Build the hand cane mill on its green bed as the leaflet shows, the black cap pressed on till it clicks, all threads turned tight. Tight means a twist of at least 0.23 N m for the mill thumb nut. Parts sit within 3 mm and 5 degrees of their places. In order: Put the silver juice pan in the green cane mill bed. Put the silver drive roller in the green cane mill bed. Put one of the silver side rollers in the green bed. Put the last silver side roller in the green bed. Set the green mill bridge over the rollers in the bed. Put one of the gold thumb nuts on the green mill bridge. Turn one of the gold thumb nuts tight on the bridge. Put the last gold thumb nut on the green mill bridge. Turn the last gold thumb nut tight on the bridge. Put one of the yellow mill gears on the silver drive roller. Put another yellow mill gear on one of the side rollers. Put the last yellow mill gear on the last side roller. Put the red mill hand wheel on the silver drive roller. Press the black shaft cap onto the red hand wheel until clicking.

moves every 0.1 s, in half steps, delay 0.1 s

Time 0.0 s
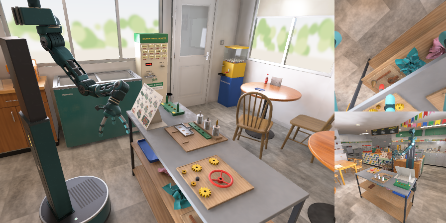C524 R428636494500600500570500571148t500416653i573542653m427542653e383589536

hold
E511502
E536508
E569516
E594523
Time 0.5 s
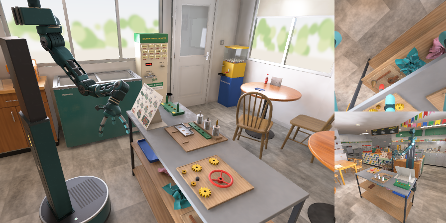C524 R428636494500600500570500571148t500416653i573542653m427542653e383589536

E602525
E587521
E556513
hold
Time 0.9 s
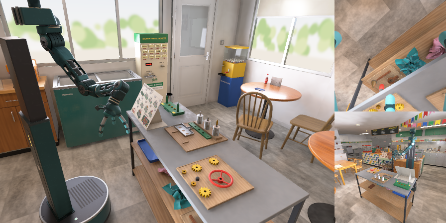C524 R428636494500600500570500571148t500416653i573542653m427542653e383589536

hold
hold
hold
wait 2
R513500509496504492500t500503500i497498500m503498500
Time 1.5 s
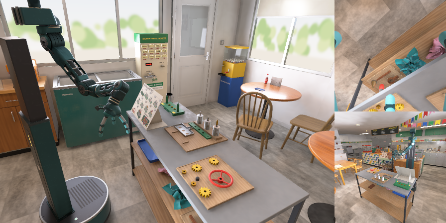C524 R428636494500600500570500571148t500416653i573542653m427542653e383589536

R530502520491508484500t500509500i493496500m507496500
R544504532488512478500t500508501i496498501m504498501
R552504537486516471500t500509502i488493503m512493503
R554506541488518468500t500498499i499500499m501500499
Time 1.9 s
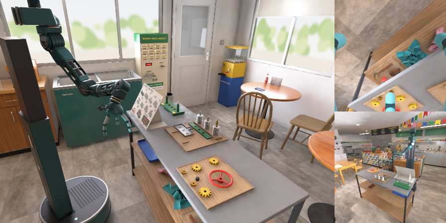C524 R436637498512599493574496567137t500424653i567539653m433539653e382591541

R550504540490518465500t500499499i499500499m501500499
R547504538494518465500t500500499i501500498m499500498
R543504536497518465500t500504500
R542504535499518466500t500514502i482490502m518490502
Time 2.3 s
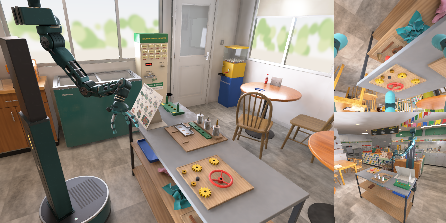C524 R447638506535592484580480557131t500425653i563537653m437537653e379595547

R539504535502518465500t500501500i499500500m501500500
R538506540506520466500
R537506539509520468500
R536504540515522474500i504502499m496502499
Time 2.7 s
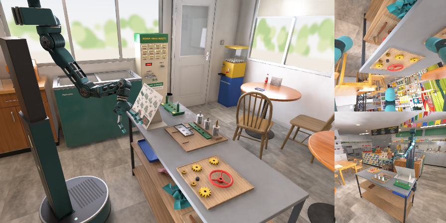C524 R455639514554582479580459545124t500428653i560535653m440535653e376598551

R536504540522524478500
R532504543526524483500
R527502542528524487500
R523502542530524491500
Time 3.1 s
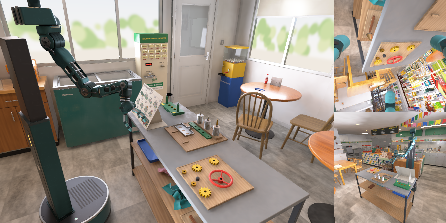C524 R463639523562576481578442523128t500427653i562536653m438536653e378597552

R518502541529524493500
R513502542529526493500
R507502540529526493500
R503502538529526493500
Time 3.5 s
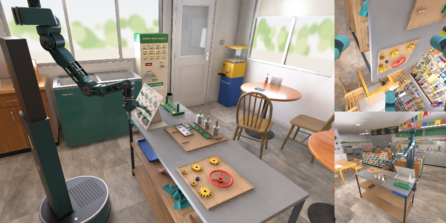C524 R466640532563576485577436495128t500427653i562536653m438536653e380596553

R500502536529526493500
R496502536529526496500
R491502535529526496500
R487502534529526496500
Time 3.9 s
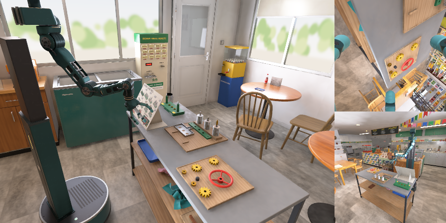C524 R466640540563577489570437467128t500427653i562536653m438536653e378597553

R484502535528526494500
R481502533528526494500
R478504533529526496500
R475502531529526496500
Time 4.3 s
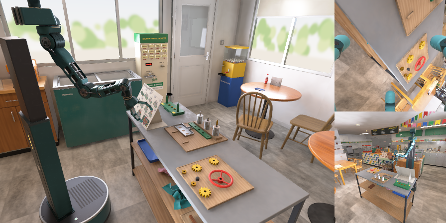C524 R462641547564577492559444442128t500427653i562536653m438536653e372601554

R473502530529526496500
R470502531528528497500
R467504531528528497500
R465504532530526498500
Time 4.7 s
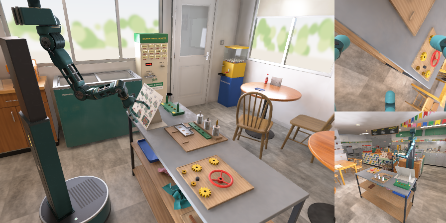C524 R456641554564577495544458421128t500427653i562536653m438536653e363606556

R463504531529526500500
R464502529527526506500
R462502528527526511500
R463502526524526514500
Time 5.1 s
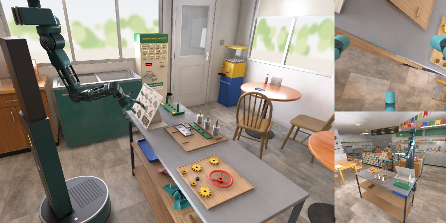C524 R448642560561579498528476407128t500427653i562536653m438536653e354609558

R463502526522526517500
R462502525523526520500
R460502524520526521500
R460502524519526522500
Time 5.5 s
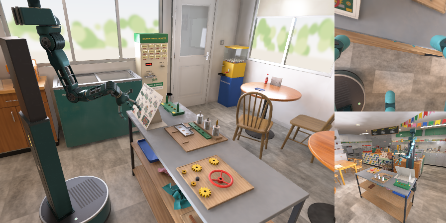C524 R440643566550587501510495401128t500427653i562536653m438536653e350610559

R461502527516526523500
R459504526515528524500
R459502526512528525500
R457502524509528526500
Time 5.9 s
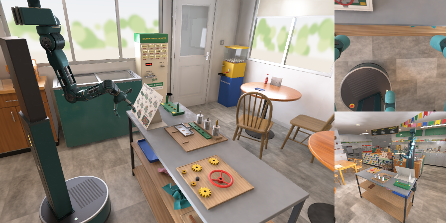C524 R431643571535594503490506401128t500427653i562536653m438536653e346611561

R457504524508528527500
R457504524507528526500
R457504524504528527500
R457502524502528526500
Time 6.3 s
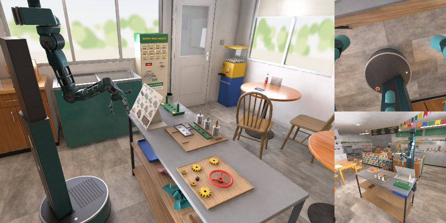C524 R421644576517598502468507405128t500427653i562536653m438536653e343611562

R461502522502526523500
R469502518499520519500
R478502512498514513500
R488500507498508506500
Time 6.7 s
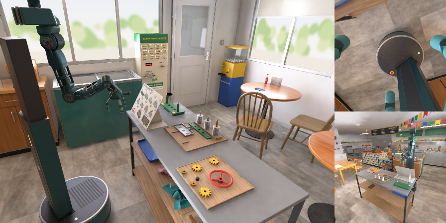C524 R413645580502600500452501412128t500427653i562536653m438536653e342612563

hold
hold
hold
B501500502
B504500507
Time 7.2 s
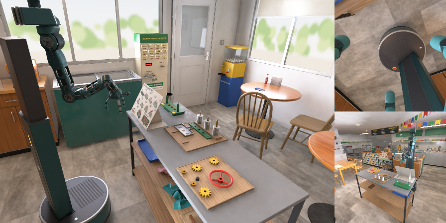C524 R412645581500600500450500413128t500427653i562536653m438536653e342612563

B508500516
B512500525
B516501533
B520501541
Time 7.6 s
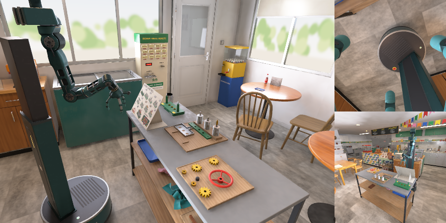C524 R413644588501600500455500411128t500427653i562536653m438536653e344612568

R500500503 B524501548
R500500503 B528501554
B531502561
B534502567
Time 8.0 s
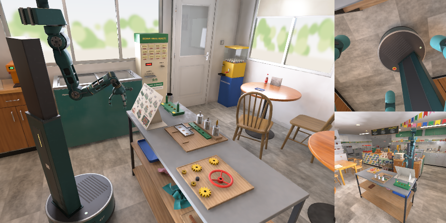C524 R413644610501600500468500405128t500427653i562536653m438536653e348612581

R498500504 B536502571
B538503575
B540503580
B542503581
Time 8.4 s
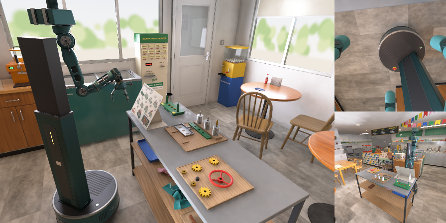C524 R407644642500600500490500401128t500427653i562536653m438536653e349612600

B543503583
B543504586
B543504586
R498500501500498500500 B543504583
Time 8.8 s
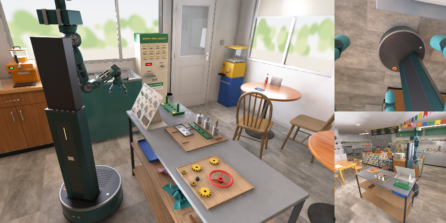C524 R392645676500600500514500401128t500427653i562536653m438536653e347612621

B542503581
B540503579
B539503577
B537503573
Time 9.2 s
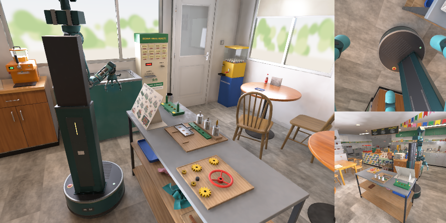C524 R370645704500600500538500408128t500427653i562536653m438536653e339612640

B535503568
B532502562
B529502555
B525502549
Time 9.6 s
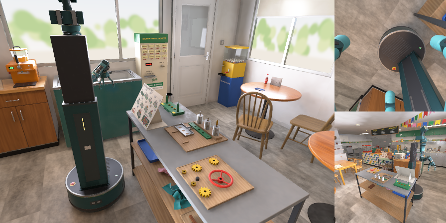C524 R347645723500600500556500417128t500427653i562536653m438536653e330612654

B521502543
R503498496 B518501535
B514501527
R502500499 B509501519
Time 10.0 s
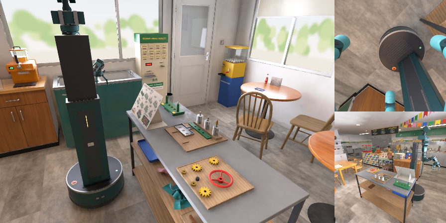C524 R332644732500600500565500424128t500427653i562536653m438536653e324612661

R502500499500502502500 B505501512
B503501503
B505501495
B510501487
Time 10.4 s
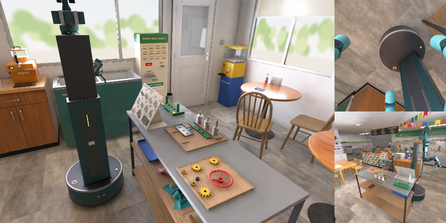C524 R328644734500600500566500425128t500427653i562536653m438536653e323612663

B516501477
R498502506 B523500467
B529500457
B534499448
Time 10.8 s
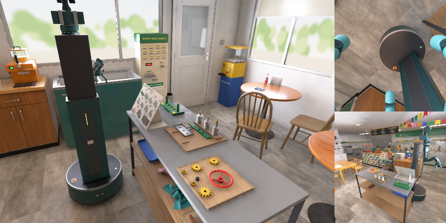C524 R331644740500600500562500421128t500427653i562536653m438536653e321612671

R502502502 B538498440
B544497433
R502500500 B548497429
B552496424
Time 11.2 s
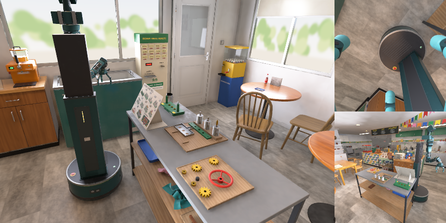C524 R342644754500600500549500413128t500427653i562536653m438536653e320612688

B556495419
B558495417
B560494415
B562494413
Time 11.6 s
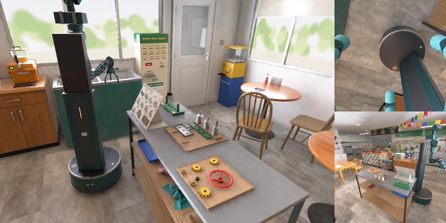C524 R359644770500600500528500404128t500427653i562536653m438536653e324612711

R504500499 B564493413
B565493414
B564493415
B563494418
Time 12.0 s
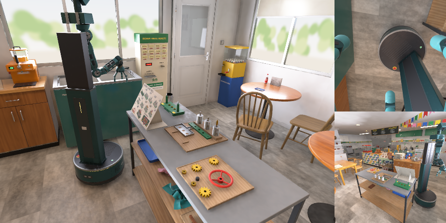C524 R384644782500600500502500400128t500427653i562536653m438536653e335612734

B563494419
B561494421
B558495424
B555495430
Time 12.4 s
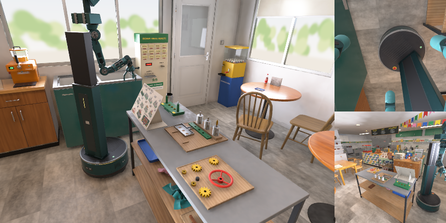C524 R410645789500600500478500403128t500427653i562536653m438536653e350612754

B552495433
B548496438
R499500499 B543496445
B539497451
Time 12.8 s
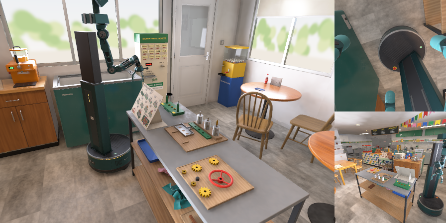C524 R432645789500600500459500409128t500427653i562536653m438536653e365612766

B534497458
B529498467
B523498475
B516498483
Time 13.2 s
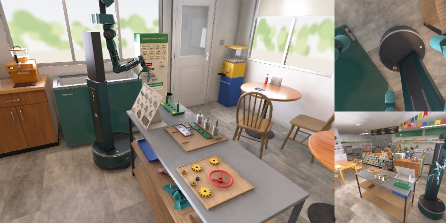C524 R446645787500600500447500415128t500427653i562536653m438536653e376612773

R497498501 B510499489
B505499496
B506499495
B514499485
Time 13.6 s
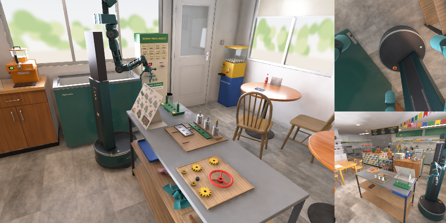C524 R449645787500600500445500417128t500427653i562536653m438536653e379612775

B527498475
B540498469
R511506505 B550498465
B558498457
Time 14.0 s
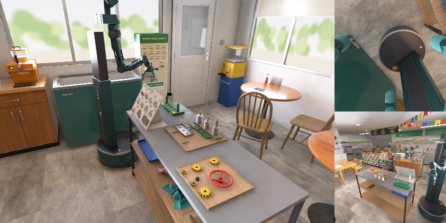C524 R461644785500600501437501423128t500427653i562536653m438536653e392612781

B563497452
B566497448
R499498496 B566497447
B562498450
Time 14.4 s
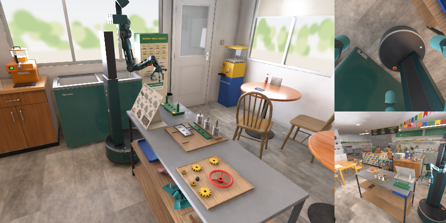C524 R485645783500600500425500434128t500427653i562536653m438536653e417612790

R500500498 B557498453
B549499459
B540500467
B529500478
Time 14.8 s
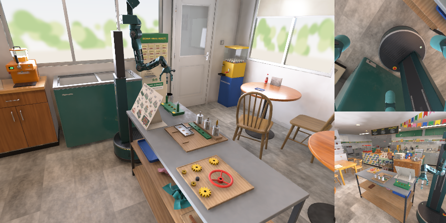C524 R506645778500600500416500445128t500427653i562536653m438536653e437612794

B516501487
R494498501
hold
hold
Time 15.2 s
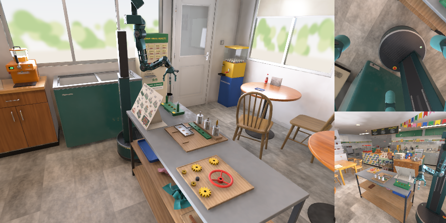C524 R511645777500600500415500448128t500427653i562536653m438536653e441612795

hold
hold
hold
R502500500
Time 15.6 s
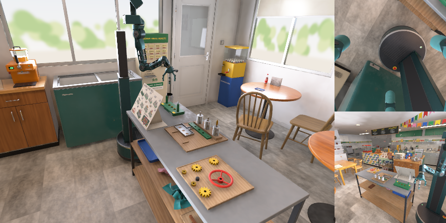C524 R511645777500600500415500448128t500427653i562536653m438536653e441612795

hold
hold
B502500502
B510500507
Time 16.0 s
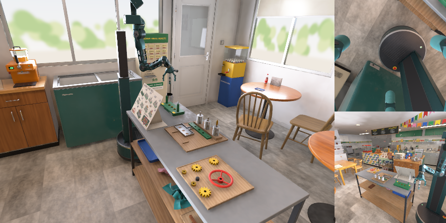C524 R510644776500600500415500448128t500427653i562536653m438536653e441612795

B523500515
B536501524
B547501531
R509504505 B555502536
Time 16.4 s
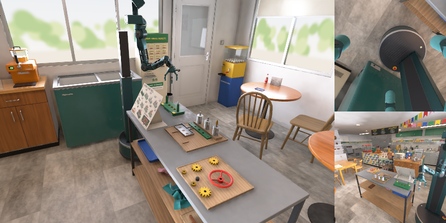C524 R521644785501600501417501444128t500427653i562536653m438536653e454612801

B562502540
B565502542
B566502542
B565503543
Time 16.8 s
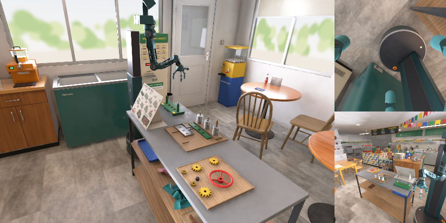C524 R547645807500600500424500435128t500427653i562536653m438536653e478612816

R499500502 B560502540
B553502534
B543501528
B532501521
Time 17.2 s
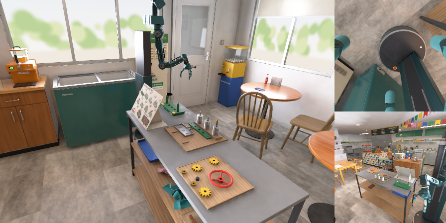C524 R568645831500600500432500426128t500427653i562536653m438536653e496612830

B520501512
R494496493
B503500496
B506500489
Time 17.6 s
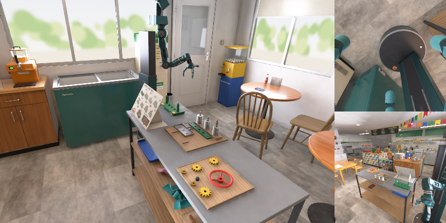C524 R573645838500600500435500424128t500427653i562536653m438536653e501612834

B512500482
B518500474
B523500467
B527499460
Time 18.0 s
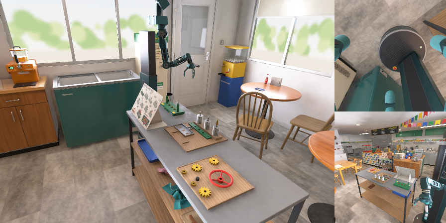C524 R578644835500600501430501428128t500427653i562536653m438536653e507612836

R501500498 B531499454
B535499449
B539498443
B543498436
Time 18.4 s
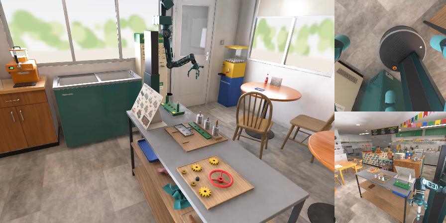C524 R590644828500600500421500438128t500427653i562536653m438536653e521612838

R504502501 B547497432
B550497428
B552496424
B554496422
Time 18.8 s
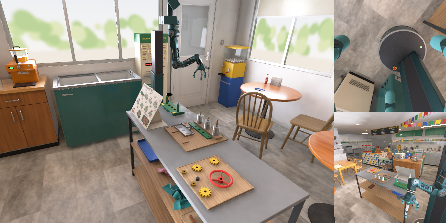C524 R606645814500600500411500455128t500427653i562536653m438536653e540612838

B557496418
B559495417
B560495414
B561495414
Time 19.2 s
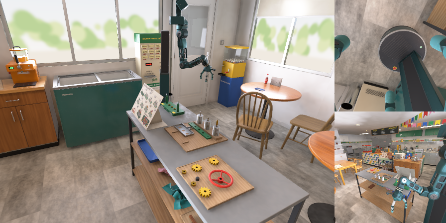C524 R620644794500600500403500478128t500427653i562536653m438536653e563612832

B561495413
B562494412
B561494413
B560495416
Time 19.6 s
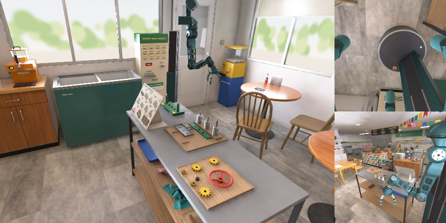C524 R631644769500600500400500504128t500427653i562536653m438536653e585612821

B559495419
B558495420
B556495421
B554495425
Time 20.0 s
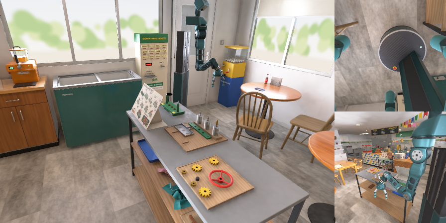C524 R635645743500600500404500528128t500427653i562536653m438536653e603612805

B552496429
B549496433
B545497437
B542497442
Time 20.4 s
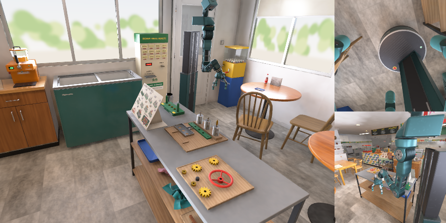C524 R632645721500600500412500548128t500427653i562536653m438536653e614612789

B538497447
B534497452
B530498460
B525498468
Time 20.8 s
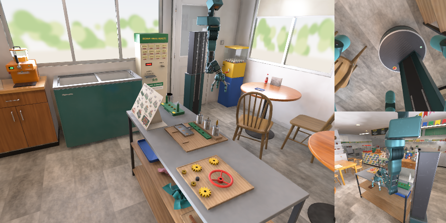C524 R628645705500600500421500561128t500427653i562536653m438536653e620612776

B521498474
R501500503 B516499479
B511499486
B506499492
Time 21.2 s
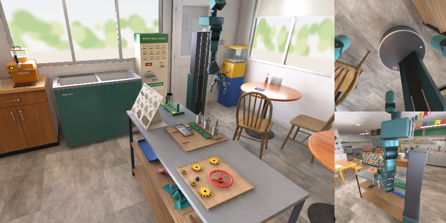C524 R625645697500600500426500567128t500427653i562536653m438536653e623612769

B503499496
B506499496
B514499493
B524499491
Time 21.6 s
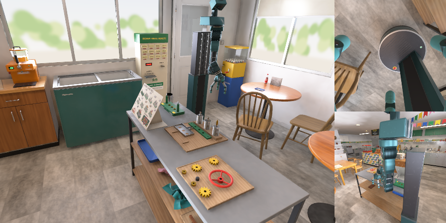C524 R624644696501600500427501568128t500427653i562536653m438536653e624612766

B533499493
B541499494
B549499492
B555499490
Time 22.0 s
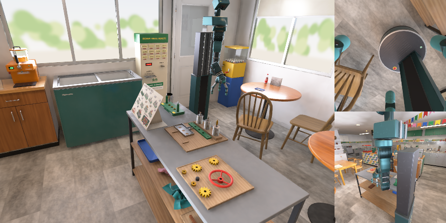C524 R628645682500600500430500571128t500427653i562536653m438536653e631612752

B561500487
R501500498 B565500485
B569500482
B571500480
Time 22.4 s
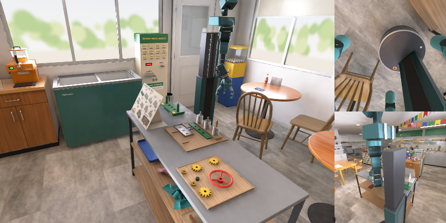C524 R635645656500600500435500576128t500427653i562536653m438536653e642612728

B573500478
B572500477
B571500476
B569500476
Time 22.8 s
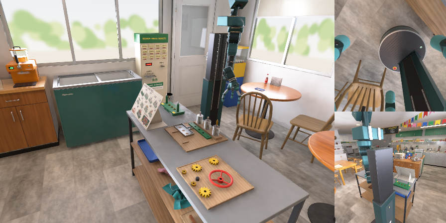C524 R641645632500600500439500579128t500427653i562536653m438536653e653612700

B565499476
B561500477
B555500480
B549500482
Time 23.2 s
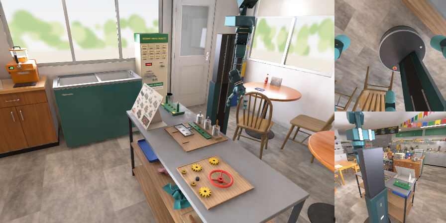C524 R645645607500600500444500583128t500427653i562536653m438536653e661612675

B542500483
B533500487
B525500491
B516500494
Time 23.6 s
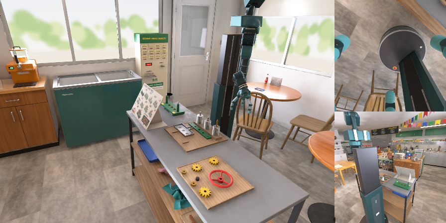C524 R646645592500600500448500585128t500427653i562536653m438536653e664612661

hold
B501500495
B500500490
B501500482
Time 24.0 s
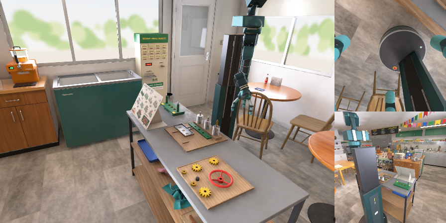C524 R645645590500600500449500586128t500427653i562536653m438536653e664612659

B501500474
B502500466
B503500459
R498500502 B503500452
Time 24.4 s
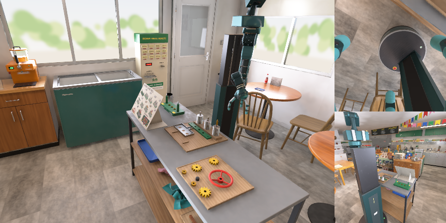C524 R637645591500600500456500590128t500427653i562536653m438536653e662612658

B503500446
B503500440
B503500434
B504500430
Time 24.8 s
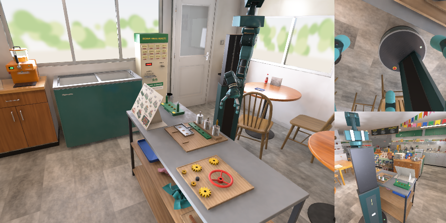C524 R622645596500600500472500596128t500427653i562536653m438536653e657612658

B504500426
B504500422
B504500418
B505500416
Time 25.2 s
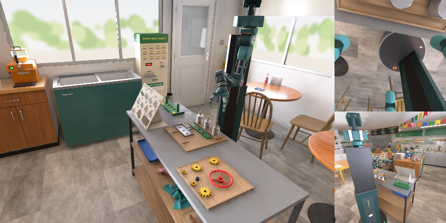C524 R602645606500600500493500600128t500427653i562536653m438536653e650612659

R498500501 B505500414
B505500413
B505500412
B505500413
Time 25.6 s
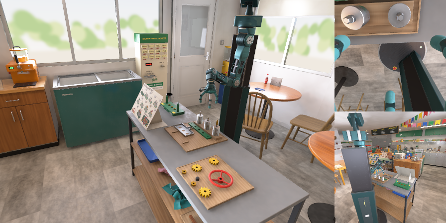C524 R584645622500600500518500598128t500427653i562536653m438536653e643612661

B505500414
B505500416
B504500420
B504500423
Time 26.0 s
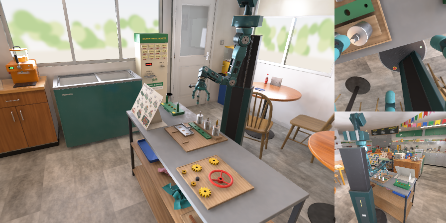C524 R570645642500600500542500591128t500427653i562536653m438536653e638612665

B504500427
B504500431
B504500437
B503500443
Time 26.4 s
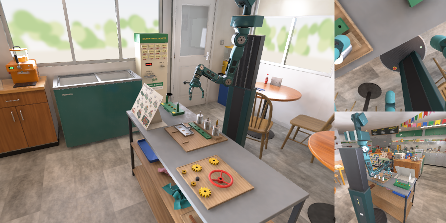C524 R563645661500600500560500580128t500427653i562536653m438536653e634612670

R501500498 B503500449
B503500456
B502500463
B501500471
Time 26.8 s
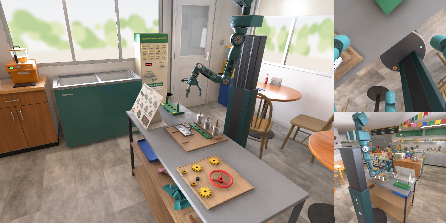C524 R560645674500600499571500571128t500427653i562536653m438536653e632612673

B501500478
R501498498 B501500487
B501500494
hold
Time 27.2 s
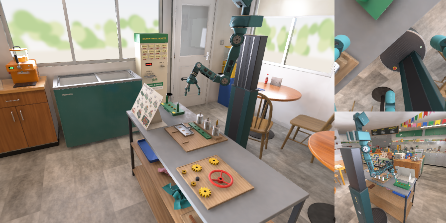C524 R559645680500600499575500566128t500427653i562536653m438536653e631612674

hold
hold
hold
R494502478500492500500
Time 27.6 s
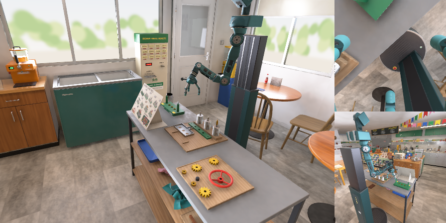C524 R559644680500600500575500566128t500427653i562536653m438536653e631612674

R488504451500484500500
R480506422500474500500
R476508406500470500500
R474510398500468500500
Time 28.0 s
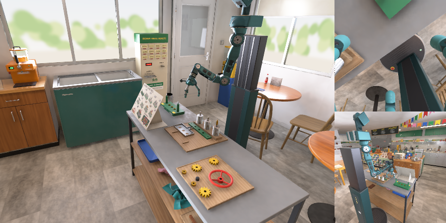C524 R556646665500600500563500578128t500427653i562536653m438536653e628611672

R475510396498468499500
R473508395498468501500
R473508395498470501500
R475508396498474501500
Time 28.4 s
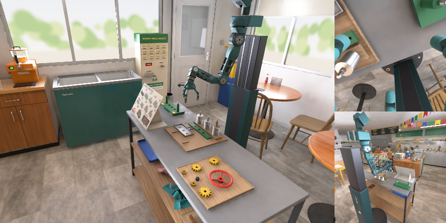C524 R550648643500600500543500590128t500427653i562536653m438536653e620609668

R473508395498476501500
R473510395498476499500
R473510395498476499500
R473508395498478501500
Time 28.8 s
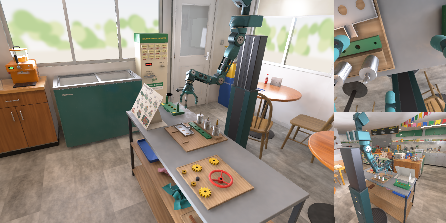C524 R545650621501600500527500596128t500427653i562536653m438536653e610605659

R474508398498480501500
R472508397499482502500
R474508398499484502500
R474506404498486501500
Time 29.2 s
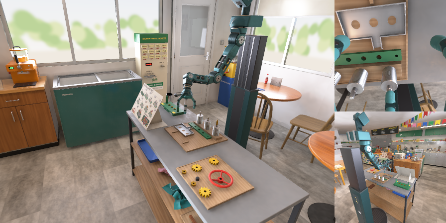C524 R540652599500600501513499599128t500427653i562536653m438536653e600598648

R478506413498488499500
R482504431498490499500
R486504451498494501500
R492502475
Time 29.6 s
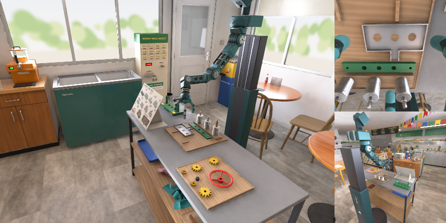C524 R536653584501600500506500600128t500427653i562536653m438536653e592588638

hold
hold
hold
hold
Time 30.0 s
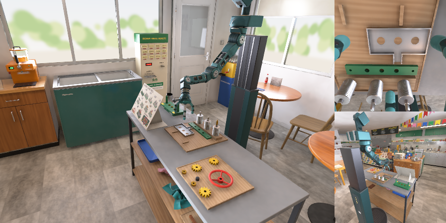C524 R536653583500600499506501600128t500427653i562536653m438536653e592587637

R500510500e498508499
R500524500e498522499
R500538500e498534499
R498548499e499538498
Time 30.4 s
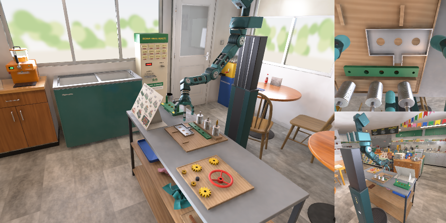C524 R536658583500600499506501600128t500427653i562536653m438536653e592591637

R498550499e499540498
R500546500e498542499
R500542500e500542500
R500538500e500542500
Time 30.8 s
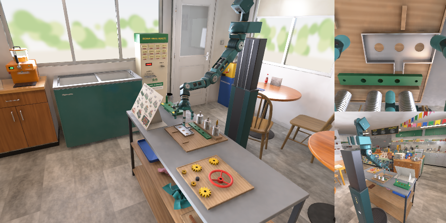C524 R536669583500600499506501600128t500427653i562536653m438536653e591600637

R500538500e500542500
R500540500e500542500
R502542501e500542500
R500534500e502542501
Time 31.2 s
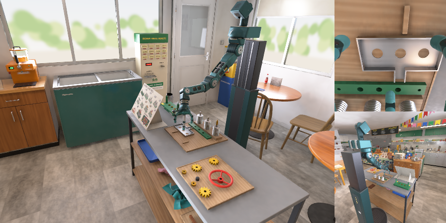C524 R536676583500600499506501600128t500427653i562536653m438536653e591608637

R500520500e502536501
hold
hold
hold
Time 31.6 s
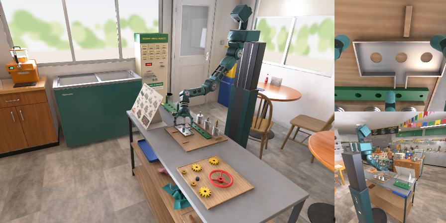C524 R536679583500600499506501600128t500427653i562536653m438536653e592613637

hold
hold
R503518497500498500500
R505534495502498501500
R505542495
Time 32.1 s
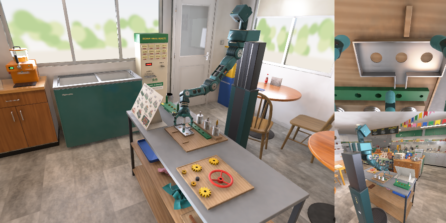C524 R536681583500600500505500600128t500427653i562536653m438536653e591612636

R501542496
R499534498
R501526498
R500514500
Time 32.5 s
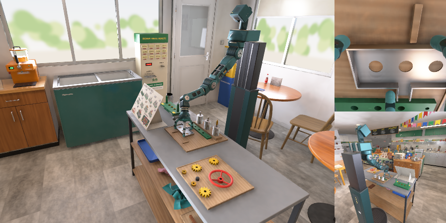C524 R537689582500600500505500600128t500427653i562536653m438536653e589609634

hold
hold
Rt500504500i498499500m502499500
Rt500509500i493496500m507496500
Rt500512500i490494500m510494500
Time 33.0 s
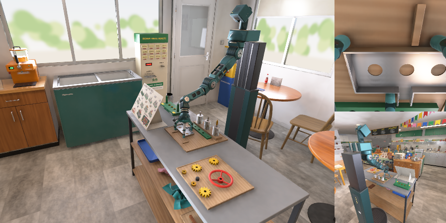C524 R537690582500600500505500600125t500430653i561535653m438536653e589608634

Ri490494500m510494500
R500500500t500499500i496498500m501500500
Rt500492500i496497500
hold
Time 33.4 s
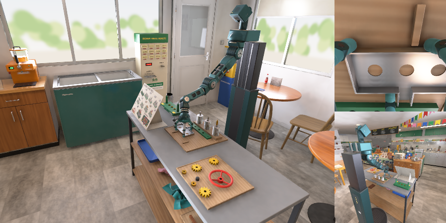C524 R537690582500600500505500600114t500434653i554531652m442533652e589608634

Ri495497500
Rt500507500m506496501
Rt500515500i488493500m514492501
Rt500519500i480489499m522488500
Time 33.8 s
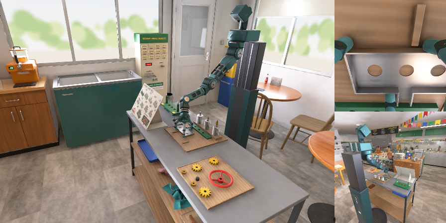C524 R537690582500600500505500600110t500437653i552530652m443533652e589608634

Rt500514500i480488499m522487500
hold
hold
hold
hold
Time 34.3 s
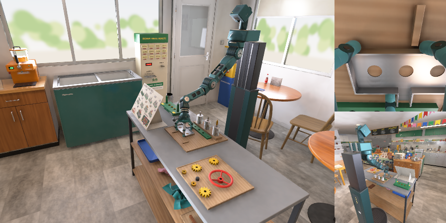C524 R537690582500600500505500600103t500443653i549528653m442533652e589608634

hold
R502474501
R503450503500498500500
R503442513494490509500
R505452526489480516500
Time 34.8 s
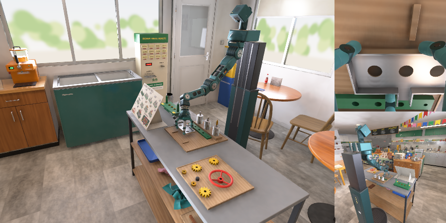C524 R537682583497600498502502600103t500444653i548527653m442534652e593614638

R509468536488476522500
R509478536487474524500
R508486538489472524500
R505486536491472525500
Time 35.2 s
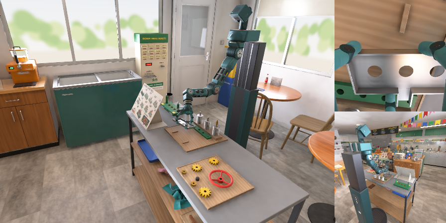C524 R538677591480597486479510597102t500444653i547527653m442534652e603625648

R505486536493474527500
R505486536493476527500
R502486538496476530500
R502486538498476531500
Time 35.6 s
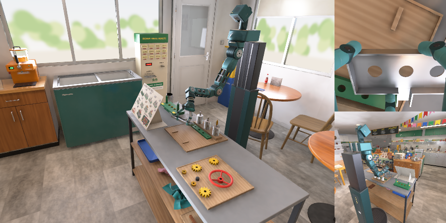C524 R538674598466591477462509592102t500444653i547527653m442534652e611631655

R501486535500476531500
R501488535500478529500
R498486537502480532500
R498486539506480533500
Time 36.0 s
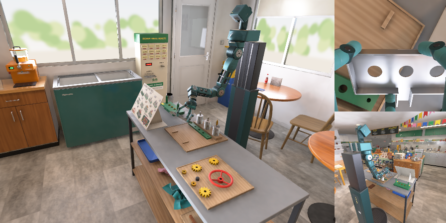C524 R538671605451581469446499584102t500444653i547527653m441534652e618634661

R496486536508480533500
R496488536510482532500
R494488538512484532500
R493488540514484531500
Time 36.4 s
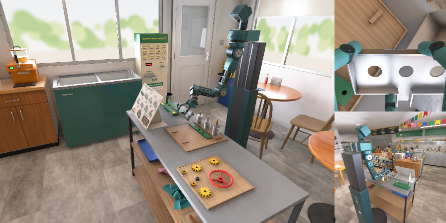C524 R536668613437570466438480576102t500444653i547527653m441534652e624636665

R491486541519484528500
R491484541524484525500
R488482542528484520500
R486484544531482515500
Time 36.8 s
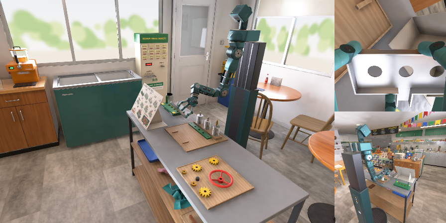C524 R534665622429562468435457563102t500444653i547527653m441534652e626637667

R484482543534484513500
R484482543534484513500
R484482543534484511500
R484482545534484511500
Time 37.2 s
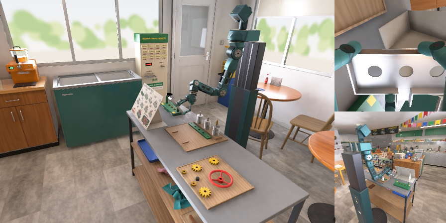C524 R531661631426562474433438541102t500444653i547527653m441534652e622636666

R484480545534486511500
R484482545535486509500
R482482543535484508500
R482482543535484508500
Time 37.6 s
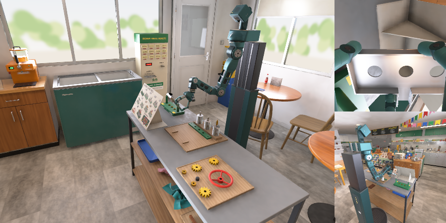C524 R527657641424563481435426516102t500444653i547527653m441534652e618635666

R484482543535484508500
R484482543535484508500
R484480545535484508500
R484482545534484505500
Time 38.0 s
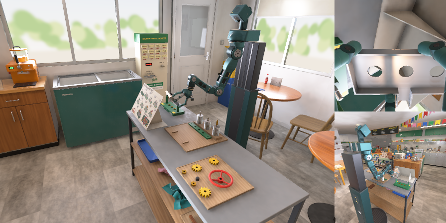C524 R523654650423562487439422489102t500444653i547527653m441534652e615634666

R484482543534484503500
R484482543536484504500
R486484544536484504500
R488486544534484503500
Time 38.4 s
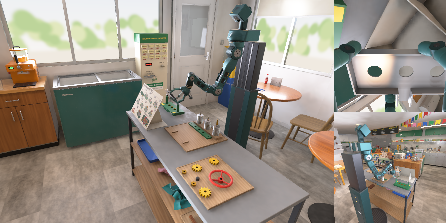C524 R520650660423563493444427462102t500444653i547527653m441534652e612632666

R488490544534484503500
R490496545534484503500
R490500543535484501500
R492502544535484499500
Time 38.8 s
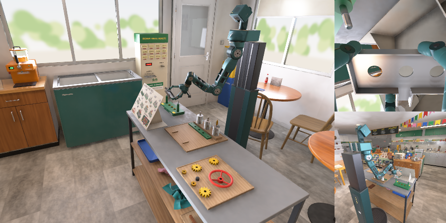C524 R517649669422563499451439438102t500444653i547527653m441534652e612632667

R492500544535484495500
R492500544532484490500
R493498542527484485500
R496500538525484478500
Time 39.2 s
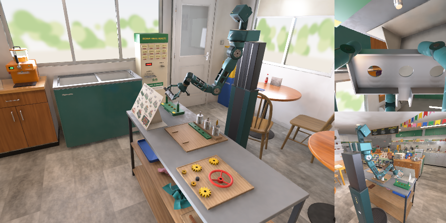C524 R515650679427568504457458420102t500444653i547527653m441534652e609632668

R497500534521484475500
R497500532518484472500
R497498532517484469500
R499498533515482469500
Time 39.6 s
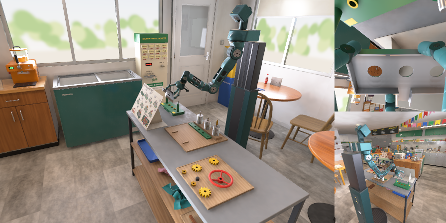C524 R515650686441581507461479410102t500444653i547527653m441534652e602628669

R501500534512482470500
R501500534510482470500
R501498534508480469500
R502498532506480469500
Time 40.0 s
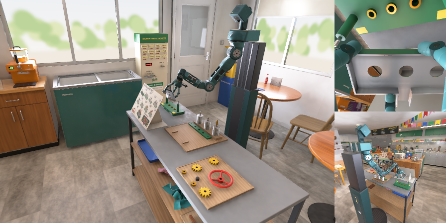C524 R515650693460591507471495404102t500444653i547527653m441534652e594623671

R504500532505480468500
R504506532501478467500
R505524535498478468500
R506544533498478470500
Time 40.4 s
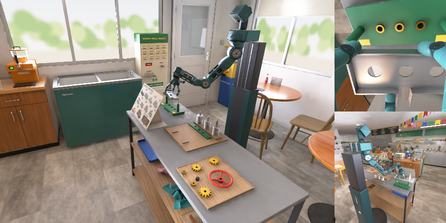C524 R517653700482598504487501401102t500444653i547527653m441534652e587618675

R506566531495480472500
R505582526495482474500
R506592516496488484500
R503590505499496496500
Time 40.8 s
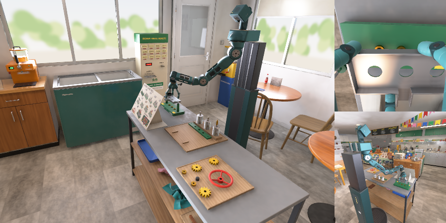C524 R518670705501600500500500400102t500444653i547527653m441534652e583614679

R502576501
R501554498
R500528500
R500510500
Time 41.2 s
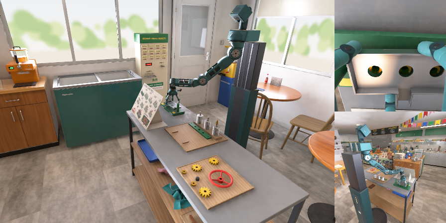C524 R519682705501600500500500400102t500444653i547527653m441534652e583613679

hold
hold
hold
R498502499498498499500
R498506501498496499500
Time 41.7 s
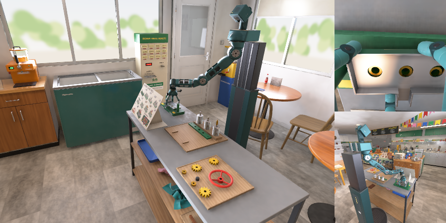C524 R519683705501600500500500400102t500444653i547527653m441534652e583613679

R498508501
R500510500
R500514500
R501516498
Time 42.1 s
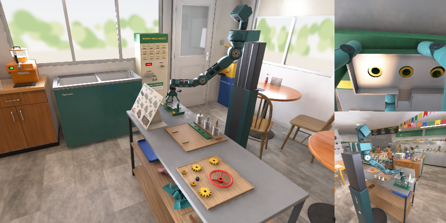C524 R518683706500600499501499400101t500444653i546527653m441534652e582612679

R501516498
R498500499500500500500
R498500499501500498500
hold
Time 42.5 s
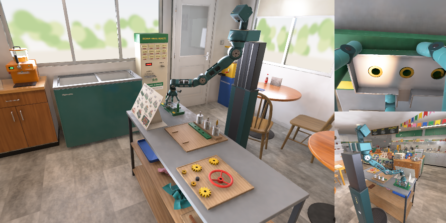C524 R518684706500600498501498400101t500445653i545526652m441534652e582613680

hold
hold
hold
R501498498500500500500t500506499i489494499m523487500
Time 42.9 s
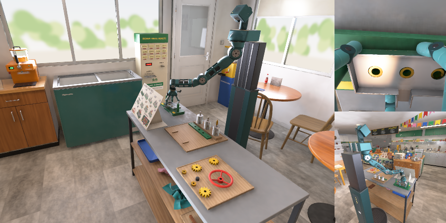C524 R518684706501600499501499400101t500445653i545526652m441534652e582612679

R502494499t500505499i490494499m522488500
R502494501t500504500m521488501
Rt500503500i492495500m520489501
Rt500502500i493496500m518489501
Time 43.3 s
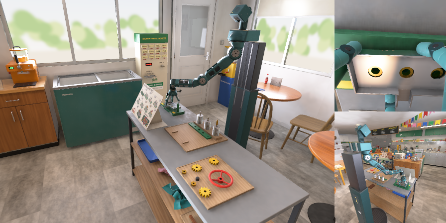C524 R518683706501600499501499400101t500444653i545526653m441534652e583613679

hold
Rt500504500i491495499m520489500
R499500498501506504500t500505500i490494499m521488500
R499502496504510507500
R501506496
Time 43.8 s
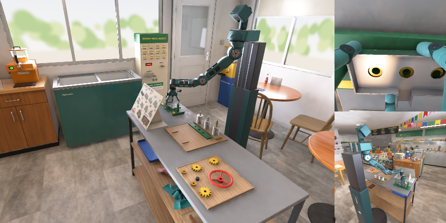C524 R518683705499600500499500400101t500444653i545526653m441534652e583614679

R501508498
R501512498t500504500i491495499
R501514498m520489501
R501514498
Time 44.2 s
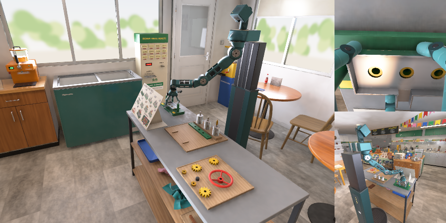C524 R518684705497600501497501400101t500444653i545526653m441534652e583614678

Rt500503500i493496500m518489501
Rt500502500
Rm518490501
R500500500500500500500
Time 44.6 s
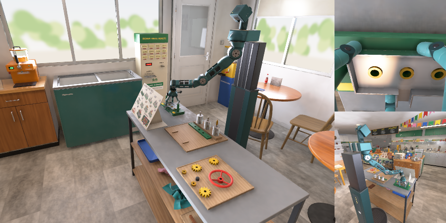C524 R518685705498600501497501400101t500444653i545526652m441534652e583613679

hold
hold
hold
R500498500500500500500
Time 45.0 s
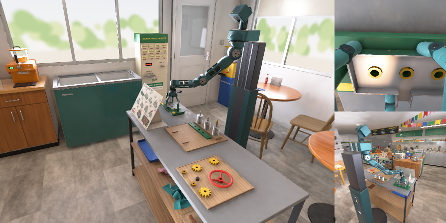C524 R518685705499600501497500400101t500444653i545526653m441534652e583613679

hold
hold
hold
hold
R500500500t500500501i496498500m516491501
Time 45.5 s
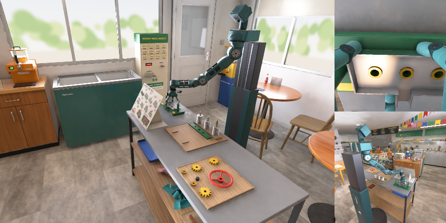C524 R518685705499600501497501400102t500444653i545526653m441534652e583613679

Rt500493501i505503501m507496502
Rt500486500i514508500m499500501
Rt500485498i516509499m497502500
Rt500488498i515509498m496502500
Rt500496499i507504499
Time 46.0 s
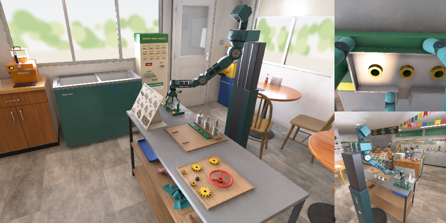C524 R518685705499600500497500400123t500429653i559534653m439535653e582613679

Ri502501500
hold
Rt500501500m501500500
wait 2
R500496500
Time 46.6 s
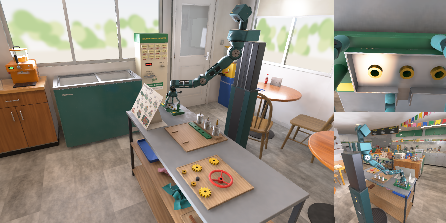C524 R518685705499600500497500400128t500428652i563536653m437536653e582613679

R501478498501502502500
R500458492501500502500t500503501i498499500m502499500
R503442466499492502500t500508500i493496500m507496500
R509436436500484500500t500511500i490494500m510494500
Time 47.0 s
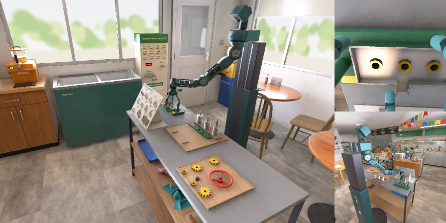C524 R518677702497600501499501400122t500431653i560535653m440535653e585616677

R513442412500480500500t500509500i490494500m510494500
R514452402501476498500t500506500i490494500m510494500
R518460397501474498500t500504500i490494500m510494500
R522466398499474498500t500505500i490494500m510494500
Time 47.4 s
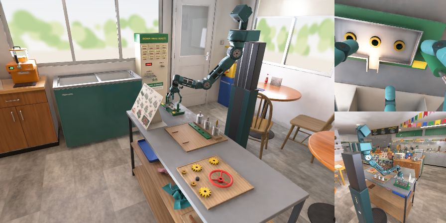C524 R522666683497600501515502401096t500441652i548527653m453527652e591621668

R525474395499474498500t500507500i490494500m510494500
R526484395499472498500t500508500i490494500m510494500
R531488394498470499500t500508500i490494500m510494500
R535490395498470499500t500511500i489494500m511494500
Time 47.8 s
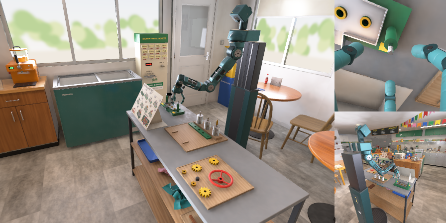C524 R528662661498600500535501406071t500450652i535520653m465520653e597624659

R539490396500470500500t500512500i489494500m511494500
R540490399501470498500t500512500i489494500m511494500
R542488399499470498500t500512500i490494500m510494500
R546488401499470498500t500512500i495497500m505497500
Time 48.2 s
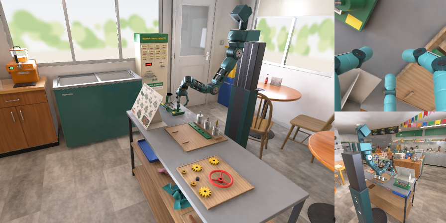C524 R536659639498600500555501416041t500466653i523513653m478513653e603626651

R550490402498470499500t500512500i496498500m504498500
R553490405500470500500t500502499i495497498m504497498
R557490406500468500500t500505498i489494496m510494496
R558490408499468498500t500504500i499500500m501500500
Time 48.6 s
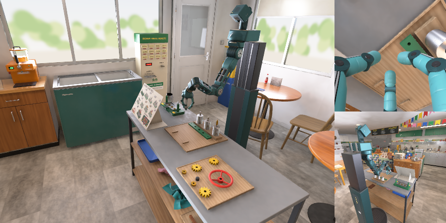C524 R548657619498600500572502431025t500475652i516509651m484509651e609627644

R562490411499468498500t500505499i497498499m503498499
R563488412498468499500t500499501i505503502m495503502
R567490413500468500500t500500501
R571490416501468498500
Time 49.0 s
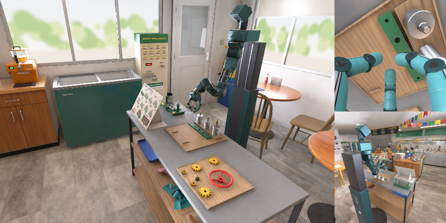C524 R562655600498600500586501449025t500478652i517510652m483510652e615627637

R574490419501468498500
R576488419499468498500
R577488422498468499500
R576490425498470499500
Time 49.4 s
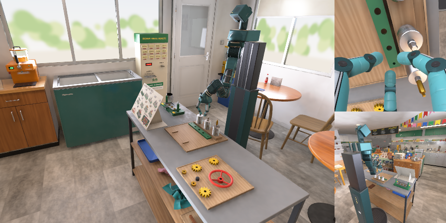C524 R578653584499600500596501471026t500479653i518511652m481511652e622626631

R574496433501472498500
R568502440501474498500
R556508453500480500500
R541510465498486499500
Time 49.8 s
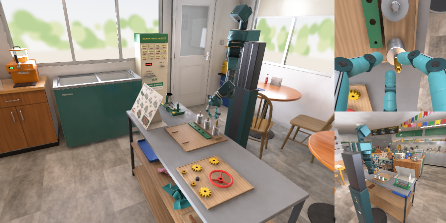C524 R592653571499600500599501489026t500479653i518511652m481511652e628624626

R521508483498492499500
hold
hold
hold
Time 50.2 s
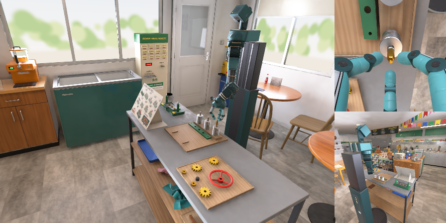C524 R595654569499600500600501493026t500479653i518511652m481511652e630624625

R500514500501500498500
R502530499
R502540499501498498500
R502540499
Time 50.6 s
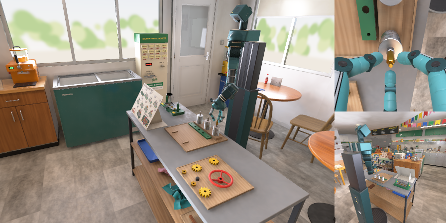C524 R596659569501600500600499493026t500479653i518511652m481511652e630625627

R500532500
R500522500
R500512500
hold
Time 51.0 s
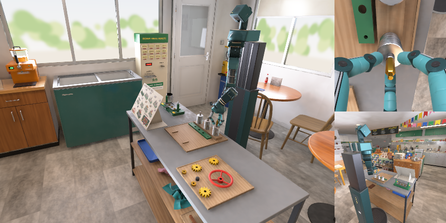C524 R596664569501600500600499493026t500479653i518511652m481511652e630626628

hold
Rt500503500i498499500m502499500
Rt500505500i496498500m504498500
Rt500505500i496497500
Rt500505500i496497500m504498500
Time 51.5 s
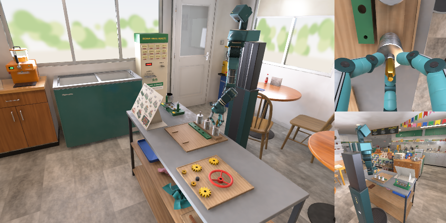C524 R596664569501600500600499493019t500483653i516509653m484509652e630626628

Rt500505500i495497500m504498500
Rt500505500i495497500m504498500
Rt500505500i495497500m504497500
Rt500500499i499499500m505497500
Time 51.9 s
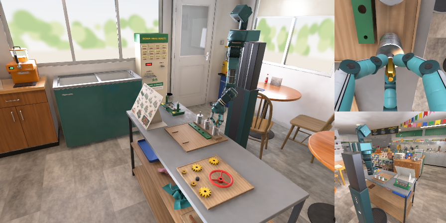C524 R595664569501600500600499493010t500488653i511506653m488507653e630626628

Rt500507496i492495495m507496496
Rt500519489i477487483m522487484
Rt500525485i470483476m528484477
hold
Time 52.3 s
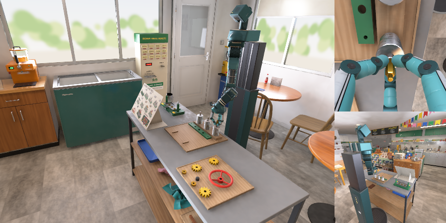C524 R595664569501600500600499493006t500489652i510505652m490506652e630626628

Ri472484478
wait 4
R500496500
hold
hold
R500492500
R500486500
R498472501t500525485i471482476m528483477
R491458504498502501500t500527482i468481471m531482472
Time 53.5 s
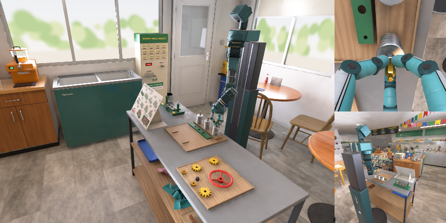C524 R595663569501600500600499494006t500489652i510506652m490506652e630626628

R476452510498506501500t500530479i465479467m534480468
R460446516500510500500t500531478i463478465m536479466
R439450525500514500500i464478465
R423464531500516500500i464478465
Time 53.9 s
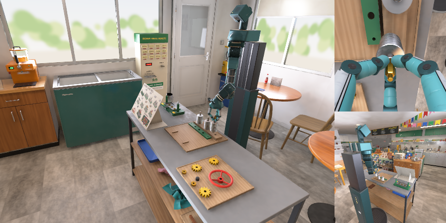C524 R587654571501600500599499487005t500489652i509505652m490506652e626624626

R410480540500518500500
R403486544500520500500
R403490550499522502500
R406490555499522502500
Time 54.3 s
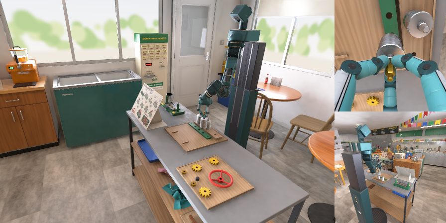C524 R567652580501600500596499473005t500490652i509505652m490506652e616621627

R409492560499520502500
R410490563501518502500
R413490568501518502500
R418490573500520500500
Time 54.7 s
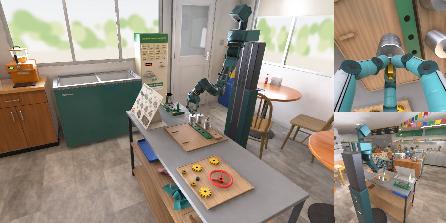C524 R548652593500600500591500459005t500490652i509505652m490506652e606619631

R423490578500520500500
R428490582499518502500
R435490588499518502500
R440490591499518502500
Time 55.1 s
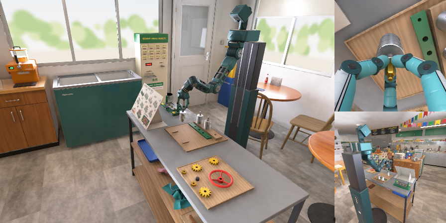C524 R532652609501600500585499447005t500490652i509505652m490506652e597617637

R447490595499518502500
R452492599502518501500
R460490601502518501500
R468490603499518502500
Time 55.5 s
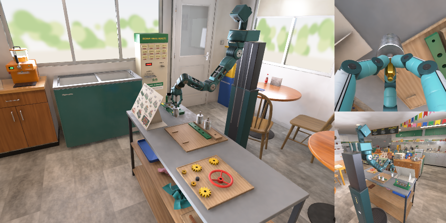C524 R521652630501600500577499436005t500490652i509505652m490506652e591616646

R473490607499520502500
R479490608502520501500
R485490610502518501500i464478465m535479465
R491490609500518500500i464478465
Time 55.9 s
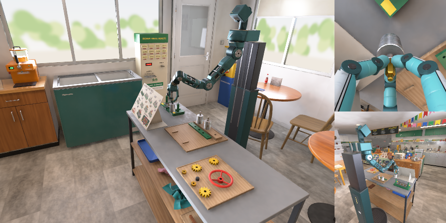C524 R515652652500600500568500426005t500490652i509505652m490506652e587616656

R497492609500518500500i464478465
R504492609499520502500i464478465
R508496606502518501500i464478465
R509498602502518501500i464478465
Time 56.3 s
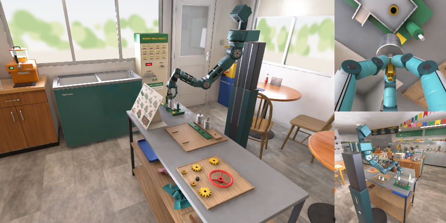C524 R515652675500600499557499418005t500490652i509505652m490506652e587617666

R510498592502516501500i464478465
R509500579500514500500i464478465
R510500561500512500500i464478465
R509498542500508500500i464478465
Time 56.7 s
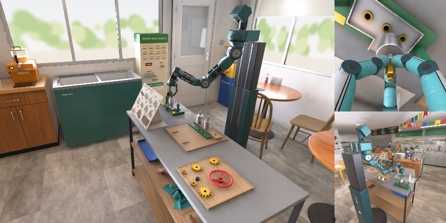C524 R516654693501600499548499412005t500490652i509505652m490506652e587618674

R508496525502504501500i464478465
R506494514501502502500i464478465
R504494507i464478465m535479465
R501492502500502500500i465478465m535479465
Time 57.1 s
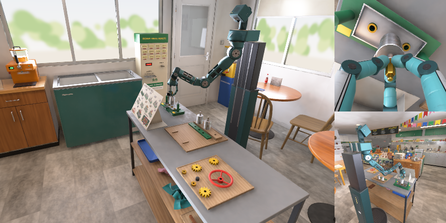C524 R517655697500600500546500411005t500490652i509505652m490506652e588618675

Ri465477465m535479465
R501490498500500500500i465477465m535479465
Ri465477465m535479465
Ri465477465m535479465
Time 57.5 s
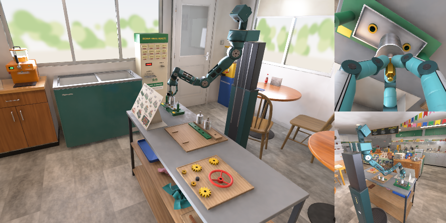C524 R517655697500600500545500411005t500490652i509505652m490506652e587618675

R504490499i465477465m535479465
Ri465477466m535479465
R504492499i465477466m535479465
Ri465477466m535479465
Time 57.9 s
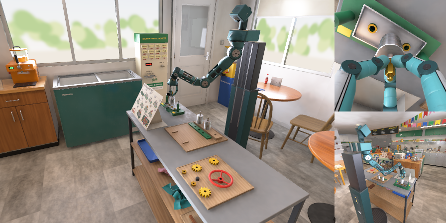C524 R517655697500600500545500411005t500490652i509505652m490506652e588618675

Ri465477466m535479465
Ri465477466m535479465
Ri465477466m535479465
Ri465477466m535479465
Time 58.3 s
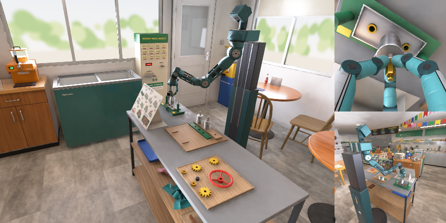C524 R517655696500600500545500411005t500490652i509505652m490506652e588618675

R502494501i465477466m535479465
R502498501500502500500i465477466m535479465
R502500501i465477466m535479465
R502500501i465477466m535479465
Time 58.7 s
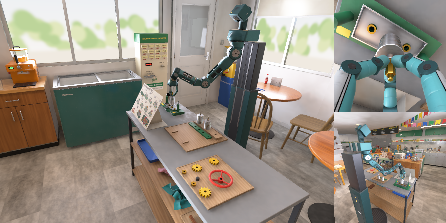C524 R517656697501600500545500411005t500490652i509505652m490506652e588618675

R502500501499502502500i465477466m535479465
R504502499i465477466m535479465
R504502499i465477466m535479465
R502502499i465477466m535479465
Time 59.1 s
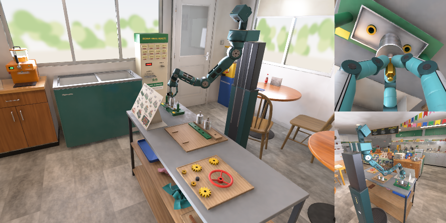C524 R517658697500600499544499410005t500490652i509505652m490506652e589619675

R500502500t501531478i465477466m535479465
R502504499t501531478i465477466m535479465
R502508499t501531478i465477466m535479465
R502512499t501531478i465477466m535479465
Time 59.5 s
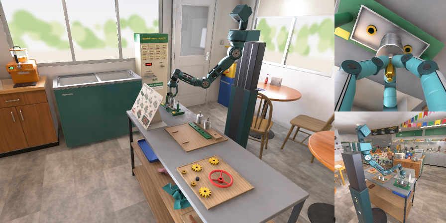C524 R517659697499600500544500410005t500490652i509505652m490506651e589619675

R500492500t501531478i465477466m535479466
R502492499t501531478i465477466m535479466
Rt501531478i465477466
Rt501531478i465477466m535479465
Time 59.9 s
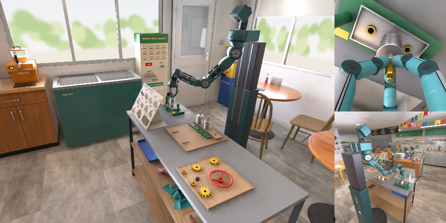C524 R517659697500600500544500410005t500490652i509505652m490506651e588619675

Rt501531478i465477466m535479465
R502494501t501531478i465477466
Rt501531478i465477466
R502492501t501531478i465477466m535479466
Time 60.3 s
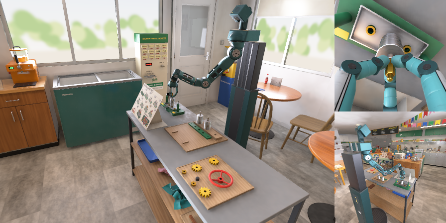C524 R517658697500600500544500410005t500490652i509505652m490506651e588619675

R502488499t501531478i465477466m535479466
R502484499t501531478i465477466m535479465
R502480499t501531478i465477466m535479465
R502480499t501531478i465477466
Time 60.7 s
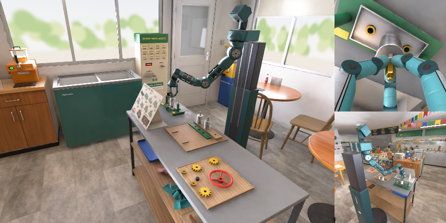C524 R517657697500600499544500410005t500490652i509505652m490506651e588619675

R502484499t501531478i465476466
Rt501531478i465476466
R502490501t501531478i465476466
Rt501531478i465476466
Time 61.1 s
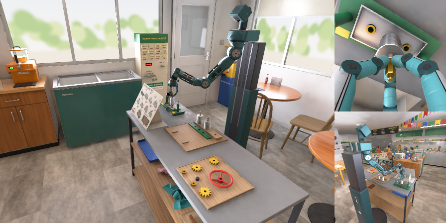C524 R517656696500600500544500410005t500490652i509505652m490506651e588619675

Rt501531478i465476466m535479466
Rt501531478i465476466
Rt501531478i465476466
R502494501500498500500t501531478i465476466
R502496501500496500500t501531478i465476466
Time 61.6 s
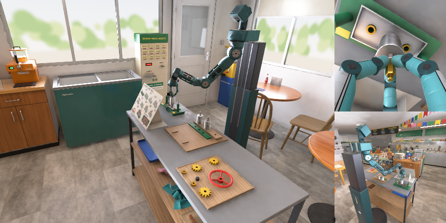C524 R517657697500600500544500410005t500490652i509505652m490506651e588619675

R501498502500496500500t501531478i465476466
R501498502500496500500t501531478i465476466
R502500501499496502500t501531478i465476466m535479466
R502502499t501531478i465476466m535479466
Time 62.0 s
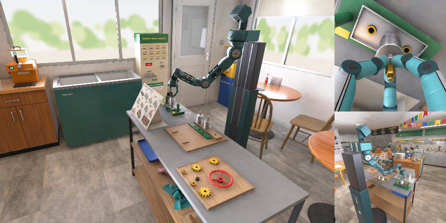C524 R517658697500600499547500412005t500490652i509505652m490506651e589619676

R502502499t501531478i465476466m535479466
R502502499t501531478i465476466m535479466
R502502499500500500500t501531478i465476466m535479466
R502502499t501531478i465476466m535479466
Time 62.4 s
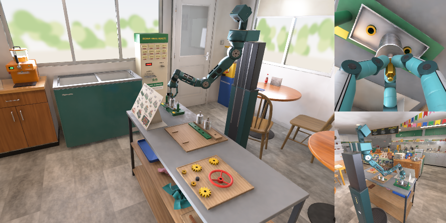C524 R517660697500600499547500412005t500490652i509505652m490506651e590620676

R502502499t501531478i465476466m535479466
R502500499t501531478i465476466m535479466
R502498499t501531478i465476466m535479466
R502496501t501531478i465476466m535479466
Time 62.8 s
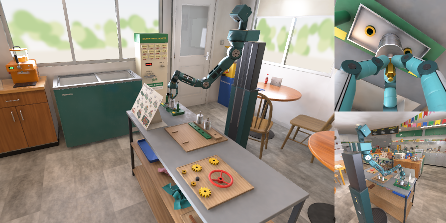C524 R517662697500600499547499412005t500490652i509505652m490506651e590620675

R502496501t501531478i465476466m535479466
Rt501531478i465476466m535479466
Rt501531478i465476466m535479466
Rt501531478i465476466m535479466
Rt501531478i465476466m535479466
R502500499t501522487i475483480m525485480
Rt500505497i493495496m507496496
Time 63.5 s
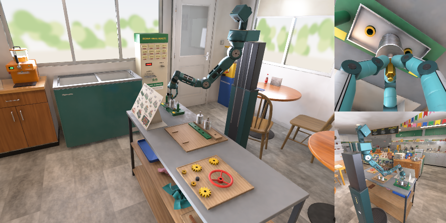C524 R517662697500600499547500412005t500490652i509505652m490506651e590620675

Rt500499500i501500500m499500500
Rt500499500
Rt500499500i501501500m499500500
Rt500498499i502501499m499501499
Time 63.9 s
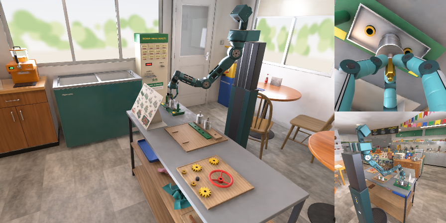C524 R517662697499600499547500412010t500487653i511506653m488507652e590620675

R502502501t500493499i506504499m495503499
Rt500492500i507504500m493504500
hold
Rm498501501
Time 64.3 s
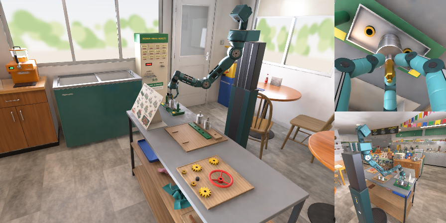C524 R518663697500600499547500412023t500480652i517510652m482510652e590620675

hold
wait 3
R498500499
R498502501
hold
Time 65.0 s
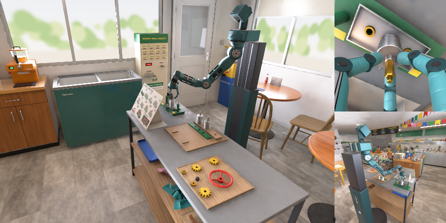C524 R517663697500600499547500412026t500478652i518511652m482511653e590620676

hold
hold
R500474500
R503450497
R512434480500496500500
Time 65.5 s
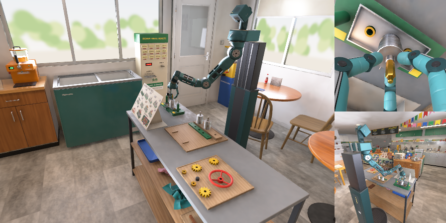C524 R517659697500600499547500412026t500478652i518511652m482511653e589619676

R525434461500490500500
R542458437501484498500
R555490420501480498500
R560508411501476498500
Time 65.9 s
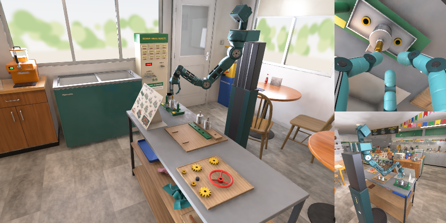C524 R524649687500600500554500416026t500478652i518511652m482511653e594623670

R560510411500474500500
R560508411498472499500
R560508411499472498500
R560508411499470498500
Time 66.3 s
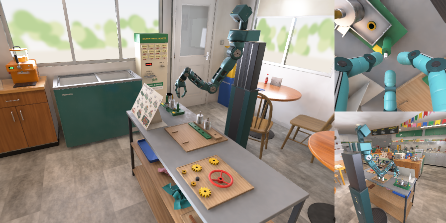C524 R537651668499600500570500428026t500478652i518511652m482511653e605629664

R560510409501468498500
R560510411500468500500
R560508411498466499500
R559508412498466499500
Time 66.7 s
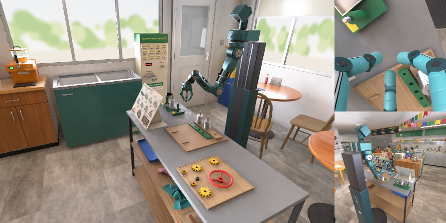C524 R551653647499600500586501449026t500478652i518511652m482511653e616633659

R560508411499464498500
R557508412499464498500
R555508413498464499500
R552508423500466500500
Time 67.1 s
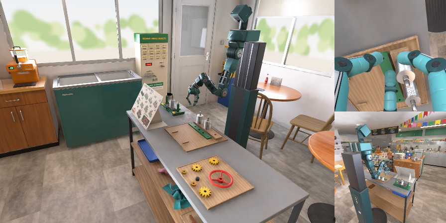C524 R562654631500600500595500470026t500478652i518511652m482511653e624635656

R546508430500470500500
R536506444498476499500
R526504459499482498500
R514502479499490498500
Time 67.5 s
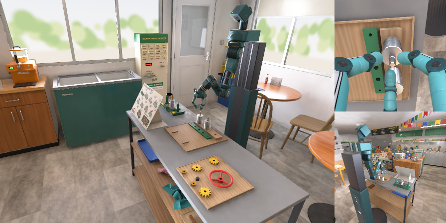C524 R571656618499600500599501490026t500478652i518511652m482511653e627635654

hold
hold
hold
hold
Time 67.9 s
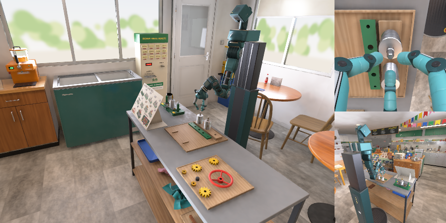C524 R572656616500600500600500492026t500478652i518511652m482511653e627635654

R502522501
R502544501499502502500
R502548501
R500536500
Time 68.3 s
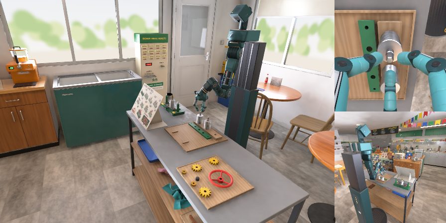C524 R573662616500600500600500492026t500478652i518511652m482511653e630636657

R501522498500500500500
hold
hold
Rt500502500i498499500m503498500
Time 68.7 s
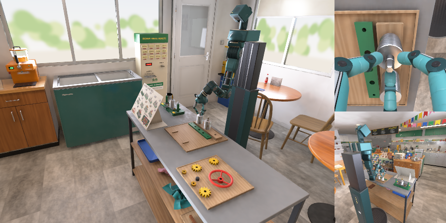C524 R573665616500600500600500491026t500478652i518511652m482511653e631637658

Rt500505500i496498500m505497500
hold
Rt500505500i496498500m505497500
Rt500505500i496498500m505497500
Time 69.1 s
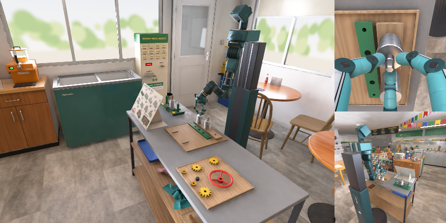C524 R573665616500600500600500491017t500483652i515509652m486508653e631637658

Rt500505500i496498500m505497500
Rt500505500i496498500m503498499
Rt500499500i496498500m501500499
Rt500501499i499500500m503499499
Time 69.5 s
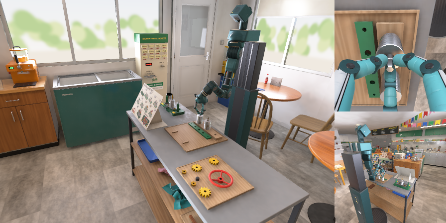C524 R573665616500600500600500491010t500486653i511506653m489507653e631637658

Rt500514493i485491490m518490489
Rt500524486i474485480m529483478
Rt500525485i473484478m530483476
hold
Rt500523486
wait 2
R499494502
R499488502
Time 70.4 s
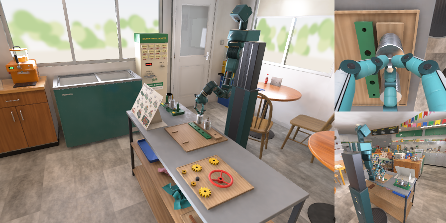C524 R573665616500600500600500491006t500488652i509505652m491505652e631637658

R497474503t500525484i472484477m530482474
R494458509499502502500t500527482i469482473m533480471
R488446522499508502500t500530479i466480469m536479466
R480434536500512500500t500531477i465480466m537478463
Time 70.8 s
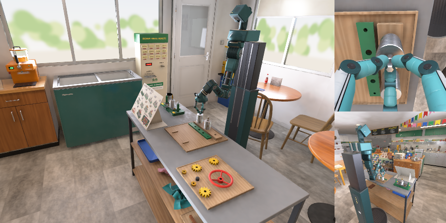C524 R571660618500600500599500489005t500489652i509505651m491505652e629636657

R470436556500516500500m537478464
R462444571500522500500t500531478m537478464
R455454587500526500500
R453458595500530500500
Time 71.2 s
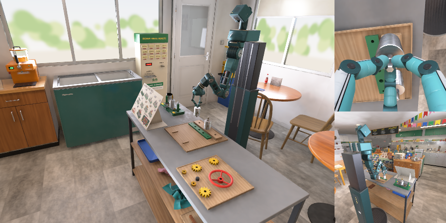C524 R565650629500600500597500477005t500489652i509505651m491505652e622635656

R454462599502530501500
R456462600502530501500
R456462600502528501500
R454462599502528501500
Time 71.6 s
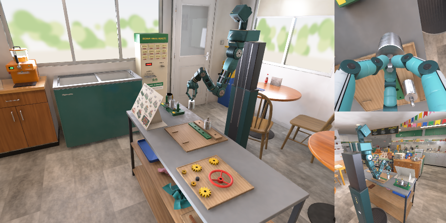C524 R555643650500600499590499456005t500489652i509505651m491505652e613632660

R452462599502526501500
R453462597502524501500
R449462596502522501500
R448462594501520502500
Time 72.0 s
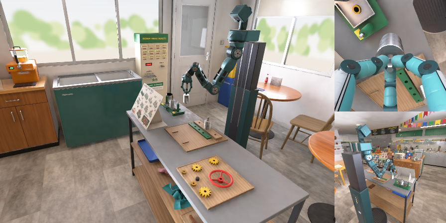C524 R544637671501600500580499440005t500489652i509505651m491505652e601627667

R444462592501518502500
R440464589499516502500
R433470585500514500500
R430478581502512501500
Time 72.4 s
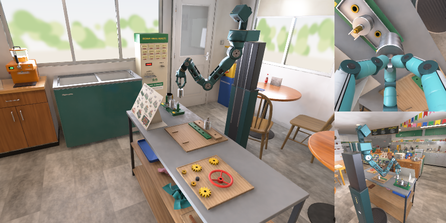C524 R531631690500600499572499431005t500489652i509505651m491505652e589619676

R434494569501508502500
R439508558501506502500
R446524545501504502500
R458534532
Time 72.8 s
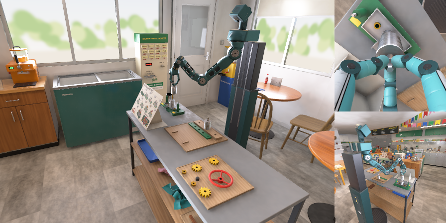C524 R517633704501600499568499426005t500489652i509505651m491505652e582612682

R472538519
R483532510
R491518504
R498506499
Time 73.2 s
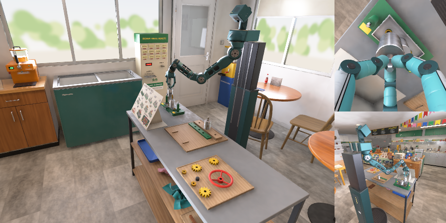C524 R511642709501600500567499426005t500489652i509505651m491505652e582612683

R501498498
Rm537477464
Rm537477464
Rm537477464
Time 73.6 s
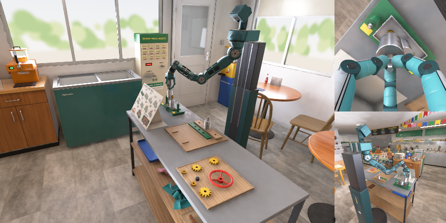C524 R511643709500600500567500426005t500489652i509505651m491505652e582612683

Rm537477464
Rm537477464
R504488499m537477464
Rm537477464
R504490499m537477463
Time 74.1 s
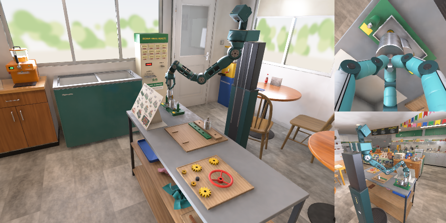C524 R511643709500600500567500426005t500489652i509505651m491505652e582612683

Rm537477464
Rm537477464
Rm537477464
R502492499m537477463
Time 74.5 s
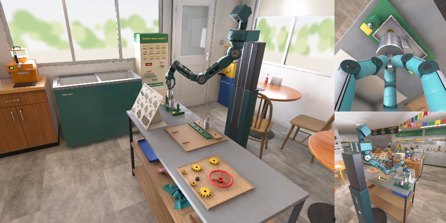C524 R511643709500600500567500426005t500489652i509505651m491505652e582612683

R502496499m537477463
R502504499m537477463
R502512499m537477463
R503520497500498500500m537477463
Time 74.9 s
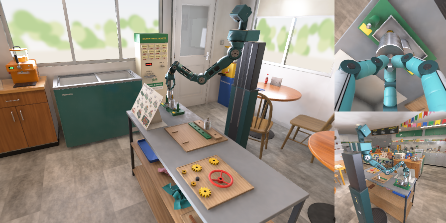C524 R511645708500600500568500426005t500489652i509505651m491505652e583613683

R502526499m537477463
R502530499m537477463
R502528499m537477463
R502524499m537477463
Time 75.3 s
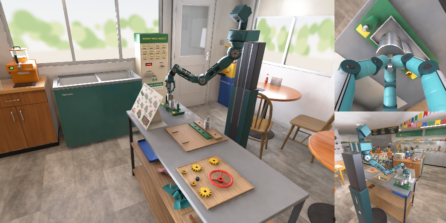C524 R511653708501600500568500427005t500489652i509505651m491505652e585615683

R502518499m537477463
R502510501m537477463
R502502501m537477463
R502498501m537477463
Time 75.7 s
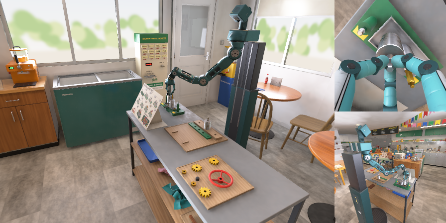C524 R511657708500600500568500427005t500489652i509505651m491505652e586616682

Rm537477463
Rm537477463
Rm537477463
Rm536477463
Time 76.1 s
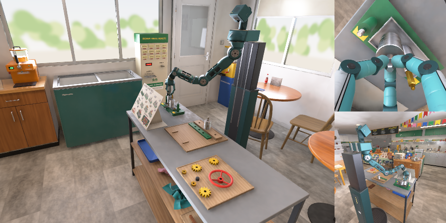C524 R511658708500600500568500427005t500489652i509505651m491505652e586616682

Rm536477463
Rm536477463
R502494499t499531478m536477463
R502496499t499531478m536477463
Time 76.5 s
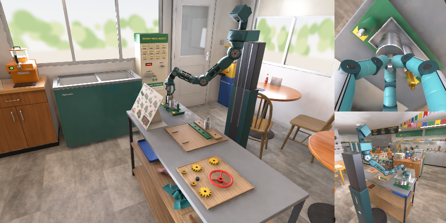C524 R511658708500600500568500427005t500489652i509505651m491505652e586616682

R501498498t499531478m536477463
R500500500t499531478m536477463
R500500500t499531478m536477463
R502500501t499531478m536477463
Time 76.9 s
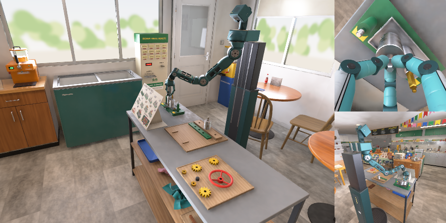C524 R511660708500600500568500427005t500489652i509505651m491505652e586616682

R504500499t499531478m536476463
R504502499t499531478m536476463
R504502499t499531478m536476463
R502502501t499531478m536476463
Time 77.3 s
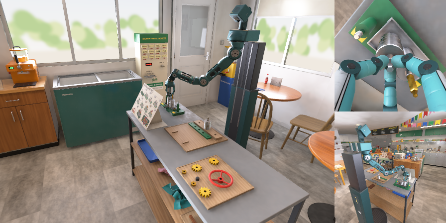C524 R511662708500600500568500427005t500489652i509505651m491505652e587617682

R502500501t499531478m536476463
R504498501t499531478m536476463
R504498499t499531478m536476463
Rt499531478m536476463
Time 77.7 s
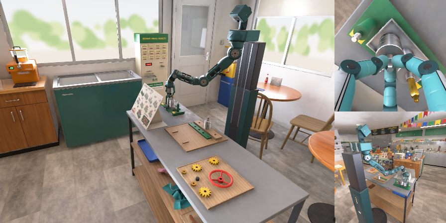C524 R511663708500600500568500427005t500489652i509505651m491505652e587617682

Rt499531478m536476463
Rt499531478m536476463
R502496501t499531478m536476463
Rt499531478m536476463
Rt499531478m536476463
R502492499t499531478m536476463
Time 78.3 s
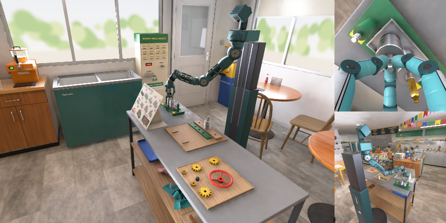C524 R511663708500600500568500427005t500489652i509505651m491505652e587617682

Rt499531478m536476463
Rt499531478m536476463
Rt499531478m536476463
Rt499531478m536476463
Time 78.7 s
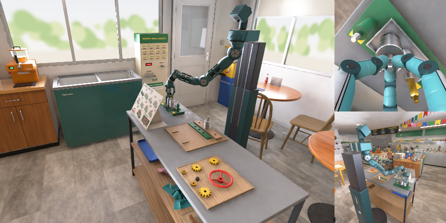C524 R511663708500600500568500427005t500489652i509505651m491505652e587617682

Rt499531478m536476463
Rt499531478m536476463
Rt499531478m536476463
R502498499t499523486i473484479m528481477
Rt500507497i491495495m509494495
Rt500499500i501500500m499500500
Rt500499500
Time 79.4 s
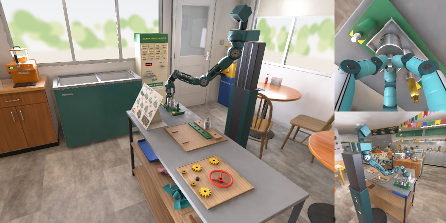C524 R511663708500600500568500427008t500487653i510506652m490506653e587617682

Rt500499499i501501499m499501499
Rt500499499i501501499m499501499
Rt500495499i505503500m494504499
Rt500492500i507504501m493504500
Rt500494500
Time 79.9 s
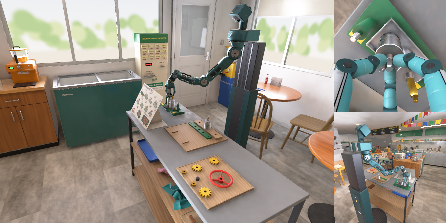C524 R511663708500600500568500427017t500482652i514508652m486508652e587617682

Rt500498501
hold
Rt500501500
hold
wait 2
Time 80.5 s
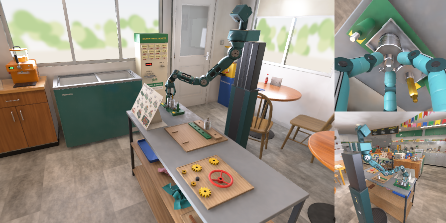C524 R511663708500600500568500427026t500479652i518511652m482511652e587617682

hold
R498502501
hold
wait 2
R500478500
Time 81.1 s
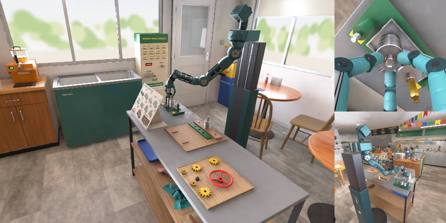C524 R511663708500600500568500427026t500479652i518511652m482511652e587617682

R504454495500498500500
R516436473
R531436448501496498500
R545454425502494499500
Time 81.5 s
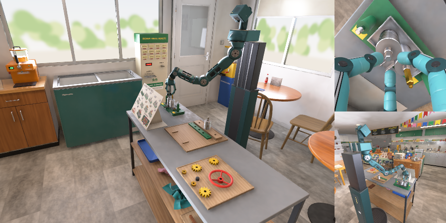C524 R513654705500600500569500428026t500479652i519511652m482511652e588618680

R553476413502494499500
R557496406503492497500
R557502406503490497500
R557506406503490497500
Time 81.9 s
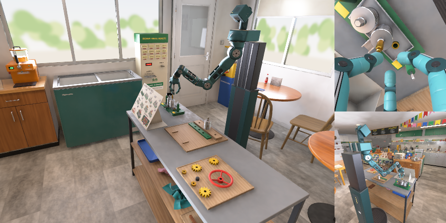C524 R526649685500600503573502432026t500479652i519511652m482511652e596625671

R557508406502488499500
R557508404502486499500
R557506406502486499500
R557506406502484499500
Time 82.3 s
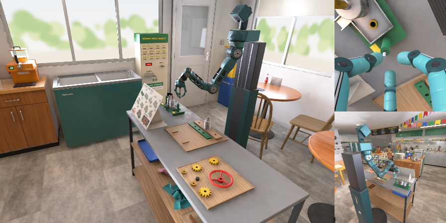C524 R537650667500600505579503438026t500479652i519511652m482511652e606630663

R554506407502484499500
R554506407502482499500
R556506408502480499500
R556506408502478501500
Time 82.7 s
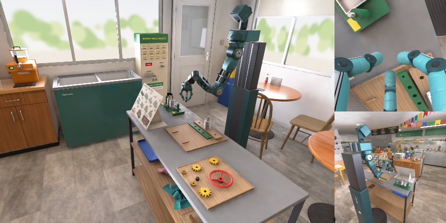C524 R549652648499600508586505449026t500479652i519511652m482511652e615632657

R557506406502478501500
R557506406502478501500
R556506408502478501500
R556508408502476501500
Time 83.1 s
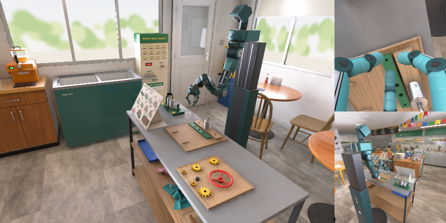C524 R561653628497599510593507463026t500479652i519511652m482511652e622633651

R556506408502476501500
R557506406500478500500
R556506408500478500500
R552506415499480502500
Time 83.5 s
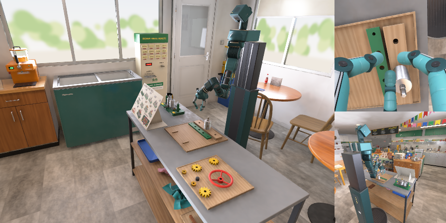C524 R573654609494599511598508479026t500479652i519511652m482511652e626633645

R546504421501482502500
R538502438499486502500
R529502456500490500500
R515502477
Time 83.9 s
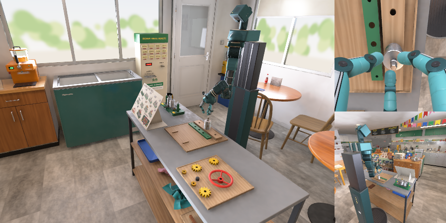C524 R582655594491599511599510492026t500479652i519511652m482511652e629631639

R504500493
hold
hold
R502516501498498499500
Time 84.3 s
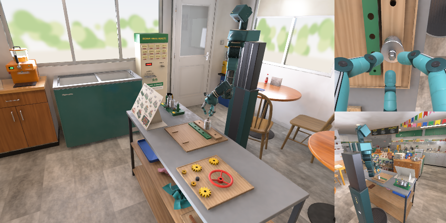C524 R584655592491599511599510493026t500479652i519511652m482511652e629631638

R504530499
R506540502
R502538501
R500532500
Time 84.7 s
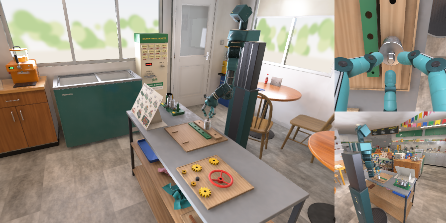C524 R584661592491599510599510493026t500479652i519511652m482511652e630632641

R500522500
R500512500
hold
hold
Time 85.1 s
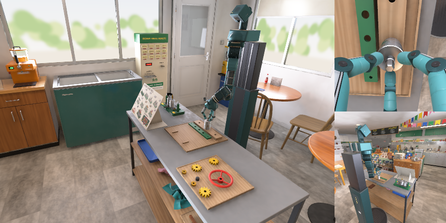C524 R584665592491599510599510494026t500479652i519511652m482511652e631633642

Rt500502500i498499500m502499500
Rt500505500i496497500m504498500
Rm504498500
Rt500505500i495497500m504497500
Rt500505500i495497500m504497500
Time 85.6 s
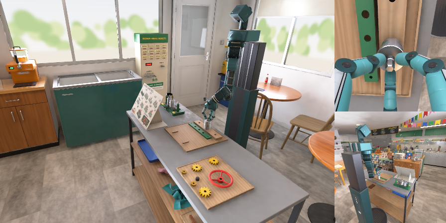C524 R584665592491599510599510493016t500484652i514508653m485508653e631633642

Rt500505500i495497500m504497500
Rt500503500i495497500m505497500
Rt500506497i493496496m507496496
Rt500518489i478487484m522487484
Rt500528480i466480469m534481470
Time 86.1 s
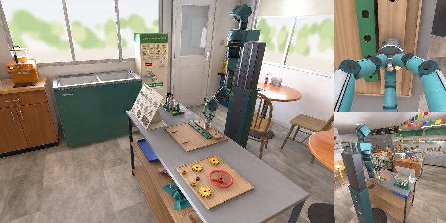C524 R584665592491599510599510493008t500488653i510506653m489506652e631633642

Rt500531477i463479464m535480467
Rt500530478
Ri464479465
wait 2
R500494500
R500488500
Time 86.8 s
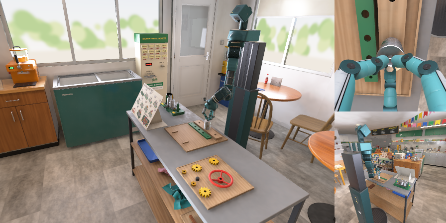C524 R584665592491599510599509493005t500489652i509505652m490506651e631633643

R497476503
R494460507
R486448519500504500500
R478436534500510500500
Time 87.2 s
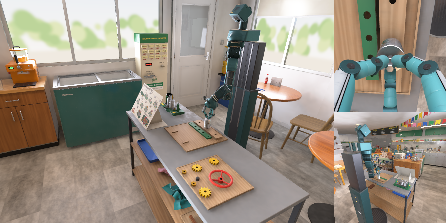C524 R583660593492599510599509493005t500489651i509505652m491505651e630632642

R464438548498514499500
R453446560498516499500
R441458571498520499500
R433462577498524499500
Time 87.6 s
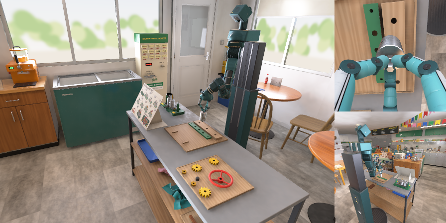C524 R573650605494599509598508480005t500489651i510505652m491505651e624631643

R428466580496524499500
R428466580496524499500
R428468580498524501500
R429468578498522501500i464478464m534480469
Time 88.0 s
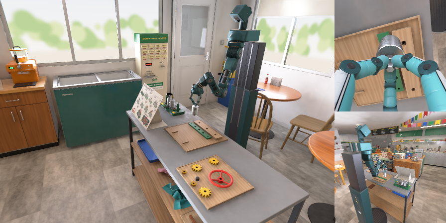C524 R558645622497600507593506463005t500489651i510505652m491505651e615630646

R429468578499520502500
R431468579500520500500
R434466584500520500500
R438468585500520500500
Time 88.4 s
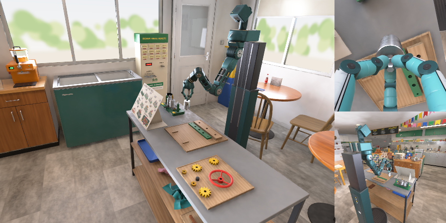C524 R543640638498600506586504450005t500489651i510505652m491505651e603626650

R441468588501520502500
R446468591501518502500i464478464
R454470593500518500500i464478464
R460478595500518500500i464478464
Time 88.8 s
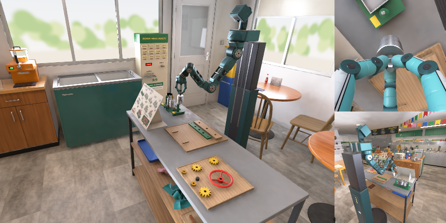C524 R530635657500600506579504438005t500489651i510505652m491505651e593621657

R468490593502518501500i464478464
R476502589501516502500i464478464
R483514576501514502500i464478464
R489522563500512500500i464478464
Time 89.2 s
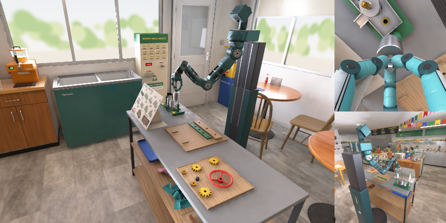C524 R524636676500600507571505429005t500489651i510505652m491505651e589619665

R496524546500508500500i464477464
R499520533i464477464m533480470
R501512519501502502500i464477464
R502504509i464477464
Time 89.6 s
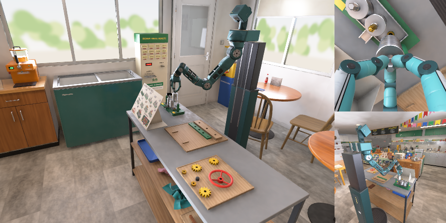C524 R523642684501600506568504427005t500489651i509505652m491505651e591621669

Ri464477464
R502492501500502500500i464477463
Ri464477463
Ri464477463
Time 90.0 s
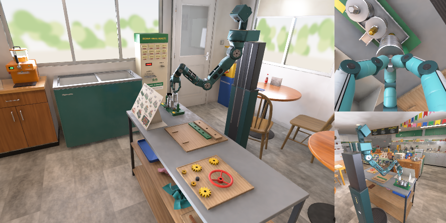C524 R523643684501600506567504426005t500489651i509505652m491505651e591621669

Ri464477463
Ri464477463
R504490499i464477463
Rt501529479i464477463
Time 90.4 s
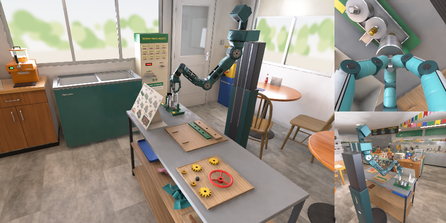C524 R523643684501600506567504426005t500489651i509505652m491505651e591621669

R504490499t501529479i464477463
Rt501529479i464477463
Rt501529479i464477463
Rt501529479i464477463
R502494499t501529479i464477463
R502498499t501529479i464477463
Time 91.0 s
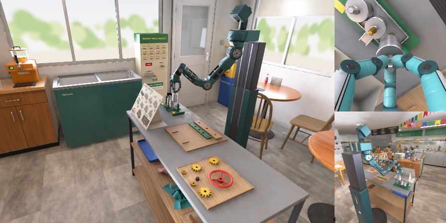C524 R523643684501600506567504426005t500489651i509505652m491505651e591621669

R502506499500498500500t501529479i464477463
R504512499t501529479i464477463
R504520499500498500500t501529479i464476463
R502528499t501529479i464476463
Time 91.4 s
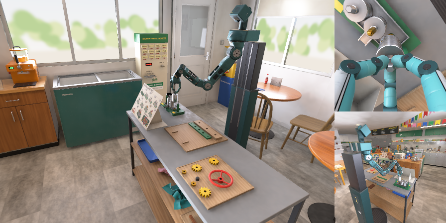C524 R523646684501600506568504426005t500489651i509505652m491505651e593622669

R502530499t501529479i465476463
R502530499t501529479i465476463
R502526499501498502500t501529479i465476463
R502520499t501529479i465476463
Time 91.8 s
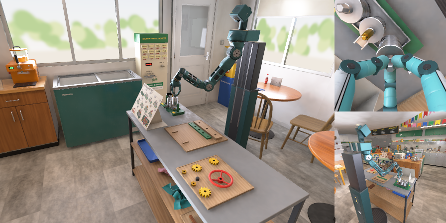C524 R523654684501600506568504427005t500489651i509505652m491505651e596624669

R502510499t501529479i465476463
R502502501t501529479i465476462
R502498501t501529479i465476462m533481471
Rt501529479i465476462
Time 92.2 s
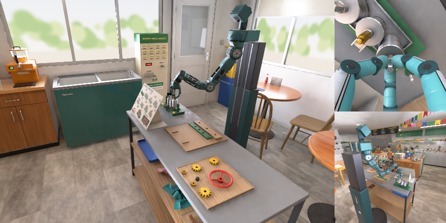C524 R523658684500600507569505427005t500489651i509505652m491505651e597625669

Rt501529479i465476462
Rt501529479i465476462
Rt501529479i465476462
Rt501530479i465476462
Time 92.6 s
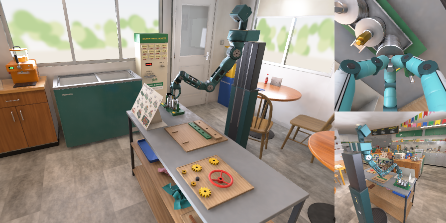C524 R523658684500600507569505427005t500489651i509505652m491505651e597625669

R501492498t501530479i465476462
R501494498t501530479i465476462
R502498499t501530479i465476462
R502500499t501530479i465476462
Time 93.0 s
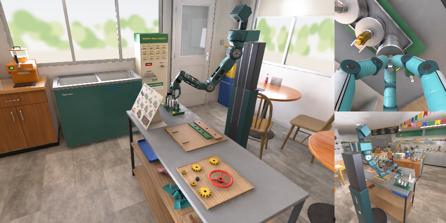C524 R523658684500600507568505427005t500489651i509505652m491505651e597625669

R502502499t501530479i465476462
R502502501t501530479i465476462
R502504501t501530479i465476462
R502504501t501530479i465476462
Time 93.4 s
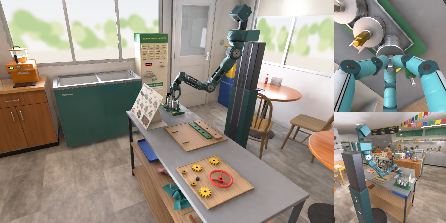C524 R523661684500600507569505427005t500489651i509505652m491505651e598626669

R502502501t501530479i464476462m532481472
R502502501t501530479i464476462m532481472
R502500501t501530479i464476462m532481472
R502500501t501530479i464476462m532481472
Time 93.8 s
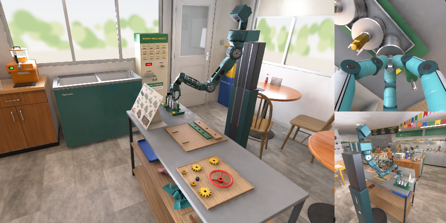C524 R523663684500600507569505427005t500489651i509505652m491505651e599626669

Rt501530479i464476462m532481472
Rt501530478i464476461m532481472
R502496499t501530478i464476461m532481472
Rt501530478i464476461m532481472
Rt501530478i464475461
Rt501530478i464475461
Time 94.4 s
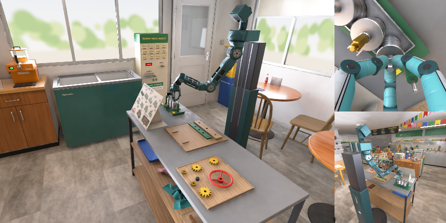C524 R523663684500600507568505427005t500489651i509505652m491505651e599626669

R502492501t501530478i464475461
Rt501530478i464475461
Rt501530478i464475461
Rt501530479i464475461
Rt501530479i464475461m532481473
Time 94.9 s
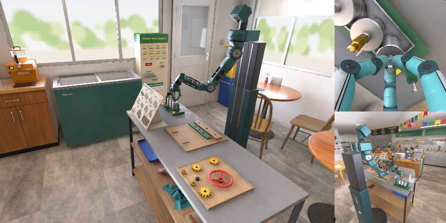C524 R523663684500600507569505427005t500489651i509505652m491505651e599626669

Rt501530478i464475461m532481473
Rt501530478i464475461m532481473
Rt501530478i464475461m532481473
R502498501t501522486i472481475m524486483
Rt500507496i491493494m508495496
Rt500499500i501500500m499500500
R502498499t500499500
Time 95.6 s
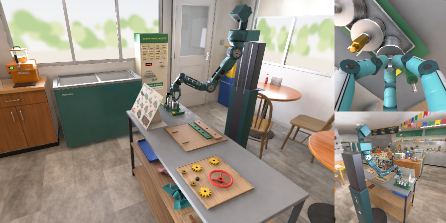C524 R523663684500600507568505427008t500487652i511506652m490506652e599626669

Rt500499499i501501499m499501499
Rt500499499i501501499m499501499
Rt500494500i506503500m495503500
Rt500492500i507504500m494504500
Rt500494501m495503501
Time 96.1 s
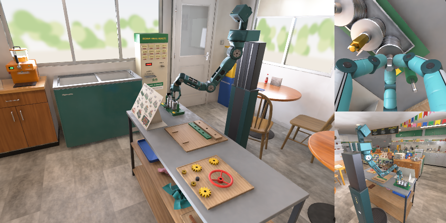C524 R523663684500600507568505427017t500482652i514508652m486508651e599626669

Rt500498501
hold
Ri500500501
hold
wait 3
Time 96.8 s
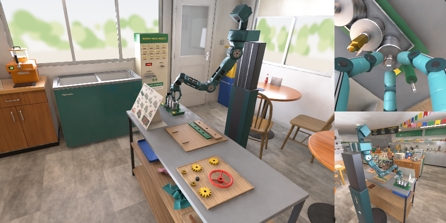C524 R523663684500600507569505427025t500479653i518511653m482510652e599626669

hold
R498502499
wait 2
R500496500
R501478498
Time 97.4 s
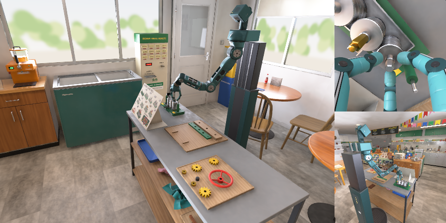C524 R523663684500600507568505427025t500479653i518511653m482510652e599626669

R502458492t500498500i502501500m497502501
R514454462498500499500t500492500i507504500m492504501
R529466431t500487500i511507500m488507500
R541490410498498499500t500484500i514508500m486508500
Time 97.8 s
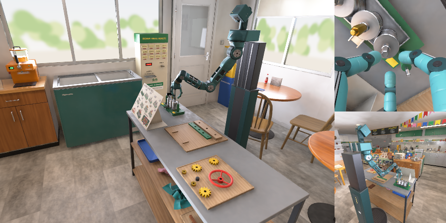C524 R526655677500600506569505427040t500471653i524514653m476514653e598626666

R545508402498496501500t500486500i513508500m487508500
R546522401498494501500m491505500
R544528400498494499500
R543532402498494499500
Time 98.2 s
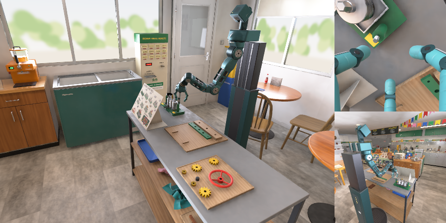C524 R536659656498600505571505430069t500457653i537521653m463521653e607629659

R543532402496494499500
R543534402496492499500
R541532401496492499500
R543532404496492499500
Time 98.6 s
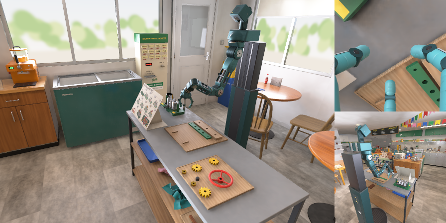C524 R545666635498600503575504434070t500457653i537522653m462522653e613631653

R543532404496490499500
R543532402496490499500
R543532402496492499500
R543532402499492498500
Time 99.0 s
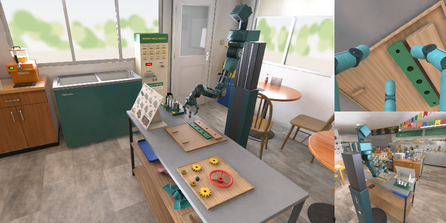C524 R555672615498600501579502439070t500457653i537522653m462522653e617631647

R543530404499492498500
R539528409496494499500
R535526418496494499500
R529522433
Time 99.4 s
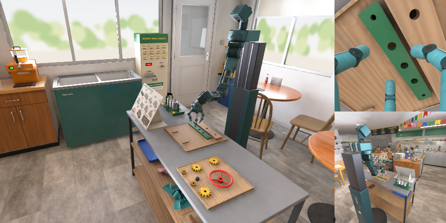C524 R563679596499600501582501443070t500457653i537522653m462522653e618628638

R521514452
R511508474499498498500
hold
hold
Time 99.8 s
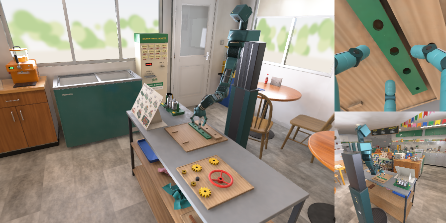C524 R566681589500600500583500444070t500457653i537522653m462522653e618626634

hold
hold
hold
R487508494499500504500
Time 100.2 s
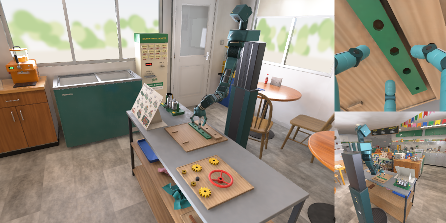C524 R566681589500600500583500444070t500457653i537522653m462522653e618626634

R473514486498500506500
R465522484498502508500
R467526485496502507500
R481530493
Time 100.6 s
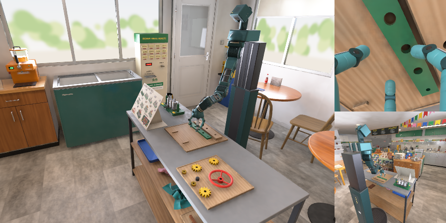C524 R560685586496600498582502443070t500457653i537522653m462522653e615623631

R491526495
R489516495
R480504490
R475500487
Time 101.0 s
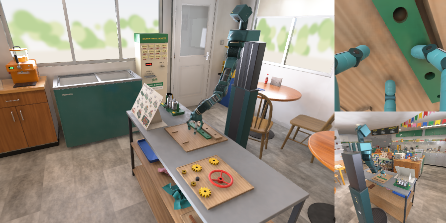C524 R557689585496600498582502443072t500457653i541523653m462522653e612621629

R471500486
R469500485i492495499
R467500485i487492499
R467500485i483490499
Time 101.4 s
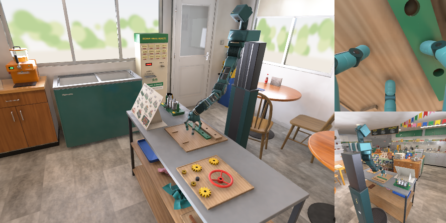C524 R553689583496600498582502443079t500457653i549528653m462522653e608616625

R471498486i481489498
R480488488i479488498
R489476493i479488497
R495470496i482490497
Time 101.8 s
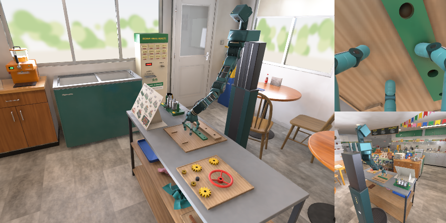C524 R549686581496600498582502443070t500457653i538522652m462522653e605613623

R498476499i489494498
R500488500i505503502
R500496500i510506502
hold
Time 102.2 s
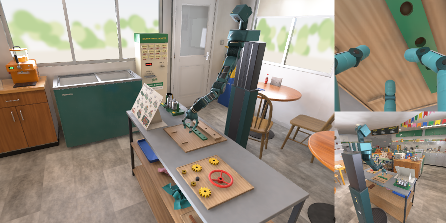C524 R549683581495600498582503443066t500457653i533519652m462522653e606614623

hold
R520502510502500499500
R540506519504502495500
R548516523504502493500
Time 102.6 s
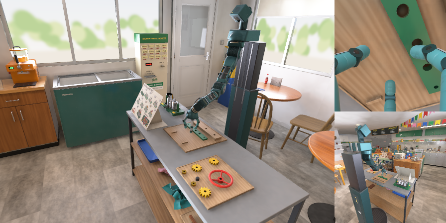C524 R553684583497600499582502443069t500457653i537521652m462522653e609617626

R538526519502502494500
R522534510501500496500
R508532502
R500520500
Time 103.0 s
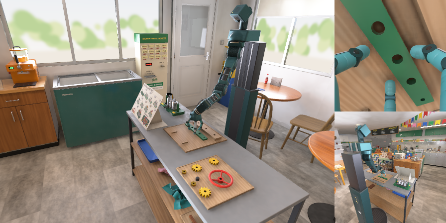C524 R558690585500600500582500442069t500457653i537521652m462522653e611620627

hold
Rt500506499i495497500m505497500
Rt500512499i490494500m510494500
Rt500512500
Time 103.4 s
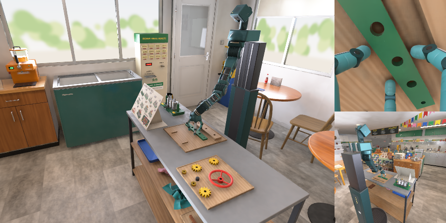C524 R558690585500600500582500443063t500463652i536521652m464520653e611619627

Rt500511500i490494500m511494500
Rt500504500i501500500m510494500
Rt500499500m505497500
Rt500501499i498499499
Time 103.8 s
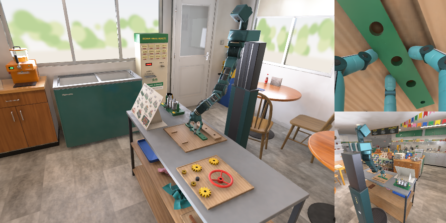C524 R558690585500600500582500443050t500470653i535520653m474515653e611619627

Rt500512496i484491495m514492494
Rt500523491i470483488m527485486
Rt500528486i461478480m534481478
Rt500523488i460477479m529484481
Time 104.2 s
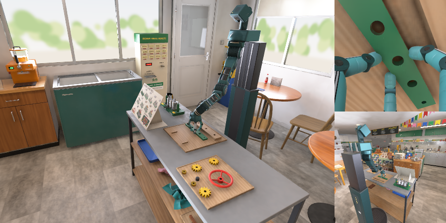C524 R558690585500600500582500442037t500480649i535520652m483510650e611619627

Rt500518490i461478481m525486484
R501506502502500501500t500517490m525486482
R499506502502500499500
R498506501503500497500
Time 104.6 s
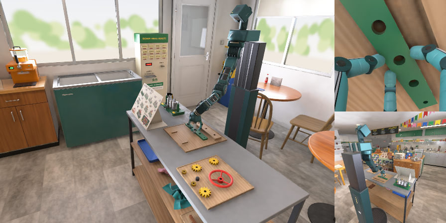C524 R558690585501600501582500442035t500482648i536521652m484509649e610618626

R496506501501500496500
R496506501501500496500
R494506500503500497500
R492506498503500497500
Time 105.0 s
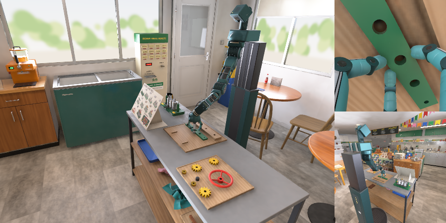C524 R557691585505600502581497442032t500485647i537521652m486508648e607615624

R490508497503500497500t500513493i459476480m521488485
R490508497501500496500
R490506497501500496500
R490506497501498496500
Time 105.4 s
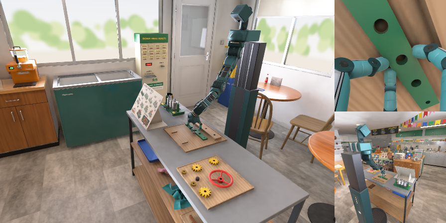C524 R557691584509600504581495442029t500489645i539522652m489506646e603610620

Rt500509495
R492504498499500502500m518490487
Rt500507496m517490488
hold
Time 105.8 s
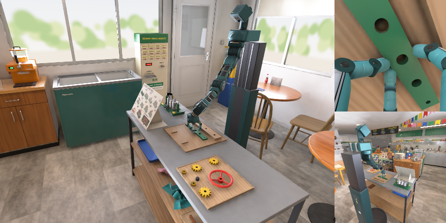C524 R557691584510599505581494442028t500490645i539522653m490506646e602609620

hold
R492488500i458475480
R488472505
R484450521t500507496
R483436541t500506496i459476481m516491488
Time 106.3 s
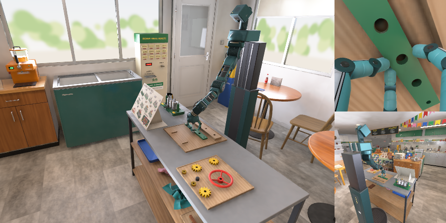C524 R555688585509599504581495442028t500490645i539522653m489506647e604613623

R478426566500498500500m516491489
R471430583500498500500t500506497i460477482m515491489
R465438590t500505497
R465444592
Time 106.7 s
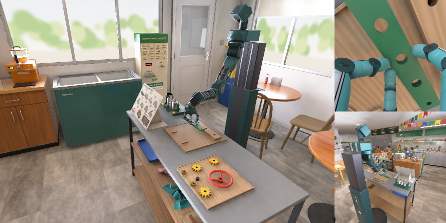C524 R550675599509600504582495443028t500490645i539522653m489506647e605621635

R465442592i461478483m514492490
R465442592
R464442594t500505497
R466444594502502501500
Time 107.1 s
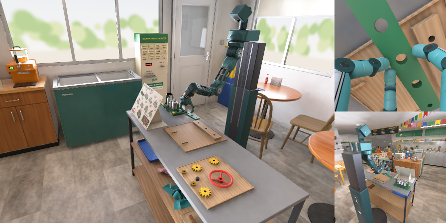C524 R542664619509600504582495443028t500490645i539522653m489506647e603624644

R464446594t500504497i462478484m514492490
R464452594i463478484m513492490
R463460598t500504498
R462470602500502500500
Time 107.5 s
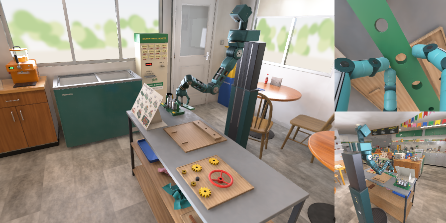C524 R534655638509600504581495442028t500489645i538522653m489506647e598623652

R463474604t500505497i462478483m513492490
R461474603
R462478602m513492491
R462484602502498501500i462478484
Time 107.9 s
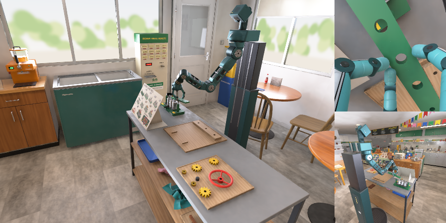C524 R525650660509600503581495441028t500489645i538522653m489506647e592621661

R463492604
R462494610504498499500
R465508598501496498500t500482509i506504507m484509509
R470510581501496498500t500483509i514508511
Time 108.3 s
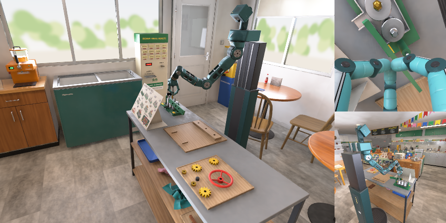C524 R517649681509599504582495443000t500491644i507504642m494503644e586617671

R482506543i513508508
R495502511
Ri502501501
Rm499501500
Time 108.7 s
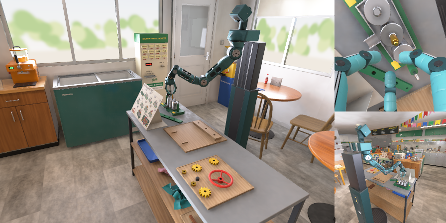C524 R514650690510599504582494444033t500475653i521512652m479512653e584615674

hold
hold
R496508484500496500500t500494500i505503500m495503500
R494520461499488502500t500489500i510506500m490506500
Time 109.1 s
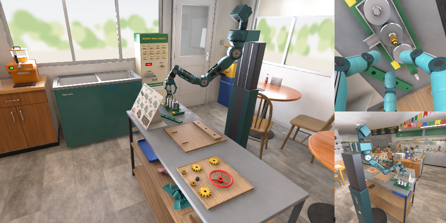C524 R514650690510599505583495444034t500475653i522513653m478513653e584615673

R491536435497482503500t500485500i514508500m486508500
R488548416496476505500t500483500i515509500m485509500
R487558409496474505500t500485500i514508500m486508500
R487564411496474505500
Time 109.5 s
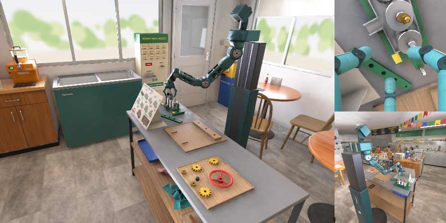C524 R512658675507600504590496456071t500456653i537522653m463522653e588618667

R486568413495476505500
R486568415495476505500
R487564420496476507500t500499500
R488560424496478507500
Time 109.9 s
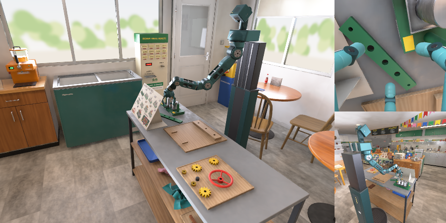C524 R509673657503600502596497474085t500449653i544525653m456525653e589619661

R490550437496484505500
R490538452497488503500
R495522472498492501500
R499508489
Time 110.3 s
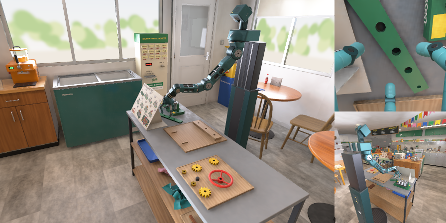C524 R507682645501600501599500485086t500449653i544526653m456525653e588617657

hold
hold
hold
hold
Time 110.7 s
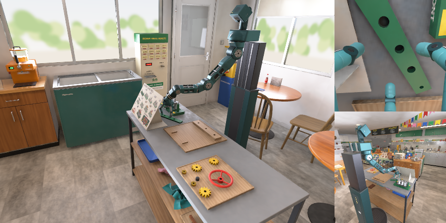C524 R507683644500600500599500486086t500449653i544526653m456525653e588617657

R500522500
R500542500
R500544500
R498532499499500502500
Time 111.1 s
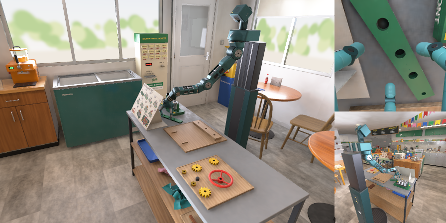C524 R507689644501600500599500486086t500449653i544526653m456525653e586616657

R500518500
hold
hold
R500500500t500503500i498499500m502499500
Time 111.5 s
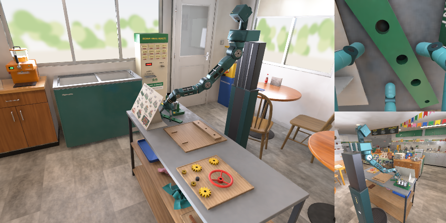C524 R507692644500600500599500486086t500449653i544526653m456525653e586615657

Rt500508500i493496500m507496500
Rt500512500i490494500m510494500
Rt500502499i497499499m503499499
Rt500502499i495497499m504498499
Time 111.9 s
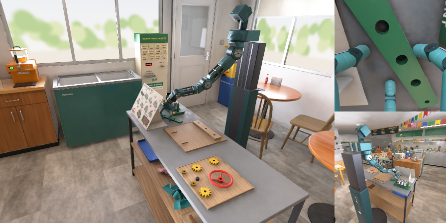C524 R507692644500600500599500486070t500458653i540523653m463521653e586615657

hold
Rt500505500i492495499m505497500
Rt500504500m504498500
Rt500504500m504498500
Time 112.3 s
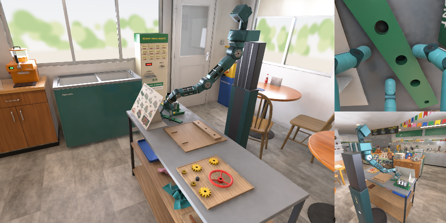C524 R507692644500600500599500486063t500461652i537522653m467519652e586616657

Rt500504499i491495498m504498499
Rt500504499m504498499
Rt500499501i497498500m498501501
Ri497498500
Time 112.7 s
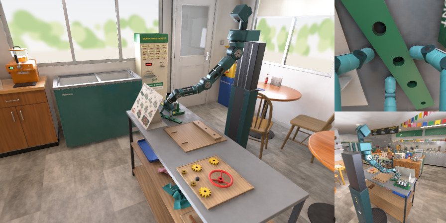C524 R507692644500600500599500486059t500463652i535520652m469518652e586616657

hold
hold
R498502499501502498500t500503500i499499500m503498500
R498504499t500509500i499500500m508495500
R498506499502504499500t500507500m505497500
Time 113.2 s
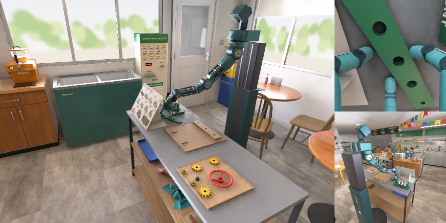C524 R507692644500600500599500485059t500464653i536521653m469518653e585614656

R500506500502504499500t500502499i493496499m503498499
Rt500502498i488493497m506497497
Rt500506497i483490495m510494495
R500506500
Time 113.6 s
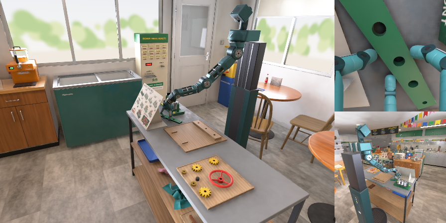C524 R507692644501600501598499483048t500470651i534520652m476514651e584613656

Rt500507498i483490496m510494497
hold
hold
R498508499503500497500t500506498i481489494m511494495
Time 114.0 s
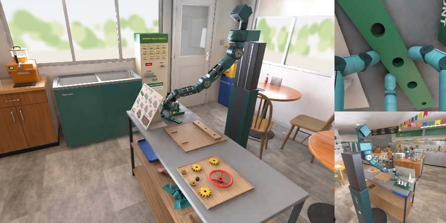C524 R507692644501600501598499483044t500474650i534519652m477513651e584613656

R497510497505502495500t500507498i479488494m512493495
R495514496506502493500i479488493m512494495
R497514497506500493500m511495496
R502512499
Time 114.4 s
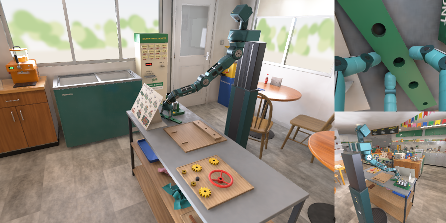C524 R506693644504600505598497481040t500477649i534520653m480511649e575602652

Rt500504499
R504512499
hold
hold
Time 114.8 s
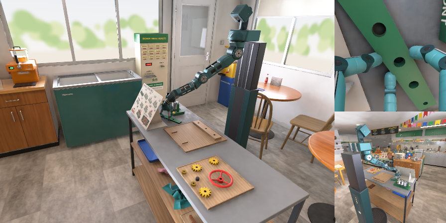C524 R506693644505600506598496481040t500478649i535520653m481511649e575602652

Rt500509497i472484489m515492493
Rt500510496i470483488m516491492e495490496
hold
hold
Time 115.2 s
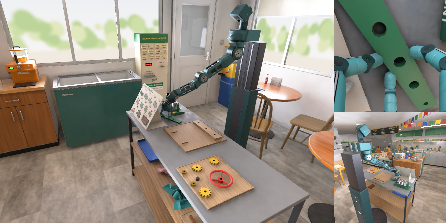C524 R506693644505600506598496481038t500479648i535520653m482511649e574600652

hold
R506510500t500514493i462478481m522487486
Rt500515492i460477480m524486485
R504508499i460477479
hold
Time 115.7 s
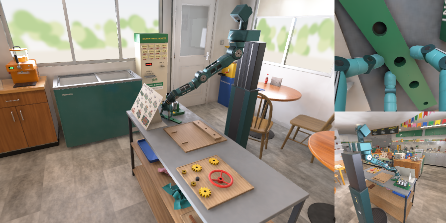C524 R506693644506600506598496482036t500482647i535520653m483510648e574600652

R506508500501500498500m523487485
Rt500512494
hold
hold
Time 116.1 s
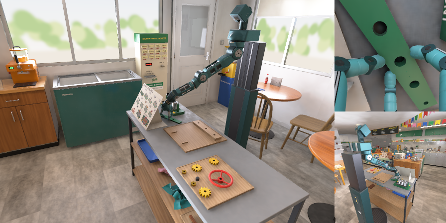C524 R506693644506600506598495482035t500483647i536521653m483510648e573600652

R506504502500500500500e523536506
R508498502
R510494503
R507490504499500502500
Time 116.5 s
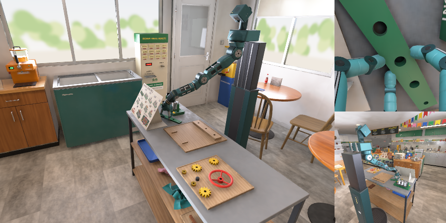C524 R506693644506600506598495482035t500483647i536521653m484509648e579607653

R501486502
R499482502
R498480499
R500482500
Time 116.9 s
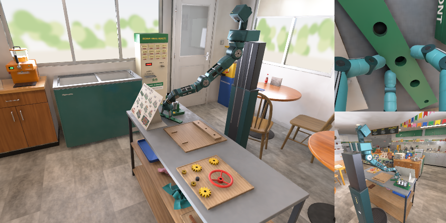C524 R507691644505600506598496482034t500483647i536521653m485509648e582611654

R498480499
R500482500
hold
hold
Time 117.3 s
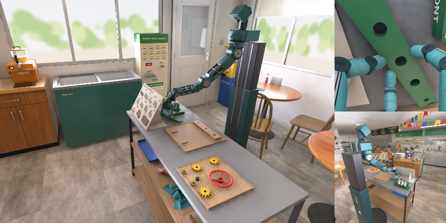C524 R507689644505600506598496482034t500484647i536521653m485509648e583612654

hold
R500484500
R500472500
R500458500
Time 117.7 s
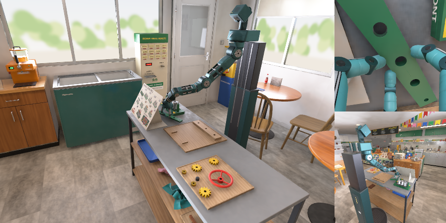C524 R507687644505600506598496482034t500484647i536521653m485509648e583612654

R502446501501500498500
R502432501
R502422501
R502416501
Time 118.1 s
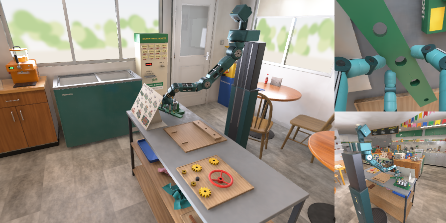C524 R507674644505600506598496482034t500484647i536521653m485509648e585614655

R502412501
R502410501
R500410500
R500410500
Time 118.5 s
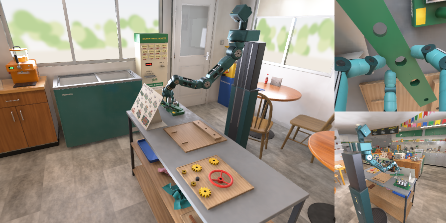C524 R507657644505600506598496482034t500484647i536521653m485509648e584613655

R500410500
R502410501
R502410501
R501410502
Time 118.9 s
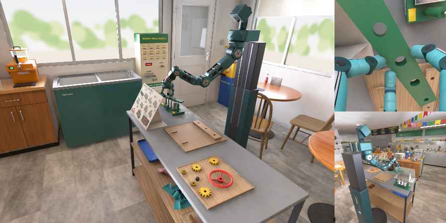C524 R507639644505600506598496482034t500484647i536521653m485509648e580608654

R501412504
R504428522501504498500
R507452541501508498500
R510486561501512498500
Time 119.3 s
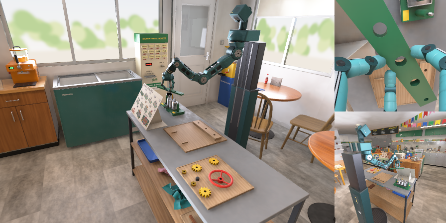C524 R508626648506600505598495479034t500484647i536521653m485509648e575603655

R512514572499516498500
R515532575499518498500
R513534574501518498500
R513532574501518498500
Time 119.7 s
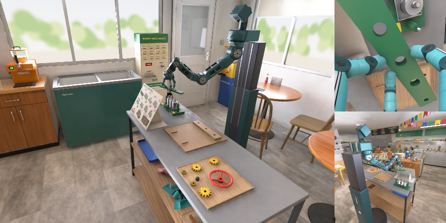C524 R510632664508600503594494468034t500484647i536521653m485509648e578608663

R513530574501518498500
R514530572498516499500
R513530574498516499500
R515532573501518498500
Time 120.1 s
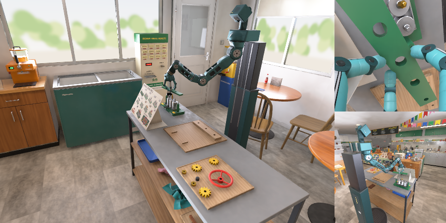C524 R512640679509600501590492456034t500484647i536521653m485509648e581612671

R513530568501518498500
R511528559501516498500
R509522550501512498500
R509516536501508498500
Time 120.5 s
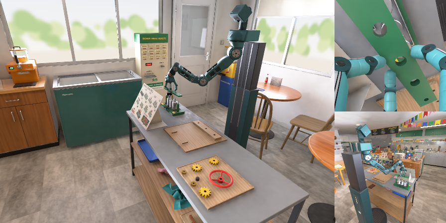C524 R514647692510600499584491446034t500484647i536521653m485509648e583614677

R506510524500506500500
R503502511
R503496503
hold
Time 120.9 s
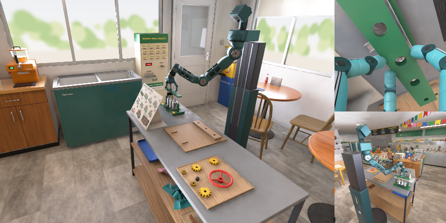C524 R514649696510600499582491444034t500484647i536521653m485509648e584615678

hold
hold
R500494500
R496498499501500498500
R491506495
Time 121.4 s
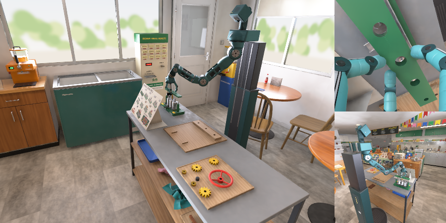C524 R514649696510599499582491444034t500484647i536521653m485509648e584615678

R491516494
R497524495501500498500
R501524498
R502520499
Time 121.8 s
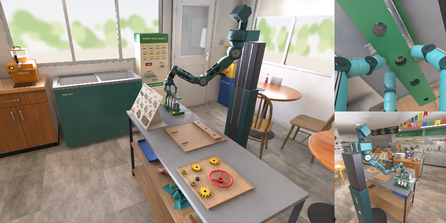C524 R513655695511599499582490444034t500484647i536521653m485509648e584615678

R502510501
R502500501
hold
hold
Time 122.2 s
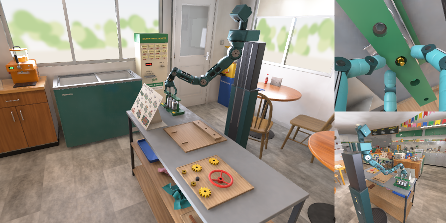C524 R513657695511599499582491444034t500484647i536521653m485509648e585615678

hold
hold
R502492499
hold
R502492501
R502492501
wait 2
R502498501
R502502501500502500500
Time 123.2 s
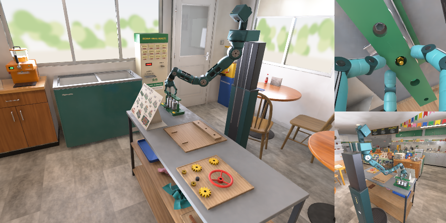C524 R513657695511599499582491444034t500484647i536521653m485509648e585615678

R502506501
R502504499
R502504499
R502504499
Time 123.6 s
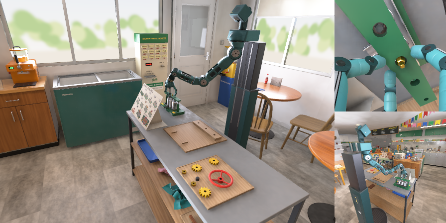C524 R513659695510599499582491443034t500484647i536521653m485509648e585616678

R502506501
R502504501
R502504501
R502504499
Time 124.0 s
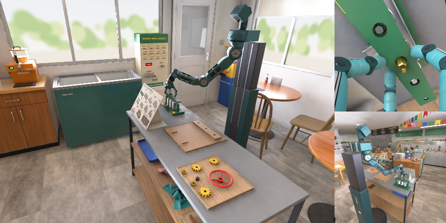C524 R513661695510599499582491443034t500484647i536521653m485508648e586616678

R502502499501498498500
R502498499501496498500
R500494500500500500500
R502494501500504500500i458476478
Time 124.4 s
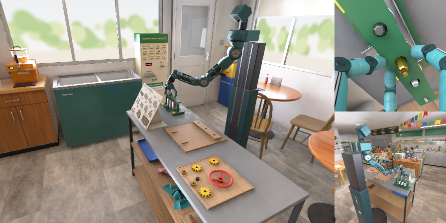C524 R513663695511599499583490445034t500484647i536521653m485508648e586617678

R502496501
R502496501501504498500
R502496501501502498500
R502498501500498500500
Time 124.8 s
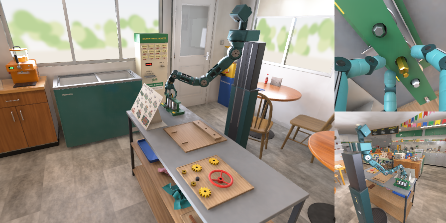C524 R513663695511599499581490442033t500484647i536521653m486508648e586616678

R502502501
R502502499
R502502499
R502502499
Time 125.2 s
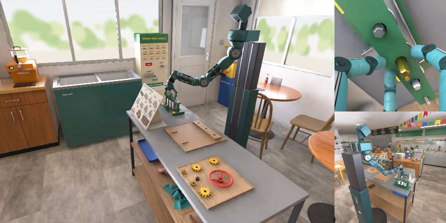C524 R513665695511599498582490443033t500484647i537521653m486508648e586617678

R502500501
hold
hold
R502500501t500507496i462478481m516491489
Rt500491502i478487492m499500499
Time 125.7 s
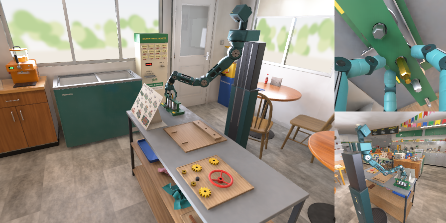C524 R513666695511599498582490443033t500484647i537521653m486508647e586617678

Rt500473506i499499499m478512505
Rt500467505i507504499m471517505
Rt500471502i509505499m470517503
Rt500488500i509505499m485508500
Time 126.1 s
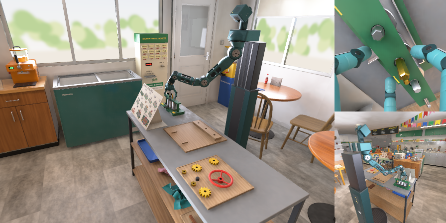C524 R513665695511599499582490443078t500451652i541524652m460523653e586617678

R501502498t500498500i503502500m496502500
hold
hold
Rt500501500
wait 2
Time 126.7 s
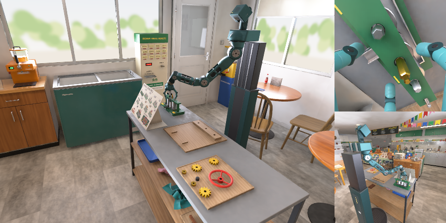C524 R513666695511599499582490443085t500449652i544525652m456525652e586617678

hold
hold
R498502499
hold
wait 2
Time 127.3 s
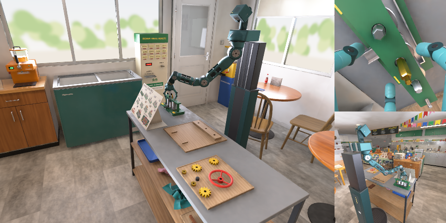C524 R513666695511599499582490443085t500449652i544525652m456525652e586617677

R503476497
R511454491t500503500i497499500m502499500
R529448469501496502500t500508500i493496500m507496500
R551456443501492502500t500512500i490494500m510494500
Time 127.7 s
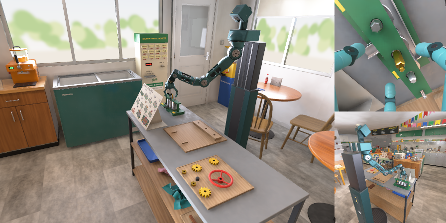C524 R516659692510600499582491444079t500453652i542524652m458524653e588618676

R566470427501490502500t500512500i490494500m510494500
R571484422499488502500t500512500i490494500m511494500
R573494421500488500500t500511500i490494500m511494500
R573500421500486500500t500504499i495497499m505497499
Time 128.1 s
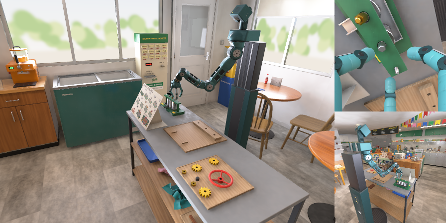C524 R530654676507600500587494451049t500469652i529517652m471517653e599627669

R574504419499484502500t500513496i483490494m517490494
R574506419499484502500t500501500i497499500m502499500
R573506421499482502500t500506499i493496498m508495498
R573508421499480502500t500496502i505503503m494503503
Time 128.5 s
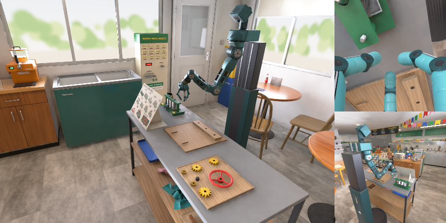C524 R546655660505600502592496462031t500475651i520512650m480512651e613633664

R572510420499478502500
R572510420499476502500
R572510420498474501500
R571508422498474501500
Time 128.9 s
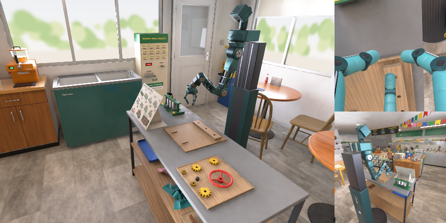C524 R561657643502600502598499478039t500472652i524514652m476514653e626636662

R571508422498472501500
R571510422498470501500
R566510427498472501500
R559508435498474499500
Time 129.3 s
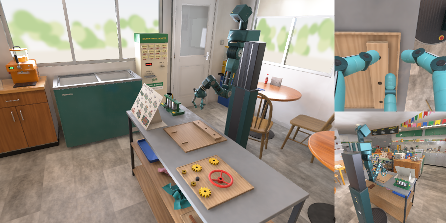C524 R576659627499600502600501498039t500472652i524514653m475514653e634638663

R548506447496478499500
R533504461496484499500
R518502480498490499500
hold
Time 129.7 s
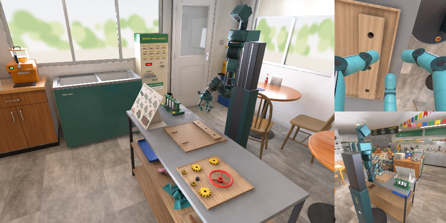C524 R584660619499600501599501511039t500472652i524514653m475514653e637638664

hold
hold
B499500498
B498500491
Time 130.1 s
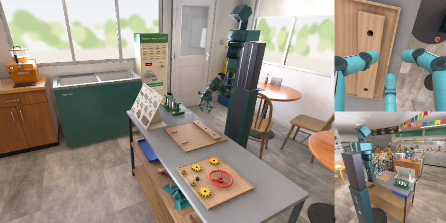C524 R584660619500600500599500511039t500472652i524514653m475514653e637638664

B496500481
B493500470
B490500461
B488501452
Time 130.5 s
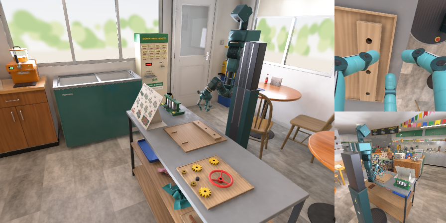C524 R581660626500600500600500503039t500472652i524514653m475514653e638638667

B486501443
R500500502500502500500 B484501437
B482501431
B481501425
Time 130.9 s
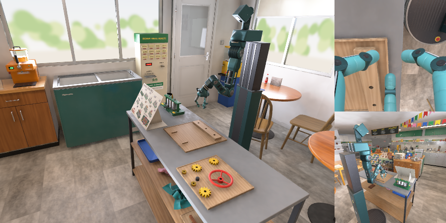C524 R579660644500600500599500485039t500472652i524514653m475514653e642638673

B481501421
B480502418
B479502417
B479502417
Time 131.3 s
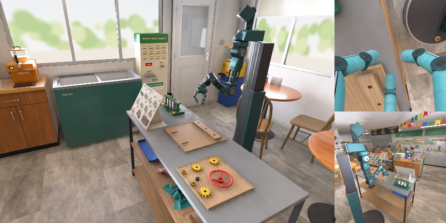C524 R581660668500600500592500461039t500472652i524514653m475514653e649638681

B480502419
B480502421
B481502425
B482501430
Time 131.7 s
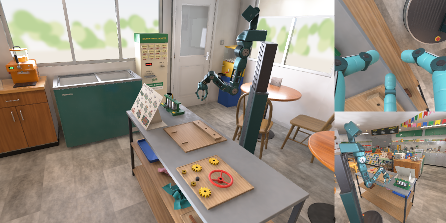C524 R588660689500600500581500441039t500472652i524514653m475514653e658638686

B484501436
B486501442
B488501449
B490501458
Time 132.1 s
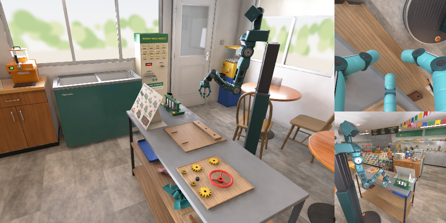C524 R597660704500600500569500428039t500472652i524514653m475514653e665638689

R499500498 B492501468
B494501478
B497501489
R499500498 B501500494
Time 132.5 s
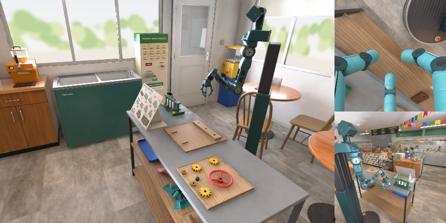C524 R601660709500600500564500423039t500472652i524514653m475514653e668638690

R497500500500498500500 B509500490
B518500479
R495502504500500500500 B528500466
B537499454
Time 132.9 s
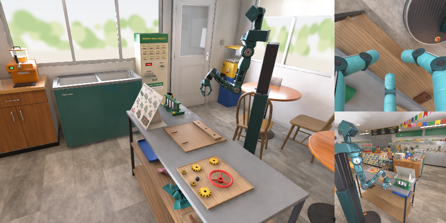C524 R597659716500600501561501421039t500472652i524514653m475514653e662638694

B545498444
R499502504 B552497435
B558496429
B564495424
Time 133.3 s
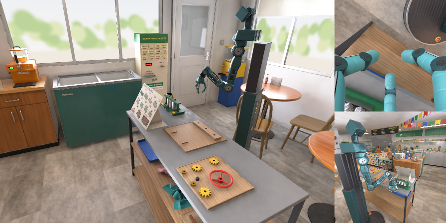C524 R587660744500600501546501411039t500472652i524514653m475514653e648638711

B568495420
B570494418
B571494416
B571494418
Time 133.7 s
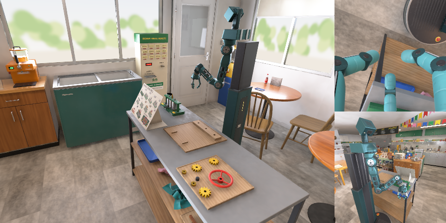C524 R581660785500600501524501403039t500472652i524514653m475514653e633638738

B570494420
B567494424
B562495430
B556496437
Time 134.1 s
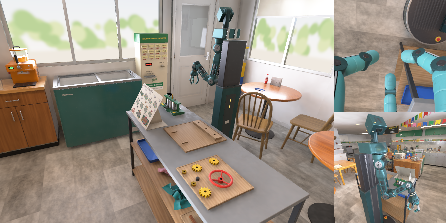C524 R585660824500600500501500400039t500472652i524514653m475514653e624638766

B550496444
B543497453
B534498464
R500498496 B524498475
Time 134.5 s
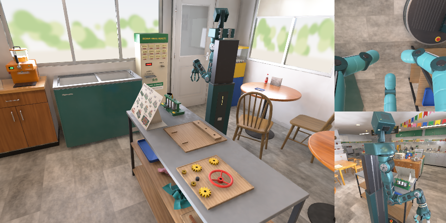C524 R592660849500600500487500401039t500472652i524514653m475514653e623638786

B515499484
hold
R498498494 B503499501
B506499507
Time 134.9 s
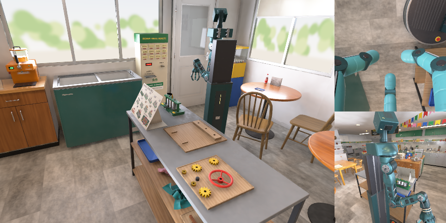C524 R593660853500600501484501401039t500472652i524514653m475514653e622638790

R500500500 B511499514
B516499522
B521499530
R498502502 B526500538
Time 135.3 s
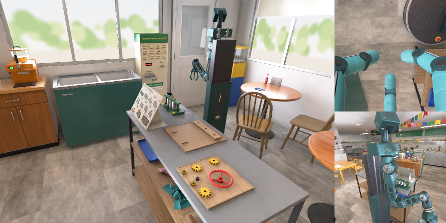C524 R588660858500600501489501401039t500472652i524514653m475514653e620638796

B529500547
B533501553
R498500500 B537501559
B542502564
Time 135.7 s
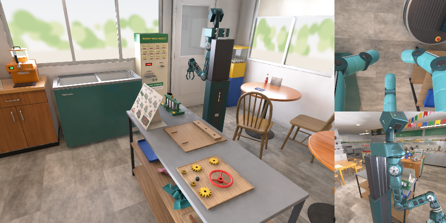C524 R573660864500600501501501400039t500472652i524514653m475514653e612638807

B545503569
B548504574
B551504576
B554505578
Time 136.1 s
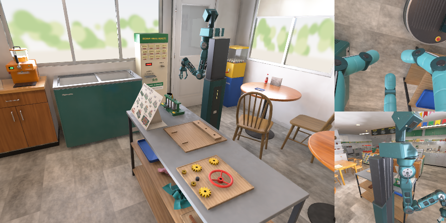C524 R549660870500600501521501402039t500472652i524514653m475514653e598638822

R498500499 B557505581
B559506583
B561506585
B563506586
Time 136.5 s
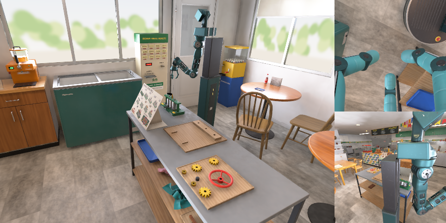C524 R518660871500600501543501410039t500472652i524514653m475514653e578638835

B564507586
B564507587
B565507586
B566506584
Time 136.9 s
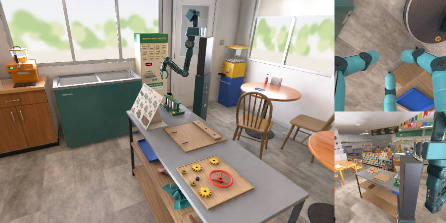C524 R486660863500600501565501424039t500472652i524514653m475514653e553638845

B566506585
B565506585
B564507585
B563506583
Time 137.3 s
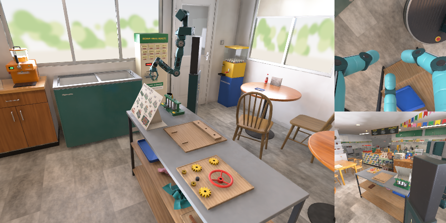C524 R455660849500600500582501443039t500472652i524514653m475514653e525638848

B562506580
B560506578
B558506577
B555505572
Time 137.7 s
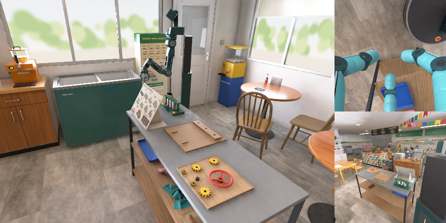C524 R432660828500600500594501465039t500472652i524514653m475514653e500638844

B553505566
B550504562
B547504558
B543503553
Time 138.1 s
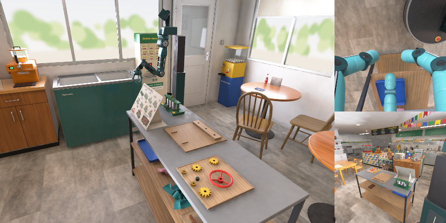C524 R416660806500600500599501485039t500472652i524514653m475514653e479638836

B540503548
B536502542
B532502537
B528501531
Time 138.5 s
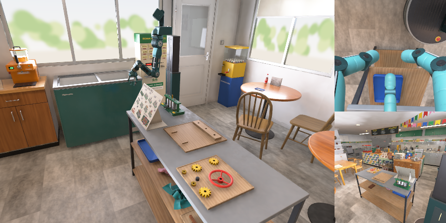C524 R408660788499600500600501500039t500472652i524514653m475514653e466638827

R502498502 B524501525
B520501520
B515501516
R500500502 B510501510
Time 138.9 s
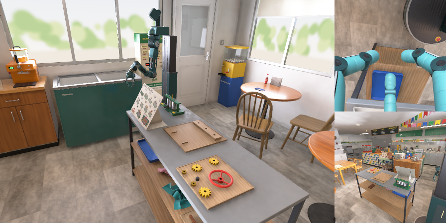C524 R404660779499600500600501508039t500472652i524514653m475514653e459638822

B505501505
B503501502
B506501502
B514501502
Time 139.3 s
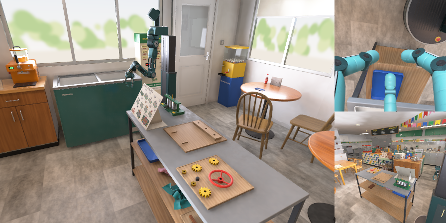C524 R403660777499600500600501509039t500472652i524514653m475514653e457638821

B524500499
B532500494
B540500492
B548499491
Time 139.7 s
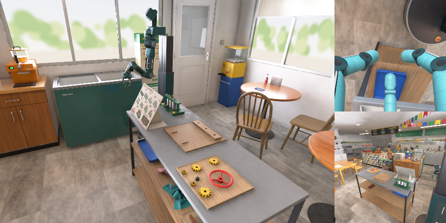C524 R392660770499600500599501510039t500472652i524514653m475514653e446638814

R500500500 B554499490
B560499492
B564498494
B568498493
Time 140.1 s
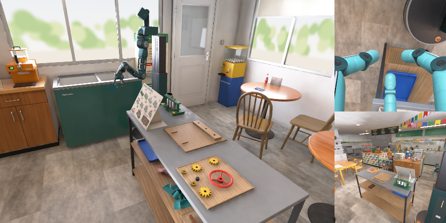C524 R370660760499600500600501509039t500472652i524514653m475514653e424638804

B571498496
B573498498
B573498498
B572498500
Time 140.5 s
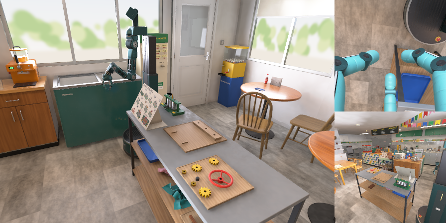C524 R342660747499600500600501508039t500472652i524514653m475514653e397638791

B571499501
B568499502
B563499502
B558499502
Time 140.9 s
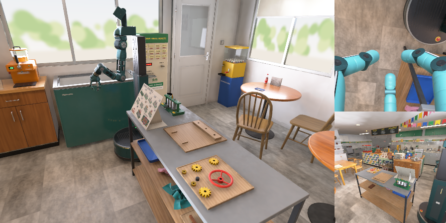C524 R316660735500600500600500508039t500472652i524514653m475514653e371638778

B553499502
B546499502
B538499502
B530499503
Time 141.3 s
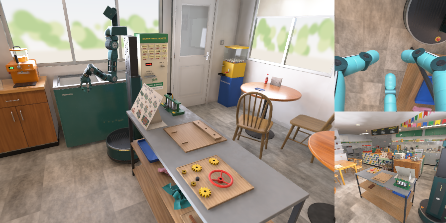C524 R298660726500600500600500508039t500472652i524514653m475514653e353638769

B522499503
B513499502
B506499502
B504499504
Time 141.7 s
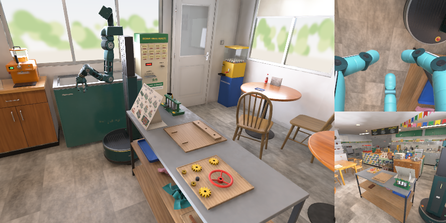C524 R292660723500600500600500509039t500472652i524514653m475514653e347638766

B509499509
B516499517
B522500527
B528500537
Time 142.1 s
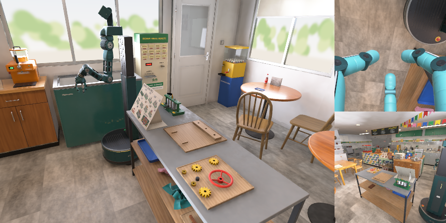C524 R290659717499600500599501513039t500472652i524514653m475514653e342638763

B534501544
R501500498 B540501551
B545502558
B550503564
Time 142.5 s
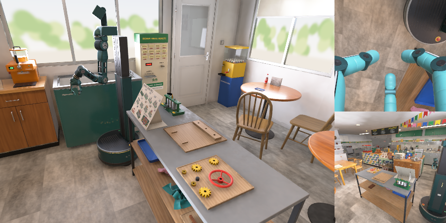C524 R285660700499600500597501525039t500472652i524514653m475514653e331638752

R500502496 B555504570
B559504573
B563505576
B567506580
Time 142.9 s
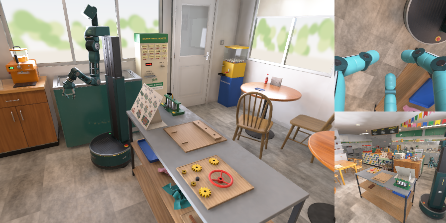C524 R283660671499600500590501544039t500472652i524514653m475514653e317638732

B569506583
B571507584
B573507586
B575507585
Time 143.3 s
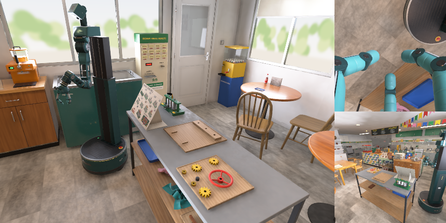C524 R287660637499600500576501565039t500472652i524514653m475514653e306638704

B576507585
B576507586
B575507585
B574507583
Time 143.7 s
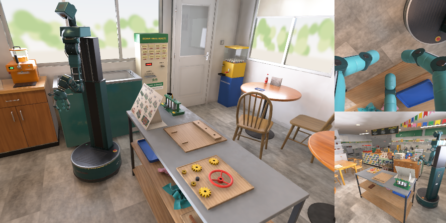C524 R300660603500600500557501582039t500472652i524514653m475514653e301638672

B573507581
B571506579
B568506576
B566506574
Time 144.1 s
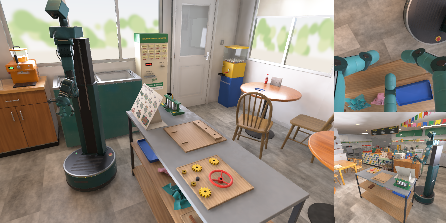C524 R321660575500600500535501594039t500472652i524514653m475514653e305638642

B563505570
B559505564
B554504560
B549504554
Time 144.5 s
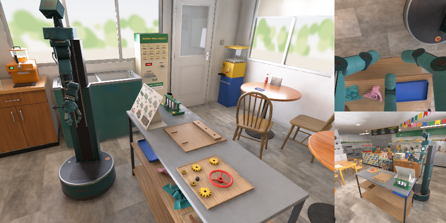C524 R343660555500600500516500599039t500472652i524514653m475514653e313638618

B545503548
R498498502 B540503542
B534502534
B528502527
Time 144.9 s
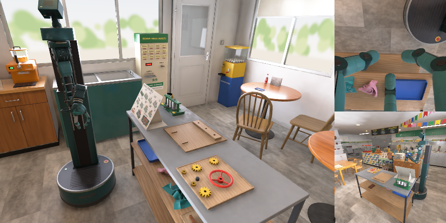C524 R360660545500600500501500600039t500472652i524514653m475514653e322638603

B523501519
B516501513
R498500502 B510501506
B504501503
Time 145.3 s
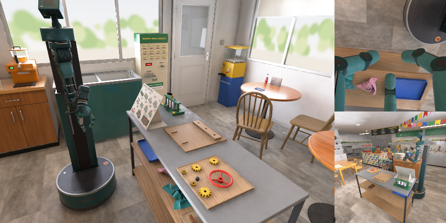C524 R367660540500600499496501600039t500472652i524514653m475514653e326638597

B504501501
B509501503
B517501503
B524501500
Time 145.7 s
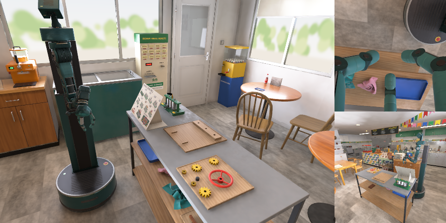C524 R369659539500600499495501600039t500472652i524514653m475514653e328638594

B531500497
B538500494
B544500495
B550499496
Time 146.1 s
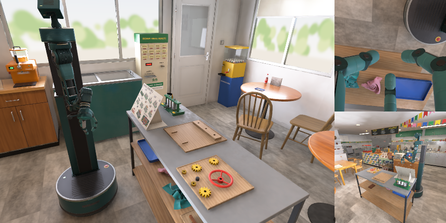C524 R377660525500600499493501600039t500472652i524514653m475514653e334638580

B555499496
B560499499
B564499501
B567499502
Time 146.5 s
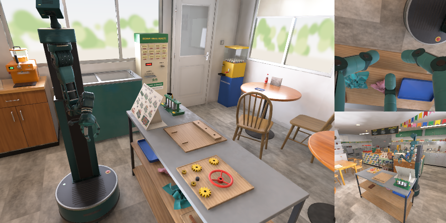C524 R388660503500600499492501600039t500472652i524514653m475514653e345638558

B571499504
B573499505
B574499506
B575499507
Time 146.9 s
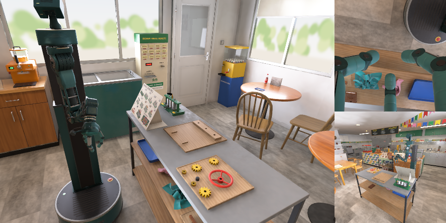C524 R403660477500600499491501600039t500472652i524514653m475514653e359638531

B574499509
B574499509
B572499510
B570499510
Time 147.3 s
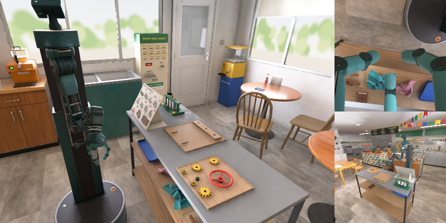C524 R419660450500600499489501599039t500472652i524514653m475514653e374638503

B567500510
B564500510
B560500508
B555500506
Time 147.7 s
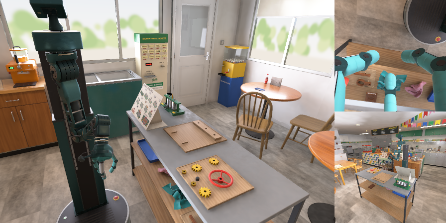C524 R433660427500600499486501599039t500472652i524514653m475514653e387638480

B549500506
B543500506
B537499505
B530499504
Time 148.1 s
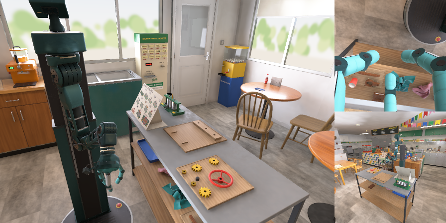C524 R444660412500600499485500599039t500472652i524514653m475514653e397638463

B523499504
B517499504
B510499502
hold
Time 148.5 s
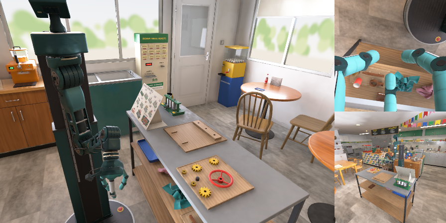C524 R448660406500600500484500599039t500472652i524514653m475514653e401638457

hold
hold
hold
hold
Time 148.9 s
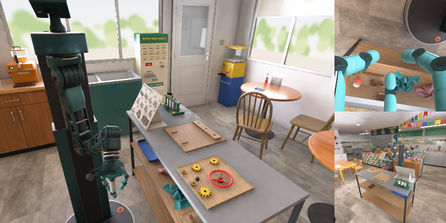C524 R448660406500600499484501599039t500472652i524514653m475514653e401638457

hold
hold
hold
B500500500 E501500
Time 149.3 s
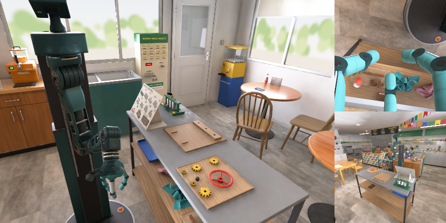C524 R448660406500600499484501599039t500472652i524514653m475514653e401638457

E516501
E544502
E579503
E608504
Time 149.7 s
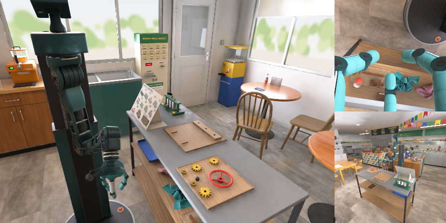C524 R448660406500600499484501599039t500472652i524514653m475514653e401638457

E622505
E619505
E598504
E563502
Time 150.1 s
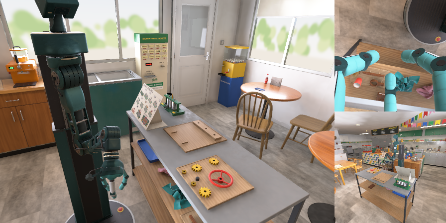C524 R448660406500600499484501599039t500472652i524514653m475514653e401638457

hold
hold
hold
hold
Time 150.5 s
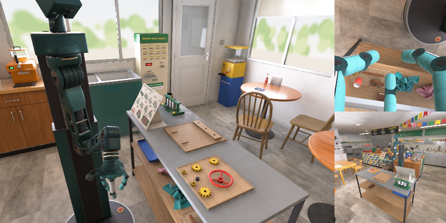C524 R448660406500600499484501599039t500472652i524514653m475514653e401638457

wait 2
R519504514500492500500
R541510532500482500500
R564516549500472500500
R580520561500466500500
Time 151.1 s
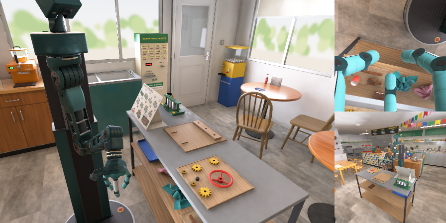C524 R453661410500600499476501597039t500472652i524514653m475514653e402638458

R587522566500466500500
R587522566502466499500
R585522567502468499500
R585522567502470499500
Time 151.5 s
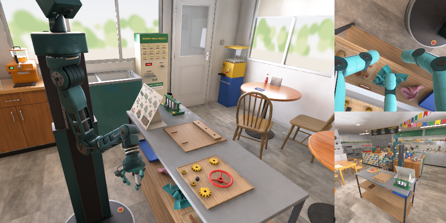C524 R471666424499600499453500588039t500472652i524514653m475514653e408637458

R587522566501472497500
R587522566501474497500
R587520566502476499500
R588520568502476499500
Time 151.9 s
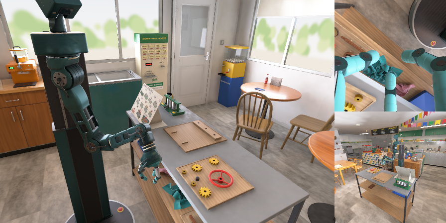C524 R489671438499600499436500577039t500472652i524514653m475514653e418635460

R587520566502478499500
R586522564501480497500
R587522566501482497500
R585522567499484498500
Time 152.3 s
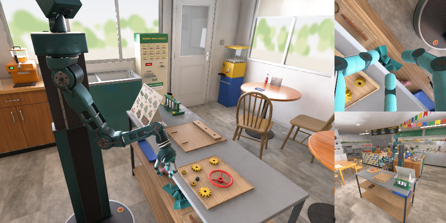C524 R507675453499600499425500566039t500472652i524514653m475514653e431629464

R581518563499486498500
R574516555502488499500
R558514543502492499500
R543510531501494497500
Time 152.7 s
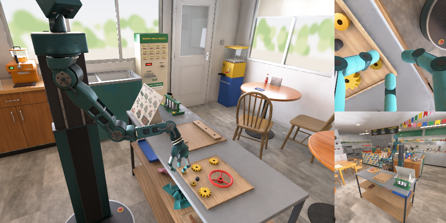C524 R524679466499600499419500558039t500472652i524514653m475514653e445620469

R522504515
hold
hold
hold
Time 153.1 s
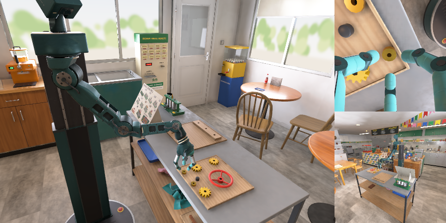C524 R528680469500600499417500556039t500472652i524514653m475514653e448618470

hold
hold
R501522502
R502542503503500501500t500501500i499499500m502499500
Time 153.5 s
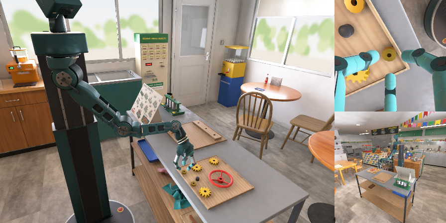C524 R528682469500600499417501556039t500472652i524514653m475514653e448618470

R502546503t500503499i495497498m505497498
R503534501t500501500i499499500m501499500
R502518499
hold
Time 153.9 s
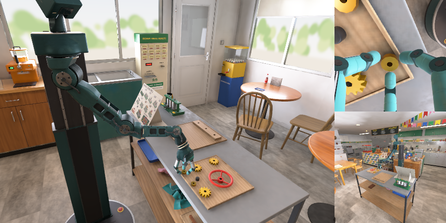C524 R528689469500600500417499556035t500474652i522513652m478513652e450617470

hold
Rt500502500i498499500m503498500
Rt500508500i493496500m508496500
Rt500511500i490494500m510494500
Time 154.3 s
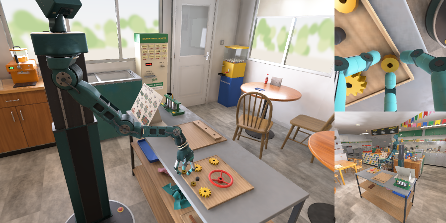C524 R528689469500600500417500556030t500476652i520512653m480512653e450617470

Rt500501500i497498499m503498499
Rt500504498i493496496m508495496
R500502500t500509495i487492492m514492492
Rt500512494i484491491m516491491
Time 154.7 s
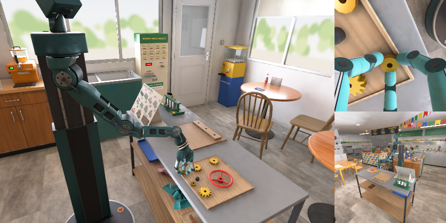C524 R528689469500600500417500556022t500480652i517510652m484509652e450617470

hold
hold
R502474499
R502446492
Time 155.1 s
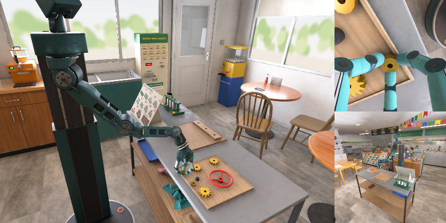C524 R528688469500600500417500557021t500481651i516509652m484509652e449617470

R502424474
R500412454500498500500
R501406440
R502408435
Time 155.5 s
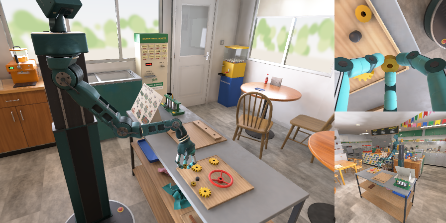C524 R528670461501600500417500556021t500481651i516509652m484509652e448619466

R504410434499498503500
R504412434
R504410434500498500500
R503410432500498500500
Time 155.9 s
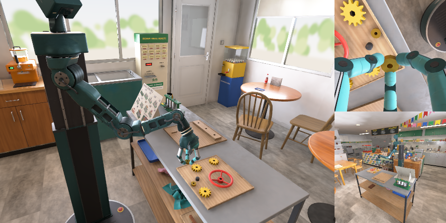C524 R530651447500600500416500555021t500481651i516509652m484509652e452615459

R501412433
R503410432501498502500
R503410432500496500500
R504412434
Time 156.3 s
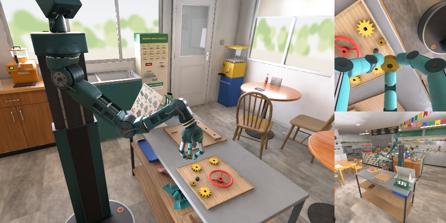C524 R530632433500600501415500553021t500481651i516509652m484509652e459607451

R503416439498498501500
R503422443499498503500
R501440453
R501456465500498500500
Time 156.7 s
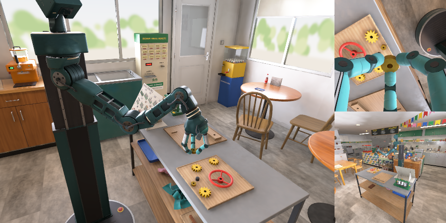C524 R531616421499600500414499552021t500481651i516509652m484509652e464597443

R499476482
hold
hold
hold
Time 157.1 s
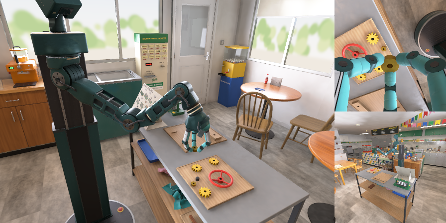C524 R531613418499600500414499551021t500481651i516509652m484509652e465595442

B497500498
B490500492
B479500483
B467501474
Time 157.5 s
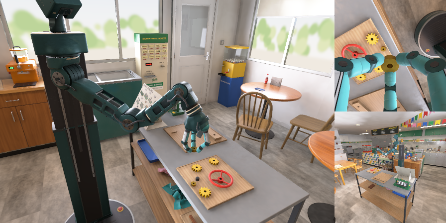C524 R528614418499600500415499553021t500481651i516509652m484509652e462595444

B456501465
R494494506 B447502459
B440503454
B435503450
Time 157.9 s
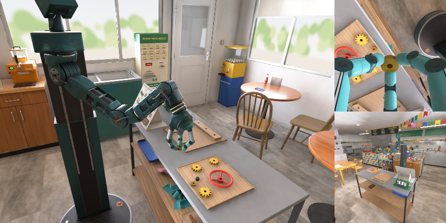C524 R510614421499600500422499562021t500481651i516509652m484509652e448595454

B433503450
B432503449
B433503449
R500500500i486491493m515490491 B436503452
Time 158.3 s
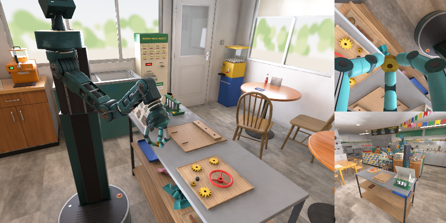C524 R487613429499600500432499573021t500481651i516509652m484509652e431595470

B441503456
B449502462
B458502470
B469501477
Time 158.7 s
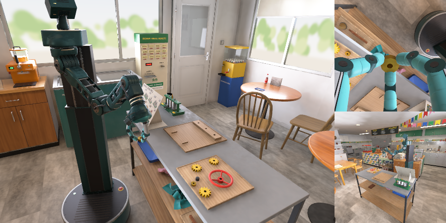C524 R470613437499600500441500581021t500481651i516510652m484509652e419595484

R502502497 B481501486
B491501496
B494501505
B490500514
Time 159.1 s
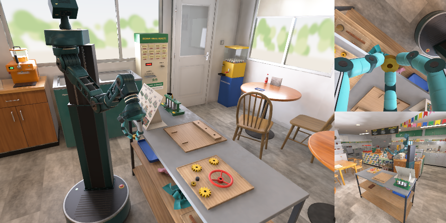C524 R468613440499600500443499582021t500481651i516510652m484509652e417595489

R502500501 B481500524
B473500534
R502494514 B465499545
B458498555
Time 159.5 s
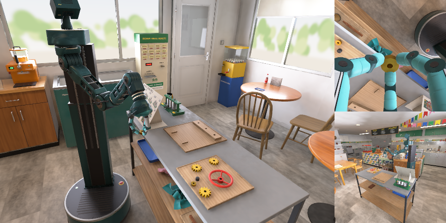C524 R476614460499600501436499577021t500481651i516510652m484509652e422595504

B452498562
R499498501 B446497567
B441496574
R498496507 B438495579
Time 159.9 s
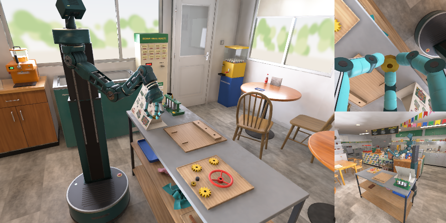C524 R490614513499600500421499561021t500481651i516509652m484509652e426595539

R498496507 B435495581
B433495583
B431494584
B432494585
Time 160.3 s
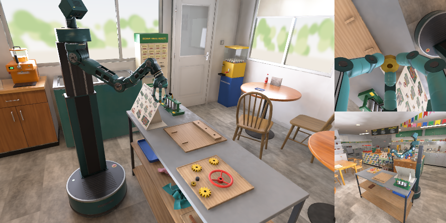C524 R491614567499600500410499543021t500481651i516509652m484509652e423595584

B433494581
Ri486491492m515490491 B435495578
Rt500510496i486491492m515490491 B439495573
Ri486491492m515490491 B442496570
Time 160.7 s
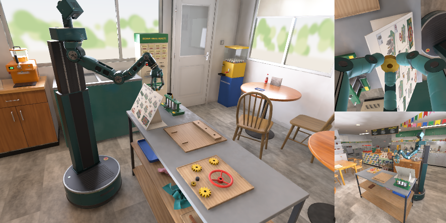C524 R479613625499600499402499520021t500481651i516509652m484509652e409595625

Rm515490491 B448496563
Ri486491492m515490491 B453497556
Ri486491492m515490491 B460497548
R502500494i487491492m515490491 B467498538
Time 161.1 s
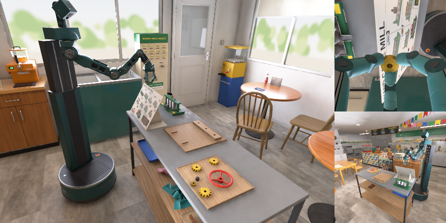C524 R461613664499600499400499503021t500480652i516509652m484509652e392595652

Ri487491492m515490491 B475498529
R504502492i487491493m515490491 B482499519
Ri487491493m515490491 B490499511
R504502494i487491493m515490491 B499499507
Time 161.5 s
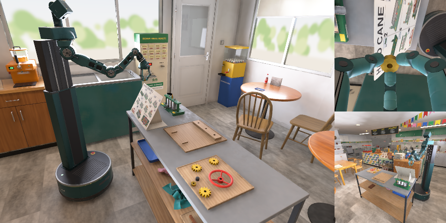C524 R452613678500600499400499497021t500480652i516509652m484509652e384595662

Ri487491493m515490491 B507499514
Ri487491493m515490491 B514499528
R504502500i487491493m515490491 B521500543
Ri487491493m515489491 B527501556
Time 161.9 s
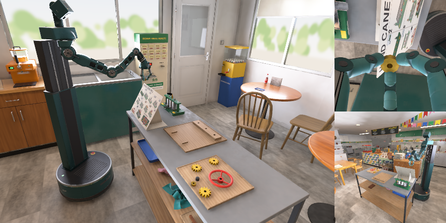C524 R455613684499600500400499491021t500480652i516509652m484509652e388595664

R502500504i487491493m515489491 B532501567
R501500504i487491493m515489491 B537502575
Ri487491493m514489491 B540503581
Rt500511495i487490493m514489491 B542503585
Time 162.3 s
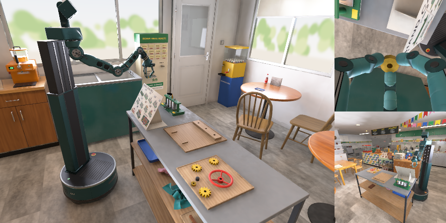C524 R459613713499600500405499469021t500480652i516509652m484509652e397595677

Ri487490493m514489491 B543503585
R499500502i487490493m514489491 B543504584
Ri487490493m514489491 B541504581
Ri487490492m514489491 B537503572
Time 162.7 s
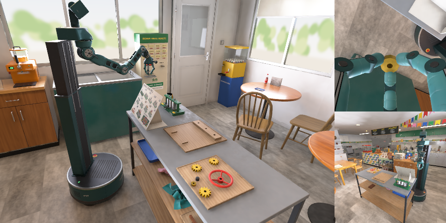C524 R458614739499600499413499451021t500481651i516510652m484509652e404595693

Ri487490492m514489491 B533503563
Ri487490492m514489491 B527502552
R497498498i487490493m514489491 B521502540
R498498496i487490493m514489491 B514502526
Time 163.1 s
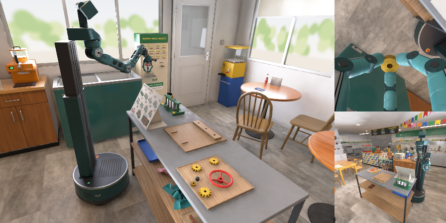C524 R452614758500600499422499438021t500481651i516509652m484509652e407595705

R498498496i487490493m514489491 B507501512
R501498496i487490493m514489491
Ri487490492m514489491
Ri487490493m514489492
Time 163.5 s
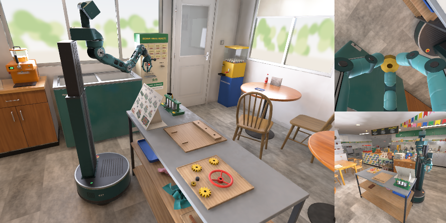C524 R452614760500600499423499436021t500481651i516509652m484509652e408595706

Ri487490493m514489492
R500500500i487490493m514489492
Ri487490492m514489491
Ri487490492m514489491
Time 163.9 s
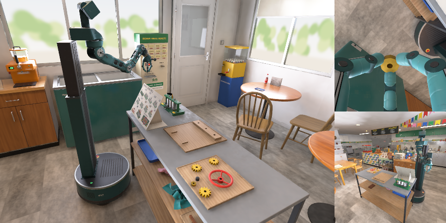C524 R452614760500600499423499436021t500481651i516509652m484509652e408595706

Ri487490492m514489491
Ri487490493m514489492
Ri487490493m514489492
Ri487490493m514489492 B502500500
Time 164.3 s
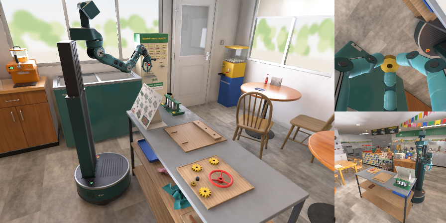C524 R452614760500600499423499436021t500481651i516509652m484509652e408595706

Ri487490493m514489491 B508500500
Ri487490493m514489491 B513500500
Ri487490493m514489492 B511500499
Ri487490493m514489492
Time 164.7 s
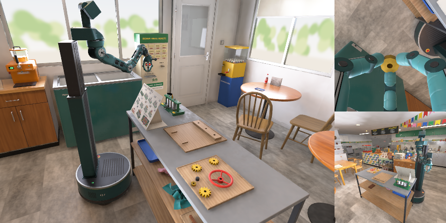C524 R455614761500600499423499436021t500481651i516509652m484509652e411595707

Ri487490493m514489492
Ri487490493m514489492
Ri487490493m514489492
Ri487490493m514489492
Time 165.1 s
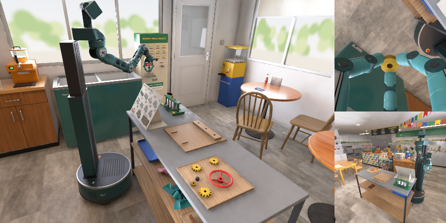C524 R455613761500600499423499436021t500481651i516509652m484509652e412595707

Ri487490493m514489492
Ri487490492m514488491
Ri487490492m514488491
Ri487490493m514488492
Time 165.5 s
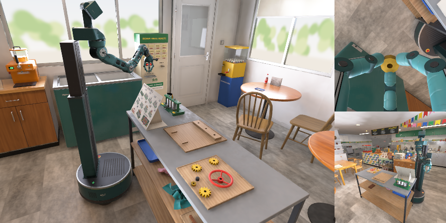C524 R456614761500600499423499436021t500481651i516509652m484509652e412595707

Ri488490493m514488492
R503502497i488490493m514488492
R518514486500504500500i488490493m514488491
R534528474500508500500i488490493m514488491
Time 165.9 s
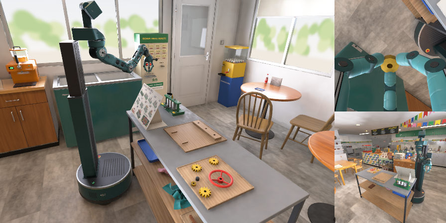C524 R457615760500600499422499437021t500481651i516509652m484509652e412596706

R550542459500512500500i488490493m514488491
R559552448500516500500i488490493m514488492
R564556442500518500500i488489493m514488492
R566558443500516497500i488489493m514488492
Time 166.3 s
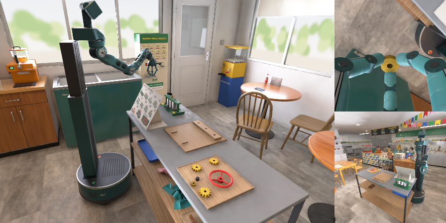C524 R469625750499600499416499446021t500481651i516509652m484509652e416600699

R566558443500516497500i488489493m514488491
R566558443500516500500i488489493m514488491
R566556443500516500500i488489493m514488491
R566556443501516498500i488489493m514488491
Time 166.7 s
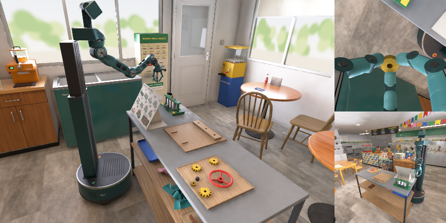C524 R483637738499600499410499456021t500481651i516509652m484509652e421603691

R566556443501516498500i488489493m513488492
R565556445500516497500i488489493m513488492
R561552449500514497500i488489493m513488492
R551546457501512498500i488489493m513488492
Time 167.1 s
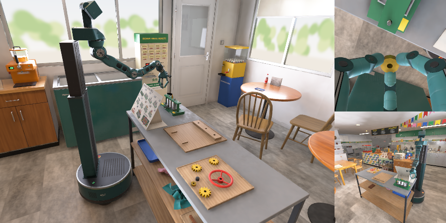C524 R497649727500600499406500466021t500481651i516509652m484509652e426603685

R540538466500510500500i488489493m513488492
R528530477i488489493m513488492
R514514491500502497500i488489493m513488492
R503504497i488489493m513488492
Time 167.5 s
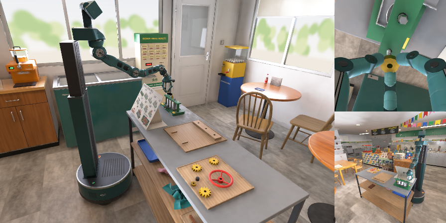C524 R503656722500600499404500470021t500481651i516509652m484509652e430600683

Ri488489493m513488492
Ri488489493m513488492
R500502500i488489493m513488492
R500504500i488489493m513488492
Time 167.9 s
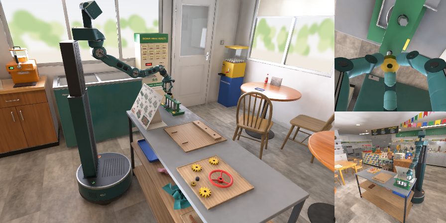C524 R503656722501600499404500470021t500481651i516509652m484509652e430600683

R501508498i488489493m513488492
R501510498i488489493m513488492
R500510500i488489493m513488492
R500508500i488489493m513488492
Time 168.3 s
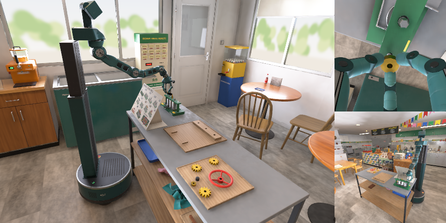C524 R503658722501600499404500470021t500481651i516509652m484509652e430600683

R500510500i488489493m513488492
R500512500i488489493m513488492
R500510500i488489493m513488492
R500510500i488489493m513488492
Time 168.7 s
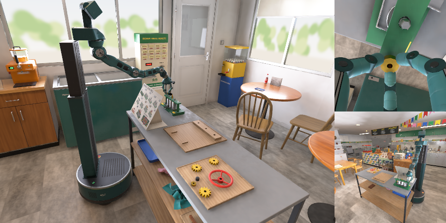C524 R503660722500600499404500470021t500481651i516509652m484509652e430600683

R500508500i488489493m513488492
Ri488489493m513488492
R497504500i488489493m513488492
Ri488489493m513488492
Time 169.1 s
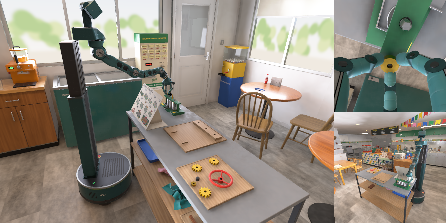C524 R504660722501600499404501470021t500481651i516509652m484509652e430600683

Ri488489493m513488492
R500500500500500500500i488489493m513488492
Rt500512495i488489493m513488492
Ri488489493m513488492
Ri488489493m513488492
Rt500509496i490491495m511490494
Rt500504498i496497498m504496498
Rt500499500i501500500m499500500
Rt500499500
Rt500498500i501501500m499501500
Rt500498500i502501500m498501500
Rt500495500i505503500m495503500
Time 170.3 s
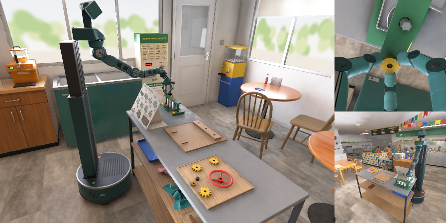C524 R503660722501600499404501470027t500478652i519511652m482511652e430600683

Rt500491500i508505500m491505500
hold
hold
hold
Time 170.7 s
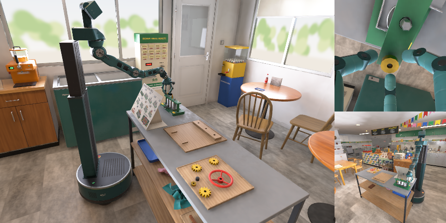C524 R503660722501600499404501470045t500469652i526515652m474515652e430600683

R500502500500504500500t500500501
R497502500500508500500
R490500499499508507500
R484498497497504513500
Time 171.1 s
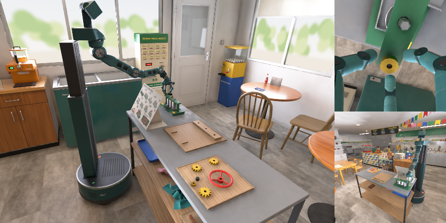C524 R502661722498600499403497475045t500469653i527515652m473516652e430599683

R483496495497500513500
R483496493498500511500
R481498473498500509500t500501499
R476500452
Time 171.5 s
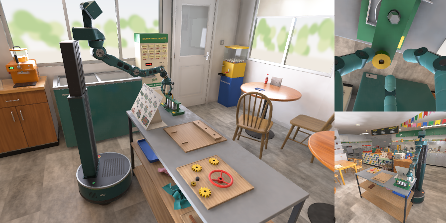C524 R500660720492600497404491475050t500463654i527515652m473516652e430599683

R466502460t500507498
R460502491t500509498
R472500534t500504499
R491502561t500500501
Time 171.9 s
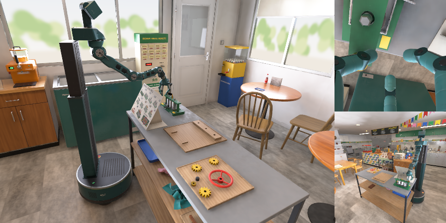C524 R493660716491600496404490475043t500473651i527515652m473516652e425607680

R514502569t500496501
R533504550t500490503
R537502506t500490503
R527498463t500496501
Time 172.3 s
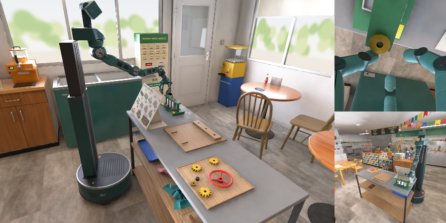C524 R497660726490599496404490475046t500468653i527515652m473516652e431595687

R507498437t500501500
R486498431t500503499
R467502455t500508498
R460502494t500509498
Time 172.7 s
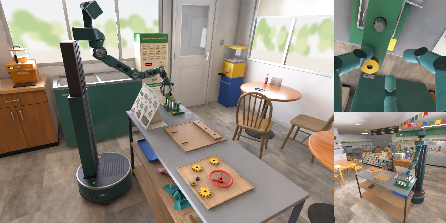C524 R496660714491600497404490475047t500467653i527515652m473516652e427605679

R475500537t500503499
R493502563t500499500
R514502569
R533502550t500489504
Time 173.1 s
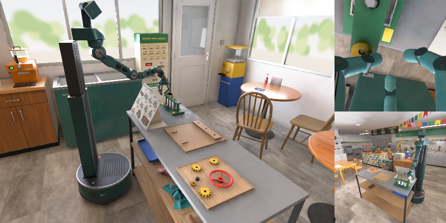C524 R493660723491600497404490475041t500476650i527515652m473516652e427601685

R536504505t500489504
R528500466t500496501
R506500439t500501500
R486496431
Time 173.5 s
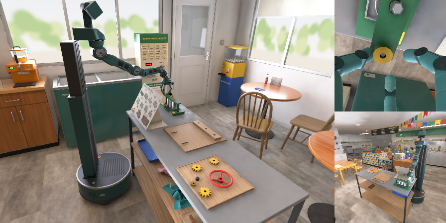C524 R499660721491600497404490474051t500462654i527515652m473516652e431599683

R467500455t500508498
R461500495t500510497
R475500537t500503499
R493502563
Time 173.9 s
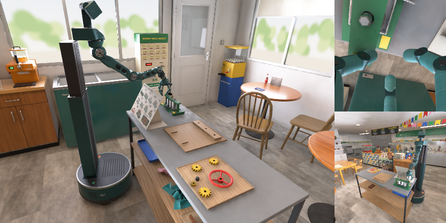C524 R493660716491600496404490475043t500473651i527515652m473516652e425607680

R514502569t500495502
R531504549t500490503
R536504505t500489503
R528500466t500496501
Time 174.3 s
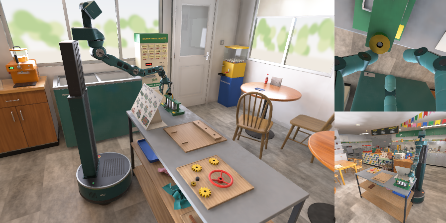C524 R497661726490599496404490475046t500468653i527515652m473516652e431595687

R506498439t500501500
R486498431
R467502455t500508498
R461500495t500509498
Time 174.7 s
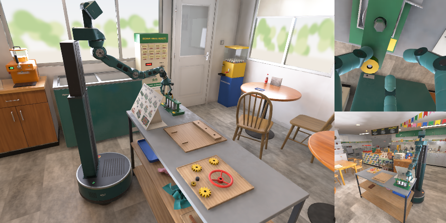C524 R496661714491600497404490475047t500467653i527515652m473516652e427605679

R474500536t500503499
R493502563t500500501
R514502569t500496501
R532502552t500490503
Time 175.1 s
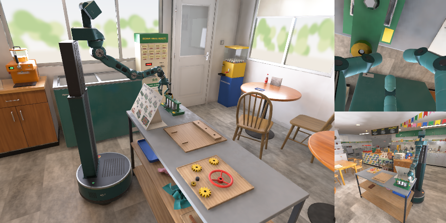C524 R493660724491600497404490475041t500476650i527515652m473516652e427601685

R536504505t500489503
R528500466t500495501
R506498439t500501500
R486498431
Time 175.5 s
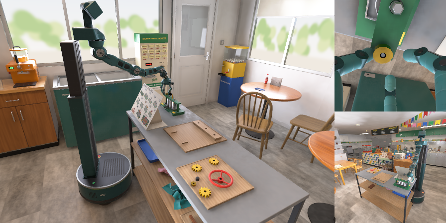C524 R499660721491600497404490474051t500462654i527515652m473516652e431599683

R467502455t500508498
R461500495t500509498
R475500537t500503499
R493502563t500500501
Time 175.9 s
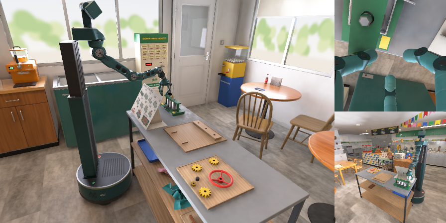C524 R493660716491600496404490475043t500473651i527515652m473516652e425607680

R513502567t500495501
R531502549t500490503
R536504505t500489503
R528500466t500495501
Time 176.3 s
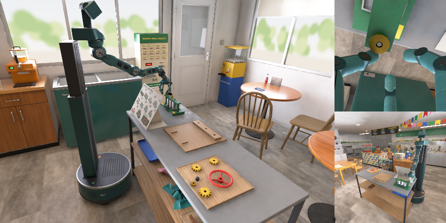C524 R497661726490599496404490475046t500468653i527515652m473516652e431595687

R508498440t500501500
R486498431
R467502455t500508498
R460502494t500509498
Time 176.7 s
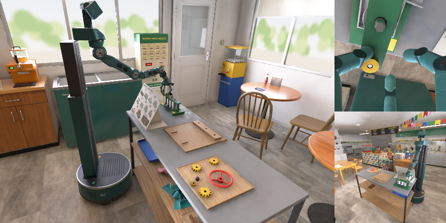C524 R495661714491600497404490475046t500468652i527515652m473516652e427605679

R475500537t500503499
R493502563t500500501
R514500569
R531502549t500490503
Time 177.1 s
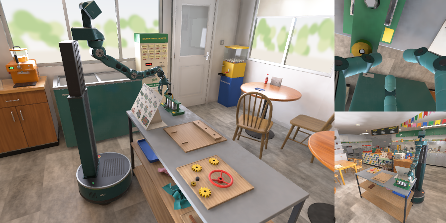C524 R493660724491600497404490475041t500476651i527515652m473516652e427601685

R536504505t500490502
R528500466t500496500
R506498439t500501500
R486498431
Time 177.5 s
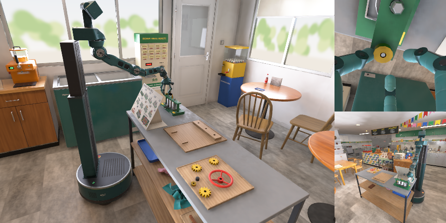C524 R499660721491600497404490474051t500462654i527515652m473516652e431599683

R469502454
R461502493t500509498
R474500536t500503499
R491502564
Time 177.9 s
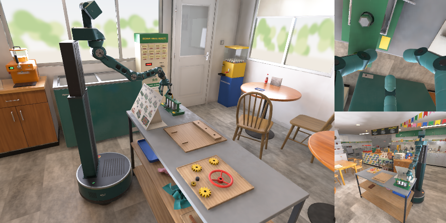C524 R493661716491600496404490475043t500473651i527515652m473516652e425607680

R514500569t500496501
R531502549t500490503
R536504505t500490503
R528500469t500495501
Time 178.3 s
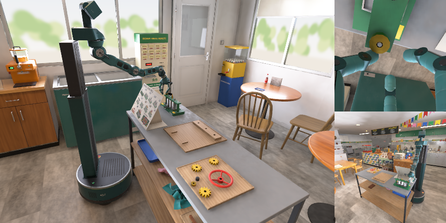C524 R497661726490599496404490475046t500468653i527515652m473516652e431595687

R515498465t500500501
R503498479t500502499
Rt500505499
R497502497t500507498
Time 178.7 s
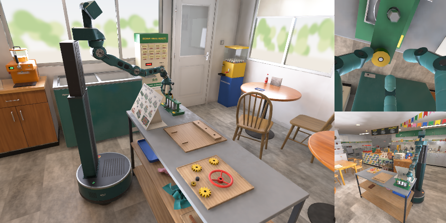C524 R499661721491600497404490474050t500463654i527515652m473516652e432596684

Rt500508498
R495500493t500509498
R488500471t500509498
R478502449
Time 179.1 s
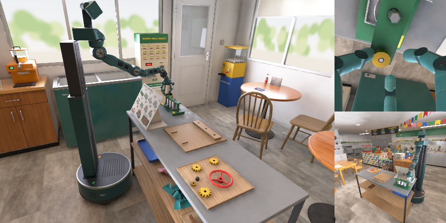C524 R500661720491600497404491474049t500463654i527515652m473516652e431599683

R465504458t500512497
R458500493t500511497
R472498534t500501500
R493502563t500495501
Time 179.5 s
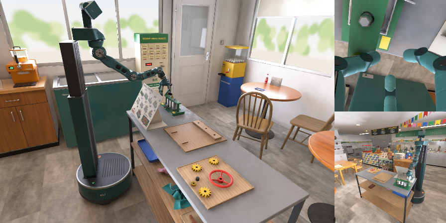C524 R493661717491600497404490475042t500475651i527515652m473516652e425607680

R515502561
R531502546t500489503
R536502502t500490503
R526500464t500497501
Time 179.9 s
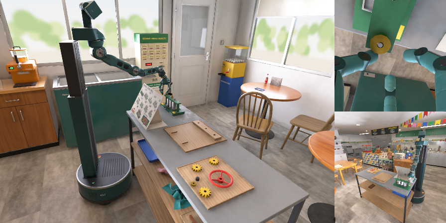C524 R497661726490599496404490475046t500468652i527515652m473516652e431595687

R506500439
R486500431t500502500
R467502452t500508498
R460502491t500510498
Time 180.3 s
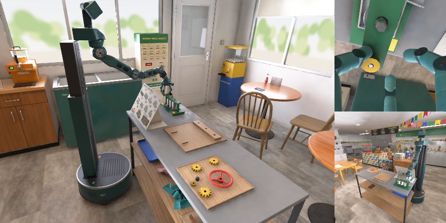C524 R497661715491600497404490475047t500466653i527515652m473516652e427605679

R474500536t500505499
R493502563t500501500
R513502570t500497501
R529502555t500489503
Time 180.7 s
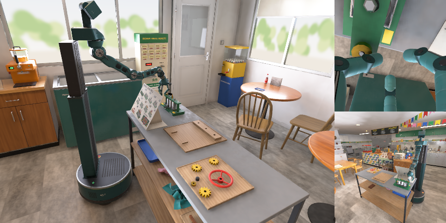C524 R493661723491600497404490475041t500477650i527515652m473516652e427601685

R534504506t500489503
R529500467501500499500t500495501
R520500462504496490500t500500501
R514502481503490481500t500501500
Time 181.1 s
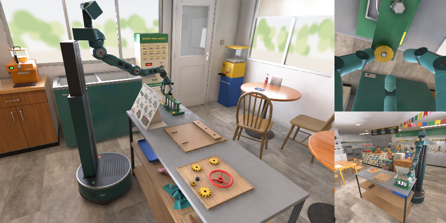C524 R500661722495600498404495473048t500465653i527515652m473516652e430598684

R510504498503488479500t500504499
R510504506503490479500i498499500m502499500
R510504506502492483500t500503499
R509504502501494487500t500506498i493496498m507496498
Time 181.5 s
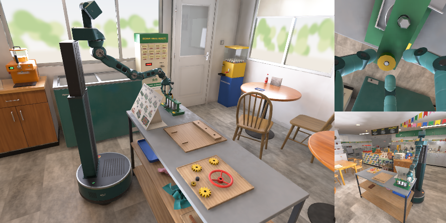C524 R502662722508600499406507467044t500469652i526515652m474515652e426606681

R506502500501496493500t500504500i498499500m502499500
Rt500503500i496498499m505497499
Rt500507498i491495496m510494496
Rt500500501i501501501m499501501
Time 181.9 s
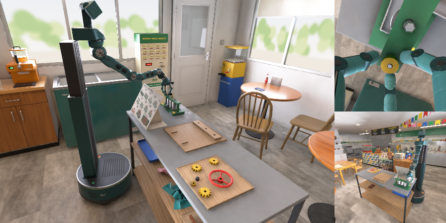C524 R503662722511599500407510465030t500475651i520511650m481511651e425607681

hold
Ri506503503m494503503
Rt500504500i498499501m503498500
R500500497500502500500t500505500m505497500
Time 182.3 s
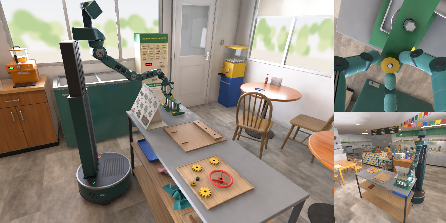C524 R503662722511599500407510465034t500475653i521512652m477513653e425607681

R500500497500504500500t500505500i497498501
R500502500500504500500t500505500i496498500m504497500
R500502500500504500500t500500499i496498500m501500500
R500502500500506500500t500499499i496497500
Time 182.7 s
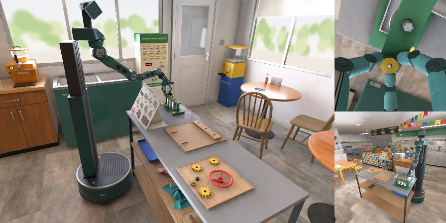C524 R503662722511599500406510468026t500479653i518510652m481511653e425607681

R500502500503516500500t500506498i496497498m507496497
R499502502506534500500t500515495i486492492m517490491
R499502502506550500500t500521491i477487485m526485484
R499502502506556500500t500522489i475485483m528484482
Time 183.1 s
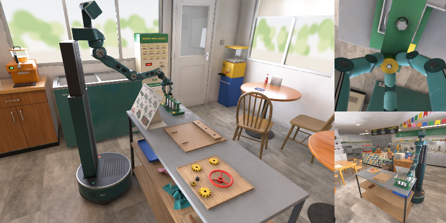C524 R503662722511599500401511489022t500481652i516509652m483510653e425606683

R499502502506558500500
R500500500506558500500
R501500498504548498500m524486484
R501500498503526500500t500522488
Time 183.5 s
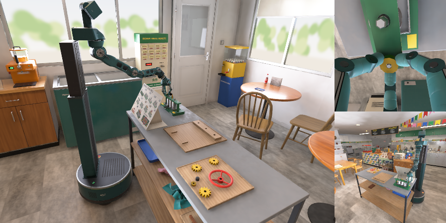C524 R503662722511599500404511527020t500480652i515509651m484509652e427599688

hold
R501500499500504500500
Ri477486485
hold
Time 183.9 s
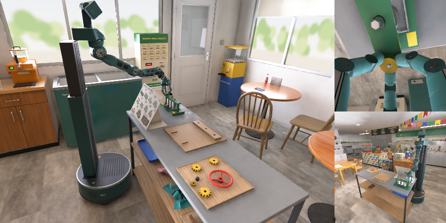C524 R503662722511599500405511531020t500480652i515509651m484509652e427598689

Rt500513494i487492493m514492492
Rt500501500i499499500m501499500
Rt500499500i501500500m499500500
Rt500499500i501501500m499501500
Rt500498499i501501499m499500499
Rt500498499i502501500m499501499
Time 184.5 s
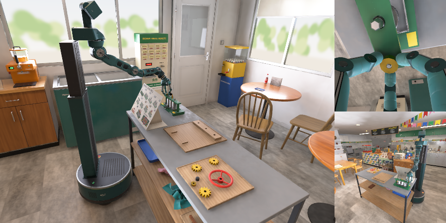C524 R503662722511599500406511531025t500478653i517510651m482511653e427598689

Rt500496500i505503501m496502500
Ri507504501m495503499
Ri508504502m497502500
Ri507504502
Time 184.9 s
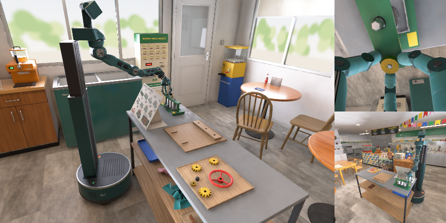C524 R504662722511599500406511532034t500474653i521512651m478513652e428597689

Ri503502501
Ri499499500
hold
Ri498499500
hold
R500490500
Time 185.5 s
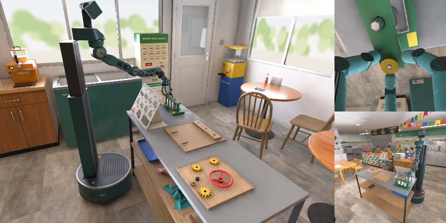C524 R503662722511599500406511532037t500474653i524514653m477513652e428598689

R497468500
R488446508500498500500t500498500i501501500m499501500
R472430520500494500500
R457426531500490500500
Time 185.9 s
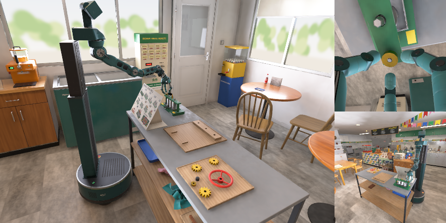C524 R502654723512599500405511531038t500473653i524514653m476514652e425601689

R443432540499488502500
R435436547499486502500
R432440550499484502500
R432440550499484502500
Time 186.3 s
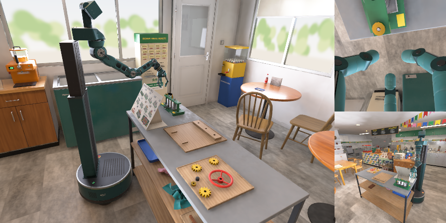C524 R489640732512599501403511522040t500472653i524514653m476514652e418604693

R432438550500484503500
R432438550502484501500
R434438548500484500500
R434440548499484502500
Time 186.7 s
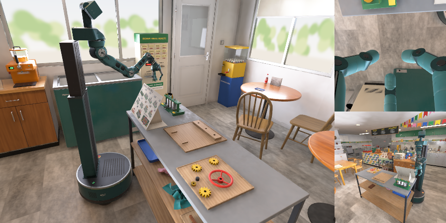C524 R475627742511599503401511510040t500472653i524514653m476514652e413603699

R434438548499484502500
R435442547499484502500
R442446542500486500500
R451454534500488500500
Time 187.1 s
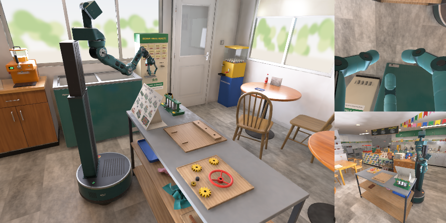C524 R461614752511599503401511499040t500472653i524514653m476514652e408599707

R462464528502490501500
R474476517500492503500
hold
R499498502
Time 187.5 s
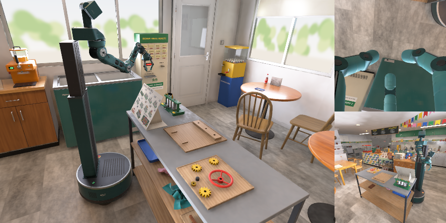C524 R453607757510599504401510492040t500472653i524514653m476514652e406596710

hold
hold
B499500498
B496500489
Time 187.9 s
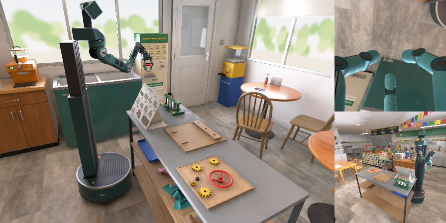C524 R454608757510599504401510492040t500472653i524514653m476514652e406596710

B491500476
B486500462
R498498496 B482501451
B478501440
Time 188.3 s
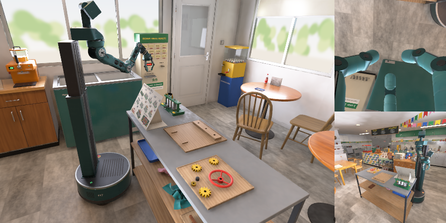C524 R458608748510599503400510500040t500472653i524514653m476514652e407596703

R501498496 B474502432
B472502426
R498500499500502500500 B471502422
R497500501 B470502422
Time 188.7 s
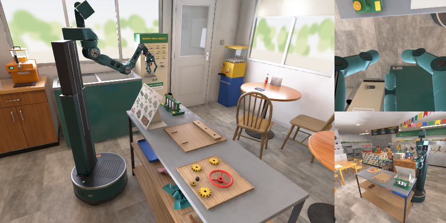C524 R467608722510599501403510520040t500472653i524514653m476514652e407596689

B470502423
B472502427
B475502432
B478502441
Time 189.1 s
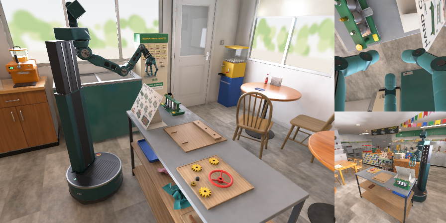C524 R469607693510599499410510542040t500472653i524514653m476514652e404596674

B481501451
B485501463
R502500502 B490501475
R500500504 B496501488
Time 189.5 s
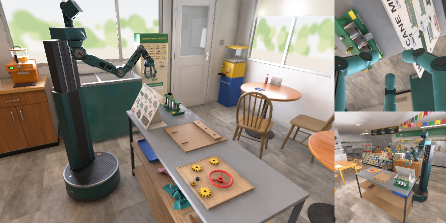C524 R467607675510599497416510554040t500472653i524514653m476514652e401596666

R502500504498498500500 B503500493
B510500486
R504504498500500500500 B518500472
R504504492 B527499458
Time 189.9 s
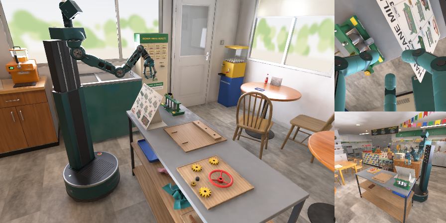C524 R469607670510599496418511556040t500472653i524514653m476514652e405596662

R504502490 B535499445
B540498436
B545497429
R500500496 B549497423
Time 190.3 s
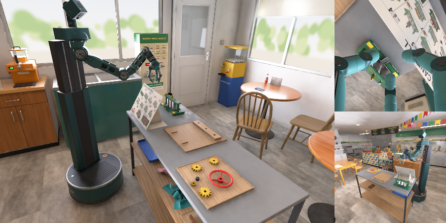C524 R485608637510599495428511568040t500472653i524514653m476514652e420596637

B551496421
B552496419
B551496421
B549496425
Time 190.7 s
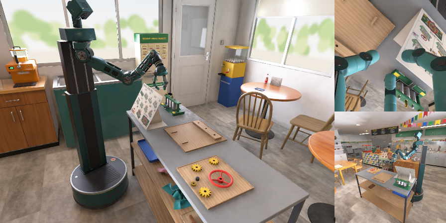C524 R496608587508599493445510583040t500472653i524514653m476514652e433596602

B546497430
B541497439
B534498448
B527498458
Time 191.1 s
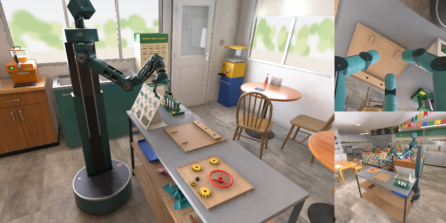C524 R496608542507599492463510592040t500472653i524514653m476514652e437596571

R499498506 B519499472
R500496507 B511499484
R501496509 B505499496
B507499500
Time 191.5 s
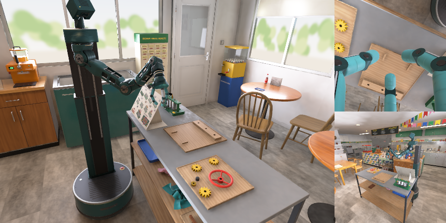C524 R494608525506599491470510595040t500472653i524514653m476514652e438596562

R499500506 B514499502
B524499503
B532499504
B540500506
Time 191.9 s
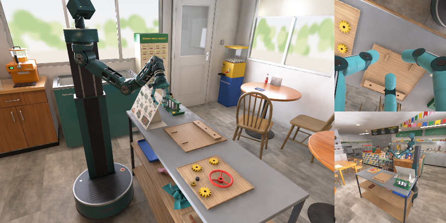C524 R496607520506599490470511595040t500472653i524514653m476514652e441596554

B547500507
B554500507
B560500506
B564500507
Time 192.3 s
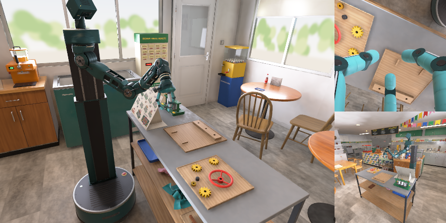C524 R506607503506599491469511594040t500472653i524514653m476514652e451596535

B568500507
B570501508
B572501508
B573501506
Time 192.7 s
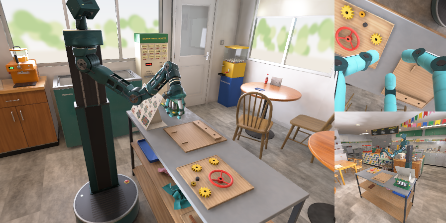C524 R522608475506599491467510594040t500472653i524514653m476514652e464596510

B572501505
B572501506
B569501505
B566500504
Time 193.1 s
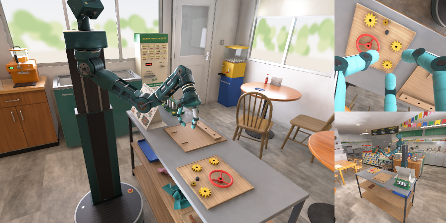C524 R534608453506599491465510593040t500472653i524514653m476514652e478596484

B561500504
B555500504
B549501504
B543500503
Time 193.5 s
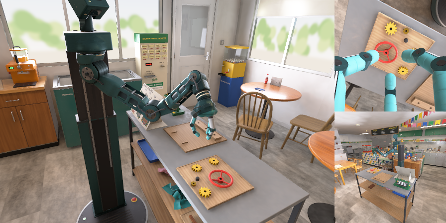C524 R547608432506599492464510593040t500472653i524514653m476514652e489596464

B535500502
B527500501
B519500502
B510500501
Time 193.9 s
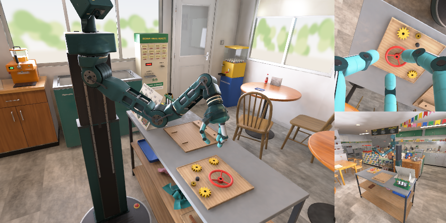C524 R554608421506599492464510593040t500472653i524514653m476514652e495596453

hold
hold
hold
hold
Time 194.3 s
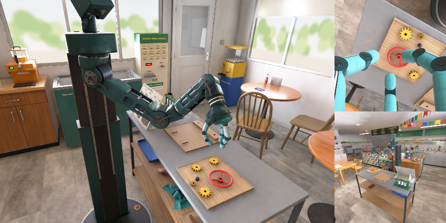C524 R554608421507599491463511592040t500472653i524514653m476514652e496596453

hold
hold
hold
hold
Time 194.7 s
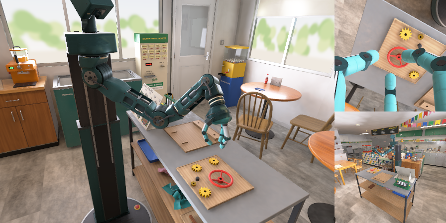C524 R554608420507599491463510592040t500472653i524514653m476514652e495596453

R495522510500504500500
R490548518503510501500
R483574527503514501500
R482590532504516500500
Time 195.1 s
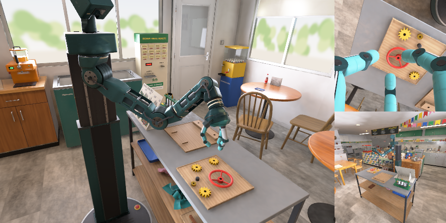C524 R553614423506600492468509594040t500472653i524514653m476514652e492601455

R479600539506518501500
R479598539506518501500
R479600539504518502500
R480600536504518502500
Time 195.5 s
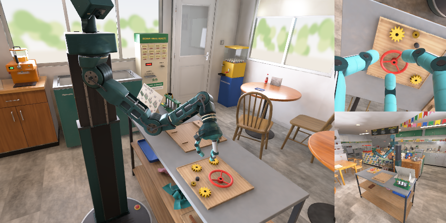C524 R548635431505600495480506598040t500472653i524514653m476514652e484612460

R480600536504518502500
R478600537504518502500
R478600537504518502500
R480598536504518502500
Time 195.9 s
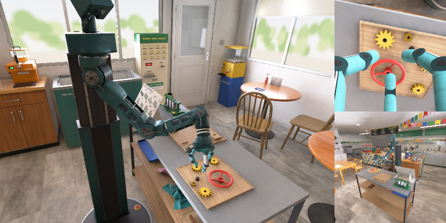C524 R544656438502600497493503600040t500472653i524514653m476514652e478619464

R481592535504516502500
R482582532503514501500
R485568526503512501500
R488550519501510502500
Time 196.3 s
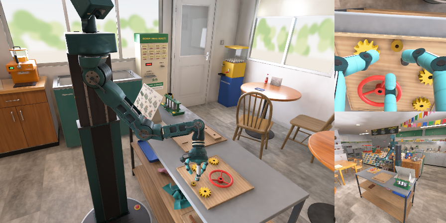C524 R540675445501600499505501600040t500472653i524514653m476514652e474621467

R494526509
hold
hold
hold
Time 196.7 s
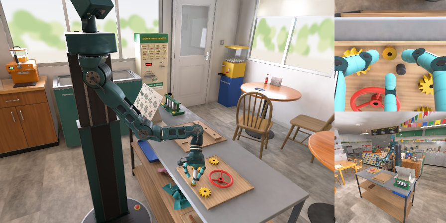C524 R539680447500600499508501600040t500472653i524514653m476514652e474622467

R502522499502500499500
R502542499504500500500t500502500i498499500m501499500
R502546499t500504499i495497498m504498499
R502534499t500501500i499499500m501499500
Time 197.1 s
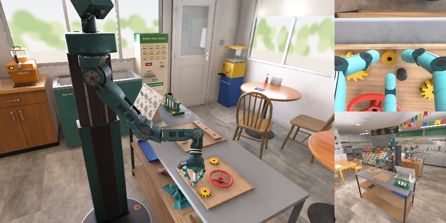C524 R539686447500600501508499600036t500474652i523513652m477513652e475621467

R500520500
hold
hold
Rt500503500i497499500m502499500
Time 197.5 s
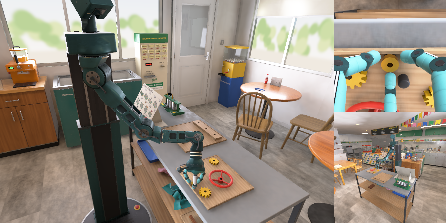C524 R539689447500600501508499600036t500474652i523513653m477513652e475621467

Rt500508500i493496500m507496500
Rt500511500i490494500m510494500
Rt500505498i494496497m506497498
Rt500508496i489494494m511494494
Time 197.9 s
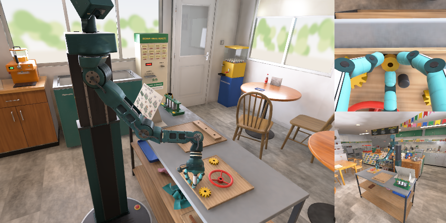C524 R539689447500600501508499600023t500480653i517510653m482510653e475621467

Rt500512493i484491490m516491490
Ri485492492m515491492
Rm514492492
hold
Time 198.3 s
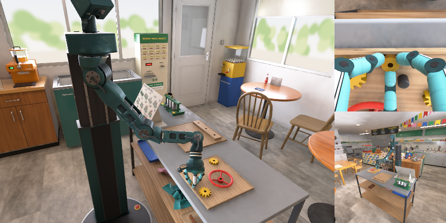C524 R539689447500600501508499600021t500481652i516509652m483510652e475621467

hold
R500474496
R496448486
R489434460500498500500
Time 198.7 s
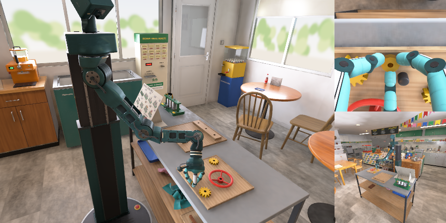C524 R539684446500600501508499600021t500481652i516509652m483510651e474621466

R480434430500494500500
R477438409500494500500
R475446402500494500500
R474450401498494501500
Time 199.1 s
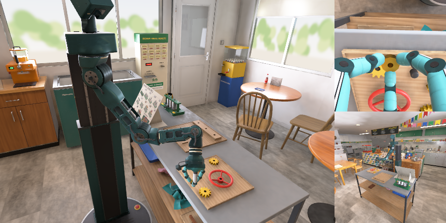C524 R535671429500600501504499600021t500481652i516509652m483510651e471623459

R473450402498494501500
R474448401500494500500
R475448402500494500500
R474448401498492501500
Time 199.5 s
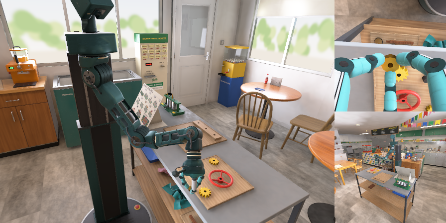C524 R529660408500600501499499600021t500481652i516509652m483510651e471621449

R473448402498492501500
R475448402499492498500
R474448401499490498500
R473448402498490501500
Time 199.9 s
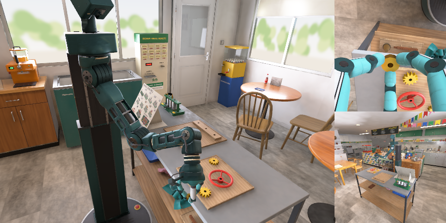C524 R524649387500600501493499600021t500481652i516509652m483510651e471616438

R475448402498490501500
R475448402500488500500
R474450404500488500500
R473448402499488498500
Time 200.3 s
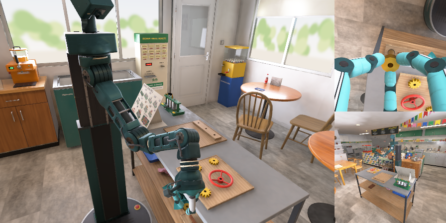C524 R519639366499600501484499599021t500481652i516509652m483510651e472607424

R475448402499486498500
R476450407499486498500
R478456418500488500500
R481464434498490501500
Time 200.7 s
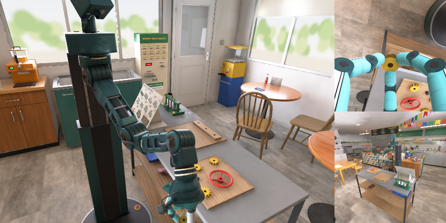C524 R514628345499600501474498597021t500481652i516509652m483510651e471594411

R487474452497492499500
R494486475
hold
hold
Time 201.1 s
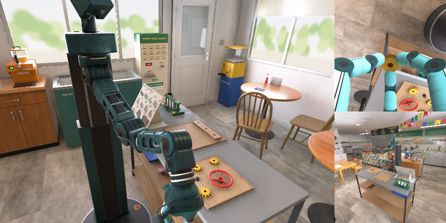C524 R512625340500600500471500596021t500481652i516509652m483510651e470588407

R501500502500500500500
hold
hold
B499500500
B492500497
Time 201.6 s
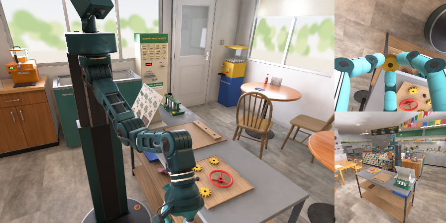C524 R513625340500600500471500596021t500481652i516509652m483510651e470589407

B480500493
B465500487
B453501483
B444501479
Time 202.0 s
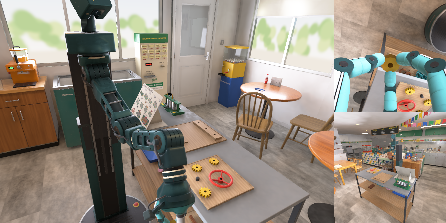C524 R503626348499600501474499597021t500481652i516509652m483510651e462588417

R494494506 B438501478
B437501478
B441501479
B449501482
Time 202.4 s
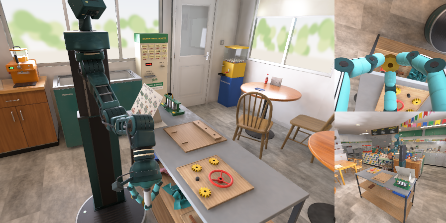C524 R482625367500600500480500598021t500481651i516509652m483510651e446589437

B460501486
B472500490
B487500497
B494500504
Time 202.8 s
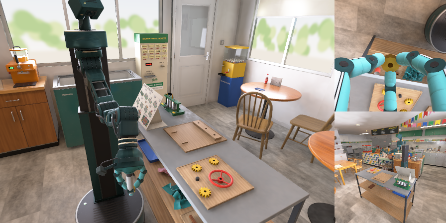C524 R472624377500600500484500599021t500481651i516509652m483510651e438589447

B491500514
B481500526
R500494510 B472499537
R499488516 B464499546
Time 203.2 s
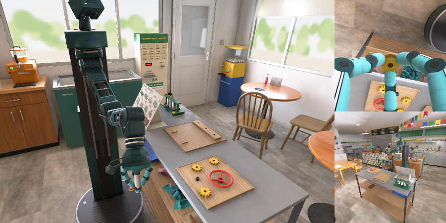C524 R480626386500600501477499597021t500481652i516509652m483510651e441589457

B457498554
R499498503500498500500 B451498562
B446497570
R500500500t500510495i486490492m513491492 B442496575
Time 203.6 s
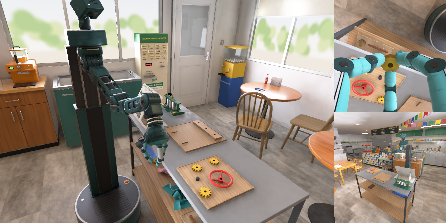C524 R496626423500600501459499591021t500481652i516509652m483510651e445588484

Ri486490492m513491492 B439496579
Ri486490492m513491493 B436495580
Ri486490492m513491493 B435495582
Ri486490492m513491493 B435495582
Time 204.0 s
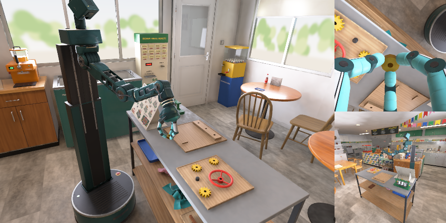C524 R507625475499600500439499579021t500481651i516509652m483510651e444588522

Ri486490492m513491493 B437495579
Ri486490492m513491493 B440496576
Ri486490492m513491493 B443496571
Ri486490492m513491493 B448496565
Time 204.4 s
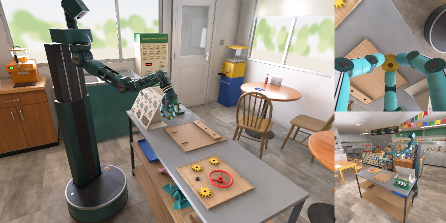C524 R505625525499600500423499564021t500481651i516509652m483510651e433588556

Ri486490492m513491493 B454497558
R500500496i486490492m513491493 B461498548
R501502492i486490492m513491493 B468498539
Ri486490492m513491493 B476499531
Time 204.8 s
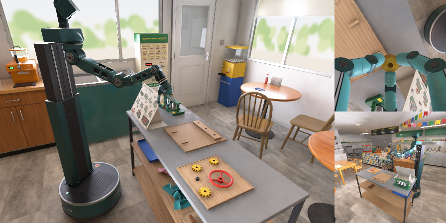C524 R498625558500600500414500551021t500481651i516509652m483510651e422588578

Ri486490492m513491493 B484499519
R503502496i486490492m513491493 B492499509
R503502495502502500500i486490492m513491493 B501499508
Ri486490492m513490493 B510499517
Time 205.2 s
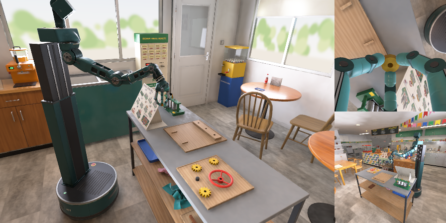C524 R495625565500600500412500548021t500481651i516509652m483510651e418588583

R504504499i486490492m513490493 B518500532
R505504503i486490492m513490493 B524500548
R504502507i486490492m513490493 B530501560
Ri486490492m513490493 B536502570
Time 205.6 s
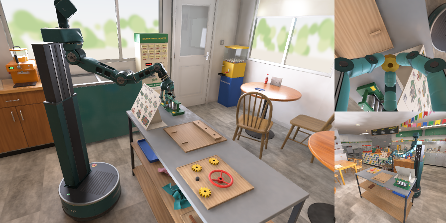C524 R507625582499600501408499539021t500481651i516509652m483510651e429588591

R502500505498498499500i486490492m513490493 B540502577
Ri486490492m513490493 B542503580
R502502501i486490492m513490493 B543503582
Ri486490492m513490493 B543503582
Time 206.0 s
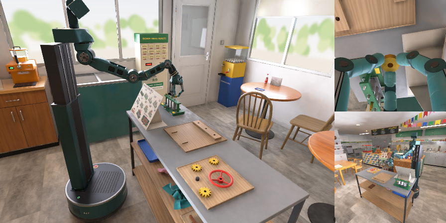C524 R524625619500600500401500517021t500481651i516509652m483510651e445589611

Ri486490492m513490493 B540503577
Ri486490492m513490493 B537503571
Ri486490492m513490493 B532503561
Ri487490492m513490492 B526502549
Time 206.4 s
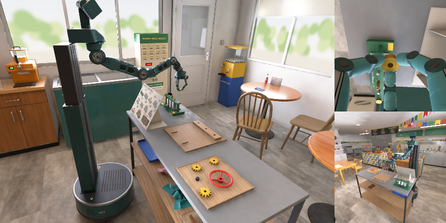C524 R532625656499600500400499497021t500481651i516509652m483510651e456589632

R498498496i487490492m513490492 B519502535
Ri487490492m513490492 B511501519
R497496494i487490492m513490493
R496496493i487490492m513490493
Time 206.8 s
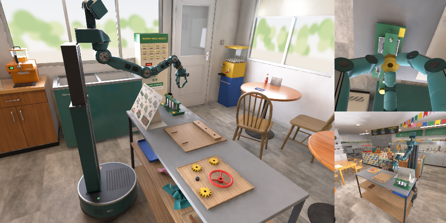C524 R533626669499600500401499489021t500481651i516509652m483510651e458589639

R497496494i487490492m513490492
Ri487490492m513490492
Ri487490492m513490492
Ri487490492m513490492
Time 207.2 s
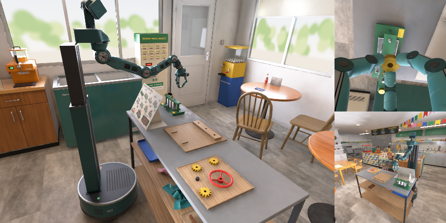C524 R532625668500600500401500490021t500481651i516509652m483510651e459589639

Ri487490492m512490492
R497498500500502500500i487490492m512490492
Ri487490492m512490493
Ri487490492m512490493
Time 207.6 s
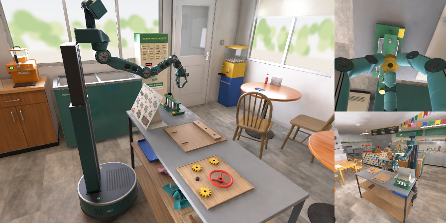C524 R532625668500600500400500491021t500481651i516509652m483510651e459589639

R500502500i487489492m512490493 B500500500
R500518503i487489492m512490493
R497542506i487489492m512490493
R494568508500498500500i487489492m512489493
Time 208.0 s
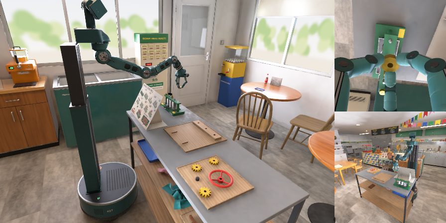C524 R532629668499600500400499491021t500481651i516509652m483510651e458590639

R493588510i487489492m512489493
R491594511499498499500i487489492m512489493
R494588511499496499500i487489492m512489493
R495570510i487489492m512489493
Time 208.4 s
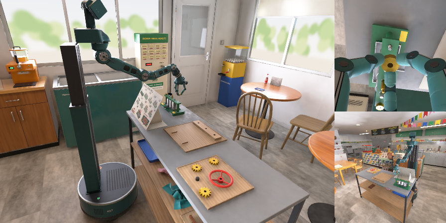C524 R531648670500600499401500489021t500481651i516509652m483510651e455596639

R494552505i487489492m512489493
R497530503i487489492m512489493
Ri487489492m512489493
Ri487489492m512489493
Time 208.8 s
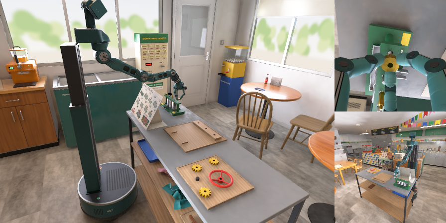C524 R530655671500600499401500488021t500481651i516509652m483510651e454596639

R500498500i487489492m512489493
Ri487489492m512489493
R500502500i487489492m512489493
R501506499i487489492m512489493
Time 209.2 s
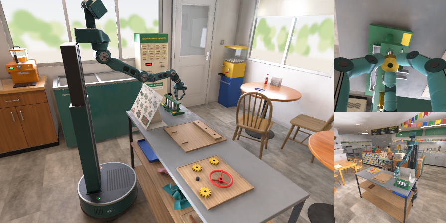C524 R530655671500600499401500488021t500481651i516509652m483510651e454597639

R500508497i487489492m512489493
R500508497i487489492m512489493
R500510500i487489492m512489493
R500508500i487489492m512489493
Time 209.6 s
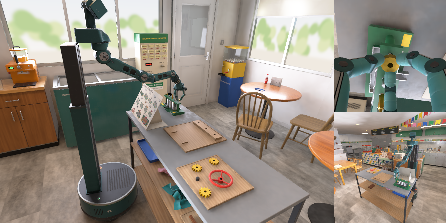C524 R530657671500600499401500488021t500481651i516509652m483510651e454597639

R500508500i487489492m512489493
R500510500i487489492m512489493
R500510500i487489492m512489493
R500508500t500511495i487489492m512489493
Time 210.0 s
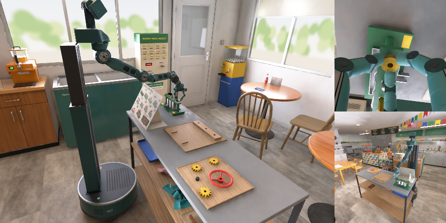C524 R530659671500600499401500488021t500481651i516509652m483510651e454596639

R500506500i487489492m512489493
Ri487489492m512489493
Ri487489492m512489493
Ri487489492m512489493
Rt500509496i489491494m510490494
Rt500504499i495496498m504496498
Rt500499500i501500500m499500500
Rt500499500
Rt500498500i501501500m499501500
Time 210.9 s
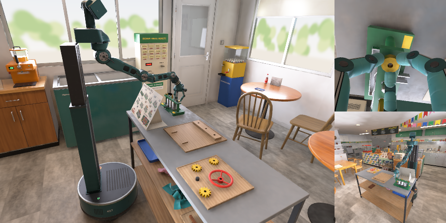C524 R530660671500600499401500488025t500479652i518510652m481511652e454596639

Rt500498500i502501500m498501500
Rt500496500i504503500m496502500
Rt500491500i508505500m492505500
Rm494504500
Rm496502501
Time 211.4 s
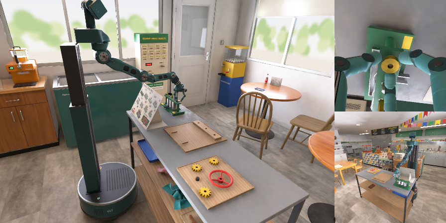C524 R530660671500600499401500488038t500472652i523514652m476514652e454596639

Rm498501501
R500500500500496500500t500499501
R500500500501494499500
R493500498501494504500
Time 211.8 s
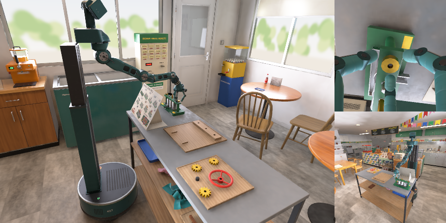C524 R530660671500600499401500486045t500469652i526515652m473516652e454597639

R483498497500498511500i501500500
R480496496497500514500
R482498495498500513500
R480500478500500508500
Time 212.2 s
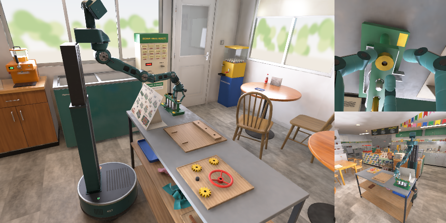C524 R527660670493600498401493485047t500467653i527516652m473516652e455595639

R473502454t500503499
R463504460t500506498
R459502491t500507498
R476498533t500502499
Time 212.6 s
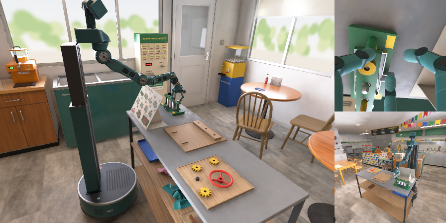C524 R521660664491600499402491485046t500469652i527516652m473516652e449606634

R496500561t500499500
R519502567
R538502552t500490503
R539504507t500488504
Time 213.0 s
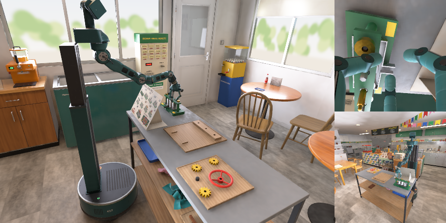C524 R521660674490600499402490485041t500476650i527516652m473516652e453596641

R527502464
R505500438t500500501
R481498433t500503499
R465500456t500507498
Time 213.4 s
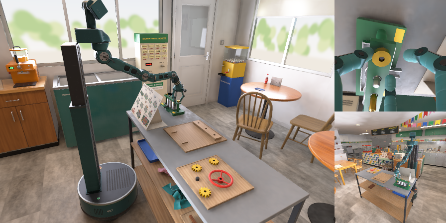C524 R525660668491600499402491485050t500462654i527516652m473516652e452601636

R462500497t500507498
R479500536t500502500
R498502562
R519502567t500496501
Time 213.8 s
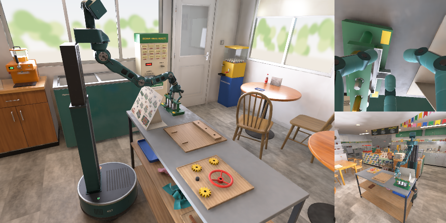C524 R519660667490600498402490486041t500475651i527516652m473516652e449604637

R536502554t500489503
R538504508t500487504
R528502466t500490503
R505500438t500499500
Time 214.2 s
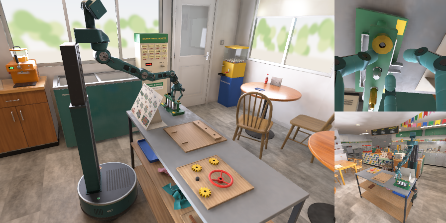C524 R525660674490599498402490485047t500467653i527516652m473516652e455594640

R481498433t500503499
R465500456t500507498
R462500497t500507498
R477500537t500502500
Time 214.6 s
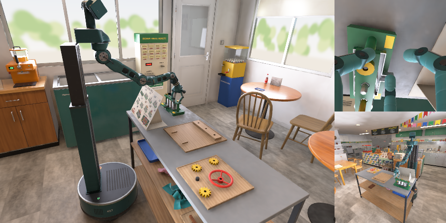C524 R521660664491600499402491485046t500468652i527516652m473516652e449606634

R498502562
R520502566t500497501
R538502552t500489503
R538504509t500487504
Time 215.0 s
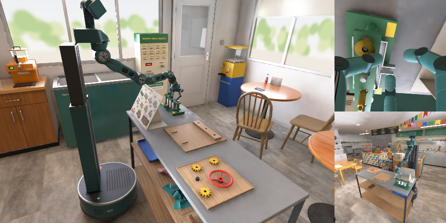C524 R521660674490600499402490485040t500477650i527516652m473516652e453596641

R528502466t500489503
R504500439t500499500
R481496433t500503499
R466500458t500507498
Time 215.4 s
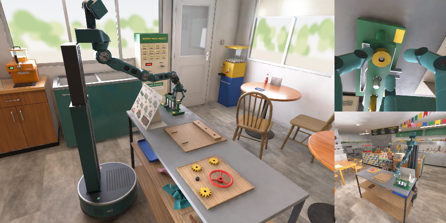C524 R525660668491600499402491485051t500462654i527516652m473516652e452601636

R462500497t500508498
R477500537t500502500
R498502562
R520502566
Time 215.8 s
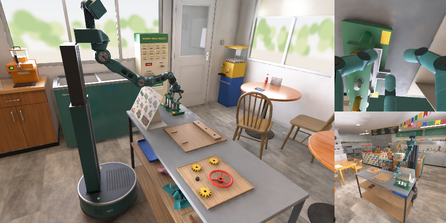C524 R519660667490600498402490486042t500475650i527516652m473516652e449604637

R536502551t500489503
R537504507t500487504
R528502466t500489503
R507500439t500499500
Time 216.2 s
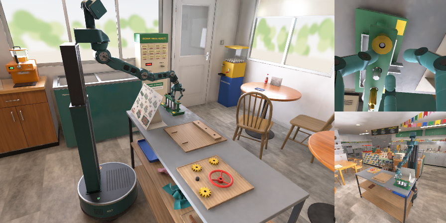C524 R525661674490599498402490485047t500466653i527516652m473516652e455594640

R481496433t500503499
R465498456t500507498
R462500497t500508498
R479500539t500502500
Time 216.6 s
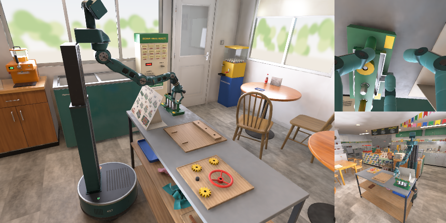C524 R521660664491600499402491485046t500468652i527516652m473516652e449606634

R498502562
R520502566
R536502551t500490503
R537504507t500488503
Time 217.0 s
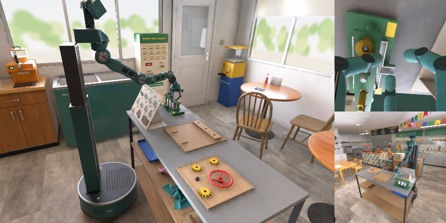C524 R521660674490600499402490485041t500477650i527516652m473516652e453596641

R528502466t500490502
R507500439t500498500
R483498431t500502500
R465500456t500506499
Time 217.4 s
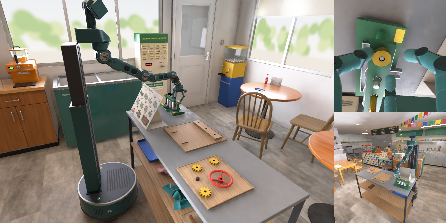C524 R525660668491600499402491485050t500462653i527516652m473516652e453601636

R461500496t500507499
R477500537t500503499
R498502562t500501500
R519500567t500497501
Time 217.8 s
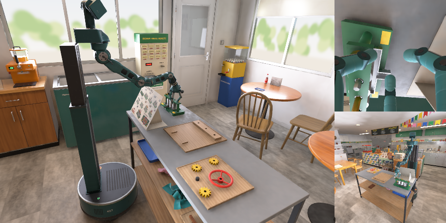C524 R519661667490600498402490486042t500475650i527516652m473516652e449604637

R536502551t500489503
R538504508t500488504
R528502466t500490503
R507500439t500499500
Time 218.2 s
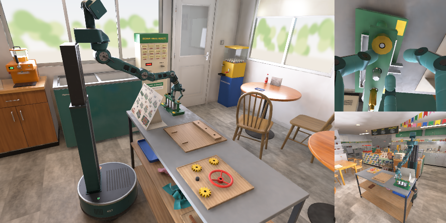C524 R525661674490599498402490485047t500467653i527516652m473516652e455594640

R481498433t500503499
R465498456t500507498
R461500496t500507498
R479500536t500502500
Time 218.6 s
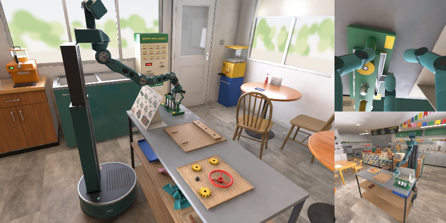C524 R521660664491600499402491485046t500468652i527516652m473516652e449606634

R498502562
R520500566t500497501
R535502552t500490503
R538504508t500488503
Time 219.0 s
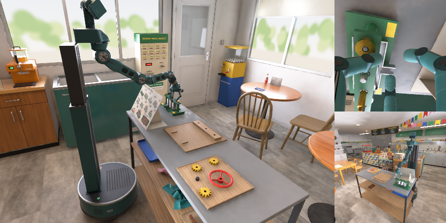C524 R521660674490600498402490485041t500477650i527516652m473516652e453596641

R530502467t500489503
R514498460t500499500
hold
Rt500505499
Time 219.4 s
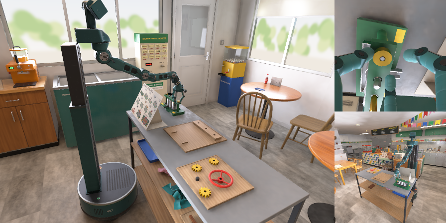C524 R526661670490600499402490485050t500463654i527516652m473516652e455595639

Rt500507499
R497502500t500508498
R489502480t500509498
R475500455
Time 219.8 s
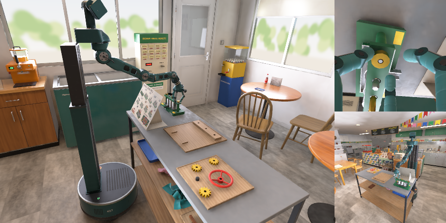C524 R526660670491600499402491485049t500465653i527516652m473516652e454597638

R463500463t500509498
R461500496t500509498
R476500536t500499500
R495502562t500496501
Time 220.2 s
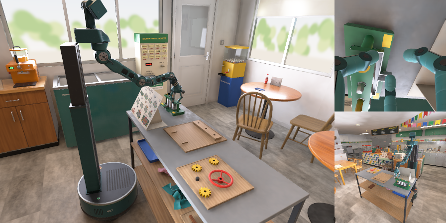C524 R520660665491600499402491485043t500474651i527516652m473516652e449606635

R520500563t500495501
R538502547t500490503
R537502504t500489503
R524500464
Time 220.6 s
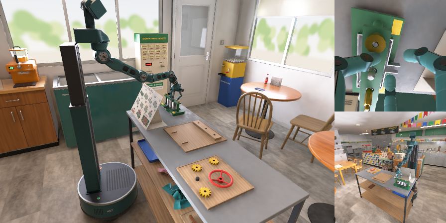C524 R523661676490600498402490485045t500470652i527516652m473516652e455593642

R504500439t500499500
R483500434t500503499
R466502458t500507499
R462500494t500508499
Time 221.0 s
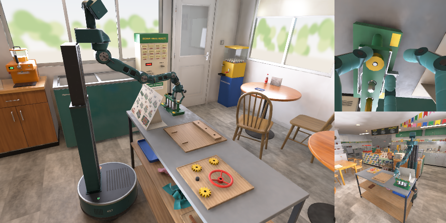C524 R523661664491600499402490485048t500465653i527516652m473516652e451604634

R477498535t500502500
R496502561
R519500567
R536502554t500490503
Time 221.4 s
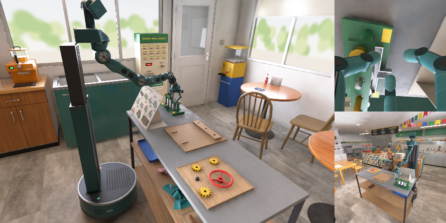C524 R519660671490600499402490486040t500478650i527516652m473516652e451600640

R538502508t500488503
R528502469
R518502461500496492500t500499500
R515500478499490482500t500502500
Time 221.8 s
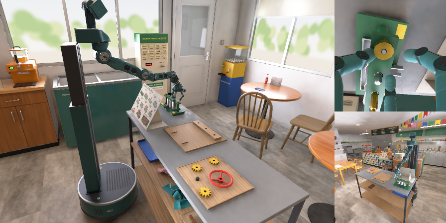C524 R526661672491600498402491485048t500465653i527516652m473516652e455595639

R510502496501488477500t500504499
R511504506501488477500i499500500m502499500
R511506506499490482500m501499500
R511504503501494486500t500504499i495497499m506497498
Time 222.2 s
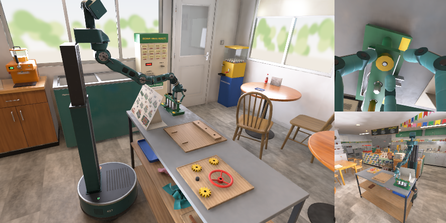C524 R529661671506600499403506477045t500469652i527516652m474515652e449604637

R506502497502496493500t500503500i498499500m502499500
Rt500503499i496498499m504498499
Rt500507498i491495497m509495497
Rt500512496i485491493m516491493
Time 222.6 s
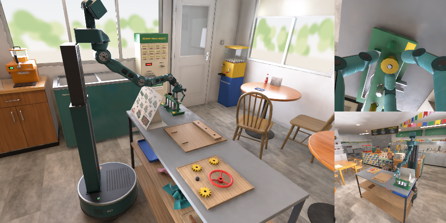C524 R530662670511599499404510474036t500473651i523513651m478513651e448606636

R500500503
Rt500494503i507504504m493504503
Rt500499501i500500501m501499500
R503500500500504500500t500508497i489494495m512493494
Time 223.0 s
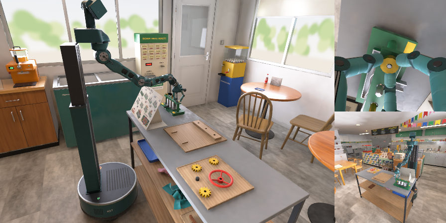C524 R530662671511599499404510474028t500477651i518511650m481511651e448606636

Rt500519492i477487487m524486487
R500500500500504500500m523487487
R501498499501506499500
R503498500501506499500m521488487
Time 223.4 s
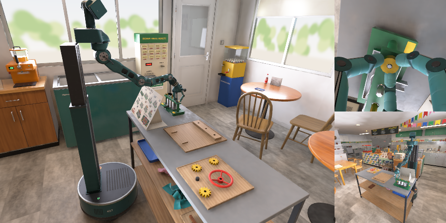C524 R530662671511599499403510477021t500480650i515509649m484509650e448606637

R503500500501512499500t500515492
R503500500503532500500
R501498499504550499500
R501500499504558499500
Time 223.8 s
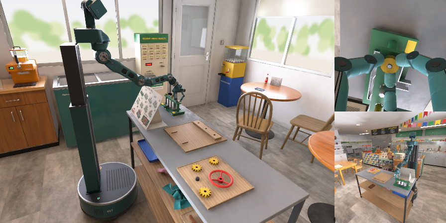C524 R530662671511599499401510493021t500481650i515509649m483510650e448604639

R501500499506558500500
R501500499507558499500
R500498500506550497500
R499498499501528499500
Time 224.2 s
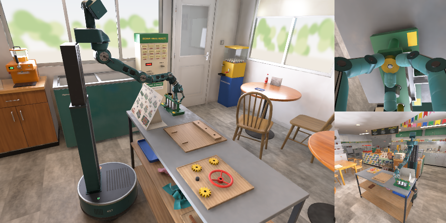C524 R530662671511599499406511533021t500481650i516509650m484509650e451596644

R499498499500510500500
Rt500513493i479488487
hold
Rt500508496i487492493m513493493
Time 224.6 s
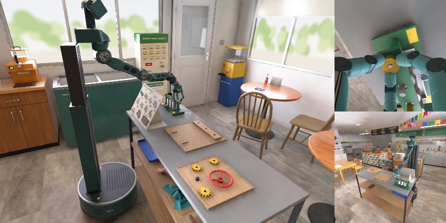C524 R530662671511599499409511540022t500481650i516509650m484509650e452595644

Rt500502499i498499499m502499499
Rt500499500i501500500m499500500
R499500499t500499500i501501500m499500500
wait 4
R500500500496464501500
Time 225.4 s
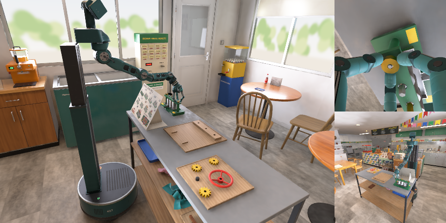C524 R530662671511599499409511541026t500479650i518510650m481511651e452595644

R500502500493426501500m502499499
R499502499490408501500t500501499
R501498499492412500500t500495502i502501502m497502501
R503498500496446498500i500500502m496502502
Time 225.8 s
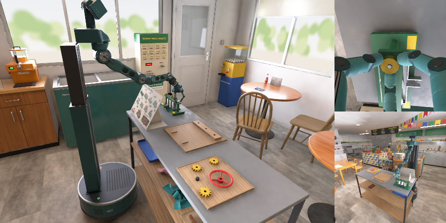C524 R530662671511599498401510491026t500478650i518510650m482510650e448605637

hold
R500500500500500500500i497498501
R500502500501504501500i496498501
R500502500501506501500i496498500
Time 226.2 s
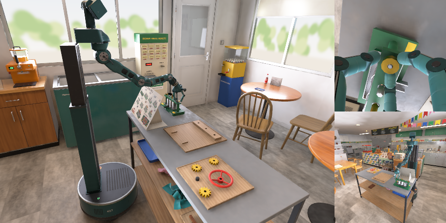C524 R530662671511599499403511476030t500474652i518510653m480512652e448606636

R500502500500510500500t500503499i495497498m503498499
R500502503503526500500t500512496i485492492m514492494
R500502503506544500500t500519492i476486484m523487487
R500500503507556499500t500518491i474485481m525486484
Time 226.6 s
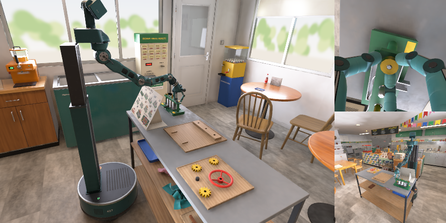C524 R530662670511599499401510490022t500480650i515508652m482511651e448604638

R501498504506558497500t500515492i475486482
R503498506506558497500i476486483
R506498503506556497500t500517491i477487484m522487486
R506496500504538499500m521488487
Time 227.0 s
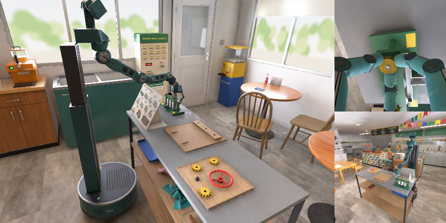C524 R529662671511599499405511530020t500479651i513508651m484509650e451597643

hold
hold
hold
R501500499500500500500
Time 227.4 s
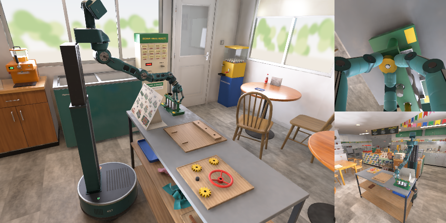C524 R529662671511599499409510539020t500478651i513508651m484509650e452595644

hold
Rt500519490i478486485m520488487
R501500499i478486485m520488487
R500500500500500500500i478486485m520487487
Ri479486485m520487487
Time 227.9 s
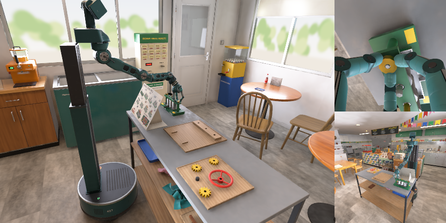C524 R529662671511599498408510538020t500478651i513508651m484509650e451596644

Ri479486485m519487487
Ri479485485m519487487
Rt500514494i485489491m514491492
Rt500504498i495497498m504497498
Rt500499500i501500500m499500500
Rt500499500
Rt500499500i501501500m499501500
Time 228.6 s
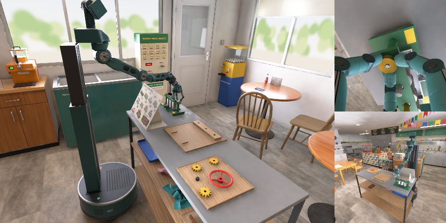C524 R529662671511599498408510537023t500476651i514508651m483510651e451596644

hold
hold
hold
R503478500501506499500
R503452503t500498500i502501500m499501500
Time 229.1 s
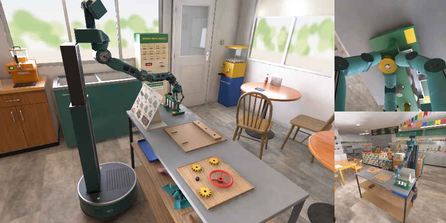C524 R529661671511599499409510539026t500476651i515509651m482511651e451596644

R487430518500496500500t500491500i512507500m491505500
R465426533500484503500t500485501i518510501m486508501
R449432548498476504500t500486501i517510501m485508501
R440440556498470504500t500492501m490506501
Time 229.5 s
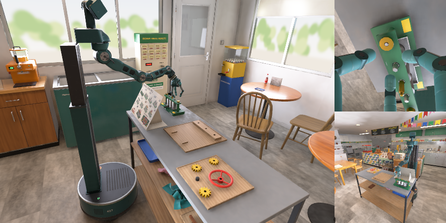C524 R523646677510599500406510531056t500462652i531518652m470517651e447600646

R437446561498468504500
R437446561497468506500
R435446563498468507500
R437446561500468506500
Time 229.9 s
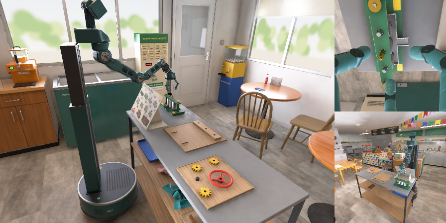C524 R509634690507600500401507508065t500459652i535520652m465520652e441602651

R437446561498468504500
R437446561498468504500
R437446561498468504500
R437446561498470504500
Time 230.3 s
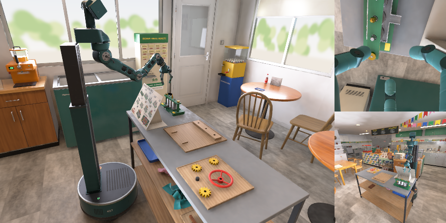C524 R496623702504600501401504485065t500459652i535520652m465520652e437600658

R441450557500472506500
R449454550500474506500
R459464538498478504500
R471474527500484503500
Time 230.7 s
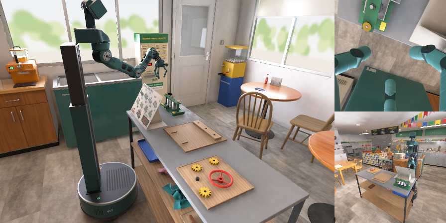C524 R484613713502600500406501466065t500459652i535520652m465520652e434595664

R484486515500492503500
hold
R500500500500500500500
R501502499
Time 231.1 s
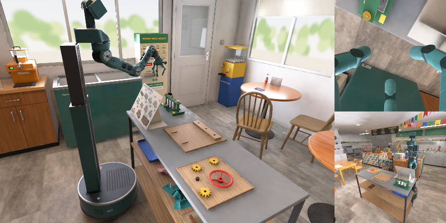C524 R482612715501600500407500463065t500459652i535520652m465520652e434593666

hold
B496500494
B489500483
B480501469
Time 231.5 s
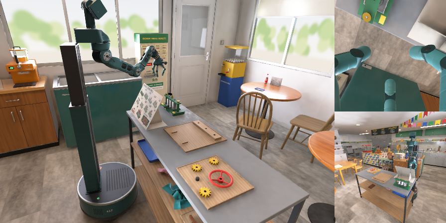C524 R483612713500600500406500465065t500459652i535520652m465520652e433593664

R497496494 B472501457
B465502447
B459502438
R498498499 B455503431
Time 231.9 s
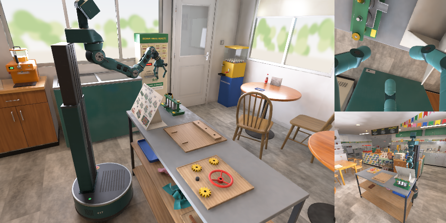C524 R485612690501600500402501479065t500459652i535520652m465520652e429593651

B451503425
B449504422
B448504422
R498498499 B448504422
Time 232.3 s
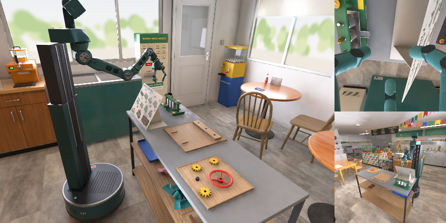C524 R481612654501600500400501505065t500459652i535520652m465520652e418593632

B451503426
B454503431
B458503437
B464502445
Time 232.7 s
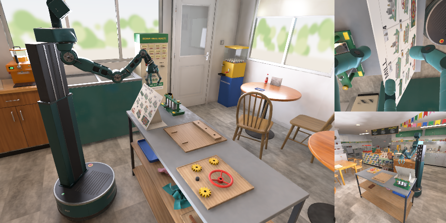C524 R471611630501600500403501522065t500459652i535520652m465520652e404593617

R502502502 B472502457
B479501469
B487501481
R506502503 B495501492
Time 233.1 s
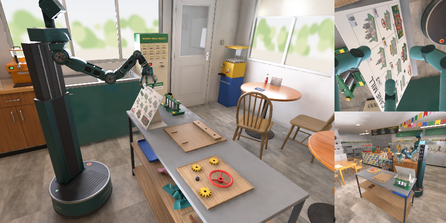C524 R464611618501600500405501532065t500459652i535520652m465520652e396593612

B504501494
R504502500 B513501490
B522500481
R505504494 B530500472
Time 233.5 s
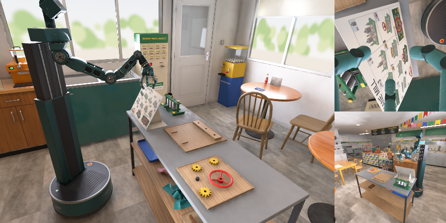C524 R469611614501600499406501534065t500459652i535520652m465520652e400593609

B538499465
B545499460
B552498455
R502500496 B557497450
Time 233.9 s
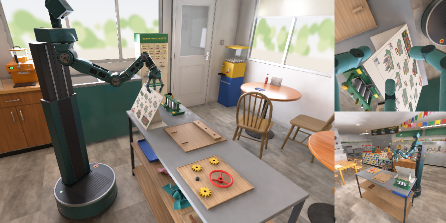C524 R485612588501600499410501544065t500459652i535520652m465520652e417593590

B563497446
B566496444
B570496442
B572495441
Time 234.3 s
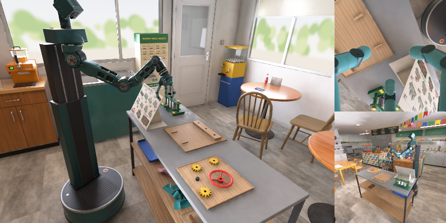C524 R507612540500600499419501559065t500459652i535520652m465520652e437593559

B574495441
B573495441
B572496444
R497500499 B570496446
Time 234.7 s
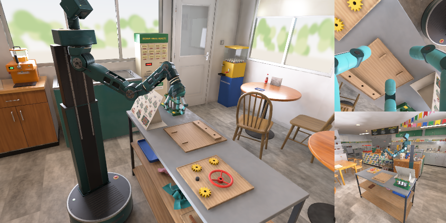C524 R519612496500600499429500571065t500459652i535520652m465520652e455593522

B566496447
B563496450
R496498502 B557497456
B552497461
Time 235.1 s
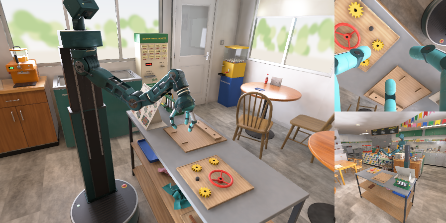C524 R524612453500600500441500581065t500459652i535520652m465520652e464593488

B545498465
B538498472
R499498506 B529498479
B521499484
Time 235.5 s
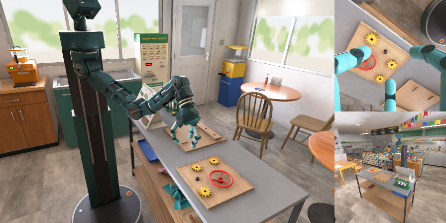C524 R524612425500600500449500586065t500459652i535520652m465520652e467593466

R500496507 B512499492
hold
hold
hold
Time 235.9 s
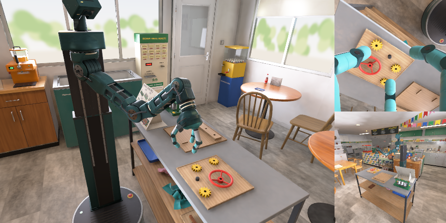C524 R524612422500600499449500586065t500459652i535520652m465520652e468593463

hold
hold
hold
hold
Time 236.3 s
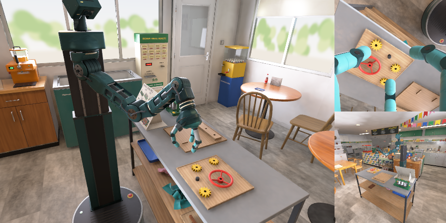C524 R524612421500600499450501586065t500459652i535520652m465520652e468593463

hold
R506516520500496500500 B500500500
R517538539500492500500
R526558560500488500500
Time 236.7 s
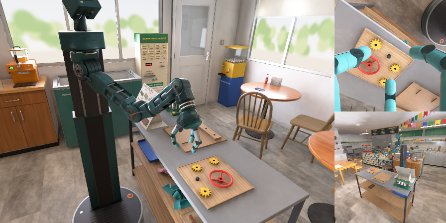C524 R525615425500600499447501585065t500459652i535520652m465520652e468596465

R533568572500484500500
R536574577500482500500
R534576578500482500500
R534576578500484500500
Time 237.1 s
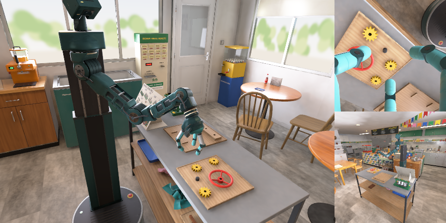C524 R532630441500600499437500578065t500459652i535520652m465520652e466604475

R534576578500484500500
R534576578500482500500
R534576578501482497500
R534576578501482497500
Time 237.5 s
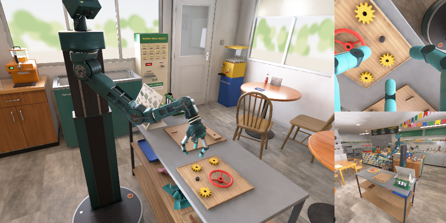C524 R539647458500600499428500569065t500459652i535520652m465520652e465608484

R534574578502484499500
R531572573500484500500
R530564565499486498500
R525552554501490497500
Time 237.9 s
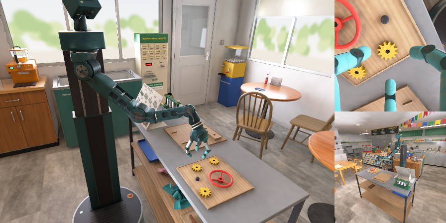C524 R546662473500600499421500561065t500459652i535520652m465520652e466608491

R517536539502492499500
R509518520
R503506508
R500500500
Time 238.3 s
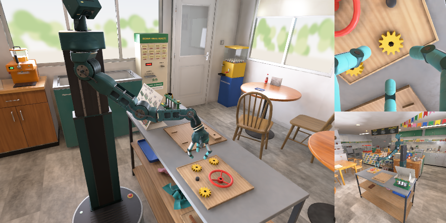C524 R548667479500600499418500558065t500459652i535520652m465520652e468607494

hold
hold
hold
R500504500
R500518500e498520501
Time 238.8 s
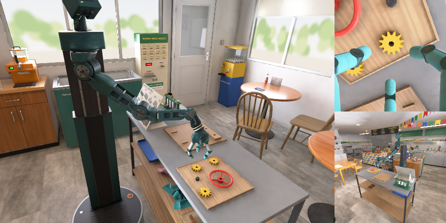C524 R548667478500600500418500558065t500459652i535520652m465520652e468607494

R500534500e498538501
R497546499e498548501
R500546500e498544501
R500542500e500544500
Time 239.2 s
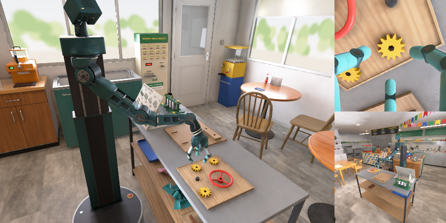C524 R548676478500600500418500558065t500459652i535520652m465520652e468615494

R500528500e500534500
hold
hold
hold
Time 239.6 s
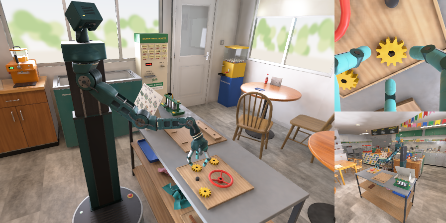C524 R548679478500600500418500558065t500459652i535520652m465520652e468620494

hold
R498516501
R496530501
R496538501
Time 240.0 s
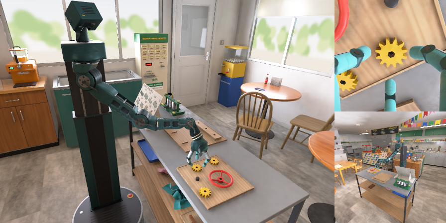C524 R548682479500600500418500558065t500459652i535520652m465520652e467620494

R497538499t500502500i499499500m501499500
R500532500t500504499i495497499m505497499
R500524500t500501500i499499500m501499500
R500512500t500504499i495497499m505497499
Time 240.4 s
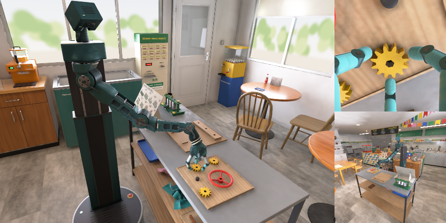C524 R547689479500600500418500558059t500461652i533519652m467519651e468619494

Rt500499501i501501501m498501501
Rm498501501
Rt500501501i499500501m501500501
Rt500509500i493496500m507496500
Rt500512500i490494500m510494500
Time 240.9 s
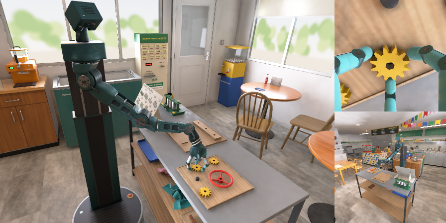C524 R547690479500600499418500558058t500463653i532518653m468519652e468619494

Rt500505499i495497499m505497499
Rt500508497i489494496m511494496
Rt500513494i482490492m517490492
Rt500514494i482490492m518490492
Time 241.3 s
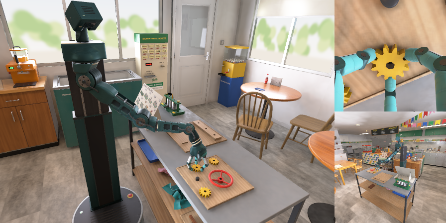C524 R547690479500600500418500558047t500468653i527516652m472516652e468619494

hold
hold
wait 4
R502496499
hold
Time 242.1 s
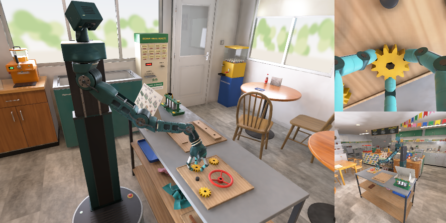C524 R547690478500600500418500558046t500469652i527515652m473516652e468619494

R500498500
hold
R500486500
R498462497
R493438486500504500500
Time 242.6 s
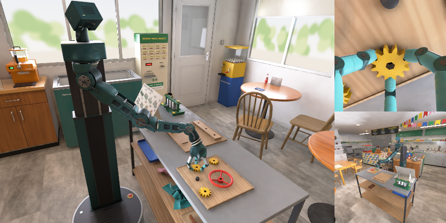C524 R548688478500600500418500558046t500469652i527515652m473516652e468620494

R484420470500510500500
R479410456500516500500
R474410445501518502500
R473412443501520502500
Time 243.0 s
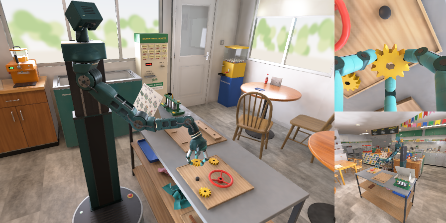C524 R544671472501600499423501564045t500469652i527515652m473516652e465622490

R473412443500520500500
R473412443498520501500
R473410443499520503500
R475410442499520503500
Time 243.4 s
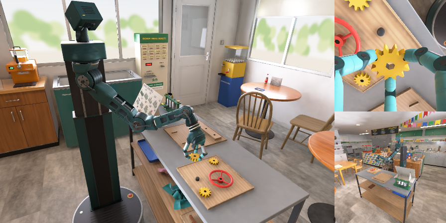C524 R539653460500600499433501575045t500469652i527515652m473516652e467619484

R475410442500520500500
R473412443500520500500
R473412443501520502500
R473412443499520503500
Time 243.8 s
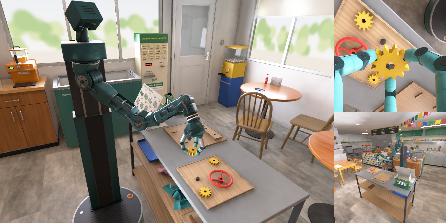C524 R534635448500600500445500583045t500469652i527515652m473516652e471611477

R473410443498520501500
R475414446498518501500
R476422451500516500500
R480436460500514500500
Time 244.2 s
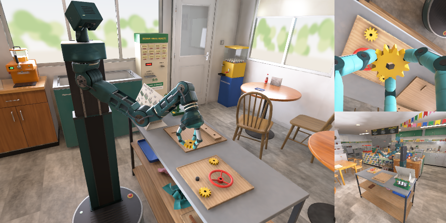C524 R528617436500600499457500590045t500469652i527515652m473516652e474601470

R485450467500512500500
R491466480500508500500
R494484492
hold
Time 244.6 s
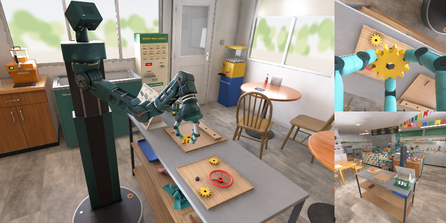C524 R526608430500600500464500593045t500469652i527515652m473516652e475595466

R500498500498500501500
hold
hold
B497500498
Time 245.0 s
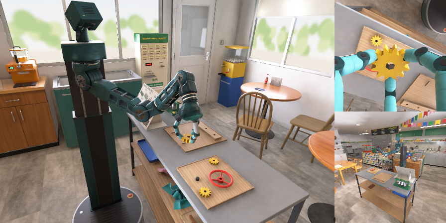C524 R526608430499600499464501593045t500469652i527515652m473516652e475595466

B486500494
B472500487
R494494509500500500500 B458501480
B448501474
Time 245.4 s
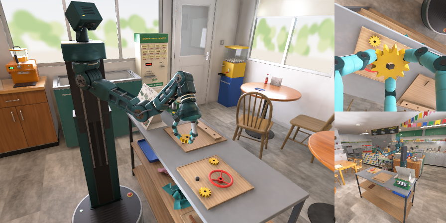C524 R521608433499600500466500594045t500469652i527515652m473516652e470595473

Rt500512496i483489492 B440502472
B438502471
B440502473
B447501477
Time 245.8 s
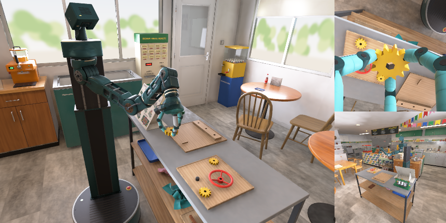C524 R503607447499600499474500597045t500469652i527515652m473516652e456595490

B457501481
B470501486
B485500493
R503502492 B493500503
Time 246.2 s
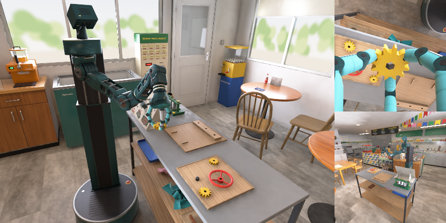C524 R493607457499600499479501598045t500469652i527515652m473516652e449595500

R505504490 B492500513
B484500524
B474499534
R497490518 B466499544
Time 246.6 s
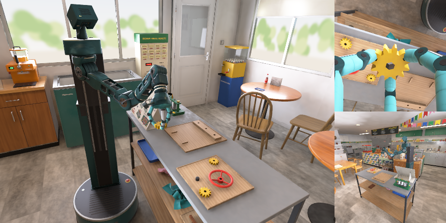C524 R497609464499600500475499597045t500469652i527515652m473516652e451595510

B459498553
R499496506 B453498562
B447497569
B443496574
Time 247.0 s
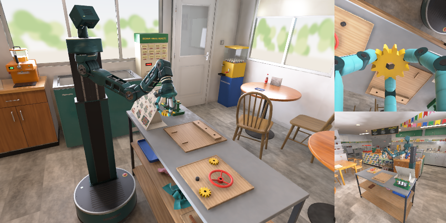C524 R505608504499600500459500591045t500469652i527515652m473516652e452595542

B440496579
R495494507 B437496580
B436495582
B437495583
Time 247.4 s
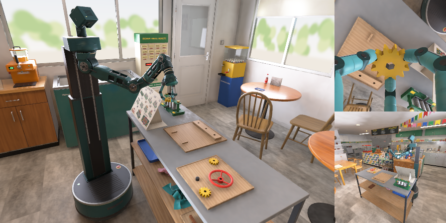C524 R505608559499600499440500580045t500469652i527515652m473516652e445595585

B438495580
R499498496 B440496575
B444496571
B449496567
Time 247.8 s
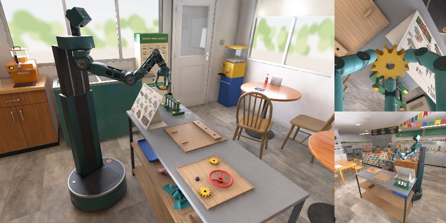C524 R492608613499600499423500564045t500469652i527515652m473516652e428595623

R500498496 B454497559
B461498548
R502500492 B468498540
R503500492 B476499531
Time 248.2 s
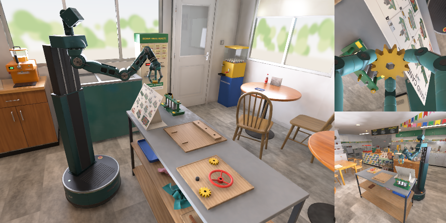C524 R475607649500600499413501550045t500469652i527515652m473516652e412595647

B484499519
R503500494 B493499509
B501499508
R505500495 B509499517
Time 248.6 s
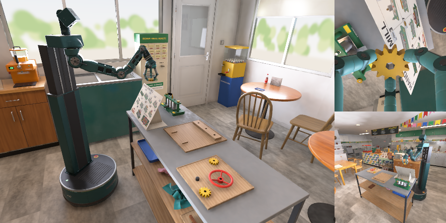C524 R469607659500600499411501545045t500469652i527515652m473516652e408595652

R504500499 B516500533
Ri483489492 B522500548
R501500506 B528501559
B533501569
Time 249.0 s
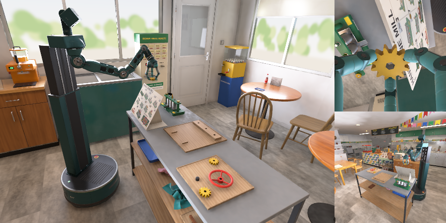C524 R473607670500600499407500537045t500469652i527515652m473516652e414595659

R501500502i483489492 B536502577
Ri483489492 B538503581
Ri483489492 B539503583
Ri483489492 B538503581
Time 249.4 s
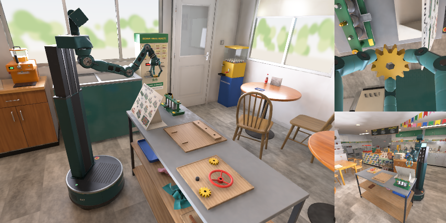C524 R476608698500600499401500516045t500469652i527515652m473516652e420595676

Ri483489492 B536503576
Ri483489492 B533503569
Ri483489492 B529502559
Ri483489492 B523502546
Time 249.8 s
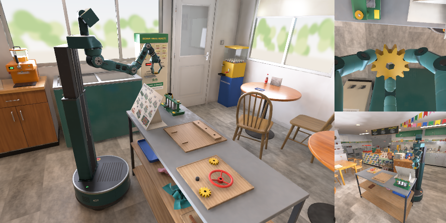C524 R473608727500600499400500496045t500469652i527515652m473516652e423595692

Ri483489492 B517501533
R498496496i483489492 B509501518
Ri483489492
R497496495i483488492
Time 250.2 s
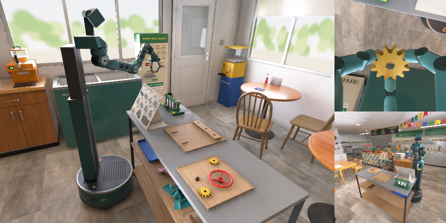C524 R471608738500600499401500487045t500469652i527515652m473516652e424595697

Ri483488492
Ri483488492
Ri483488492
Ri483488492
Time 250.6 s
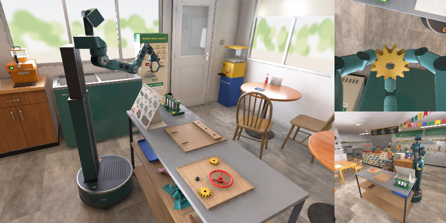C524 R471607737500600499401500487045t500469652i527515652m473516652e424595697

Ri483488492
Ri483488492
Ri483488492
Ri483488492
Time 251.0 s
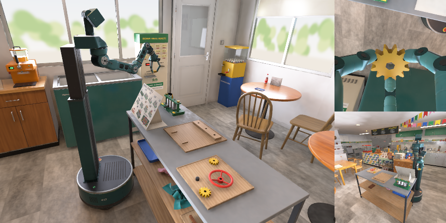C524 R471608737500600499401500487045t500469652i527515652m473516652e424595697

R501500499i483488492 B500500500
R513510488500504500500i483488492
R527524473500508500500i483488492
R543538458500512500500i483488492
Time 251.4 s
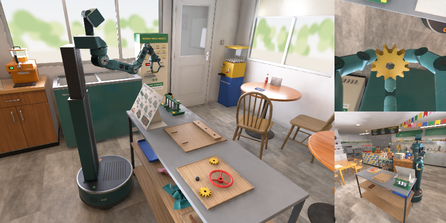C524 R473610735500600499400500490045t500469652i527515652m473516652e425596695

R557550449500514500500i483488492
R565556442500516500500i483488492
R564558440501518499500i483488492
R563556441501518499500i483488492
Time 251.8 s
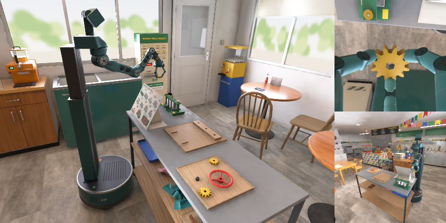C524 R486622723500600499400500502045t500469652i527515652m473516652e430603687

R563556441500516500500i483488492
R563556441500516500500i483488492
R563556441501516499500i483488492
R563556441501516499500t500511497i483488492
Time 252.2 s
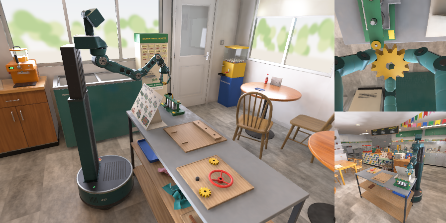C524 R500634711500600499401500514045t500469652i527515652m473516652e435606678

R562554443500516500500i483488492
R558552447499514499500i483488492
R551546455500512497500t500512496i483488492
R539538465500510497500i483488492
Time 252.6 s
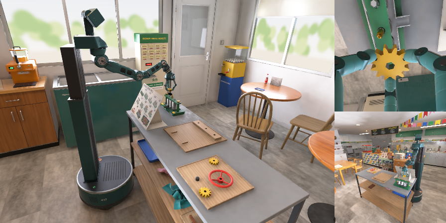C524 R512646700500600499403500524045t500469652i527515652m473516652e440604672

R528528474501506499500i483488492
R515516484i483488492
R505504494i483488492
Ri483488492
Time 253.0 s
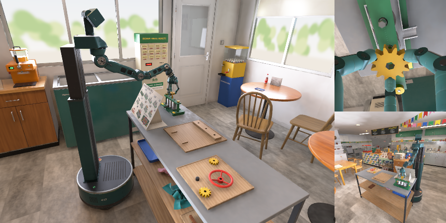C524 R517650696500600500404500527045t500469652i527515652m473516652e442603670

R499498501499502499500i483488492
Ri483488492
Ri483488492
Ri483488492
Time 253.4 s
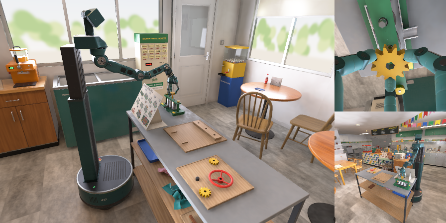C524 R517650696500600499404501527045t500469652i527515652m473516652e442603670

R500500500i483488492
R500504503500502500500i483488492
R500508503i483488492
R500510500i483488492
R500510500i483488492
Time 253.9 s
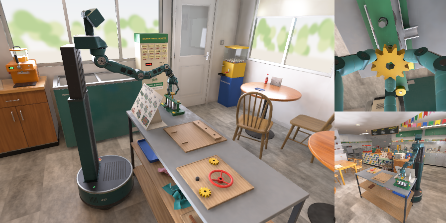C524 R517652697500600499404501528045t500469652i527515652m473516652e442603670

R500510500i483488492
R500510500i484488492
R499510499i484488492
R499510499i484488492
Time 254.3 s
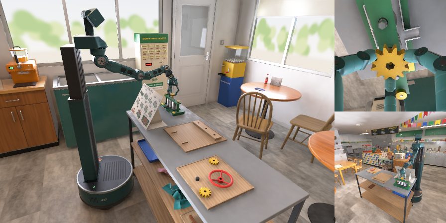C524 R517654697500600499404501528045t500469652i527515652m473516652e442603670

R500510500i484488492
R500510500i484488492
R500510500i484487492
R500510500i484487492
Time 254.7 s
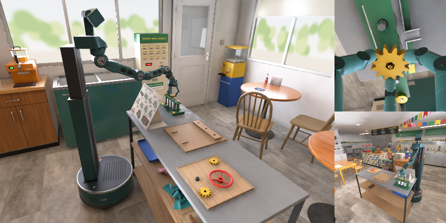C524 R517657697500600499404501528045t500469652i527515652m473516652e442603670

R500510500i484487492
R500510500i484487492
R499510501i484487492m516490493
R499510501i484487492m516490493
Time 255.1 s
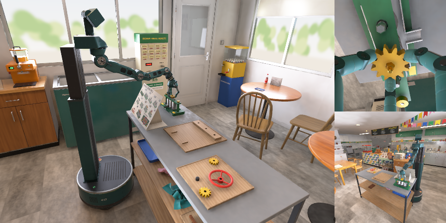C524 R517659697500600499404501528045t500469652i527515652m473516652e442603670

R500510500i484487492m516490493
R500510500i484487492m516490493
R500510500i484487492m516490493
Ri484487492m516490493
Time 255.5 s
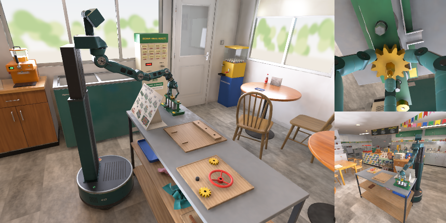C524 R517662697500600499404501528045t500469652i527515652m473515652e442603670

Ri484487492m516490493
Ri484487492m516490493
Ri484487492m516490493
R500502500t500509497i487489494m513492495
Rt500504499i495496498m505497498
Rt500499500i501500500m499500500
Rt500499500
Rt500498500i501501500m499501500
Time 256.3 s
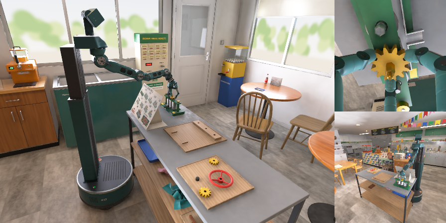C524 R517662697501600499404501528050t500466652i529517652m471517652e442603670

Rt500498500i502501500m498501500
Rt500496500i503502500m496502500
Rt500496500i503502500
Rm497502500
Rt500499500
Rm498501500
Rt500501500
hold
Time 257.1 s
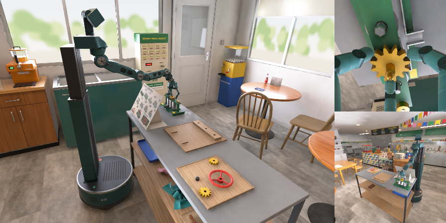C524 R517662697500600499404501528057t500463652i532518652m468519651e442603670

hold
Ri499500500
hold
Rm499501501
R497502500
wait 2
R497480500
R495454503t500497500i502501500m497502501
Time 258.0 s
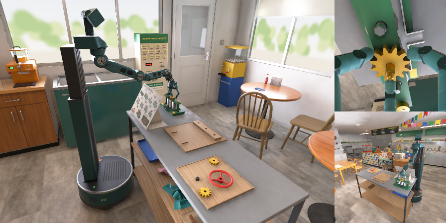C524 R517662697500600499404501528057t500463652i531518652m468519652e442604670

R483432517500496500500t500496500i504502500m496502500
R466422532500492500500
R450426544500488500500m499501500
R441434552500486500500
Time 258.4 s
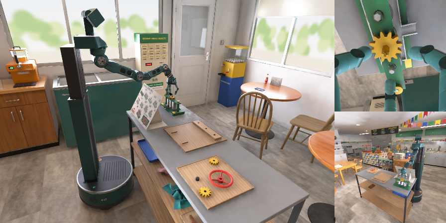C524 R512648701501600500403501525065t500459652i535520652m464521652e439606673

R437440553499484501500
R437438556499484501500
R437438556499484501500
R438438555499486501500
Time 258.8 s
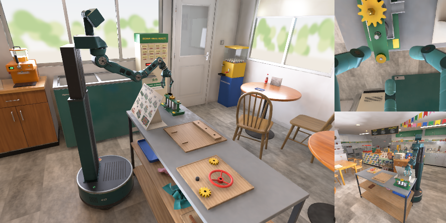C524 R497633714501600499401501512065t500459652i535520652m464521652e433607680

R438438555500484503500
R438438555500484503500
R437440556500484500500
R438440555500484500500
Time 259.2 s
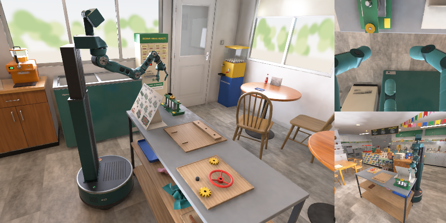C524 R485622724501600499400501502065t500459652i535520652m464521652e429603688

R441444552499484501500
R449450545499486501500
R460462536501488501500
R472470526501492501500
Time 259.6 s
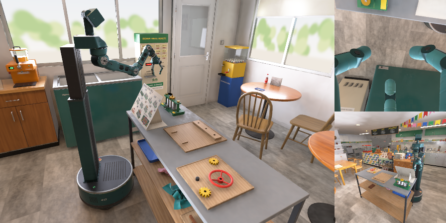C524 R473611734501600499400501491065t500459652i535520652m464521652e424597695

R485484511
R495494503
R500500500
hold
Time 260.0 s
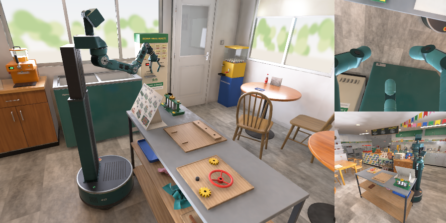C524 R470608736500600499401500489065t500459652i535520652m464521652e423596697

hold
B496500493
B489500482
B481501468
R497496495 B474501456
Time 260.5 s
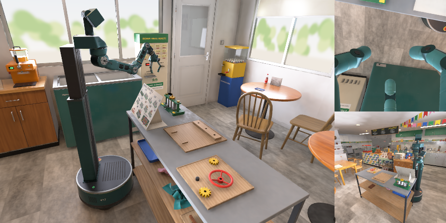C524 R471608732500600499400500492065t500459652i535520652m464521652e423595693

B468502445
B463502437
R498500499 B458503430
R500500500 B456503425
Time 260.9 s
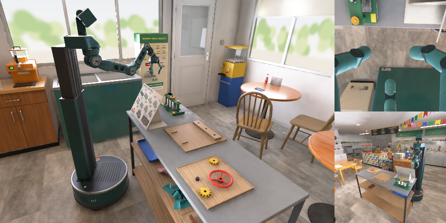C524 R473608709500600499400500509065t500459652i535520652m464521652e418596678

B455503422
B454503422
B455503425
B458503429
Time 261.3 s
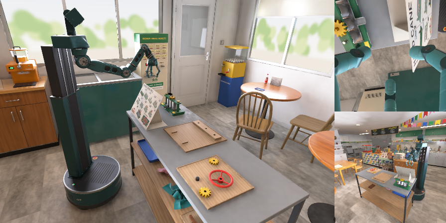C524 R468607675500600499406500534065t500459652i535520652m464521652e408596661

B463502436
B468502446
B474501457
R504502503 B482501469
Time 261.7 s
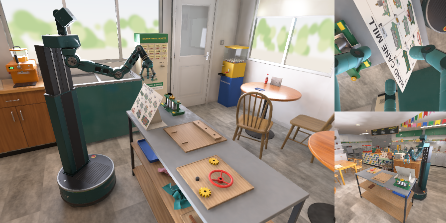C524 R460607656500600499412500548065t500459652i535520652m464521652e399596650

R502502502 B490501482
B497501491
R504504500 B506501492
B515500482
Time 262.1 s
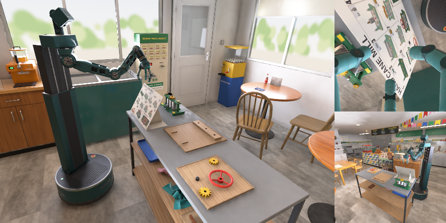C524 R458607651500600499415501552065t500459652i535520652m464521652e398596647

B524500469
R504502492 B531499457
B539499447
R502500492 B546498438
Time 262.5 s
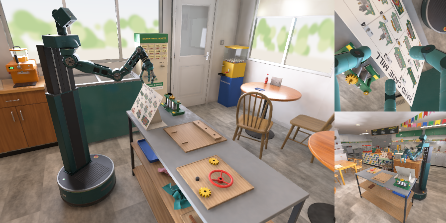C524 R468608632500600499420501559065t500459652i535520652m464521652e409596631

B552497432
B556496425
R501502496 B560495421
B564495417
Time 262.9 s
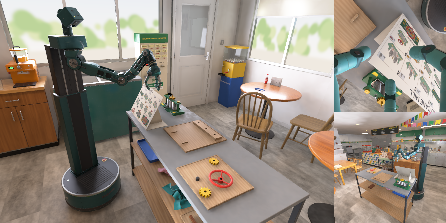C524 R483608587500600499433500574065t500459652i535520652m464521652e425596596

R499500494 B565495417
B565494416
B564494417
B563495422
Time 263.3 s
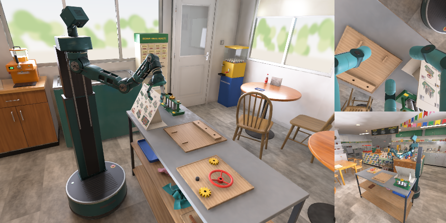C524 R489608529499600499453500588065t500459652i535520652m464521652e435596553

B560495427
B554496432
B549496439
B543497448
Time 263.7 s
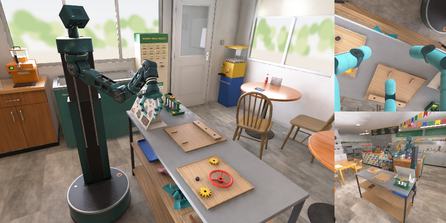C524 R482608478499600500473500596065t500459652i535520652m464521652e435596514

R498496507 B536497456
R500498506 B528498467
B519498478
R501498507 B511499489
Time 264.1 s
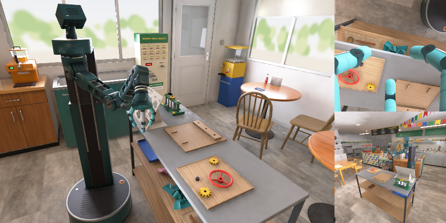C524 R473608450500600500485500599065t500459652i535520652m464521652e431596494

R503498508 B505499498
B508499508
B518499519
B529500532
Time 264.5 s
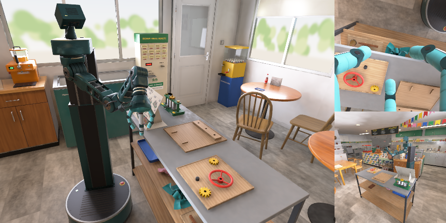C524 R474607448500600499485501599065t500459652i535520652m464521652e433596491

R503506489 B539501547
R506506492 B547502558
B555503566
R504500505500498500500 B561504574
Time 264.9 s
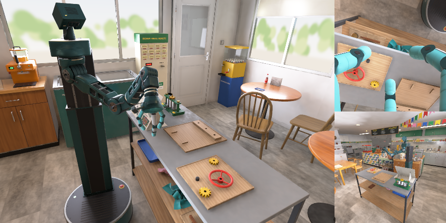C524 R492608445500600500473500596065t500459652i535520652m464521652e448596484

B566505579
B569505581
B570506582
B570506582
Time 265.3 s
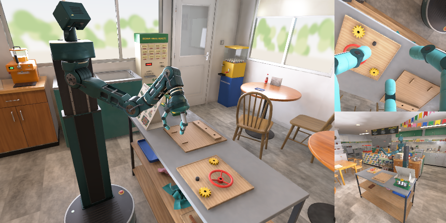C524 R522608450500600500452500588065t500459652i535520652m464521652e471596478

B568506578
B565506572
B559505566
B553504557
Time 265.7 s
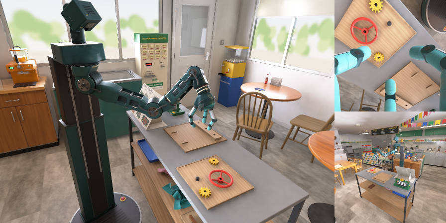C524 R552608462500600500433500575065t500459652i535520652m464521652e494596478

R498498500 B545504547
B536503538
B526502526
R494496501 B516502514
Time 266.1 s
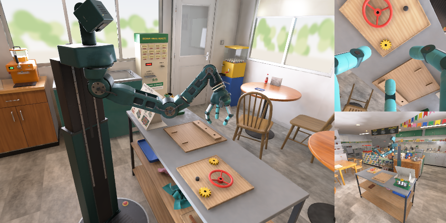C524 R569608472500600500424500565065t500459652i535520652m464521652e508596479

R494496499
hold
hold
hold
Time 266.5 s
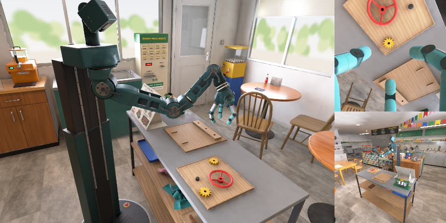C524 R570608472500600500423500564065t500459652i535520652m464521652e509596479

hold
hold
hold
hold
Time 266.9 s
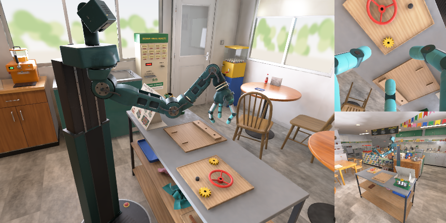C524 R570608473500600500423500564065t500459652i535520652m464521652e509596479

R498520506500494500500t500501500m501500500 B500500500
R503546516500488500500t500502500i497499500m503498500
R508576523500482500500t500507499i491495499m509495498
R510590527500478500500t500502500i498499500m502499500
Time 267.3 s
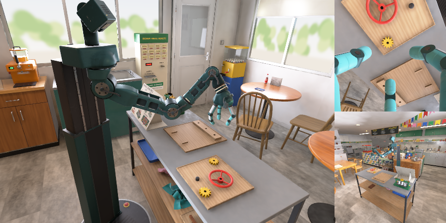C524 R571614475500600499419500559062t500461652i534520652m466520652e507601480

R508598529500476500500t500499500i502501500m498501500
R506600530500474500500i504502501m496502501
R506602532502474498500
R506600532502474498500
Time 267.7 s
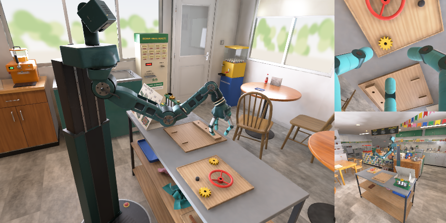C524 R572635481499600499410500543061t500461652i533519652m467519652e500613481

R506600530500476498500
R508600529500476500500
R508600531502474500500
R508598529502474498500
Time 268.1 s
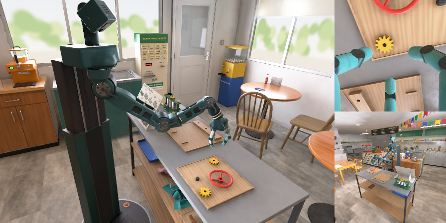C524 R574656488499600499404499526062t500461652i534520653m466520652e495619482

R506592528500478498500
R506582526500480498500
R506564520500484498500
R503548514502488498500
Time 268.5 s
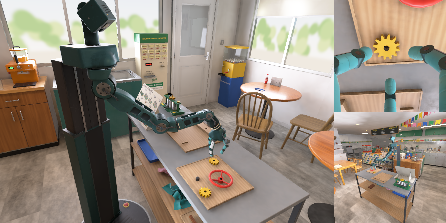C524 R575675493500600499401500510062t500461652i534520653m466520652e493621483

R503526508
hold
hold
hold
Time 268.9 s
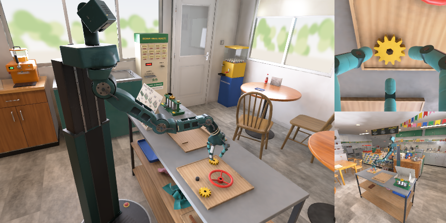C524 R576679495500600500400500506062t500461652i534520653m466520652e493621483

R502514498
R504528496
R502538494
R502536496t500501500i498499500m501499500
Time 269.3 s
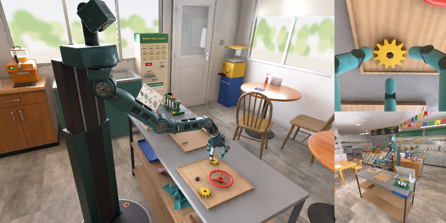C524 R576684494500600500400500507062t500461652i534520653m466520652e494620483

R500530498500500500500t500503500i495497499m505497499
R500520500t500501500i499499500m501499500
R500512500t500504500i494497499m506497499
Rt500499500i501501500m499501500
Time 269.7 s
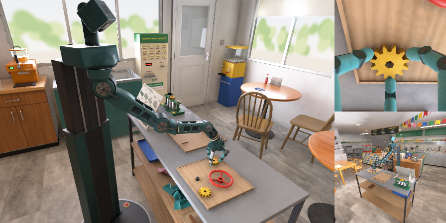C524 R576689494500600500400500507055t500464652i531518652m469518652e495619483

Rt500499500
Rt500502500i498499500m499501500
Rt500509500i495497500
Rt500505500i497498500
Rt500504498i494497498m508495498
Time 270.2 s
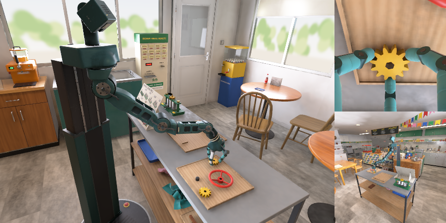C524 R576689494500600500400500506052t500467653i529517652m468518652e495619483

Rt500509496i487492494m515491495
Rt500513495i482490492m519489493
Rm516491494
hold
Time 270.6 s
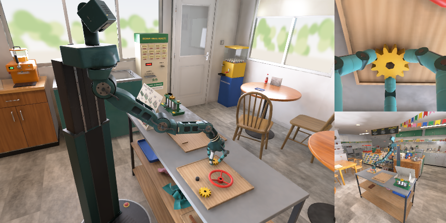C524 R576690494500600500400500507046t500469651i527515651m473516651e495619483

hold
hold
hold
R500496498
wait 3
R502472498
R503444490500502500500i484489493
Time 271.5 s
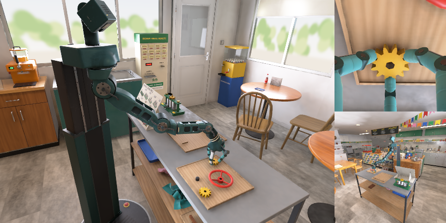C524 R576689494500600500400500507046t500469651i527515651m473516651e494620482

R506420469500510500500i484489493
R506410449500518500500i485489493
R509404437500522500500i485489493
R511406433500524502500i485489493
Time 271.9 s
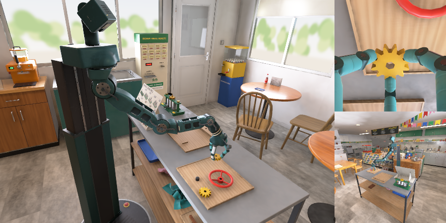C524 R578672487501600500401501515046t500469651i527515651m473516651e495620479

R513406431500524502500i485489493
R511408431500524500500i485489493
R511408431498524500500i485489493
R510408429498524500500i485489493
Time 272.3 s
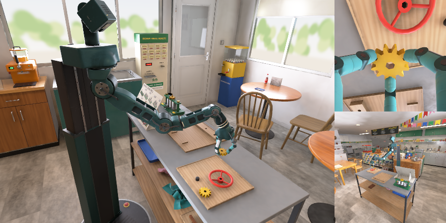C524 R580653472501600501405500532046t500469651i527515651m473516651e500613473

R511408431500524500500i485489493
R511408431500524500500i485488493
R511408431500524500500i485488493
R511408431500524500500i485488493
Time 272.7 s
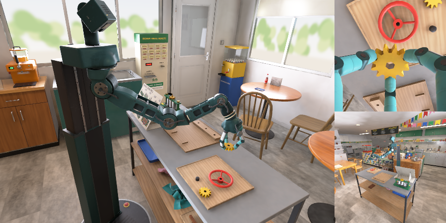C524 R583634458501600500412501548046t500469651i527515651m473516651e507602467

R509414435500522500500i485488493
R508422443500518500500i485488493
R506436453500516500500i486488493
R505452465498512500500i486488493
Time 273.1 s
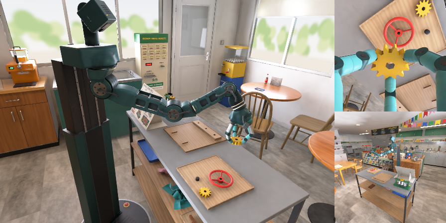C524 R585617445501600501421500561046t500469651i527515651m473516651e512587461

R503474482i486488493
Ri486488493
Ri486487493
Ri486487493
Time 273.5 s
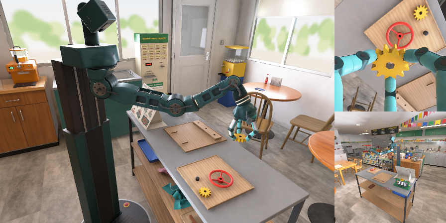C524 R585613441501600500423501564046t500469651i527515651m473516651e513584460

Ri486487493
Ri486487493
Ri486487493
Ri486487493
Ri486487493
R498500500i486487493
Ri486487493
Ri486487493m515492494
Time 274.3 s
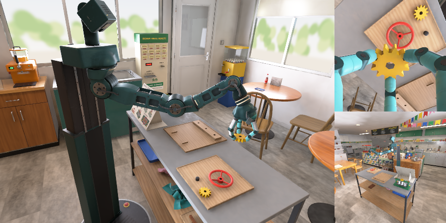C524 R585613441501600500423501564046t500469651i527515651m473516651e512585460

Ri486487493 B498500497
Ri486487493 B491500490
Ri486486493 B482500479
R494494501i486486493 B471501467
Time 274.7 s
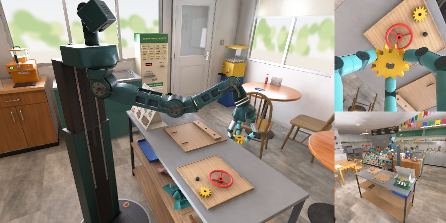C524 R582614438500600500425500566046t500469651i527515651m473516651e509585459

Ri486486493 B462501456
R492492501i486486493 B454502448
Ri486486493m514492495 B447503440
R498498500i486486493 B441504431
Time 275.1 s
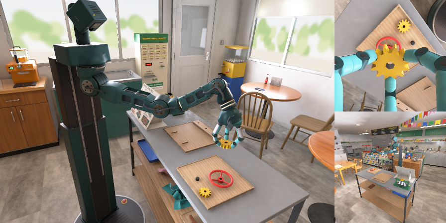C524 R554613423500600500438501578046t500469651i527515651m473516651e490584456

R498498501i486486493 B436504426
Ri486486493 B433504424
R497496503500502500500i486486493 B431505420
R497496503i486486493 B431505418
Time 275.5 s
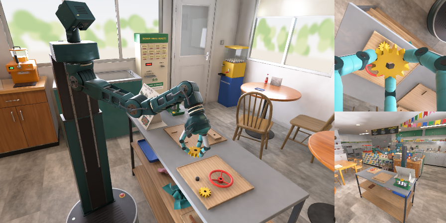C524 R521613412500600500455500589046t500469651i527515651m473516651e462584458

Rt501512496i486486493 B432505421
Rt501512496i486486493 B434505424
Rt501512496i486486493m514493495 B439504429
Rt501512496i486485493 B444504436
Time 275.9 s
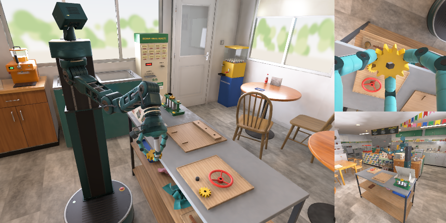C524 R481613408501600500477500597046t500469651i527515651m473516651e434584466

Rt501512496i486485493 B451503443
R503500500t501512496i486485493 B459503452
Rt501512496i486485493 B467502463
R505502497t501512496i486485493 B476501475
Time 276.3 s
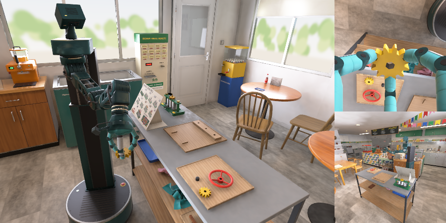C524 R455613411501600499492501600046t500469651i527515651m473516651e417584475

R505500497500498500500t501512496i486485493m513493495 B487501487
R507500498t501512496i486485493m513493495 B494501496
R503502497t501512496i486485493 B494501505
Rt501512496i486485493 B486501516
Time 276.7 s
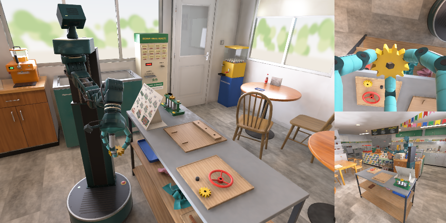C524 R453613413501600500493501600046t500469651i527515651m473516651e416584479

Rt501512496i486485493 B476500529
R501492511t501512496i486485493 B466499543
Rt501512496i486485493m513493495 B458499555
R503492511t501512496i486485493m513493495 B451498563
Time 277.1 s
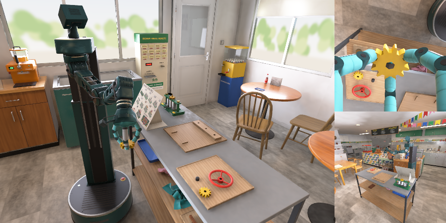C524 R465613435501600500483500599046t500469651i527515651m473516651e421584497

Rt501512496i486485493m513493495 B444497573
R499498501t501512496i486485493m513493495 B439495580
R498496504t501512496i486485493m513493495 B435495583
Rt501512496i486484493m513493495 B433494584
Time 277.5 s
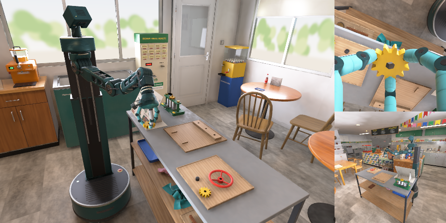C524 R484613484500600500463500593046t500469651i527515651m473516651e428584535

Rt501512496i486484493m513493495 B431494586
Rt501512496i486484493m513493495 B430493586
Rt501512496i486484493m513493495 B431493583
Rt501512496i486484493m513493495 B434494579
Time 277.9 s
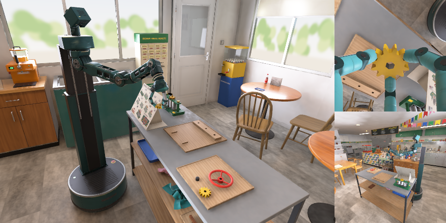C524 R493613546501600500441501581046t500469651i527515651m473516651e426584581

Rt501512496i486484492m513493495 B438494573
Rt501512496i486484492m513493495 B442495567
Rt501512496i486484492m512494495 B448496558
R499500492t501512496i486484493 B455496550
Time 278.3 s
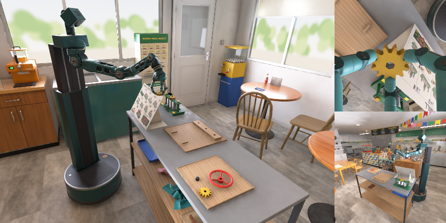C524 R488613597501600500426501567046t500469651i527515651m473516651e416584617

Rt501512496i486484493 B464497542
Rt501512496i486484493 B472498530
Rt501512496i486484493 B481498518
R504502492t501512496i486484493 B490498510
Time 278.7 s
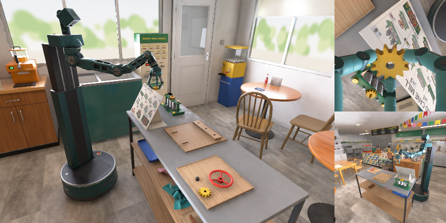C524 R481612621501600500419501559046t500469651i527515651m473516651e407584634

R502502492t501512496i486484493 B499498507
Rt501512496i486484493 B508498515
Rt501512496i486484492 B516499531
R504500502t501512496i486484492m512494496 B522499549
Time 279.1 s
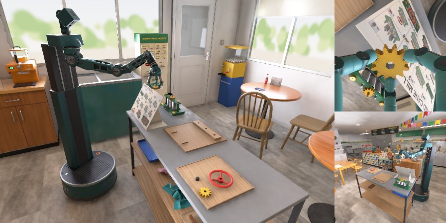C524 R483613624501600500418501557046t500469651i527515651m473516651e409585636

Rt501512496i486484492m512494496 B528500563
R504500506t501512496i486484493m512494496 B533501574
Rt501512496i486484493m512494496 B537502584
R502498502t501512496i486484493 B540503588
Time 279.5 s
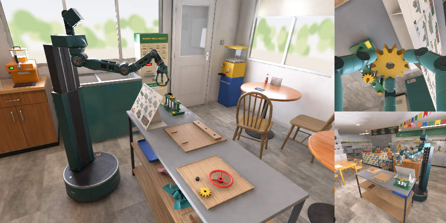C524 R497613650501600500409501542046t500469651i527515651m473516651e422584648

R500498502t501512496i486483493 B541503588
Rt501512496i486483493m512494496 B541503587
Rt501512496i486483493m512494496 B539503584
Rt501512496i486483492m512494496 B536503577
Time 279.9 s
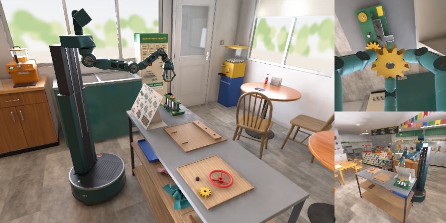C524 R507613685501600500402500520046t500469651i526515651m473516651e434584667

Rt501512496i486483492m512494496 B530503566
Rt501512496i487483492m512494496 B525502553
R497496496t501512496i487483492m512494496 B518502538
Rt501512496i487483493m512494496 B511502523
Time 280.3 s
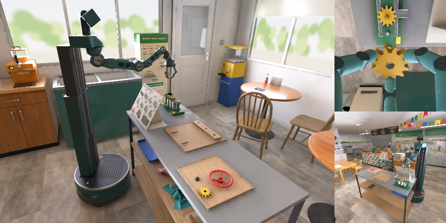C524 R509613710500600500400500505046t500469651i526515651m473516651e440584681

Rt501512496i487483493m512494496
R497494493t501512496i487483493m512494496
Rt501512496i487483493m512494496
Rt501512496i487483493m512494496
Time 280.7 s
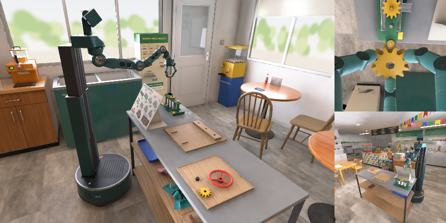C524 R508613712501600500400501503046t500469651i526515651m473516651e440584682

Rt501512496i487483493m512494496
Rt501512496i487483493m512494496
Rt501512496i487483492m512494496
Rt501512496i487483492m512494496
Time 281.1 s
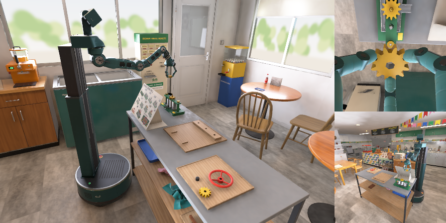C524 R509613712501600500400501503046t500469651i526515651m473516651e440584682

Rt501512496i487483493m512494496
Rt501512496i487483493m512494496
R500502500t501512496i487483493m512494496 B500500500
R501520498t501512496i487483493m512494496
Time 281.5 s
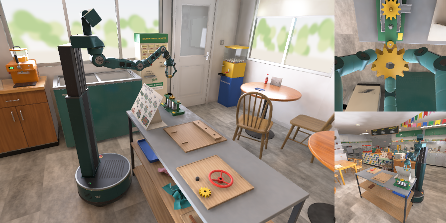C524 R509613712501600500400501504046t500469651i526515651m473516651e440585682

R501544496t501512496i487483493m512494496
R501572491t501512496i487483492m512494495
R502594489500502500500t501512496i487483492m512494496
R503606488t501512496i487483492m512494496
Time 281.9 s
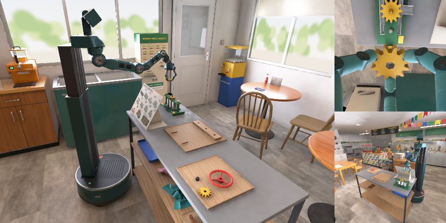C524 R509627711501600500400500504046t500469651i526515651m473516651e438593680

R505604489t501512496i487483493m512494496
R504598491t501512496i487483493m512494496
R503586492501502498500t501512496i487483493m512494496
R500570493t501512496i487483492m512494495
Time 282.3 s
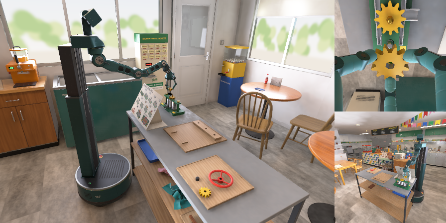C524 R510648709500600500400500505046t500469651i526515651m473516651e436602677

R499552494t501512496i487483492m512494495
R501528498500500500500t501512496i487483492m512494495
Rt501512496i487483493m512494496
Rt501512496i487483493m512494496
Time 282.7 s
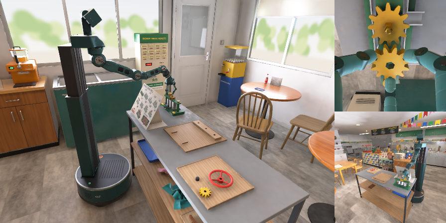C524 R511656708500600500400500505046t500469651i526515651m473516651e435604677

Rt501512496i487483493m512494496
R498498499t501512496i487483493m512494496
R497500501t501512496i487483492m512494496
R499504502500502500500t501512496i487483492m512494496
R501506503t501512496i487483492m512494496
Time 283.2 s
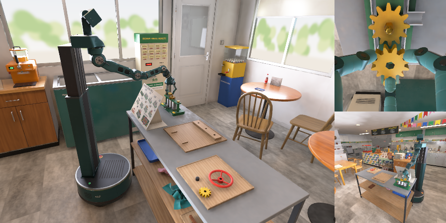C524 R510656708501600500400500505046t500469651i526515651m473516651e435604677

R499506502t501512496i487483493m512494496
R498508499t501512496i487483493m512494496
R500508500t501512496i487483493m512494496
R500508500t501512496i487483492
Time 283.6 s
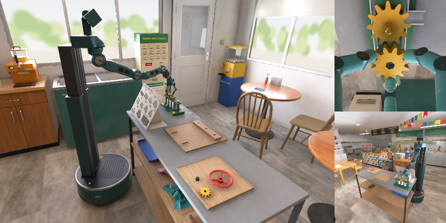C524 R510658708501600500400501506046t500469651i526515651m473516651e435604677

R500508500t501512496i487483492m512494496
R498510499t501512496i487483492m512494495
R498508499t501512496i487483492m512494495
R498508499t501512496i487483493m512494496
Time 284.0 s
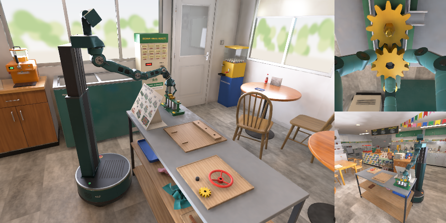C524 R510660708500600500400500506046t500469651i526515651m473516651e435604677

R500508500t501512496i487483493m512494496
Rt501512496i487483493m512494496
Rt501512496i487483493m512494496
Rt501512496i487483493m512494496
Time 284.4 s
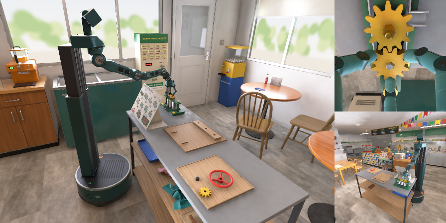C524 R511662708500600500400500506046t500469651i526515651m473516651e435604677

Rt501512496i487483492m512494496
R498500499t501510497i488489495m510495497
Rt500504499i496495498m504498499
Rt500499500i501500500m499500500
Rt500499500
Rt500498500i501501500m498501500
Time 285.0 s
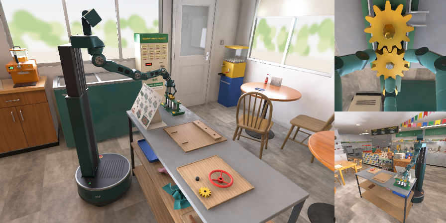C524 R510662708501600500400501506050t500466652i528516652m471517651e435604677

Rt500498500i502501500m498501500
Rt500497500i502501500m498501500
Ri502501500m498501500
Rm497501500
hold
Rt500501500
Rm497502500
hold
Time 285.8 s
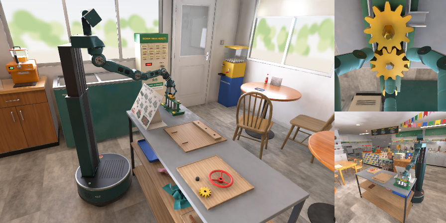C524 R511662708501600500400501506054t500464652i531518652m469518651e435604677

hold
R499474502
R494446501t500498500i503502500m495503501
R482420498t500496500i504502500m496502501
R466410497500498500500t500495500i504502500m498501501
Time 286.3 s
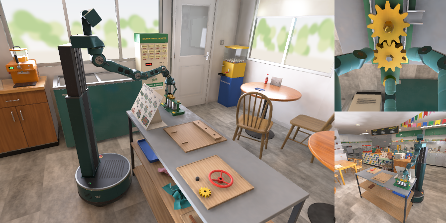C524 R509652708501600500400501506061t500462652i533519652m465520651e434605677

R454402496500496500500i503502501
R448404495499496502500t500498501
R445404493
R444406494498496503500
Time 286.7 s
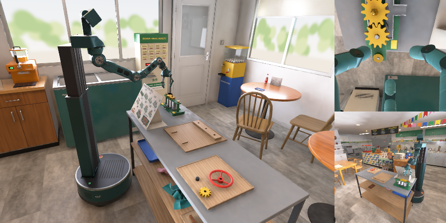C524 R498632707501600501400501504066t500459653i536521653m465520652e432608678

R448412495
R453418495499496502500
R463434495
R473452497499498502500
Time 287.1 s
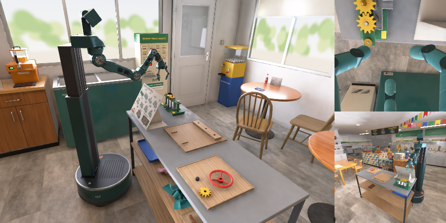C524 R488615706501600501400501501066t500458653i536521653m465520652e432605681

R487474498
hold
hold
hold
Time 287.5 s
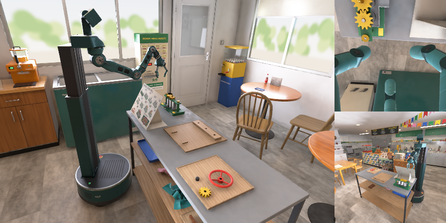C524 R487612706501600500400501501066t500458653i536521653m465520652e432604681

hold
B500500499
B497500492
B491500480
B484500465
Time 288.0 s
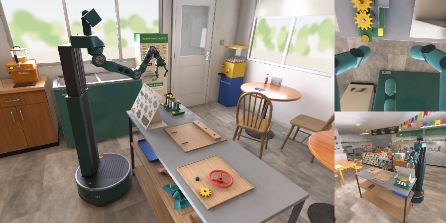C524 R487612704500600500400500502066t500458653i536521653m465520652e432603679

R496496495 B478501451
B473501439
B469502431
R498500499 B467502427
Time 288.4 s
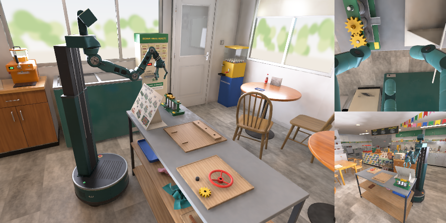C524 R486612682500600500402500517066t500458653i536521653m465520652e427603665

B466502425
B467502427
B468502430
B472502439
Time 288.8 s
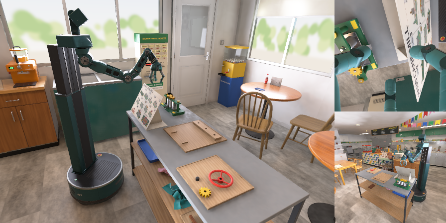C524 R478612652500600500408500538066t500458653i536521653m465520652e417604648

B477501449
B483501462
R504502502 B489500476
R504502502 B496500489
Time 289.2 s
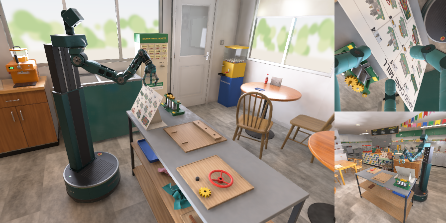C524 R469612634501600500414501551066t500458653i536521653m465520652e410604640

R504502504 B505500491
B514500482
R504502496 B523500467
B531499454
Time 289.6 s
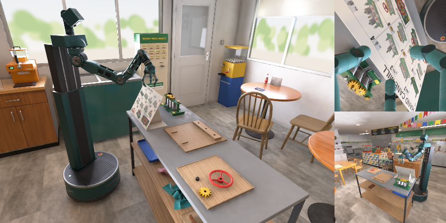C524 R471612628501600499416501554066t500458653i536521653m465520652e413604634

R504502490 B538498443
B544497434
B549497429
B553496424
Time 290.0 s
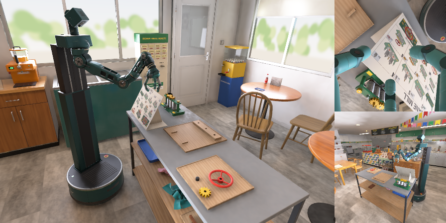C524 R480612591500600500427501568066t500458653i536521653m465520652e425603606

R499500496 B554496422
B555496421
B554496424
B551496427
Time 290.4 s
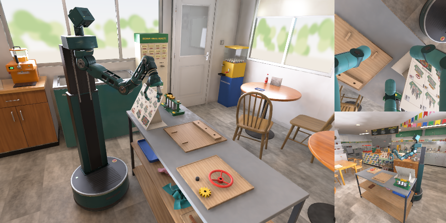C524 R482612542500600500444500583066t500458653i536521653m465520652e431603569

B546497434
B539498444
R498498505 B533498453
R500498507 B525499464
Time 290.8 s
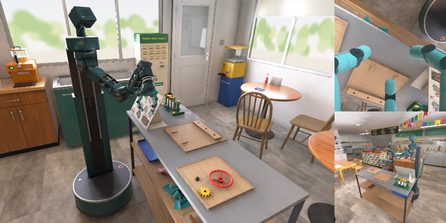C524 R476612502500600500460500592066t500458653i536521653m465520652e431603540

B516499478
R500498507 B508499490
B506499498
R500496507 B510499501
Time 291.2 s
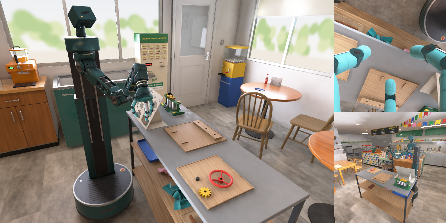C524 R472612490500600500466500594066t500458653i536521653m465520652e430603533

B519499502
B529500502
B538500504
B545500504
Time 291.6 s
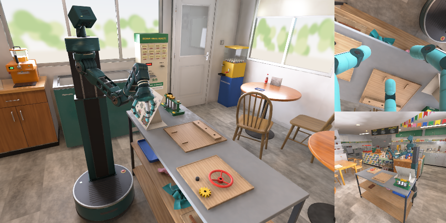C524 R476611483500600499465501594066t500458653i536521653m465520652e435603523

B552500504
B557500505
B562500505
R500502497 B567500504
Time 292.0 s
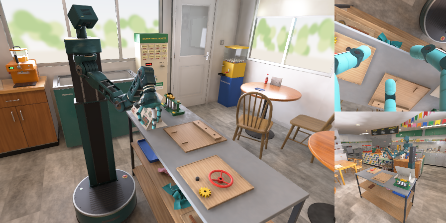C524 R486612464500600499465501594066t500458653i536521653m465520652e445603502

B570500504
B572500505
B573501505
B572501505
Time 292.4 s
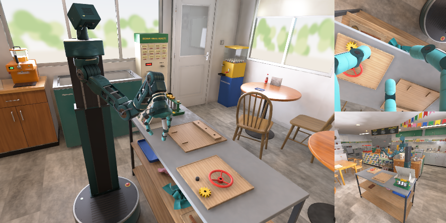C524 R499612437500600500464500593066t500458653i536521653m465520652e458603476

B571500504
B568500503
B564500503
B560500503
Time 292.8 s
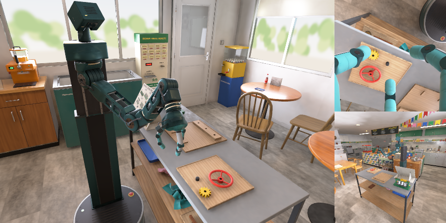C524 R512612412500600500463500593066t500458653i536521653m465520652e470603450

B554500503
B548500503
B540500503
B532500502
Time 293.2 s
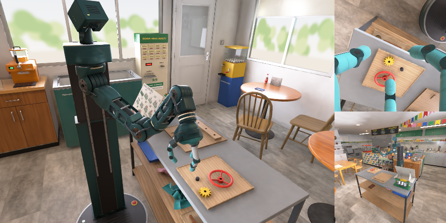C524 R523612392500600500462500593066t500458653i536521653m465520652e480603432

B524500501
B515500501
hold
hold
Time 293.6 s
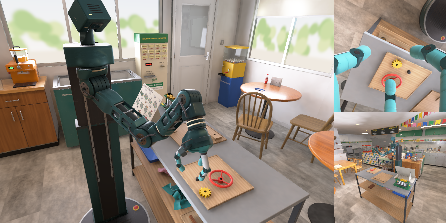C524 R527612385500600500462500592066t500458653i536521653m465520652e483603426

hold
hold
hold
hold
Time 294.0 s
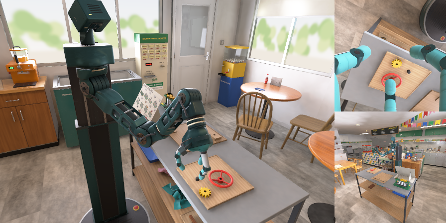C524 R527612386500600500462501592066t500458653i536521653m465520652e483603426

hold
hold
hold
R507506500497508495500
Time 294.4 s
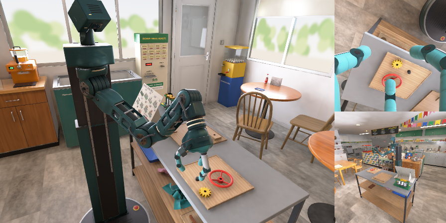C524 R527612385500600500462500592066t500458653i536521653m465520652e483603426

R518514498494516492500
R528520498491522487500
R532524498491528482500
R533526499491532479500
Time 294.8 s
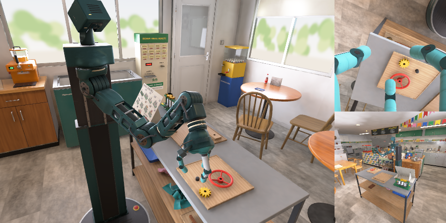C524 R531615385507600495474507596066t500458653i536521653m465520652e483607429

R532526501492532481500
R532526501494532480500
R532526501494532480500
R532524501494532477500
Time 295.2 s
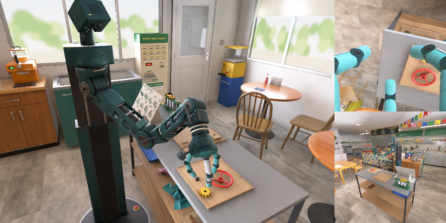C524 R538620384520597487499514599066t500458653i536521653m465520652e483611434

R530524502496530476500
R527524501499530477500
R527522501501530476500
R528522503501530476500
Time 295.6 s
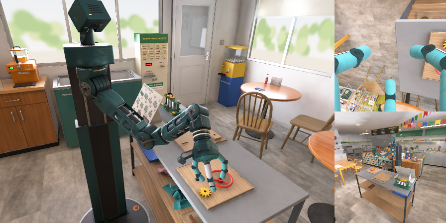C524 R545625385532592479524514596066t500458653i536521653m465520652e483614437

R528522503503530476500
R526520502505530475500
R524520503505528475500
R522520504505528475500
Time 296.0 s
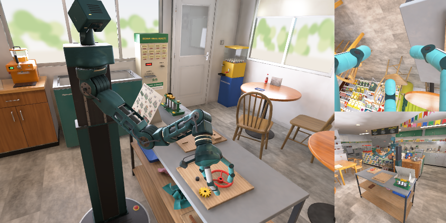C524 R551630385543586473546505589066t500458653i536521653m465520652e482615440

R522520504508528476500
R522518504511528476500
R523518506512528475500
R523518506513528477500
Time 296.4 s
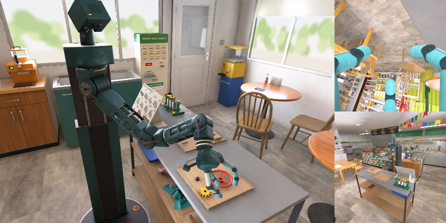C524 R556634386552580469563490577066t500458653i536521653m465520652e483615441

R522518507517526479500
R522516507521528484500
R521516506522528486500
R520514508523528487500
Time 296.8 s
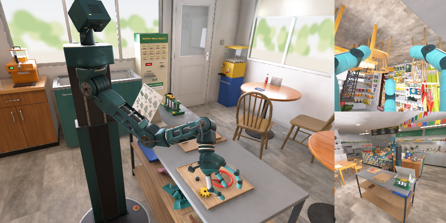C524 R561637387556576467574471560066t500458653i536521653m465520652e485612440

R517514508524528486500
R518512509524528486500
R516514509523528487500
R514514510523526487500
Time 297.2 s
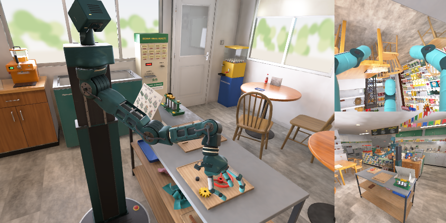C524 R565640389557576469581455538066t500458653i536521653m465520652e488606439

R514512510523526487500
R512512511524528489500
R511512512526528488500
R509512513524528486500
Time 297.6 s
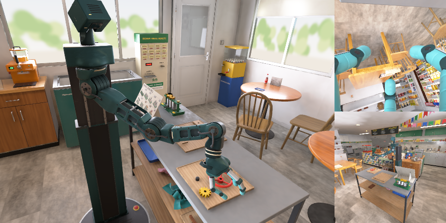C524 R567643392557576470582444513066t500458653i536521653m465520652e490602437

R509510513523528487500
R509510513524528489500
R507512514524528489500
R504512514526526488500
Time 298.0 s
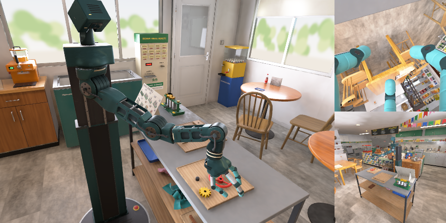C524 R569646394558576471576437485066t500458653i536521653m465520652e490600436

R506512516524526486500
R503512515523528487500
R502514518524528489500
R502514518524528489500
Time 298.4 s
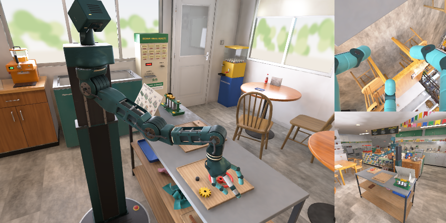C524 R570649398558576472565435460066t500458653i536521653m465520652e489602435

R501512516524528489500
R499514517526528488500
R498514518526526488500
R496514519524526489500
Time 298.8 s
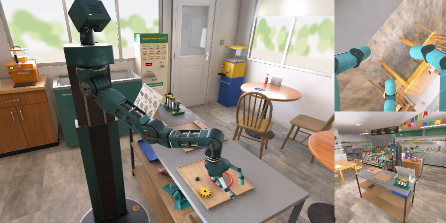C524 R570651402559576474549440436066t500458653i536521653m465520652e486607435

R494516521524528489500
R496518522524528489500
R493516522524528489500
R493516522524526489500
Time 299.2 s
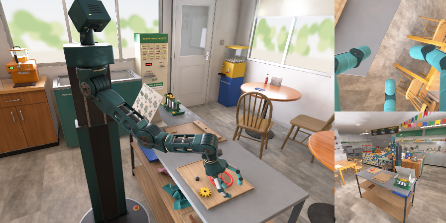C524 R569655406559576475530450419066t500458653i536521653m465520652e482614436

R491518523525526491500
R491520523526528492500
R488520522526528495500
R488518522526528499500
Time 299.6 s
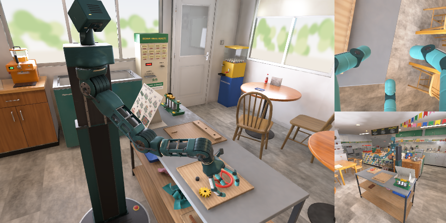C524 R567659411559577477509465407066t500458653i536521653m465520652e477621438

R488518522527526504500
R489518524527526508500
R488520522527526511500
R488520522523526513500
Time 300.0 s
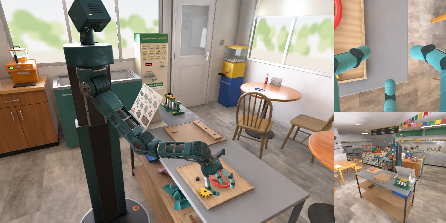C524 R565663416551584481491484402066t500458653i536521653m465520652e476623439

R488520522522526514500
R487518523522528514500
R485520524522528514500
R487520523520528516500
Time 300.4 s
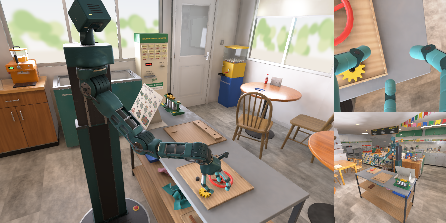C524 R562667421538591486472498404066t500458653i536521653m465520652e476623441

R484522523519528518500
R484522523518528519500
R483524526515528519500
R483524526513530520500
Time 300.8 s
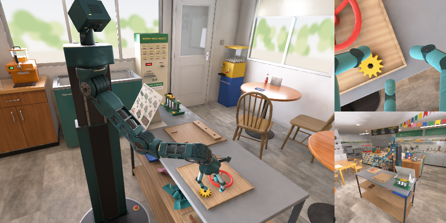C524 R558672426523597493453505412066t500458653i536521653m465520652e476623442

R481524525512530521500
R482522524509528521500
R484522523508524519500
R488516518507520514500
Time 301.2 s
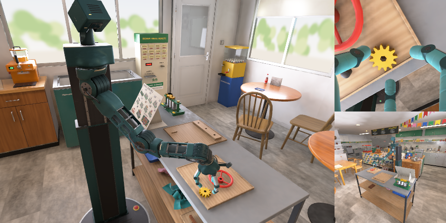C524 R554677431507600497435502424066t500458653i536521653m465520652e477624445

R491512511505516511500
R494506506
hold
hold
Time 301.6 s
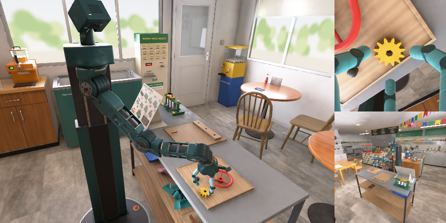C524 R552679434500600499428500431066t500458653i536521653m465520652e477624446

hold
R500516500501500502500
R500530500501498502500
R500538500
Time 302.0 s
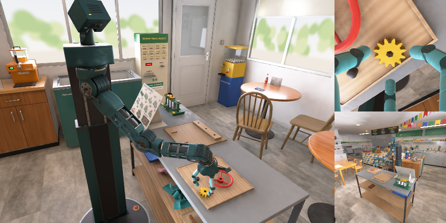C524 R552682434500600500428500430066t500458653i536521653m465520652e478623445

R500538500t500502500i498499500m501499501
R500532500t500505499i495497499m504498500
R500522500t500502500i498499500m501499500
R500512500
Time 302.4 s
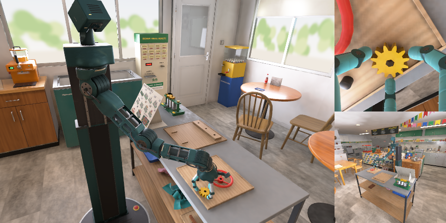C524 R552689434500600500429500430060t500462652i533519652m467519652e478623445

hold
hold
Rt500503500i497498500m502499500
Rt500509500i492496500m507496500
Rt500512500i490494500m510494500
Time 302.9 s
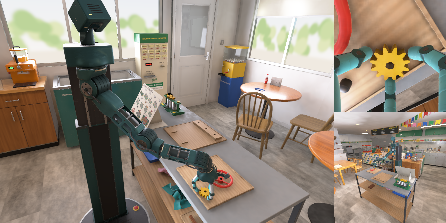C524 R552690434500600500429500430055t500465653i530518653m468518652e478623445

Rt500502499i498499499m502499499
Rt500506497i492495496m507496497
Rt500512495i484491493m514492494
Rt500515495i481489492m517490493
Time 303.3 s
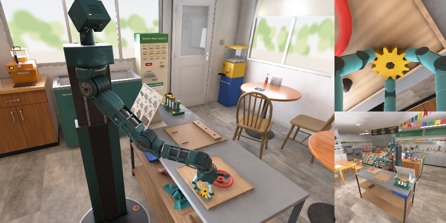C524 R552690434500600500429500430048t500468652i528516652m472516652e478623445

hold
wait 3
R500496500
hold
hold
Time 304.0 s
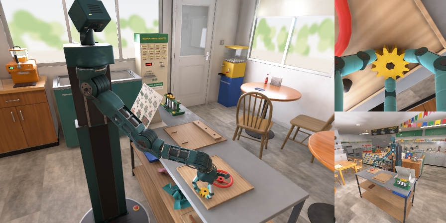C524 R552690434500600500429500430046t500469652i527515652m473516651e478623445

R500498500
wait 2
R498474497
R496446491502502499500
R486426471500514500500
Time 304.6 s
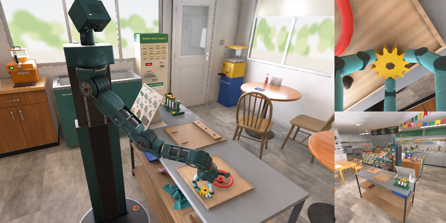C524 R552684433500600500428500430046t500469652i527515652m473516651e477623445

R475418452501526502500
R469414436501534502500
R469416429500536500500
R466420427500536500500
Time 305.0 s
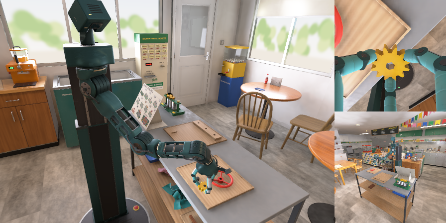C524 R545665419500600500413501451046t500469652i527515652m473516651e474625440

R467422428500536500500
R467420428498536501500
R467420428498536501500
R467420428500536500500
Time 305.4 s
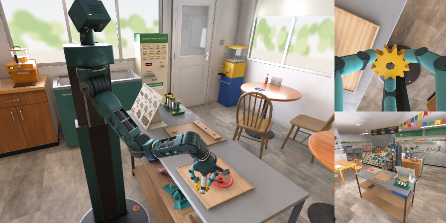C524 R539651405501600500404500472046t500469652i527515652m473516651e472622433

R468420427500536500500
R467420428501534502500i483489493
R467420428499534503500i483489493
R467420428498534501500i483489493
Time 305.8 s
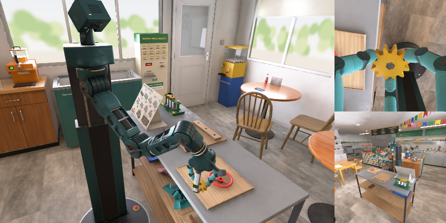C524 R533634390500600500400500497046t500469652i527515652m473516651e473614424

R468422430500534500500i483489493
R468426435500532500500i483489493
R472432440500530500500i483489493
R478446452498524501500i484489493
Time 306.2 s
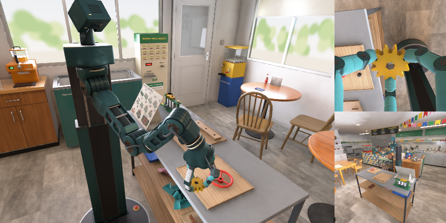C524 R526619376501600501402500521046t500469652i527515652m473516651e473604415

R484460465498516501500i484489493
R491478482500508500500i484488493
Ri484488493
Ri484488493
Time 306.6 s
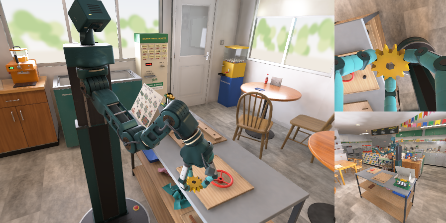C524 R524614371500600501404500529046t500469652i527515652m473516651e473600411

R501498502497500499500i484488493
Ri484488493
Ri484488493
Ri484488493
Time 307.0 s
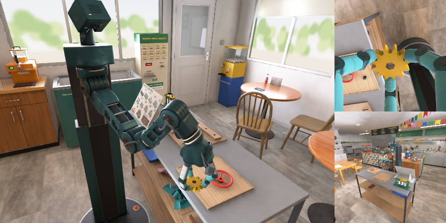C524 R524613371501600499404501529046t500469652i527515652m473516651e473600412

Ri484488493
Ri484488493
R498500501i484488493
Ri484488493
Ri484488493
Ri484488493
Ri484488493
Ri484488493 B497500499
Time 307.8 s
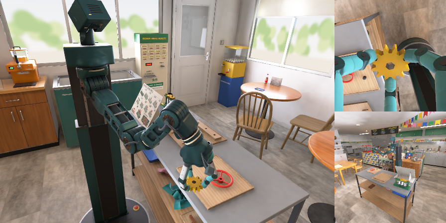C524 R524614371500600499404501529046t500469652i527515652m473516651e473601412

Ri484488493 B487500496
R498498501i484488493 B474500492
R496494508500500500500i484488493 B460500488
Ri484488493 B449501484
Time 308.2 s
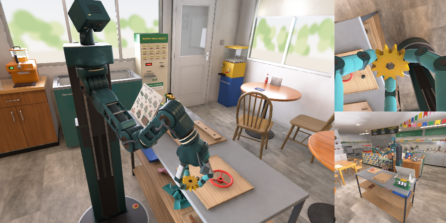C524 R518615377500600500405500531046t500469652i527515652m473516651e467600420

Ri484488493 B441501481
Ri484488493 B437501481
R500498500i484487493 B437501482
Ri484487493 B440501481
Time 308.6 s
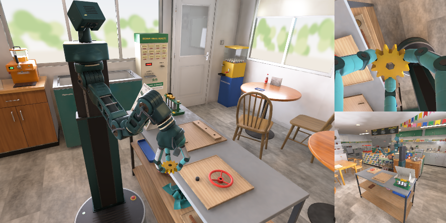C524 R501614396500600500407500536046t500469652i527515652m473516651e453600440

Ri484487493 B446501483
Ri484487493 B456501487
Ri484487493 B468500491
Ri484487493 B481500496
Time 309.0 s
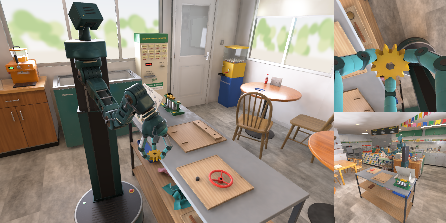C524 R489613410501600499408501540046t500469652i527515652m473516651e443600455

Ri484487493 B492500500
Ri484487493 B493500509
Ri484487493 B486500520
R500496506i484487493 B476499532
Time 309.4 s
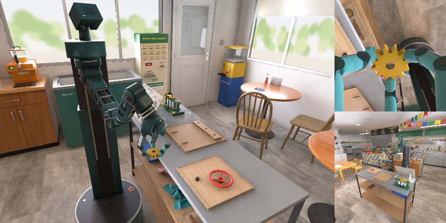C524 R491615414500600501407500538046t500469652i527515652m473516651e443600461

Ri484487493 B467499543
R499490516i484487493m515490494 B460498552
Ri484487493m515490494 B453498560
Ri485487493m515490494 B448497567
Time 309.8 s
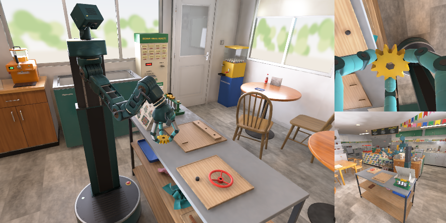C524 R502614447500600500403500524046t500469652i527515652m473516651e448600485

R499500498i485487493m515490494 B443496573
Ri485487493m515490494 B440496578
Ri485487492m515490494 B437495580
R495494504i485487492m515490494 B436495582
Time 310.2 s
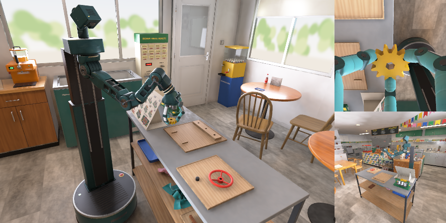C524 R509614497500600500400500501046t500469652i527515652m473516651e448600522

Ri485487493m515490494 B437495580
Ri485487493m515490494 B439496577
Ri485487493m515490494 B442496574
Ri485487493m515490494 B446496570
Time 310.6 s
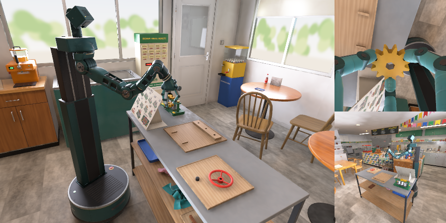C524 R503614550500600500402500478045t500469652i527515652m473516651e439600559

Ri485487493m515490494 B451497563
Ri485486493m515490494 B457497553
R500500494i485486493m515490494 B464498544
Ri485486493m515490494 B473498535
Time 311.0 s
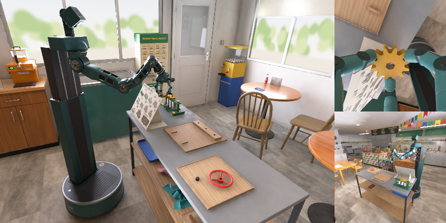C524 R492613586500600500407500462045t500469652i527515652m473516651e427600585

Ri485486493m515490494 B481499523
R505502495i485486493m515490494 B490499512
R505502493i485486493m515490494 B499499507
R503500494i485486493m515490494 B508499515
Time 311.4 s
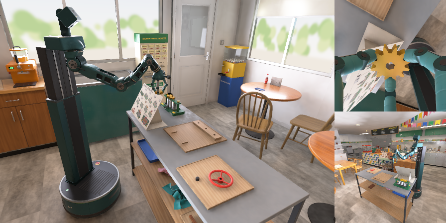C524 R488614594501600500409500458046t500469652i527515652m473516651e423600591

Ri485486493m515490494 B515500530
R504500503i485486493m515490494 B523500546
R503500507i485486493m515490494 B530501559
Ri485486493m515490494 B535502569
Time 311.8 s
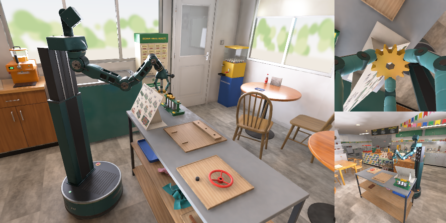C524 R497613608501600500414501449046t500469652i527515652m473516651e433600598

R503502505i485486493m515490494 B538502577
R501500502i485486493m515490494 B541503580
Ri485486493m515490494 B542503582
Rt500514495i485486492m515490494 B540503579
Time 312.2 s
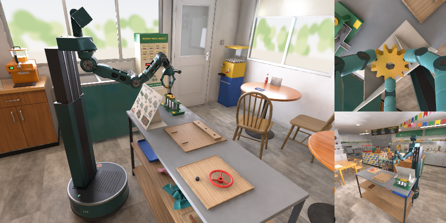C524 R508614640500600500427500431046t500469652i527515652m473516651e448600616

Ri485486492m515490494 B537503572
Ri485486493m515490494 B533503565
Ri485486493m515490494 B527502553
R497496498i485486493m514490494 B520501538
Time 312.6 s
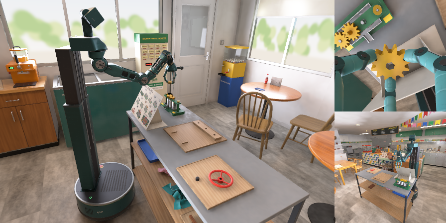C524 R512614669500600500441500419045t500469652i527515652m473516651e456600634

Ri485486492m514490494 B513501522
R497496495i485486492m514490494
R498496493i485486492m514490494
Ri485486493m514490494
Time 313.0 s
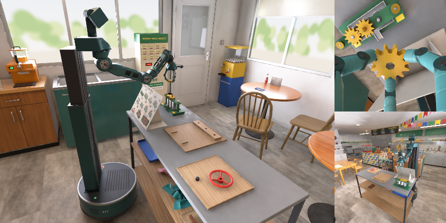C524 R512614675500600500445500417045t500469652i527515652m473516651e458600638

Ri485486493m514490495
Ri485486492m514490494
Ri485486492m514490494
Ri485486493m514490494
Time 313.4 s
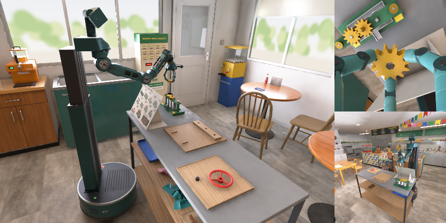C524 R512614675500600500444500417045t500469652i527515652m473516651e458600638

Ri485486493m514490494
Ri485486493m514490494
Ri485486493m514490494
Ri485485492m514490494
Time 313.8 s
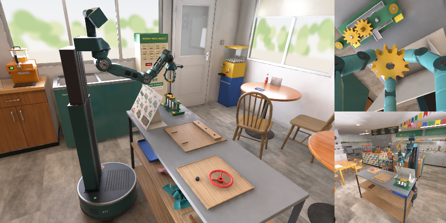C524 R512614674500600500444500417046t500469652i527515652m473516651e459600637

R505516504i485485492m514490494
R511540509i485485492m514490494
R516570515i485485492m514490494
R522588521i485485492m514490494
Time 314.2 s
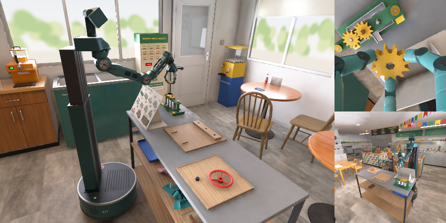C524 R514622676500600500444500417046t500469652i527515652m473516651e457603637

R525602523i485485492m514490494
R527604524i485485492m514490494
R525600523i485485492m514490494
R522590521501498498500i485485492m514490494
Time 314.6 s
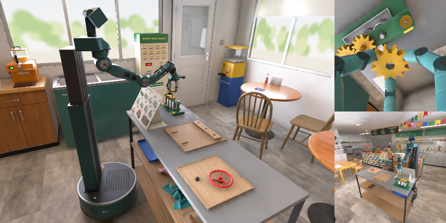C524 R520644681499600500444499417046t500469652i527515652m473516651e455607637

R517574517i485485492m514490494
R513558513i485485492m514490494
R508532509i485485492m514490494
Ri485485492m514490494
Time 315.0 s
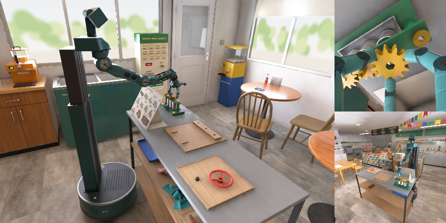C524 R522657684500600500445500416046t500469652i527515652m473516651e455606638

R500498500i485485492m514490494
Ri485485492m514490494
Ri485485492m514490494
R502500501i485485492m514490494
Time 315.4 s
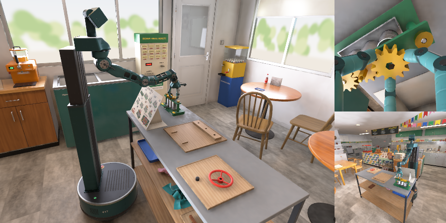C524 R522657684500600500445500416046t500469652i527515652m473516651e455606638

R503504500500502500500i485485492m514491494
R502508501i485485492m514491494
R500510500i485485492m514491494
R500508500i485485492m514491494
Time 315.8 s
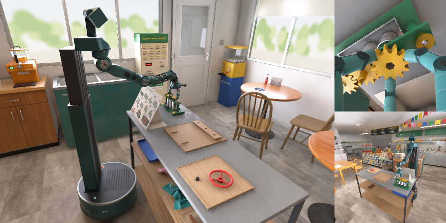C524 R523658684500600500444500417045t500469652i527515652m473516651e455606638

R500510500i485485492m514491494
R500510500i485485492m514491494
R500508500i485485492m514491494
R500508500i485485492m514491494
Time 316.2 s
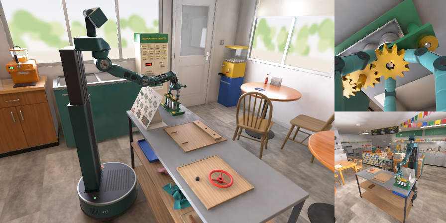C524 R523661684500600500445500417045t500469652i527515652m473516651e455606638

R498510499i485485492m514491494
Ri485485492m514491494
Ri485485492m513491494
Ri486485493m513491495
Ri486485493m513491495
R500502500t500513495i486488493m512492495
Rt500506498i494494498m506496498
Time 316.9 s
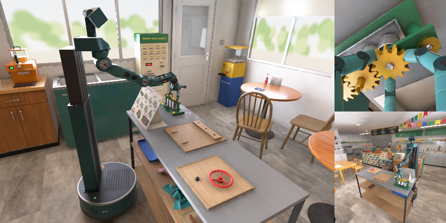C524 R523662684500600500444500417045t500469652i527515652m473516651e455606638

Rt500499500i500500501m500500501
Rt500499500i501500500m499500500
Rt500499500i501501500m499501500
Rt500498500i502501500m498501500
Rt500496500i504502500m497502500
Rt500496500m497502500
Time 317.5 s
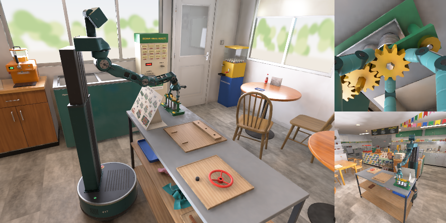C524 R523662685500600500444500417051t500465652i528516652m470517652e455606638

Ri505503500
Rt500499500m500500499
Rt500501500i505503501m501500500
Rt500501500i505503501
Ri506503501
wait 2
R501478496i506504501
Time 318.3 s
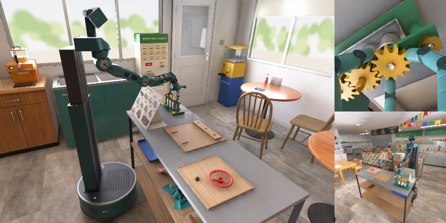C524 R523662685500600500445500417055t500464652i530517651m469518652e455606638

R496454499t500498500i509505501m498501500
R480432512502496501500t500491500i510506500m493504500
R460426527500492500500t500486500i510506500m487507500
R444426540500488500500t500483500i511507500m484509500
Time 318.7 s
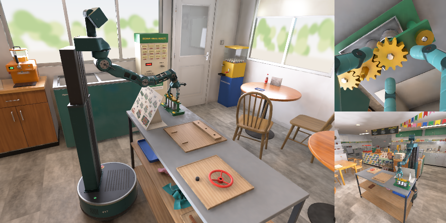C524 R520652686500600501446501416069t500458652i540523652m465520652e453607640

R434434547499486502500t500482500i513507500m483510500
R430438548499484502500t500482500i514508500m484509500
R431438547499484502500t500483500i515509500m484509500
R431438547499484502500t500486500i516509500m484509500
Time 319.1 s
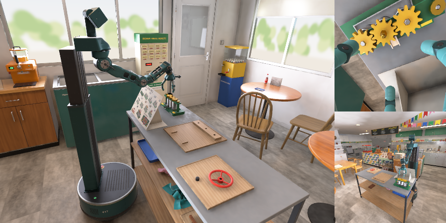C524 R506638695501600500455501411112t500435652i555532652m445532652e449609646

R430436548500484500500t500488501i513508500m487508500
R430438548502484501500t500491500
R430438548500484503500t500493500
R431438547499484502500t500497499
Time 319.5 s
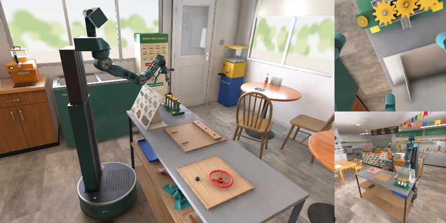C524 R491625705501600501466501406147t500419653i571541652m429541652e445605654

R432440545499484502500
R437444542500486500500t500501500
R444448537500486500500
R455460530499488502500
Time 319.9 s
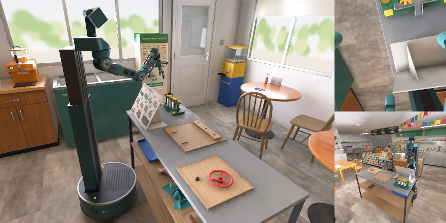C524 R477613714501600500476500403148t500417652i571541652m429541652e440599662

R467470522500492503500
R483484512
hold
R501500498500500500500
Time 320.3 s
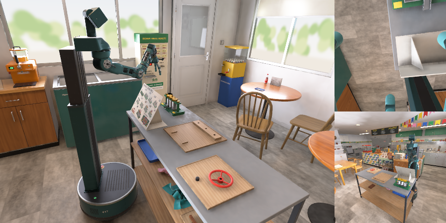C524 R471607718500600500481500402148t500418652i571541652m429541652e439596664

hold
B500500499
B497500493
B491500481
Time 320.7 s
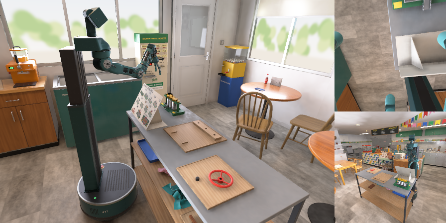C524 R472607718500600500481500402148t500418652i571541652m429541652e439597664

B485500468
R498498496 B480501458
B475501448
R499498497 B471501440
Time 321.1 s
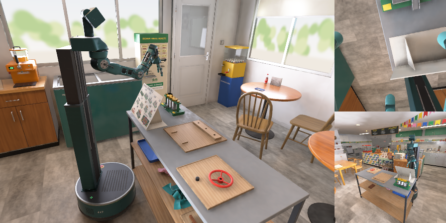C524 R479607704500600500469500405148t500418652i571541652m429541652e439597653

B468501434
B467502429
B467502427
R501500498 B468502429
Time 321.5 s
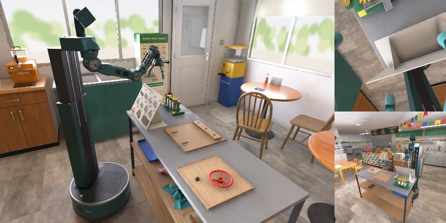C524 R484607678500600500450500413148t500418652i571541652m429541652e435597636

B470501434
B474501441
B478501449
R502502502 B482500459
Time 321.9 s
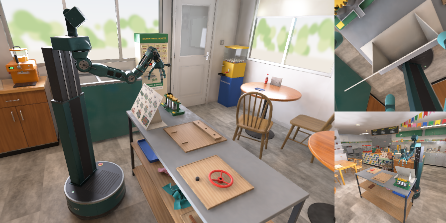C524 R485607654500600501434501425148t500418652i571541652m429541652e429597623

B488500473
R500500502 B495500486
R502500504 B502500490
B510500484
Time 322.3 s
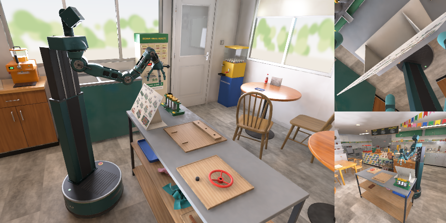C524 R483607646500600500430501429148t500418652i571541652m429541652e427597620

R504502498 B519499470
R505502492 B527499456
B535498444
B542497436
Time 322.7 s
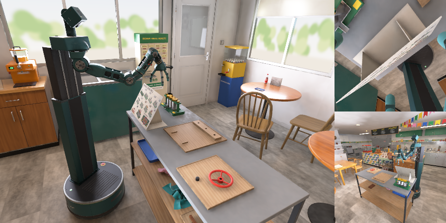C524 R494607630500600500424500435148t500418652i571541652m429541652e437597605

B547496428
R502500496 B551496423
B554495420
B556495419
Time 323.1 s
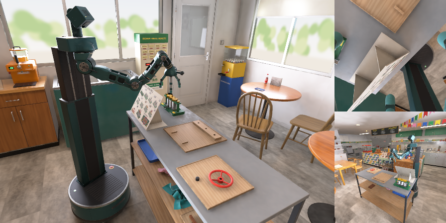C524 R513607586500600500412500452148t500418652i571541652m429541652e453597571

R499500494 B556495420
B554495423
B552495427
B547496436
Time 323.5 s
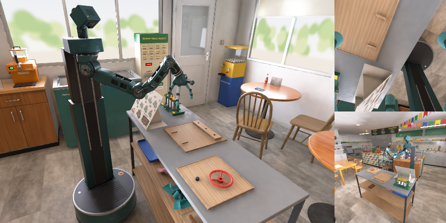C524 R524608531500600500403500474148t500418652i571541652m429541652e461597532

R497498504 B541497445
B533497454
B526498464
R498496508 B518498477
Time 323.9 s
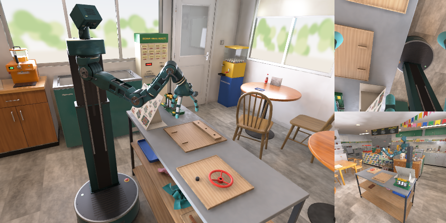C524 R523608492500600501400500490148t500418652i571541652m429541652e462597507

B509499490
R500498507 B505499498
B509499500
B518499500
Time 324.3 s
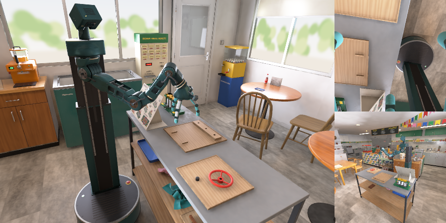C524 R523607486500600500400500493148t500418652i571541652m429541652e463597502

B528499502
B538499505
B546499508
B553500509
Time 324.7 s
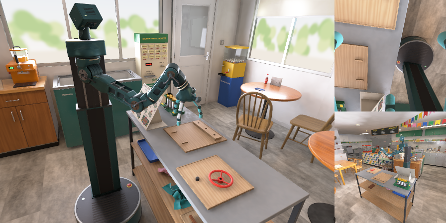C524 R527607473500600500400500493148t500418652i571541652m429541652e469597488

B558500511
B564500510
B567501510
B571501510
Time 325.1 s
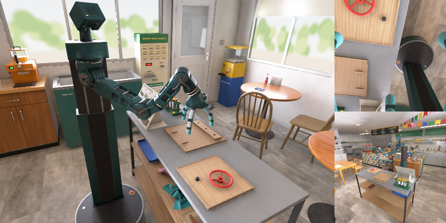C524 R538607452500600500400500492148t500418652i571541652m429541652e480597465

B572501509
B573501508
B571502508
B569502507
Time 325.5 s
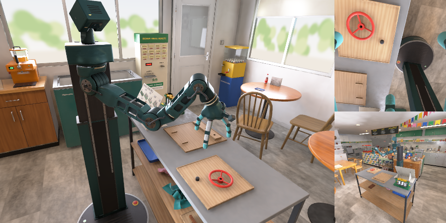C524 R553607426500600500400500490148t500418652i571541652m429541652e494597439

B565501505
B560501503
B555501503
B548501503
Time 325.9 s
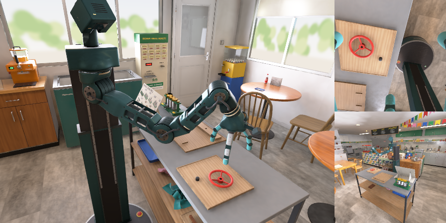C524 R565607404500600500401500489148t500418652i571541652m429541652e506597417

B541501502
B532501501
B523501500
B514501498
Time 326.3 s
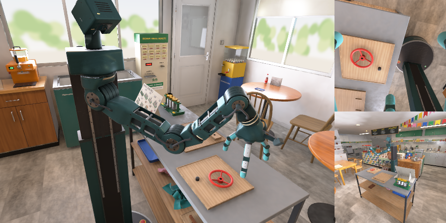C524 R573608391500600501401500488148t500418652i571541652m429541652e512597405

hold
hold
hold
hold
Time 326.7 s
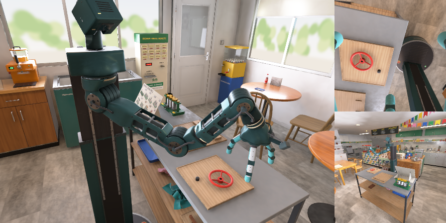C524 R574607389500600500401500488148t500418652i571541652m429541652e513597404

hold
hold
hold
hold
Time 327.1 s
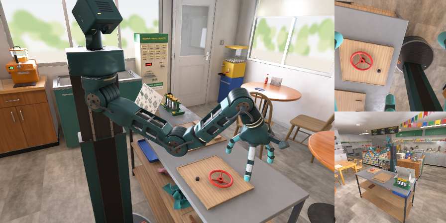C524 R574607389500600500401500488148t500418652i571541652m429541652e513597404

R499518520500492500500 B500500500
R502542539500484500500
R505564559500476500500
R505576573500472500500
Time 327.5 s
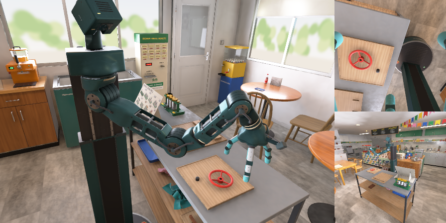C524 R574615396500600500402500478148t500418652i571541652m429541652e511603408

R503582579500468500500
R503584582500466500500
R503584579500468500500
R503584579500468500500
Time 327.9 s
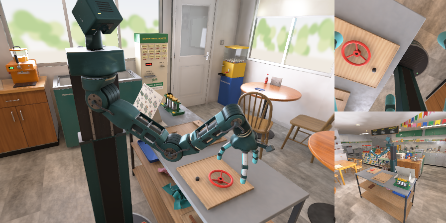C524 R574630411500600500409500458148t500418652i571541652m429541652e507614417

R503584579500468500500
R504584580502468499500
R504584580502468499500
R503584579500466500500
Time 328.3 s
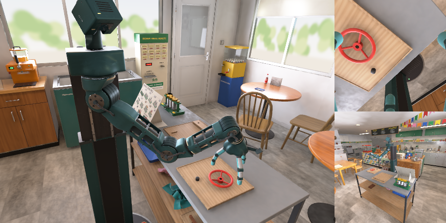C524 R575648428500600500421500438148t500418652i571541652m429541652e503621425

R503584579500466500500
R503584579502468499500
R503578574502470499500
R503572567502472499500
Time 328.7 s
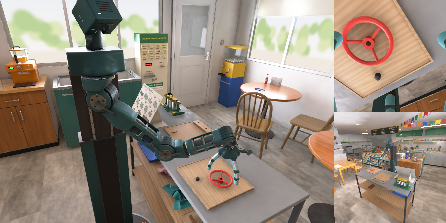C524 R576668446499600500441500419148t500418652i571541652m429541652e501624432

R503556553499478498500
R502542539499484498500
R500522522502492499500
hold
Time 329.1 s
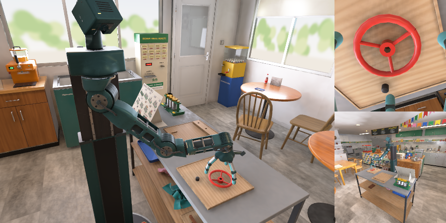C524 R576677455500600499451499413148t500418652i571541652m429541652e502623436

hold
R499498498500500500500
R499502498
R502522496
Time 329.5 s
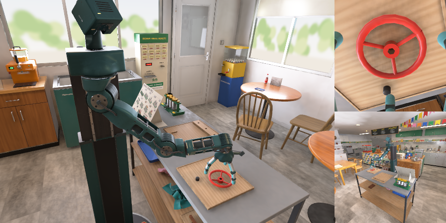C524 R576677455500600500451500413148t500418652i571541652m429541652e501623436

R504542495
R504544495
R502534499
R500520500
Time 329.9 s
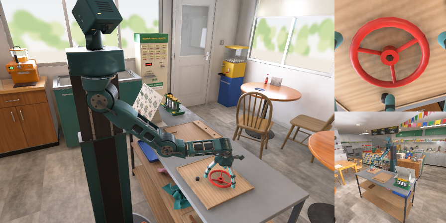C524 R577685454500600500451500413148t500418652i571541652m429541652e502622436

hold
hold
Rt500503500i497499500m503498500
Rt500509500i493496500m508496500
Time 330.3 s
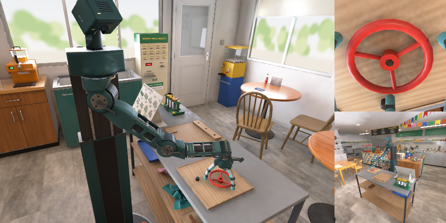C524 R577687454500600500451500413146t500419653i570541653m430541652e502622436

Rt500512500i490494500m511494500
Rt500510500i490494500m510494500
Rt500501500i500500501m501500500
Rt500502502i494496502m508495502
Rt500509503i484491503m517490503
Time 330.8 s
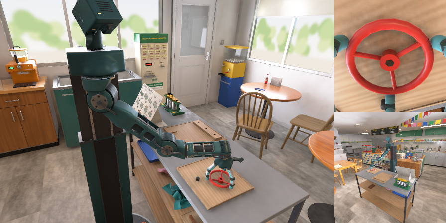C524 R577687454500600500451500413130t500426652i563536653m436537652e502622436

Rt500514503i478488502m523487503
Rt500514502
hold
hold
R501476497
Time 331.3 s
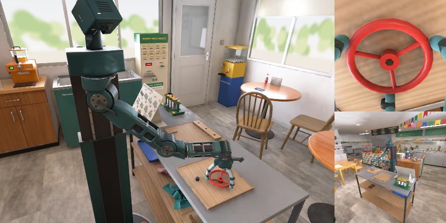C524 R576686454500600500451500413127t500427654i561535654m438536653e502622436

R501450490500502500500
R504422473500512500500
R501408454500524500500
R501402440500532500500
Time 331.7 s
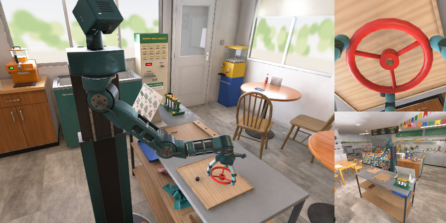C524 R577673449500600500444500417127t500427654i561535654m438536653e501623433

R500406433500534500500
R501410432500534500500i481488501m521487501
R503410434500534500500i481488501m521487501
R503410434500534500500i481488502m520486502
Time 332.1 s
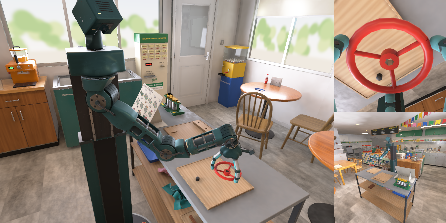C524 R577654435500600501425501434127t500427654i561535654m438536653e503622428

R501410432500534500500i481487502m520486502
R499410432500534500500i481487502m520486502
R500410433498534501500i481487501m520486501
R501410432498534501500i481487501m520486501
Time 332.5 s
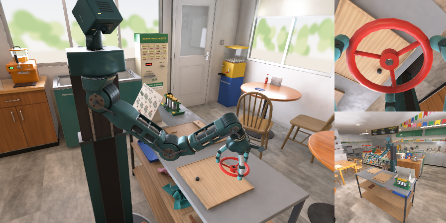C524 R578636421500600500411501454127t500427654i561535654m438536653e507615421

R501410432500532500500i481487501m520486501
R501410432499532498500i481487501m520486501
R500410433500532500500i481487501m520486501
R499416439500530500500i481487501m520486501
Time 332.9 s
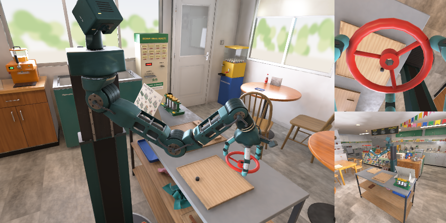C524 R578618407500600501403501477127t500427654i561535654m438536653e513604414

R500424445500528500500i481487501m520486501
R501440457498522501500i482487501m520485501
R501454468497516499500i482487501m520485501
R499474484499508498500i482486501m520485501
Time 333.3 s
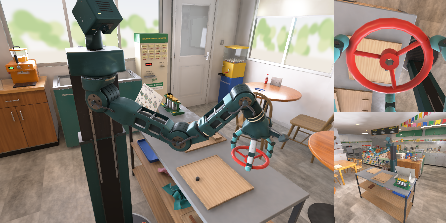C524 R579605397500600500400500494127t500427654i561535654m438536653e516594409

Ri482486501m520485501
Ri482486502m520485502
Ri482486502m520485502
Ri482486501m520485501
Ri482486501m520485501 B496500500
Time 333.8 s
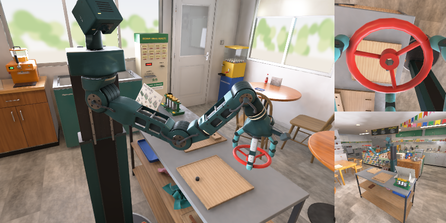C524 R579604396501600500400501495127t500427654i561535654m438536653e516593409

Ri482486501m520485501 B488500499
Ri482486501m519485501 B479500499
Ri482486501m519484501 B470500498
Ri482486501m519484501 B462500498
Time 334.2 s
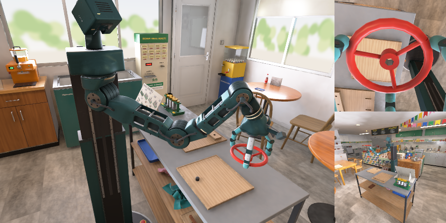C524 R574605404501600500400501495127t500427654i561535654m438536653e512593415

Ri482486501m519484501 B455500498
Ri482485501m519484501 B448500497
Ri482485501m519484501 B442500496
Ri482485501m519484501 B437500495
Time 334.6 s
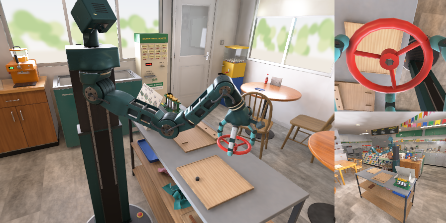C524 R564605423501600500400501496127t500427654i561535654m438536653e503593434

Ri482485501m519484501 B433500495
Ri482485501m519484501 B430500495
Ri482485501m519484501 B428500495
Ri483485501m519483501 B427500494
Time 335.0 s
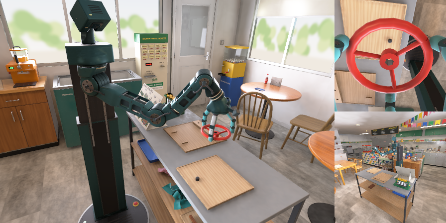C524 R552604445501600500400501497127t500427654i561535654m438536653e490593459

Ri483485501m519483501 B428501494
Ri483485501m519483501 B429501494
Ri483485501m519483501 B432500496
Ri483485501m519483501 B435500497
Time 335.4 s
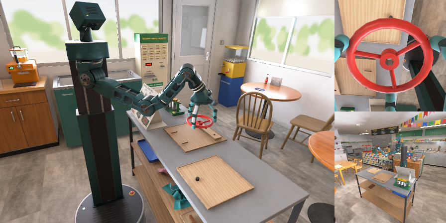C524 R539604470501600500400501499127t500427654i561535654m438536653e476593485

Ri483485501m519483501 B439500496
Ri483485501m519483501 B445500496
Ri483484501m518483501 B451500497
R499498496t500514502i483484501m518483501 B458500496
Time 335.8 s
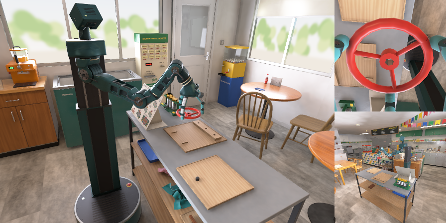C524 R529604491501600500400501500127t500427654i561535653m438536653e466593506

Ri483484501m518483501 B466500497
Ri483484502m518483502 B474500498
Ri483484502m518483502 B483500499
Ri483484501m518483501 B491500499
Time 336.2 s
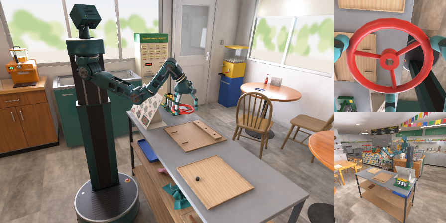C524 R523604500501600500400501501127t500427654i561535654m438536653e461593516

Ri483484501m518483501 B495500504
Ri483484501m518483501 B491500513
Ri483484501m518483501 B482500526
R497494510i483484501m518483501 B471499538
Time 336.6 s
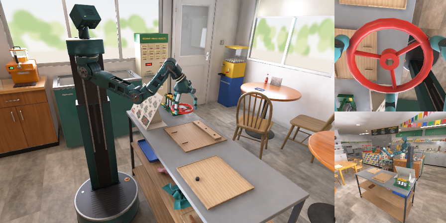C524 R524605507501600501400501497127t500427654i561535654m438536653e461593523

R495490518i483484501m518483501 B463499550
Ri483484501m518483501 B456498559
R497494506i484484501m518483501 B450497567
Ri484484502m518483502 B445496573
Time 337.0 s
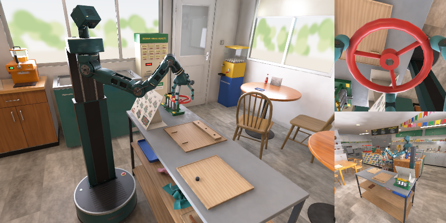C524 R523604550501600500402501481127t500427654i561535653m438536653e459593554

Ri484484502m518483502 B442496576
Ri484484501m518483501 B440496578
Ri484484501m518483501 B439496580
R494494502i484484501m518483501 B440495580
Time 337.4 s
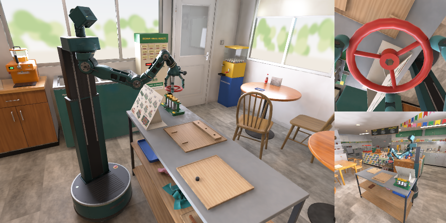C524 R510605605501600500409501459127t500427654i561535653m438536653e447593594

Rt500515502i484484502m518483502 B443496575
Ri484484502m518482502 B446496569
R499496492i484484501m518482501 B452497561
Ri484484501m518482501 B459498553
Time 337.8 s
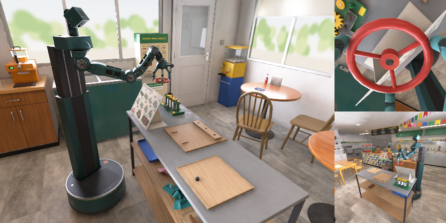C524 R487604653501600500419501441127t500427654i561535654m438536653e428593628

Ri484484501m518482501 B467498543
Ri484484501m518482501 B475499533
R504498494i484484501m518482501 B484499520
R505498492i484484501m518482501 B494499508
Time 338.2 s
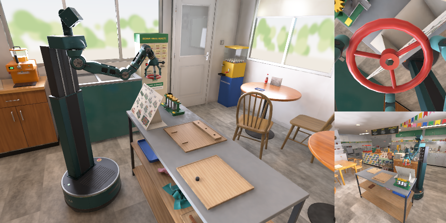C524 R472604673501600500426501433126t500427654i561535653m438536653e416593643

R505498490i484484502m517482502 B503499509
Ri484484502m517482502 B512500521
R502498498i484484501m517482501 B521500538
Ri484484501m517482501 B528501552
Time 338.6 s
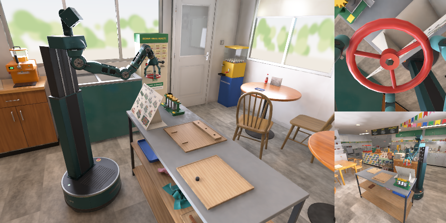C524 R474604680501600501430501428127t500427654i561535653m438536653e419593645

R501498506i484484501m517482501 B533501564
Ri484484501m517482501 B538502572
Ri484484502m517482502 B541503577
Ri484484502m517482502 B542503580
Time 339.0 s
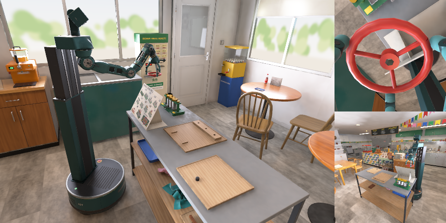C524 R474604701501600501444501417127t500427654i561535653m438536653e426593659

R500498500i484484501m517482501 B540503576
Ri484484501m517482501 B538503570
Ri484484501m517482501 B534502562
Ri485484502m517482502 B528502551
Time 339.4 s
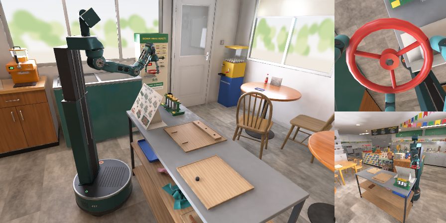C524 R470604726500600501462501407127t500427654i561535653m438536653e431593674

Ri485484502m517482502 B520501537
R496494495i485484501m517482501 B512501522
Ri485483501m517482501
R498494493i485483501m517482501
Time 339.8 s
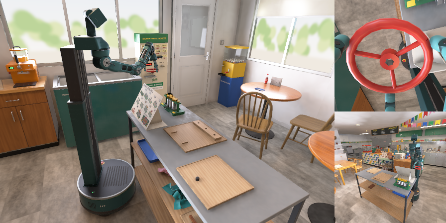C524 R467605734500600501470501405127t500427654i561535653m438536653e432593679

Ri485483502m517482502
Ri485483502m517482502
Ri485483502m517482502
Ri485483501m517482501
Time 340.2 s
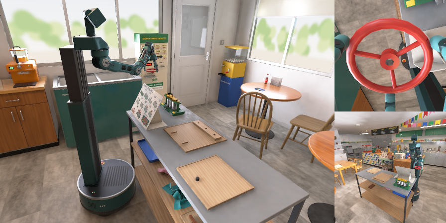C524 R467604733500600501469501405127t500427654i561535653m438536653e433594679

Ri485483501m517482501
Ri485483501m517482501
Ri485483502m517482502
Ri485483502m517482502
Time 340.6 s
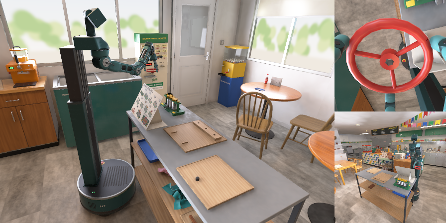C524 R467604733500600501469501405127t500427654i561535653m438536653e433594679

R501498498i485483502m517482502
R513508489500502500500i485483501m517482501
R527520477500506500500i485483501m517482501
R546534461500512500500i485483501m517481501
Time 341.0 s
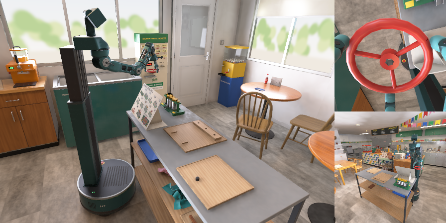C524 R470607731500600501468501405127t500427654i561535653m438536653e434595677

R560546452500516500500i485483502m516481502
R569554446500516500500t500516502i485483502m516481502
R569556446501516498500i485483502m516481502
R569554446501516498500i485483501m516481501
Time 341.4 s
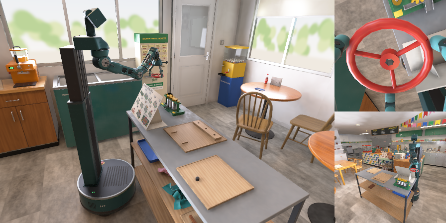C524 R484618721500600501457501410127t500427654i561535653m438536653e439602669

R566554447500516500500i485483501m516481501
R567554445500516500500i485483501m516481501
R567556445500516500500i485483501m516481501
R569554446501516498500i485483502m516481502
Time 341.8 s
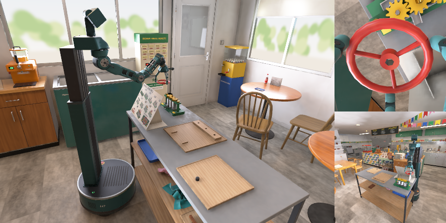C524 R500632709500600501445501416126t500427654i561535653m438536653e443606660

R569554446501516498500i485483502m516481502
R564550450501514498500i485483502m516481502
R557546455501512498500i485483501m516481501
R543538465501510498500i485483501m516481501
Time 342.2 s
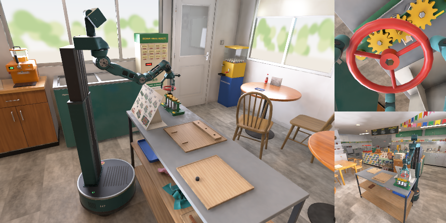C524 R512642700500600501438501422127t500427654i561535653m438536653e447607653

R532528474501508498500i485483501m516481501
R518514486i485483502m516481502
Ri485483502m516481502
R499496502498500499500i485483502m516481502
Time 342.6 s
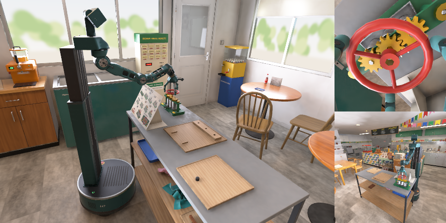C524 R517647696500600502435502424127t500427654i561535653m438536653e449606651

Ri485483501m516481501
Ri485483501m516481501
Ri485483501m516481501
Ri486483502m516481502
R498498499i486483502m516481502
R498500499500502500500i486483502m516481502
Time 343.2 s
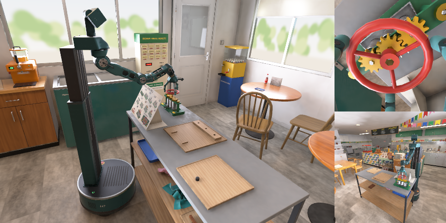C524 R517647696501600501435501424127t500427654i561535653m438536653e449606652

R497504498500504500500i485483501m516481501
R498508499i485483501m516481501
R498508499i486483502m516481502
R498506499i486483502m516481502
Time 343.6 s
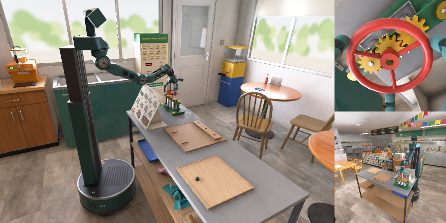C524 R517649696501600501434501425126t500427654i561535653m438536653e448607651

R498506499i486483502m516481502
R500508500i486482501m516481501
R500508500i486482501m516481501
R498508499i486482502m516481502
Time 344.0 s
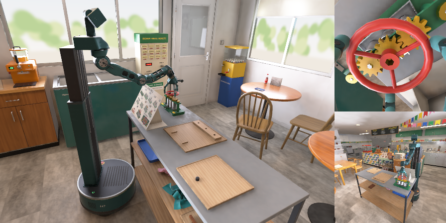C524 R517651696501600501434501425127t500427654i561535653m438536653e448608651

R498508499i486482502m516481502
R498508499i486482502m516481502
R498506499i486482501m516481501
R500508500i486482501m516481501
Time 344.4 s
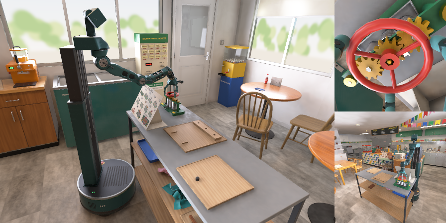C524 R517654696501600501434501425127t500427654i561535653m438536653e448609651

R500506500i486482501m516481501
Ri486482502m516481502
R498498499i486482502m516481502
Ri486482502m516481502
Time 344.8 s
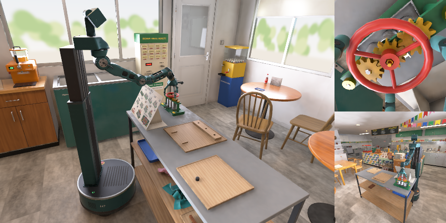C524 R517655696501600501434501425127t500427654i561535653m438536653e448609651

Ri486482502m516481502
R498500499t500509501i491491502m510490502
Rt500501500i499498500m502498500
Rt500499500i501500500m499500500
Rt500499500i501501500m499501500
Rt500499500i502501500m498501500
Rt500498500i502501500
R500500500t500494500i504503500m496502500
Ri504503500m496503500
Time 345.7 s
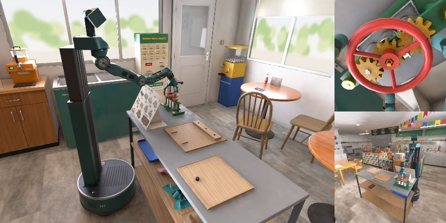C524 R516655696501600501434501425134t500423654i565537653m435537653e447609651

Rt500498499
Ri502501500m498501500
hold
hold
hold
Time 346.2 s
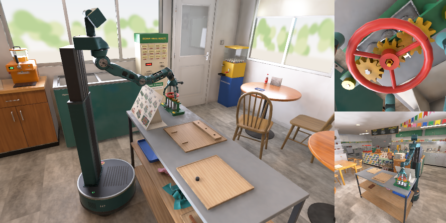C524 R517655696501600501434501425144t500420653i570540653m430540653e448609651

R497476500
R491452506t500503500i499499500m502499500
R471434519500494500500t500509500i494496500m507496500
R448432534500488500500t500512500i491495500m510494500
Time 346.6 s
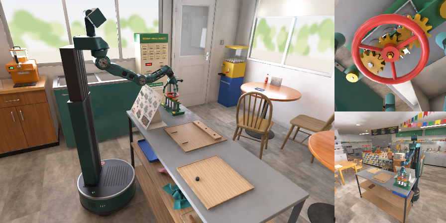C524 R514647698501600501435501424137t500424653i567539653m433538653e447608652

R433438545500484500500i491495500m509495500
R425444552500484500500t500506499i491495499m509495499
R421448554499482502500t500504500i491495500m509495500
R421448554499482502500t500504500i491495500m510494500
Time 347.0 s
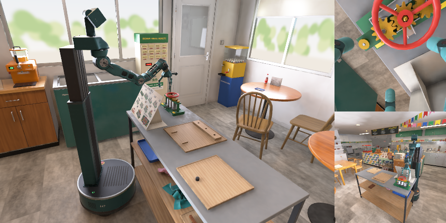C524 R499634708502600501444502417111t500435652i555532653m446531652e442610658

R421448554500482503500t500506500i490494500m511494500
R422446552500482503500t500508500i490494500m510494500
R422448552499482502500t500508500i490494500m510494500
R422448552500482500500t500508500i490494500m510494500
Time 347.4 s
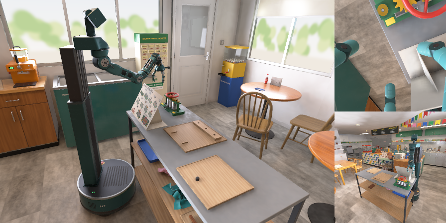C524 R482623719501600501456502410087t500443652i543525653m458524653e437608667

R427452549500482500500t500508500i490494500m510494500
R434456543499484502500t500508500i489494500m511494500
R448466534499488502500t500511500i489494500m511494500
R462474524502490501500t500512500i489494500m511494500
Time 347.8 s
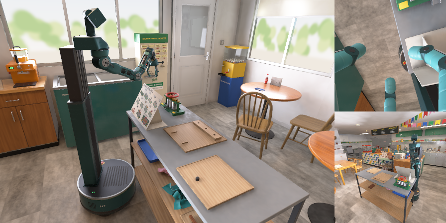C524 R467613728501600501467501406056t500457653i529517653m472516653e432603674

R481486513t500512500i495497500m505497500
Rt500512500i495497500m504498500
Rt500512500
Rt500503499i493496498m507496498
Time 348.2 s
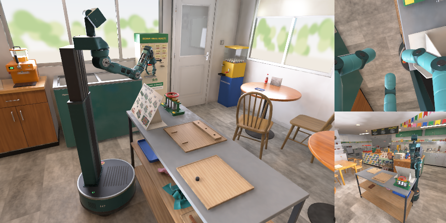C524 R466612729500600502469502405039t500470653i524514653m477513653e431602676

Rt500501500i498499500m501499500
Rt500502499i498499499m502499499
Rt500508498i493496497m507496497 B498500497
Rt500503500i501501500m498501500 B493500487
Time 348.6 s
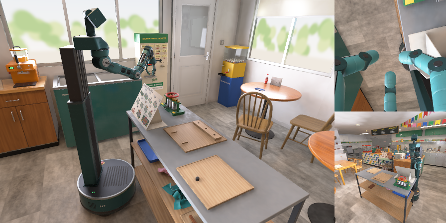C524 R466612729500600502468502405029t500474651i519511651m481511651e431602675

Rt500502500i497498499m502499499 B485500473
R498498496t500498502i505503502m495503502 B477501460
R496496495t500499501 B470501452
B465501445
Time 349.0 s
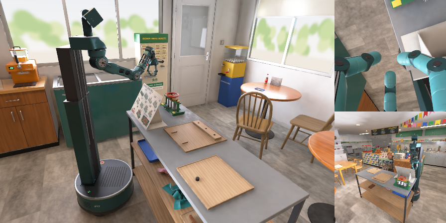C524 R471613714500600502456502410032t500475653i521512652m479512652e430602666

B462501437
R499500502 B460502430
B460502428
B462502431
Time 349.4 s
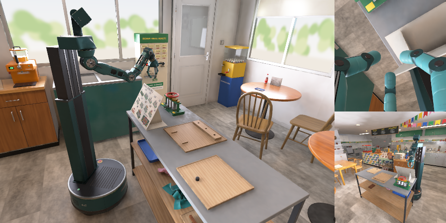C524 R473612691501600502439502421034t500475653i522513653m478513652e422602651

B465502436
B470501445
B475501455
B482500468
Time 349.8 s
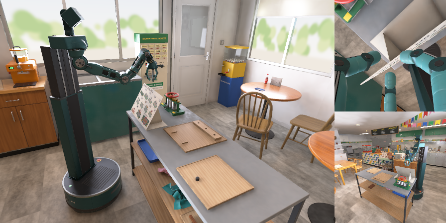C524 R470612671501600502426502432034t500475653i522513653m478513652e415602640

B490500481
R504502502 B498500491
R504502502 B507500488
B516499477
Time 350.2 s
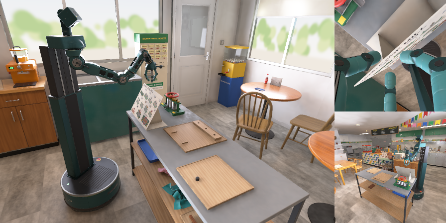C524 R470612667501600501424502435034t500475653i522513653m478513652e414602638

R505502494 B525499462
B532498450
B539497441
R502500494 B545497433
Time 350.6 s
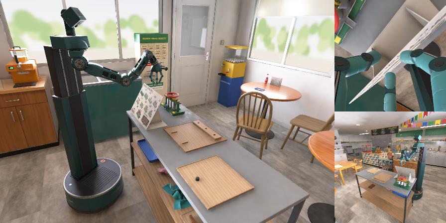C524 R487612642502600501416502445034t500475653i522513653m478513652e426602620

B550496429
R502500496 B554495423
B557495420
B558495420
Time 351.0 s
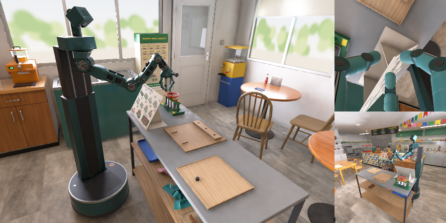C524 R506613593502600501406502465034t500475653i522513653m478513652e443602586

B558495420
B556495423
B553495427
B550496433
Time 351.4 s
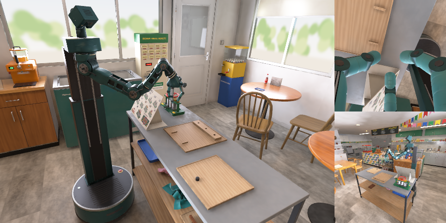C524 R515613539502600501401502487034t500475653i522513653m478513652e452602547

B545496441
B538497450
R498498504 B530498460
B523498472
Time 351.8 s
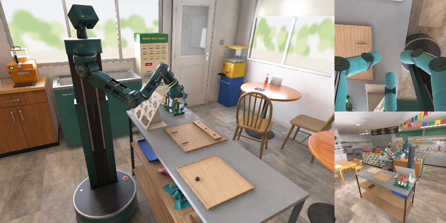C524 R514613500502600501400502503034t500475653i522513653m478513652e453602519

R498496511498500501500 B515498481
B507499492
B508499500
B518499503
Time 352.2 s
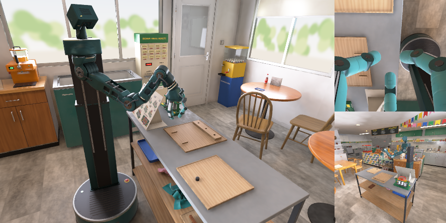C524 R514612493501600500400501506034t500475653i522513653m478513652e453602512

B533499507
B545499514
B555500518
B561501521
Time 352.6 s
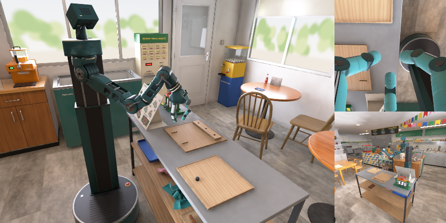C524 R520612478501600500400501505034t500475653i522513653m478513652e460602497

R502500503 B564501522
B562501520
B557501519
R499500498 B548501517
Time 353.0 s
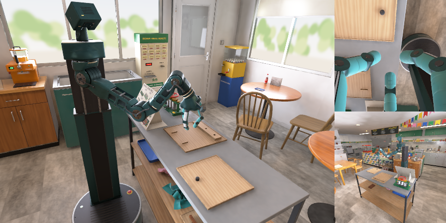C524 R533612460501600500400501500034t500475653i522513653m478513652e472602477

B537501513
B525501510
B511501506
hold
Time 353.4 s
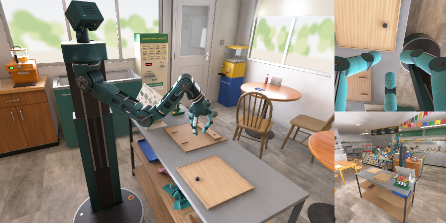C524 R540613454501600501400501497034t500475653i522513653m478513652e478602468

hold
hold
hold
hold
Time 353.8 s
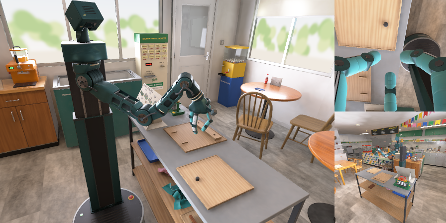C524 R539612455501600500400501498034t500475653i522513653m478513652e477602469

hold
hold
hold
R501524502 B500500500
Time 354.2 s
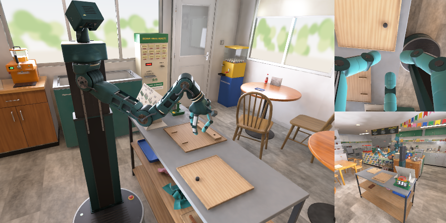C524 R539613454501600500400501498034t500475653i522513653m478513652e477602468

R504554499500498500500
R508584502500496500500
R511598502500496500500
R509608503500496500500
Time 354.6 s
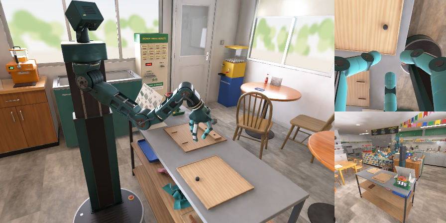C524 R541628454501600500400501496034t500475653i522513653m478513652e473610470

R509610503500496500500
R509612503500496500500
R509610503500496500500
R509610503
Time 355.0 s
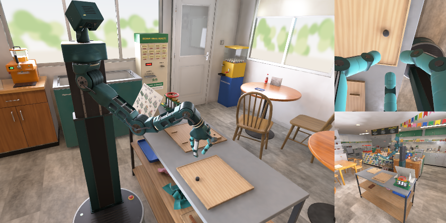C524 R543651455500600500400500493034t500475653i522513653m478513652e468619473

R512606504499496498500
R509602503499496498500
R508592502499496498500
R507574503
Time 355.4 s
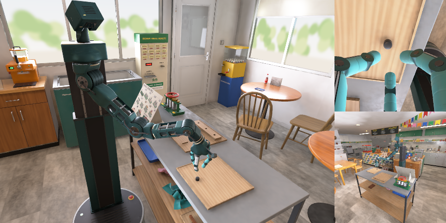C524 R545673456500600500400500490034t500475653i522513653m478513652e465622474

R506552501
R503526501
R500508500
hold
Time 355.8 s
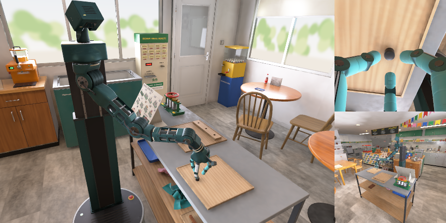C524 R546680456500600500401500490034t500475653i522513653m478513652e465622474

hold
R499522503501498502500
R497544507t500502500i498499500m502499500
R499548506t500504498i495497498m505497498
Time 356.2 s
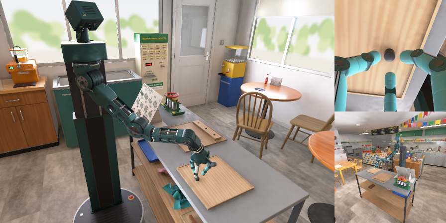C524 R546684457499600500401499489033t500475653i522513653m478512652e465622474

R499538503t500502500i498499500m501499500
R500520500
Rt500499501
hold
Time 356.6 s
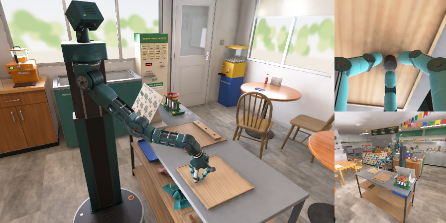C524 R546690457500600500401500489030t500477652i520512653m480512652e466621474

Rt500503500i498499500m502499500
Rt500505500i496497500m504498500
Rt500505500
Rt500505500i495497500m504498500
Rt500505500i495497500m504498500
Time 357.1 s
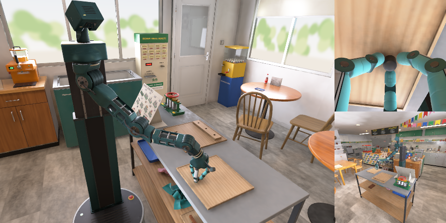C524 R546690457500600500401500489021t500482653i516509653m483510652e466622474

Rt500505500i495497500m504498500
Rt500503498i495497497m504498498
Rt500508495i489494493m511494494
Rt500513493i483490489m517490490
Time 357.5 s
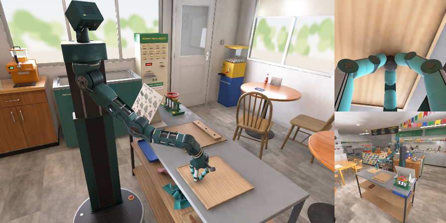C524 R545689457500600500401500489017t500484653i514508653m485509653e466622474

Rt500514493i483490489m517490489
hold
Rm517490490
hold
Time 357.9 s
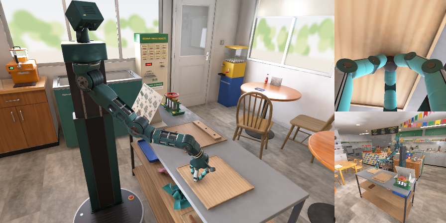C524 R545690457500600500401500489015t500485652i513508652m485508652e466622474

Ri484491490
hold
R499496498t500516491i480489487m520488487
R498476497t500525485i470483477m530483477
R493454490500502500500t500527483i467481474m533481474
R486432473500508500500i467481473m533481473
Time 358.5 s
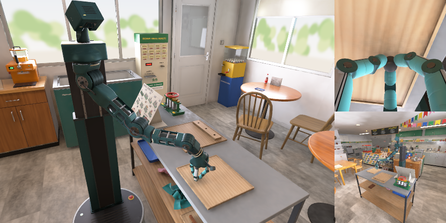C524 R545685456500600500401500489014t500486652i513507652m486508652e465623474

R474420455500512500500
R466420443500516500500
R462422437501518502500
R462422434501518502500
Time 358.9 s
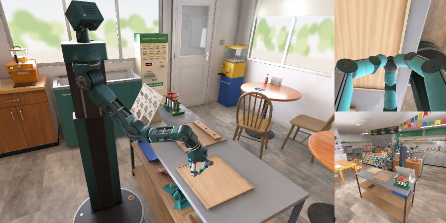C524 R539668445500600500400500500014t500486651i513507651m486508651e461625470

R465422434501518502500
R465422434500518500500
R463424435500518500500
R461424435499518503500
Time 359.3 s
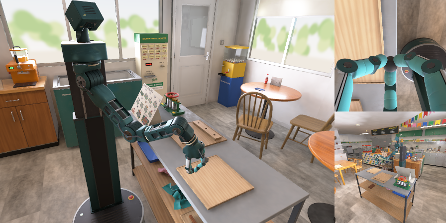C524 R531652431501600500401501513014t500486651i513507651m486508651e460622462

R463422435499518503500
R463422435501518502500
R462424434500518500500
R462424434500518500500
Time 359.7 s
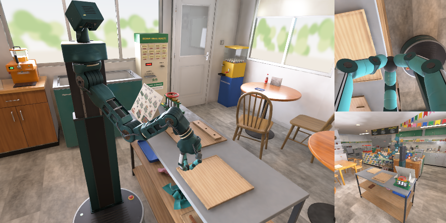C524 R523636417501600500404500526014t500486651i513507651m486508651e461615453

R463424435500518500500
R463422435500518500500
R463424435500518500500
R466428439499516503500
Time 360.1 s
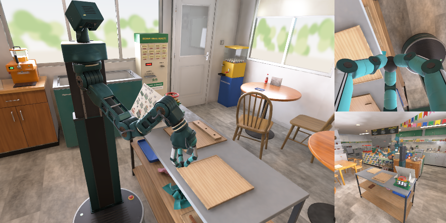C524 R516620403501600501408501539014t500486651i513507651m486508651e461605443

R468436446499514503500
R476450458500510500500
R481462469500508500500
R490480482
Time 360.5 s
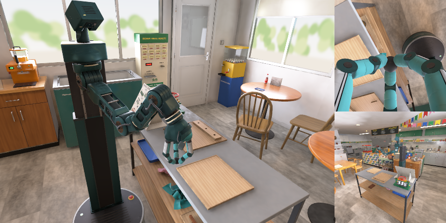C524 R510608394500600501411500546014t500486651i513507651m486508651e460595436

hold
Ri468482474
hold
hold
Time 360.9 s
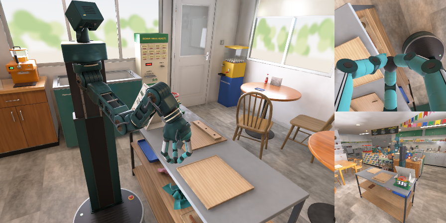C524 R510608393500600501412500547014t500486651i513507651m486508651e460594436

hold
B498500501
B493500504
R499498503 B486500509
B478500514
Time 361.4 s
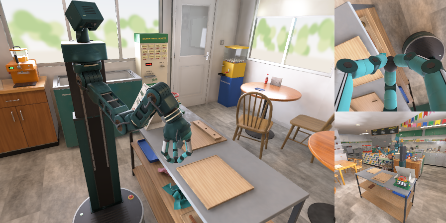C524 R510608396500600501411499546014t500486651i513507651m486508651e460595439

B469499518
B462499522
B455499525
R499498503 B450499528
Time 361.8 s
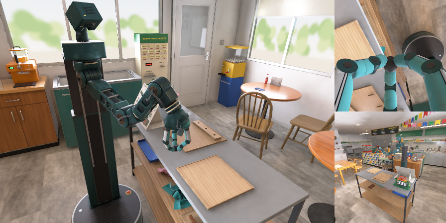C524 R510608418500600501409500540014t500486651i513507651m486508651e458595457

B444498532
R499498503 B439498536
B435498537
B431498539
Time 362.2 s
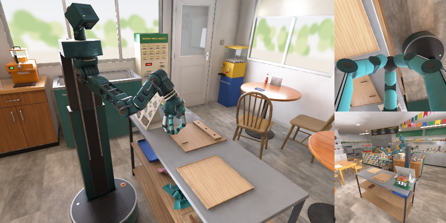C524 R508608452500600501405500531014t500486651i513507651m486508651e451594486

B429497541
B427497542
Ri467483474m533480473 B426497542
Ri467483474 B426497541
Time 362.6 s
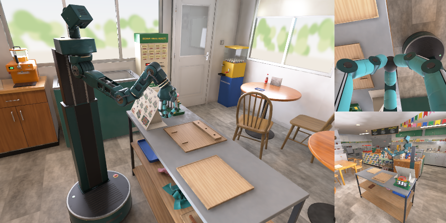C524 R500608494500600500402500519014t500486651i513507651m486508651e439594520

Ri467483474 B427497542
Ri467483474 B429497540
Ri467483474 B431497539
Ri467483474 B434498537
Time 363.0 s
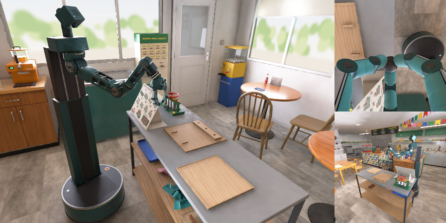C524 R486608533500600500400500507014t500486651i513507651m486508651e424595552

Ri467483474 B438498534
Ri467483474 B443498532
Ri467483474 B450498529
Ri467483474 B455499525
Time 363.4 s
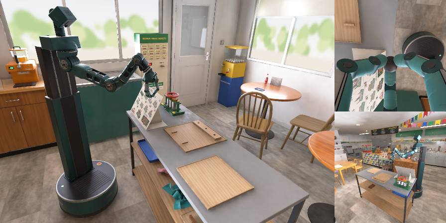C524 R472607564500600500400500497014t500486651i513507651m486508651e408595576

Ri467483474 B462499521
R502502496i467483474 B469499517
R502502496i467483474 B477499514
Ri467483474 B485499508
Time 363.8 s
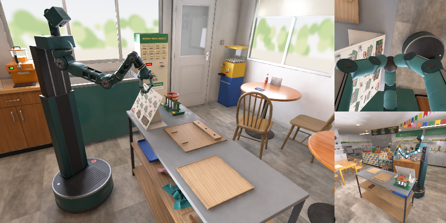C524 R463607580500600500400500492014t500486651i513507651m486508651e399595588

Rt499526483i467483474 B492499504
Rt499526483i467483474 B500499505
Rt499526483i467483474m533480472 B509500514
Rt499526483i467483474m533480472 B517500528
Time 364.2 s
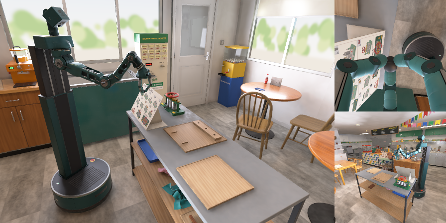C524 R463607582500600500400500490014t500486651i513507651m486508651e398595590

Rt499526483i467483474m533480472 B524500542
R506502502t499526483i467483474 B530501554
R504502504i467483474 B536502565
Ri467483474 B541503572
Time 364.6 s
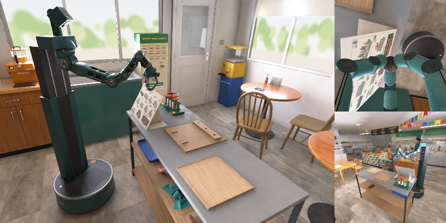C524 R477607599500600501403500477014t500486651i513507651m486508651e412595598

Ri467483474 B546503577
Ri467483474 B548504580
Ri467483474m533480472 B549504583
R501500502i467483474m533480472 B549504583
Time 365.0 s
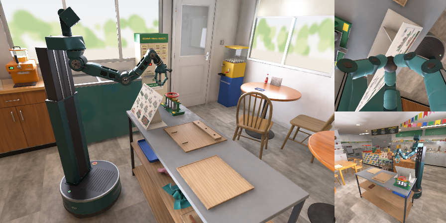C524 R495608630500600501410500456014t500486651i513507651m486508651e431595615

Ri467483474m533480472 B549504580
Ri467483474m533480472 B546504576
Ri467484474m533480472 B543504570
Ri467484474m533480472 B538503561
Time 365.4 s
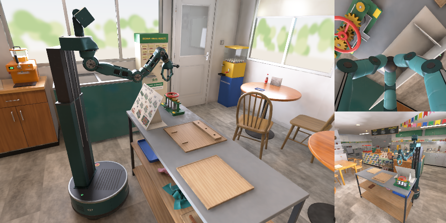C524 R505608665499600500423500437014t500486651i513507651m486508651e446594635

Ri467484474m533480472 B532502550
R497498498i467484474m533480472 B525502539
Ri467484474m533480472 B517502528
Ri467484474m533480472 B510501515
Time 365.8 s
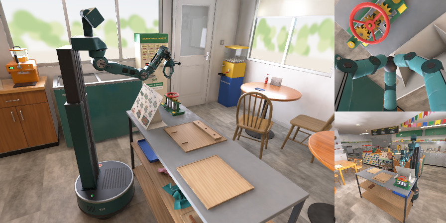C524 R508608685499600500431499427014t500486651i513507651m486508651e453594648

R497496495i467484474m533480472
Ri467484474m533480472
Ri467484474m533480472
R500500500i467484474m533480472
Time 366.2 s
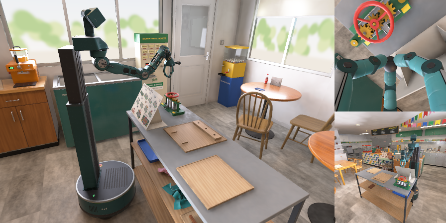C524 R508607685500600500432500427014t500486651i513507651m486508651e454594648

Ri467484474m533480472
Ri467484474m533480472
Ri467484474m533480472
Ri467484474m533480472
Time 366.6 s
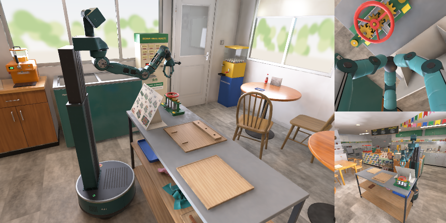C524 R508608685499600500432500427014t500486651i513507651m486508651e453595648

Ri467484474m533480472
Ri467484474m533480472
R502502501i467484474m533480472 B500500500
R505522507500498500500i467484474m533480472
R511548512500494500500i467484474m533480472
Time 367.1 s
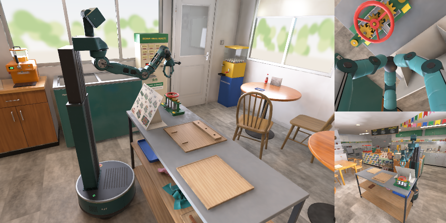C524 R508608685500600500432500427014t500486651i513507651m486508651e453595648

R517576520500490500500i467484474m533480472
R522594527500486500500t499526484i467484475m533480472
R524604531500486500500t499526484i467484475m533480472
R525606529501486498500t499526484i467484475m533480472
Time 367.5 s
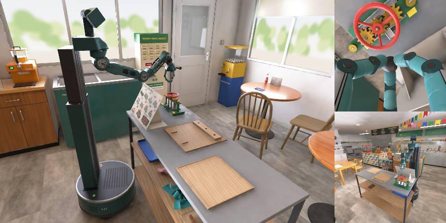C524 R512625690499600500438499422014t500486651i513507651m486508651e451600648

R523598528501486498500t499526484i467484475m533480472
R522590524501488498500t499526484i467484475m533480472
R516572519501492498500t499526484i467484475m533480472
R511556512503494497500t499526484i467484475m533480472
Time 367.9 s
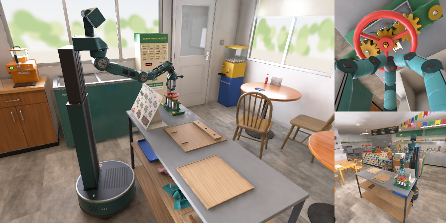C524 R516645695499600499445499416014t500486651i513507652m486508651e451599648

R506530508t499526484i467484475m533480472
Rt499526484i467484475m533480472
Rt499526484i467484475m533480472
Rt499526484i467484475m533480472
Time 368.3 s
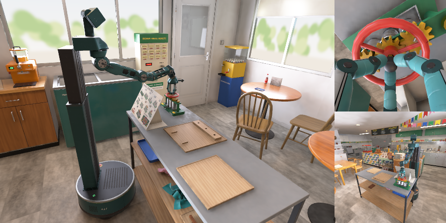C524 R517650697500600501447500415014t500486651i513507652m486508651e451600648

R501500498t499526484i467484475m534480472
R501504498t499526484i467484475
R501506498t499526484i467484475
R500508500t499526484i467484475
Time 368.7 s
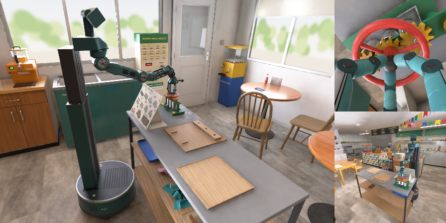C524 R517651697500600501447500415014t500486651i513507652m486508651e451600648

R500510500t499526484i467484475
R500510500t499526484i467484475
R500512500t499526484i467485475
R501516498t499526484i467485475
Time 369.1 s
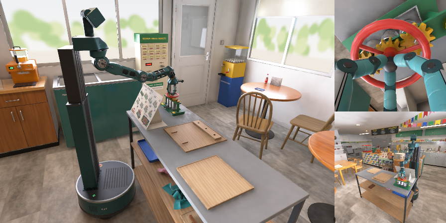C524 R517653697500600501447501415014t500486651i513507651m486508651e451600648

R501512498t499526484i467485475
R500512500t499525484i467485475m533480472
R500516500t499525484i467485475m534480472
Rt499525484i467485475
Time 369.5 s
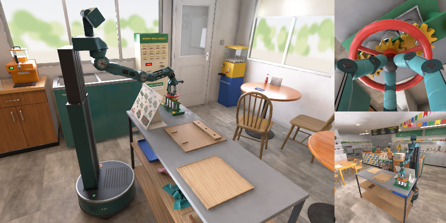C524 R517654697500600501447501415014t500486651i513507651m486508651e451600648

R501516498t499525484i467485475m533480472
Rt499525484i467485475
Rt499525484i467485475
R501514498t499525484i467485475
R501508498t499525484i467485475
R501502498t499525484i467485475
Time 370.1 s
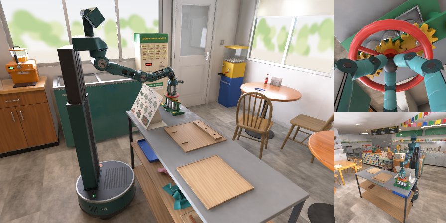C524 R517654697500600501447501415014t500486651i513507651m486508651e451600648

R501498498t499525484i467485475
R501494498t499525484i467485475
Rt499525484i467485475
Rt499525484i467485475m534480471
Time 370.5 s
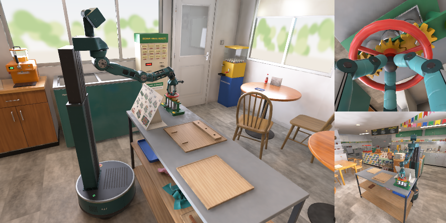C524 R517654697500600501447500415014t500486651i513507651m486508651e451600648

Rt499525484i467485474
Rt499525485i467485475
R498500499t499525485i467485475m534480472
Rt499525485i467485475
Rt499525485i467485475
Rt499525484i467485475m534480471
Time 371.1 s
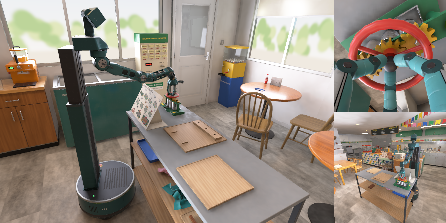C524 R517654697500600501447501415014t500485651i513508652m486508651e451601648

Rt499523486i470486478m532481474
Rt500511495i485493492m516491491
Rt500499500i500500501m500500501
Ri501500500m499500500
R501500498t500499499i501501499m499501499
Rt500499499i501501499m499501499
R500500500t500497500i503502500m498501500
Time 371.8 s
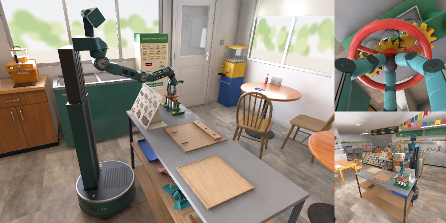C524 R517654696500600501447500415020t500483651i515509652m483510652e451600648

Rt500493500i505503500m495503500
Rt500494501
Rm498501501
Ri502501501
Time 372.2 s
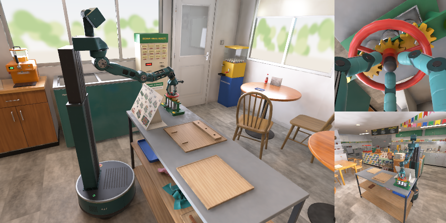C524 R517653696500600501447501415031t500476652i520512652m479512653e451601648

hold
hold
R501476498t500499500i501501500m499501500
R500452497t500493500i506503500m494503500
R487432491t500488500i510506500m489506500
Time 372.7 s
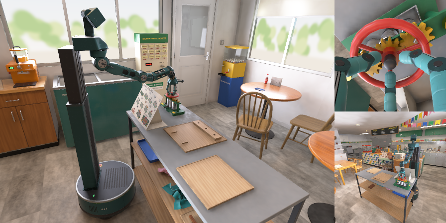C524 R517649696500600501447501415035t500474652i522513653m478513653e451600648

R470426482t500486500i513507500m487507500
R454428471
R446434464499500502500
R448446466
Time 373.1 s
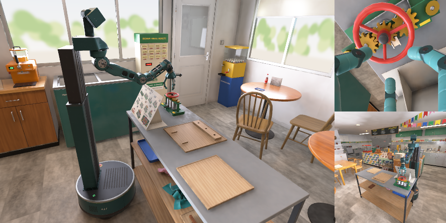C524 R509634691501600501447501416063t500460652i534520653m466520653e448607646

R454454471
R464466477
R476476485
R488486492
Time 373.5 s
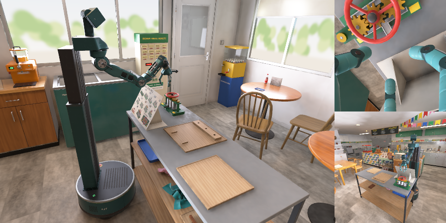C524 R501626686501600501446501416064t500460652i535520653m465520653e447610645

hold
hold
hold
hold
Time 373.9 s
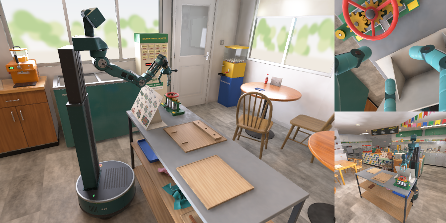C524 R501625685500600500446500416064t500460652i535520653m465520653e447609645

hold
hold
hold
hold
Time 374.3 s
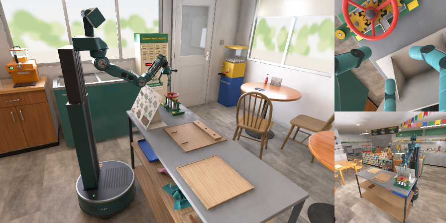C524 R501625685500600500447500416064t500460652i535520653m465520653e447609645

hold
hold
hold
hold
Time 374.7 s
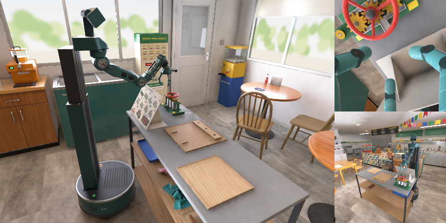C524 R501625686500600500447500416064t500460652i535520653m465520653e447609645

done
